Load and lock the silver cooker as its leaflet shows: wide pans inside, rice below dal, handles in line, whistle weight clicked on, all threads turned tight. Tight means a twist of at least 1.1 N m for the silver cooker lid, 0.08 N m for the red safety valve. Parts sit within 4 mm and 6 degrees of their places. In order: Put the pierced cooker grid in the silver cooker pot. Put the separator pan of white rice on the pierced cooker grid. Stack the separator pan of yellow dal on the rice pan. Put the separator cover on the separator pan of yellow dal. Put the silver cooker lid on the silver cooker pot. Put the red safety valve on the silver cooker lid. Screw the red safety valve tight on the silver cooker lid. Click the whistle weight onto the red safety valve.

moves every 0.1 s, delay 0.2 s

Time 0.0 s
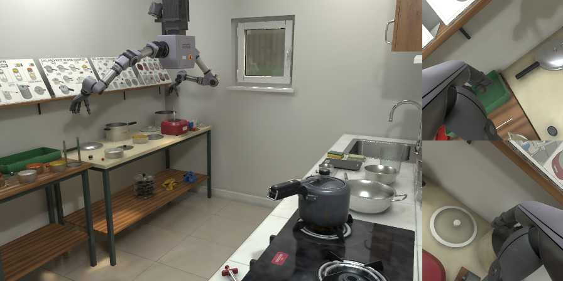C514 R411600999500600500414500550096t515488623i526605624m505606625r484606622l460602603e506564999 L282599853500600500586500449096t515512623i526395624m505394625r484394622l460398603e360512875

hold
L500500501
L500502504502499500500
L500505510505497501500
L501509517508495501500
L502511524512493501500
L502513532516490500500
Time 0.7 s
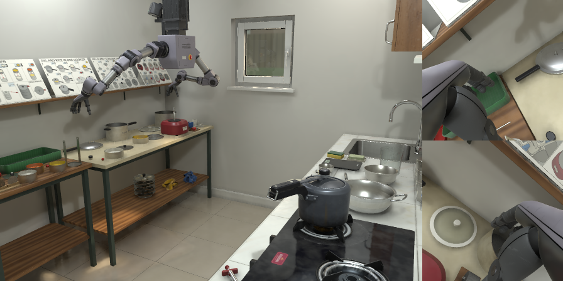C514 R411600999500600500414500550096t515488623i526605624m505606625r484606622l460602603e506564999 L282600856499600506588504453096t515512623i526395624m505394625r484394622l460398603e361513875

L503515538519488500500
L504516544521486499500
L506515549524484497500
L508513554527482495500
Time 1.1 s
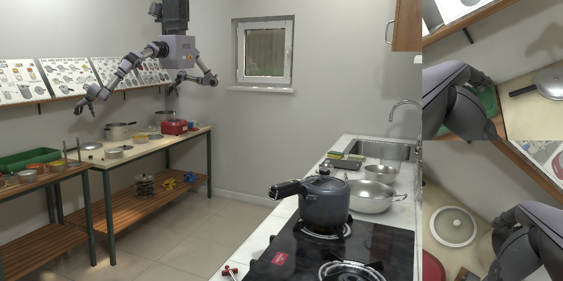C514 R411600999500600500414500550096t515488623i526605624m505606625r484606622l460602603e506564999 L283607875497594535595513473096t515512623i526395624m505394625r484394622l460398603e366517874

L511512560530481493500
L513510564532481490500
L516507570533481487500
L521504575533483485500
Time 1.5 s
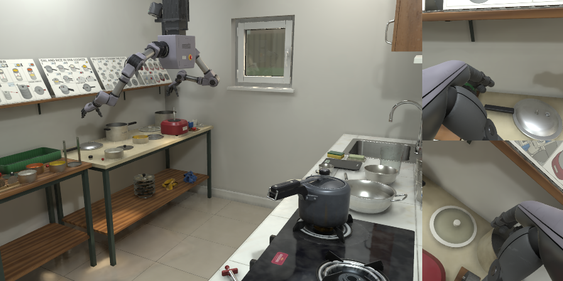C514 R411600999500600500414500550096t515488623i526605624m505606625r484606622l460602603e506564999 L288611901492571570600506505096t515512623i526395624m505394625r484394622l460398603e372521873

L530503580530487483500
L540502583522495483500
L553500588511507488500e529519503
L564498589497519497500e537524506
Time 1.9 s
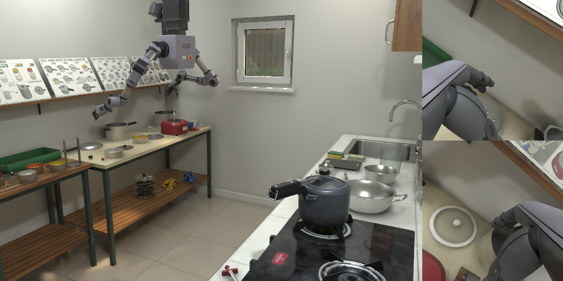C514 R411600999500600500414500550096t515488623i526605624m505606625r484606622l460602603e506564999 L302611936494543590596478516096t515512623i526395624m505394625r484394622l460398603e380528873

L567496576483527509500
L557493556475529518500
L541491534472525523500
L528489521472522525500
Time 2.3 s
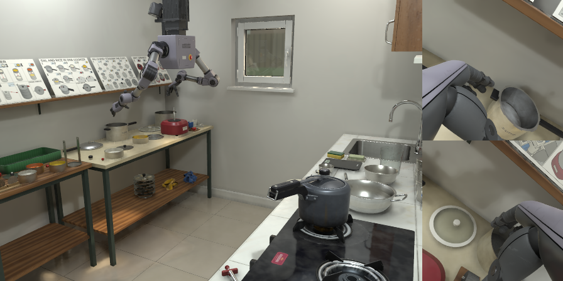C514 R411600999500600500414500550096t515488623i526605624m505606625r484606622l460602603e506564999 L325610962514558580599488491096t515512623i526395624m505394625r484394622l460398603e397538876

L518488511473518525500
L510485505474514524500
L505482501476510522500
L501481497479506519500
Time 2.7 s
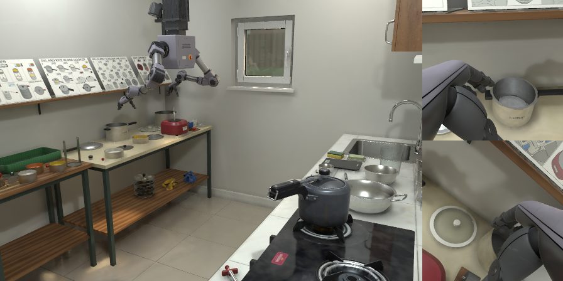C514 R411600999500600500414500550096t515488623i526605624m505606625r484606622l460602603e506564999 L334606966505588548593514465096t515512623i526395624m505394625r484394622l460398603e409543880

L498481495482504516500
L497482494485502514500
L497484494487501511500
L498488494490500508500
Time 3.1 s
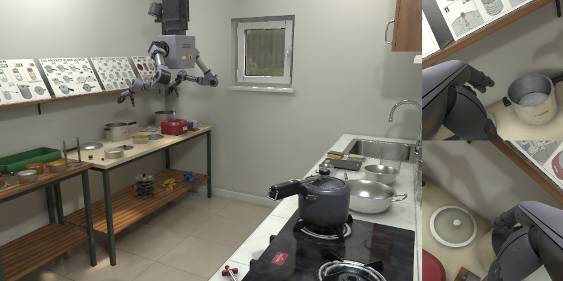C514 R411600999500600500414500550096t515488623i526605624m505606625r484606622l460602603e506564999 L333598964485596524585525454096t515512623i526395624m505394625r484394622l460398603e416545883

L498491496494500505500
L499495498497500503500
hold
hold
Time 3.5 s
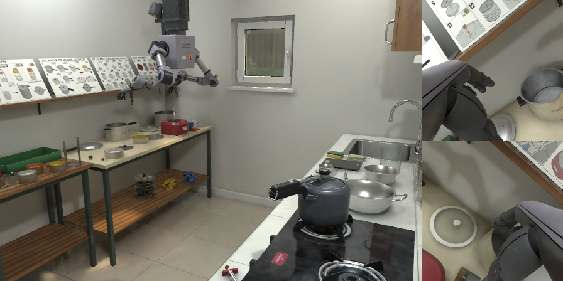C514 R411600999500600500414500550096t515488623i526605624m505606625r484606622l460602603e507564999 L332594962476596514583527451096t515512623i526395624m505394625r484394622l460398603e419546884

hold
hold
R501502507500502500500
R502505516500503500500
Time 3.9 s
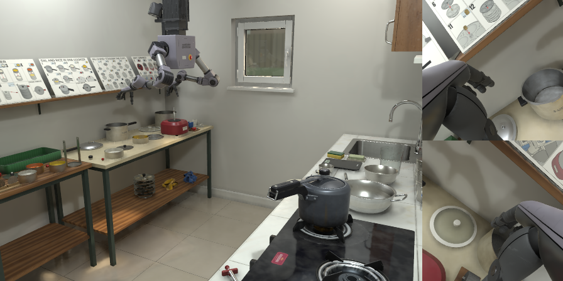C514 R411600999500600500414500551096t515488623i526605624m505606625r484606622l460602603e506564999 L332594962476596514583528452096t515512623i526395624m505394625r484394622l460398603e419546885

R503509528500506500500
R503512536499508501500
R504515544499510501500
R505516549499511501500
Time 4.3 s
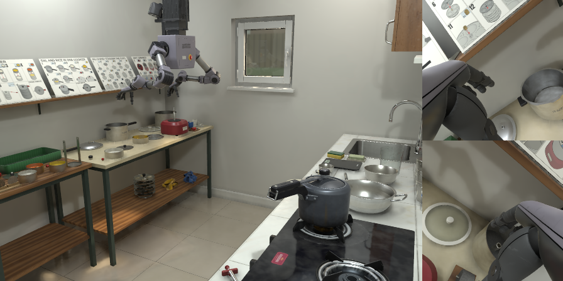C514 R412603999500600499418500557096t515488623i526605624m505606625r484606622l460602603e511556999 L332594962476596514583528452096t515512623i526395624m505394625r484394622l460398603e419546885

R505515547500510501500
R504513540500509501500 L500500499
R503510530500507501500
R502507521500505500500
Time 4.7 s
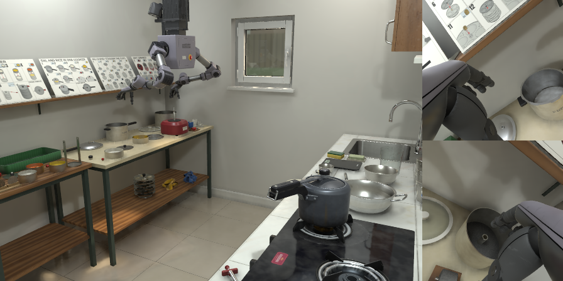C514 R414610999499600498427500568096t515488623i526605624m505606625r484606622l460602603e511545999 L332594962476596514583528452096t515512623i526395624m505394625r484394622l460398603e419546885

R501503511
R500501504501501500500
R500500500
hold
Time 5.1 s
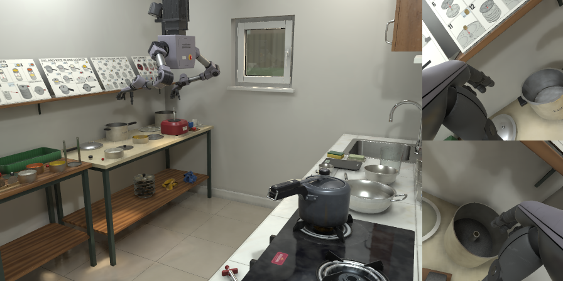C514 R414611999498600498430500571096t515488623i526605624m505606625r484606622l460602603e509544999 L332594962476596514583528452096t515512623i526395624m505394625r484394622l460398603e419546885

hold
B499504500
B498512500
B496522500
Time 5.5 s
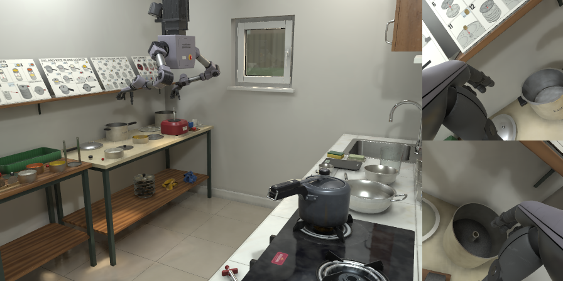C514 R414611999498600499430500571096t515488623i526605624m505606625r484606622l460602603e509545999 L332594962476596514583528452096t515512623i526395624m505394625r484394622l460398603e419546884

B495532500
B493540499
B492548499
B490554499
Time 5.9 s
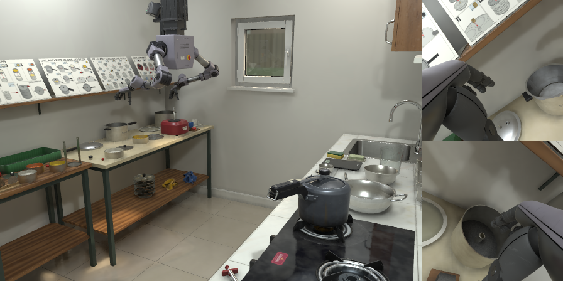C514 R410611999498600498430500571096t515488623i526605624m505606625r484606622l460602603e505545999 L327594951476596514583528452096t515512623i526395624m505394625r484394622l460398603e415546873

B489560500
B488564500
B488570499
B488573499
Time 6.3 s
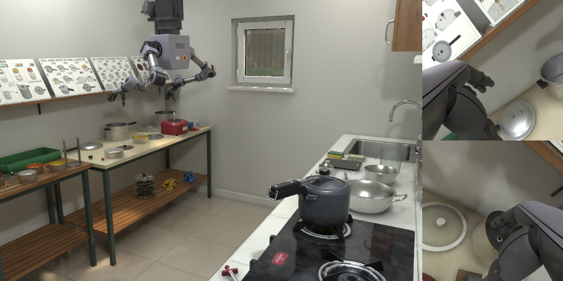C514 R401611999498600499430500571096t515488623i526605624m505606625r484606622l460602603e497545999 L318594925476596514583528451096t515512623i526395624m505394625r484394622l460398603e407546851

B487574499
B487573499
B487573499
B488571499
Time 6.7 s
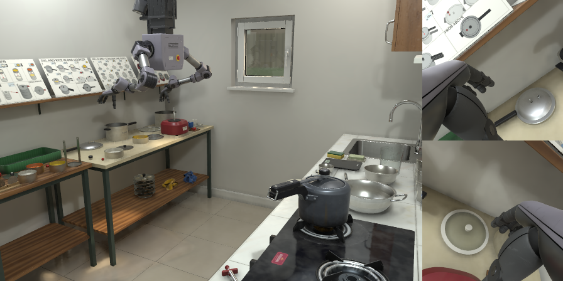C514 R392611999498600498430500572096t515488623i526605624m505606625r484606622l460602603e487545999 L308594900476596514583528451096t515512623i526395624m505394625r484394622l460398603e395546823

B488567500
B489562500
B490557500
B491550499
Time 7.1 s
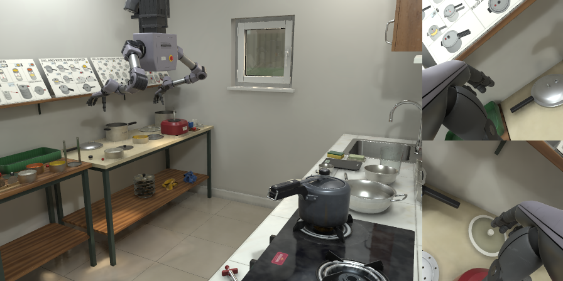C514 R382611999498600499430500572096t515488623i526605624m505606625r484606622l460602603e477545999 L298594873476596514583528451096t515512623i526395624m505394625r484394622l460398603e385546796

B493542499
B494535499
B495527500
B497517500
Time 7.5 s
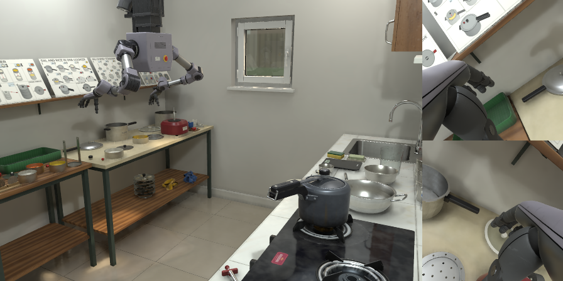C514 R375611999498600498430500572096t515488623i526605624m505606625r484606622l460602603e470545986 L291594856476596514583528451096t515512623i526395624m505394625r484394622l460398603e378546778

B499508500
hold
hold
hold
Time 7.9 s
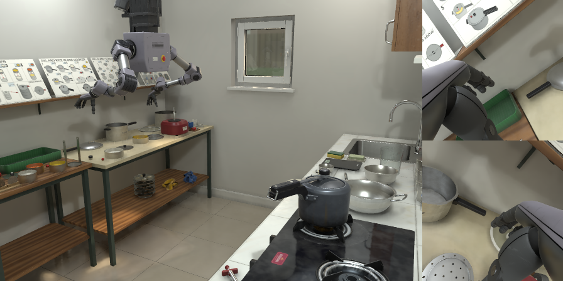C514 R374611999498600499430500572096t515488623i526605624m505606625r484606622l460602603e468545981 L290594852476596514583528451096t515512623i526395624m505394625r484394622l460398603e376546774

hold
hold
R500503500e500503500 L500503500e500503500
R500509500e500510500 L500510500e500509500
R500518500e500518499 L500518500e501518501
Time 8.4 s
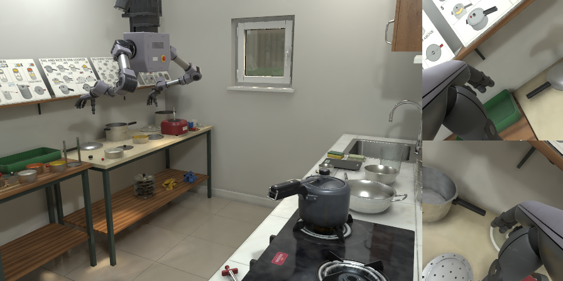C514 R374611999498600499430500572096t515488623i526605624m505606625r484606622l460602603e468545981 L290594852476596514583528451096t515512623i526395624m505394625r484394622l460398603e377546774

R500525500e499526496 L500524500e504525504
R500528500e498531493 L500527500e506528507
R500525500e499527495 L500525500e504525504
R500522500e499524498 L500523500e502523502
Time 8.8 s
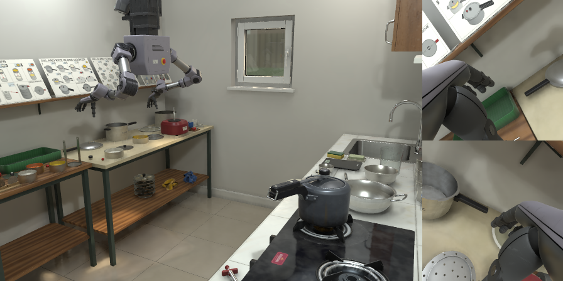C514 R374621999498600498430500572096t515488623i526605624m505606625r484606622l460602603e468555979 L290604852476596514583528451096t515512623i526395624m505394625r484394622l460398603e378555776

R499520500e500521500 L500521500e500521500
R500521500e500522500 L500521500e500522500
R500521500e500520501 L500520500e499521499
R500520500e500520501 L500520500e499521499
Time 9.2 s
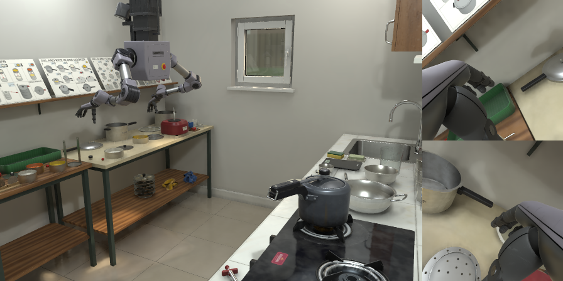C514 R374630999498600499430500572096t515488623i526605624m505606625r484606622l460602603e468565979 L290613852476596514583528451096t515512623i526395624m505394625r484394622l460398603e379564776

R500519500e501518503 L500519500e498519497
R500514500e502510510 L500514500e492514492
Re502503508 Le493507493
L500502500
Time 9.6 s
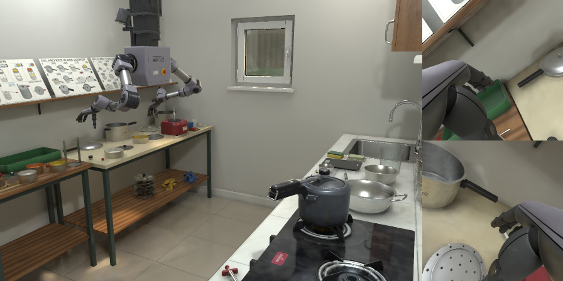C514 R374637999498600498430500572096t515488623i526605624m505606625r484606622l460602603e468571980 L290620852476596514583528451096t515512623i526395624m505394625r484394622l460398603e377572775

hold
R500501500
hold
hold
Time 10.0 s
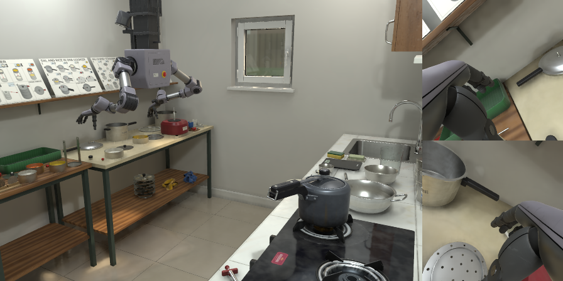C514 R374638999498600499430500572096t515488623i526605624m505606625r484606622l460602603e468571981 L290621852476596514583528451096t515512623i526395624m505394625r484394622l460398603e377572774

Rr500499500
Rr502480500l502492504
Rr504448487l508464505
Rr505438457l512440485
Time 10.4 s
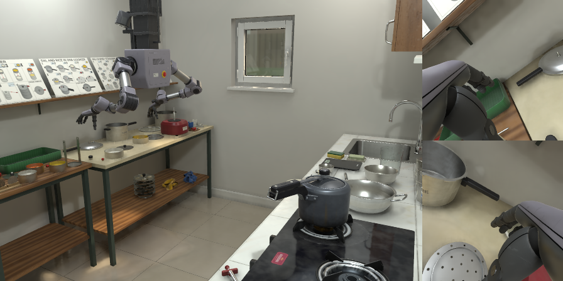C514 R374638999498600499430500572096t515488623i526605624m505606625r485594622l461597606e468571981 L290621852476596514583528451096t515512623i526395624m505394625r484394622l460398603e377572774

Rr503458447l510447458
Rr501485462l505473455
Rr500499484l501495473
Rr500500494l500501490
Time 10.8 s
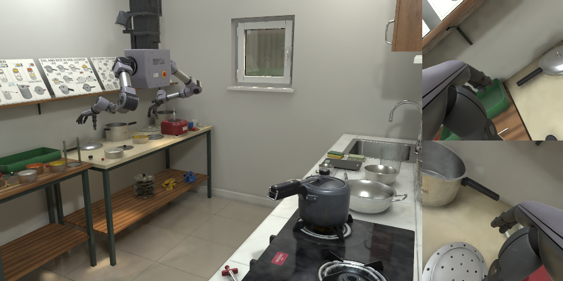C514 R374638999498600499430500572096t515488623i526605624m505606625r489540570l473537566e468571981 L290621852476596514583528451096t515512623i526395624m505394625r484394622l460398603e377572774

R500501500t500501501i500499501m500498500l500501495
R500506501500498500500t500505501i500495501m500495500
R500512501500495500500t500508501m500492500l500500499
R499521502500491500500t500508501i500497500m500495500
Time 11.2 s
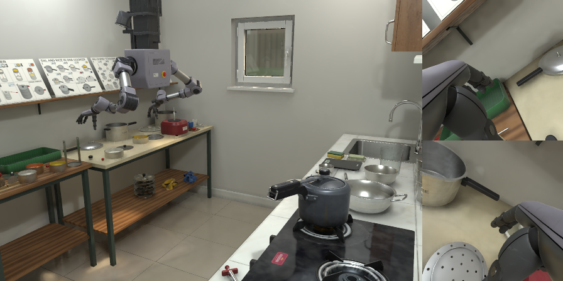C514 R374639999498600498429500571095t515491624i525600626m505603625r489540566l473538559e468572980 L290621852476596514583528451096t515512623i526395624m505394625r484394622l460398603e377572774

R498528504500488500500i500501499m500495500
R498532505500487500500i500503498m500497500
R498531504500487500500i500503498m500497500
R499524503500490500500i500504498
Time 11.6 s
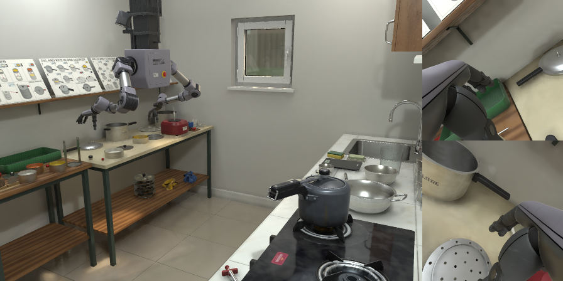C514 R373649999499600498420500560084t515498624i525595627m505597625r489540566l473538560e465580975 L290621852476596514583528451096t515512623i526395624m505394625r484394622l460398603e377572774

R499516502500493500500i500504498
R500508502t500505500i501506498m500498500l500500499
Rt499500500i501508498m500499500l500500499
R500500500t500499500i500504498m500501500l500499500
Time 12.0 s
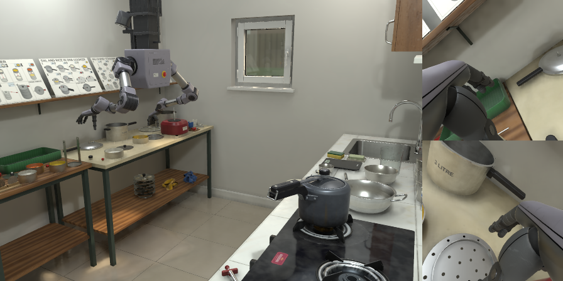C514 R373657999499600498414500551082t515499624i525595627m505596625r489540566l473538560e461585973 L290621852476596514583528451096t515512623i526395624m505394625r484394622l460398603e377572774

Rm500501500l500500501
R500501500i500498499
R500508500t500501500m500499500
R500516500t499500500i500497500m500501500
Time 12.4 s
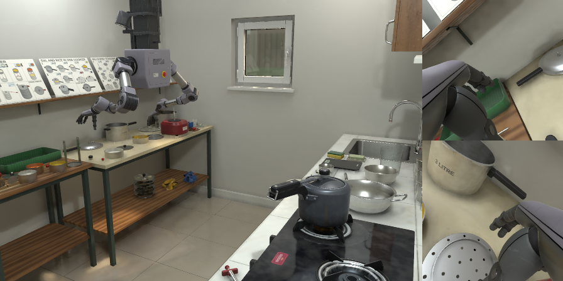C514 R373657999499600498414500551084t515498624i525598625m505596625r489540566l473538560e461585973 L290621852476596514583528451096t515512623i526395624m505394625r484394622l460398603e377572774

R500527500t499500500m500501500
R500534500t500499500m500501500
R500537500
R500533499m500499500
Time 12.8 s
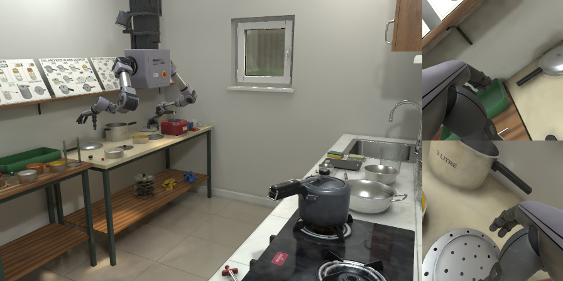C514 R373669999499600498414500551083t515497624i525596625m505597625r489540566l473538560e456591968 L290621852476596514583528451096t515512623i526395624m505394625r484394622l460398603e377572774

R500525500
R501517500
R500511500
R500508500
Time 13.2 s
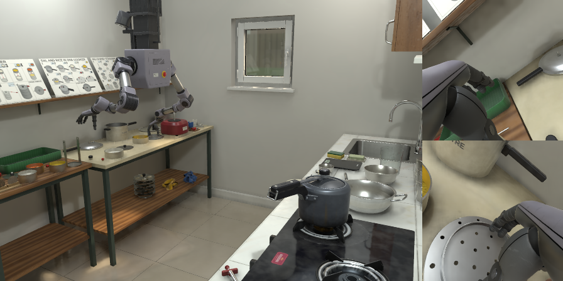C514 R373678999499600498414500551083t515497624i525596625m505596625r489540566l473538560e449597964 L290621852476596514583528451096t515512623i526395624m505394625r484394622l460398603e377572774

hold
hold
R501501500m500502500
hold
R501501500499500500500t500499500i500502500m500504501
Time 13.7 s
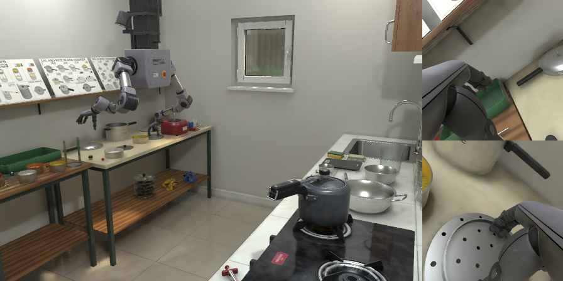C514 R373679999499600498414500551083t515497624i525596625m505595625r489540566l473538560e448598963 L290621852476596514583528451096t515512623i526395624m505394625r484394622l460398603e377572774

R501501500499499500500t500495500i501505500m500508501
Rt500492499i501508499m500513500
Rt500492499i501508499m500515500
Rm500512499
Rm500509499
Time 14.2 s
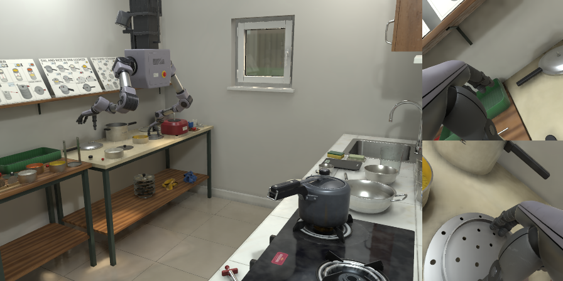C514 R373679999498600498413499550096t515491624i526602625m505604625r489540566l473538560e448597964 L290621852476596514583528451096t515512623i526395624m505394625r484394622l460398603e377572774

R499499499t501495499
R499494499t501494498
R499487500t501493498
R500478501t500491497m500507498
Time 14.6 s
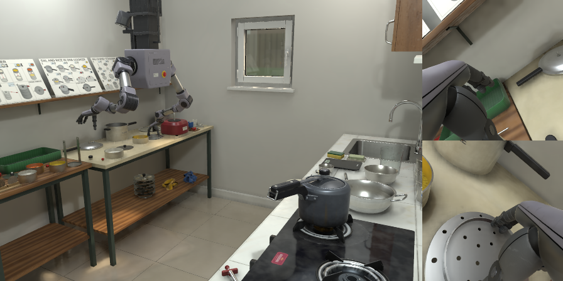C514 R373679999498600498413500550096t515493624i526606624m505607626r489540566l473538560e449597964 L290621852476596514583528451096t515512623i526395624m505394625r484394622l460398603e377572774

R501471501t500490497
R499462500t500489496
R495455500t500489496
R483452499t500489496
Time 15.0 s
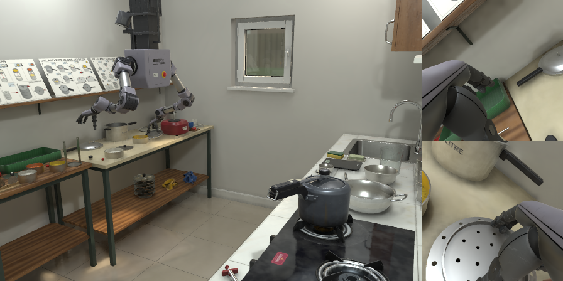C514 R373667999499600497413500550096t515492624i526606624m505606626r489540566l473538560e455592968 L290621852476596514583528451096t515512623i526395624m505394625r484394622l460398603e376572774

R471454497t500488496
R462457495m500509497
R459460495t501488495
R455469495m500511497
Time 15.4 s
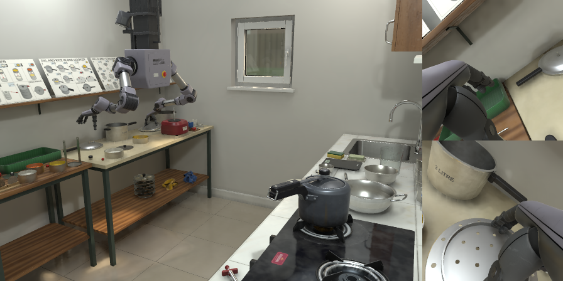C514 R365651999499600498413500550096t515490623i526606624m505604626r489540566l473538560e455589974 L290621852476596514583528451096t515512623i526395624m505394625r484394622l460398603e377572774

R454480495500500500500m500512497
R452491494m500513497
R452499494m500514497
R451503493t501488495
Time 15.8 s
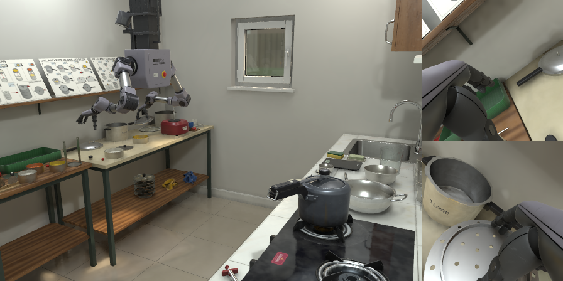C514 R347639999498600497414500550096t515489623i526606624m505603626r489540566l473538560e435601969 L290621852476596514583528451096t515512623i526395624m505394625r484394622l460398603e377572774

R451504493m500515496
R451504494t501487495m500516496
R452504494
R452504494t501486494m500516496
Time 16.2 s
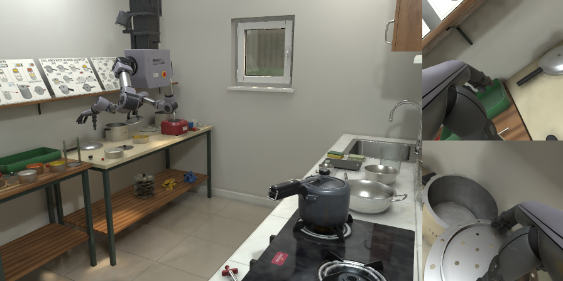C514 R324641999499600497413500550096t515490624i526606624m505604625r489540566l473538560e409607960 L290621852476596514583528451096t515512623i526395624m505394625r484394622l460398603e377572774

R452504494t501485494
R453504495m500516496
R457503495t501484493m500517496
R467502496
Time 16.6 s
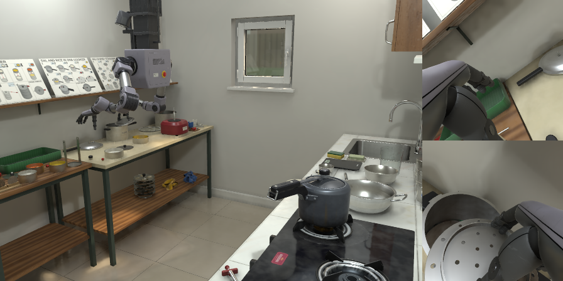C514 R307643999499600497413500550096t515490624i526606624m505604625r489540566l473538560e388605956 L290621852476596514583528451096t515512623i526395624m505394625r484394622l460398603e377572774

R477502497m500517496
R488501498m500518495
Rt501485494
Rt501486494
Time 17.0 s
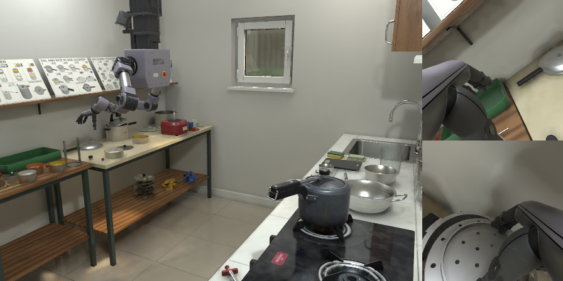C514 R295644999499600497413500550096t515491624i526606624m505604626r489540566l473538560e378602955 L290621852476596514583528451096t515512623i526395624m505394625r484394622l460398603e377572774

Rm500519495
Rt501486494
hold
R501500501t501485494
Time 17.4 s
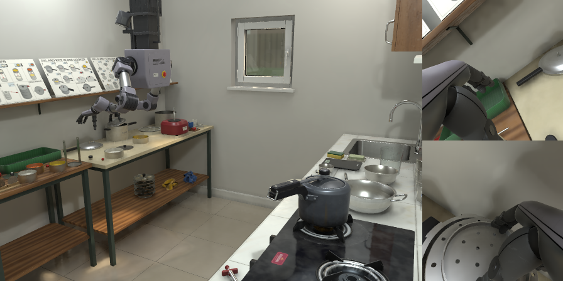C514 R294644999499600497414500550096t515492624i526606624m505606626r489540566l473538560e378602955 L290621852476596514583528451096t515512623i526395624m505394625r484394622l460398603e377572774

hold
R500500501
hold
hold
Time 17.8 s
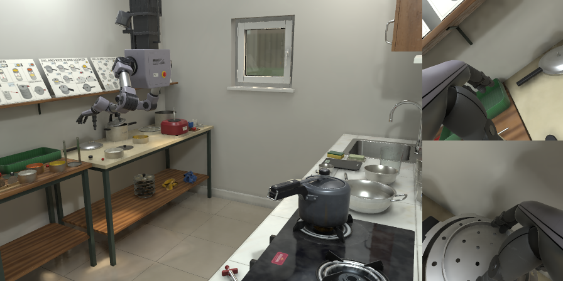C514 R294644999499600497414500550096t516493624i526606624m505607626r489540566l473538560e378602955 L290621852476596514583528451096t515512623i526395624m505394625r484394622l460398603e377572774

Rm500517494
R501501500
R502504500
R503508500
R502511500
R501513500m500516495
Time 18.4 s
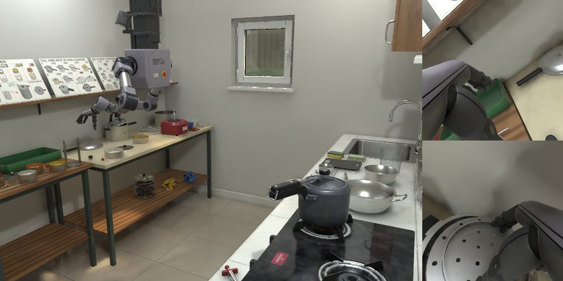C514 R295646999499600497414500550096t516493625i526606624m505607625r489540566l473538560e379602955 L290621852476596514583528451096t515512623i526395624m505394625r484394622l460398603e377572774

R500514500
R500514500
R500515500
R500519500
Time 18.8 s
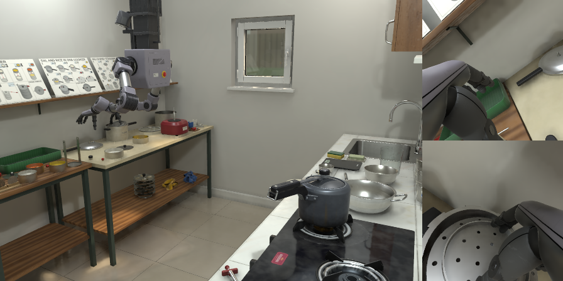C514 R295652999499600497414500550096t516493625i526606624m505607625r489540566l473538560e379603955 L290621852476596514583528451096t515512623i526395624m505394625r484394622l460398603e377572774

R500524500
R500528500m500515495
R500529500t502484494
R500528500m500515496
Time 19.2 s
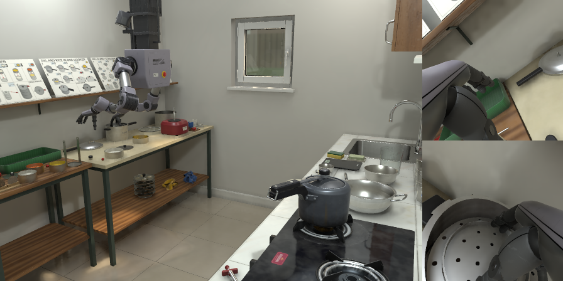C514 R295661999499600497414500550096t516493625i526606624m505607625r489540566l473538560e379602955 L290621852476596514583528451096t515512623i526395624m505394625r484394622l460398603e377572774

R500525500
R500520500t501484494
R499513500
R500509500
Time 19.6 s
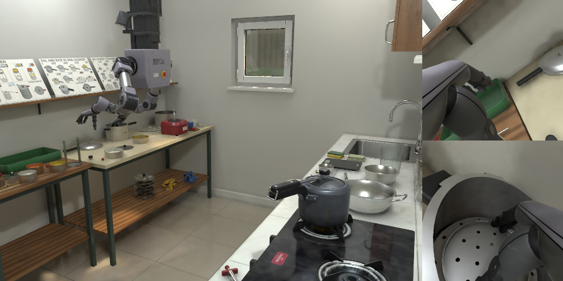C514 R295671999499600497414500550096t516493625i526606624m505607625r489540566l473538560e377601957 L290621852476596514583528451096t515512623i526395624m505394625r484394622l460398603e377572774

R500506500t500484494
R500506500
R500507500
R500507500
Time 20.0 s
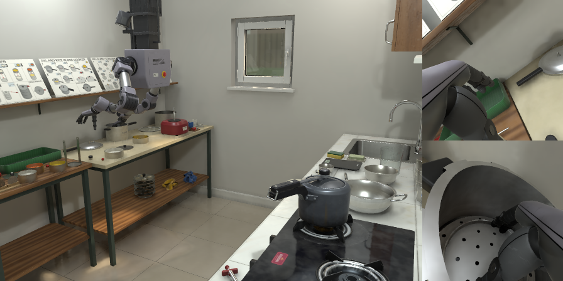C514 R295675999499600497414500550096t516492625i526606624m505607625r489540566l473538560e376601957 L290621852476596514583528451096t515512623i526395624m505394625r484394622l460398603e377572774

R500506500
R500504500t500484493
R500502500t500483493
Rm500515496
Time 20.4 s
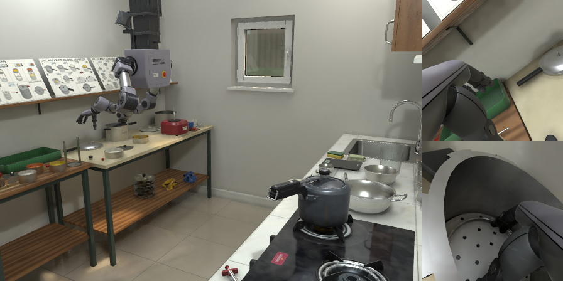C514 R295677999499600497414500550096t516492624i526606624m505606625r489540566l473538560e375600958 L290621852476596514583528451096t515512623i526395624m505394625r484394622l460398603e377572774

R500500500
Rt500484494
R499501500
R499502500
R499502500
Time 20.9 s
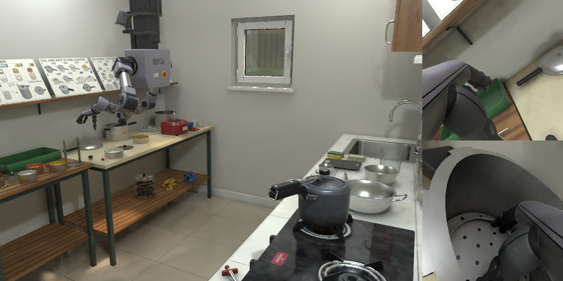C514 R295677999499600497414500550096t516492624i526606624m505606625r489540566l473538560e375600958 L290621852476596514583528451096t515512623i526395624m505394625r484394622l460398603e377572774

hold
Rt501484493
Rt501483493
hold
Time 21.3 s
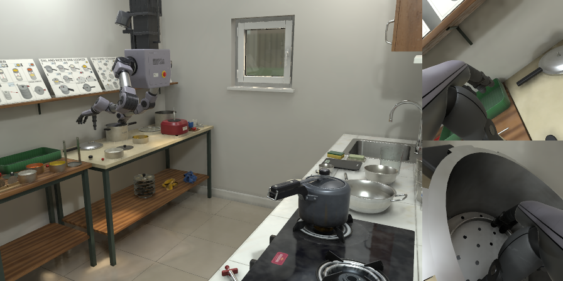C514 R295678999498600498414500550096t515492624i526606624m505606625r489540566l473538560e374600958 L290621852476596514583528451096t515512623i526395624m505394625r484394622l460398603e377572774

hold
Rt501483493
R501501499t501484494
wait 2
R500501499
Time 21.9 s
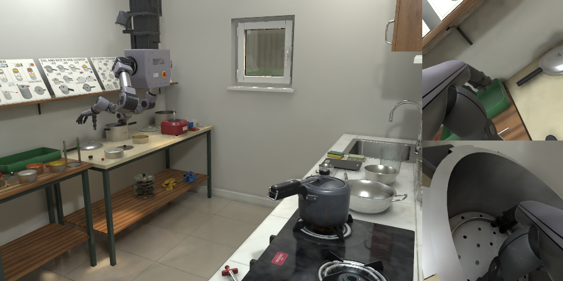C514 R295678999498600498414499550096t515492624i526606624m505607625r489540566l473538560e374600958 L290621852476596514583528451096t515512623i526395624m505394625r484394622l460398603e377572774

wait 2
Rt501483493
Rt501492497i500496501m500509497
Rt500502499i499493501m500498499
Rt500503500i499493501m500493500
Ri499494500m500494501
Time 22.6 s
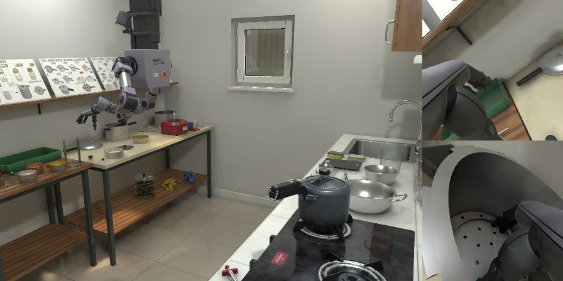C514 R295678999498600498414499550096t515493625i526603625m505607625r489540566l473538560e374600958 L290621852476596514583528451096t515512623i526395624m505394625r484394622l460398603e377572774

R500500501t500503501m500493501
Rm500494500
R501499500t499498500m500495500
Rt500508502i500494501m500494501r500500499l500500499
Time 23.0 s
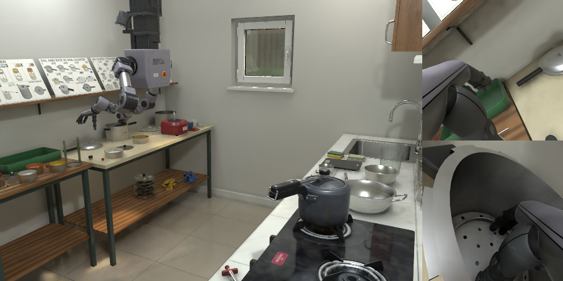C514 R295678999498600498414500550087t516496625i525596625m505601625r489540566l473538560e374600958 L290621852476596514583528451096t515512623i526395624m505394625r484394622l460398603e377572774

Rt500527501i499486501m500487500r500500497l500500497
Rt501537499i499482501m500483499
Rt501527498i499488500m500488499r500500497l500500497
Rt500478497i501513499m500510500r500500503l500500502
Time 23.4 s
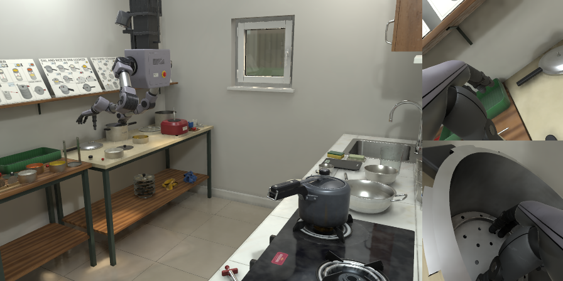C514 R295678999499600498414500550052t515517627i524583626m505586625r489540563l473538558e374600958 L290621852476596514583528451096t515512623i526395624m505394625r484394622l460398603e377572774

R500495500t499463497
R500488500t499459495
R500478500t500487497
R499470500t500502500
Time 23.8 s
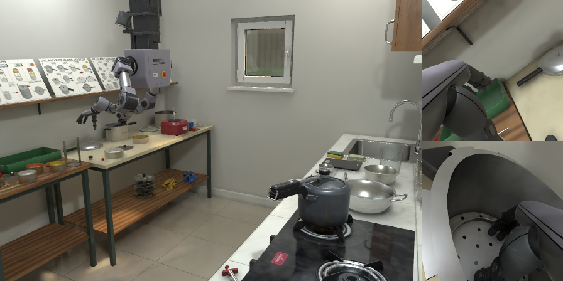C514 R295676999499600497414500550080t515499625i525594626m505594625r489540566l473538559e375600957 L290621852476596514583528451096t515512623i526395624m505394625r484394622l460398603e377572774

R499460500t500508502
R500453500t500506501
R502452500t500503501
R505459499500500500500
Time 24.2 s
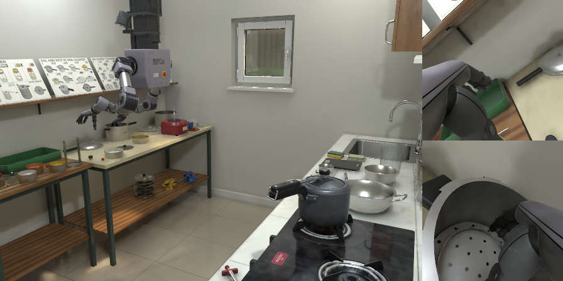C514 R295663999498600498414500550085t515495624i525596625m505596625r489540566l473538560e379603955 L290621852476596514583527451096t515512623i526395624m505394625r484394622l460398603e376572774

R507470498
R508479498
R506490499
R503496500
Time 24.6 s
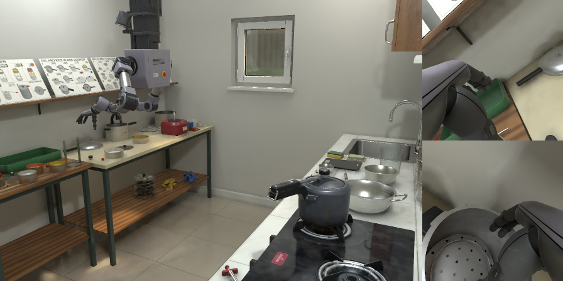C514 R297648999498600498414499550083t515498625i525596625m505596625r489540566l473538560e382604953 L290621852476596514583527451096t515512623i526395624m505394625r484394622l460398603e376572774

hold
hold
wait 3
R499499501
hold
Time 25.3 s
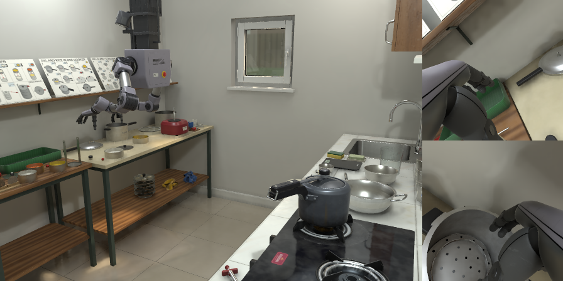C514 R298646999498600498414500550083t515498625i525596625m505596625r489540566l473538560e382604953 L290621852476596514583528451096t515512623i526395624m505394625r484394622l460398603e377572774

hold
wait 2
Rt500497500i500504499m500502500
Rt500487497i502516494m500511497r500501511l500499504
Rt500476492i503524489m500522491r499518536l500504523
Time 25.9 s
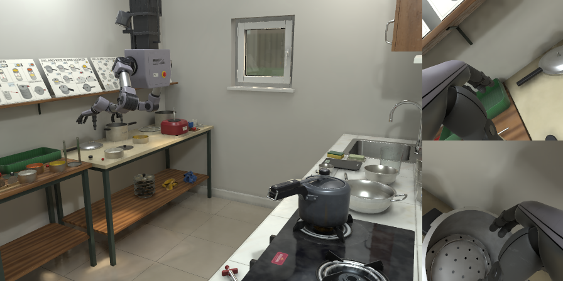C514 R298646999498600498414500550084t515497625i525596625m505596625r489540566l473538560e382604954 L290621852476596514583528451096t515512623i526395624m505394625r484394622l460398603e377572774

Rt500471486i503529483m500530485r495563545l494534544
Rt500477485i502519487m500526484r492589523l484577527
Rt500487489i502513490l483579501
Ri501506495m500507494r496536488l489551481
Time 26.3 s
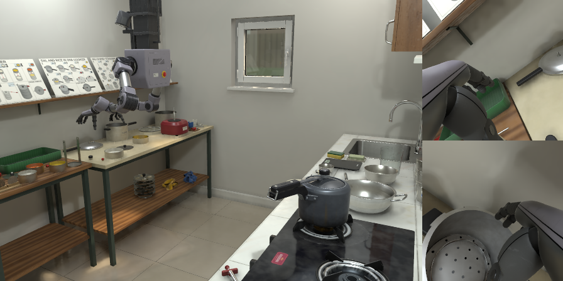C514 R298646999498600498414500550096t515467612i528627610m505626611r485595615l467570605e382604954 L290621852476596514583528451096t515512623i526395624m505394625r484394622l460398603e377572774

Rr499511493l496517486
R500500499i500497502m500499501r500501501l500501499
R504500496500498500500t500502501i499493506m500495505r501495505l501495506
R509500492500495500500t500506504i499490508m500491508r501491508l502492508
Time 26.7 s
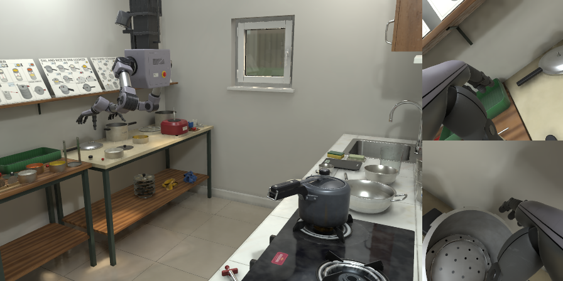C514 R298646999498600498414500550096t515463607i529632605m505633606r481632603l456621586e382604954 L290621852476596514583528451096t515512623i526395624m505394625r484394622l460398603e377572774

R517501485500491500500t500508508i499489509m500489509r501489509l502492508
R523501479500487500500t500511509i499489509m500489509r501489508l502491507
R528501473500484500500t500512507i499489508m500489508r501489508l502491507
R531500470500482500500t500512505i499489507m500489507r501489507l502490507
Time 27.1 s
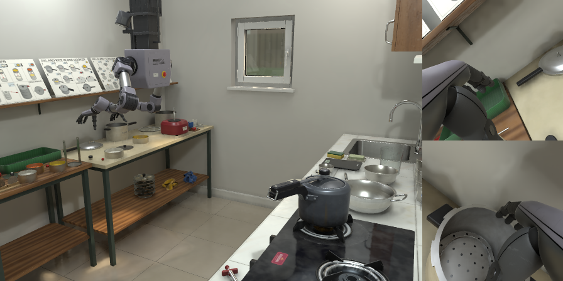C514 R305646999498600498407499537096t515472616i527618617m505620618r483618615l459609598e389607951 L290621852477596514583527451096t515512623i526395624m505394625r484394622l460398603e376572774

R534501468500480500500t500509504i499489506m500489506r501489506l502491506
R535501468500480500500i499489505m500489504r501489503l502492505
R535501469500480499500t500504502i499489503m500489503r501489501l502493504
R534502468499480499500t500505502i499490501m500489501r501494500
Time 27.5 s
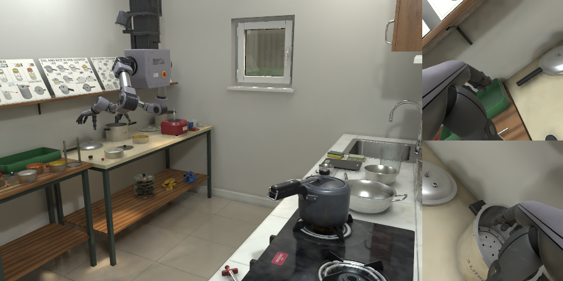C514 R317646997499600499401499515096t515483620i526606624m505608624r484606621l461600604e403610945 L290621852477596514583527451096t515512623i526395624m505394625r484394622l460398603e376572774

R534504468499480500500t500506503i500495500m500494500r501494500
R534507468499480500500t500508503i500498500m500496500
R534509468500480500500t500509502
R533510469500480500500t500505501i500495500m500497500
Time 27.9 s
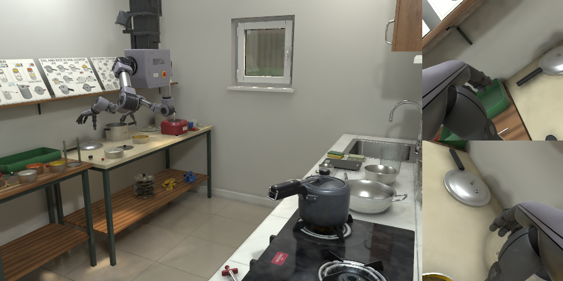C514 R331647984499600499401499486093t515489623i525597626m505598625r485597621l462595607e417610941 L290621852477596514583527451096t515512623i526395624m505394625r484394622l460398603e376572774

R535511468499480500500t499500500i500500499m500499500
R535511468499480499500t499501500i500501500
R535512468500480499500t500508501i500499500m500499500
R533512468500481500500t501520502i499491501m500495500
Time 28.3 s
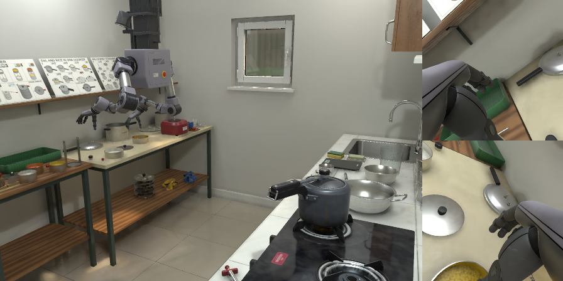C514 R345651971500600500409499459087t515494625i525595625m505596625r485596621l462595607e430608936 L290621852477596514583527451096t515512623i526395624m505394625r484394622l460398603e376572774

R533512468499481500500t500499499i500501500m500501500
R533511469499481500500t500495499m500502500
R533510469500480500500
R534511468500480500500t500497499
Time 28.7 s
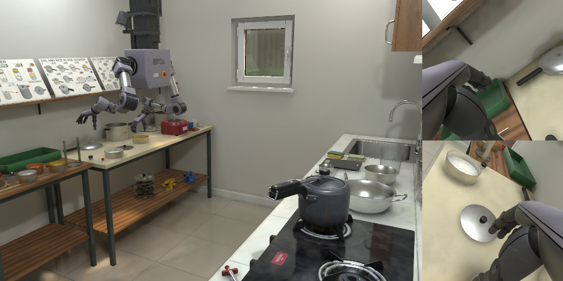C514 R358656958499600500423499436079t515500625i525594626m505595625r485596621l462595607e439605928 L290621852476596514583527451096t515512623i526395624m505394625r484394622l460398603e376572774

R531510471500482499500
R528509475500484499500
R521507480500487499500
R515505485500491500500
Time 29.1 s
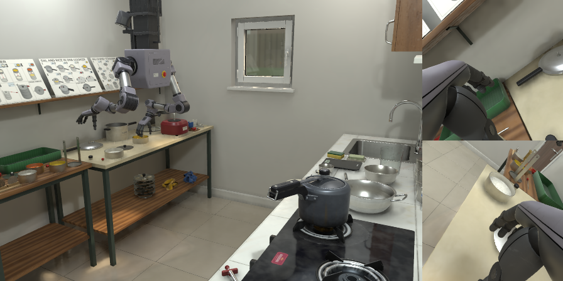C514 R372660945500600500445500417083t515498624i525596626m505596625r485596621l462595607e444601918 L290621852476596514583528451096t515512623i526395624m505394625r484394622l460398603e377572774

R507503492
R503501498
hold
hold
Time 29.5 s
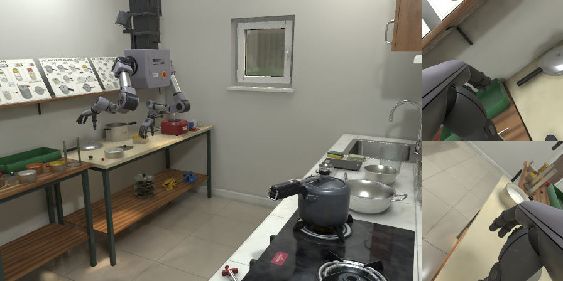C514 R375661942499600500449500414083t515498624i525596626m505596625r485596621l462595607e445600914 L290621852476596514583528451096t515512623i526395624m505394625r484394622l460398603e377572774

hold
B501504500
B502513500
B505525500
B507538500
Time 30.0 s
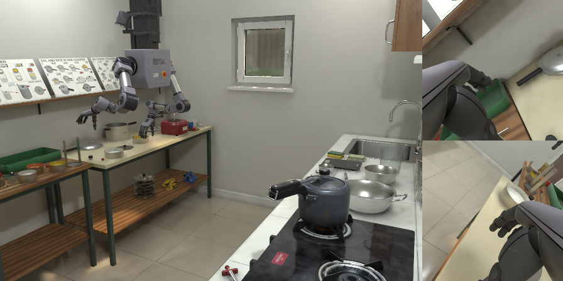C514 R375661942500600500449500414083t515498624i525596626m505596625r485596621l462595607e444600913 L289621852477596514583527451096t515512623i526395624m505394625r484394622l460398603e375572773

B509548501
B510556501
B511562501
B512567500
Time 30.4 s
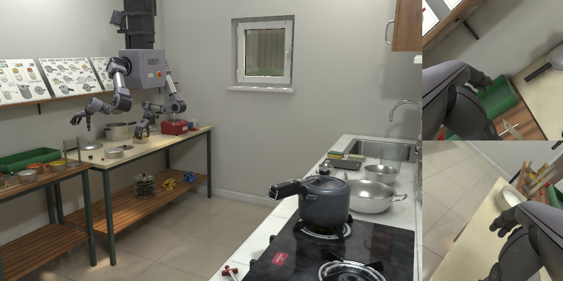C514 R362661927499600500449500414083t515498624i525596626m505596625r485596621l462595607e432600900 L276621836476596514583528451096t515512623i526395624m505394625r484394622l460398603e363572759

B512569500
B512568501
B511566501
B511561501
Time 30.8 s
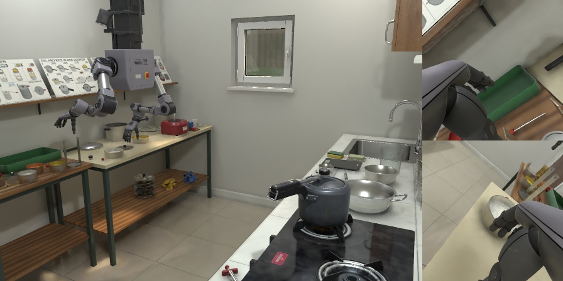C514 R345661908499600500449500414083t515498624i525596626m505596625r485596621l462595607e413600878 L260621818476596514583528451096t515512623i526395624m505394625r484394622l460398603e345572737

B510555500
B508546500
B506537500
B505525501
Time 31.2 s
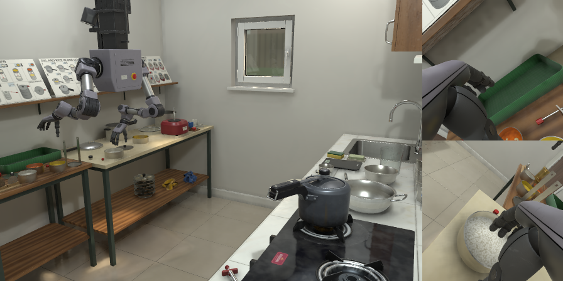C514 R327661887499600500449500414083t515498624i525596626m505596625r485596621l462595607e398600860 L242621797476596514583528451096t515512623i526395624m505394625r484394622l460398603e330572719

B503513500
hold
hold
hold
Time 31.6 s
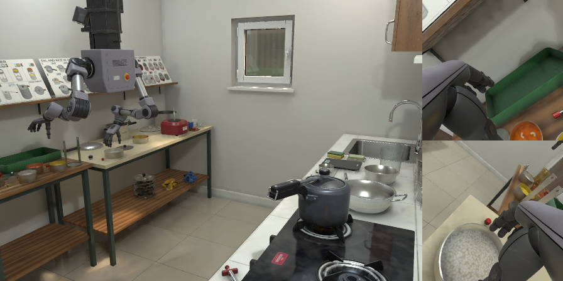C514 R322661882499600500449500414083t515498624i525596626m505596625r485596621l462595607e393600855 L238621791476596514583528451096t515512623i526395624m505394625r484394622l460398603e325572714

hold
hold
hold
R500501500
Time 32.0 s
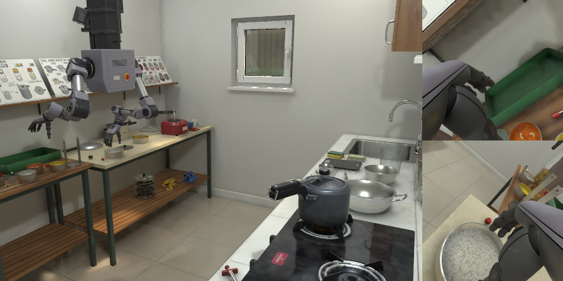C514 R323661882500600500449500414083t515498624i525596626m505596625r485596621l462595607e393600855 L238621792476596514583528451096t515512623i526395624m505394625r484394622l460398603e325572714

R500506497
R501513493
R502520490
R502525490
R501523493
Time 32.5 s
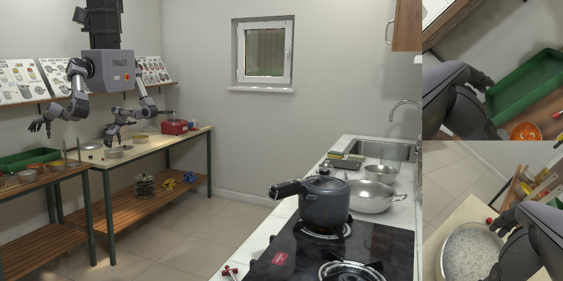C514 R323665880500600500449500414083t515498624i525596626m505596625r485596621l462595607e392600853 L238621792476596514583528451096t515512623i526395624m505394625r484394622l460398603e325572714

R500518497
R500509500
hold
R500500500
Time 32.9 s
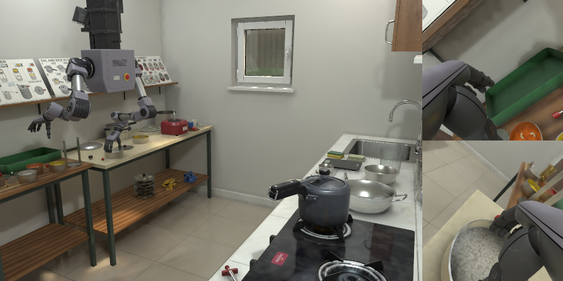C514 R324674878500600500449500414083t515498624i525596626m505596625r485596621l462595607e390600852 L238621792476596514583528451096t515512623i526395624m505394625r484394622l460398603e325572714

hold
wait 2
R500501500500500499500t500497500i500503500m500504500r500503500l500502499
R500502500501500499500t500493500i501506500m500508500r499507500l499505498
R500503500t500491499i501508499m500513500r499509500l498507496
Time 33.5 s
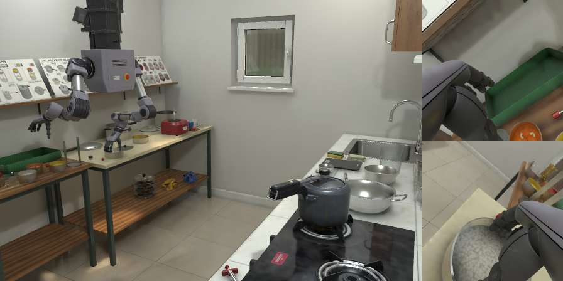C514 R324674878500600500449500414087t515496624i525598626m505597625r485598621l462595607e390600852 L238621792476596514583528451096t515512623i526395624m505394625r484394622l460398603e325572714

R500503499502500499500t500490497i501509497m500517497r499510498l498507496
R501504501t500485494i501510495m500521493r499509497l498508495
R501505501502500498500t500476489i501511493m500520491r499511495l498510493
R502504502t500468485i501513491m500524487r498515492l498511492
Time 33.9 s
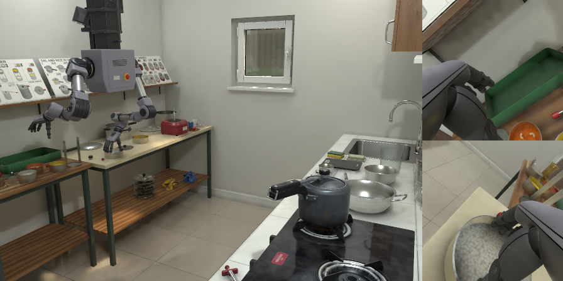C514 R324674879500600502449502414094t515497625i526607624m505604625r484606621l460603602e390600851 L238621792476596514583528451096t515512623i526395624m505394625r484394622l460398603e325572714

R502504502t501462483i502516490m500524487r498515491l498508493
R503504504t501457479i502518489m500528484r498517491
R503503504t502453475i502518490m500529484r498519490
R503503504t502448472i502519490m500529485r498521488
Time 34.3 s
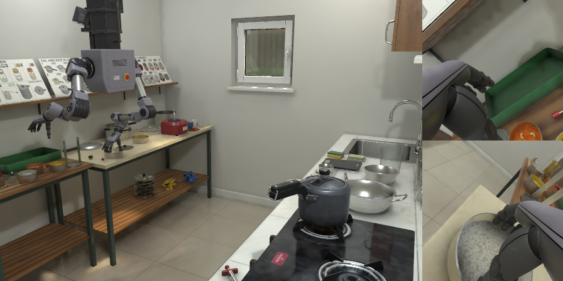C514 R325675880502600503449503414095t514502627i527611618m505612617r483611616l458614593e390600852 L238621792476596514583528451096t515512623i526395624m505394625r484394622l460398603e325572714

R503502504t503447471i502519490m500528486r498521488l500500501
R503503503t504446471i502519489m500527486r498521487
R502503502t504445472i502518490m500527487r498522487l500500501
Rt505446473i502518490r498522487
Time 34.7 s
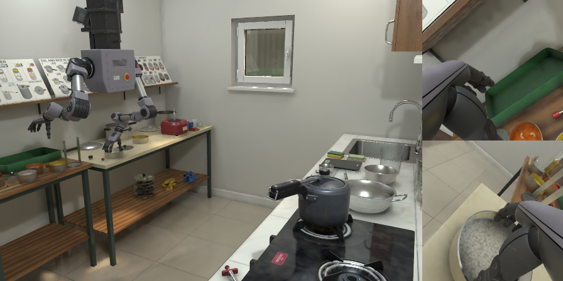C514 R325675881502600503449504414096t515507627i527617616m505619614r483615614l457615594e391600853 L238621792476596514583528451096t515512623i526395624m505394625r484394622l460398603e325572714

Rt506445474i502518490m500525489r498522487
Rt507444474l500501499
Ri502516489r498521487
Rt508443474m500523489r498522487
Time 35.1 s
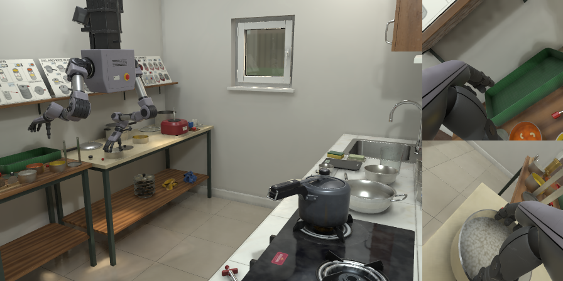C514 R325674882502600504449504414096t516510627i528620616m505622615r483618613l458613595e391600854 L238621792476596514583528451096t515512623i526395624m505394625r484394622l460398603e325572714

Ri502515489m500522490r498522486
Rt509443473m500521489r498523486
Rm500520489
Rt509442473m500520489r498523485
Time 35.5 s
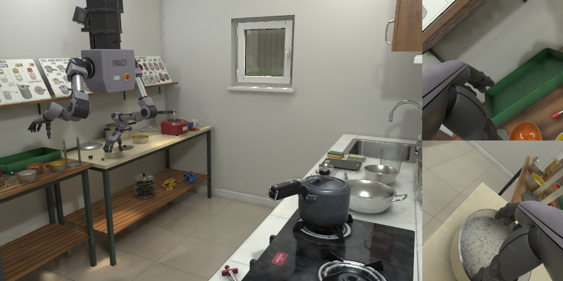C514 R325674882502600504450504414096t517510627i528620615m505623616r483618614l458613595e392600854 L238621792476596514583528451096t515512623i526395624m505394625r484394622l460398603e325572714

Rt509442473m500519490r498524484
Rt510442473
Rr497525483
Rm500518490r497525482
hold
Ri502513491m500517491r497526481
Rm500516491
hold
Rr497527480
Rm500515492
Rr497528479
Ri501512491m500514492
Rr497528478
R501503498i501512492m500513493r497529478
R501498498r497529477
R502491498
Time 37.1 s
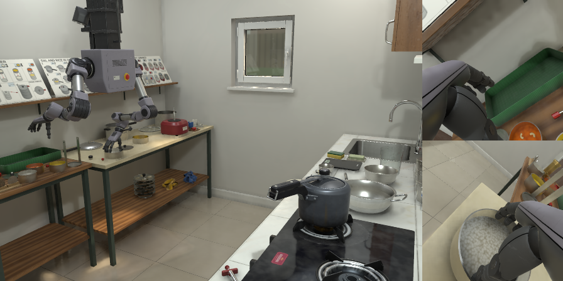C514 R325674882501600504449504414096t518510628i528620614m505623616r483618614l458614595e392600854 L238621792476596514583528451096t515512623i526395624m505394625r484394622l460398603e325572714

R501482500m500512494
R499475503500501500500i501511493
R497474509500503500500
R496477517500507500500m500511494
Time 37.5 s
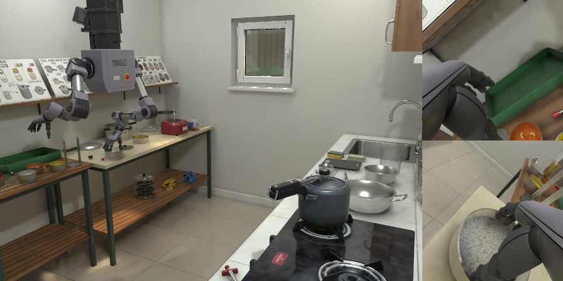C514 R326668882502600503449504414096t520510628i528621614m505623616r483617614l458614595e393599853 L238621792476596514583528451096t515512623i526395624m505394625r484394622l460398603e325572714

R493481530500511500500
R491482540500515500500t506442473i501511494
R490482546500518500500m500511495
R490482549500519500500i501510494m500510495
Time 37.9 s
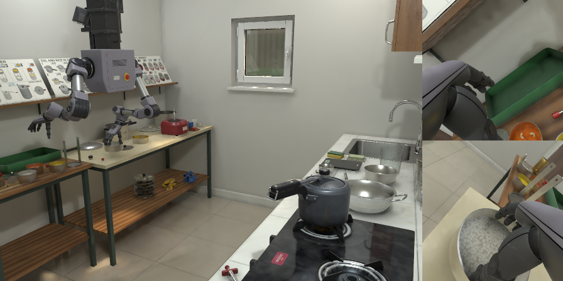C514 R324661890502600503440504420096t520510628i528621615m505622616r483617614l458614595e399599866 L238621792476596514583527451096t515512623i526395624m505394625r484394622l460398603e325572714

R489482549500519501500
R488482550500519501500
R489482549500519501500m500509496
R489482550500520501500t505442473
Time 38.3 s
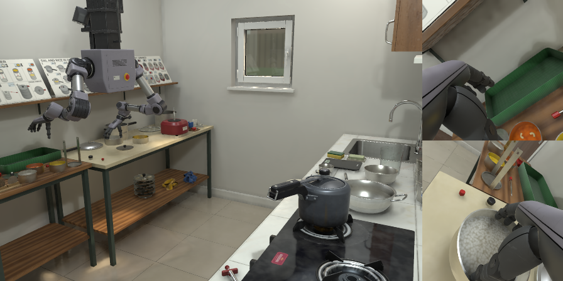C514 R320654910503600502421504439096t520510628i528621615m505622616r483617614l458614595e407594893 L238621792476596514583528451096t515512623i526395624m505394625r484394622l460398603e325572714

R489482550500520501500i501509494
R488482550501519500500i501509493m500509496r497530477
R489482549501519500500m500509496
R489482549501519500500t505443473
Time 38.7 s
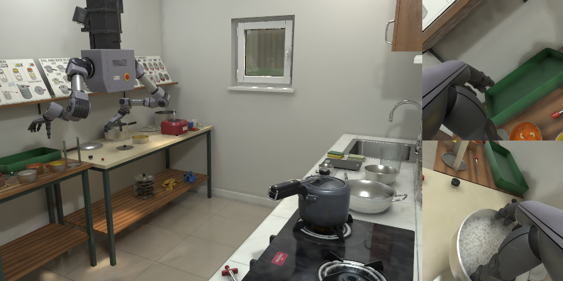C514 R315647930504600501407504464096t520509628i528620615m505622616r483616615l458614595e410583915 L238621792476596514583528451096t515512623i526395624m505394625r484394622l460398603e325572714

R489482550501519500500m500509496
R489482550501519501500i501510494m500509496
R489484548501519501500t505443472m500509496
R490487548501518500500
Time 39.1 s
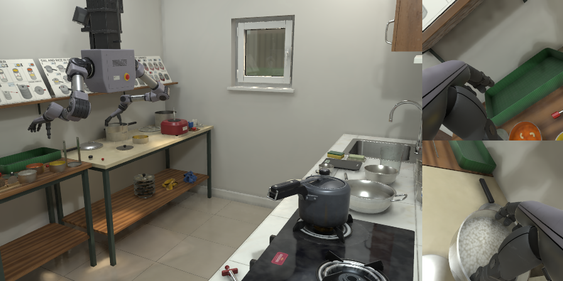C514 R311639950504600500401504490096t519509628i528619615m505621616r483616615l458614595e408574929 L238621792476596514583528451096t515512623i526395624m505394625r484394622l460398603e325572714

R489492546501518500500i501510494
R490496544501517500500t505444473i501511494
R491501541501516500500
R491504540501515500500
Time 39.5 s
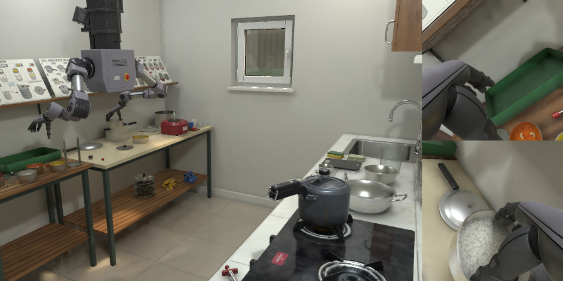C514 R307635969504600499401504516096t519508627i527619615m505621616r483615615l458614595e401575933 L238621792476596514583528451096t515512623i526395624m505394625r484394622l460398603e325572714

R491506540501516500500
R491505541501516500500
R491505540501516500500i501512493m500509496
R491505540501516500500
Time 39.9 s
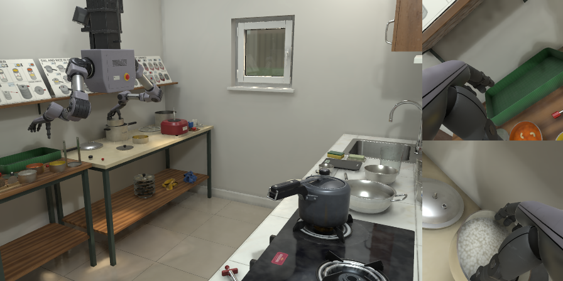C514 R303637988504600498409504541096t519508627i527619616m505621616r483615615l458614595e390583933 L238621792476596514583528451096t515512623i526395624m505394625r484394622l460398603e325572714

R491505538501515499500
R491504536501513499500
R493503527501510500500
R496503519501507500500
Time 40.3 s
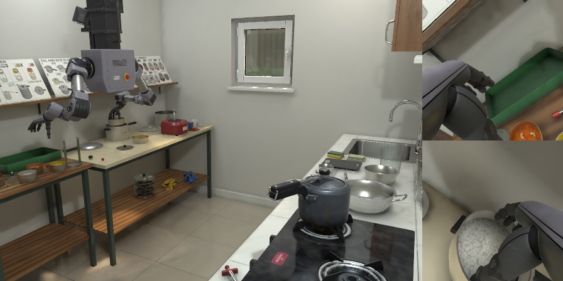C514 R300639999503600497420505559096t519508627i527619616m505621616r483616615l458614595e375588934 L238621792476596514583528451096t515512623i526395624m505394625r484394622l460398603e325572714

R498502510501504499500
Rt506444473i501512492
R499499500501500500500
Ri501513492
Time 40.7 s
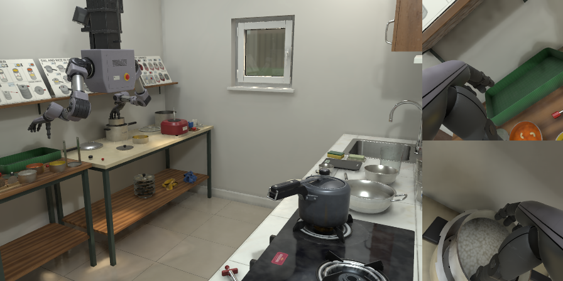C514 R298640999504600497424505565096t519508627i527619616m505621616r483616615l458614595e369589934 L238621792476596514583528451096t515512623i526395624m505394625r484394622l460398603e325572714

hold
hold
hold
Ri501513491
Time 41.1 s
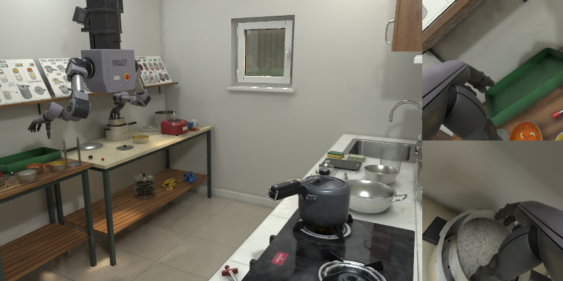C514 R299640999503600498424504565096t519508627i527619616m505621616r483616615l458614595e370589934 L238621792476596514583528451096t515512623i526395624m505394625r484394622l460398603e325572714

hold
hold
Rm500509497
hold
Ri502514491
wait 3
R498503505500500501500
R497509509501500502500
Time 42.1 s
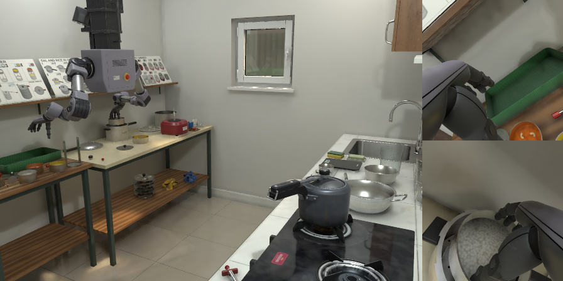C514 R299640999503600498424504565096t519508627i527619616m505621617r483616615l458614595e370589934 L238621792476596514583528451096t515512623i526395624m505394625r484394622l460398603e325572714

R496515511501500503500i502514490m500508496
R497519508
R498525505
R499530502
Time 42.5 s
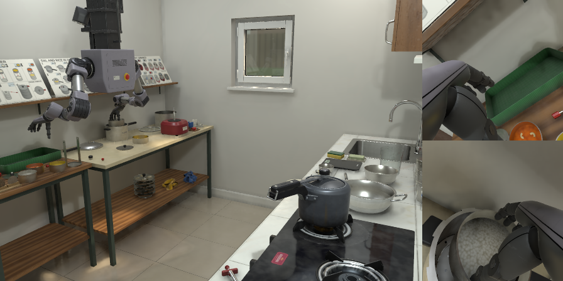C514 R297647999500600498424502565096t519508627i527619615m505621616r483616615l458614595e365589934 L238621792476596514583528451096t515512623i526395624m505394625r484394622l460398603e325572714

R499534500i502515491
R500533500
R500531500
R500528500
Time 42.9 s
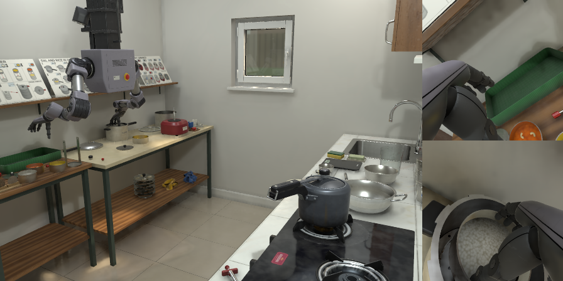C514 R297659999501600498424502565096t519508627i527619615m505621616r483616615l458614595e357591932 L238621792476596514583528451096t515512623i526395624m505394625r484394622l460398603e325572714

R500521500
R499513500i502515490
R500508501t505443472
R500506501
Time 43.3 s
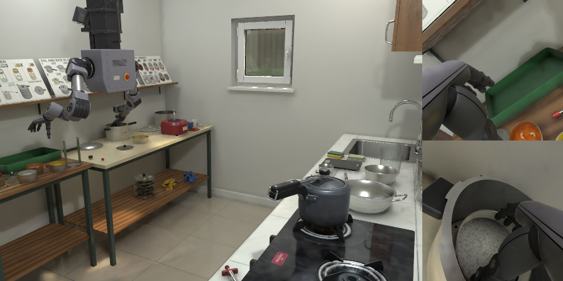C514 R297668999500600498424502565096t519508628i527619616m505621616r483616615l458614595e351591932 L238621792476596514583528451096t515512623i526395624m505394625r484394622l460398603e325572714

R500503501
Ri502516490
hold
hold
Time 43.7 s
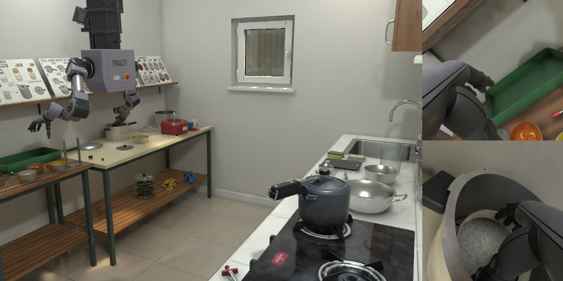C514 R297670999500600498424502565096t519508628i527619616m505621616r483616615l458614595e349590932 L238621792476596514583528451096t515512623i526395624m505394625r484394622l460398603e325572714

Ri502516489
Ri502516488m500507497
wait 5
R500500500i502517488
Rt501466490i501508495m500502500r498518491l500498502
R499500501t497484496i500499502m500496503r500504500l501495504
R498499502t496487497i499493505m500492506r500497504l502492506
R497500502t497490497i499490507m500489507r501493505l502491507
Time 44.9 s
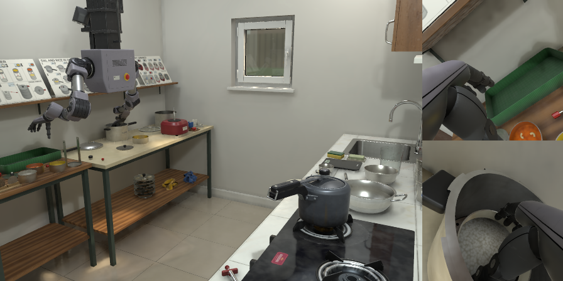C514 R297670999500600498424502565096t519508627i527619616m505621616r483616615l458613596e349590932 L238621792476596514583528451096t515512623i526395624m505394625r484394622l460398603e325572714

R498500501500500500500t498490498i499489506m500488506r501491504l502491506
R497500501t499492499i499489505m500488504r501490503l502491505
R498500501i499489503m500489502r501489501l502492504
R497499501t500497499i499491501m500494500r501494501l501497501
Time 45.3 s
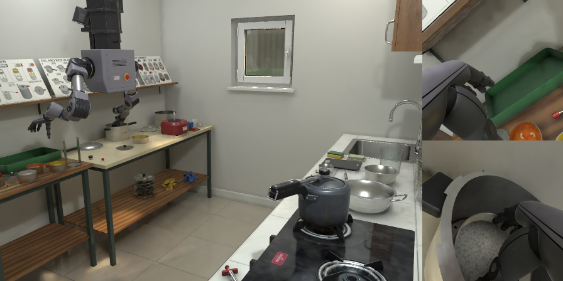C514 R296670999500600499424501565093t515499625i526608623m505608624r484607621l460601604e347590933 L238621792476596514583528451096t515512623i526395624m505394625r484394622l460398603e325572714

R497499501t500501499i499494500m500495500r500495500l501498501
R497499501t500501499i500498500m500499500r500497500l500499501
R497499502t500516501i499492501m500494500
R497499502t500501500i500499500m500498500l499506497
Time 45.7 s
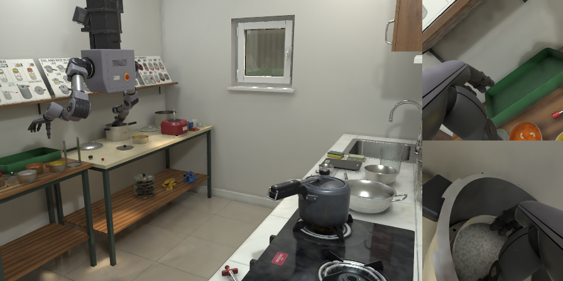C514 R295670999500600498424501565085t515498624i525596625m505598625r485597622l462596606e346589934 L238621792476596514583528451096t515512623i526395624m505394625r484394622l460398603e325572714

R497499502m500498500l500499500
R497499501t500493499
R497499501
hold
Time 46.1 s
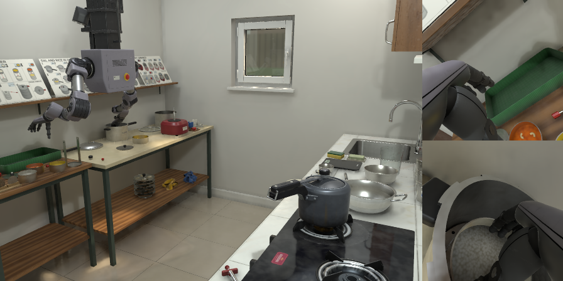C514 R294669999500600498424501565079t515500625i525595625m505595625r485596622l462596606e344588934 L238621792476596514583528451096t515512623i526395624m505394625r484394622l460398603e325572714

hold
hold
R500495501
R500488501
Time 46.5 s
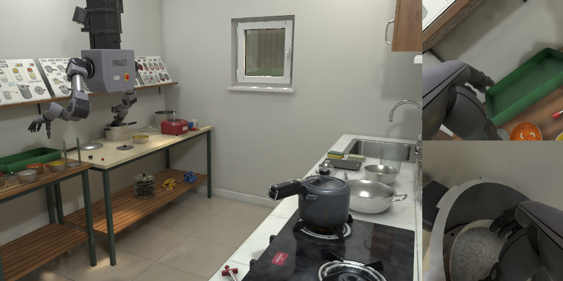C514 R293669999500600499424501565081t515498624i525595625m505595625r485596622l463591608e343588934 L238621792476596514583528451096t515512623i526395624m505394625r484394622l460398603e325572714

R501480501
R501475499
R501469499
R501466500
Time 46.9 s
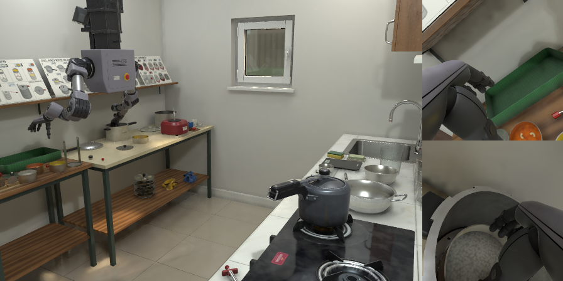C514 R293660999500600499424501565082t515498624i525595625m505596625r485596622l463591608e349590933 L238621792476596514583527451096t515512623i526395624m505394625r484394622l460398603e325572714

R506468501
R512473502
R513482501
R511488501
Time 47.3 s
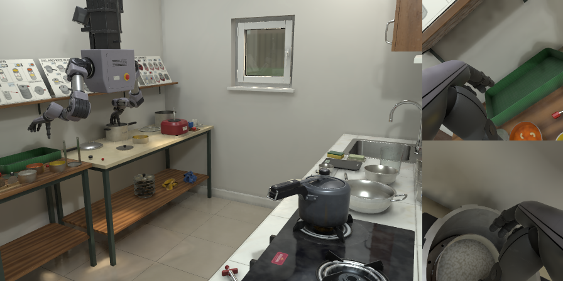C514 R295649999500600499424501565082t515498624i525595625m505596625r485596622l463591608e359589934 L238621792476596514583528451096t515512623i526395624m505394625r484394622l460398603e325572714

R506494500
hold
hold
hold
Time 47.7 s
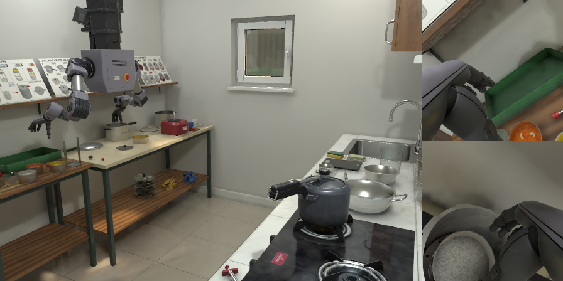C514 R298646999500600499424501565082t515498624i525595625m505596625r485596622l463591608e364588935 L238621792476596514583528451096t515512623i526395624m505394625r484394622l460398603e325572714

R502500495500499500500t500499500i500501500m500501500l499504498
R505500487
R510500477500498500500
R513501467500496500500
R517500458500495500500
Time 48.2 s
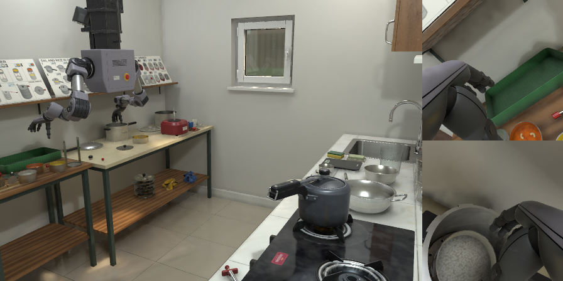C514 R300646999500600499423501564084t515497624i525596625m505596625r485596622l463591608e370589933 L238621792476596514583528451096t515512623i526395624m505394625r484394622l460398603e325572714

R519501452500495500500
R520502450500495500500
R520504450500494501500
R519511452500494501500
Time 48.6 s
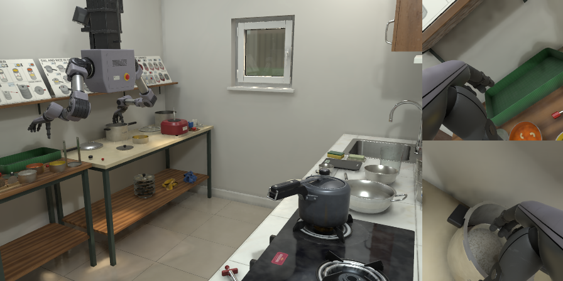C514 R306646995501600500419501559084t515497624i525596625m505596625r485596622l463591608e390588927 L238621792477596514583527451096t515512623i526395624m505394625r484394622l460398603e325572714

R518521454499495500500
R514528463499497500500
R511531472499497500500
R507526482
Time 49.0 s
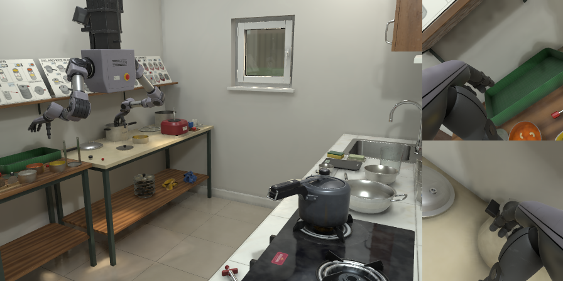C514 R314652975500600500415500553084t515497624i525596625m505596625r485596622l463591608e401588917 L238621792476596514583527451096t515512623i526395624m505394625r484394622l460398603e325572714

R504518489500499500500
R502509495
hold
hold
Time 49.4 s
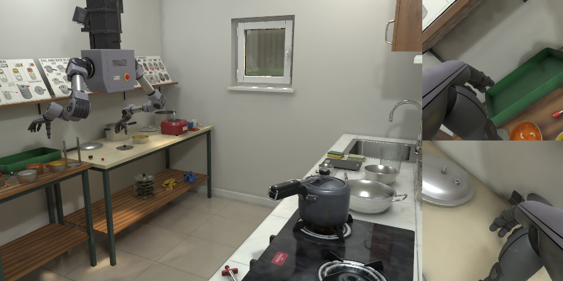C514 R316661968500600500414500551084t515497624i525596625m505596625r485596622l463591608e401592911 L238621792476596514583528451096t515512623i526395624m505394625r484394622l460398603e325572714

hold
B499499500
B495492500
B487480500
B478467500
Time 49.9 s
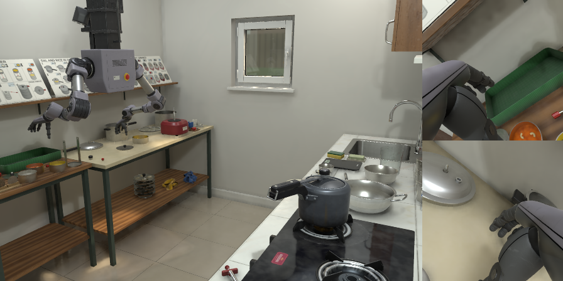C514 R316661968500600500414500551084t515497624i525596625m505596625r485596622l463591608e402592911 L238621792476596514583528451096t515512623i526395624m505394625r484394622l460398603e326572715

B470457500
B467453500
B468454500
B473461500
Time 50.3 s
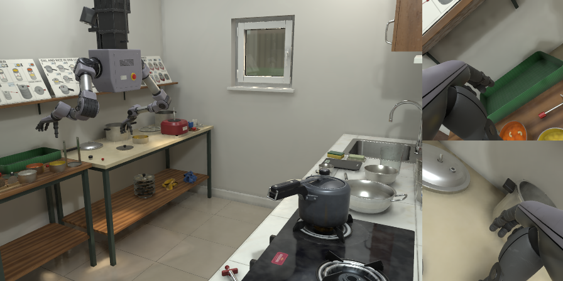C514 R335661977500600500414500551084t515497624i525596625m505596625r485596622l463591608e419592919 L256621800477596514583527451096t515512623i526395624m505394625r484394622l460398603e343572723

B481472500
B491487500
hold
hold
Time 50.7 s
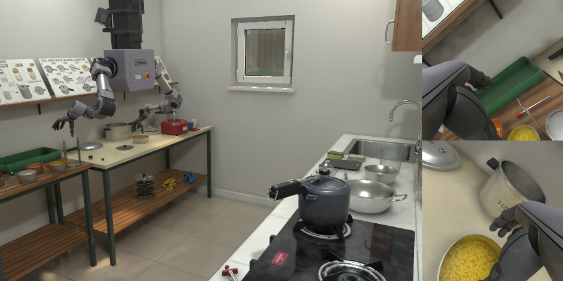C514 R349661984500600500414500551084t515497624i525596625m505596625r485596622l463591608e433592926 L271621807476596514583527451096t515512623i526395624m505394625r484394622l460398603e357572729

hold
hold
hold
hold
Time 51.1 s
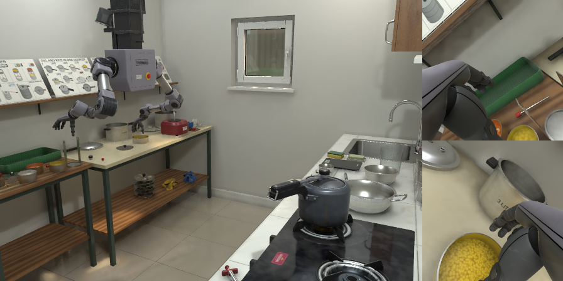C514 R348661983500600500414500551084t515497624i525596625m505596625r485596622l463591608e432592925 L269621806476596514583528451096t515512623i526395624m505394625r484394622l460398603e357572729

R501506499
R503514498
R504522497
R504526497
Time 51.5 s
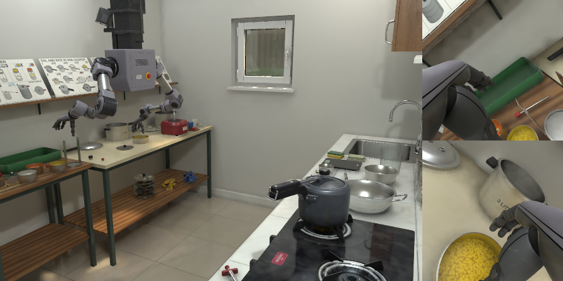C514 R348663983500600500414500551084t515497624i525596625m505596625r485596622l463591608e432593924 L269621806476596514583528451096t515512623i526395624m505394625r484394622l460398603e357572729

R503524498
R501517499
R500508500
R499503500500499500500
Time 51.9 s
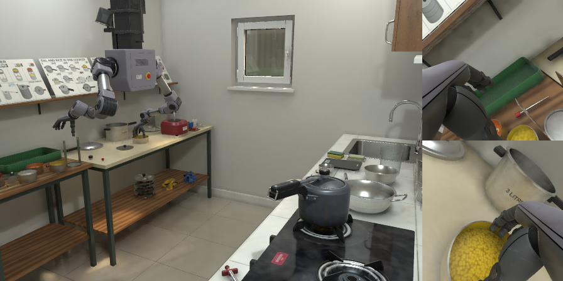C514 R349672982500600500414500551084t515497624i525596625m505596625r485596622l463591608e428597920 L269621806476596514583528451096t515512623i526395624m505394625r484394622l460398603e357572729

R500500500
hold
Rt500499500i500501500m500501500r500502500l499505498
R500501500t500495500i500505500m500505500r500505500l499507497
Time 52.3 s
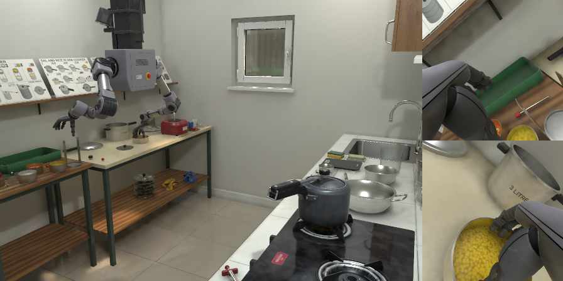C514 R349674982500600500414500550084t515497624i525596625m505596625r485596622l463591608e428597920 L270621806476596514583528451096t515512623i526395624m505394625r484394622l460398603e357572729

R500502500500500499500t500492499i501508500m500508500r499508500l499507497
R500503500499500498500t500491498i501509498m500512499r499509499l498509495
Rt501489496i501509496m500516496r499511497l498511494
R501504500499500498500t500481492i501513494m500518494r499512495
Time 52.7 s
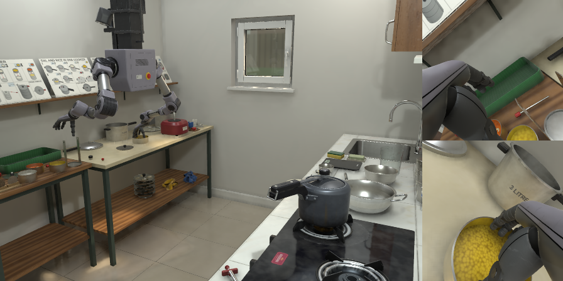C514 R349674982501600500414501550093t515493624i526602625m505600626r484602622l461597606e427597920 L270621806476596514583527451096t515512623i526395624m505394625r484394622l460398603e357572729

R503505498499500498500t501474488i502517490m500525488r498516492l498510493
R504504498t501466484i502520487m500523488r498515492l498510492
R504504497t501460481i502521486m500524487r498516492
R504503497t501456477i502521487m500525486r498517491l498507494
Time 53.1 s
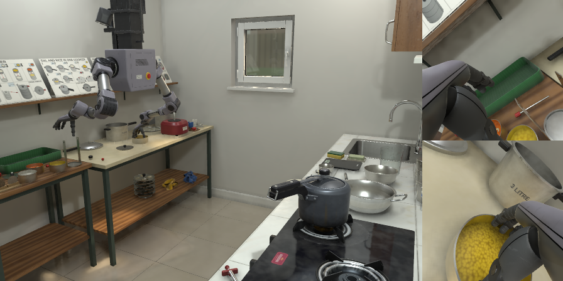C514 R350674982502600499414502550094t515500626i526609620m505610620r484609618l459609599e427597920 L270621806476596514583528451096t515512623i526395624m505394625r484394622l460398603e357572729

R505503496t502451474i502522487m500525487r498520489l499503497
R505503496t502448472i502522487m500524487r498521488l499503497
R505503496t503447473i502522488m500523489r498522487
Rt504447473i502522487m500523489r498522487
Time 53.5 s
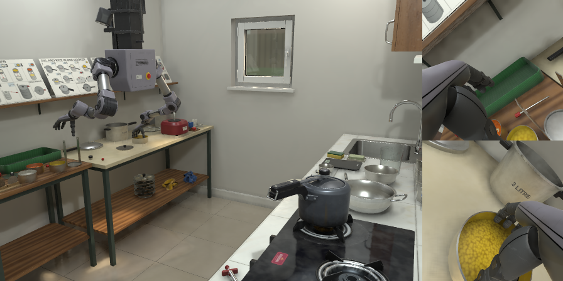C514 R351674981503600499413503550095t515505627i527614616m505617615r483613615l458613595e428596920 L269621806476596514583528451096t515512623i526395624m505394625r484394622l460398603e357572729

Rt505446474i502522487m500522490r498522486
Rt505446474m500521491r498522486
Rt506445474i502521487m500521491r498523486
Rt507445474i502521486r498523486
R501504498500501501500m500520491r498523485
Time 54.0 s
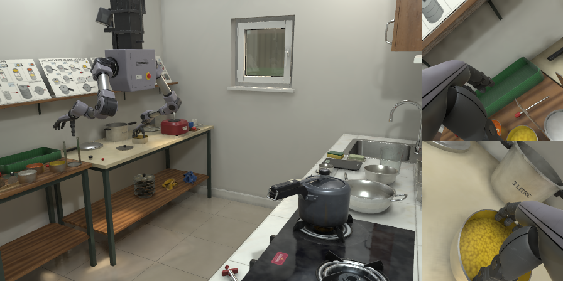C514 R352674980504600498413504550096t515509627i527618616m505622615r483617614l458613595e429596920 L270621806476596514583528451096t515512623i526395624m505394625r484394622l460398603e357572729

Rt508444474i502521486r498524485
Rt509443474m500519492r497524484
Rt509443474
Rt510443474m500517492r497525483
hold
Rm500516491r497525482
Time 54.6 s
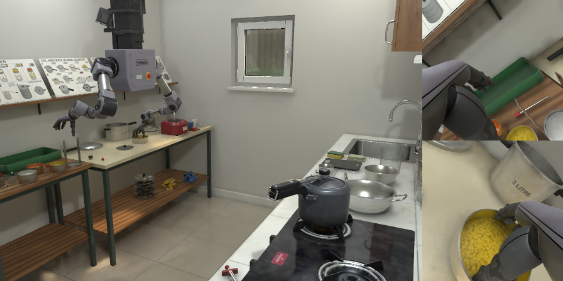C514 R353674981504600498414504550096t517511628i528620616m505624616r483618614l458613595e429596920 L270621806476596514583528451096t515512623i526395624m505394625r484394622l460398603e357572729

Rt509442473m500515491r497526482
Rm500515492
Rm500514492r497527481
hold
Rm500513492
Rm500512493r497527480
Ri502518485r497528480
Rr497528479
Rm500511494
hold
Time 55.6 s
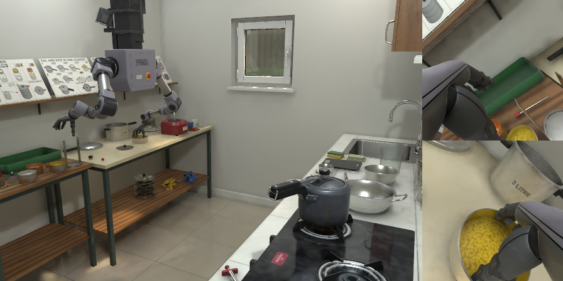C514 R353674981504600499414504550096t518511628i528620615m505623616r483617614l458613595e429596920 L270621806476596514583528451096t515512623i526395624m505394625r484394622l460398603e357572729

Ri502518487m500510494r497529478
hold
R500503498m500509495
R500498498
R500492497i502519488m500508496
R499483499
R498474502i502518488m500507497
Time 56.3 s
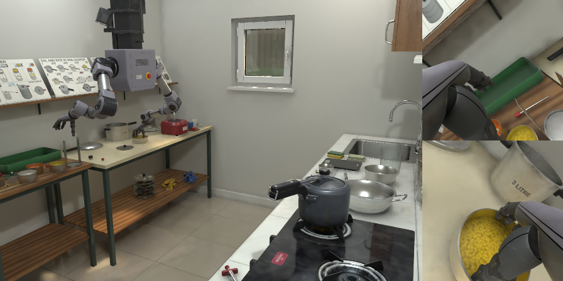C514 R353673980504600498414504551096t520511628i528620614m505623615r483617614l458614595e430595920 L269621806476596514583528451096t515512623i526395624m505394625r484394622l460398603e357572729

R493465506i502517487
R487458508m500506497
R482453511m500506497
R480450513t506442473m500505498
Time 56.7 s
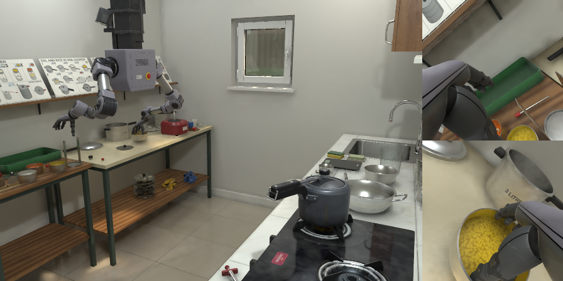C514 R351663981503600498414504551096t520511628i528621615m505623615r483617614l458614594e435590926 L270621806476596514583527451096t515512623i526395624m505394625r484394622l460398603e357572729

R480451513
R479455513i502517488m500505499
R475466515m500504499
R471477518
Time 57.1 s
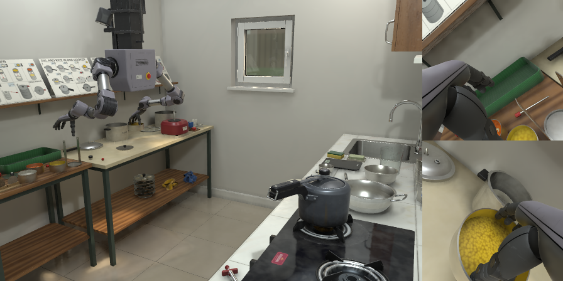C514 R343643986503600498414504551096t520511628i528621615m505623615r483617614l458614594e434583939 L270621806476596514583528451096t515512623i526395624m505394625r484394622l460398603e357572729

R466490520t505442474i502516488m500503499
R463498522
R461503523m500502500
R461504523
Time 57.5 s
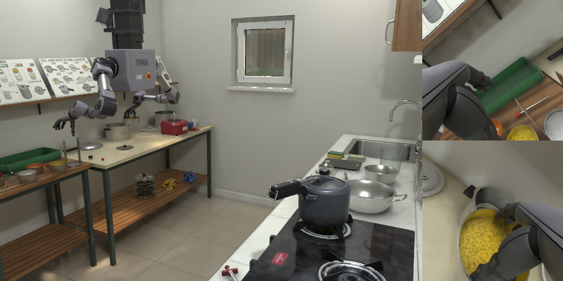C514 R331635994503600498414504551096t520511628i528620615m505623616r483617614l458614594e417591940 L270621806476596514583528451096t515512623i526395624m505394625r484394622l460398603e357572729

R461505523
R461505523m500501499
R463505523
R466504521t504442474
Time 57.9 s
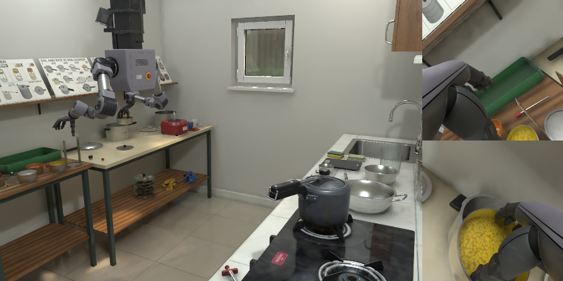C514 R313638999503600497414504551096t520511628i528620615m505623616r483617614l458614594e393596940 L270621806476596514583528451096t515512623i526395624m505394625r484394622l460398603e357572729

R474502516501500500500t504442473m500500499
R483501511i502516489
R492501506t504442473m500500501
R497500502501500500500t504441472m500500501
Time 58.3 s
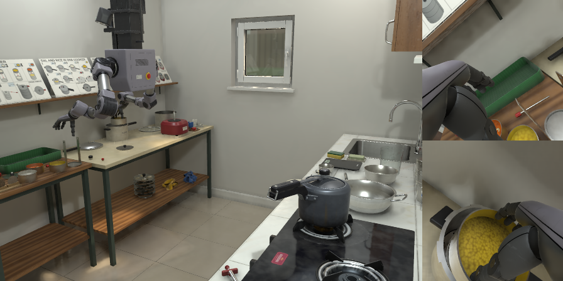C514 R303639999503600497414504550096t520510628i528620615m505622615r483616615l458614594e376594942 L269621806476596514583528451096t515512623i526395624m505394625r484394622l460398603e357572729

hold
Rt504442472i502517488
hold
Rt503442472
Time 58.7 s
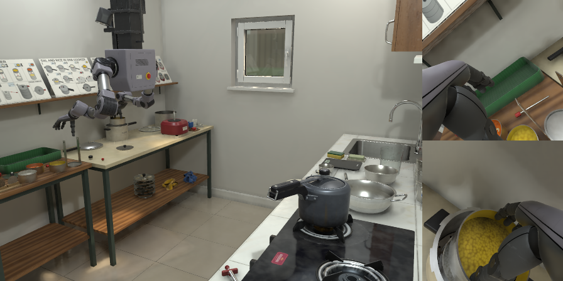C514 R301639999504600498414504550096t520509628i527619616m505621617r483616615l458614594e375594942 L270621806476596514583528451096t515512623i526395624m505394625r484394622l460398603e357572729

hold
Ri502518487m500500499
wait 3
Ri502519487
Rm500500501
hold
hold
R497503503i502520487
R493508505501500500500t505442471i502520486
R491513505
R492517504501500501500
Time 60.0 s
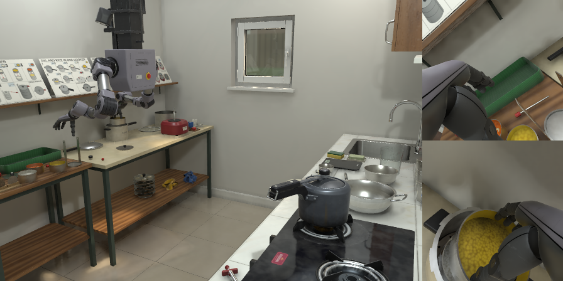C514 R301640999504600498414504550096t519509628i527619616m505621617r483616615l458614594e373593942 L270621806476596514583527451096t515512623i526395624m505394625r484394622l460398603e357572729

R496522503t505443472
R498527501i502521485m500500499
R499527500t505442471
R500523500i502521484
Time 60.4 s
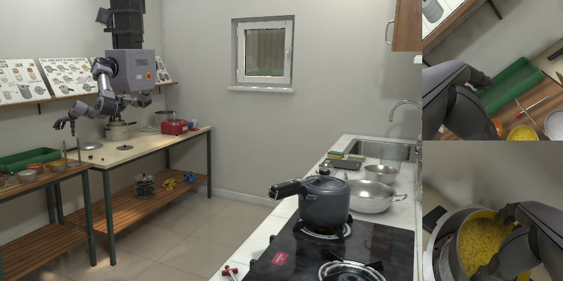C514 R298649999503600499414503550096t519508628i527618616m505620617r483615615l458614594e368592941 L270621806476596514583528451096t515512623i526395624m505394625r484394622l460398603e357572729

R500516500
R500510500i503522484
R499506500
R500505501
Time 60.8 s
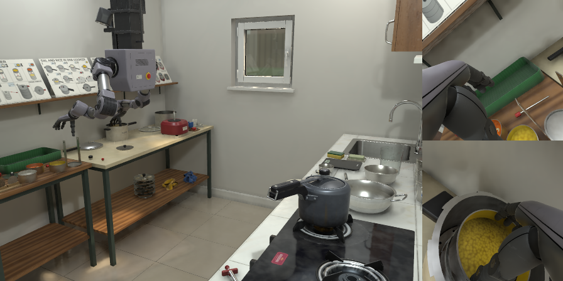C514 R298658999503600499414503550096t519509628i527618616m505620616r483615615l458614594e366592940 L270621806476596514583528451096t515512623i526395624m505394625r484394622l460398603e357572729

R500503501i503522483
hold
hold
Ri503523483
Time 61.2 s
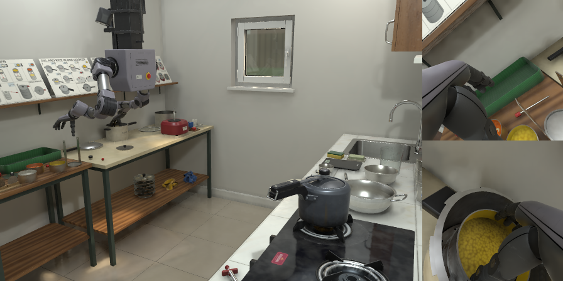C514 R298660999503600499414503550096t519509628i527619616m505620616r483615615l458614594e365592940 L270621806476596514583528451096t515512623i526395624m505394625r484394622l460398603e357572729

hold
hold
hold
Ri503523482
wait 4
R498499501t500468491i501512493m500499501r498518491l500498502
R497499501t497483496i500499502m500496504r500503500l501495504
R496499501t496487497i499493505m500493506r500497504l502492506
R496499501t496489497i499489506m500490506r501493505l502491507
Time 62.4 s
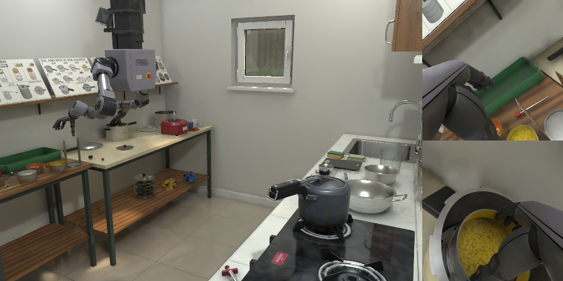C514 R298660999503600499414503550095t519509627i527619616m505620616r483615615l458613595e365591941 L270621806476596514583527451096t515512623i526395624m505394625r484394622l460398603e357572729

R497500501t498489498i499489506m500489506r501491504l502491506
R497500501i499489505m500489504r501490502l502491505
R497499501t500494499i499489503m500489502r501489501l502491505
R497499501t500497499i499490501m500489500r501494500
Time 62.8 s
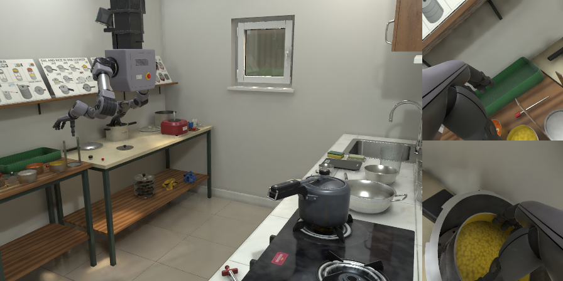C514 R296659999503600499414503551093t515499625i526607624m505608624r484606621l460602603e363590941 L269621806476596514583528451096t515512623i526395624m505394625r484394622l460398603e357572729

R497500501t500500499i500496500m500495500r500495500
R497499501t500501500m500499500
R497499501t500517501i500493501m500496500
R497499501t500501500i500498500m500498500
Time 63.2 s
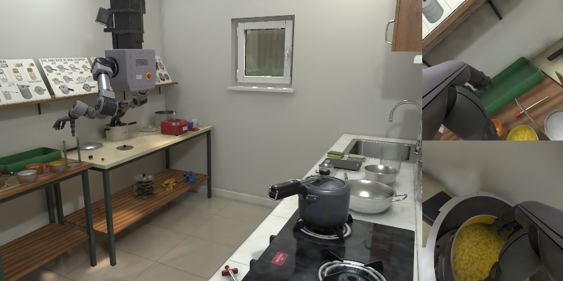C514 R295659999503600499414503550086t515497624i525597626m505598625r485596621l462595607e361589942 L270621806476596514583528451096t515512623i526395624m505394625r484394622l460398603e357572729

R497500501
R496499501
Rt500497500
hold
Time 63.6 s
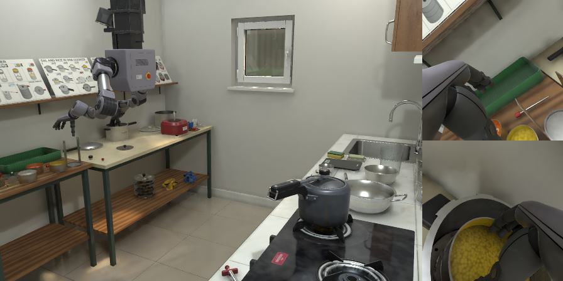C514 R294659999503600499414503551081t515499624i525595626m505595625r485596621l462595607e359588942 L270621806476596514583528451096t515512623i526395624m505394625r484394622l460398603e357572729

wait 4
Rm500502500
hold
hold
R499493500
R500485500
R504476500
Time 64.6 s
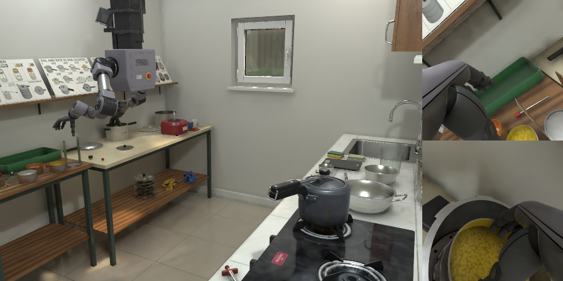C514 R294658999503600499414503551082t515498625i525595626m505595625r485596621l462595607e360588942 L270621806476596514583528451096t515512623i526395624m505394625r484394622l460398603e357572729

R509473500m500499500
R512477500
R512483500
R508492500
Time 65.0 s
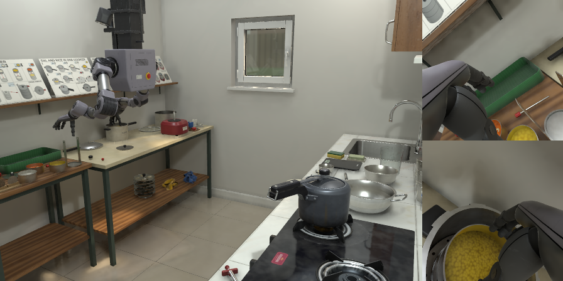C514 R296648999503600500414503551082t515498625i525595626m505596625r485596621l462595607e366591942 L270621806476596514583527451096t515512623i526395624m505394625r484394622l460398603e357572729

hold
hold
hold
hold
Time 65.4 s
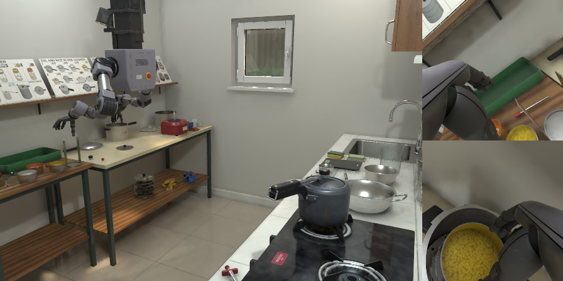C514 R298646999503600499414503550082t515498625i525595626m505596625r485596621l462595607e369592942 L269621806476596514583528451096t515512623i526395624m505394625r484394622l460398603e357572729

Rt500499500i500502500m500501500r500498500
Rt500496500i501505500m500503500r501483498l502492503
Rt500492499i501508499m500507500r504455482l507467501
Rt500491499i501508499m500509500r504448457l511445480
Rm500508500r502464452l509453454
Rl504477456
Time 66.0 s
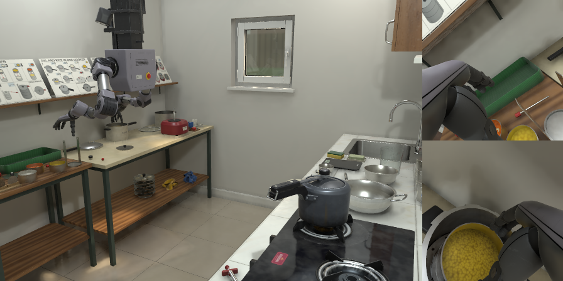C514 R298646999503600499414503550094t515492624i526602625m505600625r488562612l467572611e369592942 L270621806476596514583528451096t515512623i526395624m505394625r484394622l460398603e357572729

Rl500499475
Rr500500494l500501492
R500500499t500506502i500499501m500498500r500501496l500501495
R503500493500499500500t500510502i500495501m500495500
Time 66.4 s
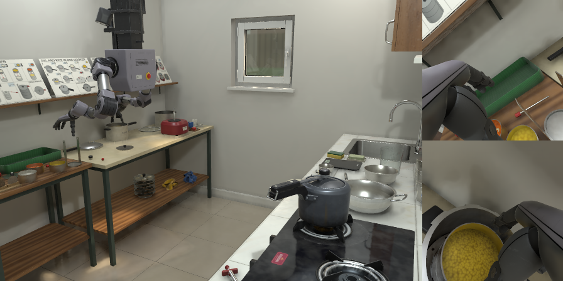C514 R298646999503600499414503550096t515488623i526606624m505607625r489539569l473537563e369592942 L270621806476596514583528451096t515512623i526395624m505394625r484394622l460398603e357572729

R506500486t500513501i499492501m500491500
R510501475500498500500t500512500i499491500m500490500
R513501465500497500500t500509499i499490500m500489500
R516501457500496501500t500509500i499490500m500489500
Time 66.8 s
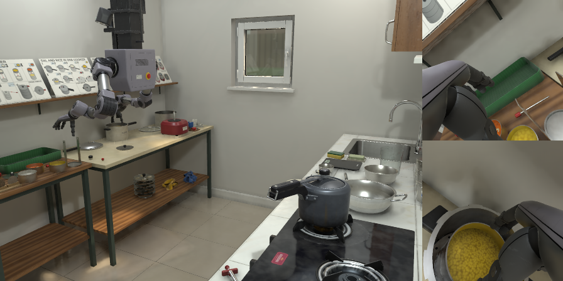C514 R300646999503600499413503550084t515500625i525598626m505600625r489540567l473537559e374595939 L270621806476596514583527451096t515512623i526395624m505394625r484394622l460398603e357572729

R518501453500495501500t500509500i499490500m500489500
R520501450500495500500t500510500i499489500m500489500
R520502449499495500500t500511500i499489500m500489500
R519505450499495501500i499489500m500489500
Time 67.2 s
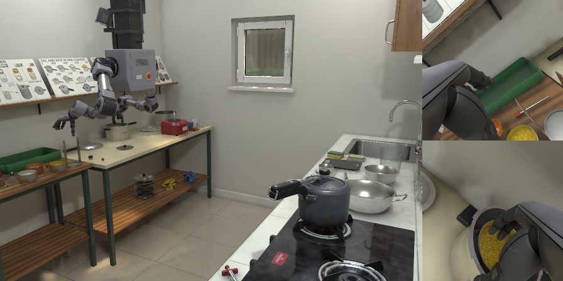C514 R306646994502600501410502544060t515511624i524586625m505586625r489540567l473537559e389603928 L270621806476596514583527451096t515512623i526395624m505394625r484394622l460398603e357572729

R519510449499495501500t500503500i500498500m500498500r500500499
R518515452499495500500t501517497i499491499m500491498r500500497l500500498
R517518453499496500500t500499500i500497500m500498500r500500499l500500501
R518520453499496500500t500504499i500496499m500496499l500500501
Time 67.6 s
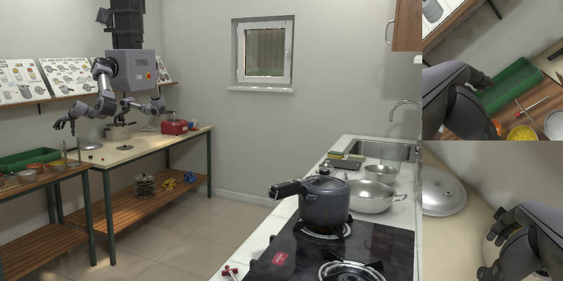C514 R315649970501600500407501537038t515522624i523575625m505575625r489540565l473537559e401607914 L270621806476596514583527451096t515512623i526395624m505394625r484394622l460398603e357572729

R518521453500496500500t500493501i500501500m500501501r500500502
R518522453500495501500r500500501
R517521454500495501500
R516519459499496500500
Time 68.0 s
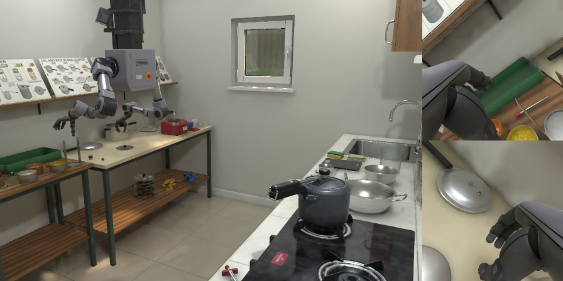C514 R321657953501600501406501533034t515523624i523572625m505572625r489540566l473537560e408608895 L270621806476596514583527451096t515512623i526395624m505394625r484394622l460398603e357572729

R513516465499497500500
R510512474500498500500
R507508482500498500500
R503504491
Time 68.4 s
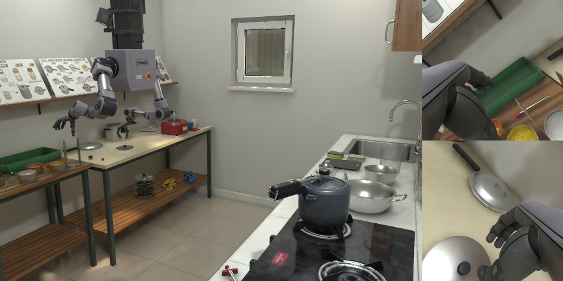C514 R327664937500600500404500528036t515521624i523572625m505573625r489540566l473537560e412607880 L269621806476596514583527451096t515512623i526395624m505394625r484394622l460398603e357572729

hold
hold
hold
R500506502
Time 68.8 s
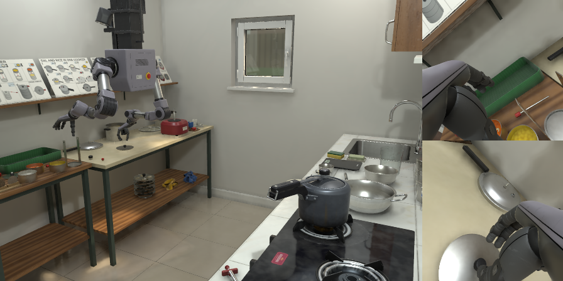C514 R328665934500600500404500526036t515521624i523572625m505573625r489540566l473537560e412606877 L269621806476596514583528451096t515512623i526395624m505394625r484394622l460398603e357572729

R500512505
R501519507
R500522508t500502500i500499500m500498500
R500522505500500501500t500505500i500496500m500495500
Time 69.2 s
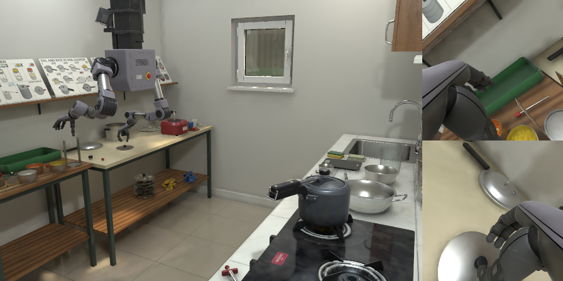C514 R328670935500600500404500526036t515521624i523572625m505573625r489540566l473537560e412607880 L270621806476596514583528451096t515512623i526395624m505394625r484394622l460398603e357572729

R500519502m500495500
R501515500t500504500i500496500m500495500
R500510500t500504500i500496500m500495500
R499505501t500504500i500496500m500495500
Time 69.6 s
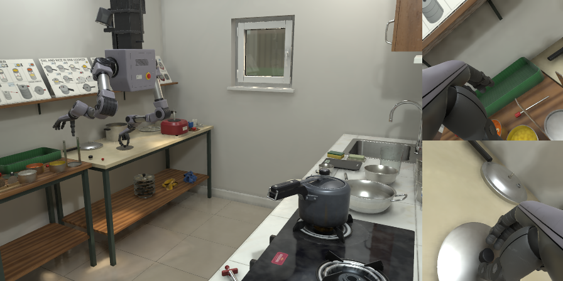C514 R328678937500600500404500526026t515526624i522568625m505567625r489540566l473537560e411607882 L270621806476596514583528451096t515512623i526395624m505394625r484394622l460398603e357572729

Rt500504500i500496500m500495500
R500500500t500504500i500496500m500495500
Rt499504500i500496500m500495500
Rt499499500i500496500m500499500
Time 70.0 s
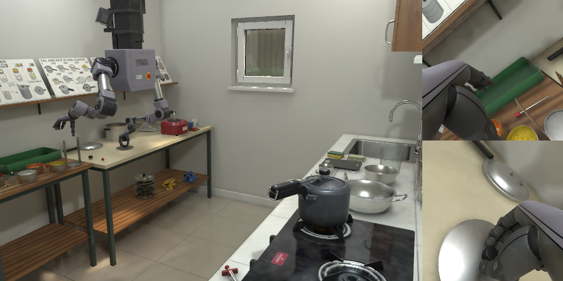C514 R328679937500600500404500526018t516530624i522563625m505562626r489540566l473537560e411607883 L270621806476596514583528451096t515512623i526395624m505394625r484394622l460398603e357572729

Rt500504499i500499500m500498499
Rt501511497i500497499m500495497r500500498l500500498
Rt502517495i500495498m500493497r500500497
Rt501512496i500496498m500494497r500500497l500500497
Rt501512496i500494498m500493497r500500497
R499499500t501511497r500500497l500500498
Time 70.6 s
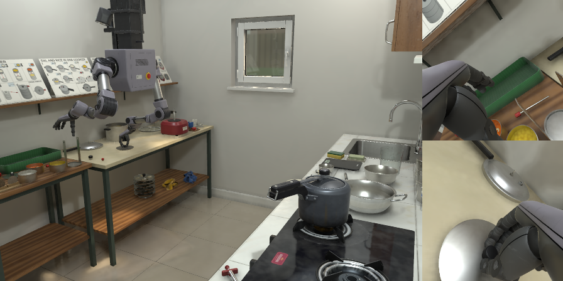C514 R328679937500600500404500526014t515532624i522562625m505560625r489540564l473538558e411607883 L270621806476596514583528451096t515512623i526395624m505394625r484394622l460398603e357572729

R500494500r500500497l500500498
R500488500
R500481502t501512497m500494498r500501497l500500498
R498476504
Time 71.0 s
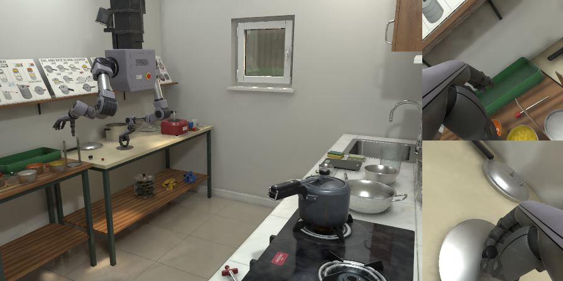C514 R328677937499600500404499526014t515531624i522562625m505560625r489540560l473538555e411607882 L269621806476596514583528451096t515512623i526395624m505394625r484394622l460398603e357572729

R494470514500501500500r500501497l500501498
R490467524500503500500t501514496m500493497r500501498l500501498
R486464533500504500500t501515495i499493498m500492496
R484462537500504500500t502517495i499492498m500491496r500502499l500501498
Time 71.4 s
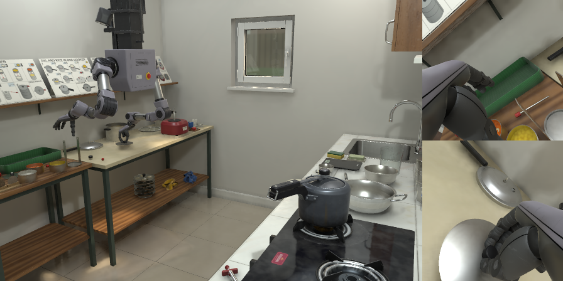C514 R326666942499600500404499528014t515531624i522562625m505560626r488541557l473538553e412607886 L270621806476596514583528451096t515512623i526395624m505394625r484394622l460398603e357572729

R484462538500503500500
R484463538500503500500l500501499
R484464539500504500500l500501499
R483467540500504500500
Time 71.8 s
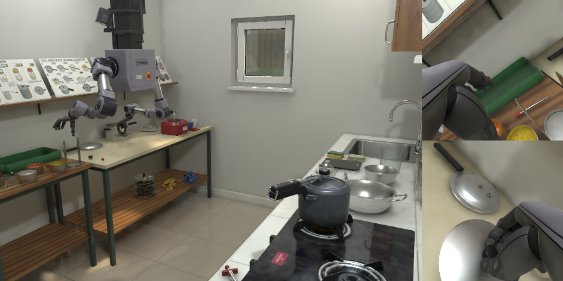C514 R321652955499600500405499532014t515532624i522562625m505560625r488543556l472539551e408608903 L270621806476596514583528451096t515512623i526395624m505394625r484394622l460398603e357572729

R483477541500504500500
R482488542500504500500
R482497542500504500500
R482502542500504500500
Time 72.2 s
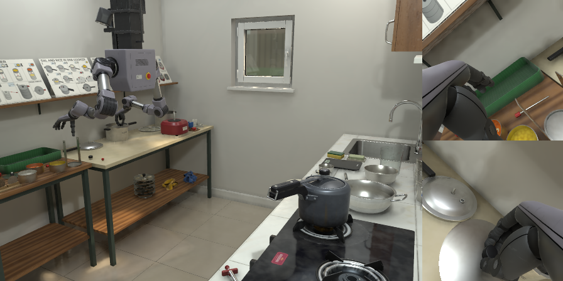C514 R314641972499600500407500538014t515532624i522562625m505560625r488543556l472540550e401605920 L270621806476596514583528451096t515512623i526395624m505394625r484394622l460398603e357572729

R482505542501505500500
R482505542501505500500
R482505542501504500500
R482505541501504500500
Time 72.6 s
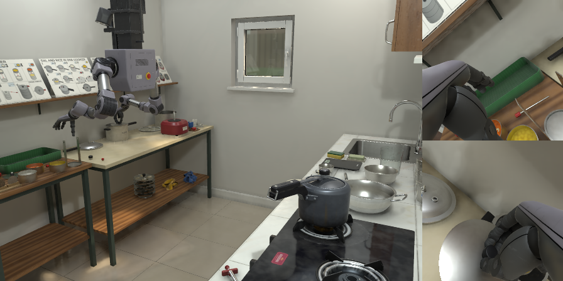C514 R307642989500600500410500543014t516532624i522562625m505560625r488543556l472540550e389602930 L270621806476596514583528451096t515512623i526395624m505394625r484394622l460398603e357572729

R483505540501504500500
R484504536501504501500
R487503529
R491503520501502500500
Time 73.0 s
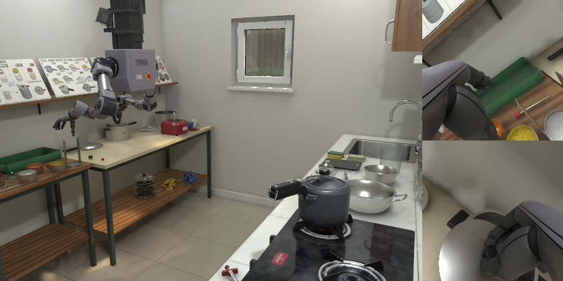C514 R300644999500600499412500548014t516532624i522562625m505560625r488543556l472540550e376596938 L269621806476596514583528451096t515512623i526395624m505394625r484394622l460398603e357572729

R495502510
hold
hold
hold
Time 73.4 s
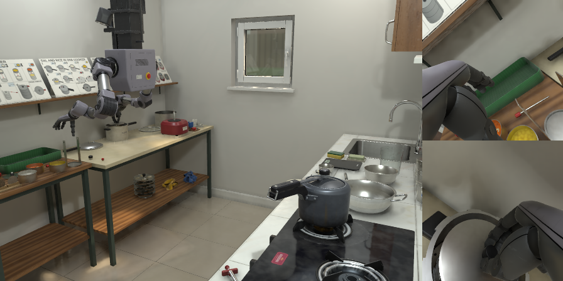C514 R297645999499600500414500550014t516532624i522562625m505560625r488543556l472540550e370593941 L269621806476596514583528451096t515512623i526395624m505394625r484394622l460398603e357572729

R498504504
R497509508500500501500
R496514510
R497516508500500501500
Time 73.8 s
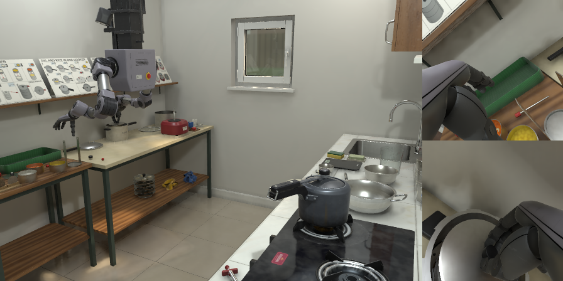C514 R296646999500600500414500550014t516532624i522562625m505560625r488543556l472540550e369592942 L270621806476596514583527451096t515512623i526395624m505394625r484394622l460398603e357572729

R498514504
R500511501
R500508500
R500507500
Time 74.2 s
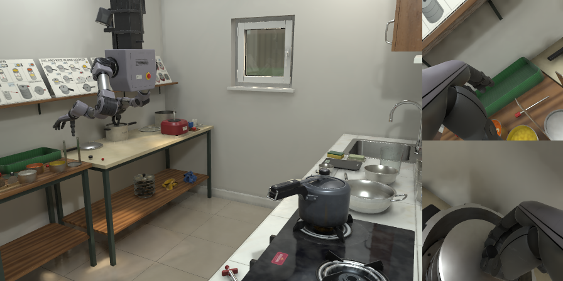C514 R295652999498600500414499550014t516532624i522562625m505560625r488543556l472540550e365590943 L269621806476596514583528451096t515512623i526395624m505394625r484394622l460398603e357572729

hold
hold
R500501500
hold
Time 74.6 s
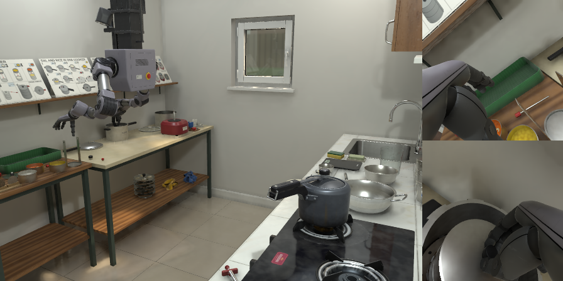C514 R295654999498600500414498550014t516532624i522562625m505560625r488543556l472540550e364590943 L270621806476596514583528451096t515512623i526395624m505394625r484394622l460398603e357572729

hold
Rt501512496i500493498m500494498
Rt500504499i500498499m500498499
Rt500499500i500501500m500501500
hold
Rt500499500i500501500m500501500
R501499500t500499500i500501500m500501500
R501494500t500497500i500503500m500503500
R501488500t500493500i501507500m500508500r500499503l500499503
R502485499t500492500i501508500m500510500r500498506l500499504
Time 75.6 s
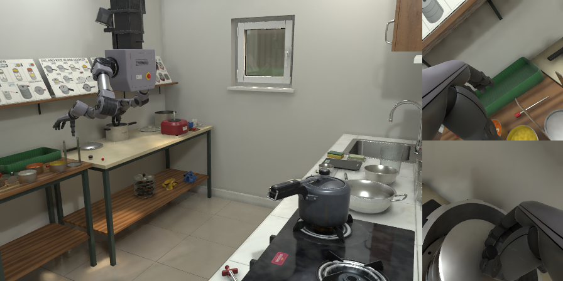C514 R295654999498600500414499550019t516530624i522564625m505562626r488543556l472540550e365590943 L269621806476596514583528451096t515512623i526395624m505394625r484394622l460398603e357572729

R504484498r500497507l500499505
R507487496m500503500r500498506l500499505
R508489496r500499504l500499504
R506494497r500500503l500499504
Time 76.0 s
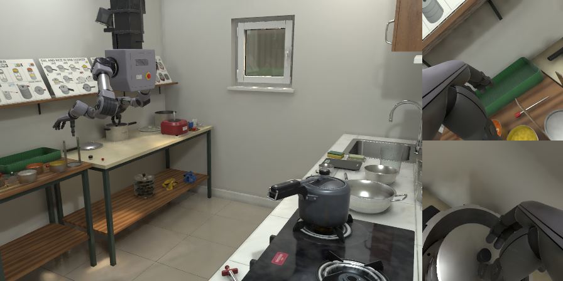C514 R297648999498600500414498550035t515522624i523572625m505572626r489540562l473539555e369592942 L270621806476596514583528451096t515512623i526395624m505394625r484394622l460398603e357572729

hold
hold
hold
R496500495499501500500t500502500i500498500m500497500
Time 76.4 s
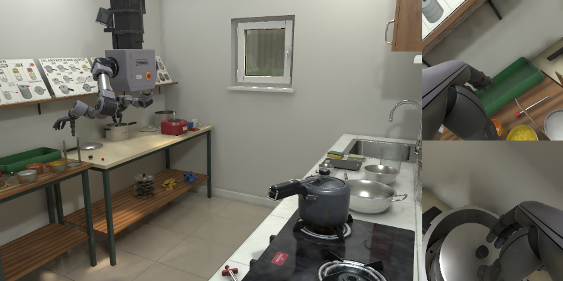C514 R298646999498600500414498550036t515521624i523572625m505572626r489540566l473538559e372593942 L270621806476596514583528451096t515512623i526395624m505394625r484394622l460398603e357572729

R492499488498502501500t500505500i499494500m500494500
R486500478498503502500t500509500i499491500m500491500
R482500469497504502500t500510500i499490500m500490500
R476500461496506502500t500510500i499494500m500494500
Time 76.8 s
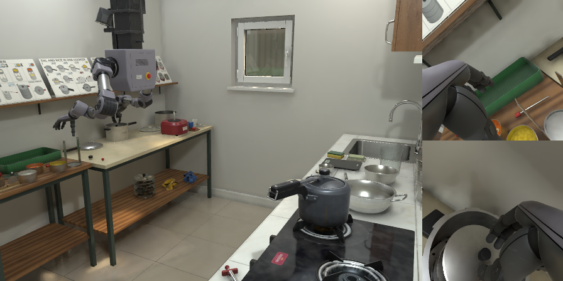C514 R296645999497600499415498552029t515524624i522569626m505568626r489540566l473538560e371594939 L269621806476596514583528451096t515512623i526395624m505394625r484394622l460398603e357572729

R472500456495506502500t500504500i499494500m500495500
R471501454495507503500t500504500
R472501454495507503500t500503499i500497499m500496499
R474502456496506502500t500501500i500499500m500499500
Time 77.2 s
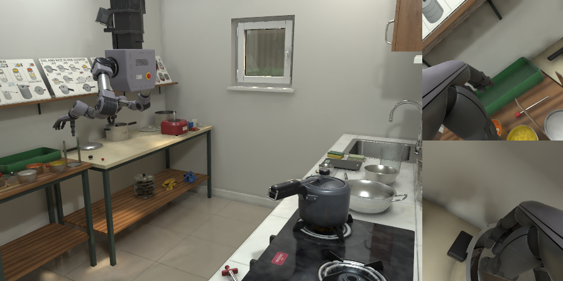C514 R286646996494600493419499559011t515534624i522560626m505559626r489540566l473538560e366599928 L269621806476596514583527451096t515512623i526395624m505394625r484394622l460398603e357572729

R475503460496505502500
R481508470497504502500m500501500
R487514479498503501500
R493524487498502501500t500501500
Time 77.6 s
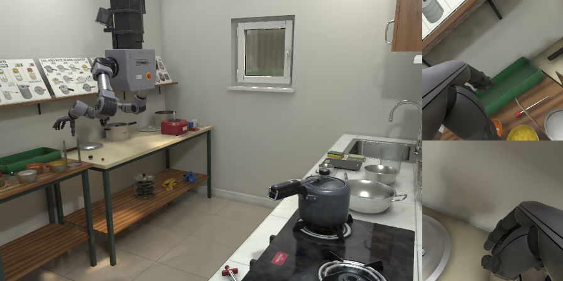C514 R274647978489599488425500566008t515535624i521558626m505558626r489540566l473538560e360602915 L269621806476596514583528451096t515512623i526395624m505394625r484394622l460398603e357572729

R496530493
R499529497
R499521499
R499511500
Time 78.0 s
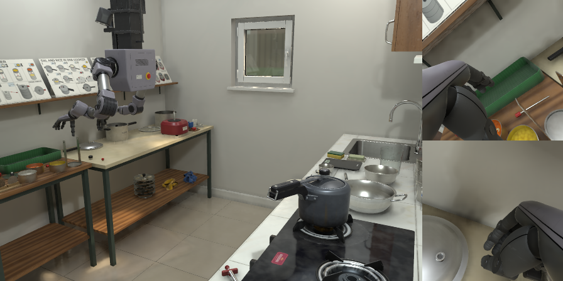C514 R272657974488598486426500567007t515536624i521558626m505558625r489540566l473538560e358602913 L270621806476596514583528451096t515512623i526395624m505394625r484394622l460398603e357572729

hold
hold
R501500500
B500501500
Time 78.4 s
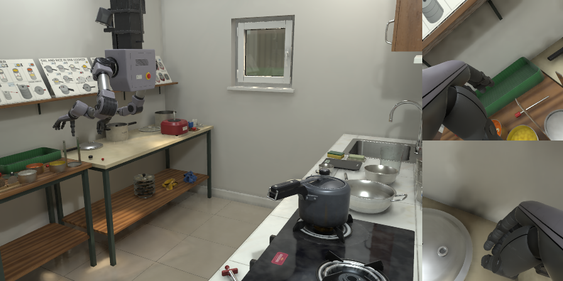C514 R272661974488598486426500567007t515536624i521558626m505558625r489540566l473538560e357601913 L270621806476596514583528451096t515512623i526395624m505394625r484394622l460398603e357572729

B501506500
B503517500
B506529500
B508541501
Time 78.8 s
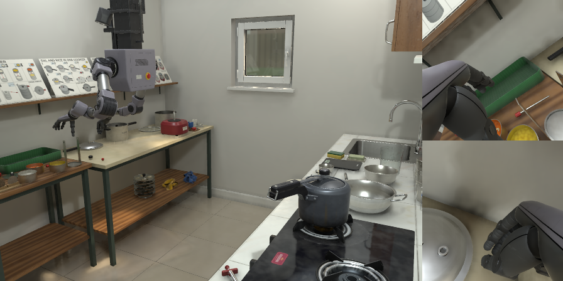C514 R271661973488598487426500567007t515536624i521558626m505558625r489540566l473538560e356601911 L268621805476596514583527451096t515512623i526395624m505394625r484394622l460398603e355572727

B509550501
B510558501
B512564500
B513567500
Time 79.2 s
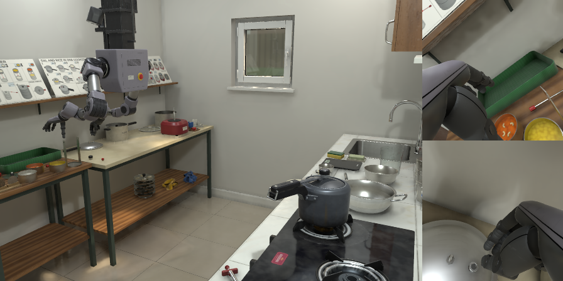C514 R258661957488598487426500567007t515536624i521558626m505558625r489540566l473538560e343601896 L255621789476596514583528452096t515512623i526395624m505394625r484394622l460398603e342572712

R499500500 B513568501
B512566501
B511563501
B510557500
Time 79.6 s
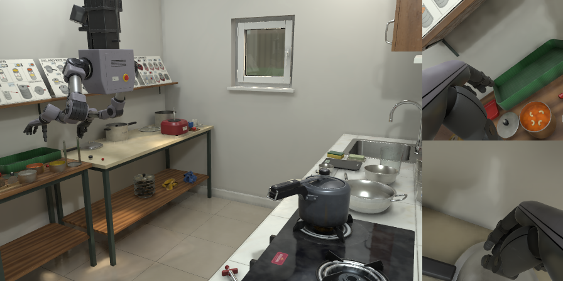C514 R238661935488598486426500567007t515536624i521558626m505558625r489540566l473538560e324601874 L236621767476596514583528452096t515512623i526395624m505394625r484394622l460398603e324572691

B510551501
B508540501
B505529500
B503517500
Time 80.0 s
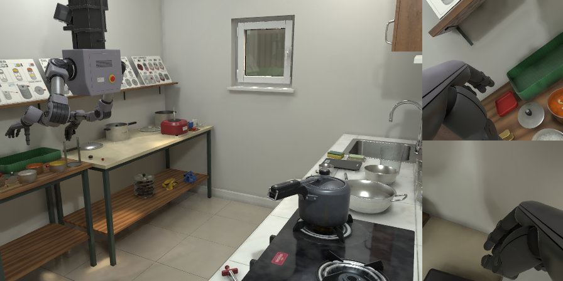C514 R223661918488598486426500567007t515536624i521558626m505558625r489540566l473538560e309601858 L222621750476596514583528452096t515512623i526395624m505394625r484394622l460398603e310572674

hold
hold
hold
hold
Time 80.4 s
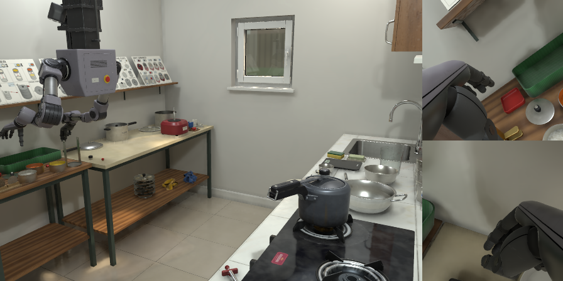C514 R221661915488598487426500567007t515536624i521558626m505558625r489540566l473538560e307601855 L219621748476596514583528452096t515512623i526395624m505394625r484394622l460398603e307572671

hold
hold
hold
R500508501
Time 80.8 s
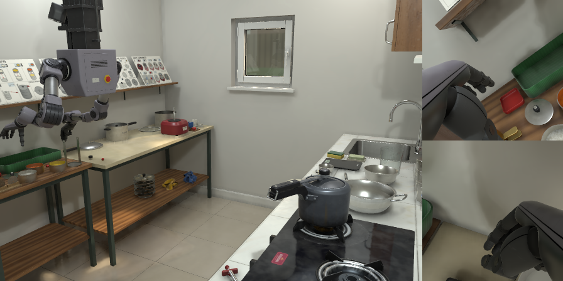C514 R221661915488598486426500567007t515536624i521558626m505558625r489540566l473538560e307601855 L219621748476596514583528452096t515512623i526395624m505394625r484394622l460398603e307572671

R501516502
R501524503
R501527503501501500500
R501529502
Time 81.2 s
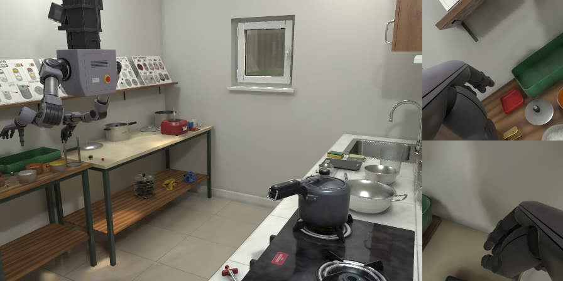C514 R221666916488598486426500567007t515536624i521558626m505558625r489540566l473538560e305601856 L219621748476596514583528452096t515512623i526395624m505394625r484394622l460398603e307572671

R502526500
R506519497
R510510494
R516504489500503500500
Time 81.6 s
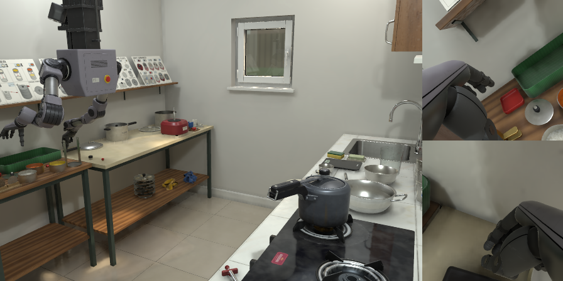C514 R223677916488598487426500567007t515536624i521558626m505558625r489540566l473538560e303599858 L219621748476596514583528452096t515512623i526395624m505394625r484394622l460398603e307572671

R520502486499505500500t499499500
R526502482498508501500
R530502480498510502500t499497501
R534502479498512502500t499496501
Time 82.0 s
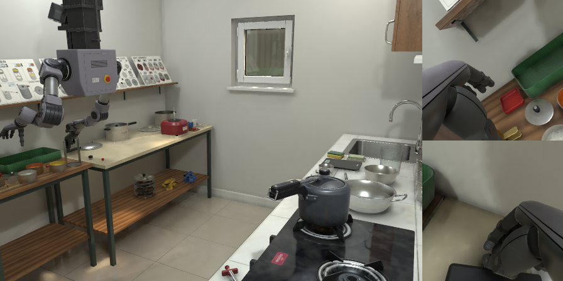C514 R229677911486598487431500572005t515538624i521558626m505558625r489540566l473538560e312604851 L219621748476596514583528452096t515512623i526395624m505394625r484394622l460398603e307572671

R536502480498512502500t499496501
R537501484498512502500t499496501
R537501487498512503500
R538501489498512503500
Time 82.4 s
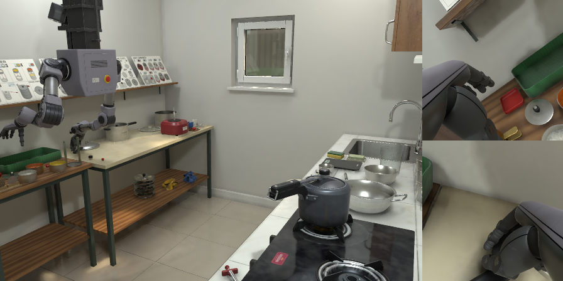C514 R243678903481597487444500583007t515536624i521558626m505558625r489540566l473538560e327609840 L219621748476596514583527452096t515512623i526395624m505394625r484394622l460398603e307572671

R540501490498512502500
R539501493499511502500
R540501495499511502500t500501500
R540501498499512503500
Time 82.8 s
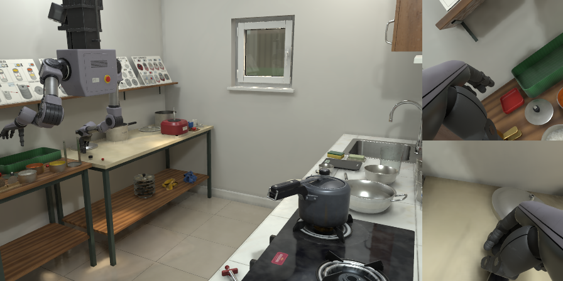C514 R258678899475596489458500591010t514534625i521558626m505559626r489540566l473538560e341610832 L219621748476596514583527452096t515512623i526395624m505394625r484394622l460398603e307572671

R539501500499512503500
R538501503499511503500t500501499m500499499
R539500505499511502500
R539500508499512503500m500499500
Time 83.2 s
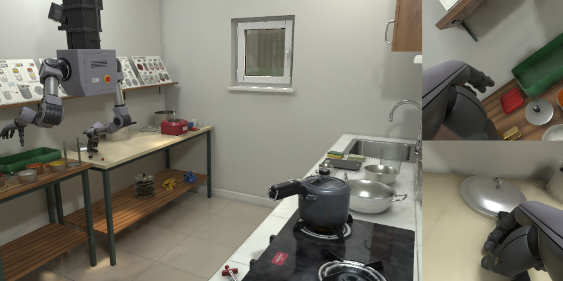C514 R276678899469595492475500597007t515535625i521558626m505558625r489540566l473538560e355609829 L219621748476596514583527452096t515512623i526395624m505394625r484394622l460398603e307572671

R538501510499512503500
R537501512500511503500
R536501513500511502500m500501501
R536501515500511503500
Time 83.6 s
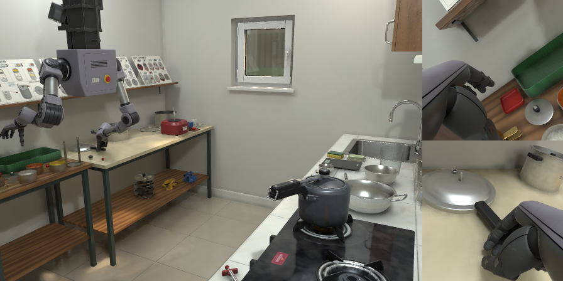C514 R289678903465594496489500599007t515535624i521558626m505556625r489540566l473538560e368606831 L219621748476596514583527452096t515512623i526395624m505394625r484394622l460398603e307572671

R534500518500511503500m500502501
R533500520500512503500
R531500522500512502500
R527500521500510502500
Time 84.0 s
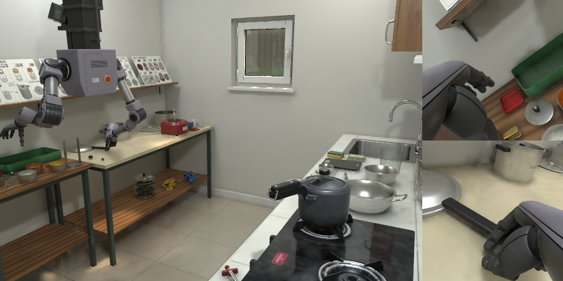C514 R304678910461592502505500600007t515536624i521558626m505558626r489540566l473538560e378601836 L219621748476596514583527452096t515512623i526395624m505394625r484394622l460398603e307572671

R524500520500509502500m500500499
R519500517501508502500
R515501513501506501500
R508501507
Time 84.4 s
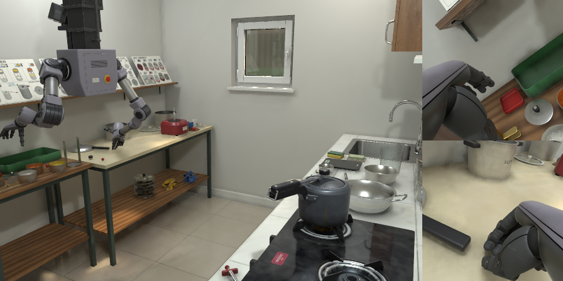C514 R314678918459591508519500598007t515536624i521558626m505558625r489540566l473538560e384598843 L219621748476596514583527452096t515512623i526395624m505394625r484394622l460398603e307572671

R503500503500501500500
hold
hold
R498493497t500496500i500504499m500504500
R497485495t500493500i501507499m500507500
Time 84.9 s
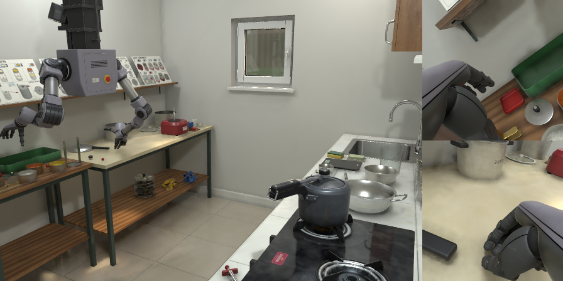C514 R316678920459591509521500598007t515536624i521558626m505558625r489540566l473538560e385597844 L219621748476596514583528452096t515512623i526395624m505394625r484394622l460398603e307572671

R498477499500501501500t500490500i501510500m500510500
R499473505500502502500t500489500i501511500m500511500
R495478510501505504500t500488500i501511500m500511500
R489485512503508506500t500489500i501510500m500510500
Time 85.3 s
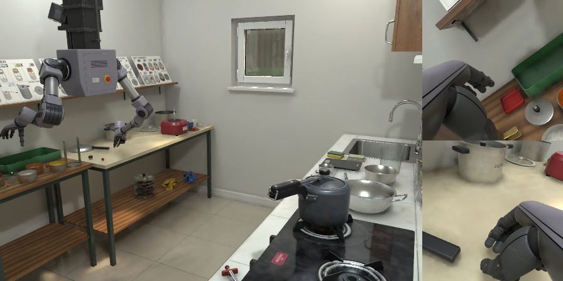C514 R315671919458590510522500598023t515528624i522566625m505566625r489540566l473538560e389594845 L219621748476596514583528452096t515512623i526395624m505394625r484394622l460398603e307572671

R484493514504512509500
R481495516504514511500
R481496516504513511500
R482496515504512510500
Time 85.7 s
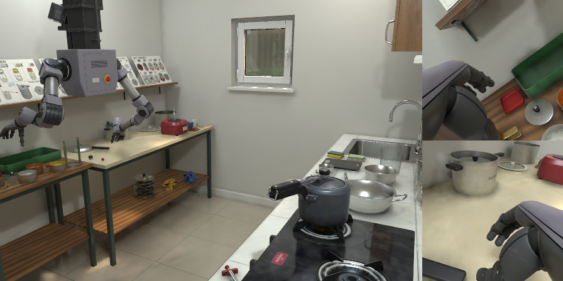C514 R309665926450584521537499593047t515515624i523578625m505578625r489540566l473538560e384597846 L219621748476596514583528452096t515512623i526395624m505394625r484394622l460398603e307572671

R486498511503510507500
R491499507502507505500
R495499504
hold
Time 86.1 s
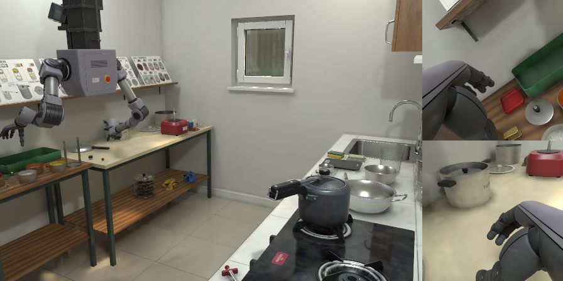C514 R303664931445578531549500587048t515515624i523578625m505578625r489540566l473538560e376601846 L219621748476596514583528452096t515512623i526395624m505394625r484394622l460398603e307572671

hold
hold
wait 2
R501500500
hold
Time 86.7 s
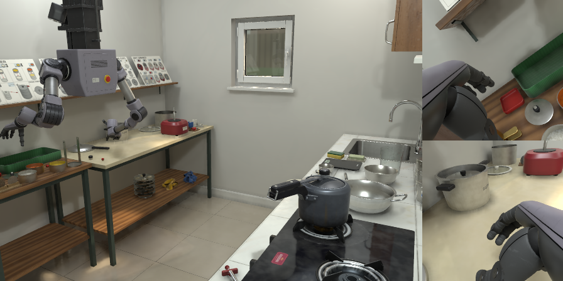C514 R303663932445577532550500586048t515515624i523578625m505578625r489540566l473538560e376601846 L219621748476596514583528452096t515512623i526395624m505394625r484394622l460398603e307572671

R501500500
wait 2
R495500499500498500500
R488500498500496500500
R478500496500493500500
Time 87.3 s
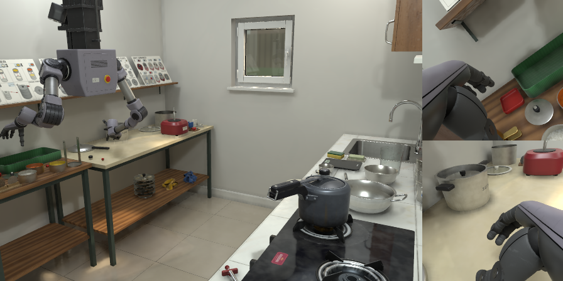C514 R303663932445577532550500586048t515515624i523578625m505578625r489540566l473538560e376601846 L219621748476596514583528452096t515512623i526395624m505394625r484394622l460398603e307572671

R471500494500490500500
R464500492500487500500
R460500491500485500500
R462500492500485500500
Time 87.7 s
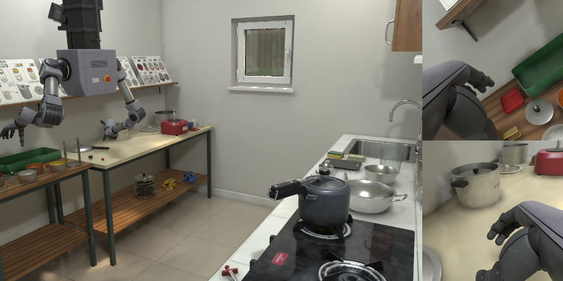C514 R291664929441577524538500593048t515515624i523578625m505578625r489540566l473538560e370604845 L219621748476596514583528452096t515512623i526395624m505394625r484394622l460398603e307572671

R467500493500487501500
R477500495500491501500
R484500497500494500500
R492500498
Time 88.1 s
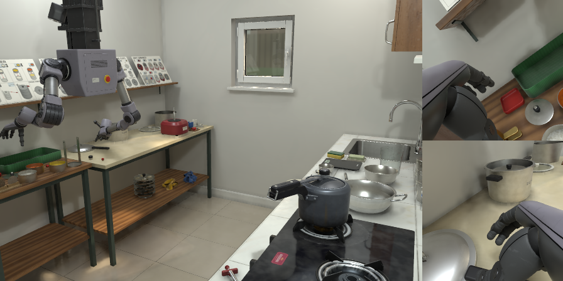C514 R278663926437576514522500598048t515515624i523578625m505578625r489540566l473538560e362607845 L219621748476596514583528452096t515512623i526395624m505394625r484394622l460398603e307572671

R497499500
hold
hold
R500506500
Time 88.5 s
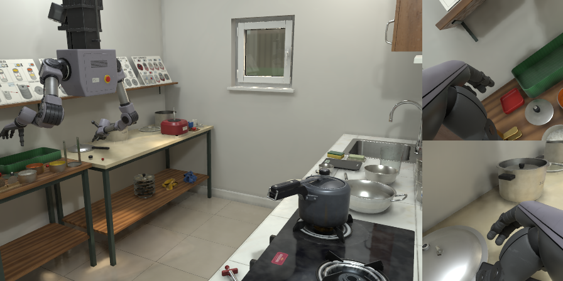C514 R275663926437577512518500598048t515515624i523578625m505578625r489540566l473538560e361607845 L219621748476596514583528452096t515512623i526395624m505394625r484394622l460398603e307572671

R500513500
R500520500
R500524500499499500500t500503500i500499500m500499500
R500525500t500506500i500496500m500496500
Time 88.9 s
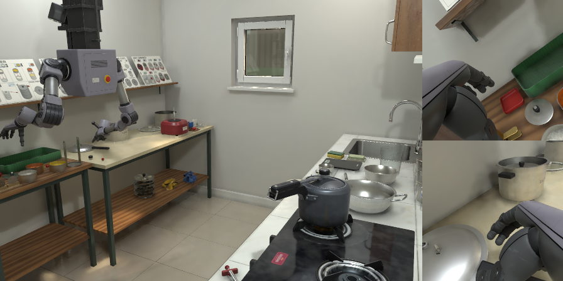C514 R275667926437577512518500598048t515515624i523578625m505578625r489540566l473538560e359607845 L219621748476596514583528452096t515512623i526395624m505394625r484394622l460398603e307572671

R500521500
R500517500t500505500i500496500m500496500
R500512500t500504500i500496500m500496500
R500507500i500496500m500496500
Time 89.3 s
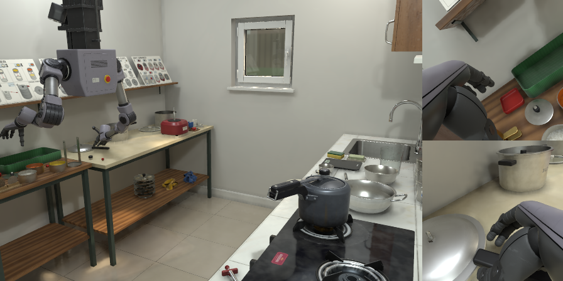C514 R275677926437577511517500598038t515521624i523574625m505574625r489540566l473538560e356608847 L219621748476596514583528452096t515512623i526395624m505394625r484394622l460398603e307572671

Rt500503500i500496500m500496500
Rt500503500i500496500m500496500
R499500500500500501500t500504500i500496500m500496500
Rt500504500i500496500m500496500
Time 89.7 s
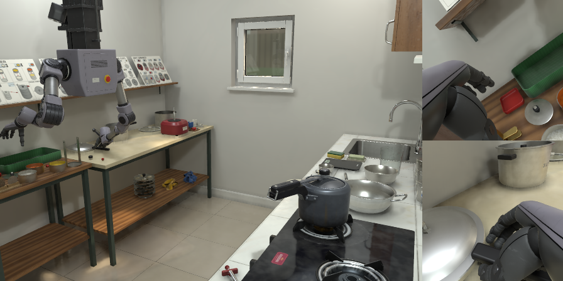C514 R275679926437577511517500598030t515524624i522569625m505570625r489540566l473538559e355608847 L219621748476596514583528452096t515512623i526395624m505394625r484394622l460398603e307572671

Rt500504500i500496500m500496500
Rt500499500i500496500m500496500
Ri500501500m500496500
Rt501509498i500497499m500498499
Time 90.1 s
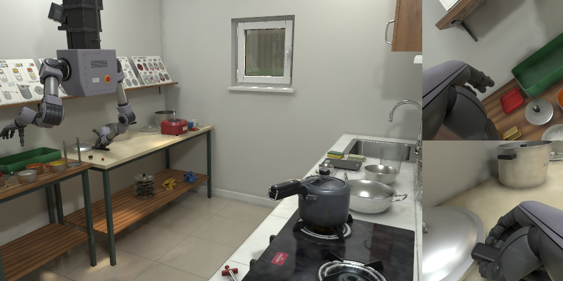C514 R275679926437577511518500598024t515525624i522565626m505564625r489540566l473538559e355608847 L219621748476596514583528452096t515512623i526395624m505394625r484394622l460398603e307572671

Rt503525492i499488496m500490495r500500498l500500498
Rt505539483i498481493m500483491r500500497
Rt505541481i498479492m500481491l500500497
R500499500r500500497
Rr500500497l500500498
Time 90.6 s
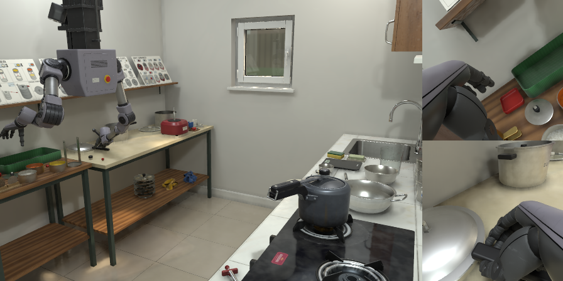C514 R275679926437577511517500598020t515528624i522564625m505563624r489540564l473538558e355608847 L219621748476596514583528452096t515512623i526395624m505394625r484394622l460398603e307572671

R500497500t504535485i499483494m500486494l500500498
R500492500t503530488i499486495m500488495r500500497l500500498
R500484500t503532487i499485495l500501498
R499476501t504536484i499483494m500486493r500501497l500501498
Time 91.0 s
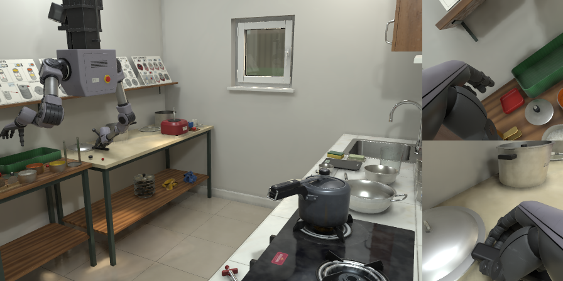C514 R275678926437577511517501598020t515528624i522564625m505562624r489540560l473538555e355608847 L219621748476596514583528452096t515512623i526395624m505394625r484394622l460398603e307572671

R500467501t504540481i498481492m500484492l500501498
R500459501t505541480i498479492m500483492r500501498l500501498
R500454501r500501499l500501498
R499451501i498480492r500501499
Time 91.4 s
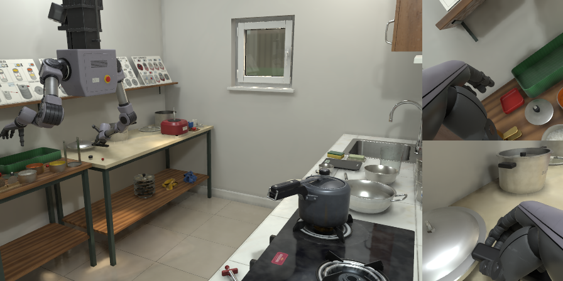C514 R275668926437577511517501598020t515528624i522564625m505562624r488541557l473539553e360607845 L219621748476596514583528452096t515512623i526395624m505394625r484394622l460398603e307572671

R497452500501499501500
R495455498501496501500
R491465496500492501500
R486478494500487501500
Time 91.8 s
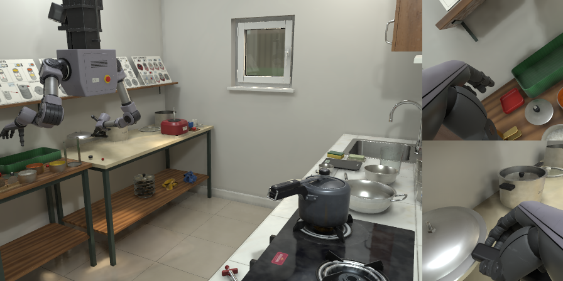C514 R275647925437577509515500599020t515528624i522563625m505562624r488542556l472540551e366606846 L219621748476596514583527452096t515512623i526395624m505394625r484394622l460398603e307572671

R481488492500483501500
R479495491501481501500
R478497490501480502500
R479499489500480501500
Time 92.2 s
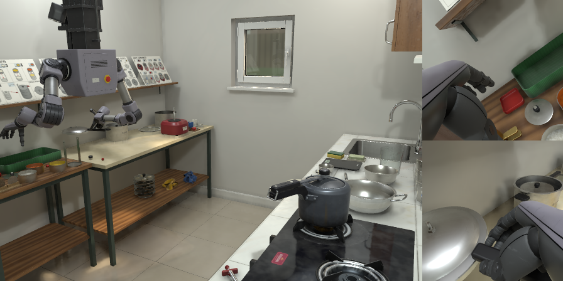C514 R269642922437577498497501600020t515528624i522563625m505562624r488542556l472540551e365605850 L219621748476596514583527452096t515512623i526395624m505394625r484394622l460398603e307572671

R478498489499480501500
R478498490499480501500
R478498490500480502500
R478499490500480501500
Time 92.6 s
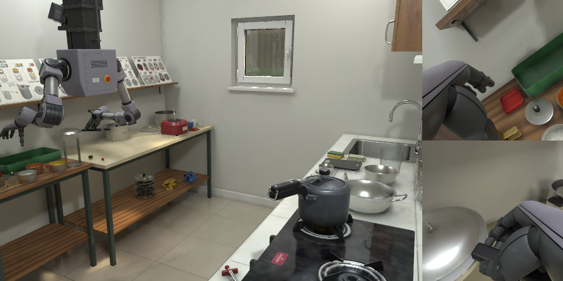C514 R259641916440577478466501594020t515528624i522563625m505562624r488542556l472540551e362605855 L219621748476596514583528452096t515512623i526395624m505394625r484394622l460398603e307572671

R478499490500480501500
R478499490499480501500t504542479m500485493r500501500
R478499489499480501500
R477499489499480501500
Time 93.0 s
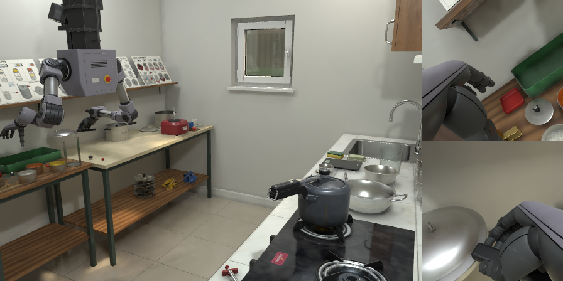C514 R251641912448577464444500583020t515528624i522563625m505562624r488542556l472540551e355605860 L219621748476596514583528452096t515512623i526395624m505394625r484394622l460398603e307572671

R476498489499480501500
R477498489499480500500
R477499489499480500500
R476499488499480501500
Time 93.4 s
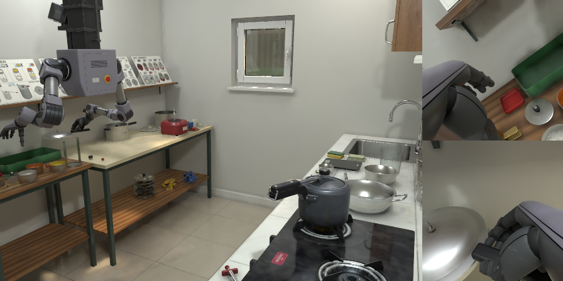C514 R242641906460577451423500564020t515528624i522563625m505562624r488543556l472540551e344604866 L219621748476596514583528452096t515512623i526395624m505394625r484394622l460398603e307572671

R476499489499480501500
R477499489499480500500
R477498489499481500500
R477498489499481500500
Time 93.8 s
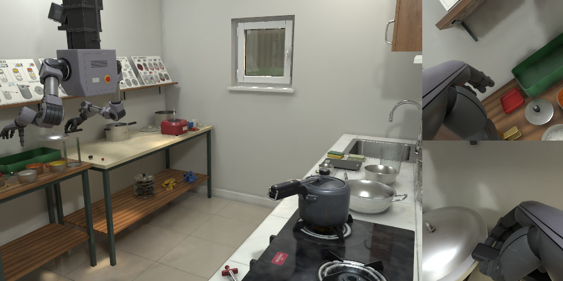C514 R233642901476577441408501539020t515528624i522563625m505562624r488543556l472540551e328602870 L219621748476596514583528452096t515512623i526395624m505394625r484394622l460398603e307572671

R481498490499484500500
R486498493499488500500
R492499496500493500500
hold
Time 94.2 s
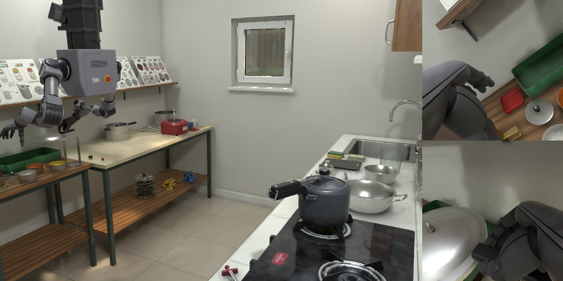C514 R225641897491577437401501515020t515528624i522563625m505562624r488543556l472540551e313597872 L219621748476596514583528452096t515512623i526395624m505394625r484394622l460398603e307572671

hold
hold
R500499500498500501500 B500499500
B500496500
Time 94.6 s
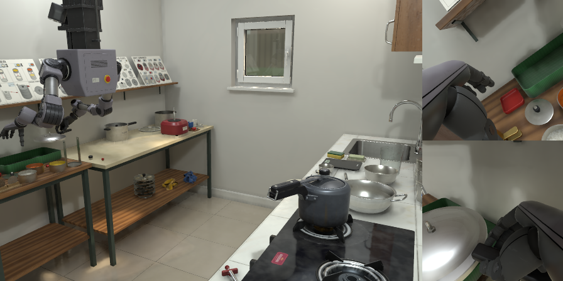C514 R224641896494577437401501511020t515528624i522563625m505562624r488543556l472540551e311597873 L219621748476596514583528452096t515512623i526395624m505394625r484394622l460398603e307572671

B501491500
B501483500
Rm500486494 B501476500
B502469500
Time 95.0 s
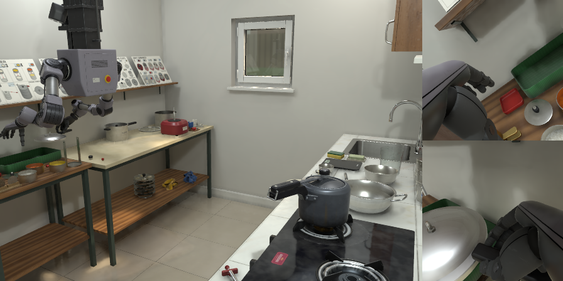C514 R225641899494577436401500511020t515528624i522563625m505562624r488543556l472540551e313596876 L221621750476596514583528452096t515512623i526395624m505394625r484394622l460398603e309572674

B502462501
B503456501
B503450501
B503446500
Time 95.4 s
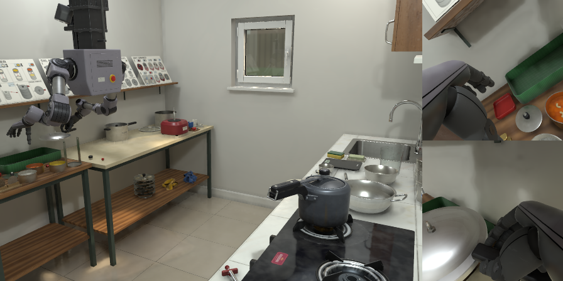C514 R230641909494577436401500511020t515528624i522564625m505562624r488543556l472540551e320596889 L226621761476596514583528452096t515512623i526395624m505394625r484394622l460398603e315572687

B503441500
B504436500
B505432501
B505428501
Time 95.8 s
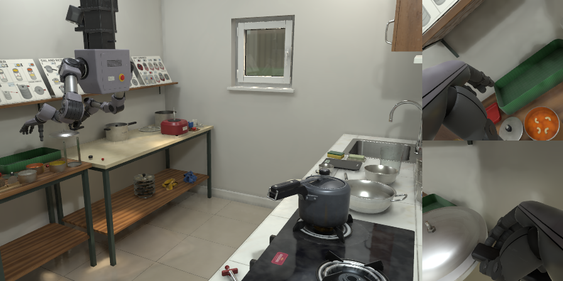C514 R242641933494577436401501510020t515528624i522563625m505562624r488543556l472540551e330596910 L238621785476596514583527452096t515512623i526395624m505394625r484394622l460398603e326572708

B505426501
B504423501
B504424501
B505423501
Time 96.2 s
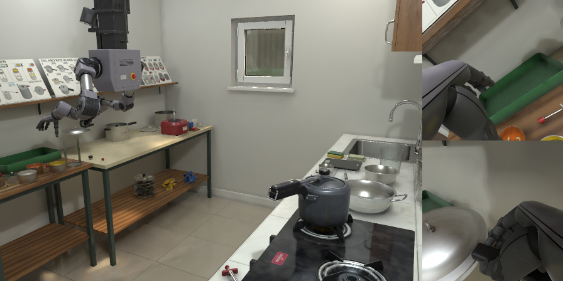C514 R254641957494577436401501510020t515528624i522563625m505562624r488543556l472540551e343596937 L250621808476596514583527452096t515512623i526395624m505394625r484394622l460398603e340572735

B505424500
B505424500
B504425500
B504428501
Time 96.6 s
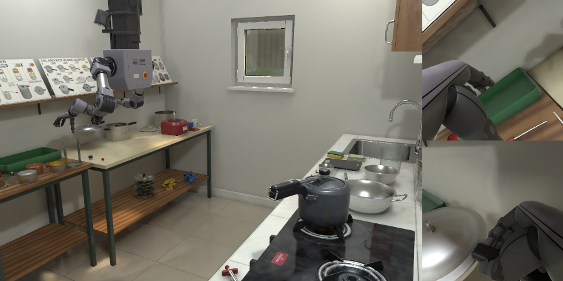C514 R268641985494577436401501510020t515528624i522564625m505562624r488543556l472540551e357596966 L264621836476596514583528452096t515512623i526395624m505394625r484394622l460398603e354572764

B504430501
B504434501
B504438501
B504443501
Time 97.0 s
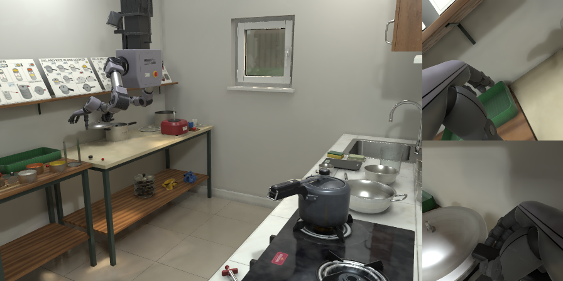C514 R282641999494577436400501510020t515528624i522563625m505562624r488543556l472540551e370596991 L279621865476596514584527453096t515512623i526395624m505394625r484394622l460398603e367572789

B503449500
B503453500
B502460500
B502466500
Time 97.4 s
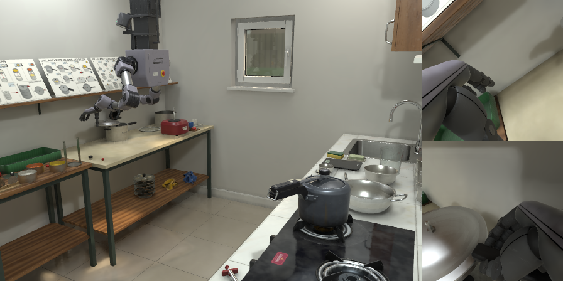C514 R291641999494577436400501510020t515528624i522563625m505562624r488543556l472540551e380596999 L288621883476596514584528453096t515512623i526395624m505394625r484394622l460398603e377572809

B502473500
B501480500
Rt504542479m500487495 B501486500
hold
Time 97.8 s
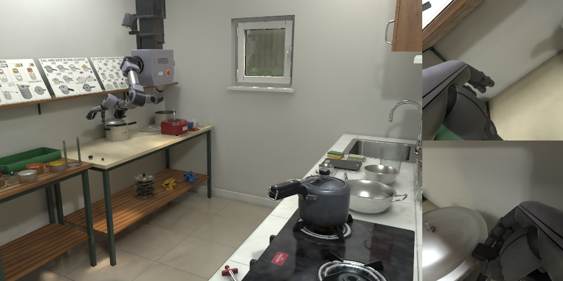C514 R297641999494577436400501510020t515528624i522563625m505562624r488543556l472540551e385596999 L294621895476596514584527453096t515512623i526395624m505394625r484394622l460398603e382572820

hold
hold
hold
hold
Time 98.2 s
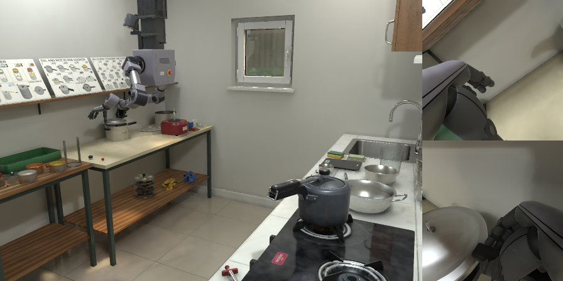C514 R297641999494577436400501510020t515528624i522564625m505562624r488543556l472540551e385596999 L295621897476596514584528453096t515512623i526395624m505394625r484394622l460398603e383572821

hold
hold
R504503503500499500500
R509506506500498499500
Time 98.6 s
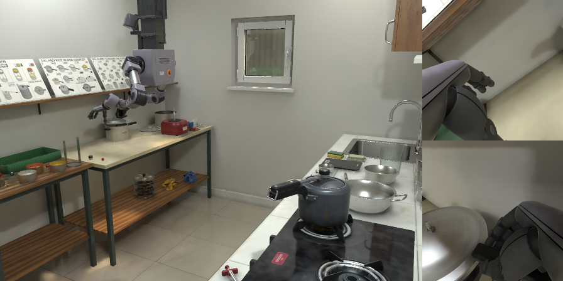C514 R297641999494577436400501510020t515528624i522564625m505562624r488543556l472540551e385596999 L295621897476596514584527453096t515512623i526395624m505394625r484394622l460398603e383572821

R510509506500498499500
R508510505
R504509503500499500500
R502508502
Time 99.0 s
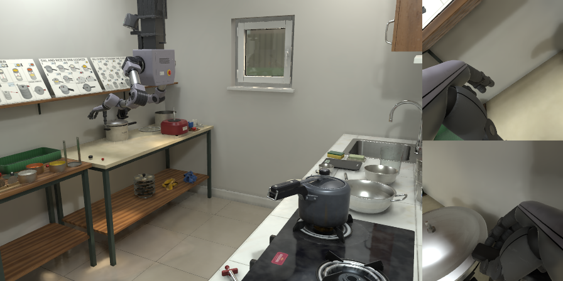C514 R301646999497578437400502507020t515528624i522564625m505562624r488543556l472540551e387596999 L295621897476596514584528453096t515512623i526395624m505394625r484394622l460398603e383572821

R499506501
R499505500
hold
R500500500
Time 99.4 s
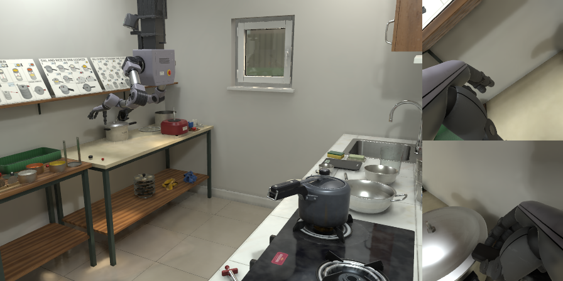C514 R301649999497578437400502507020t514528624i522564625m505562624r488543556l472540551e386596999 L295621897476596514584528453096t515512623i526395624m505394625r484394622l460398603e383572821

R500500500
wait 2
R502500500499501500500
R503500499499503500500
R505500499499504500500
R507500498498506500500
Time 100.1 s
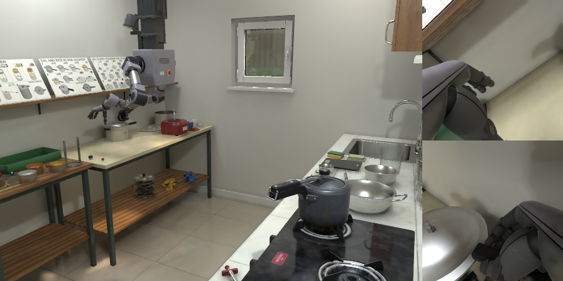C514 R301649999496578438400502508020t514528624i522564625m505562624r488543556l472540551e387597999 L295621897476596514584528453096t515512623i526395624m505394625r484394622l460398603e383572821

R508500498498507500500
R509500498499507500500
R508500498499506501500
R506501498499505500500t502533487i499484495m500490497
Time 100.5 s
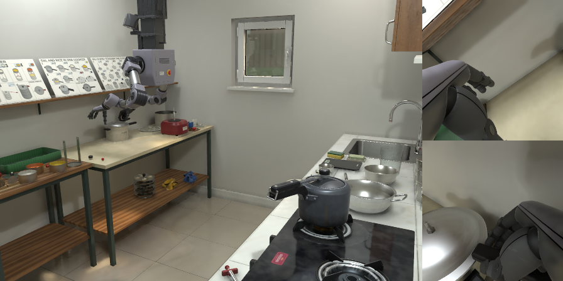C514 R304649999491578438401502517020t514528624i522564625m505562625r488543556l472540552e393600999 L295621897476596514584528453096t515512623i526395624m505394625r484394622l460398603e383572821

R504501498t500512497i500494499m500496499
Rt500499500i500501500m500500499
Rm500500499
Rm500501500
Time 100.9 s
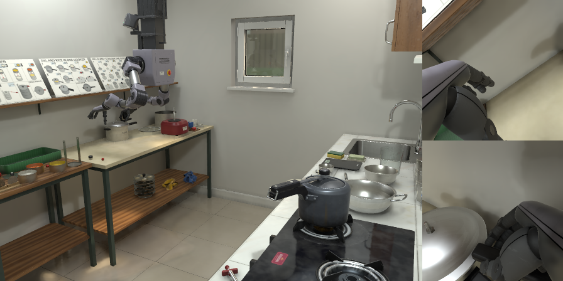C514 R305648999488579439402502521021t514527624i522564625m505563625r488543556l472540551e396601999 L294621897476596514584528453096t515512623i526395624m505394625r484394622l460398603e383572821

Rt500500499i500501500
Rt500498500i500502500m500503500
Rt501493500i501507500m500507500r500499503l500500502
R502502499500501500500t501491500i501510500m500511500r500499505l500500504
R503502499504503502500t501491500i501512500m500511500r500499505l501497507
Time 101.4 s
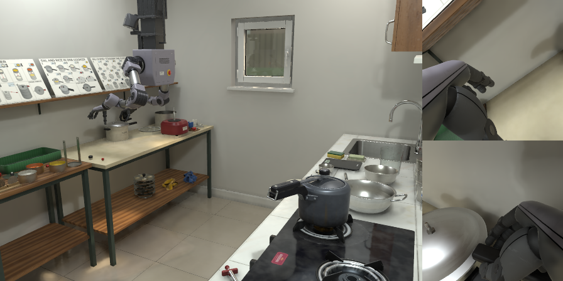C514 R305648999488578439402502521027t514525624i522567625m505566625r488543556l472540551e396601999 L295621897476596514584528453096t515512623i526395624m505394625r484394622l460398603e383572821

R504502499507504503500t500491500i501511500m500511500r500499505l500498506
R505502500510506504500t500491500i501511500m500510500r500499504l500499505
R506502501512507505500t500490500i501511500m500511500r500498504l500500506
R506501500513507506500t500489500i501511500m500511500l500499503
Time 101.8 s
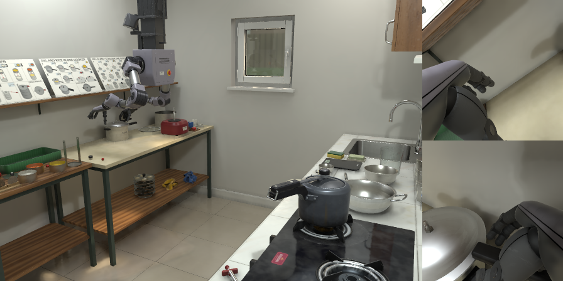C514 R306649999484582445403498524052t515514624i524581625m505580625r489541563l473538558e401603999 L295621897476596514584528453096t515512623i526395624m505394625r484394622l460398603e383572821

R505501500513507505500t500489500i501511500m500511500l500499500
R504501501513507505500t500491500i501508500m500509500l500500497
R505503500512507505500i500504500m500505500
R505505500513506505500i500499500
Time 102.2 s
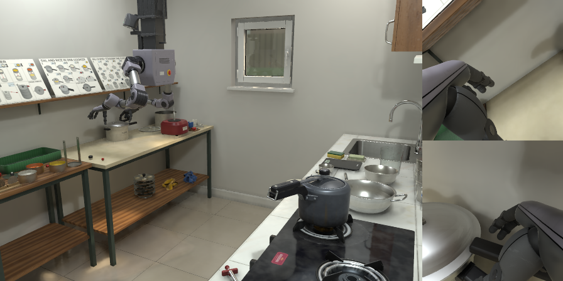C514 R308649999473589463407486533079t515501624i525596626m505594625r489540566l473537561e408607999 L295621897476596514584527453096t515512623i526395624m505394625r484394622l460398603e383572821

R505506500513507505500i500499500
R504506501513507506500
R505506500512507506500
R505506500512506505500
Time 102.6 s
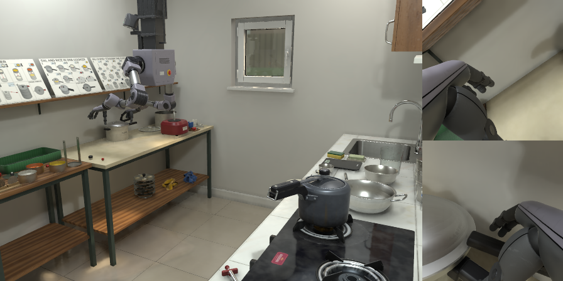C514 R310652999463592485412471538085t515497624i525597626m505597625r489540566l473538559e413609999 L295621897476596514584527453096t515512623i526395624m505394625r484394622l460398603e383572821

R504505500510505504500
R502503500506503502500
hold
hold
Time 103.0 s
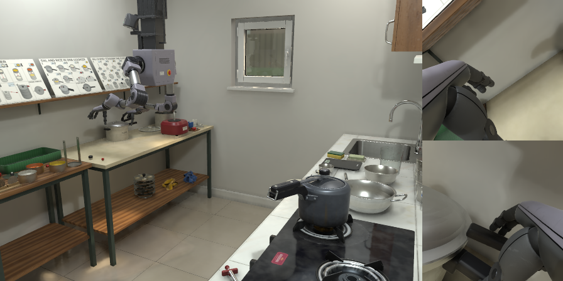C514 R311653999458591500417461539085t515497624i525597625m505597625r489540566l473538559e415610992 L295621897476596514584527453096t515512623i526395624m505394625r484394622l460398603e383572821

hold
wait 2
R499500500
hold
hold
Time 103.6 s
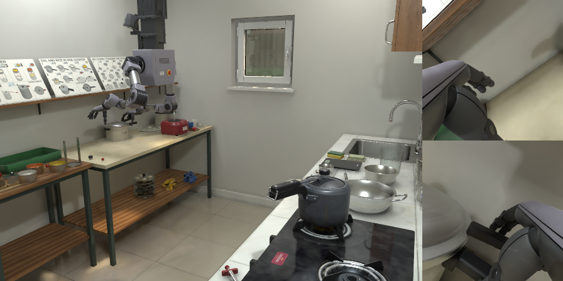C514 R311653999458591500417461539085t515497624i525597625m505597625r489540566l473538559e415610992 L295621897476596514584528453096t515512623i526395624m505394625r484394622l460398603e383572821

hold
Rt500504500i500497500m500496500
R500501499500501500500t500505500i500495500m500495500
R501501499500501501500t500505500m500495500
Rt500505500i500495500m500495500
R501500500501500501500t500505500i500495500m500495500
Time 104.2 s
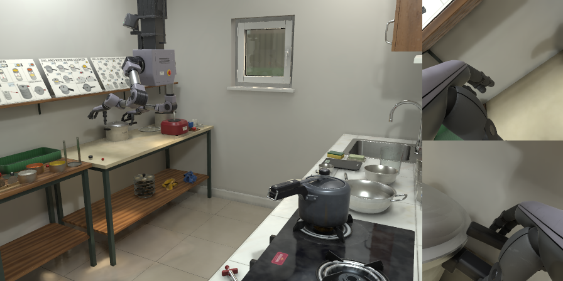C514 R311654999457590500417461540076t515501624i525593625m505592625r489540566l473538559e415610991 L295621897476596514584528453096t515512623i526395624m505394625r484394622l460398603e383572821

R500499500501501501500t500505500i500495500m500495500
R501499499501502501500t500499500i500495500m500495500
R502499499501502502500t500499500i500495500m500495500
R503500499501502503500t500502500i500499500m500499500
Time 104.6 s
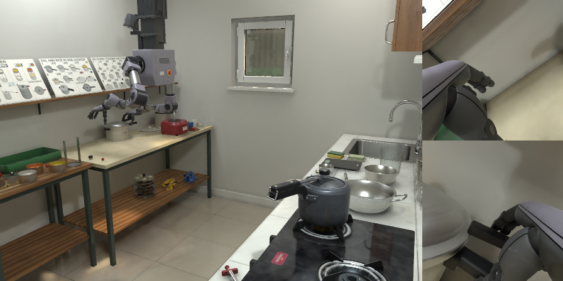C514 R311654999456590502418459541068t515504624i524587625m505587625r489540566l473538559e416610990 L295621897476596514584527453096t515512623i526395624m505394625r484394622l460398603e383572821

R505501498502503504500t500512500i500496500m500496499r500500499l500500499
R506501497502503504500t501524499i499491500m500490499r500500497l500500497
R506500496502504504500t502533496i499483499m500483497
R505500497502504504500t503531495i499482498m500483496r500500497l500500497
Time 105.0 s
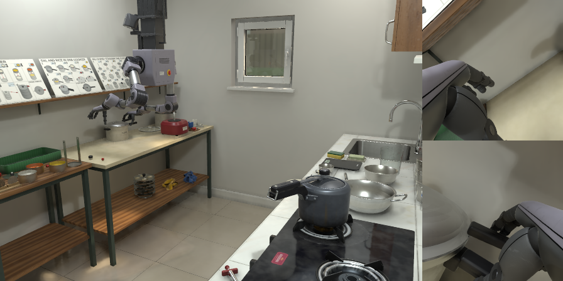C514 R313654999452588506422455543061t515509624i524585625m505585625r489540565l473538558e418610988 L295621897476596514584528453096t515512623i526395624m505394625r484394622l460398603e383572821

R504500497503504504500t502534492i498480497m500481496r500500497l500500498
R502500498503503504500t503533491i499482496m500483496l500500498
R501500498502502503500t502530490i499483496m500485496r500500497l500500498
R500500499501502503500t503527491i499484496m500487497r500501497l500501498
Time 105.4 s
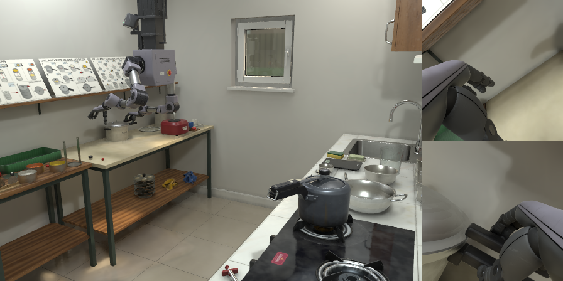C514 R315654999448585511426450545027t515526623i522569624m505568623r489540561l473538555e420610983 L295621897476596514584527453096t515512623i526395624m505394625r484394622l460398603e383572821

R499500500t503525491i499485496m500489497r500501498l500501498
R499500500i499485496m500490498r500501498l500501498
Rt503525491i499484496m500490497r500501498l500501498
Rr500501499
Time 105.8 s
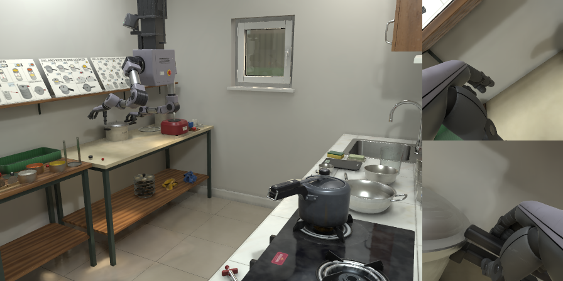C514 R315654999447584512428448546017t515531622i522565624m505561623r488542556l472539551e420610982 L295621897476596514584527453096t515512623i526395624m505394625r484394622l460398603e383572821

Ri499484495r500502499l500501499
hold
R498500500501500501500
Rt502525490
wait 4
Rt501515495i499490497m500494498
Rt500503500i500498500m500499500
Rt500499500i500501500m500501500
hold
R499501500t500500499i500501500
Ri500501500m500501500
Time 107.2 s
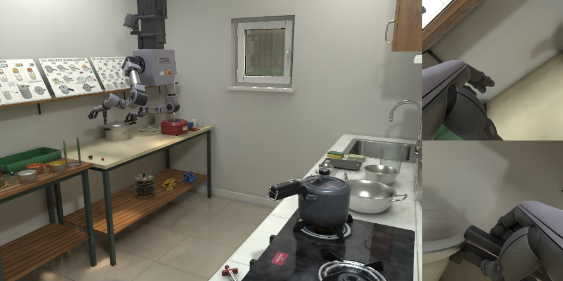C514 R315654999447584513428447546021t515529623i522566625m505562624r488543556l472540551e420610982 L295621897476596514584527453096t515512623i526395624m505394625r484394622l460398603e383572821

Rt500497500i500504500m500504500
R500499500t500491501i501508500m500511500r500498504l500499503
R503495499t501486502i501511501m500514501r500497506l501498505
R507490498t501485501i501513500m500514501r500497507l501498506
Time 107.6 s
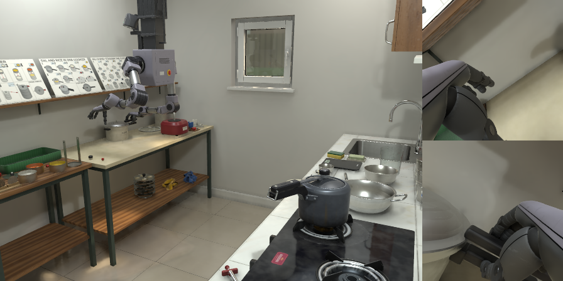C514 R315654999446583513429447546025t514527622i522569625m505565624r488543556l472540551e420610982 L295621897476596514584528453096t515512623i526395624m505394625r484394622l460398603e383572821

R514483496t500488501i501512500m500512501r500499506l500499505
R520479494t500490500i501511500m500511500r500500504
R525479491l500500502
R526482489i500502500m500504500r500500501
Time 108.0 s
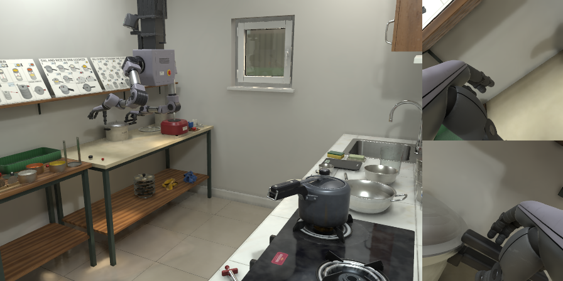C514 R319648999446583513429447546058t515510624i524584625m505582625r489540564l473538558e426609979 L295621897476596514584528453096t515512623i526395624m505394625r484394622l460398603e383572821

R521487490r500500501l500500501
R515492493
R507496497
hold
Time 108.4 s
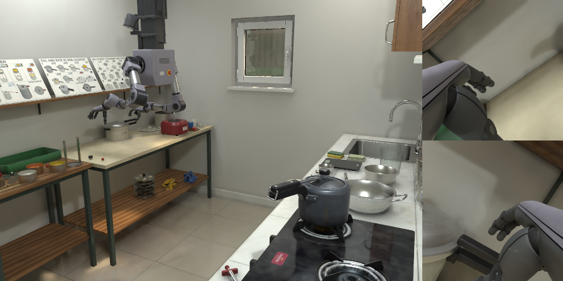C514 R329642999446583513429447546067t515505624i524588625m505588625r489540566l473538559e435607975 L295621897476596514584527453096t515512623i526395624m505394625r484394622l460398603e383572821

hold
hold
Lm500501500
Lm500515500r501508501l500501501
Lm500547485r503538496l504520506
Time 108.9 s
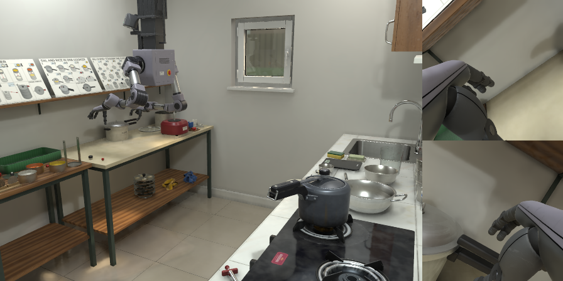C514 R329641999446583513429447546067t515505624i524588625m505588625r489540566l473538559e436607975 L295621897476596514584528453096t515512623i526395624m505395625r484394622l460398603e383572821

Li500501500m500555465r505562470l511551498
Lm500542453r504554450l512561470
Lm500518464r502528454l508541452
Lr500505473l502515462
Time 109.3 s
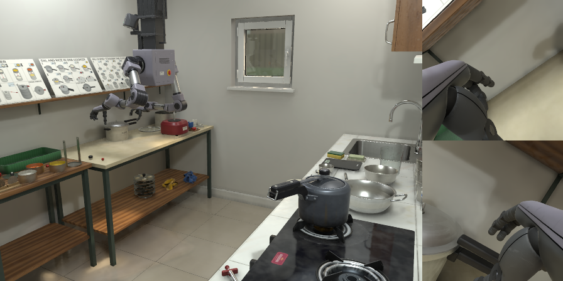C514 R329641999446583513429447546067t515505624i524588625m505588625r489540566l473538559e436607975 L295621897476596514584528453074t515512623i526396625m505451592r489455594l471449600e383572821

hold
Lr500499495l500500495
R502497501 L499501499501499500500t500497501i499508501l500499497
R506492502501501499500 L496504498502497499500t500493501i499511501r500500499
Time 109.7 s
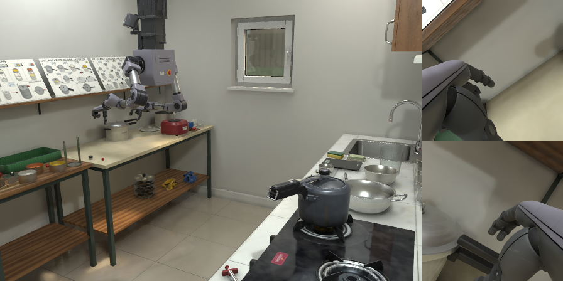C514 R329641999446583513429447546067t515505624i524588625m505588625r489540566l473538559e436607975 L295621897476596514584528453071t515512623i526396624m505456575r489460567l473464562e383572821

R512484503502501499500 L492508497504493499500t500490501i499513501
R518476504503501498500 L488511495506490499500t500489500i499511500
R524469506503501498500 L486514494508487498500t500490500i499511500
R528463506504502497500 L483516491509485497500t500490500i499510500
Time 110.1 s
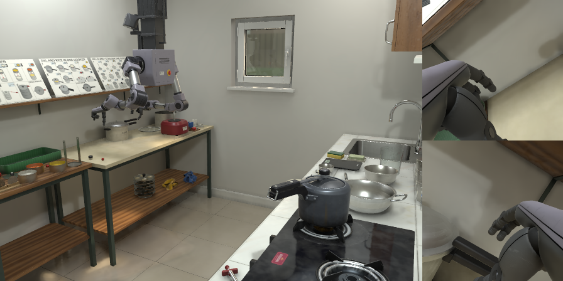C514 R334635999448584516428447545067t515505624i524588625m505588625r489540566l473538559e441606976 L292624896476596517588529462054t515502624i524410626m505457575r489460566l473463560e383574823

R530460507504502497500 L482518491510484497500t500489500i499510500
R531458508505502497500 L482518491510483498500t500489500i499511500
R529461508505502498500 L482518492510483498500t500489500i500505500
R526466507504502498500 L482518492510483498500t500490500i500505500
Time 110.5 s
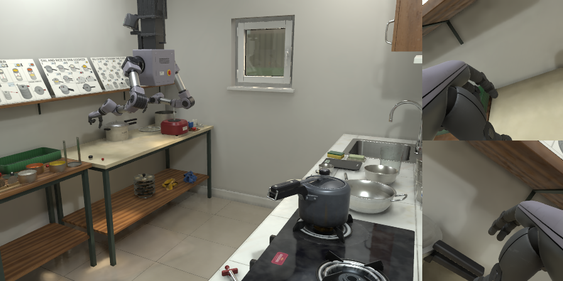C514 R346619999452585521427447544067t515505624i524588625m505588625r489540566l473538559e456599983 L284631893476594525595528486034t515489624i523423626m505457575r489460566l473463560e381579826

R520472505503501498500 L482519491510483498500t500501500i500501500
R513481503502501499500 L483518491510483498500t500494499i499513498m500500498r500500499l500500499
R508489502 L482518491510483497500t500501500i500501500m500500499r500500499
L481518491509483497500t500496500i500499500r500500501
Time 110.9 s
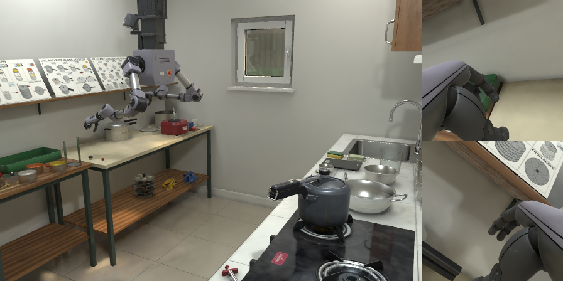C514 R355607999454585526427447543067t515505624i524588625m505588625r489540566l473538559e472586999 L277638890472590532596525513025t515483624i523429625m505456574r489460566l473463560e380585832

R501499500 L481518491509483497500t500492499i499504499r500500499
L482517492510484498500t500497500i500498500m500500501r500500501l500500501
L482518491510484498500
L483518492510483498500
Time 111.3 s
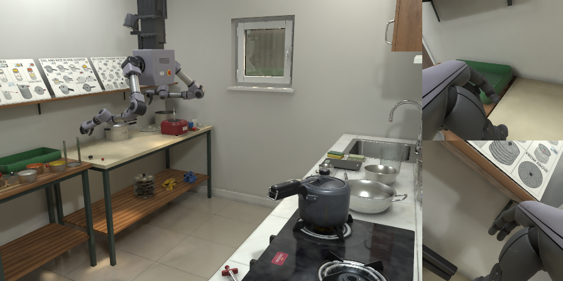C514 R356606999454585526427447543067t515505624i524588625m505588625r489540566l473538559e474583999 L269645887468587538591517538016t515476624i522434625m505457574r489460565l473463559e376591838

L482519492510483497500
L482518492510483497500
L482518491510483497500
L483518491510483497500
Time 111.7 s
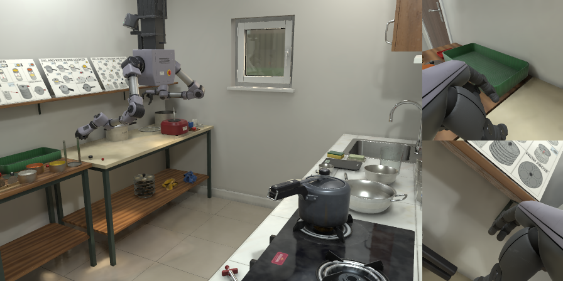C514 R356606999454585527427447543067t515505624i524588625m505588625r489540566l473538559e474583999 L262653884462582542580506560020t515478624i523429625m505457575r489460566l473463560e371597844

L483518492509484497500
L482518493509484497500
L483517493509484498500
L484515493509485498500
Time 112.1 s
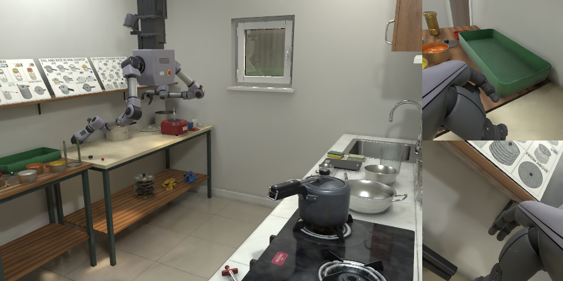C514 R356606999454585527427447543067t515505624i524588625m505588625r489540566l473538559e474583999 L253661880454577544561492578020t515478624i523428625m505457575r489460566l473463560e365601850

R500500500 L488512494507488498500
L491509496505491498500
L495506498502495499500
hold
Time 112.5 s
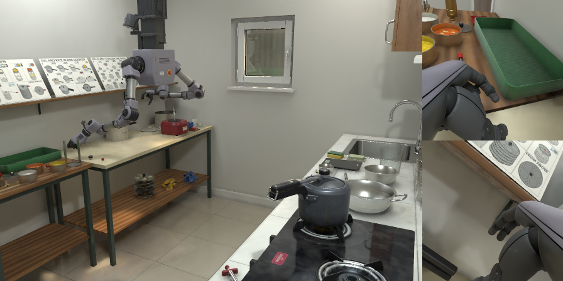C514 R356606999454585526427447543067t515505624i524588625m505588625r489540566l473538559e474583999 L248665878450574544549483585020t515478624i523428625m505457575r489460566l473463560e360603855

L500501499500500500500
hold
hold
B497499500
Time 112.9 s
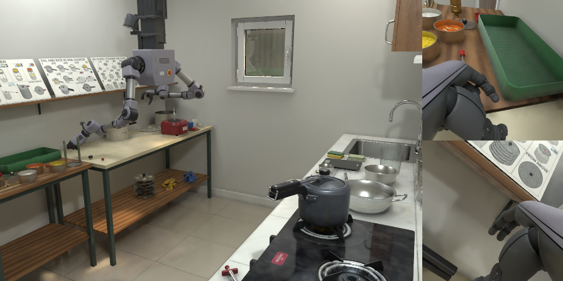C514 R356606999454585526427447543067t515505624i524588625m505588625r489540566l473538559e474583999 L248666878449574544548483586020t515478624i523428625m505457575r489460566l473463560e359604855

B490494500
B479486500
B467478499
B457472499
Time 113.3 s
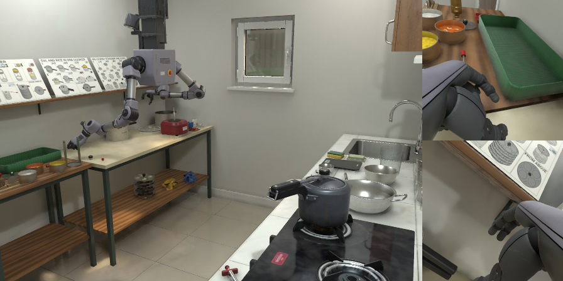C514 R360606999454585526427447543067t515505624i524588625m505588625r489540566l473538559e479583999 L252666878449574543548483586020t515478624i523428625m505457575r489460566l473463560e363604855

B449467499
B445465500
B443464500
B445465499
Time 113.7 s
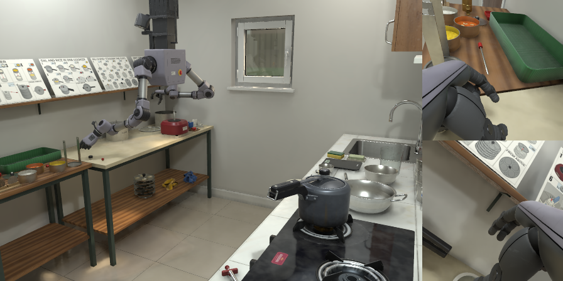C514 R384606999454585527427447544067t515505624i524588625m505588625r489540566l473538559e502583999 L275666879449574544548483586020t515478624i523428625m505457575r489460566l473463560e386604857

B450467499
B456472499
B465477500
B475484500
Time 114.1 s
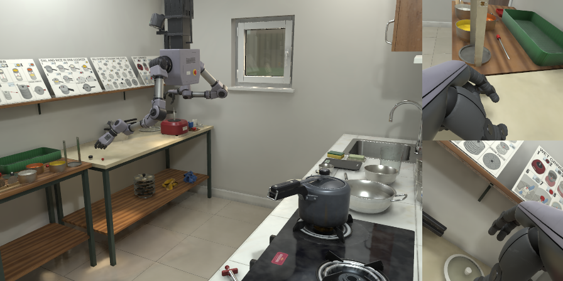C514 R409606999454585527427447544067t515505624i524588625m505588625r489540566l473538559e527583999 L301666881450574544548482586020t515478624i523428625m505457575r489460566l473463560e411604858

B487491500
hold
hold
hold
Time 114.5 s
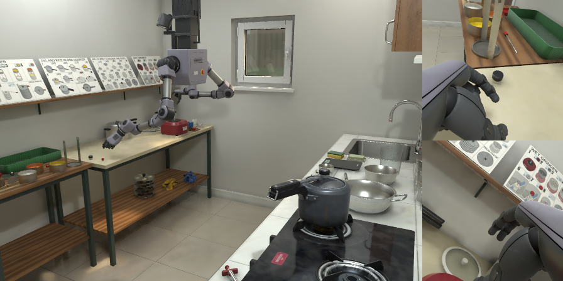C514 R418606999454585527427447544067t515505624i524588625m505588625r489540566l473538559e535583999 L309666882449574544548483586020t515478624i523428625m505457575r489460566l473463560e420604859

hold
hold
hold
L501501494
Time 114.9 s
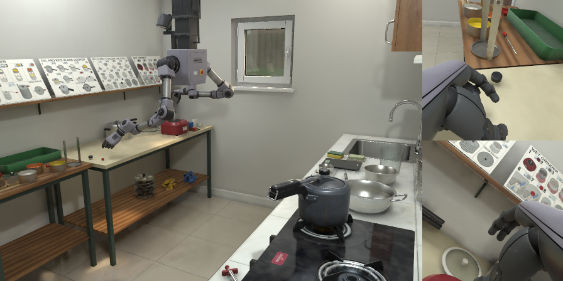C514 R417606999454585527427447544067t515505624i524588625m505588625r489540566l473538559e535583999 L308666882449574544548483586020t515478624i523428625m505457575r489460566l473463560e419604858

L503502486
L505503475
L506503466
L508505458
L509505455
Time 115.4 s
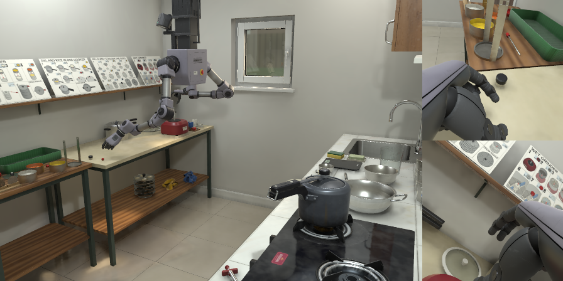C514 R417606999454585527427447544067t515505624i524588625m505588625r489540566l473538559e535583999 L310667875449574544548483586020t515478624i523428625m505457575r489460566l473463560e420600851

L509505457
L507504463
L505503473500499500500
L504502482
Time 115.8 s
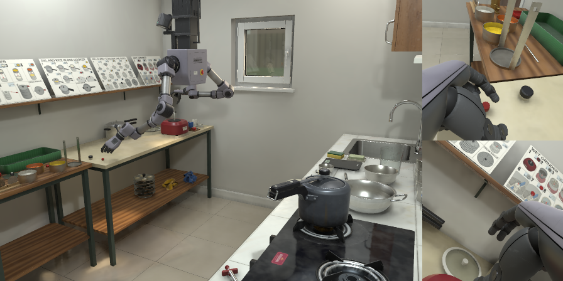C514 R417606999454585526427447544067t515505624i524588625m505588625r489540566l473538559e535583999 L313669857449574544549483586020t515478624i523428625m505457575r489460566l473463560e420592839

L502501491
hold
hold
hold
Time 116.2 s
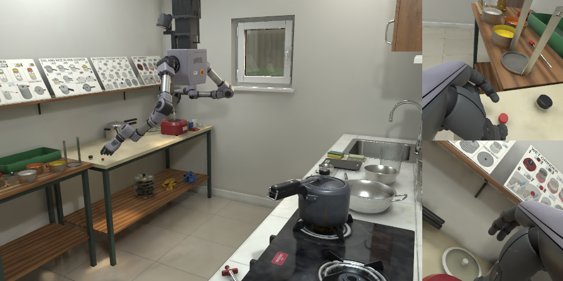C514 R417606999454585527427447544067t515505624i524588625m505588625r489540566l473538559e535583999 L314670850449574543548482586020t515478624i523428625m505457575r489460566l473463560e419590837

L496504501
L492509503
L488514505
L487518505
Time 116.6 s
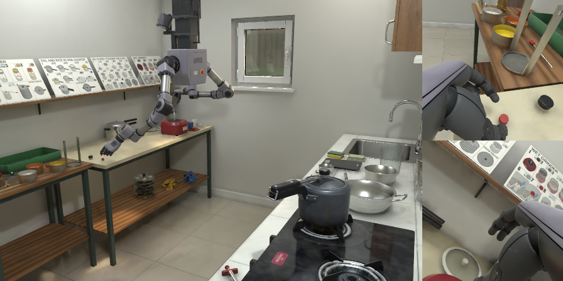C514 R417606999454585527427447544067t515505624i524588625m505588625r489540566l473538559e535583999 L313671851449574543548483586020t515478624i523428625m505457575r489460566l473463560e418592839

L491519504
L496517502t500499500i500501500
L500513500t500496500i500504500
L500509499
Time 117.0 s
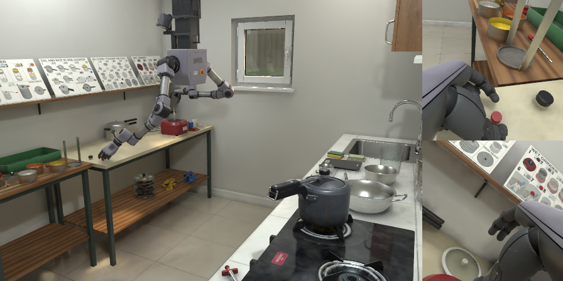C514 R417606999454585527427447544067t515505624i524588625m505588625r489540566l473538559e535583999 L309679853449574543548483586020t515478624i523429625m505457575r489460566l473463560e414597846

L500506500t500496500i500504500
Lt500497500i500504500
Lt500497500i500504500
Lt500497500i500504500
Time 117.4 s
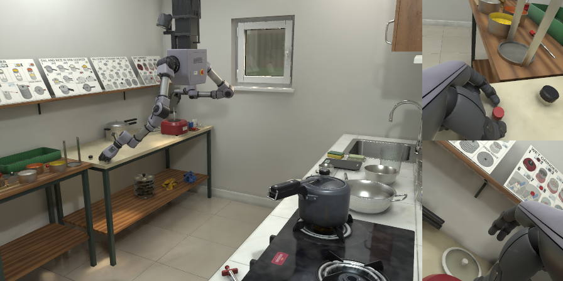C514 R417606999454585527427447544067t515505624i524588625m505588625r489540566l473538559e535583999 L309681853449574543548483586012t515473624i522434625m505457575r489460566l473463560e413598848

Lt500497500i500504500
Lt500496500i500504500
Li500504500
Lt500496500i500504500
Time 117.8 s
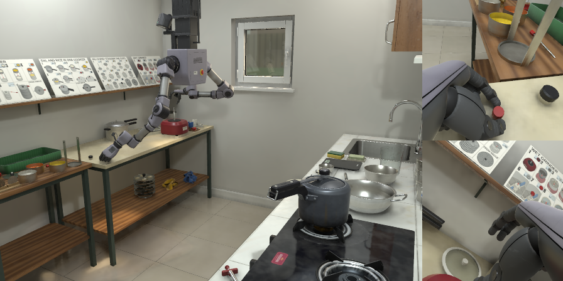C514 R417606999454585527427447544067t515505624i524588625m505588625r489540566l473538559e535583999 L309681853449574543548483586007t515470624i522438625m505457575r489460566l473463560e413598848

Lt500497499i500503499m500500499r500500499l500500499
Lt500492498i499508497m500500497r500500497l500500498
Lt501487496i499513495l500500497
Lt502487496m500500497r500500497
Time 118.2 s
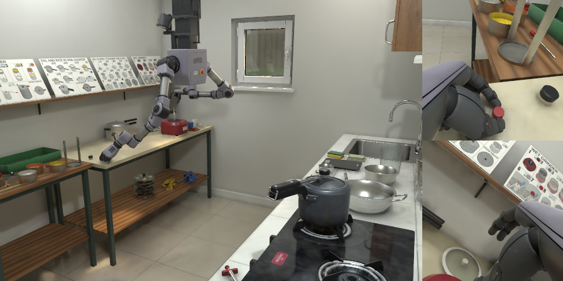C514 R417606999454585527427447544067t515505624i524588625m505588625r489540566l473538559e535583999 L309681853449574543548483586005t514468624i522440625m505456573r489460565l473463559e413598848

L500499500t503486496i499513495m500500497r500500497l500500497
L500494499i499513495m500500497r500500497
L500487500m500500497r500500497l500500498
L500479501m500500497r500500497l500500498
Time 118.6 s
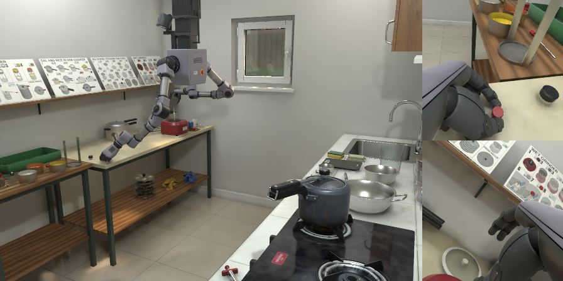C514 R417606999454585527427447544067t515505624i524588625m505588625r489540566l473538559e535583999 L309680852449574543548483586004t514467624i522441625m505456569r489460561l473463555e413598847

L501475505500499500500
L503471515500496500500m500500497r500499497l500499498
L507470527500492500500
L509469537500490500500m500500497l500499498
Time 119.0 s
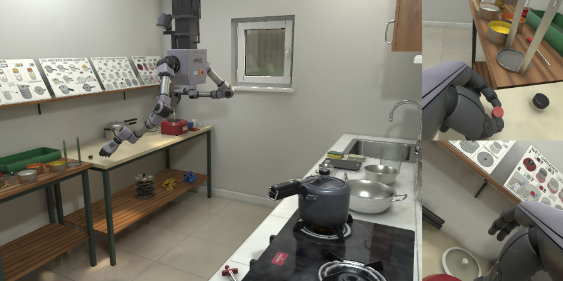C514 R417606999454585527427447544067t515505624i524588625m505588625r489540566l473538559e535583999 L310670855448574542546483587004t514467624i522441625m505456566r489460558l473462553e417594842

L510470542500488500500m500499498r500499499
L509469543500488500500
L509469544500488500500t504487496m500499499r500498499l500499499
L509468545500487501500
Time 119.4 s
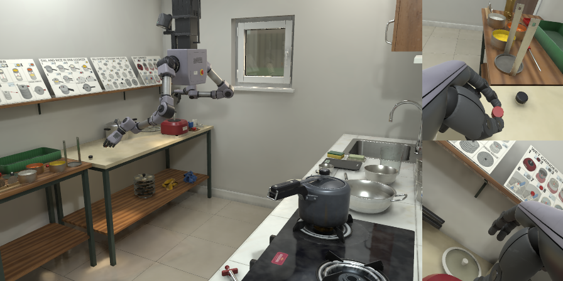C514 R417606999454585527427447544067t515505624i524588625m505588625r489540566l473538559e535583999 L314656872442575532530483594004t514467624i522441625m505455563r488458556l473461551e423599849

L509469545500487501500
L509469545500487500500
L509470543500488500500
L508472540500489500500
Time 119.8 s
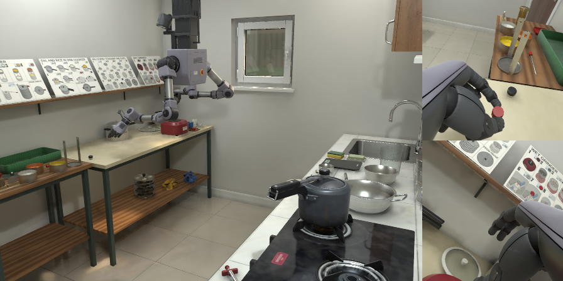C514 R417606999454585527427447544067t515505624i524588625m505588625r489540566l473538559e535583999 L318645887437574522514483597004t515467624i522440625m505455563r488457556l472460551e427607871

L507477534500490500500
L504482525500493500500
L503488517500495500500
L502493509
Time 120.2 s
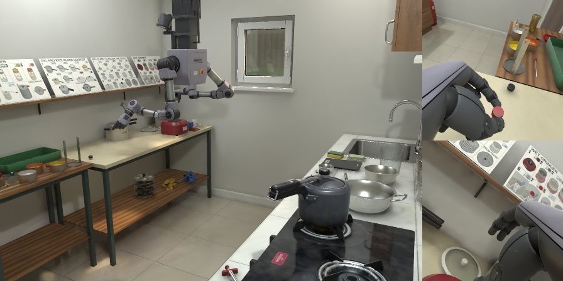C514 R417606999454585527427447544067t515505624i524588625m505588625r489540566l473538559e535583999 L321635901435575514501483598004t515467624i522441625m505455563r488457556l472460551e427610893

hold
hold
hold
hold
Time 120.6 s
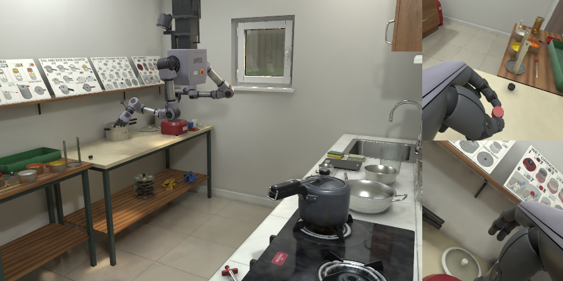C514 R417606999454585527427447544067t515505624i524588625m505588625r489540566l473538559e535583999 L321633903435575512499483598004t515467624i522441625m505455563r488457556l472460551e427610897

B501500500
B504496500
B509490500
B515481500
B522473500
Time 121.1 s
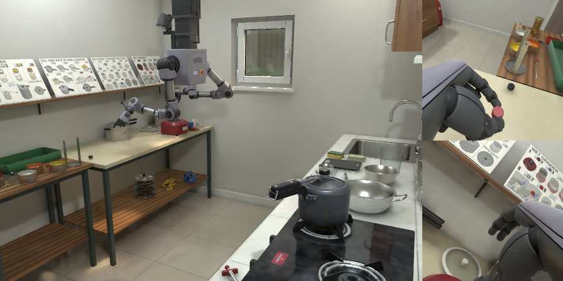C514 R417606999454585527427447544067t515505624i524588625m505588625r489540566l473538559e535583999 L321633905435575512499483599004t515467624i522440625m505455563r488457556l472460551e427610899

B527466500
B533459500
B537454500
B541450499
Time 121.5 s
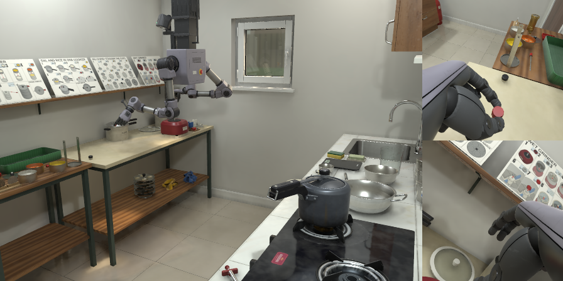C514 R414606999454585527427447544067t515505624i524588625m505588625r489540566l473538559e532583999 L318633925435575512499483598004t515467624i522441625m505455563r488457556l472460551e424610916

B544447499
B545445500
B546444500
B546444500
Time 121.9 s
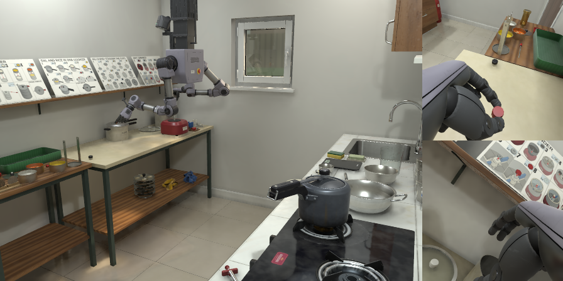C514 R410606999454585527427447544067t515505624i524588625m505588625r489540566l473538559e528583999 L314633950435575512499483598004t515467624i522441625m505455563r488457556l472460551e420610943

B545445499
B542448500
B539452500
B535457500
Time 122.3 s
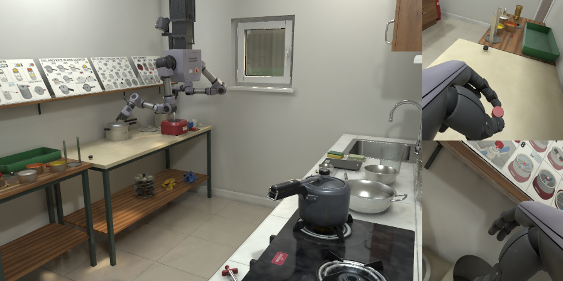C514 R405606999454585527427447544067t515505624i524588625m505588625r489540566l473538559e523583999 L309633979435575512499483598004t515467624i522441625m505455563r488457556l472460551e415610972

B531463500
L500500498 B525470500
B519476500
B513484499
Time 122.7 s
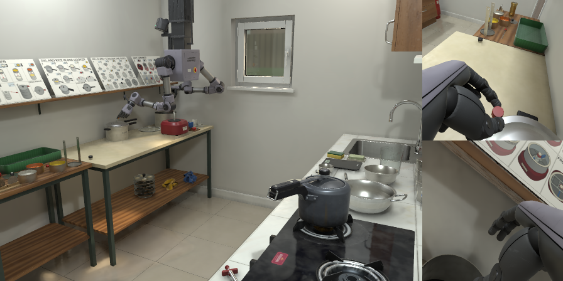C514 R402606999454585527427447544067t515505624i524588625m505588625r489540566l473538559e520583999 L306633999435575512499483598004t515467624i522441625m505455563r488457556l472460551e412610992

B507491500
hold
hold
hold
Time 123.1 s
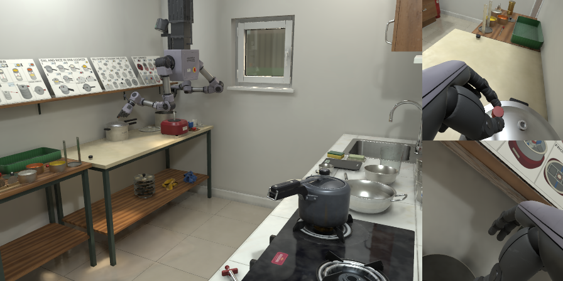C514 R401606999454585527427447544067t515505624i524588625m505588625r489540566l473538559e519583999 L305633999435575512499483598004t515467624i522441625m505455563r488457556l472460551e411610998

hold
L495502503
L491504505
L485506509
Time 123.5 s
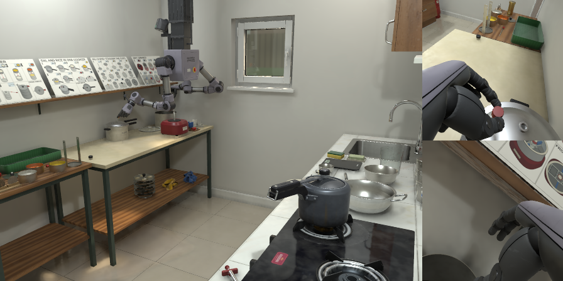C514 R401606999454585527427447544067t515505624i524588625m505588625r489540566l473538559e519583999 L304634999435575512499483598004t515467624i522441625m505455563r488457556l472460551e410610998

L482507511
L483507510
L488505507
L494503503
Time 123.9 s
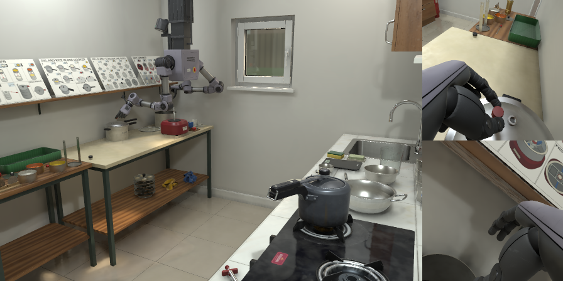C514 R401606999454585527427447544067t515505624i524588625m505588625r489540566l473538559e519583999 L298636999435575512499483598004t515467624i522441625m505455563r488457556l472460551e404610999

L498501501
hold
hold
L494502499t505486496l500499500
L488505498
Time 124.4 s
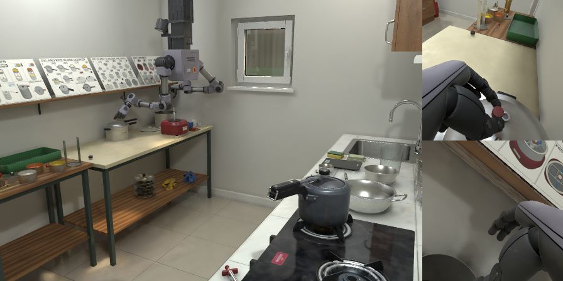C514 R401606999454585527427447544067t515505624i524588625m505588625r489540566l473538559e519583999 L296637999435575512499483598004t515467624i522440625m505455563r488457556l472460551e402610999

L485507497
L487509497
L492509498
L497508499t502486496
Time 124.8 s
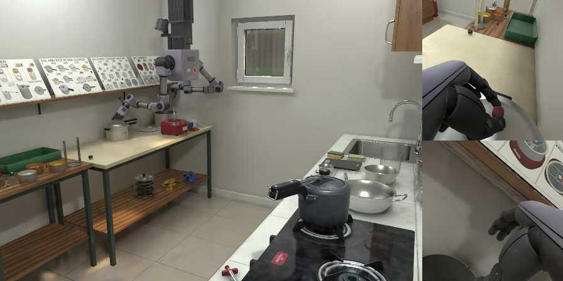C514 R401606999454585527427447544067t515505624i524588625m505588625r489540566l473538559e519583999 L291640999435575512499483598005t517468624i522440625m505455563r488457556l472460551e397610999

L500506500
L501505500
L501504500
L501504500
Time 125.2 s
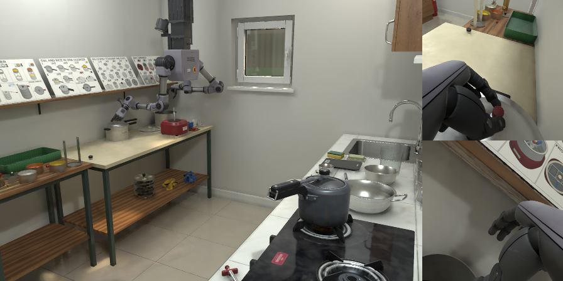C514 R401606999454585527427447544067t515505624i524588625m505588625r489540566l473538559e519583999 L290643999435575512499483598005t516467624i522440625m505455563r488457556l472460551e397610999

hold
hold
hold
L499500498500511501500
L499500496500525501500
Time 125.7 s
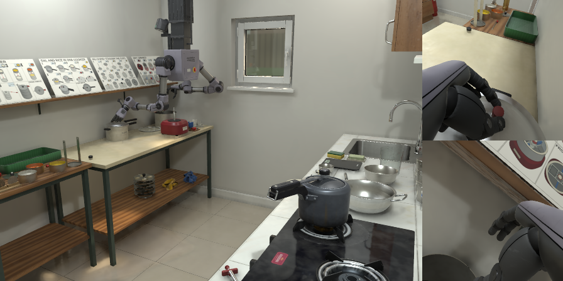C514 R401606999454585527427447544067t515505624i524588625m505588625r489540566l473538559e519583999 L290644999435575512499483598005t516467624i522440625m505455563r488457556l472460551e397610999

L498500493501539500500
L496500493501548500500
L494500493500554500500
L493500495500556500500
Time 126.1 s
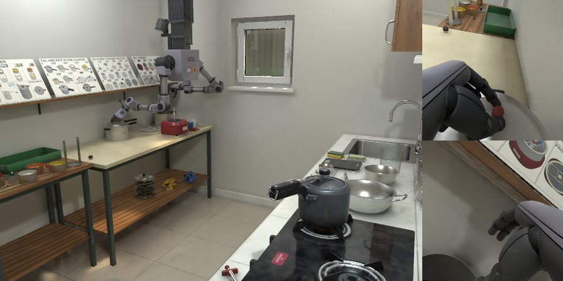C514 R401606999454585527427447544067t515505624i524588625m505588625r489540566l473538559e519583999 L290644999444574537537482591005t516467624i522440625m505455563r488457556l472460551e402609980

L493499496500552500500t501486495
L493499497501547500500
L494500499501543500500
L494500499500542500500
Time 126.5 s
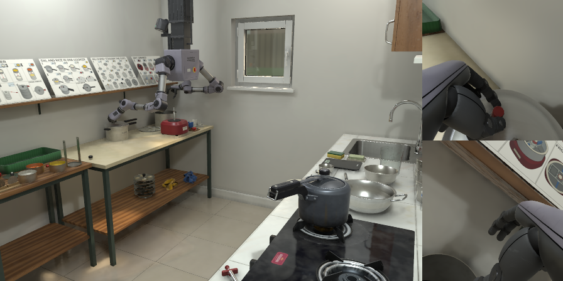C514 R401606999454585526427447544067t515505624i524588625m505588625r489540566l473538559e519583999 L289644999484574565589483542005t516468624i522441625m505455563r488457556l472460551e392598950

L493500500500542500500
L493500501500542499500
L493500502500546499500
L493500503500548500500
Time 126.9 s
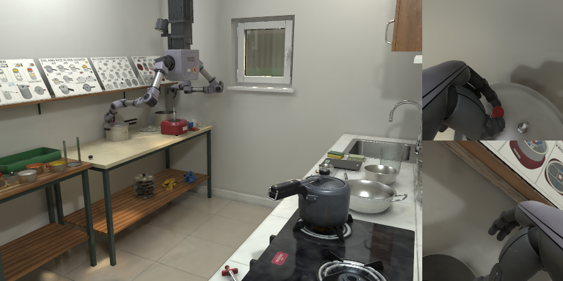C514 R401606999454585527427447544067t515505624i524588625m505588625r489540566l473538559e519583999 L288644999522574563598483486005t516468624i521441625m505455563r488457556l472460551e374588943

L495499504500543500500
L497498504500535500500i499511496
L498498503500524500500
L499498502500516500500
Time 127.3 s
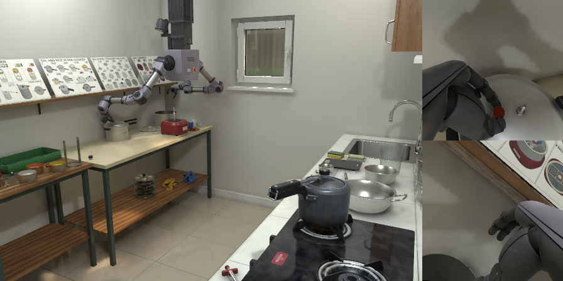C514 R401606999454585527427447544067t515505624i524588625m505588625r489540566l473538559e519583999 L287644999554574540572483433005t516469624i521442625m505455563r488457556l472460551e354588960

L499498501499508499500
L499498500499503499500
L499498500500501500500
hold
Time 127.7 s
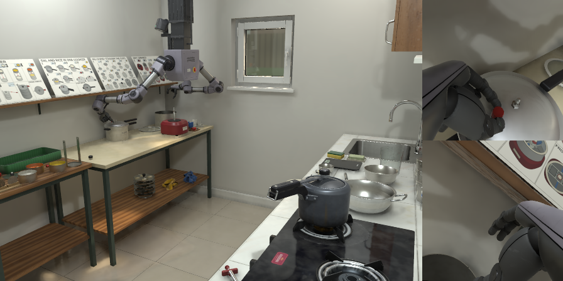C514 R401606999454585527427447544067t515505624i524588625m505588625r489540566l473538559e519583999 L287644999561574528558482421005t515468624i522441625m505455563r488457556l472460551e349586967

hold
L500499498500487500500t502490497i499509497
L501500496499473500500t501497499i500502499
L504501493499460500500t500501500i500499500
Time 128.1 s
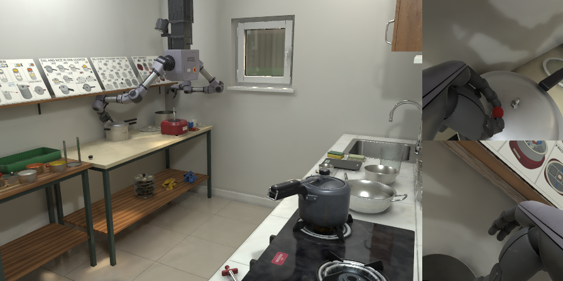C514 R401606999454585527427447544067t515505624i524588625m505588625r489540566l473538559e519583999 L287643999561574529559483421005t514468624i521441625m505455563r488457556l472460551e351587964

L506502494500451500500
L508501495501450500500t500502500i500500499
L509500498502454501500
L507499500502458501500t500503500i500499499
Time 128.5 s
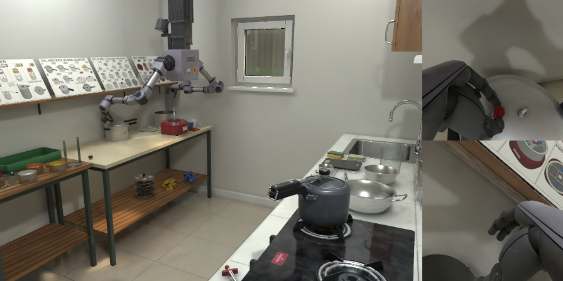C514 R401606999454585526427447544067t515505624i524588625m505588625r489540566l473538559e519583999 L288644999531575559595481475008t514469624i522438626m505455563r488457556l472460551e372588944

L507500501501458501500i500499500
L507500502501458501500
L507501503500454501500
L507501503500449501500m500500501r500501501l500500501
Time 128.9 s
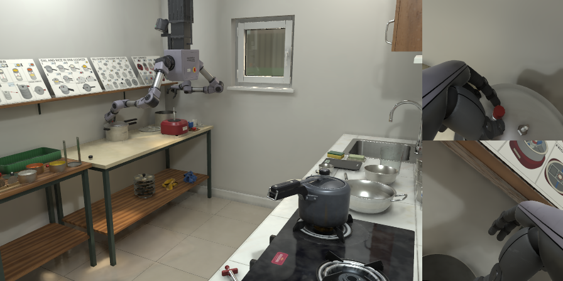C514 R401606999454585527427447544067t515505624i524588625m505588625r489540566l473538559e519583999 L289643999493574567594482530011t514472624i522436625m505455563r488457556l472460551e391597948

L507501505500446500500i500499500m500501505r500502505l500501504
L506500506500446500500t501500501m500501512r500503510l501503509
L504500507500449501500t501497501i500502501m500501510
L503500507499455501500t501496500
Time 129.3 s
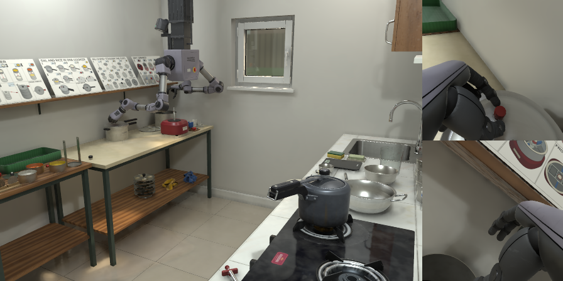C514 R401606999455585527427447544067t515505624i524588625m505588625r489540566l473538559e519583999 L290643999451574546550482584011t514472624i522436625m505456568r489459561l473461555e402609977

L502500506499466500500t500494500i499504500r500500502l500500501
L501500504499476500500t500495500i499506500
L500500501499494500500t501500500i499506500
L499501497500514500500t501497499i499504499
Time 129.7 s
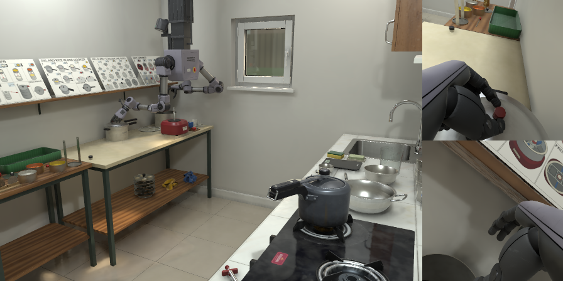C514 R401606999454585527427447544067t515505624i524588625m505588625r489540566l473538559e519583999 L290643999435574518507482598006t514468625i522439626m505456574r489460566l473463560e398610997

L498501494500533499500t501491497i499509496m500500498r500500498l500500498
L496501493500546499500t502485495i499512494m500500497r500500497
L495500494500553500500t502484495i499513495m500500497l500500497
L494500494500556500500m500500497r500500497
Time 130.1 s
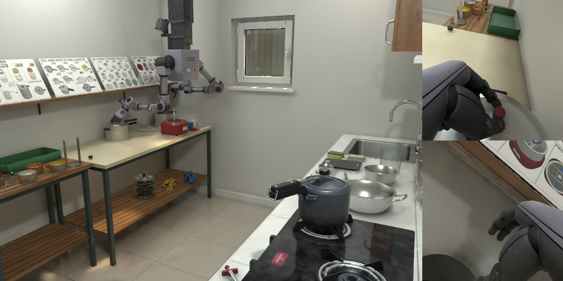C514 R401606999454585527427447544067t515505624i524588625m505588625r489540566l473538559e519583999 L290644999442574534531482593005t515468624i522441626m505456573r489460565l473462559e402610983

L494500496500554500500t502486496i499513495m500500497r500500497l500500498
L494499498501549500500m500500497l500500498
L495500499501544500500m500500497r500500497l500500498
L495501500500543500500
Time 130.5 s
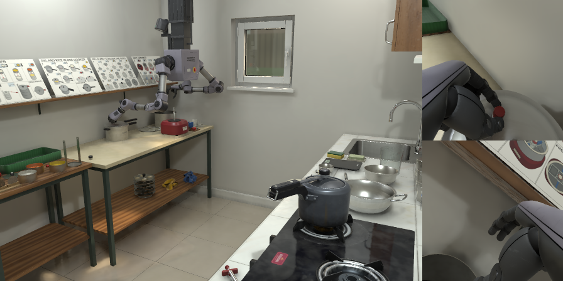C514 R401606999454585526427447544067t515505624i524588625m505588625r489540566l473538559e519583999 L289644999480574564586483547003t514467624i522440625m505456569r489460561l473462556e394600952

L494501500500541499500t502488496m500500497r500499497l500499498
L494501501500542499500
L495501503500544499500i499515495m500500497r500499498l500499498
L495500504500548500500
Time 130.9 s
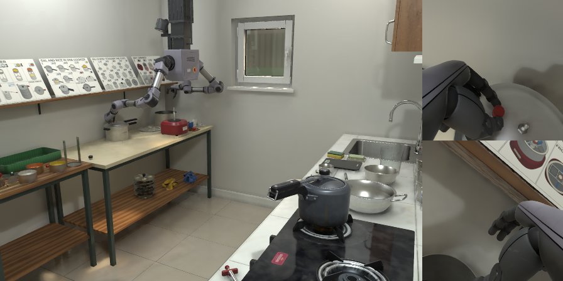C514 R401606999454585527427447544067t515505624i524588625m505588625r489540566l473538559e519583999 L288644999524574563597482484003t514466624i522440625m505456565r488459558l473462553e375589943

L496500505500545500500
L498500505500538500500m500499499r500499499l500499499
L500499504500527499500
L501500503500517499500t503489497i499512495
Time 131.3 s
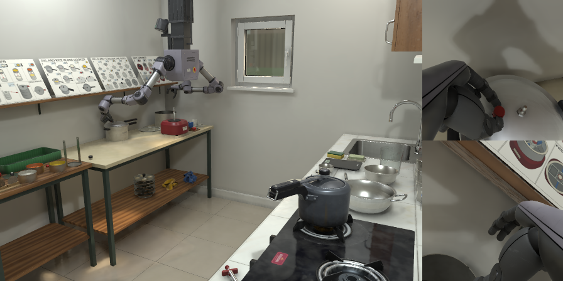C514 R401606999454585527427447544067t515505624i524588625m505588625r489540566l473538559e519583999 L287644999553574541574483435003t514466624i522440626m505456563r488459557l473461552e355588959

L502501500499499500500t502496499i500505498
L502501498499481500500t501501500i500501500m500501501r500501501l500501501
L505501495499463500500i500499500
L506502494500452500500t501501500i500499500
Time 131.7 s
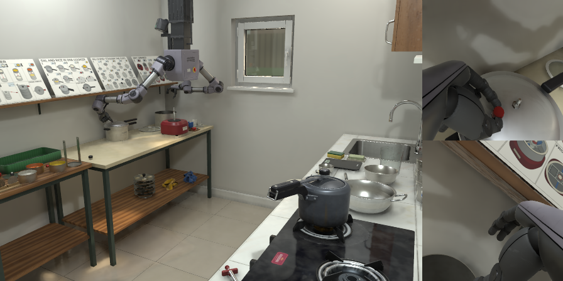C514 R401606999454585527427447544067t515505624i524588625m505588625r489540566l473538559e519583999 L287644999556574536569482430005t513467624i522439626m505456563r488458556l472461552e354587960

L508501496501450500500t500501500
L508499498501453501500t500503500i500498500
L507498501501457501500t500504500i500497499
L507498502502458502500t500503500
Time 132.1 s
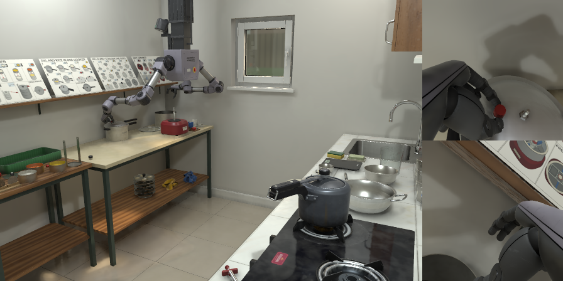C514 R401606999454585527427447544067t515505624i524588625m505588625r489540566l473538559e519583999 L288644999528575560596481478006t513468624i522437626m505456564r488459557l473461552e376589943

L507499502502457502500i500498500m500500502r500500502l500500502
L507498503501455502500t501501500m500500506r500501505l500501504
L506498504500451501500m500501507r500501506l500501505
L506498506500447501500m500500506r500501506l500501504
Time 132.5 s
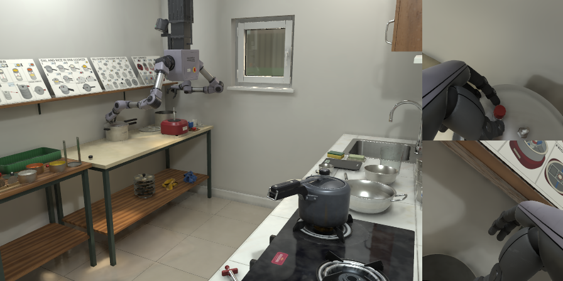C514 R401606999454585527427447544067t515505624i524588625m505588625r489540566l473538559e519583999 L289644999484575565589482542011t513471624i522434626m505457566r488459559l473462554e394600952

L506499508501446502500t501501501m500500505r500500504l500500503
L505499508500448502500t501498501i500504500r500500503l500500502
L503499507500453501500t501496501i500506500
L501497506500463501500t500495500
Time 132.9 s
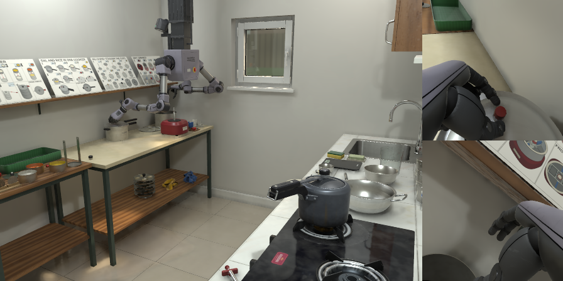C514 R401606999455585527427447544067t515505624i524588625m505588625r489540566l473538559e519583999 L290644999445574538538482591011t515472624i522435626m505457573r489460565l473462559e403610983

L500497504500474501500t500494500i499506500
L500499501499490501500t500498499i500502499
L499499498499509501500t501494498i499507497r500500499
L498500495500529500500t502489496i499512495m500500497r500500497l500500498
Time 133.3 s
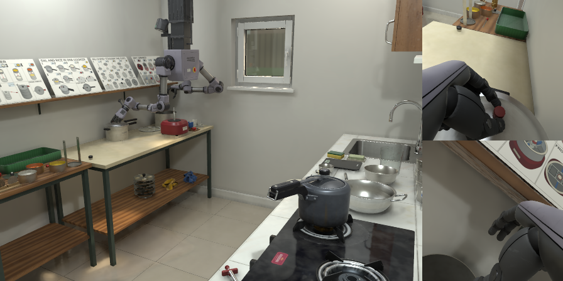C514 R401606999454585527427447544067t515505624i524588625m505588625r489540566l473538559e519583999 L290644999435574515503482598005t514468625i522439626m505457574r489460566l473462559e398610998

L497500493500543500500t503485495i499515494
L496499493500552500500i499514495m500500497r500500497l500500497
L495499494501556500500m500500497r500500497
L494498495501556500500t502486496m500500497l500500498
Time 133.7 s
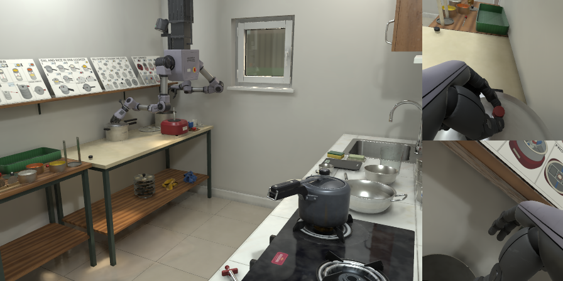C514 R401606999454585527427447544067t515505624i524588625m505588625r489540566l473538559e519583999 L290644999452575546552483584003t515467624i522441625m505457571r489460563l473462557e402609977

L494498497501551501500m500500497r500500497l500500498
L494499499501545500500
L495499500501542500500m500500497r500499497l500499498
L494500500500541500500
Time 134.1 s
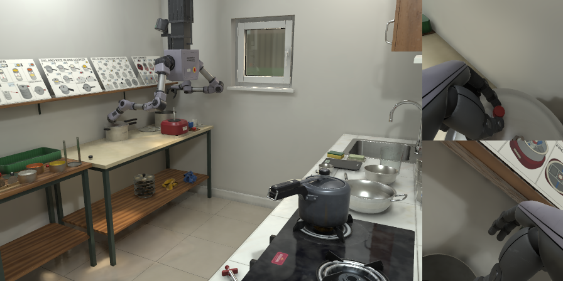C514 R401606999454585526427447544067t515505624i524588625m505588625r489540566l473538559e519583999 L289644999489574566592483535003t514467624i522440625m505457568r489460560l473462555e390597948

L495500501500541500500m500500497r500499498l500499498
L494500502500545499500
L494499503500548499500m500499498r500499499l500499498
L496498505500546500500
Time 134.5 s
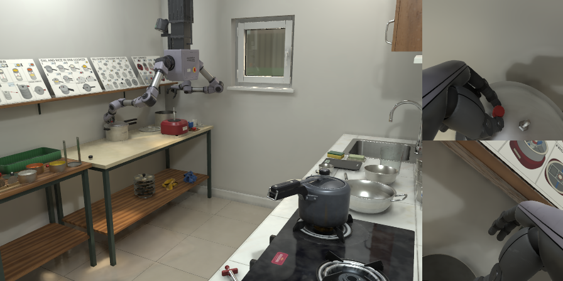C514 R401606999454585527427447544067t515505624i524588625m505588625r489540566l473538559e519583999 L288644999532574559594482472003t515467624i522440625m505457564r488459557l473461552e371588945

L497499505501539500500
L499499504501529500500
L500499503500521499500t503488496m500499499r500499499l500499500
L501499502499512499500t502494499i500507498
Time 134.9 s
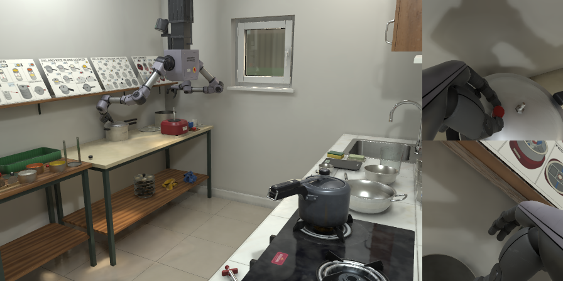C514 R401606999454585527427447544067t515505624i524588625m505588625r489540566l473538559e519583999 L287644999556574537569483430004t514467624i522440625m505456563r488458556l472460551e353587962

L501499501499505500500t501500500i500501500m500501500r500501500l500501500
L501499501500502500500t501501500i500499500m500501501r500501501l500501500
Lt501501500
L500500500t501501500i500500499
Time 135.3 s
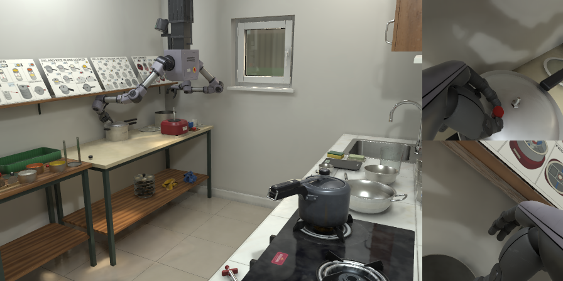C514 R401606999454585527427447544067t515505624i524588625m505588625r489540566l473538559e519583999 L287644999561574528558483420005t513467624i522439626m505456563r488458556l472460551e349586967

Lt500501500i500499500
Lt500504500i500496500
Li500496500
Li500498500m500500503r500501502l500500502
L500500500500499500500t501501500m500500506r500501505l500501505
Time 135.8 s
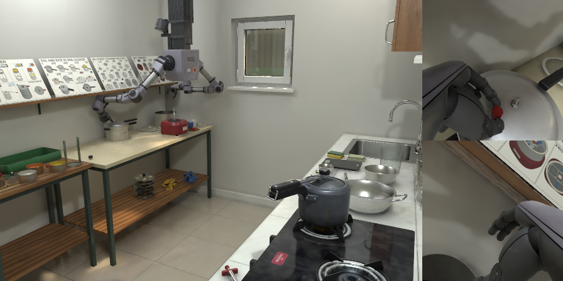C514 R401606999454585527427447544067t515505624i524588625m505588625r489540566l473538559e519583999 L287644999562574528557483420010t513471624i522436626m505456563r488458557l472461551e348586967

L500501499499490500500m500500506r500501505l501502505
L500501497499477501500m500500506r500501506l500501505
L503502494499463501500m500500505r500501505l500500504
L506502494500453500500t501500500
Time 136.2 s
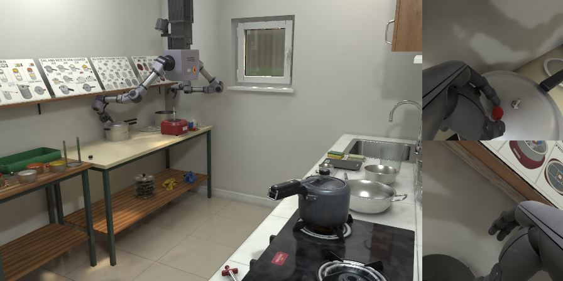C514 R401606999454585527427447544067t515505624i524588625m505588625r489540566l473538559e519583999 L287644999557575535568482429012t514472624i522435626m505456570r489460562l473463557e353587961

L507501496501451500500m500500502
L507499499502454501500
L507499501502457501500
L507499501501458501500
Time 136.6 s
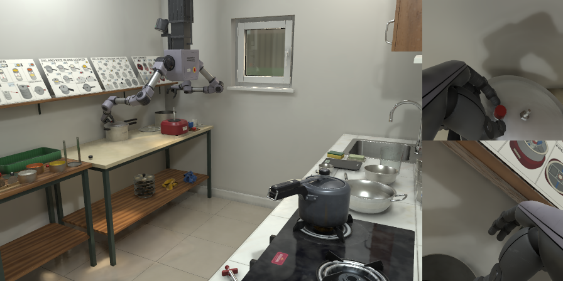C514 R401606999454585526427447544067t515505624i524588625m505588625r489540566l473538559e519583999 L287644999529575559596481477012t515472624i522435626m505456574r489460566l473462559e375589943

L507499502501458501500
L506499503501456501500
L506500503501451501500
L506500505500447501500
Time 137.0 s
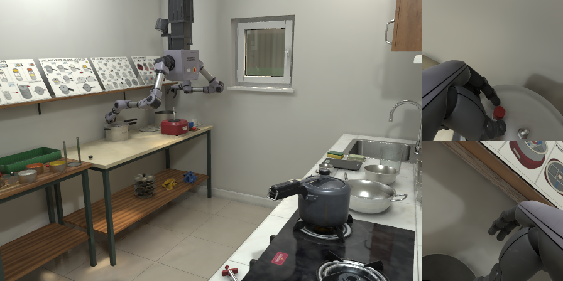C514 R401606999454585527427447544067t515505624i524588625m505588625r489540566l473538559e519583999 L289644999491575566592482534012t515472624i522435626m505456574r489460566l473462559e393599952

L506500507500446501500
L505500507500448501500t500497500i500503500
L503500507500453500500t500495500i500505500
L502500506499463500500i500505500
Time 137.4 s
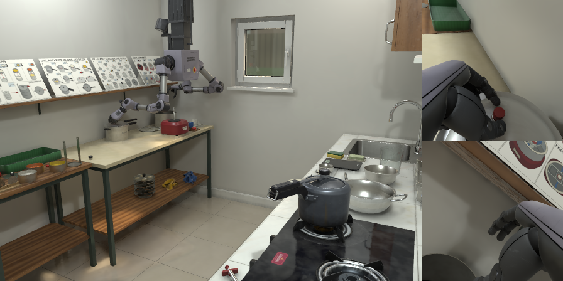C514 R401606999455585527427447544067t515505624i524588625m505588625r489540566l473538559e519583999 L290644999449574543547482587012t515472624i522435626m505456574r489460566l473462559e402610983

L501500505499473500500t500501500i500505500
L500500502499488500500i499506500
L499500499500509500500t501497499i500504499
L498501495500528500500t501491498i500508497m500500499r500499498l500500499
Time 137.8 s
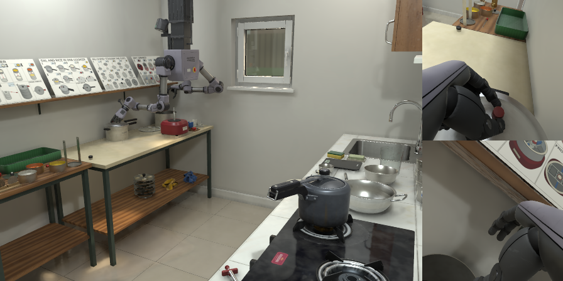C514 R401606999454585527427447544067t515505624i524588625m505588625r489540566l473538559e519583999 L290644999435574515502482598007t515470624i522439626m505456574r489460566l473462559e397610998

L498501494500542500500t501487497i499512495m500500497r500500497l500500497
L496500494500551500500t501486496i499512495
L495500494500556500500t501486496i499513495m500500497r500500497
L494500495500557500500m500500497r500500497l500500498
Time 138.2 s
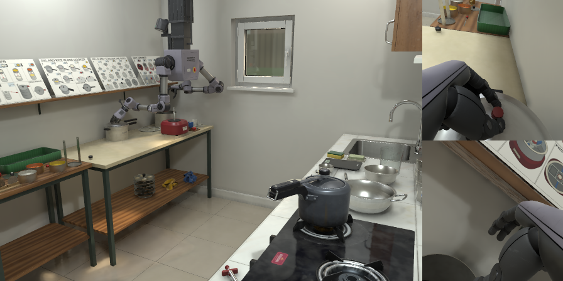C514 R401606999454585527427447544067t515505624i524588625m505588625r489540566l473538559e519583999 L289644999447574540542482589005t515469624i521441626m505456572r489460564l473462557e402609978

L494500496500551500500t501486496m500500497l500500498
L495500497500546500500m500500497r500500497l500500498
L494500498500544499500m500500497l500499498
L494501499500542499500
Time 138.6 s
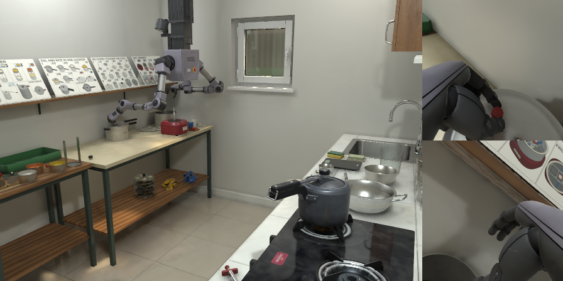C514 R401606999454585527427447544067t515505624i524588625m505588625r489540566l473538559e519583999 L288644999488575566592483536004t515468624i521442625m505456568r489460560l473462555e390597949

L494501499500542499500m500500497r500499498l500499498
L494501500500544500500
L494500502500548500500
L495499503500546500500i499512495m500499498r500499499l500499498
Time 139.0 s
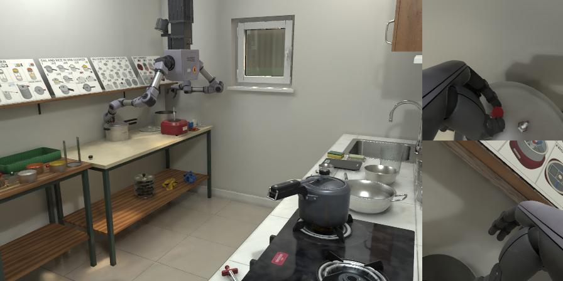C514 R401606999454585527427447544067t515505624i524588625m505588625r489540566l473538559e519583999 L287644999532575559594482472005t516469624i521442625m505456564r488459557l472461552e371589945

L496499503500539500500
L497499503500529500500
L498499502500520500500i499511496r500499499
L499499499499504500500t500493498i499506498
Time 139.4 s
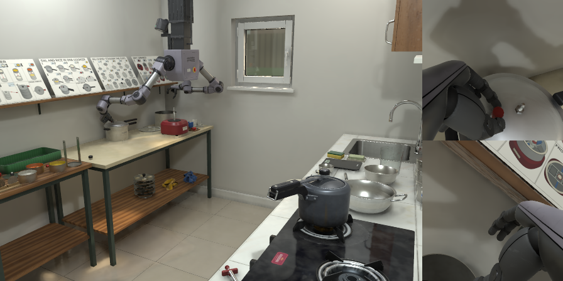C514 R401606999454585527427447544067t515505624i524588625m505588625r489540566l473538559e519583999 L287644999556574537569483430005t516468624i521441625m505455563r488458556l472460551e353587962

L500500497499485500500t500501500i500501500r500501500
L502501494499467500500i500499500r500501501
L504501493499454500500t500501500
L507501495500450500500i500499500
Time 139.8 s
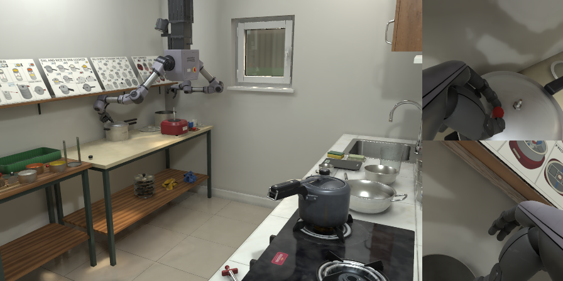C514 R401606999454585527427447544067t515505624i524588625m505588625r489540566l473538559e519583999 L287644999555575538571482432007t515470624i522441626m505455562r488458556l472460551e358588957

L508500498502453500500t500501500i500499500
L507499500502456501500t500503500i500497500
L507499501502457501500i500497499
L507499502501458501500i500497500m500501503r500500502l500501502
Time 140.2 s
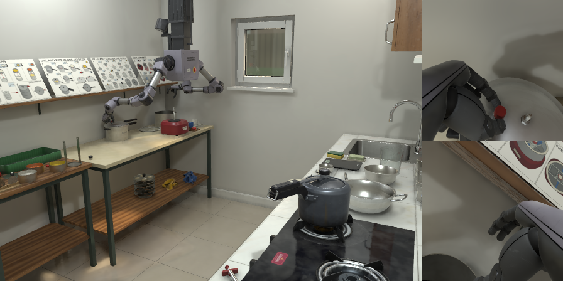C514 R401606999454585527427447544067t515505624i524588625m505588625r489540566l473538559e519583999 L288644999516575564598482497009t515471624i522438626m505455562r488458557l472460551e380591943

L507500503501456501500i500498500m500501507r500501505l501502505
L506500503501452501500m500501509r500501505l501503506
L507500504500447501500i500499500m500501507r500501506l500502505
L506500506500446501500m500500505r500501505l500500504
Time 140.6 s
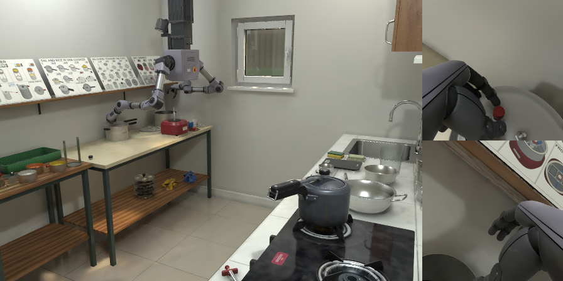C514 R401606999454585527427447544067t515505624i524588625m505588625r489540566l473538559e519583999 L289644999481575564586482547012t515473624i522435625m505456567r488459560l473462554e397603958

L504500507500448500500t500497500i500502500m500500503l500500503
L503500507500453500500t500495500i500504500r500500502
L502499507499461501500t500495500i500504500l500500501
L501499505499471501500t500495500i500505500
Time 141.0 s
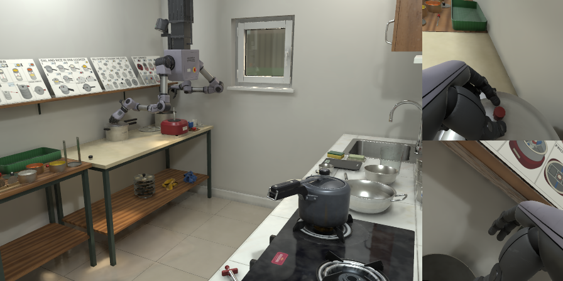C514 R401606999454585527427447544067t515505624i524588625m505588625r489540566l473538559e519583999 L290644999441575531527482595009t515471624i522437625m505457574r489460566l473463559e401610988

Lt500501500i500505500
L499500499500506500500t500498499i500502499
L498501496500525499500t501493498i499507497m500500499r500500499l500500499
L498501493500541499500t501488497i499511496m500500497r500500497l500500497
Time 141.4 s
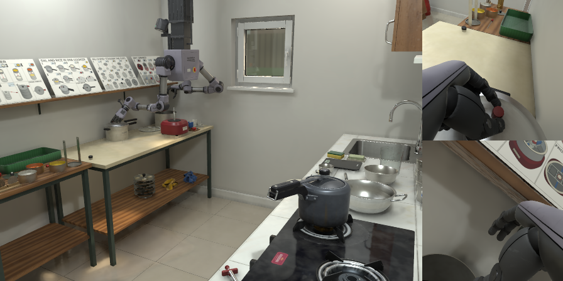C514 R401606999454585527427447544067t515505624i524588625m505588625r489540566l473538559e519583999 L290644999435574518507482598006t515469624i522439626m505457574r489460566l473463560e398610997

L496500493500551500500t501485496i499512496
L495500493500556500500m500500497r500500497
L494500495500556500500m500500497r500500497l500500498
L494499496500552500500m500500497l500500498
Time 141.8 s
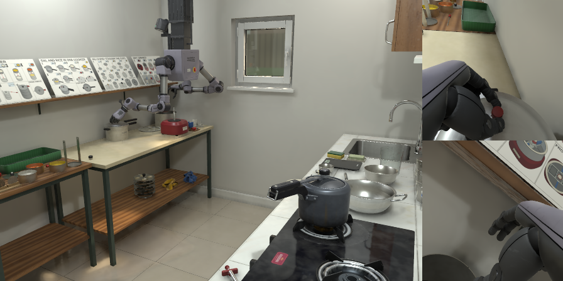C514 R401606999454585527427447544067t515505624i524588625m505588625r489540566l473538559e519583999 L289644999460575553565482574004t515468624i521442625m505457571r489460563l473463557e401607970

L494500497501546500500m500500497r500500497l500500498
L494500498501543500500m500500497r500500497l500500498
L494500499500542500500
L494501500499542499500m500500497r500499497l500499498
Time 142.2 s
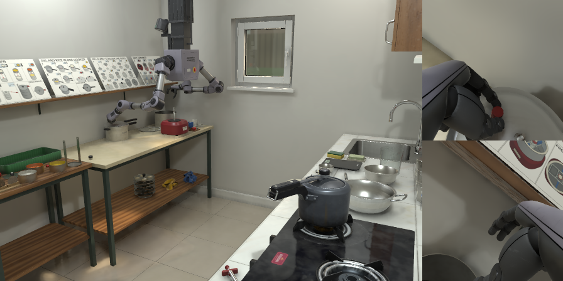C514 R401606999454585527427447544067t515505624i524588625m505588625r489540566l473538559e519583999 L288644999497574567596482524004t514468624i521441625m505457568r489460560l473463555e386595946

L493501501499544499500
L493500502500548500500
L494499503501546500500m500499498r500499499l500499499
L496499503501540500500
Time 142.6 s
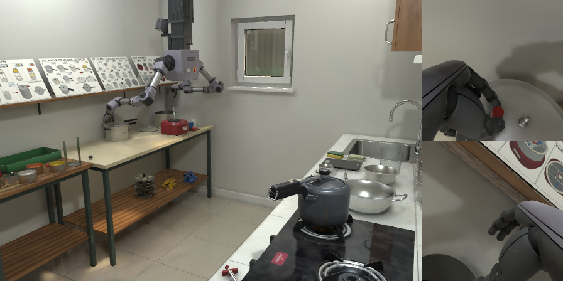C514 R401606999454585527427447544067t515505624i524588625m505588625r489540566l473538559e519583999 L287644999536575556592482466004t515468624i521442625m505457564r488459557l473462553e366588949

L497499503500530500500
L498499502499520500500r500499500l500499499
L499499501499513500500t501493498i500506498
Lt501500500i500501500r500501500l500501500
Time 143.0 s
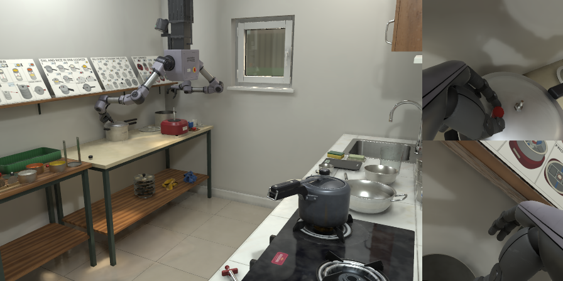C514 R401606999454585527427447544067t515505624i524588625m505588625r489540566l473538559e519583999 L287644999558574533564483425005t515468624i521441625m505456563r488458556l472461552e351587965

Lt500501500i500499500r500501500l500501501
L499500500500501499500t500501500
Lt500501500
Lt500501500i500500499
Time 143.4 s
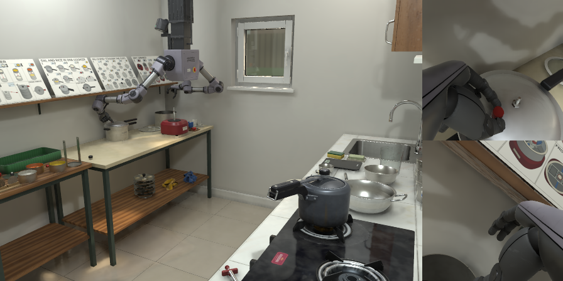C514 R401606999454585527427447544067t515505624i524588625m505588625r489540566l473538559e519583999 L287644999560575528558483420007t515470625i522439626m505456563r488458556l473461552e348586967

Lt500504500i500497500
Li500496500
Lm500500501r500500501
L501500499500493500500t500500499m500501505r500501505l500501503
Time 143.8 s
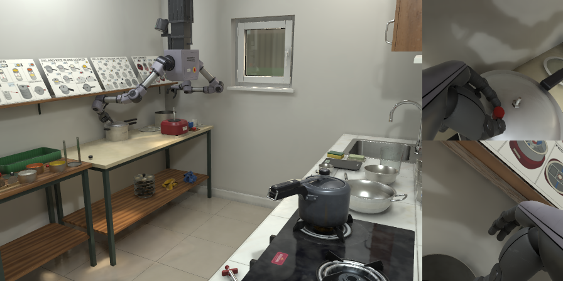C514 R401606999454585527427447544067t515505624i524588625m505588625r489540566l473538559e519583999 L287644999561574528557482420010t515472625i522438625m505456563r488458556l473461552e348586968

L502500497500481501500t500499500i500499500m500500506l500501505
L504501493499466500500m500500506r500501506
L506501493499454500500m500500506r500501505l500500504
L507500496500450500500m500501505r500500504l500500503
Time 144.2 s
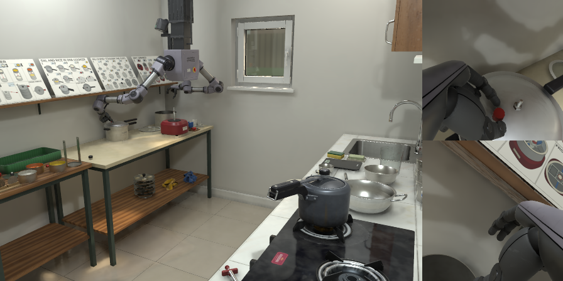C514 R401606999454585527427447544067t515505624i524588625m505588625r489540566l473538559e519583999 L287644999555575537570482431013t515473624i522435625m505456568r489459561l473462556e357588957

L508499499502453501500r500500503
L507499500502456501500m500500502
L507499501502458501500
L507499502501459501500
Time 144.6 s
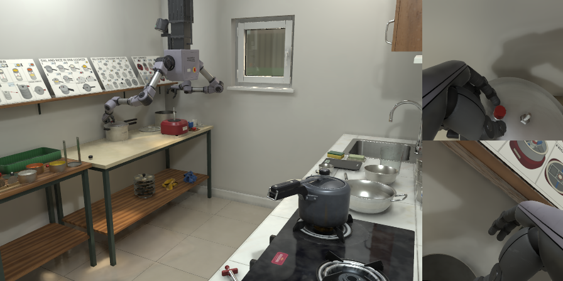C514 R401606999454585527427447544067t515505624i524588625m505588625r489540566l473538559e519583999 L288644999521575562598482489012t515473625i522435625m505457573r489460566l473462559e379590943

L507500503501456501500
L507500503500452501500
L506500504500449501500
L505500506500447501500
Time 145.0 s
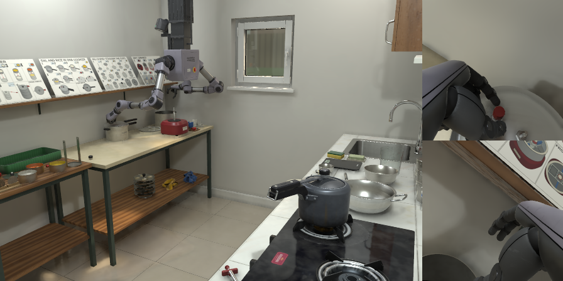C514 R401606999454585527427447544067t515505624i524588625m505588625r489540566l473538559e519583999 L289644999482575564587482546012t515473625i522435625m505457574r489460566l473462559e397602957

L505500507500446501500t500497500i500501501
L504500508499451501500t500494500i500504501
L502499506499460501500i499505500
L501499504499472500500t500494500i499507500
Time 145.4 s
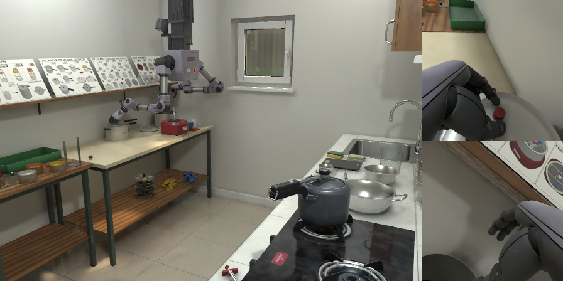C514 R401606999455585527427447544067t515505624i524588625m505588625r489540566l473538559e519583999 L290644999444575536535482592011t515472625i522435626m505457574r489460566l473462559e401610988

L500500502500485500500t500499499i499507499
L499500499500504500500t501496499i500504499
L498501496500523500500t502491497i499508496m500500498r500500498l500500499
L497501494500540500500t502486496i499512495m500500497r500500497l500500497
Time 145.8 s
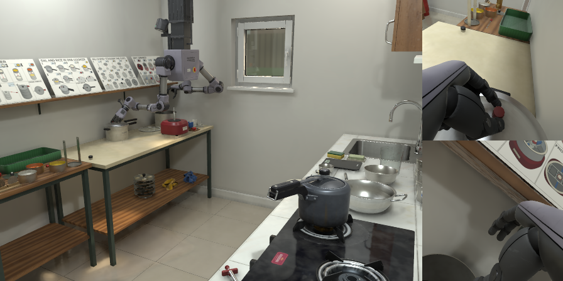C514 R401606999454585527427447544067t515505624i524588625m505588625r489540566l473538559e519583999 L290644999436574518507482598005t514469625i522440627m505457574r489460566l473462559e398610996

L496500493500550500500t502483495i499514494m500500497
L495499494500555500500t502484495m500500497r500500497
L494500495500556500500i499513495m500500497r500500497l500500498
L494499496500552500500m500500497l500500498
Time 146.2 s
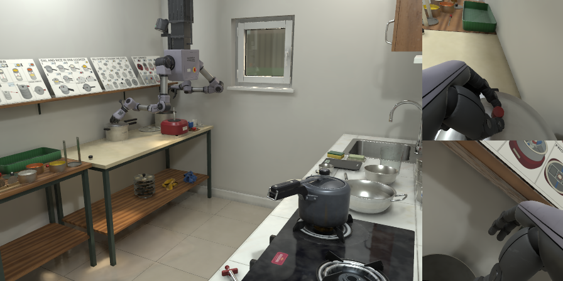C514 R401606999454585527427447544067t515505624i524588625m505588625r489540566l473538559e519583999 L289644999454575548556482581004t514468624i521441625m505456571r489460563l473462557e401607970

L494500497500547500500m500500497r500500497l500500498
L494500499500543500500m500500497l500499498
L494500499500542499500
L494500500500542499500i499514495m500500497r500499498l500499498
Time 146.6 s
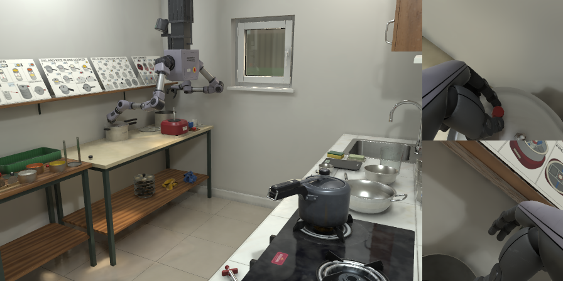C514 R401606999454585527427447544067t515505624i524588625m505588625r489540566l473538559e519583999 L289644999496575566595483525004t514467624i522441625m505456567r489460560l473462554e387595946

L494500501500544499500
L494500502500547500500
L494499504501547500500m500499498r500499499l500499498
L496499504501541500500
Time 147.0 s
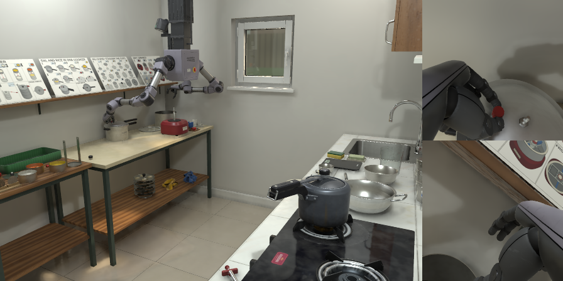C514 R401606999454585527427447544067t515505624i524588625m505588625r489540566l473538559e519583999 L288644999535575556593482467004t515467624i522441625m505456564r488459557l473461552e367588948

L498499504500531500500
L499499503500522500500r500499499
L499499501499508499500t501492498i499508498
L500500498499489499500t501499500i500501500r500501500
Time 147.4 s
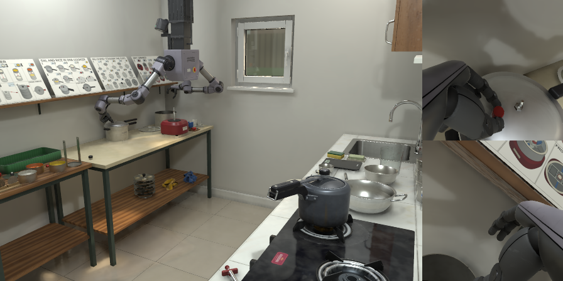C514 R401606999454585527427447544067t515505624i524588625m505588625r489540566l473538559e519583999 L287644999558575533564483425004t514467624i522441625m505455563r488458557l472460551e351587964

L502501495499470500500t501500500i500499500r500501501
L505501494500456500500t501500500
L507501495500451500500t500501500i500499500
L508500498501452500500
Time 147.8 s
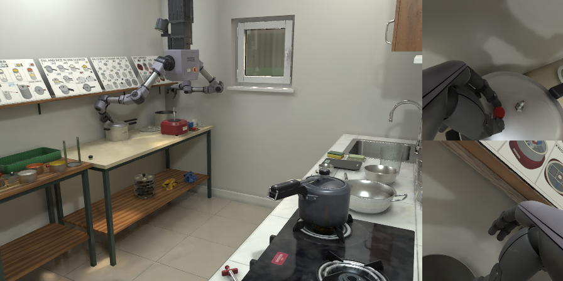C514 R401606999454585527427447544067t515505624i524588625m505588625r489540566l473538559e519583999 L287644999550575544579482442006t514469625i522439626m505455563r488458557l472460551e363588952

L508499500502455501500t500504499i500496499
L507499501502457501500t500504500i500496499
L506500501501459501500t500503500
L506500502500456501500m500501504r500501503l500501503
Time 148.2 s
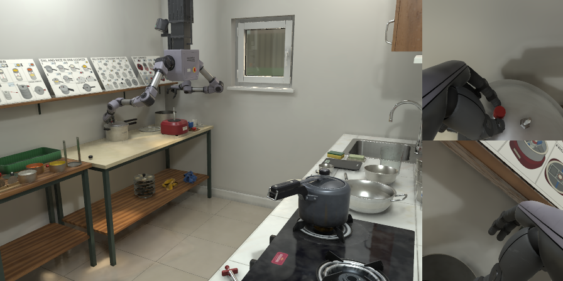C514 R401606999454585527427447544067t515505624i524588625m505588625r489540566l473538559e519583999 L288644999513575565598482501010t514471624i522437625m505455563r488458557l472460551e384592944

L507500503500453501500t501500500m500501506r500501505l500501504
L507500504500449501500m500499507r500501506l500501506
L506501506500446501500m500500506r500501506l500501505
L504501507500447501500t500497500m500500506l500501505
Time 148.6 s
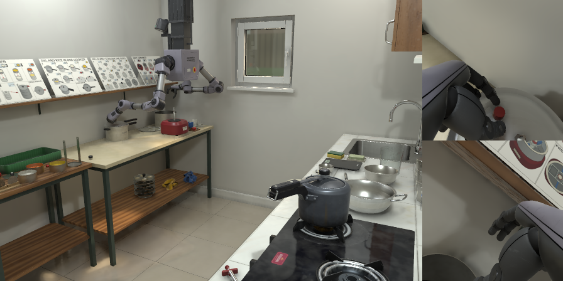C514 R401606999455585527427447544067t515505624i524588625m505588625r489540566l473538559e519583999 L290644999467575558573482566013t515473624i522434625m505456568r489460562l473461555e400605964

L503500507500451500500t500495500i500503500r500500503
L502500506499459500500t500495500
L501499505499469500500t500496500i500503500
L500500504499483500500t501501500i500503501
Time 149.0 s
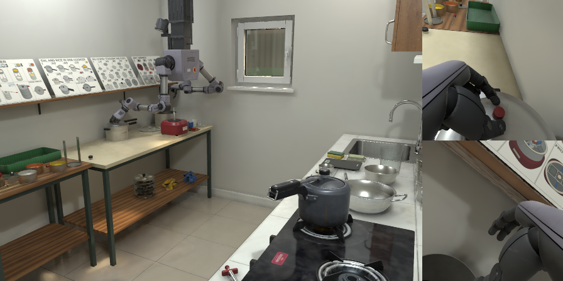C514 R401606999454585527427447544067t515505624i524588625m505588625r489540566l473538559e519583999 L290644999440574529523482596009t515470624i522436625m505456574r489460566l473462559e400610992

L499500500499502500500i500503501
L499501496500522500500i500505500
L498501493500539499500t500497500i500503499
L497500493500549500500t500491498i499507497m500500499r500500498l500500499
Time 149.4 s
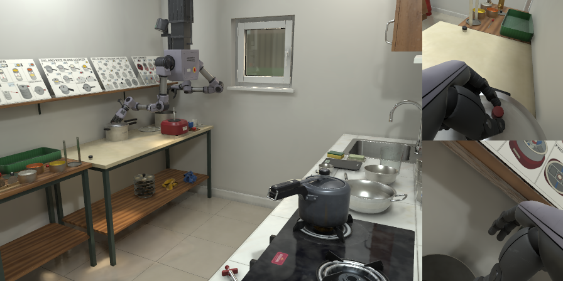C514 R401606999454585527427447544067t515505624i524588625m505588625r489540566l473538559e519583999 L290644999437574523516483597008t515470625i522439626m505456574r489460566l473462559e400610993

L495500494500555500500t501486496i499511495m500500497r500500497l500500497
L494499495500557500500t501484495i499513495
L494499496500553500500i499513495m500500497r500500497
L494499497501547500500t501486496m500500497r500500497l500500498
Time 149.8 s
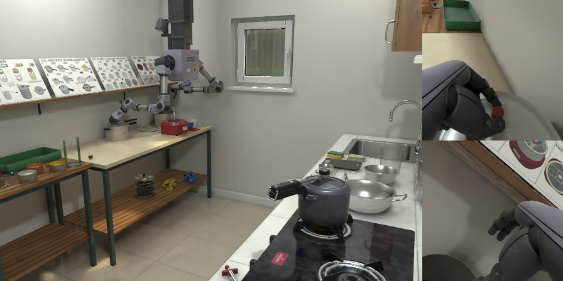C514 R401606999454585526427447544067t515505624i524588625m505588625r489540566l473538559e519583999 L289644999470575559577483562004t515468624i522441625m505456572r489460564l473462557e399605963

L494500498500544500500m500500497l500500498
L494500498500543500500t502487496m500500497r500500497l500500498
L494500500500542499500m500500497l500500498
L494500500500543499500
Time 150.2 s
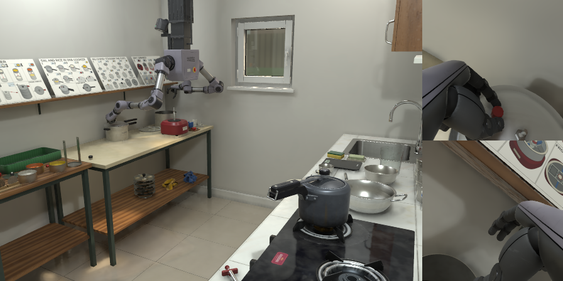C514 R401606999454585527427447544067t515505624i524588625m505588625r489540566l473538559e519583999 L288645999505575566598483511004t514468624i522441625m505456569r489460561l473462555e383592944

L493499502500547500500m500500497r500499497l500499498
L494499503500547500500
L495498504500542500500
L497498503500533500500m500499498r500499499l500499498
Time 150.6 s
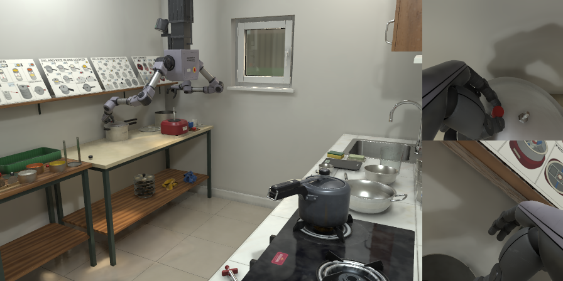C514 R401606999454585527427447544067t515505624i524588625m505588625r489540566l473538559e519583999 L287645999543575551587482453004t515468624i522441625m505456565r488459558l473462553e362588952

L498498502500522500500
L499498502500515499500t501492498i499508498m500500499l500500499
L499499501500508499500t501499500i500502500m500501501r500501500l500501501
L499499500t501501500i500500499
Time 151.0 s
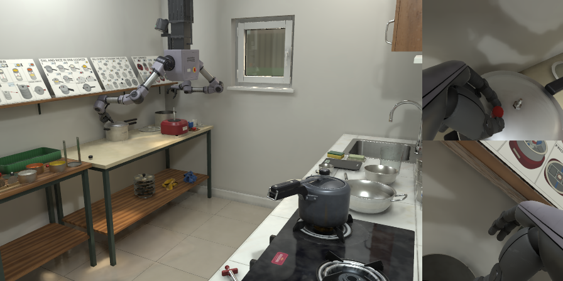C514 R401606999454585527427447544067t515505624i524588625m505588625r489540566l473538559e519583999 L287644999559575530561483423005t515468624i522441625m505455563r488458556l472460551e350587966

Lt501501500i500500499
Lt500501500i500500499
Lt500501500i500499500
Lt500503500i500497500
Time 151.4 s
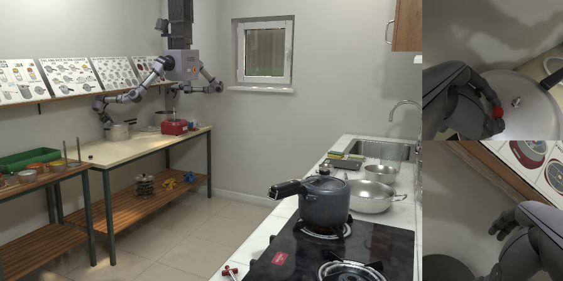C514 R401606999454585527427447544067t515505624i524588625m505588625r489540566l473538559e519583999 L287644999561574528557482420008t515470625i522439625m505456564r488459556l473461552e348586968

hold
L500500499500495501500m500500503r500500503l500500502
L501501497499483501500i500499500m500500506r500501505l500501505
L503502494499470500500i500499501m500501507r500501506
L505502494500457500500m500500506r500501506l500501505
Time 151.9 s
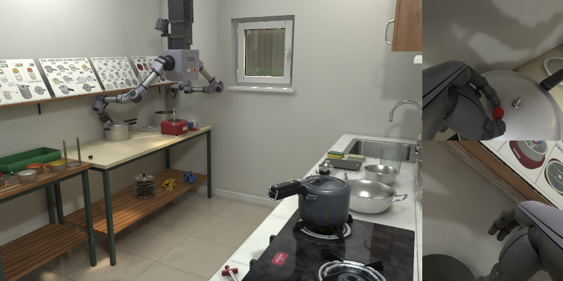C514 R401606999454585527427447544067t515505624i524588625m505588625r489540566l473538559e519583999 L287644999559575530561483423011t515472624i522436625m505456566r488459558l473462553e352587963

L506501495501451500500i500499500m500500504
L508500498501452500500r500500503
L508499500502456501500m500500502
L507499501502457501500
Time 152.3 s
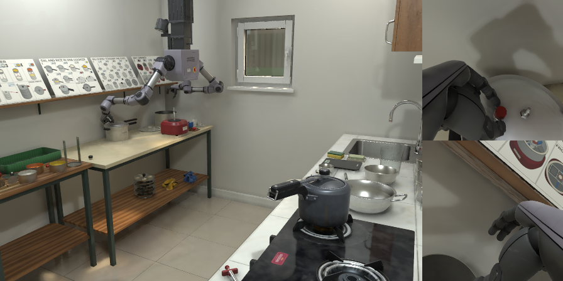C514 R401606999454585526427447544067t515505624i524588625m505588625r489540566l473538559e519583999 L288645999529575559596481478012t515473624i522435625m505457573r489460565l473463559e373589944

L507499501501458501500
L506499502500456501500
L506500504500453501500
L506501504500450501500
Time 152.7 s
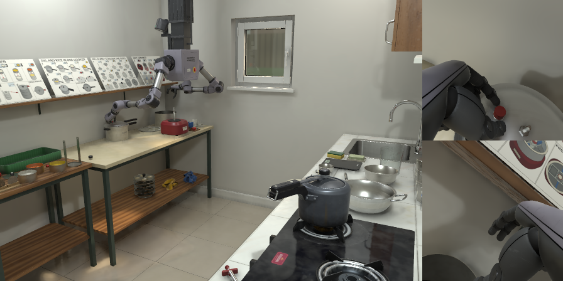C514 R401606999454585527427447544067t515505624i524588625m505588625r489540566l473538559e519583999 L289644999494575566594482528012t515473624i522435625m505457574r489460566l473463559e392598950

L506500506500446501500
L506500507500446501500t500498500i500501500
L504500507500451501500t500495500i499504500
L502500506499458500500t500495500
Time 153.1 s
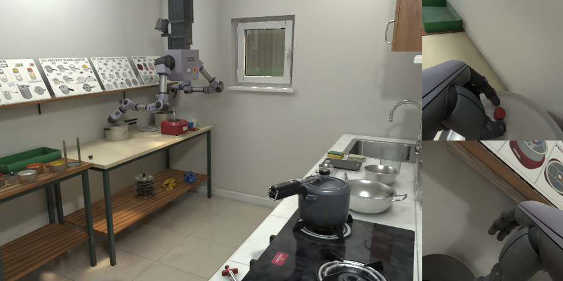C514 R401606999455585527427447544067t515505624i524588625m505588625r489540566l473538559e519583999 L290644999449575543546482587012t515472624i522435625m505457574r489460566l473463559e402609979

L501500505499469500500t500495500i499504500
L500500504499481500500t501500500i500504500
L500500500500501500500i500504500
L499500496500520500500t501495499i500503499
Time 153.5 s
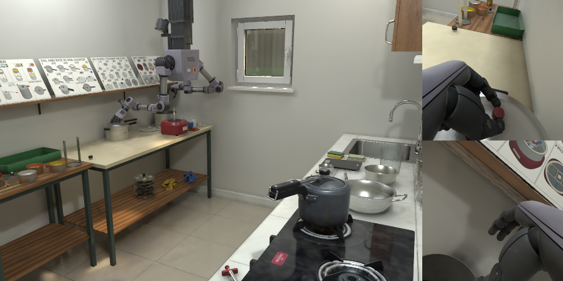C514 R401606999454585527427447544067t515505624i524588625m505588625r489540566l473538559e519583999 L290644999435575515503483598006t514469625i522439626m505457574r489460566l473463559e398610998

L498501493500537500500t501487496i499510496m500500498r500499498l500499499
L496501493500548500500t502479493i499516493m500500497r500500497l500500497
L495500493500554500500t502478492i499517493m500500497r500500497
L494500494500558500500m500500497r500500497l500500498
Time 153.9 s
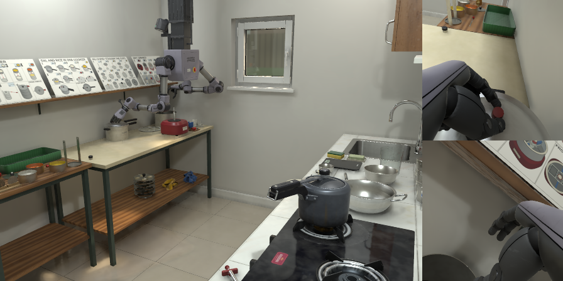C514 R401606999454585527427447544067t515505624i524588625m505588625r489540566l473538559e519583999 L289644999444575536536482592005t515468625i522441625m505457573r489460565l473462558e402610981

L494500495500553500500m500500497r500500497l500500498
L494500496500547500500m500500497l500500498
L494500497500544500500t503480493m500500497r500499497l500500498
L494500498500542500500
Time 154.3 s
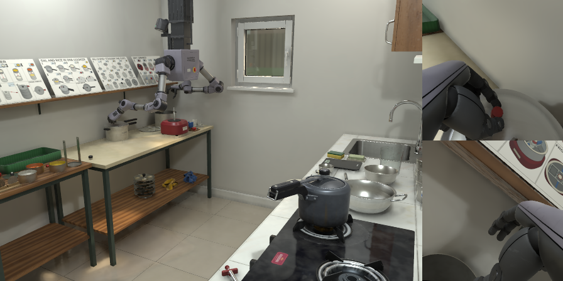C514 R401606999454585527427447544067t515505624i524588625m505588625r489540566l473538559e519583999 L289644999485575565590483541003t514467624i521441625m505456569r489460561l473462555e392599951

L494500499499542500500m500500497r500499497l500499498
L493501499499543499500
L493501501499546499500m500500497r500499498l500499498
L493500502500548500500
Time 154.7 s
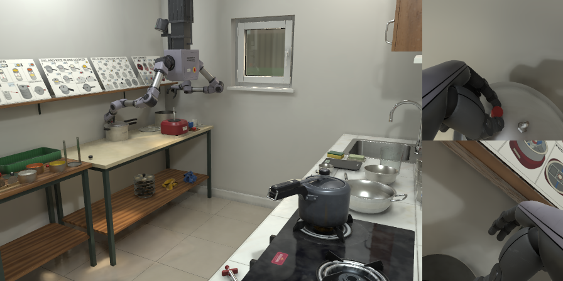C514 R401606999454585527427447544067t515505624i524588625m505588625r489540566l473538559e519583999 L288645999528575560596482478003t515467624i521441625m505456566r488459557l473462553e374589944

L495499503501542500500
L496499503501533500500m500499499r500499499l500499499
L498499502500523500500
L498499501499512500500t501486496i499511496
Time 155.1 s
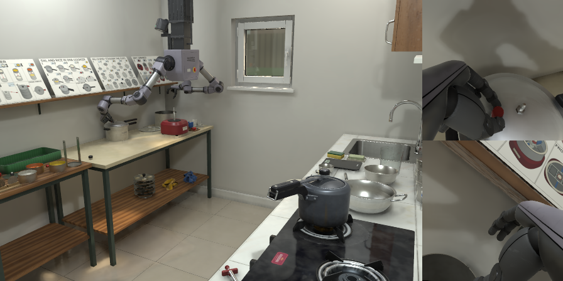C514 R401606999454585527427447544067t515505624i524588625m505588625r489540566l473538559e519583999 L287644999555574539571483432004t515467624i521441625m505456564r488458556l473461552e354588961

L499500498499496500500t500497499i500503499m500501500r500501501l500501500
L500500496499481500500t500501500i500499500m500501501l500501501
L502500495500472500500
L503500495500471500500t501494499i500504499m500500510r500502510l500501508
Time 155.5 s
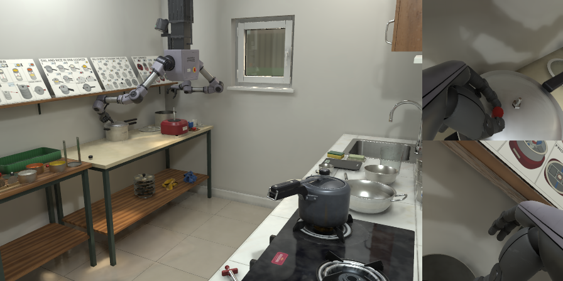C514 R401606999454585527427447544067t515505624i524588625m505588625r489540566l473538559e519583999 L287644999557575534566483427005t515469624i522441625m505456563r488458556l472461551e354588960

L503500497501474500500t501487496i499512496m500500508r500501507l500501506
L503500499501479500500t502480494i499519493m500499503r500500503l500500502
L502499500501485500500t502480493i498519492m500500497r500500497l500500498
L501499500500491500500t504485495i499515494r500500497
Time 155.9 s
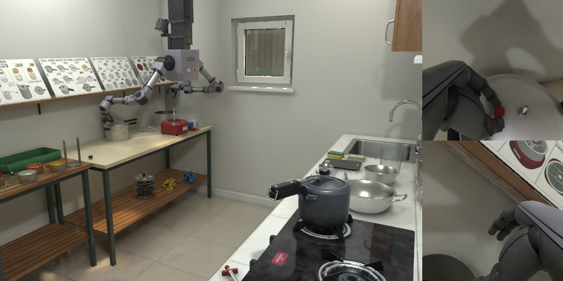C514 R401606999454585527427447544067t515505624i524588625m505588625r489540566l473538559e519583999 L287644999541575552588483456003t514467624i522440625m505457571r489460563l473462557e367588948

L500500500500497500500t504492498i499510497m500500497r500500497l500500498
L499500500500502500500t505493499i499509497m500500497r500499497l500499498
L499500501500506500500m500500497l500499498
L498500501500510500500m500500497r500499498l500499498
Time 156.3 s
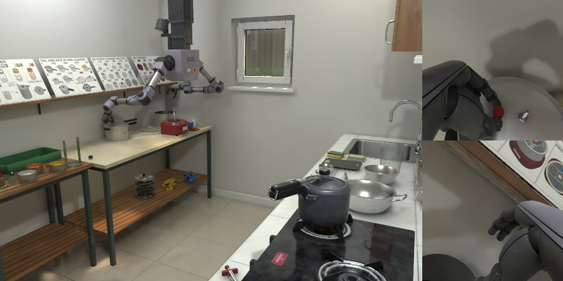C514 R401606999454585527427447544067t515505624i524588625m505588625r489540566l473538559e519583999 L288644999535575556592482465003t513466624i522440626m505456567r488459559l473462554e369588946

L498500502500513500500r500499498l500499498
L498500502500516500500t503491497m500499498
L498500502500518500500t503489496i499511496r500499499l500499499
L498500503500518500500t502491497i499509497m500499499
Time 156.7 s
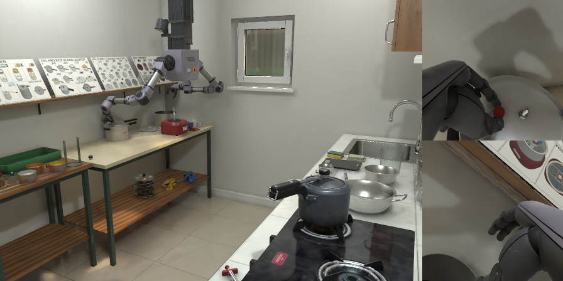C514 R401606999454585527427447544067t515505624i524588625m505588625r489540566l473538559e519583999 L287644999543575550586483452004t514467625i522440625m505456564r488458557l472461552e363588951

L499500503500518500500
L499500502500517500500t502490497
L499499502500516500500t502489497i499509497
L500499502500513499500t501490497i499508497
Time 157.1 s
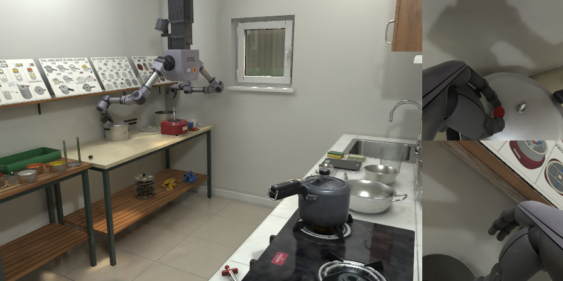C514 R401606999454585527427447544067t515505624i524588625m505588625r489540566l473538559e519583999 L287644999554575538571483432005t515468624i522440625m505455563r488457556l472460551e354588960

L500499502500510499500
L500500501500506500500
hold
L500499500499501500500
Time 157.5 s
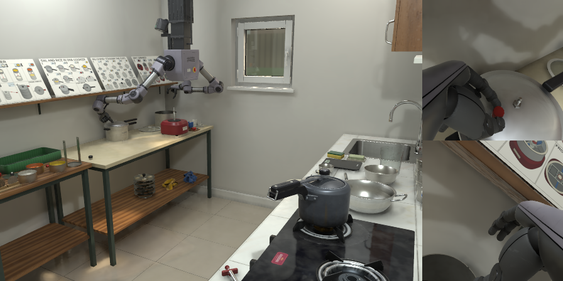C514 R401606999454585527427447544067t515505624i524588625m505588625r489540566l473538559e519583999 L287644999560574529558483421005t515468624i522440625m505455563r488457556l472460551e349586967

Lt501488497i499509497
Lt502486496i499511496
Li499512496
Lt502487496i499511496
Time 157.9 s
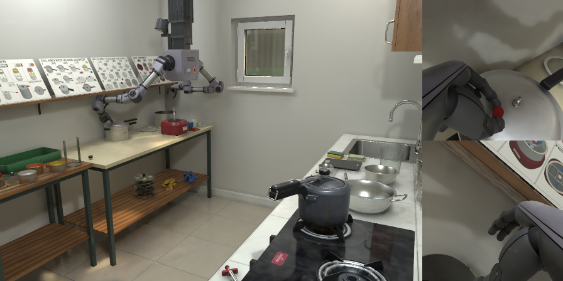C514 R401606999454585527427447544067t515505624i524588625m505588625r489540566l473538559e519583999 L287644999561575527558482420005t515467624i522440625m505455563r488457556l472460551e349586967

L499500499t502485495i499513495
Lt503483494i499515494
Li499516494
Lt502487496i499511496
Lt501491498i499508498
Li500507498
Lt501496499i500503499
Lt500500499i500500499
hold
Lt500501500i500499500
hold
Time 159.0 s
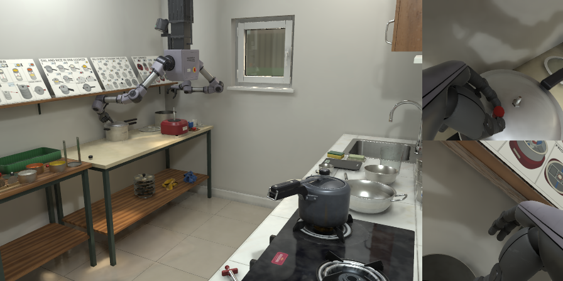C514 R401606999454585527427447544067t515505624i524588625m505588625r489540566l473538559e519583999 L287644999561575527558482420007t515469624i522438625m505455563r488457556l472460551e348586968

Lt500502500i500499500
Lt500506500i500495500m500500502r500501502l500501501
Lt500508500i501492500m500501506r500501505l500501504
Lm500502507r500503506l500501504
Lt500503500m500501507r500502506l500501505
Lt500497500m500500506r500501506l500501505
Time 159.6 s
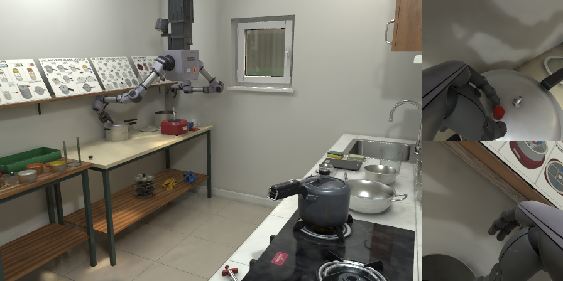C514 R401606999454585527427447544067t515505624i524588625m505588625r489540566l473538559e519583999 L287644999561575527558482420018t515477625i523430625m505457569r489459561l473461555e348586968

L501500499500493500500t500496500i500503500l500501504
L502500498501483500500t500496500
L504501496500474500500i500504501m500500501
L504501497500470500500t500496499i500501500
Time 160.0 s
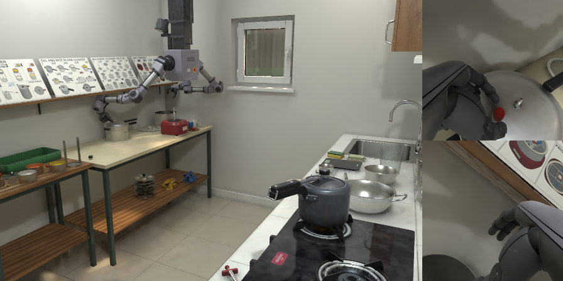C514 R401606999454585527427447544067t515505624i524588625m505588625r489540566l473538559e519583999 L287644999557575534566483427014t515474625i522432625m505457574r489460566l473462559e352587963

L504500498501471500500t499500500
L503500498501476500500t500497500i500503500
L502500499501483500500t500497500i500504500
L501499500501489500500t500496500
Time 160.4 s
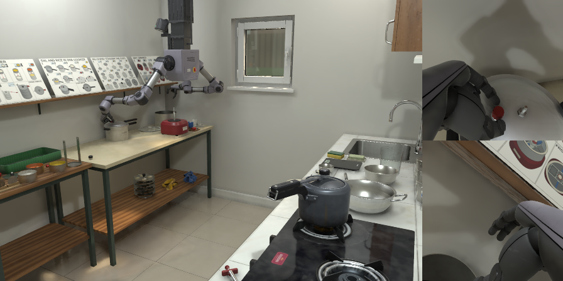C514 R401606999454585527427447544067t515505624i524588625m505588625r489540566l473538559e519583999 L287644999541575552588482456011t515472624i522434625m505457574r489460566l473462559e366588948

Lt500496500i500505500
Lt500501500i500505500
L499500501500503500500
L499500501500507500500t501494498i500505498
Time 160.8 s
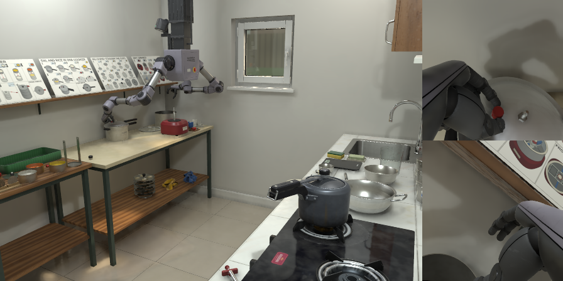C514 R401606999454585527427447544067t515505624i524588625m505588625r489540566l473538559e519583999 L288644999536574557592483465007t515470625i522439626m505457574r489460566l473462559e369588946

L499501501500512500500t501487497i499511496m500500497r500500497l500500498
L498501501500516500500i499510496
L498500501500518500500t501490498i499509497m500500497r500500497l500500497
L498500502500518500500m500500497r500500497
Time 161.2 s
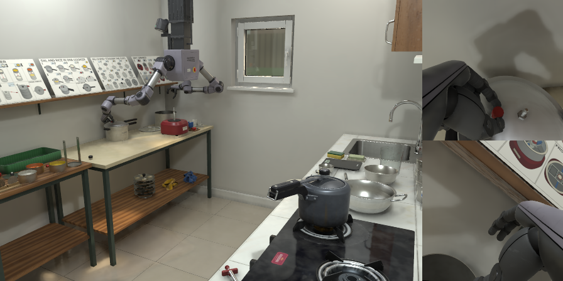C514 R401606999454585527427447544067t515505624i524588625m505588625r489540566l473538559e519583999 L287644999545574550584483449004t515468624i522441625m505457571r489460564l473462558e364588950

L498500502500518500500t500489497i499509497m500500497r500500497l500500498
L499500502500518500500t499491497i499507497m500500497r500500497l500500498
L499500502500516500500t499490497m500500497r500500497l500500498
L499499502499515500500t499488496i499509496m500500497l500500498
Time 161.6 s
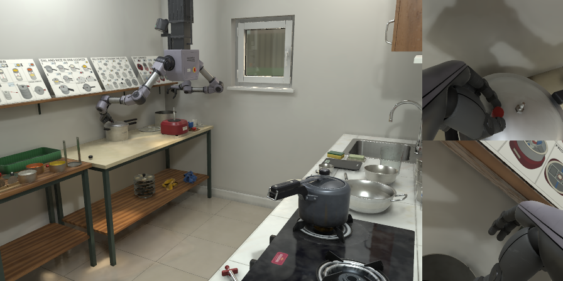C514 R401606999454585527427447544067t515505624i524588625m505588625r489540566l473538559e519583999 L287644999555574539571483432005t516468625i522441625m505457568r489460560l473462555e355588959

L499499501499511500500i499509497m500500497r500499497l500499498
L499500501500508500500t500491497i500507498m500500497l500499498
L499500500500504500500t500489496i499509497m500499498l500499498
Lt500487496i499511496m500499498r500499499
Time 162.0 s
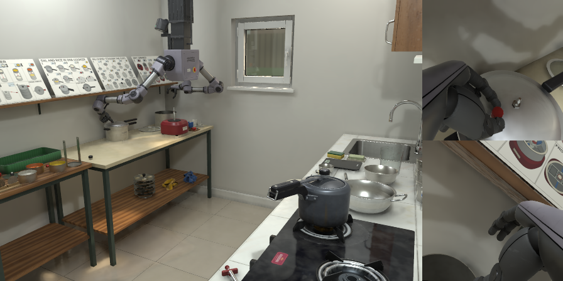C514 R401606999454585527427447544067t515505624i524588625m505588625r489540566l473538559e519583999 L287644999560574529559483421004t515468624i522441625m505456565r488459557l473461553e349586967

Lt500485496i499512496m500499499l500499499
Lt501483495i499514495r500498499
Lt501484495
Lt500493498i499506498r500500501
Lt500501500i500499500r500501501l500501500
hold
Lt500501500i500499500
Li500499500
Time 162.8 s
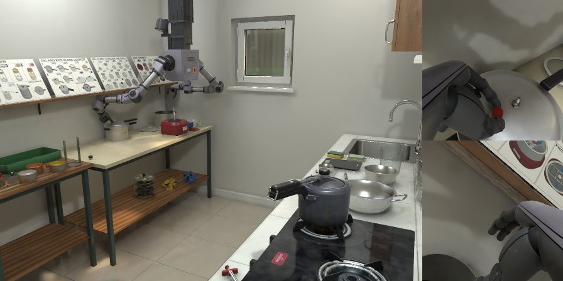C514 R401606999454585527427447544067t515505624i524588625m505588625r489540566l473538559e519583999 L287644999561574528558483420007t515470625i522439625m505455563r488458557l473461551e348586967

Lt500502500i500498500
Lt500506500i501494500m500501502r500501501l500500501
Lt500507500i501492500m500501506r500502505l500501504
Lm500502507r500502506l500501506
Lm500501507r500501506
Lt500497500i500499501m500500506r500500505l500500505
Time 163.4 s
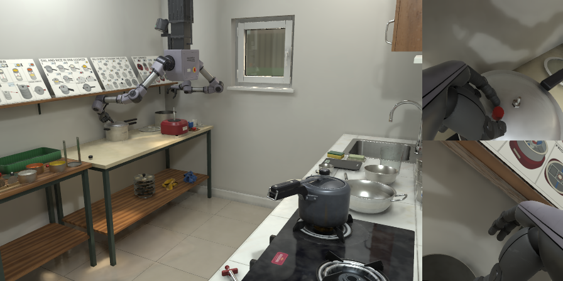C514 R401606999454585527427447544067t515505624i524588625m505588625r489540566l473538559e519583999 L287644999561574528558483420016t515476625i522432625m505457567r489459560l473462554e348586967

L500500499500493500500t500496500i500503501l500500503
L501500498500483500500
L503501495499475500500t500495499i500504499
L504501496500470500500t500499500i500502500
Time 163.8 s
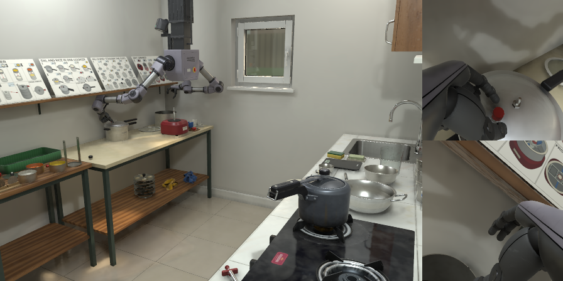C514 R401606999454585527427447544067t515505624i524588625m505588625r489540566l473538559e519583999 L287644999559574532563483424015t515474625i522432626m505457574r489460566l473462559e352587963

L504500497501471500500t500497500i500505500
L504500498501476500500t500497500
L502500499501483500500t500496500i499506500
L502500500501489500500t500496500i500506500
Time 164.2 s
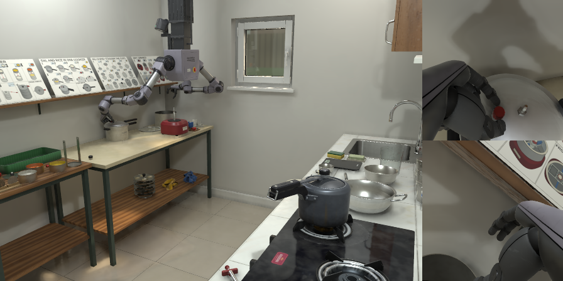C514 R401606999454585527427447544067t515505624i524588625m505588625r489540566l473538559e519583999 L287644999541575552588482456008t515470624i522437626m505457574r489460566l473462560e366588948

Lt500501500i500504500
Lt501494498i500507497l500500499
L500500501500504500500t502487496i499514494m500500497r500500497l500500497
L499500501500508500500
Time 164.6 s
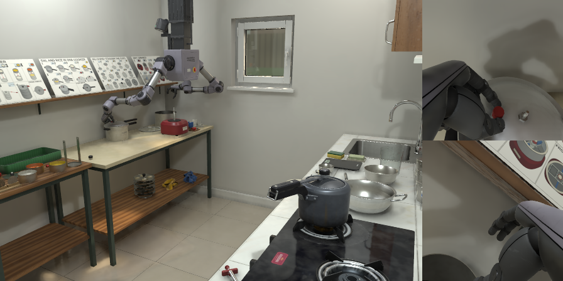C514 R401606999454585527427447544067t515505624i524588625m505588625r489540566l473538559e519583999 L287644999536574557592483465006t515469625i522439627m505457574r489460566l473462560e369588946

L498500501500512500500t501493498i499509497m500500497r500500497
L498500501500515500500t501492498m500500497r500500497l500500498
L498500502500517500500m500500497l500500498
L498500502500518500500i499509497m500500497r500500497l500500498
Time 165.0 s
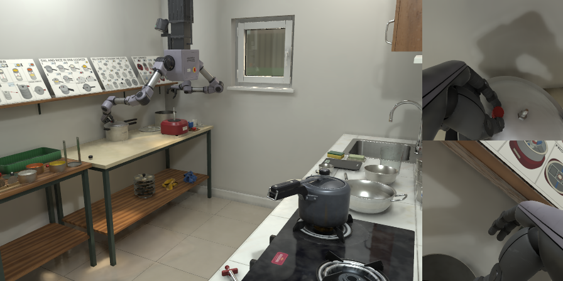C514 R401606999454585527427447544067t515505624i524588625m505588625r489540566l473538559e519583999 L287644999542574552587483454004t515468624i522441625m505457571r489460563l473462557e364588950

L498500502500518500500t500490497i499509497m500500497r500499497l500500498
L498500502499519500500t500489497m500500497l500499498
L499499502499517500500i499510497m500500497r500499497l500499498
L499499502500515500500t500486496i499512496m500500497r500499498l500499498
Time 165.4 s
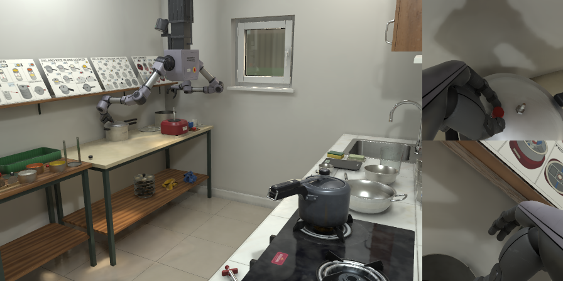C514 R401606999454585527427447544067t515505624i524588625m505588625r489540566l473538559e519583999 L287644999555574538571483432005t516469624i521441625m505457566r488459558l473462554e355588960

L500500501500511500500t501485495i499512495m500499498
L499500501500508500500t501484495i499514495r500499499l500499499
Li499514494m500499499r500499499l500499499
Lt501482494i499516494m500499499
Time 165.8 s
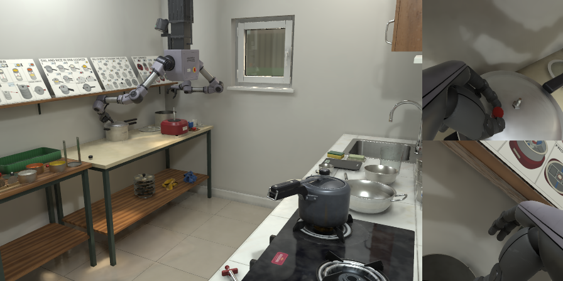C514 R401606999454585527427447544067t515505624i524588625m505588625r489540566l473538559e519583999 L287644999560574530560483422004t515468624i521441625m505456563r488458556l473461552e349586967

Lt501480493i499517493l500499499
hold
L500499499500501500500t501482494i499515494
Lt500492498i499507498
L499500499500500500500t500501500i500501500
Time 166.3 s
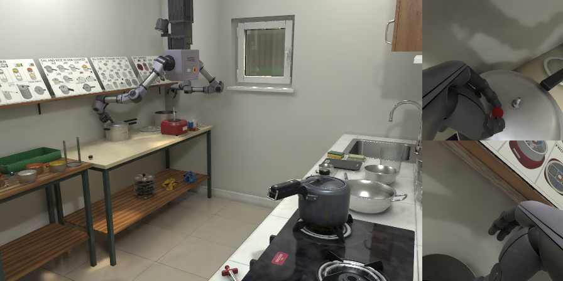C514 R401606999454585527427447544067t515505624i524588625m505588625r489540566l473538559e519583999 L287644999561574528558483420005t515468624i521442625m505455562r488457556l472460551e348586968

Li500499500
Lt500501500
Li500499500
Lt500502500i500499500
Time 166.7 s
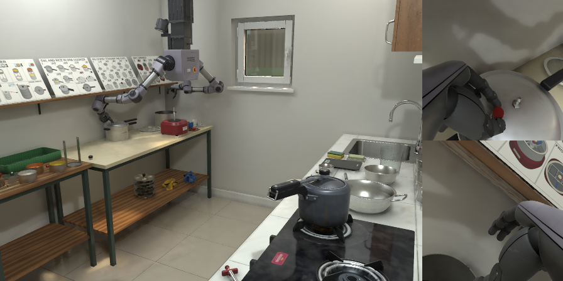C514 R401606999454585527427447544067t515505624i524588625m505588625r489540566l473538559e519583999 L287644999561574528558483420008t515470625i522439626m505455562r488457556l472460551e348586968

Lt500505500i500494500m500501502r500501502l500501502
Lt500508500i501490500m500501506r500501505l500501504
Lt500506500r500503506l500501504
Lt500503500i501496500m500500506r500502507l500501505
Lt500496500i500502500m500500507r500501506l501502506
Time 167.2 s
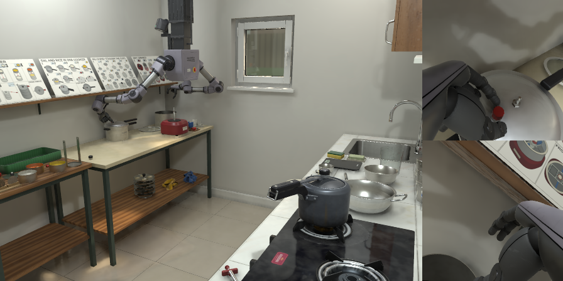C514 R401606999454585527427447544067t515505624i524588625m505588625r489540566l473538559e519583999 L287644999561574528558483420019t515477625i522431626m505456567r488459560l472461554e348586968

L500500499499492500500t500496500i500502500
L501500498499482500500t500491498i499507498m500500502r500500501l500501501
L504501495499474500500t500498500i500502500m500500501r500500501l500500501
L505501496500470500500t500496499i500504499r500501500l500500499
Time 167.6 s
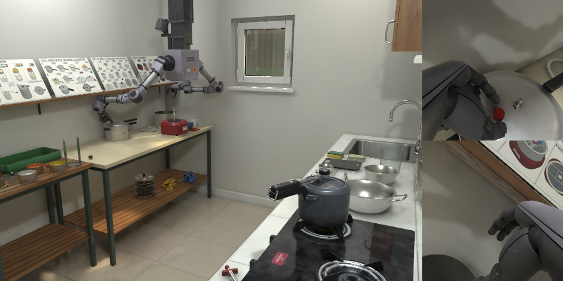C514 R401606999454585527427447544067t515505624i524588625m505588625r489540566l473538559e519583999 L286644999557575534566482427013t515473624i522433625m505456574r489460566l473463559e352587963

L504500497501472500500t500503501i500497501r500500501l500500501
L503499498501476500500t500499500i500501500
L502499499501483500500t500497501i500502501
L501500500501490501500t500496500i500504500
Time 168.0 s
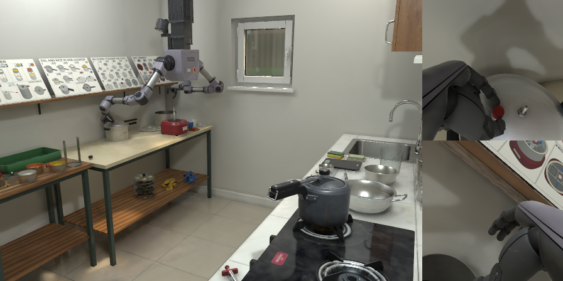C514 R401606999454585527427447544067t515505624i524588625m505588625r489540566l473538559e519583999 L287644999539575554590482460011t515471624i522434625m505456574r489460566l473463560e366588948

Lt500496500i500504500
Lt500499500i500505500
L499500501500504500500i500505500
L499500501500508500500t500497499i500502499
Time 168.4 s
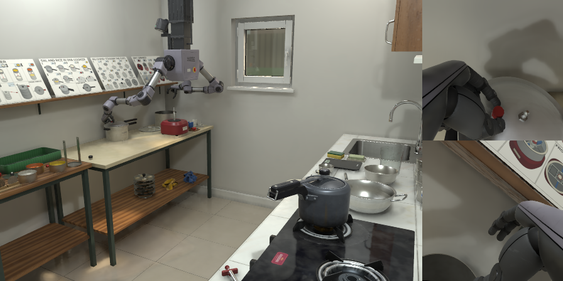C514 R401606999454585527427447544067t515505624i524588625m505588625r489540566l473538559e519583999 L288644999535575556592483465006t515469625i522438626m505456574r489460567l473463560e369588946

L498500502500512500500t501489497i500508497m500500498r500500498l500500498
L498500502500516499500t502481494i499515494m500500497r500500497
L498500502500518500500t502480493i499516493m500500497l500500497
L498500502500518500500i499516493m500500497r500500497
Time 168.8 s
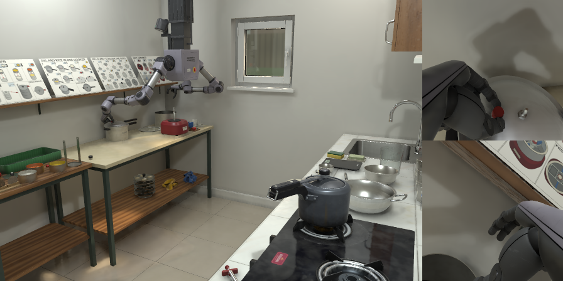C514 R401606999454585527427447544067t515505624i524588625m505588625r489540566l473538559e519583999 L287644999544574550585482451004t515468624i522440625m505456573r489460565l473463558e364588950

L498500502500518500500t502480493i499516493m500500497r500500497l500500498
L498499502500518500500m500500497l500500498
L498499502500516500500m500500497r500500497l500500498
L498499502499514500500
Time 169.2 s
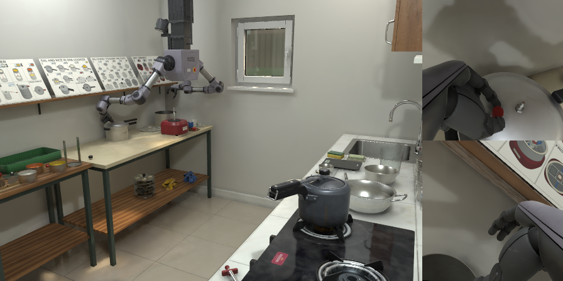C514 R401606999454585527427447544067t515505624i524588625m505588625r489540566l473538559e519583999 L287644999556574536568483429004t516468624i522441624m505456568r489460561l473463556e355588960

L499499501499511500500t501480493m500500497r500499497l500499498
L499499501500508500500
Lt501479492m500500497r500499498l500499498
L499499500500502500500
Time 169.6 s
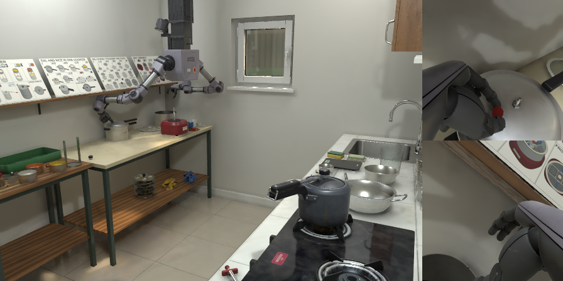C514 R401606999454585527427447544067t515505624i524588625m505588625r489540566l473538559e519583999 L287644999560574529559483421004t516468625i521441624m505456565r488459558l473462554e349586967

Lt500479492i499515494m500499498r500499498l500499498
hold
Lt500482494i499513495r500499499
Lt500493498i499506498
L499499500500500500500t501500500i500499500m500501501r500501501l500501501
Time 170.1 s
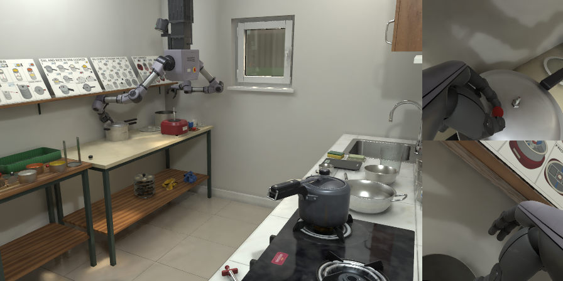C514 R401606999454585527427447544067t515505624i524588625m505588625r489540566l473538559e519583999 L287644999561574528558483420007t516470625i522440625m505456563r488458556l473461552e348586968

Lt500501500
Li500499500
Lt500500499i500499500
Lt500501500i500498500
Lt500507499i500494500m500500502r500500502l500500502
Lt500509500i501492501m500501506r500501505l500501504
Lt500506500m500500506r500501506l500501505
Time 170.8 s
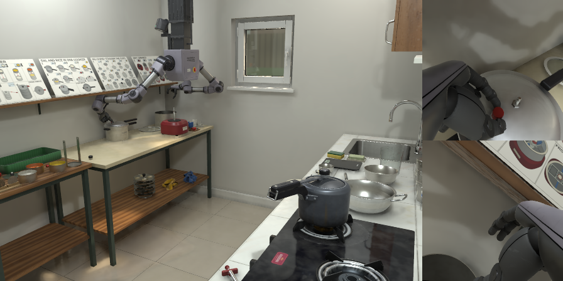C514 R401606999454585527427447544067t515505624i524588625m505588625r489540566l473538559e519583999 L287644999561574528558483420010t516472625i522437625m505456564r488459557l473462553e348586968

Lt499500500i500498501m500500506r500501506l500500505
L500500499500498500500t499502500i500496500m500500505r500500504l500500503
L500500499500495500500t500505500i501493500r500500503l500500502
L501500498500491500500t500509500i501491500m500500502
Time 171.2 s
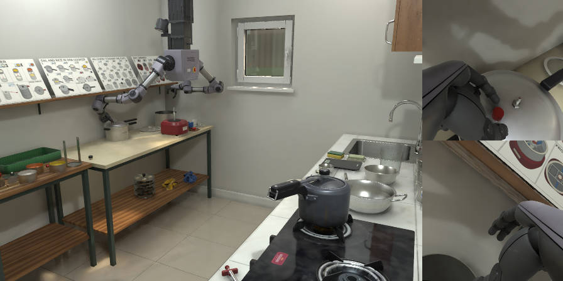C514 R401606999454585527427447544067t515505624i524588625m505588625r489540566l473538559e519583999 L287644999561574528558483421018t515477624i522431626m505457572r489460564l473462559e349586967

L502499498500488500500
L502499498500484500500
L502498498500482500500t500501500
L502497497500481500500
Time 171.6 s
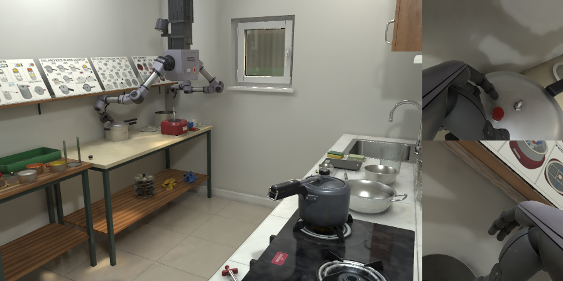C514 R401606999454585527427447544067t515505624i524588625m505588625r489540566l473538559e519583999 L287644999555575537571482431031t515485624i523422626m505457574r489460566l473462559e355588960

L502496498500481500500
L503495498500480500500
L503494498501480500500
L503493498501480500500
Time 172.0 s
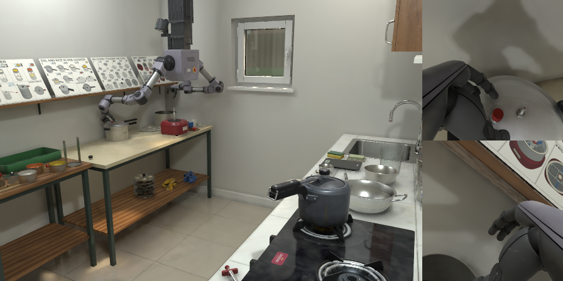C514 R401606999454585527427447544067t515505624i524588625m505588625r489540566l473538559e519583999 L287642999543575550586482453031t515486624i523422626m505457574r489460566l473462559e364587949

L503492498500481500500
L507493497500481500500
L512495494500481500500
L521497489501480500500
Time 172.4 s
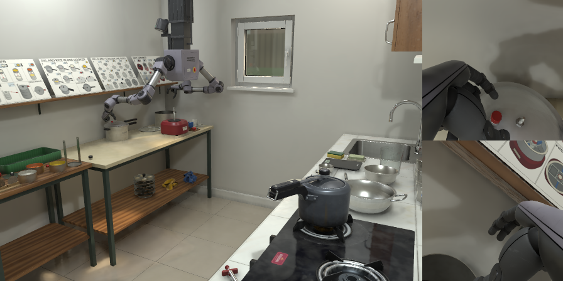C514 R401606999454585527427447544067t515505624i524588625m505588625r489540566l473538559e519583999 L289639999526575561597482481031t515486624i523422626m505457574r489460566l473462559e373585940

L527497486501480500500
L530498483500481500500
L531498482500481500500
L526500479501481500500
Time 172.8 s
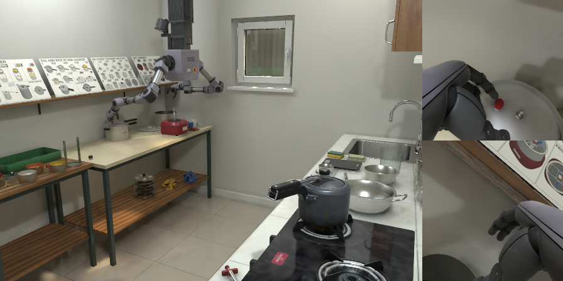C514 R401606999454585527427447544067t515505624i524588625m505588625r489540566l473538559e519583999 L297638999510575565598482505031t515486624i523422626m505457574r489460566l473462559e386580929

L521502475501480500500
L511504470500480500500
L503506467500481500500
L496509462500480500500
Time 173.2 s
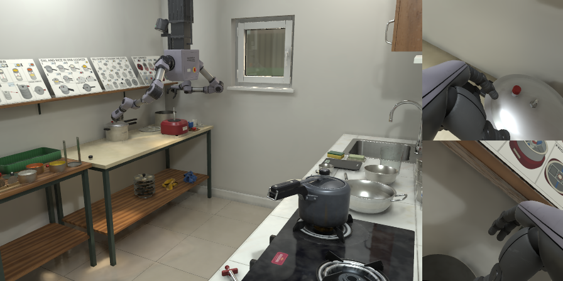C514 R401606999454585527427447544067t515505624i524588625m505588625r489540566l473538559e519583999 L305638992492575566593482531031t515486624i523422626m505457574r489460566l473462559e396572922

L492511459500481500500
L489512458500481500500
L488514456500480500500
L489517458500480500500
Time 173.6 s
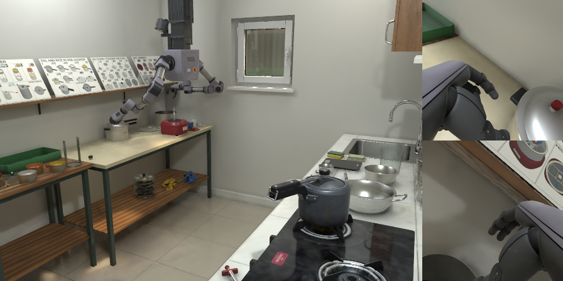C514 R401606999454585527427447544067t515505624i524588625m505588625r489540566l473538559e519583999 L302642975475575561582482555031t515486624i523422626m505457574r489460566l473462559e395567919

L489521458500480500500
L489522459500480500500
L489522458500480500500
L489522459499480500500
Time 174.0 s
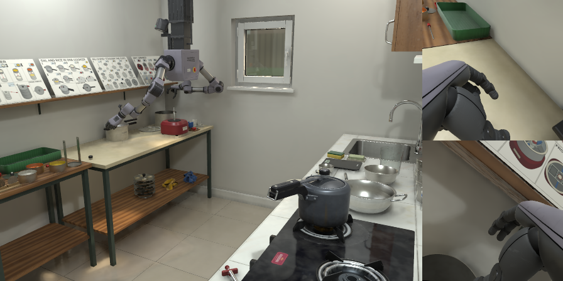C514 R401606999454585527427447544067t515505624i524588625m505588625r489540566l473538559e519583999 L296650958459575553564482575031t515486624i523422626m505457574r489460566l473462559e397572921

L489523459499480500500
L489523460499481499500
L489522460499481499500
L489520462499482500500
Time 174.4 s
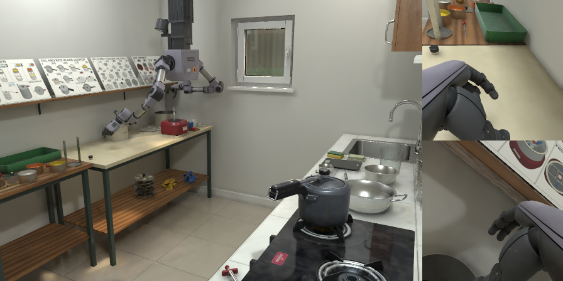C514 R401606999454585527427447544067t515505624i524588625m505588625r489540566l473538559e519583999 L291659940447575539541482589031t515486624i523422626m505457574r489460566l473462559e396580928

L490518466499483500500
L492514474499487500500
L494510483500491500500
L497505491500495500500
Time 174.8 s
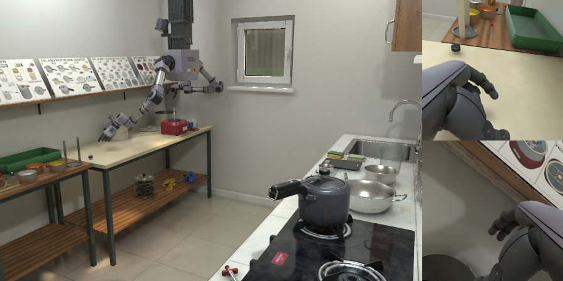C514 R401606999454585527427447544067t515505624i524588625m505588625r489540566l473538559e519583999 L287666926440575526520482596031t515486624i523422626m505457574r489460566l473462559e391587935

L499502496
hold
hold
hold
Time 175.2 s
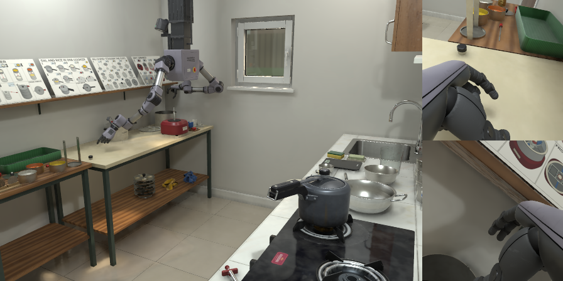C514 R401606999454585527427447544067t515505624i524588625m505588625r489540566l473538559e519583999 L286668923439575523516482597031t515486624i523422626m505457574r489460566l473462559e390588937

B497504500
B490512500
B481523500
B473533500
B466542499
B461548499
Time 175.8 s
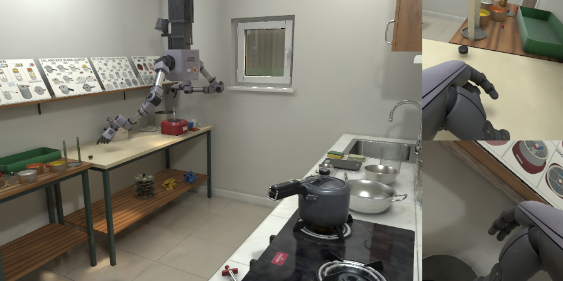C514 R402606999454585527427447544067t515505624i524588625m505588625r489540566l473538559e521583999 L287668917439575523515482597031t515486624i523422626m505457574r489460566l473462559e392588927

B459550499
B458551500
B458550500
B462547500
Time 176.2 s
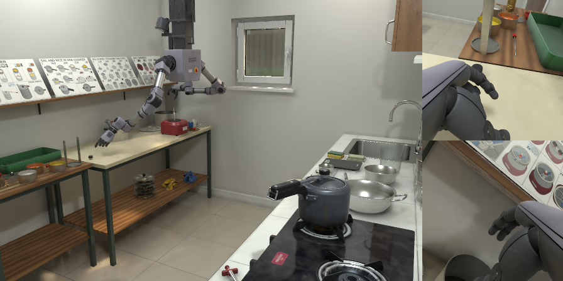C514 R407606999455585527427447544067t515505624i524588625m505588625r489540566l473538559e525583999 L291668888439575523516483597031t515486624i523422626m505457574r489460566l473462559e396588901

B467541499
B473533499
B480524500
B488513500
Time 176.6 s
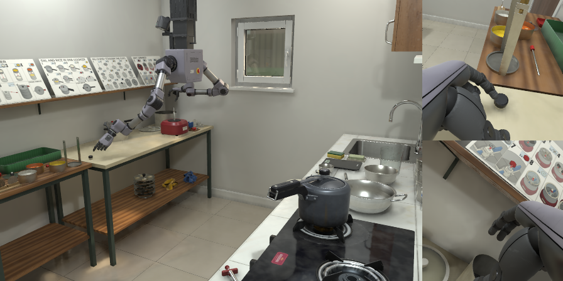C514 R411606999455585527428447544067t515505624i524588625m505588625r489540566l473538559e528583999 L295667865439575524516483597031t515486624i523422626m505457574r489460566l473462559e399588879

hold
hold
hold
hold
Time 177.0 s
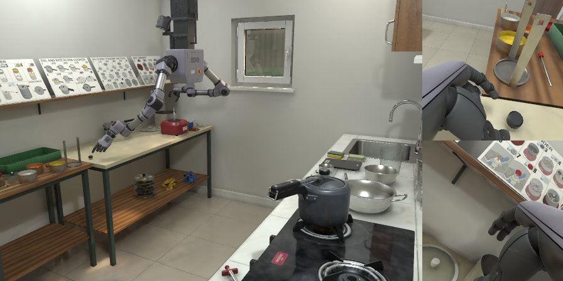C514 R412606999455585527428447544067t515505624i524588625m505588625r489540566l473538559e529583999 L296668861439575524516482597031t515486624i523422626m505457574r489460566l473462559e400588874

hold
hold
hold
L494503501
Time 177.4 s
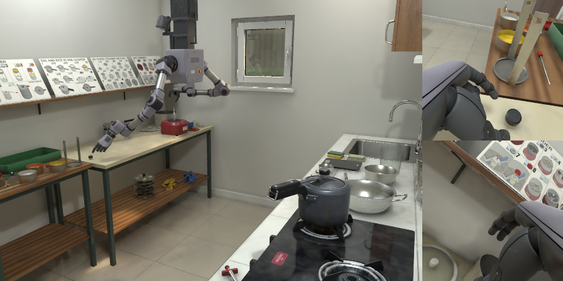C514 R412606999455585527428447544067t515505624i524588625m505588625r489540566l473538559e529583999 L296668862439575524516482597031t515486624i523422626m505457574r489460566l473462559e400588874

L486507501
L478511502
L475514502499499500500
L481517502
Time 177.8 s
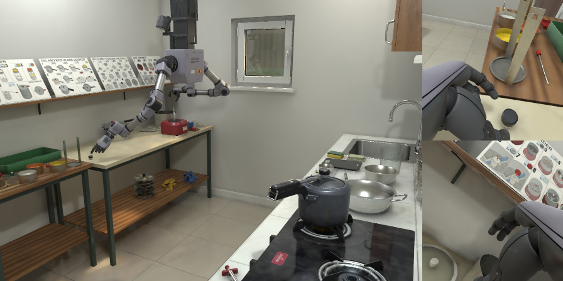C514 R412606999455585527428447544067t515505624i524588625m505588625r489540566l473538559e529583999 L291670862439575524516482597031t515486624i523422626m505457574r489460566l473462559e395591880

L490518502t500498500i500502500
L498516500t500495500i500505500
L500512499t500495500
L500506501t500495500i500505500
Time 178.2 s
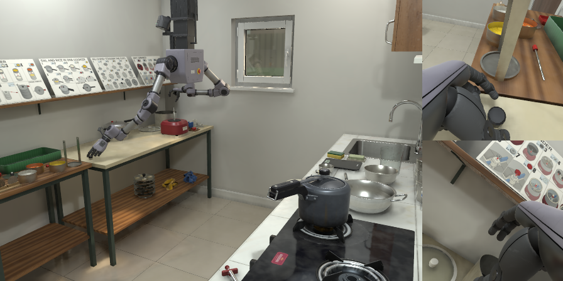C514 R412606999455585527428447544067t515505624i524588625m505588625r489540566l473538559e529583999 L285678863439576523515483597027t515483624i523425626m505457574r489460566l473462559e387596890

Lt500496500i500505500
Lt500496500i500505500
L500500499t500496500i500505500
L500500499t500496500i500505500
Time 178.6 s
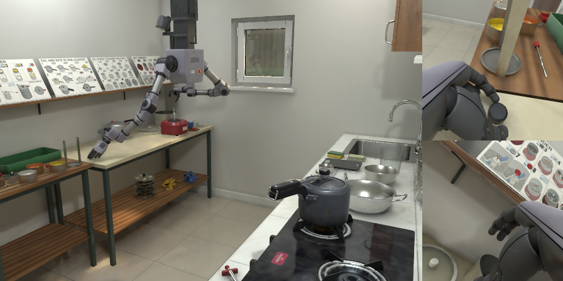C514 R412606999455585527428447544067t515505624i524588625m505588625r489540566l473538559e529583999 L285679863439576523515483597019t515478624i522431626m505457574r489460566l473462559e386596892

Lt500496500i500505500
Lt500495500i500503500
Lt500496499i500505499
Lt501490497i499511496m500500498r500500498l500500498
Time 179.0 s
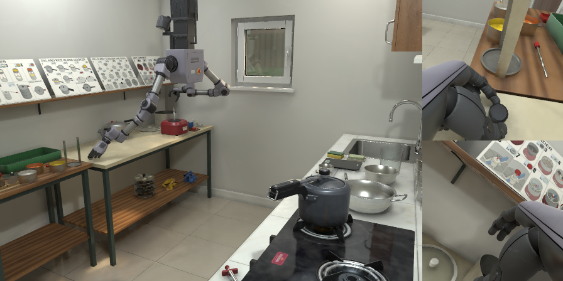C514 R412606999455585527428447544067t515505624i524588625m505588625r489540566l473538559e529583999 L285679863439576523515483597015t515475625i522434626m505457574r489460566l473462559e386596892

Lt502484495i499517494m500500497r500500497
Lt502483495i499517494m500500497l500500497
Lm500500497r500500497
Lm500500497r500500497l500500498
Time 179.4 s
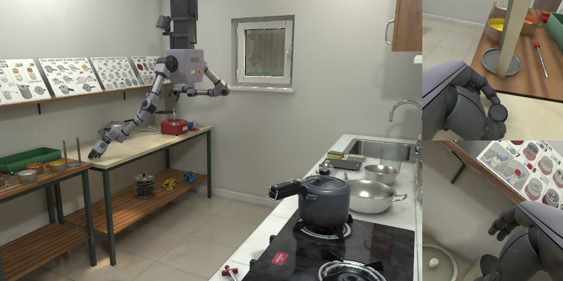C514 R412606999455585527428447544067t515505624i524588625m505588625r489540566l473538559e529583999 L285679863439576523515483597013t514474624i522436625m505457571r489460563l473462557e386596892

Lm500500497l500500498
Li499517494m500500497r500500497l500500498
L501501501
Lt504484496m500500497r500499497l500499498
hold
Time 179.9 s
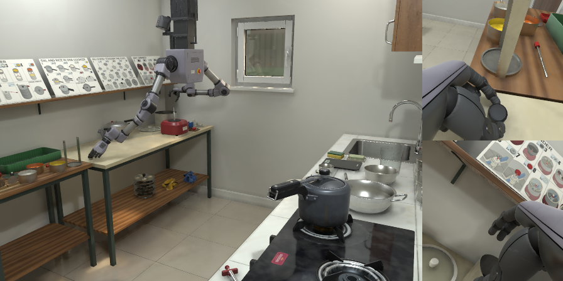C514 R412606999455585527428447544067t515505624i524588625m505588625r489540566l473538559e529583999 L285679863439576523515483597013t514474624i522436625m505457567r489460559l473462554e386596892

hold
L500493500m500499498r500499499l500499498
L500486501
L499478502500501500500
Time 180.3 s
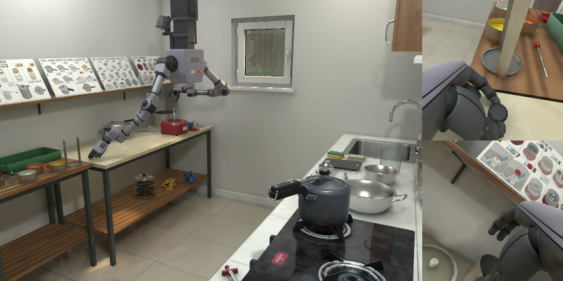C514 R412606999455585527428447544067t515505624i524588625m505588625r489540566l473538559e529583999 L286679863439576523515483597013t514474624i522436625m505457565r488459557l473462553e387596891

L500476506500502500500m500499499r500499499l500499499
L500477518500506500500
L501481532500511500500
L501483544501515500500
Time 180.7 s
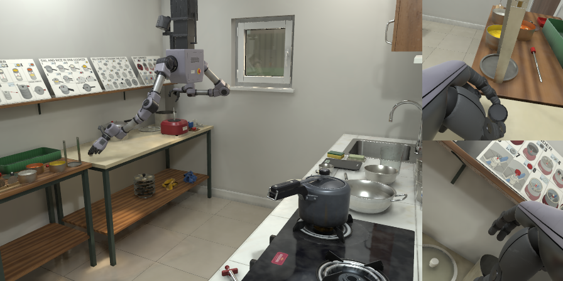C514 R412606999454585527428447544067t515505624i524588625m505588625r489540566l473538559e529583999 L286670865439576524517483597013t514474624i522436625m505455563r488458556l472460551e392593883

L501484551501517500500
L501485553500518500500
L501485553500518500500
L501485554501519500500
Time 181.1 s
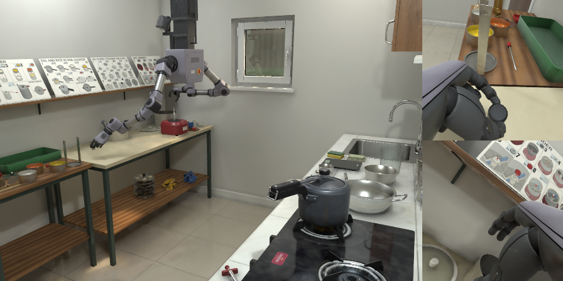C514 R412606999455585527428447544067t515505624i524588625m505588625r489540566l473538559e529583999 L287663883445576536537483591014t514474624i522436625m505455563r488457556l472460550e398592880

L501485554501519500500
L501485553500518500500
L501484553500518500500
L501484554501519500500
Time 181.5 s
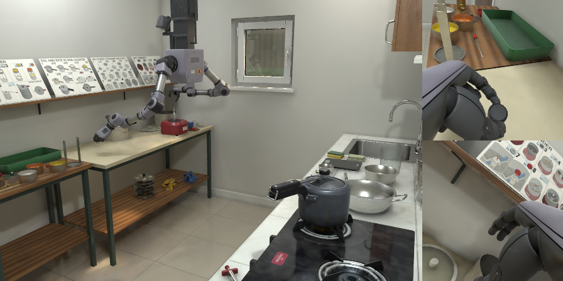C514 R412606999455585527428447544067t515505624i524588625m505588625r489540566l473538559e529583999 L288657906456576549559483579014t514474624i522436625m505455563r488457556l472460550e400595883

L501485553501518500500
L501485553500518500500
L500485554500518500500
L500484555500519500500
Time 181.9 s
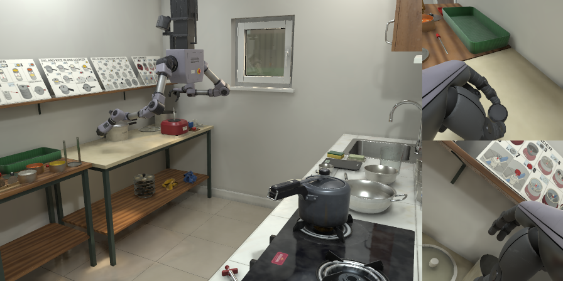C514 R412606999455585527428447544067t515505624i524588625m505588625r489540566l473538559e529583999 L289651928470576558577483562014t514474624i522436625m505455563r488457556l472460550e400599890

L500485554501518500500
L501485554501518500500
L501485554500518500500
L501484555500519500500
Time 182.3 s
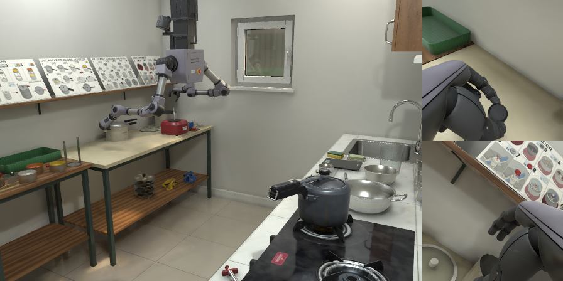C514 R412606999455585527428447544067t515505624i524588625m505588625r489540566l473538559e529583999 L290645951485575564590483541014t514474624i522436625m505455563r488457556l472460550e396604902

L500484554500518500500
L500485555500518500500t505483496
L500486556500518500500
L501489556500519499500
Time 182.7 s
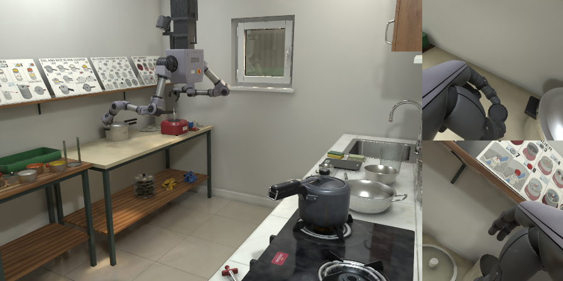C514 R412606999455585527428447544067t515505624i524588625m505588625r489540566l473538559e529583999 L292639973502576565597484516014t514474624i522436625m505455563r488457556l472460550e391607918

L501492554500518499500
L500494551500517500500
L500496545500515500500
L501498533500511500500
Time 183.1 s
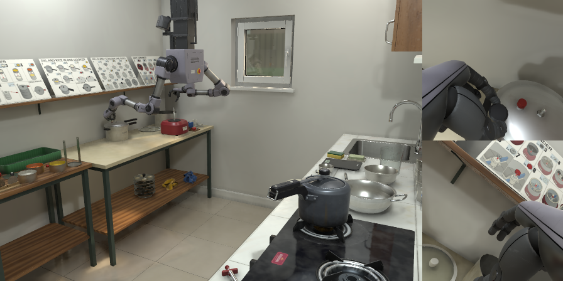C514 R412606999455585527428447544067t515505624i524588625m505588625r489540566l473538559e529583999 L293634999521576562598483488014t516474624i522436625m505455563r488457556l472460550e383605936

L500499523500507500500
L500500511500503500500
hold
Lt502483495
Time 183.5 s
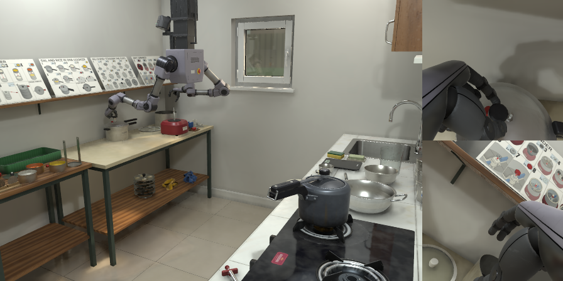C514 R412606999455585527428447544067t515505624i524588625m505588625r489540566l473538559e529583999 L294634999528576559596483476014t516474624i522436625m505455563r488457556l472460550e379602945

hold
hold
hold
L500500507
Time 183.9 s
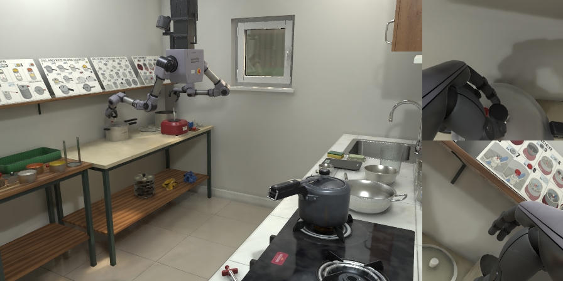C514 R412606999455585527428447544067t515505624i524588625m505588625r489540566l473538559e529583999 L294634999528576559596483476014t515474624i522436625m505455563r488457556l472460550e380603945

L501501515
L501502519
L501504516
L501506509
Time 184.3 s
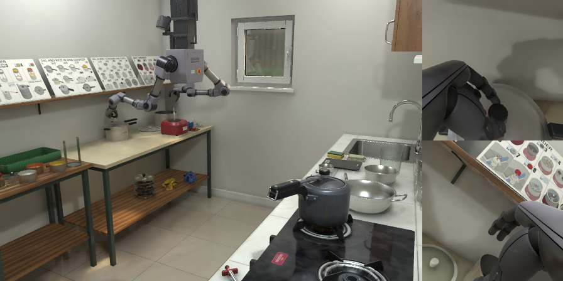C514 R412606999455585527428447544067t515505624i524588625m505588625r489540566l473538559e529583999 L294634999528576559596483476014t514474624i522436625m505455563r488457556l472460550e380602949

L500506504
L500507501
L500507500
L500509500
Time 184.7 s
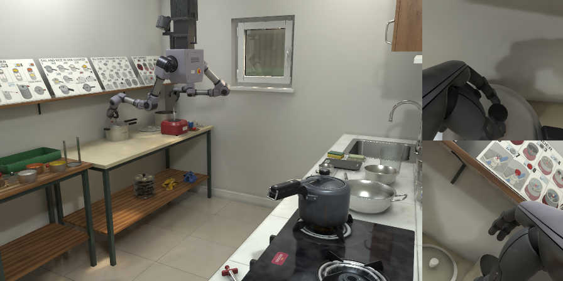C514 R412606999455585527428447544067t515505624i524588625m505588625r489540566l473538559e529583999 L294637999528576559596483476014t514474624i522436625m505455563r488457556l472460550e380601951

L500509499
L500506499
hold
hold
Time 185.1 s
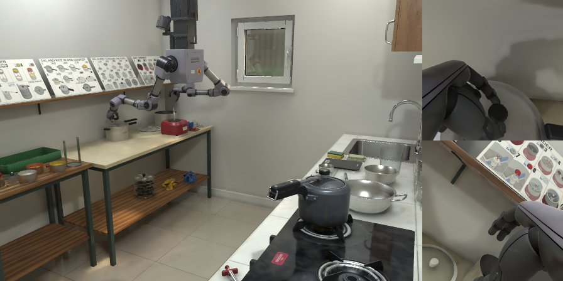C514 R412606999455585527428447544067t515505624i524588625m505588625r489540566l473538559e529583999 L294640999528576559596483476014t514474624i522436625m505455563r488457556l472460550e380601951

L500500500
Lt505479494i498521492m500500501l500500501
L500502500t506467487i497533484r500500501
L500504500t507460482i497539478
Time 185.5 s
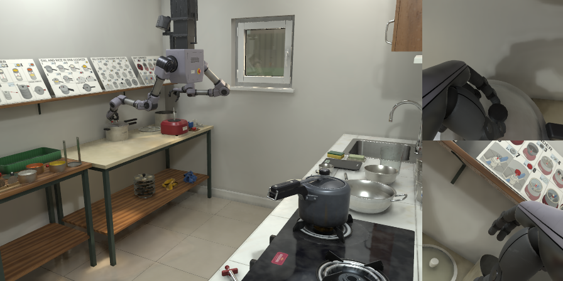C514 R412606999455585527428447544067t515505624i524588625m505588625r489540566l473538559e529583999 L294640999528576559596483477013t514474624i522436625m505455563r488457556l472460551e380601951

L500506500t507459481i497539477
L500507500m500500499r500500499
L501509499l500500499
L501510499i497538478
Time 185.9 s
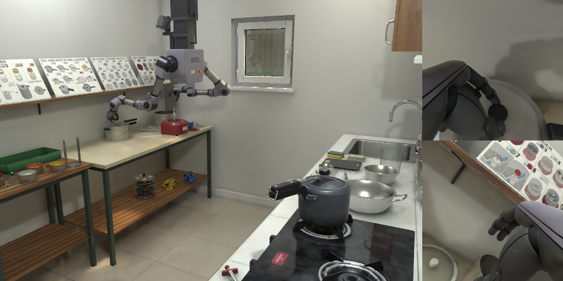C514 R412606999454585527428447544067t515505624i524588625m505588625r489540566l473538559e529583999 L294641999528575560596483476013t514473624i522437625m505455563r488457557l472460551e380601951

L502512499
L502513499
Lt505457480
hold
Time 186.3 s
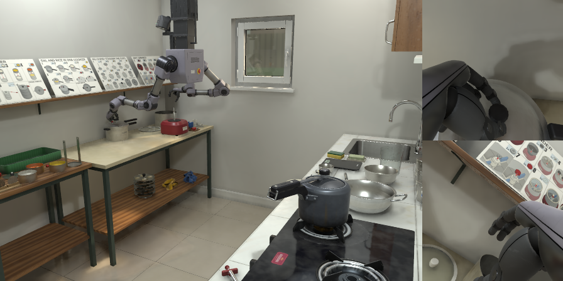C514 R412606999454585527428447544067t515505624i524588625m505588625r489540566l473538559e529583999 L293642999528575560596484476013t515475624i522438624m505455562r488457555l472460550e380601951

hold
L503507498
L503500499
L502497499
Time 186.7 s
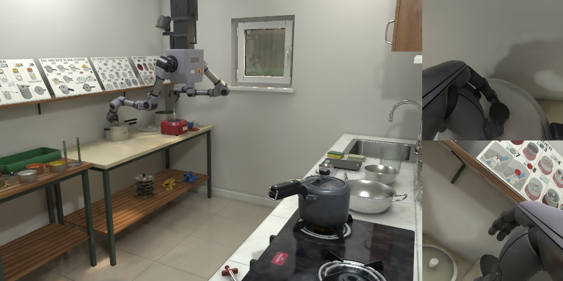C514 R412606999454585527428447544067t515505624i524588625m505588625r489540566l473538559e529583999 L293643999527576559596484477010t511473624i522441624m505455562r488458555l472460550e380601951

L502494498
L501494498t510462482
hold
hold
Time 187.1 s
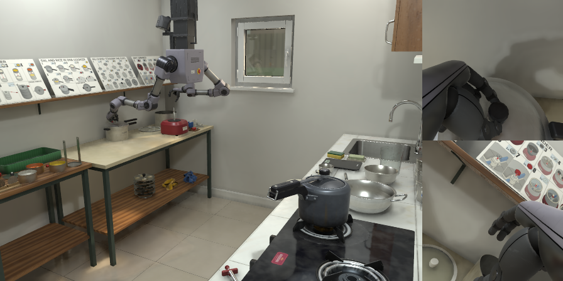C514 R412606999455585527427447544067t515505624i524588625m505588625r489540566l473538559e529583999 L294643999528576559596483477009t509471623i522440624m505455562r488457555l472460550e380602951

hold
L497495500t506480494i498520492
Lt501500500i500501500
L497496500t500501500i500499500
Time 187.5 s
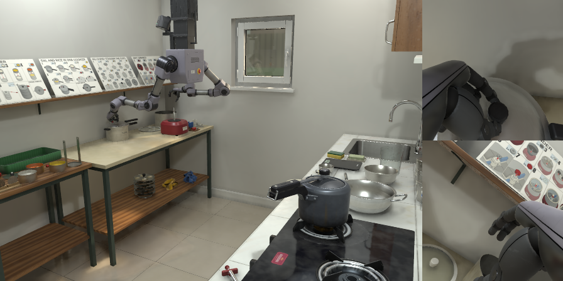C514 R412606999455585527427447544067t515505624i524588625m505588625r489540566l473538559e529583999 L295643999528576559596483477009t509471623i522439624m505455562r488457555l472460550e380601951

hold
L499491500t501499499i500500499
L501485498
L504480493t503500499i500495500m500500501r500500501
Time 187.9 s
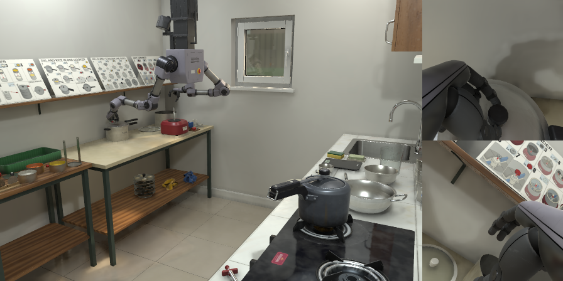C514 R412606999455585527427447544067t515505624i524588625m505588625r489540566l473538559e529583999 L294642999528576559596483477015t506476624i522438625m505455562r488457555l472460550e380601951

L509481486t507505501i501490501m500501505r500502505l500501504
L517486475t506509501i501487501m500501506r500503506l501502506
L523492467t504502501i500495501m500500506r500502507l501502507
L526496463t502502500i500496500m500500506r500501506
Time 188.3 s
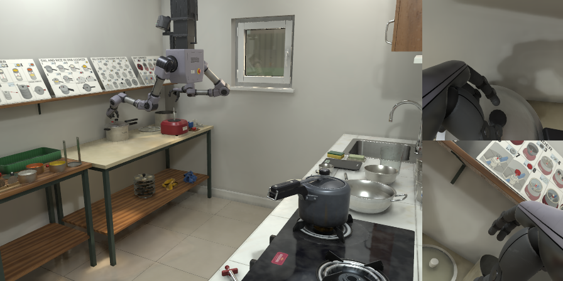C514 R412606999454585527428447544067t515505624i524588625m505588625r489540566l473538559e529583999 L297633999527576559596484477023t513480624i523428625m505456567r489459560l473461554e383604946

L526496462t501504500i500495500m500501505r500500504l500500503
L527496461t501509500i501491500m500501504
L526496461t501511500i501489500l500500501
L525497462t500511500i501489500r500500501
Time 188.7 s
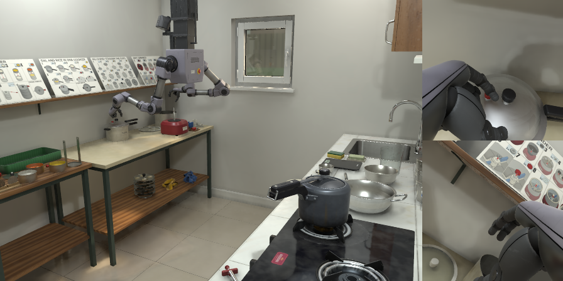C514 R412606999454585527427447544067t515505624i524588625m505588625r489540566l473538559e529583999 L308631995527576559596484477031t515485624i523421626m505457573r489460565l473462559e392608930

L522497465t500509500i501492500
L518497473
L513498482i500499500
L507499491
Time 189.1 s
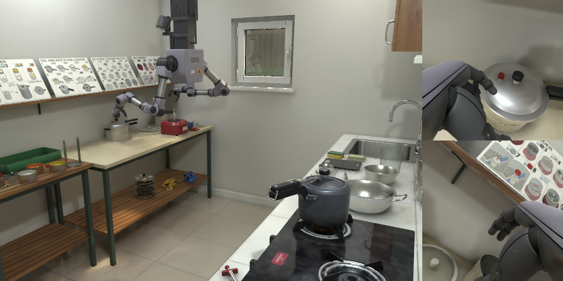C514 R412606999454585527427447544067t515505624i524588625m505588625r489540566l473538559e529583999 L316629982527576559596483477047t515496624i524411626m505457574r489460566l473462559e399607910

hold
hold
hold
hold
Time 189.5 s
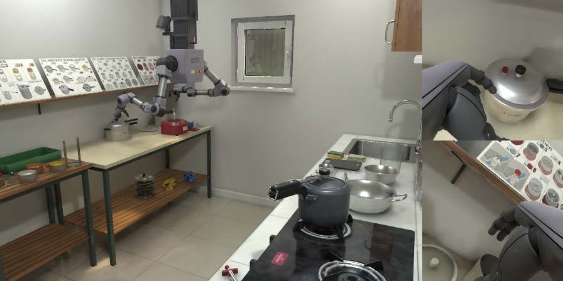C514 R412606999455585527428447544067t515505624i524588625m505588625r489540566l473538559e529583999 L318629979528576559596483477049t515497624i524410626m505457574r489460566l473462559e400606906

hold
hold
hold
hold
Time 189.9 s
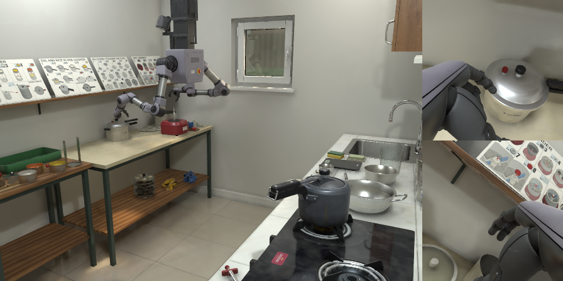C514 R412606999455585527428447544067t515505624i524588625m505588625r489540566l473538559e529583999 L318629979528576559596483477049t515497624i524410626m505457574r489460566l473462559e400606906

hold
hold
hold
hold
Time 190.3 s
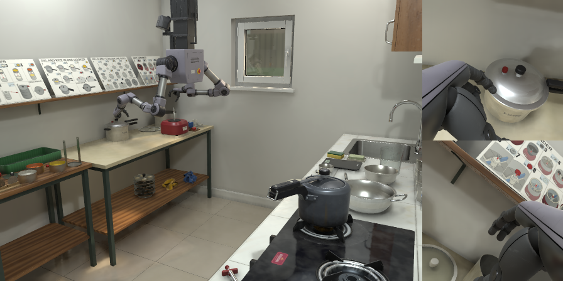C514 R412606999455585527428447544067t515505624i524588625m505588625r489540566l473538559e529583999 L318629979528576559596483477049t515497624i524410626m505457574r489460566l473462559e400606906

done
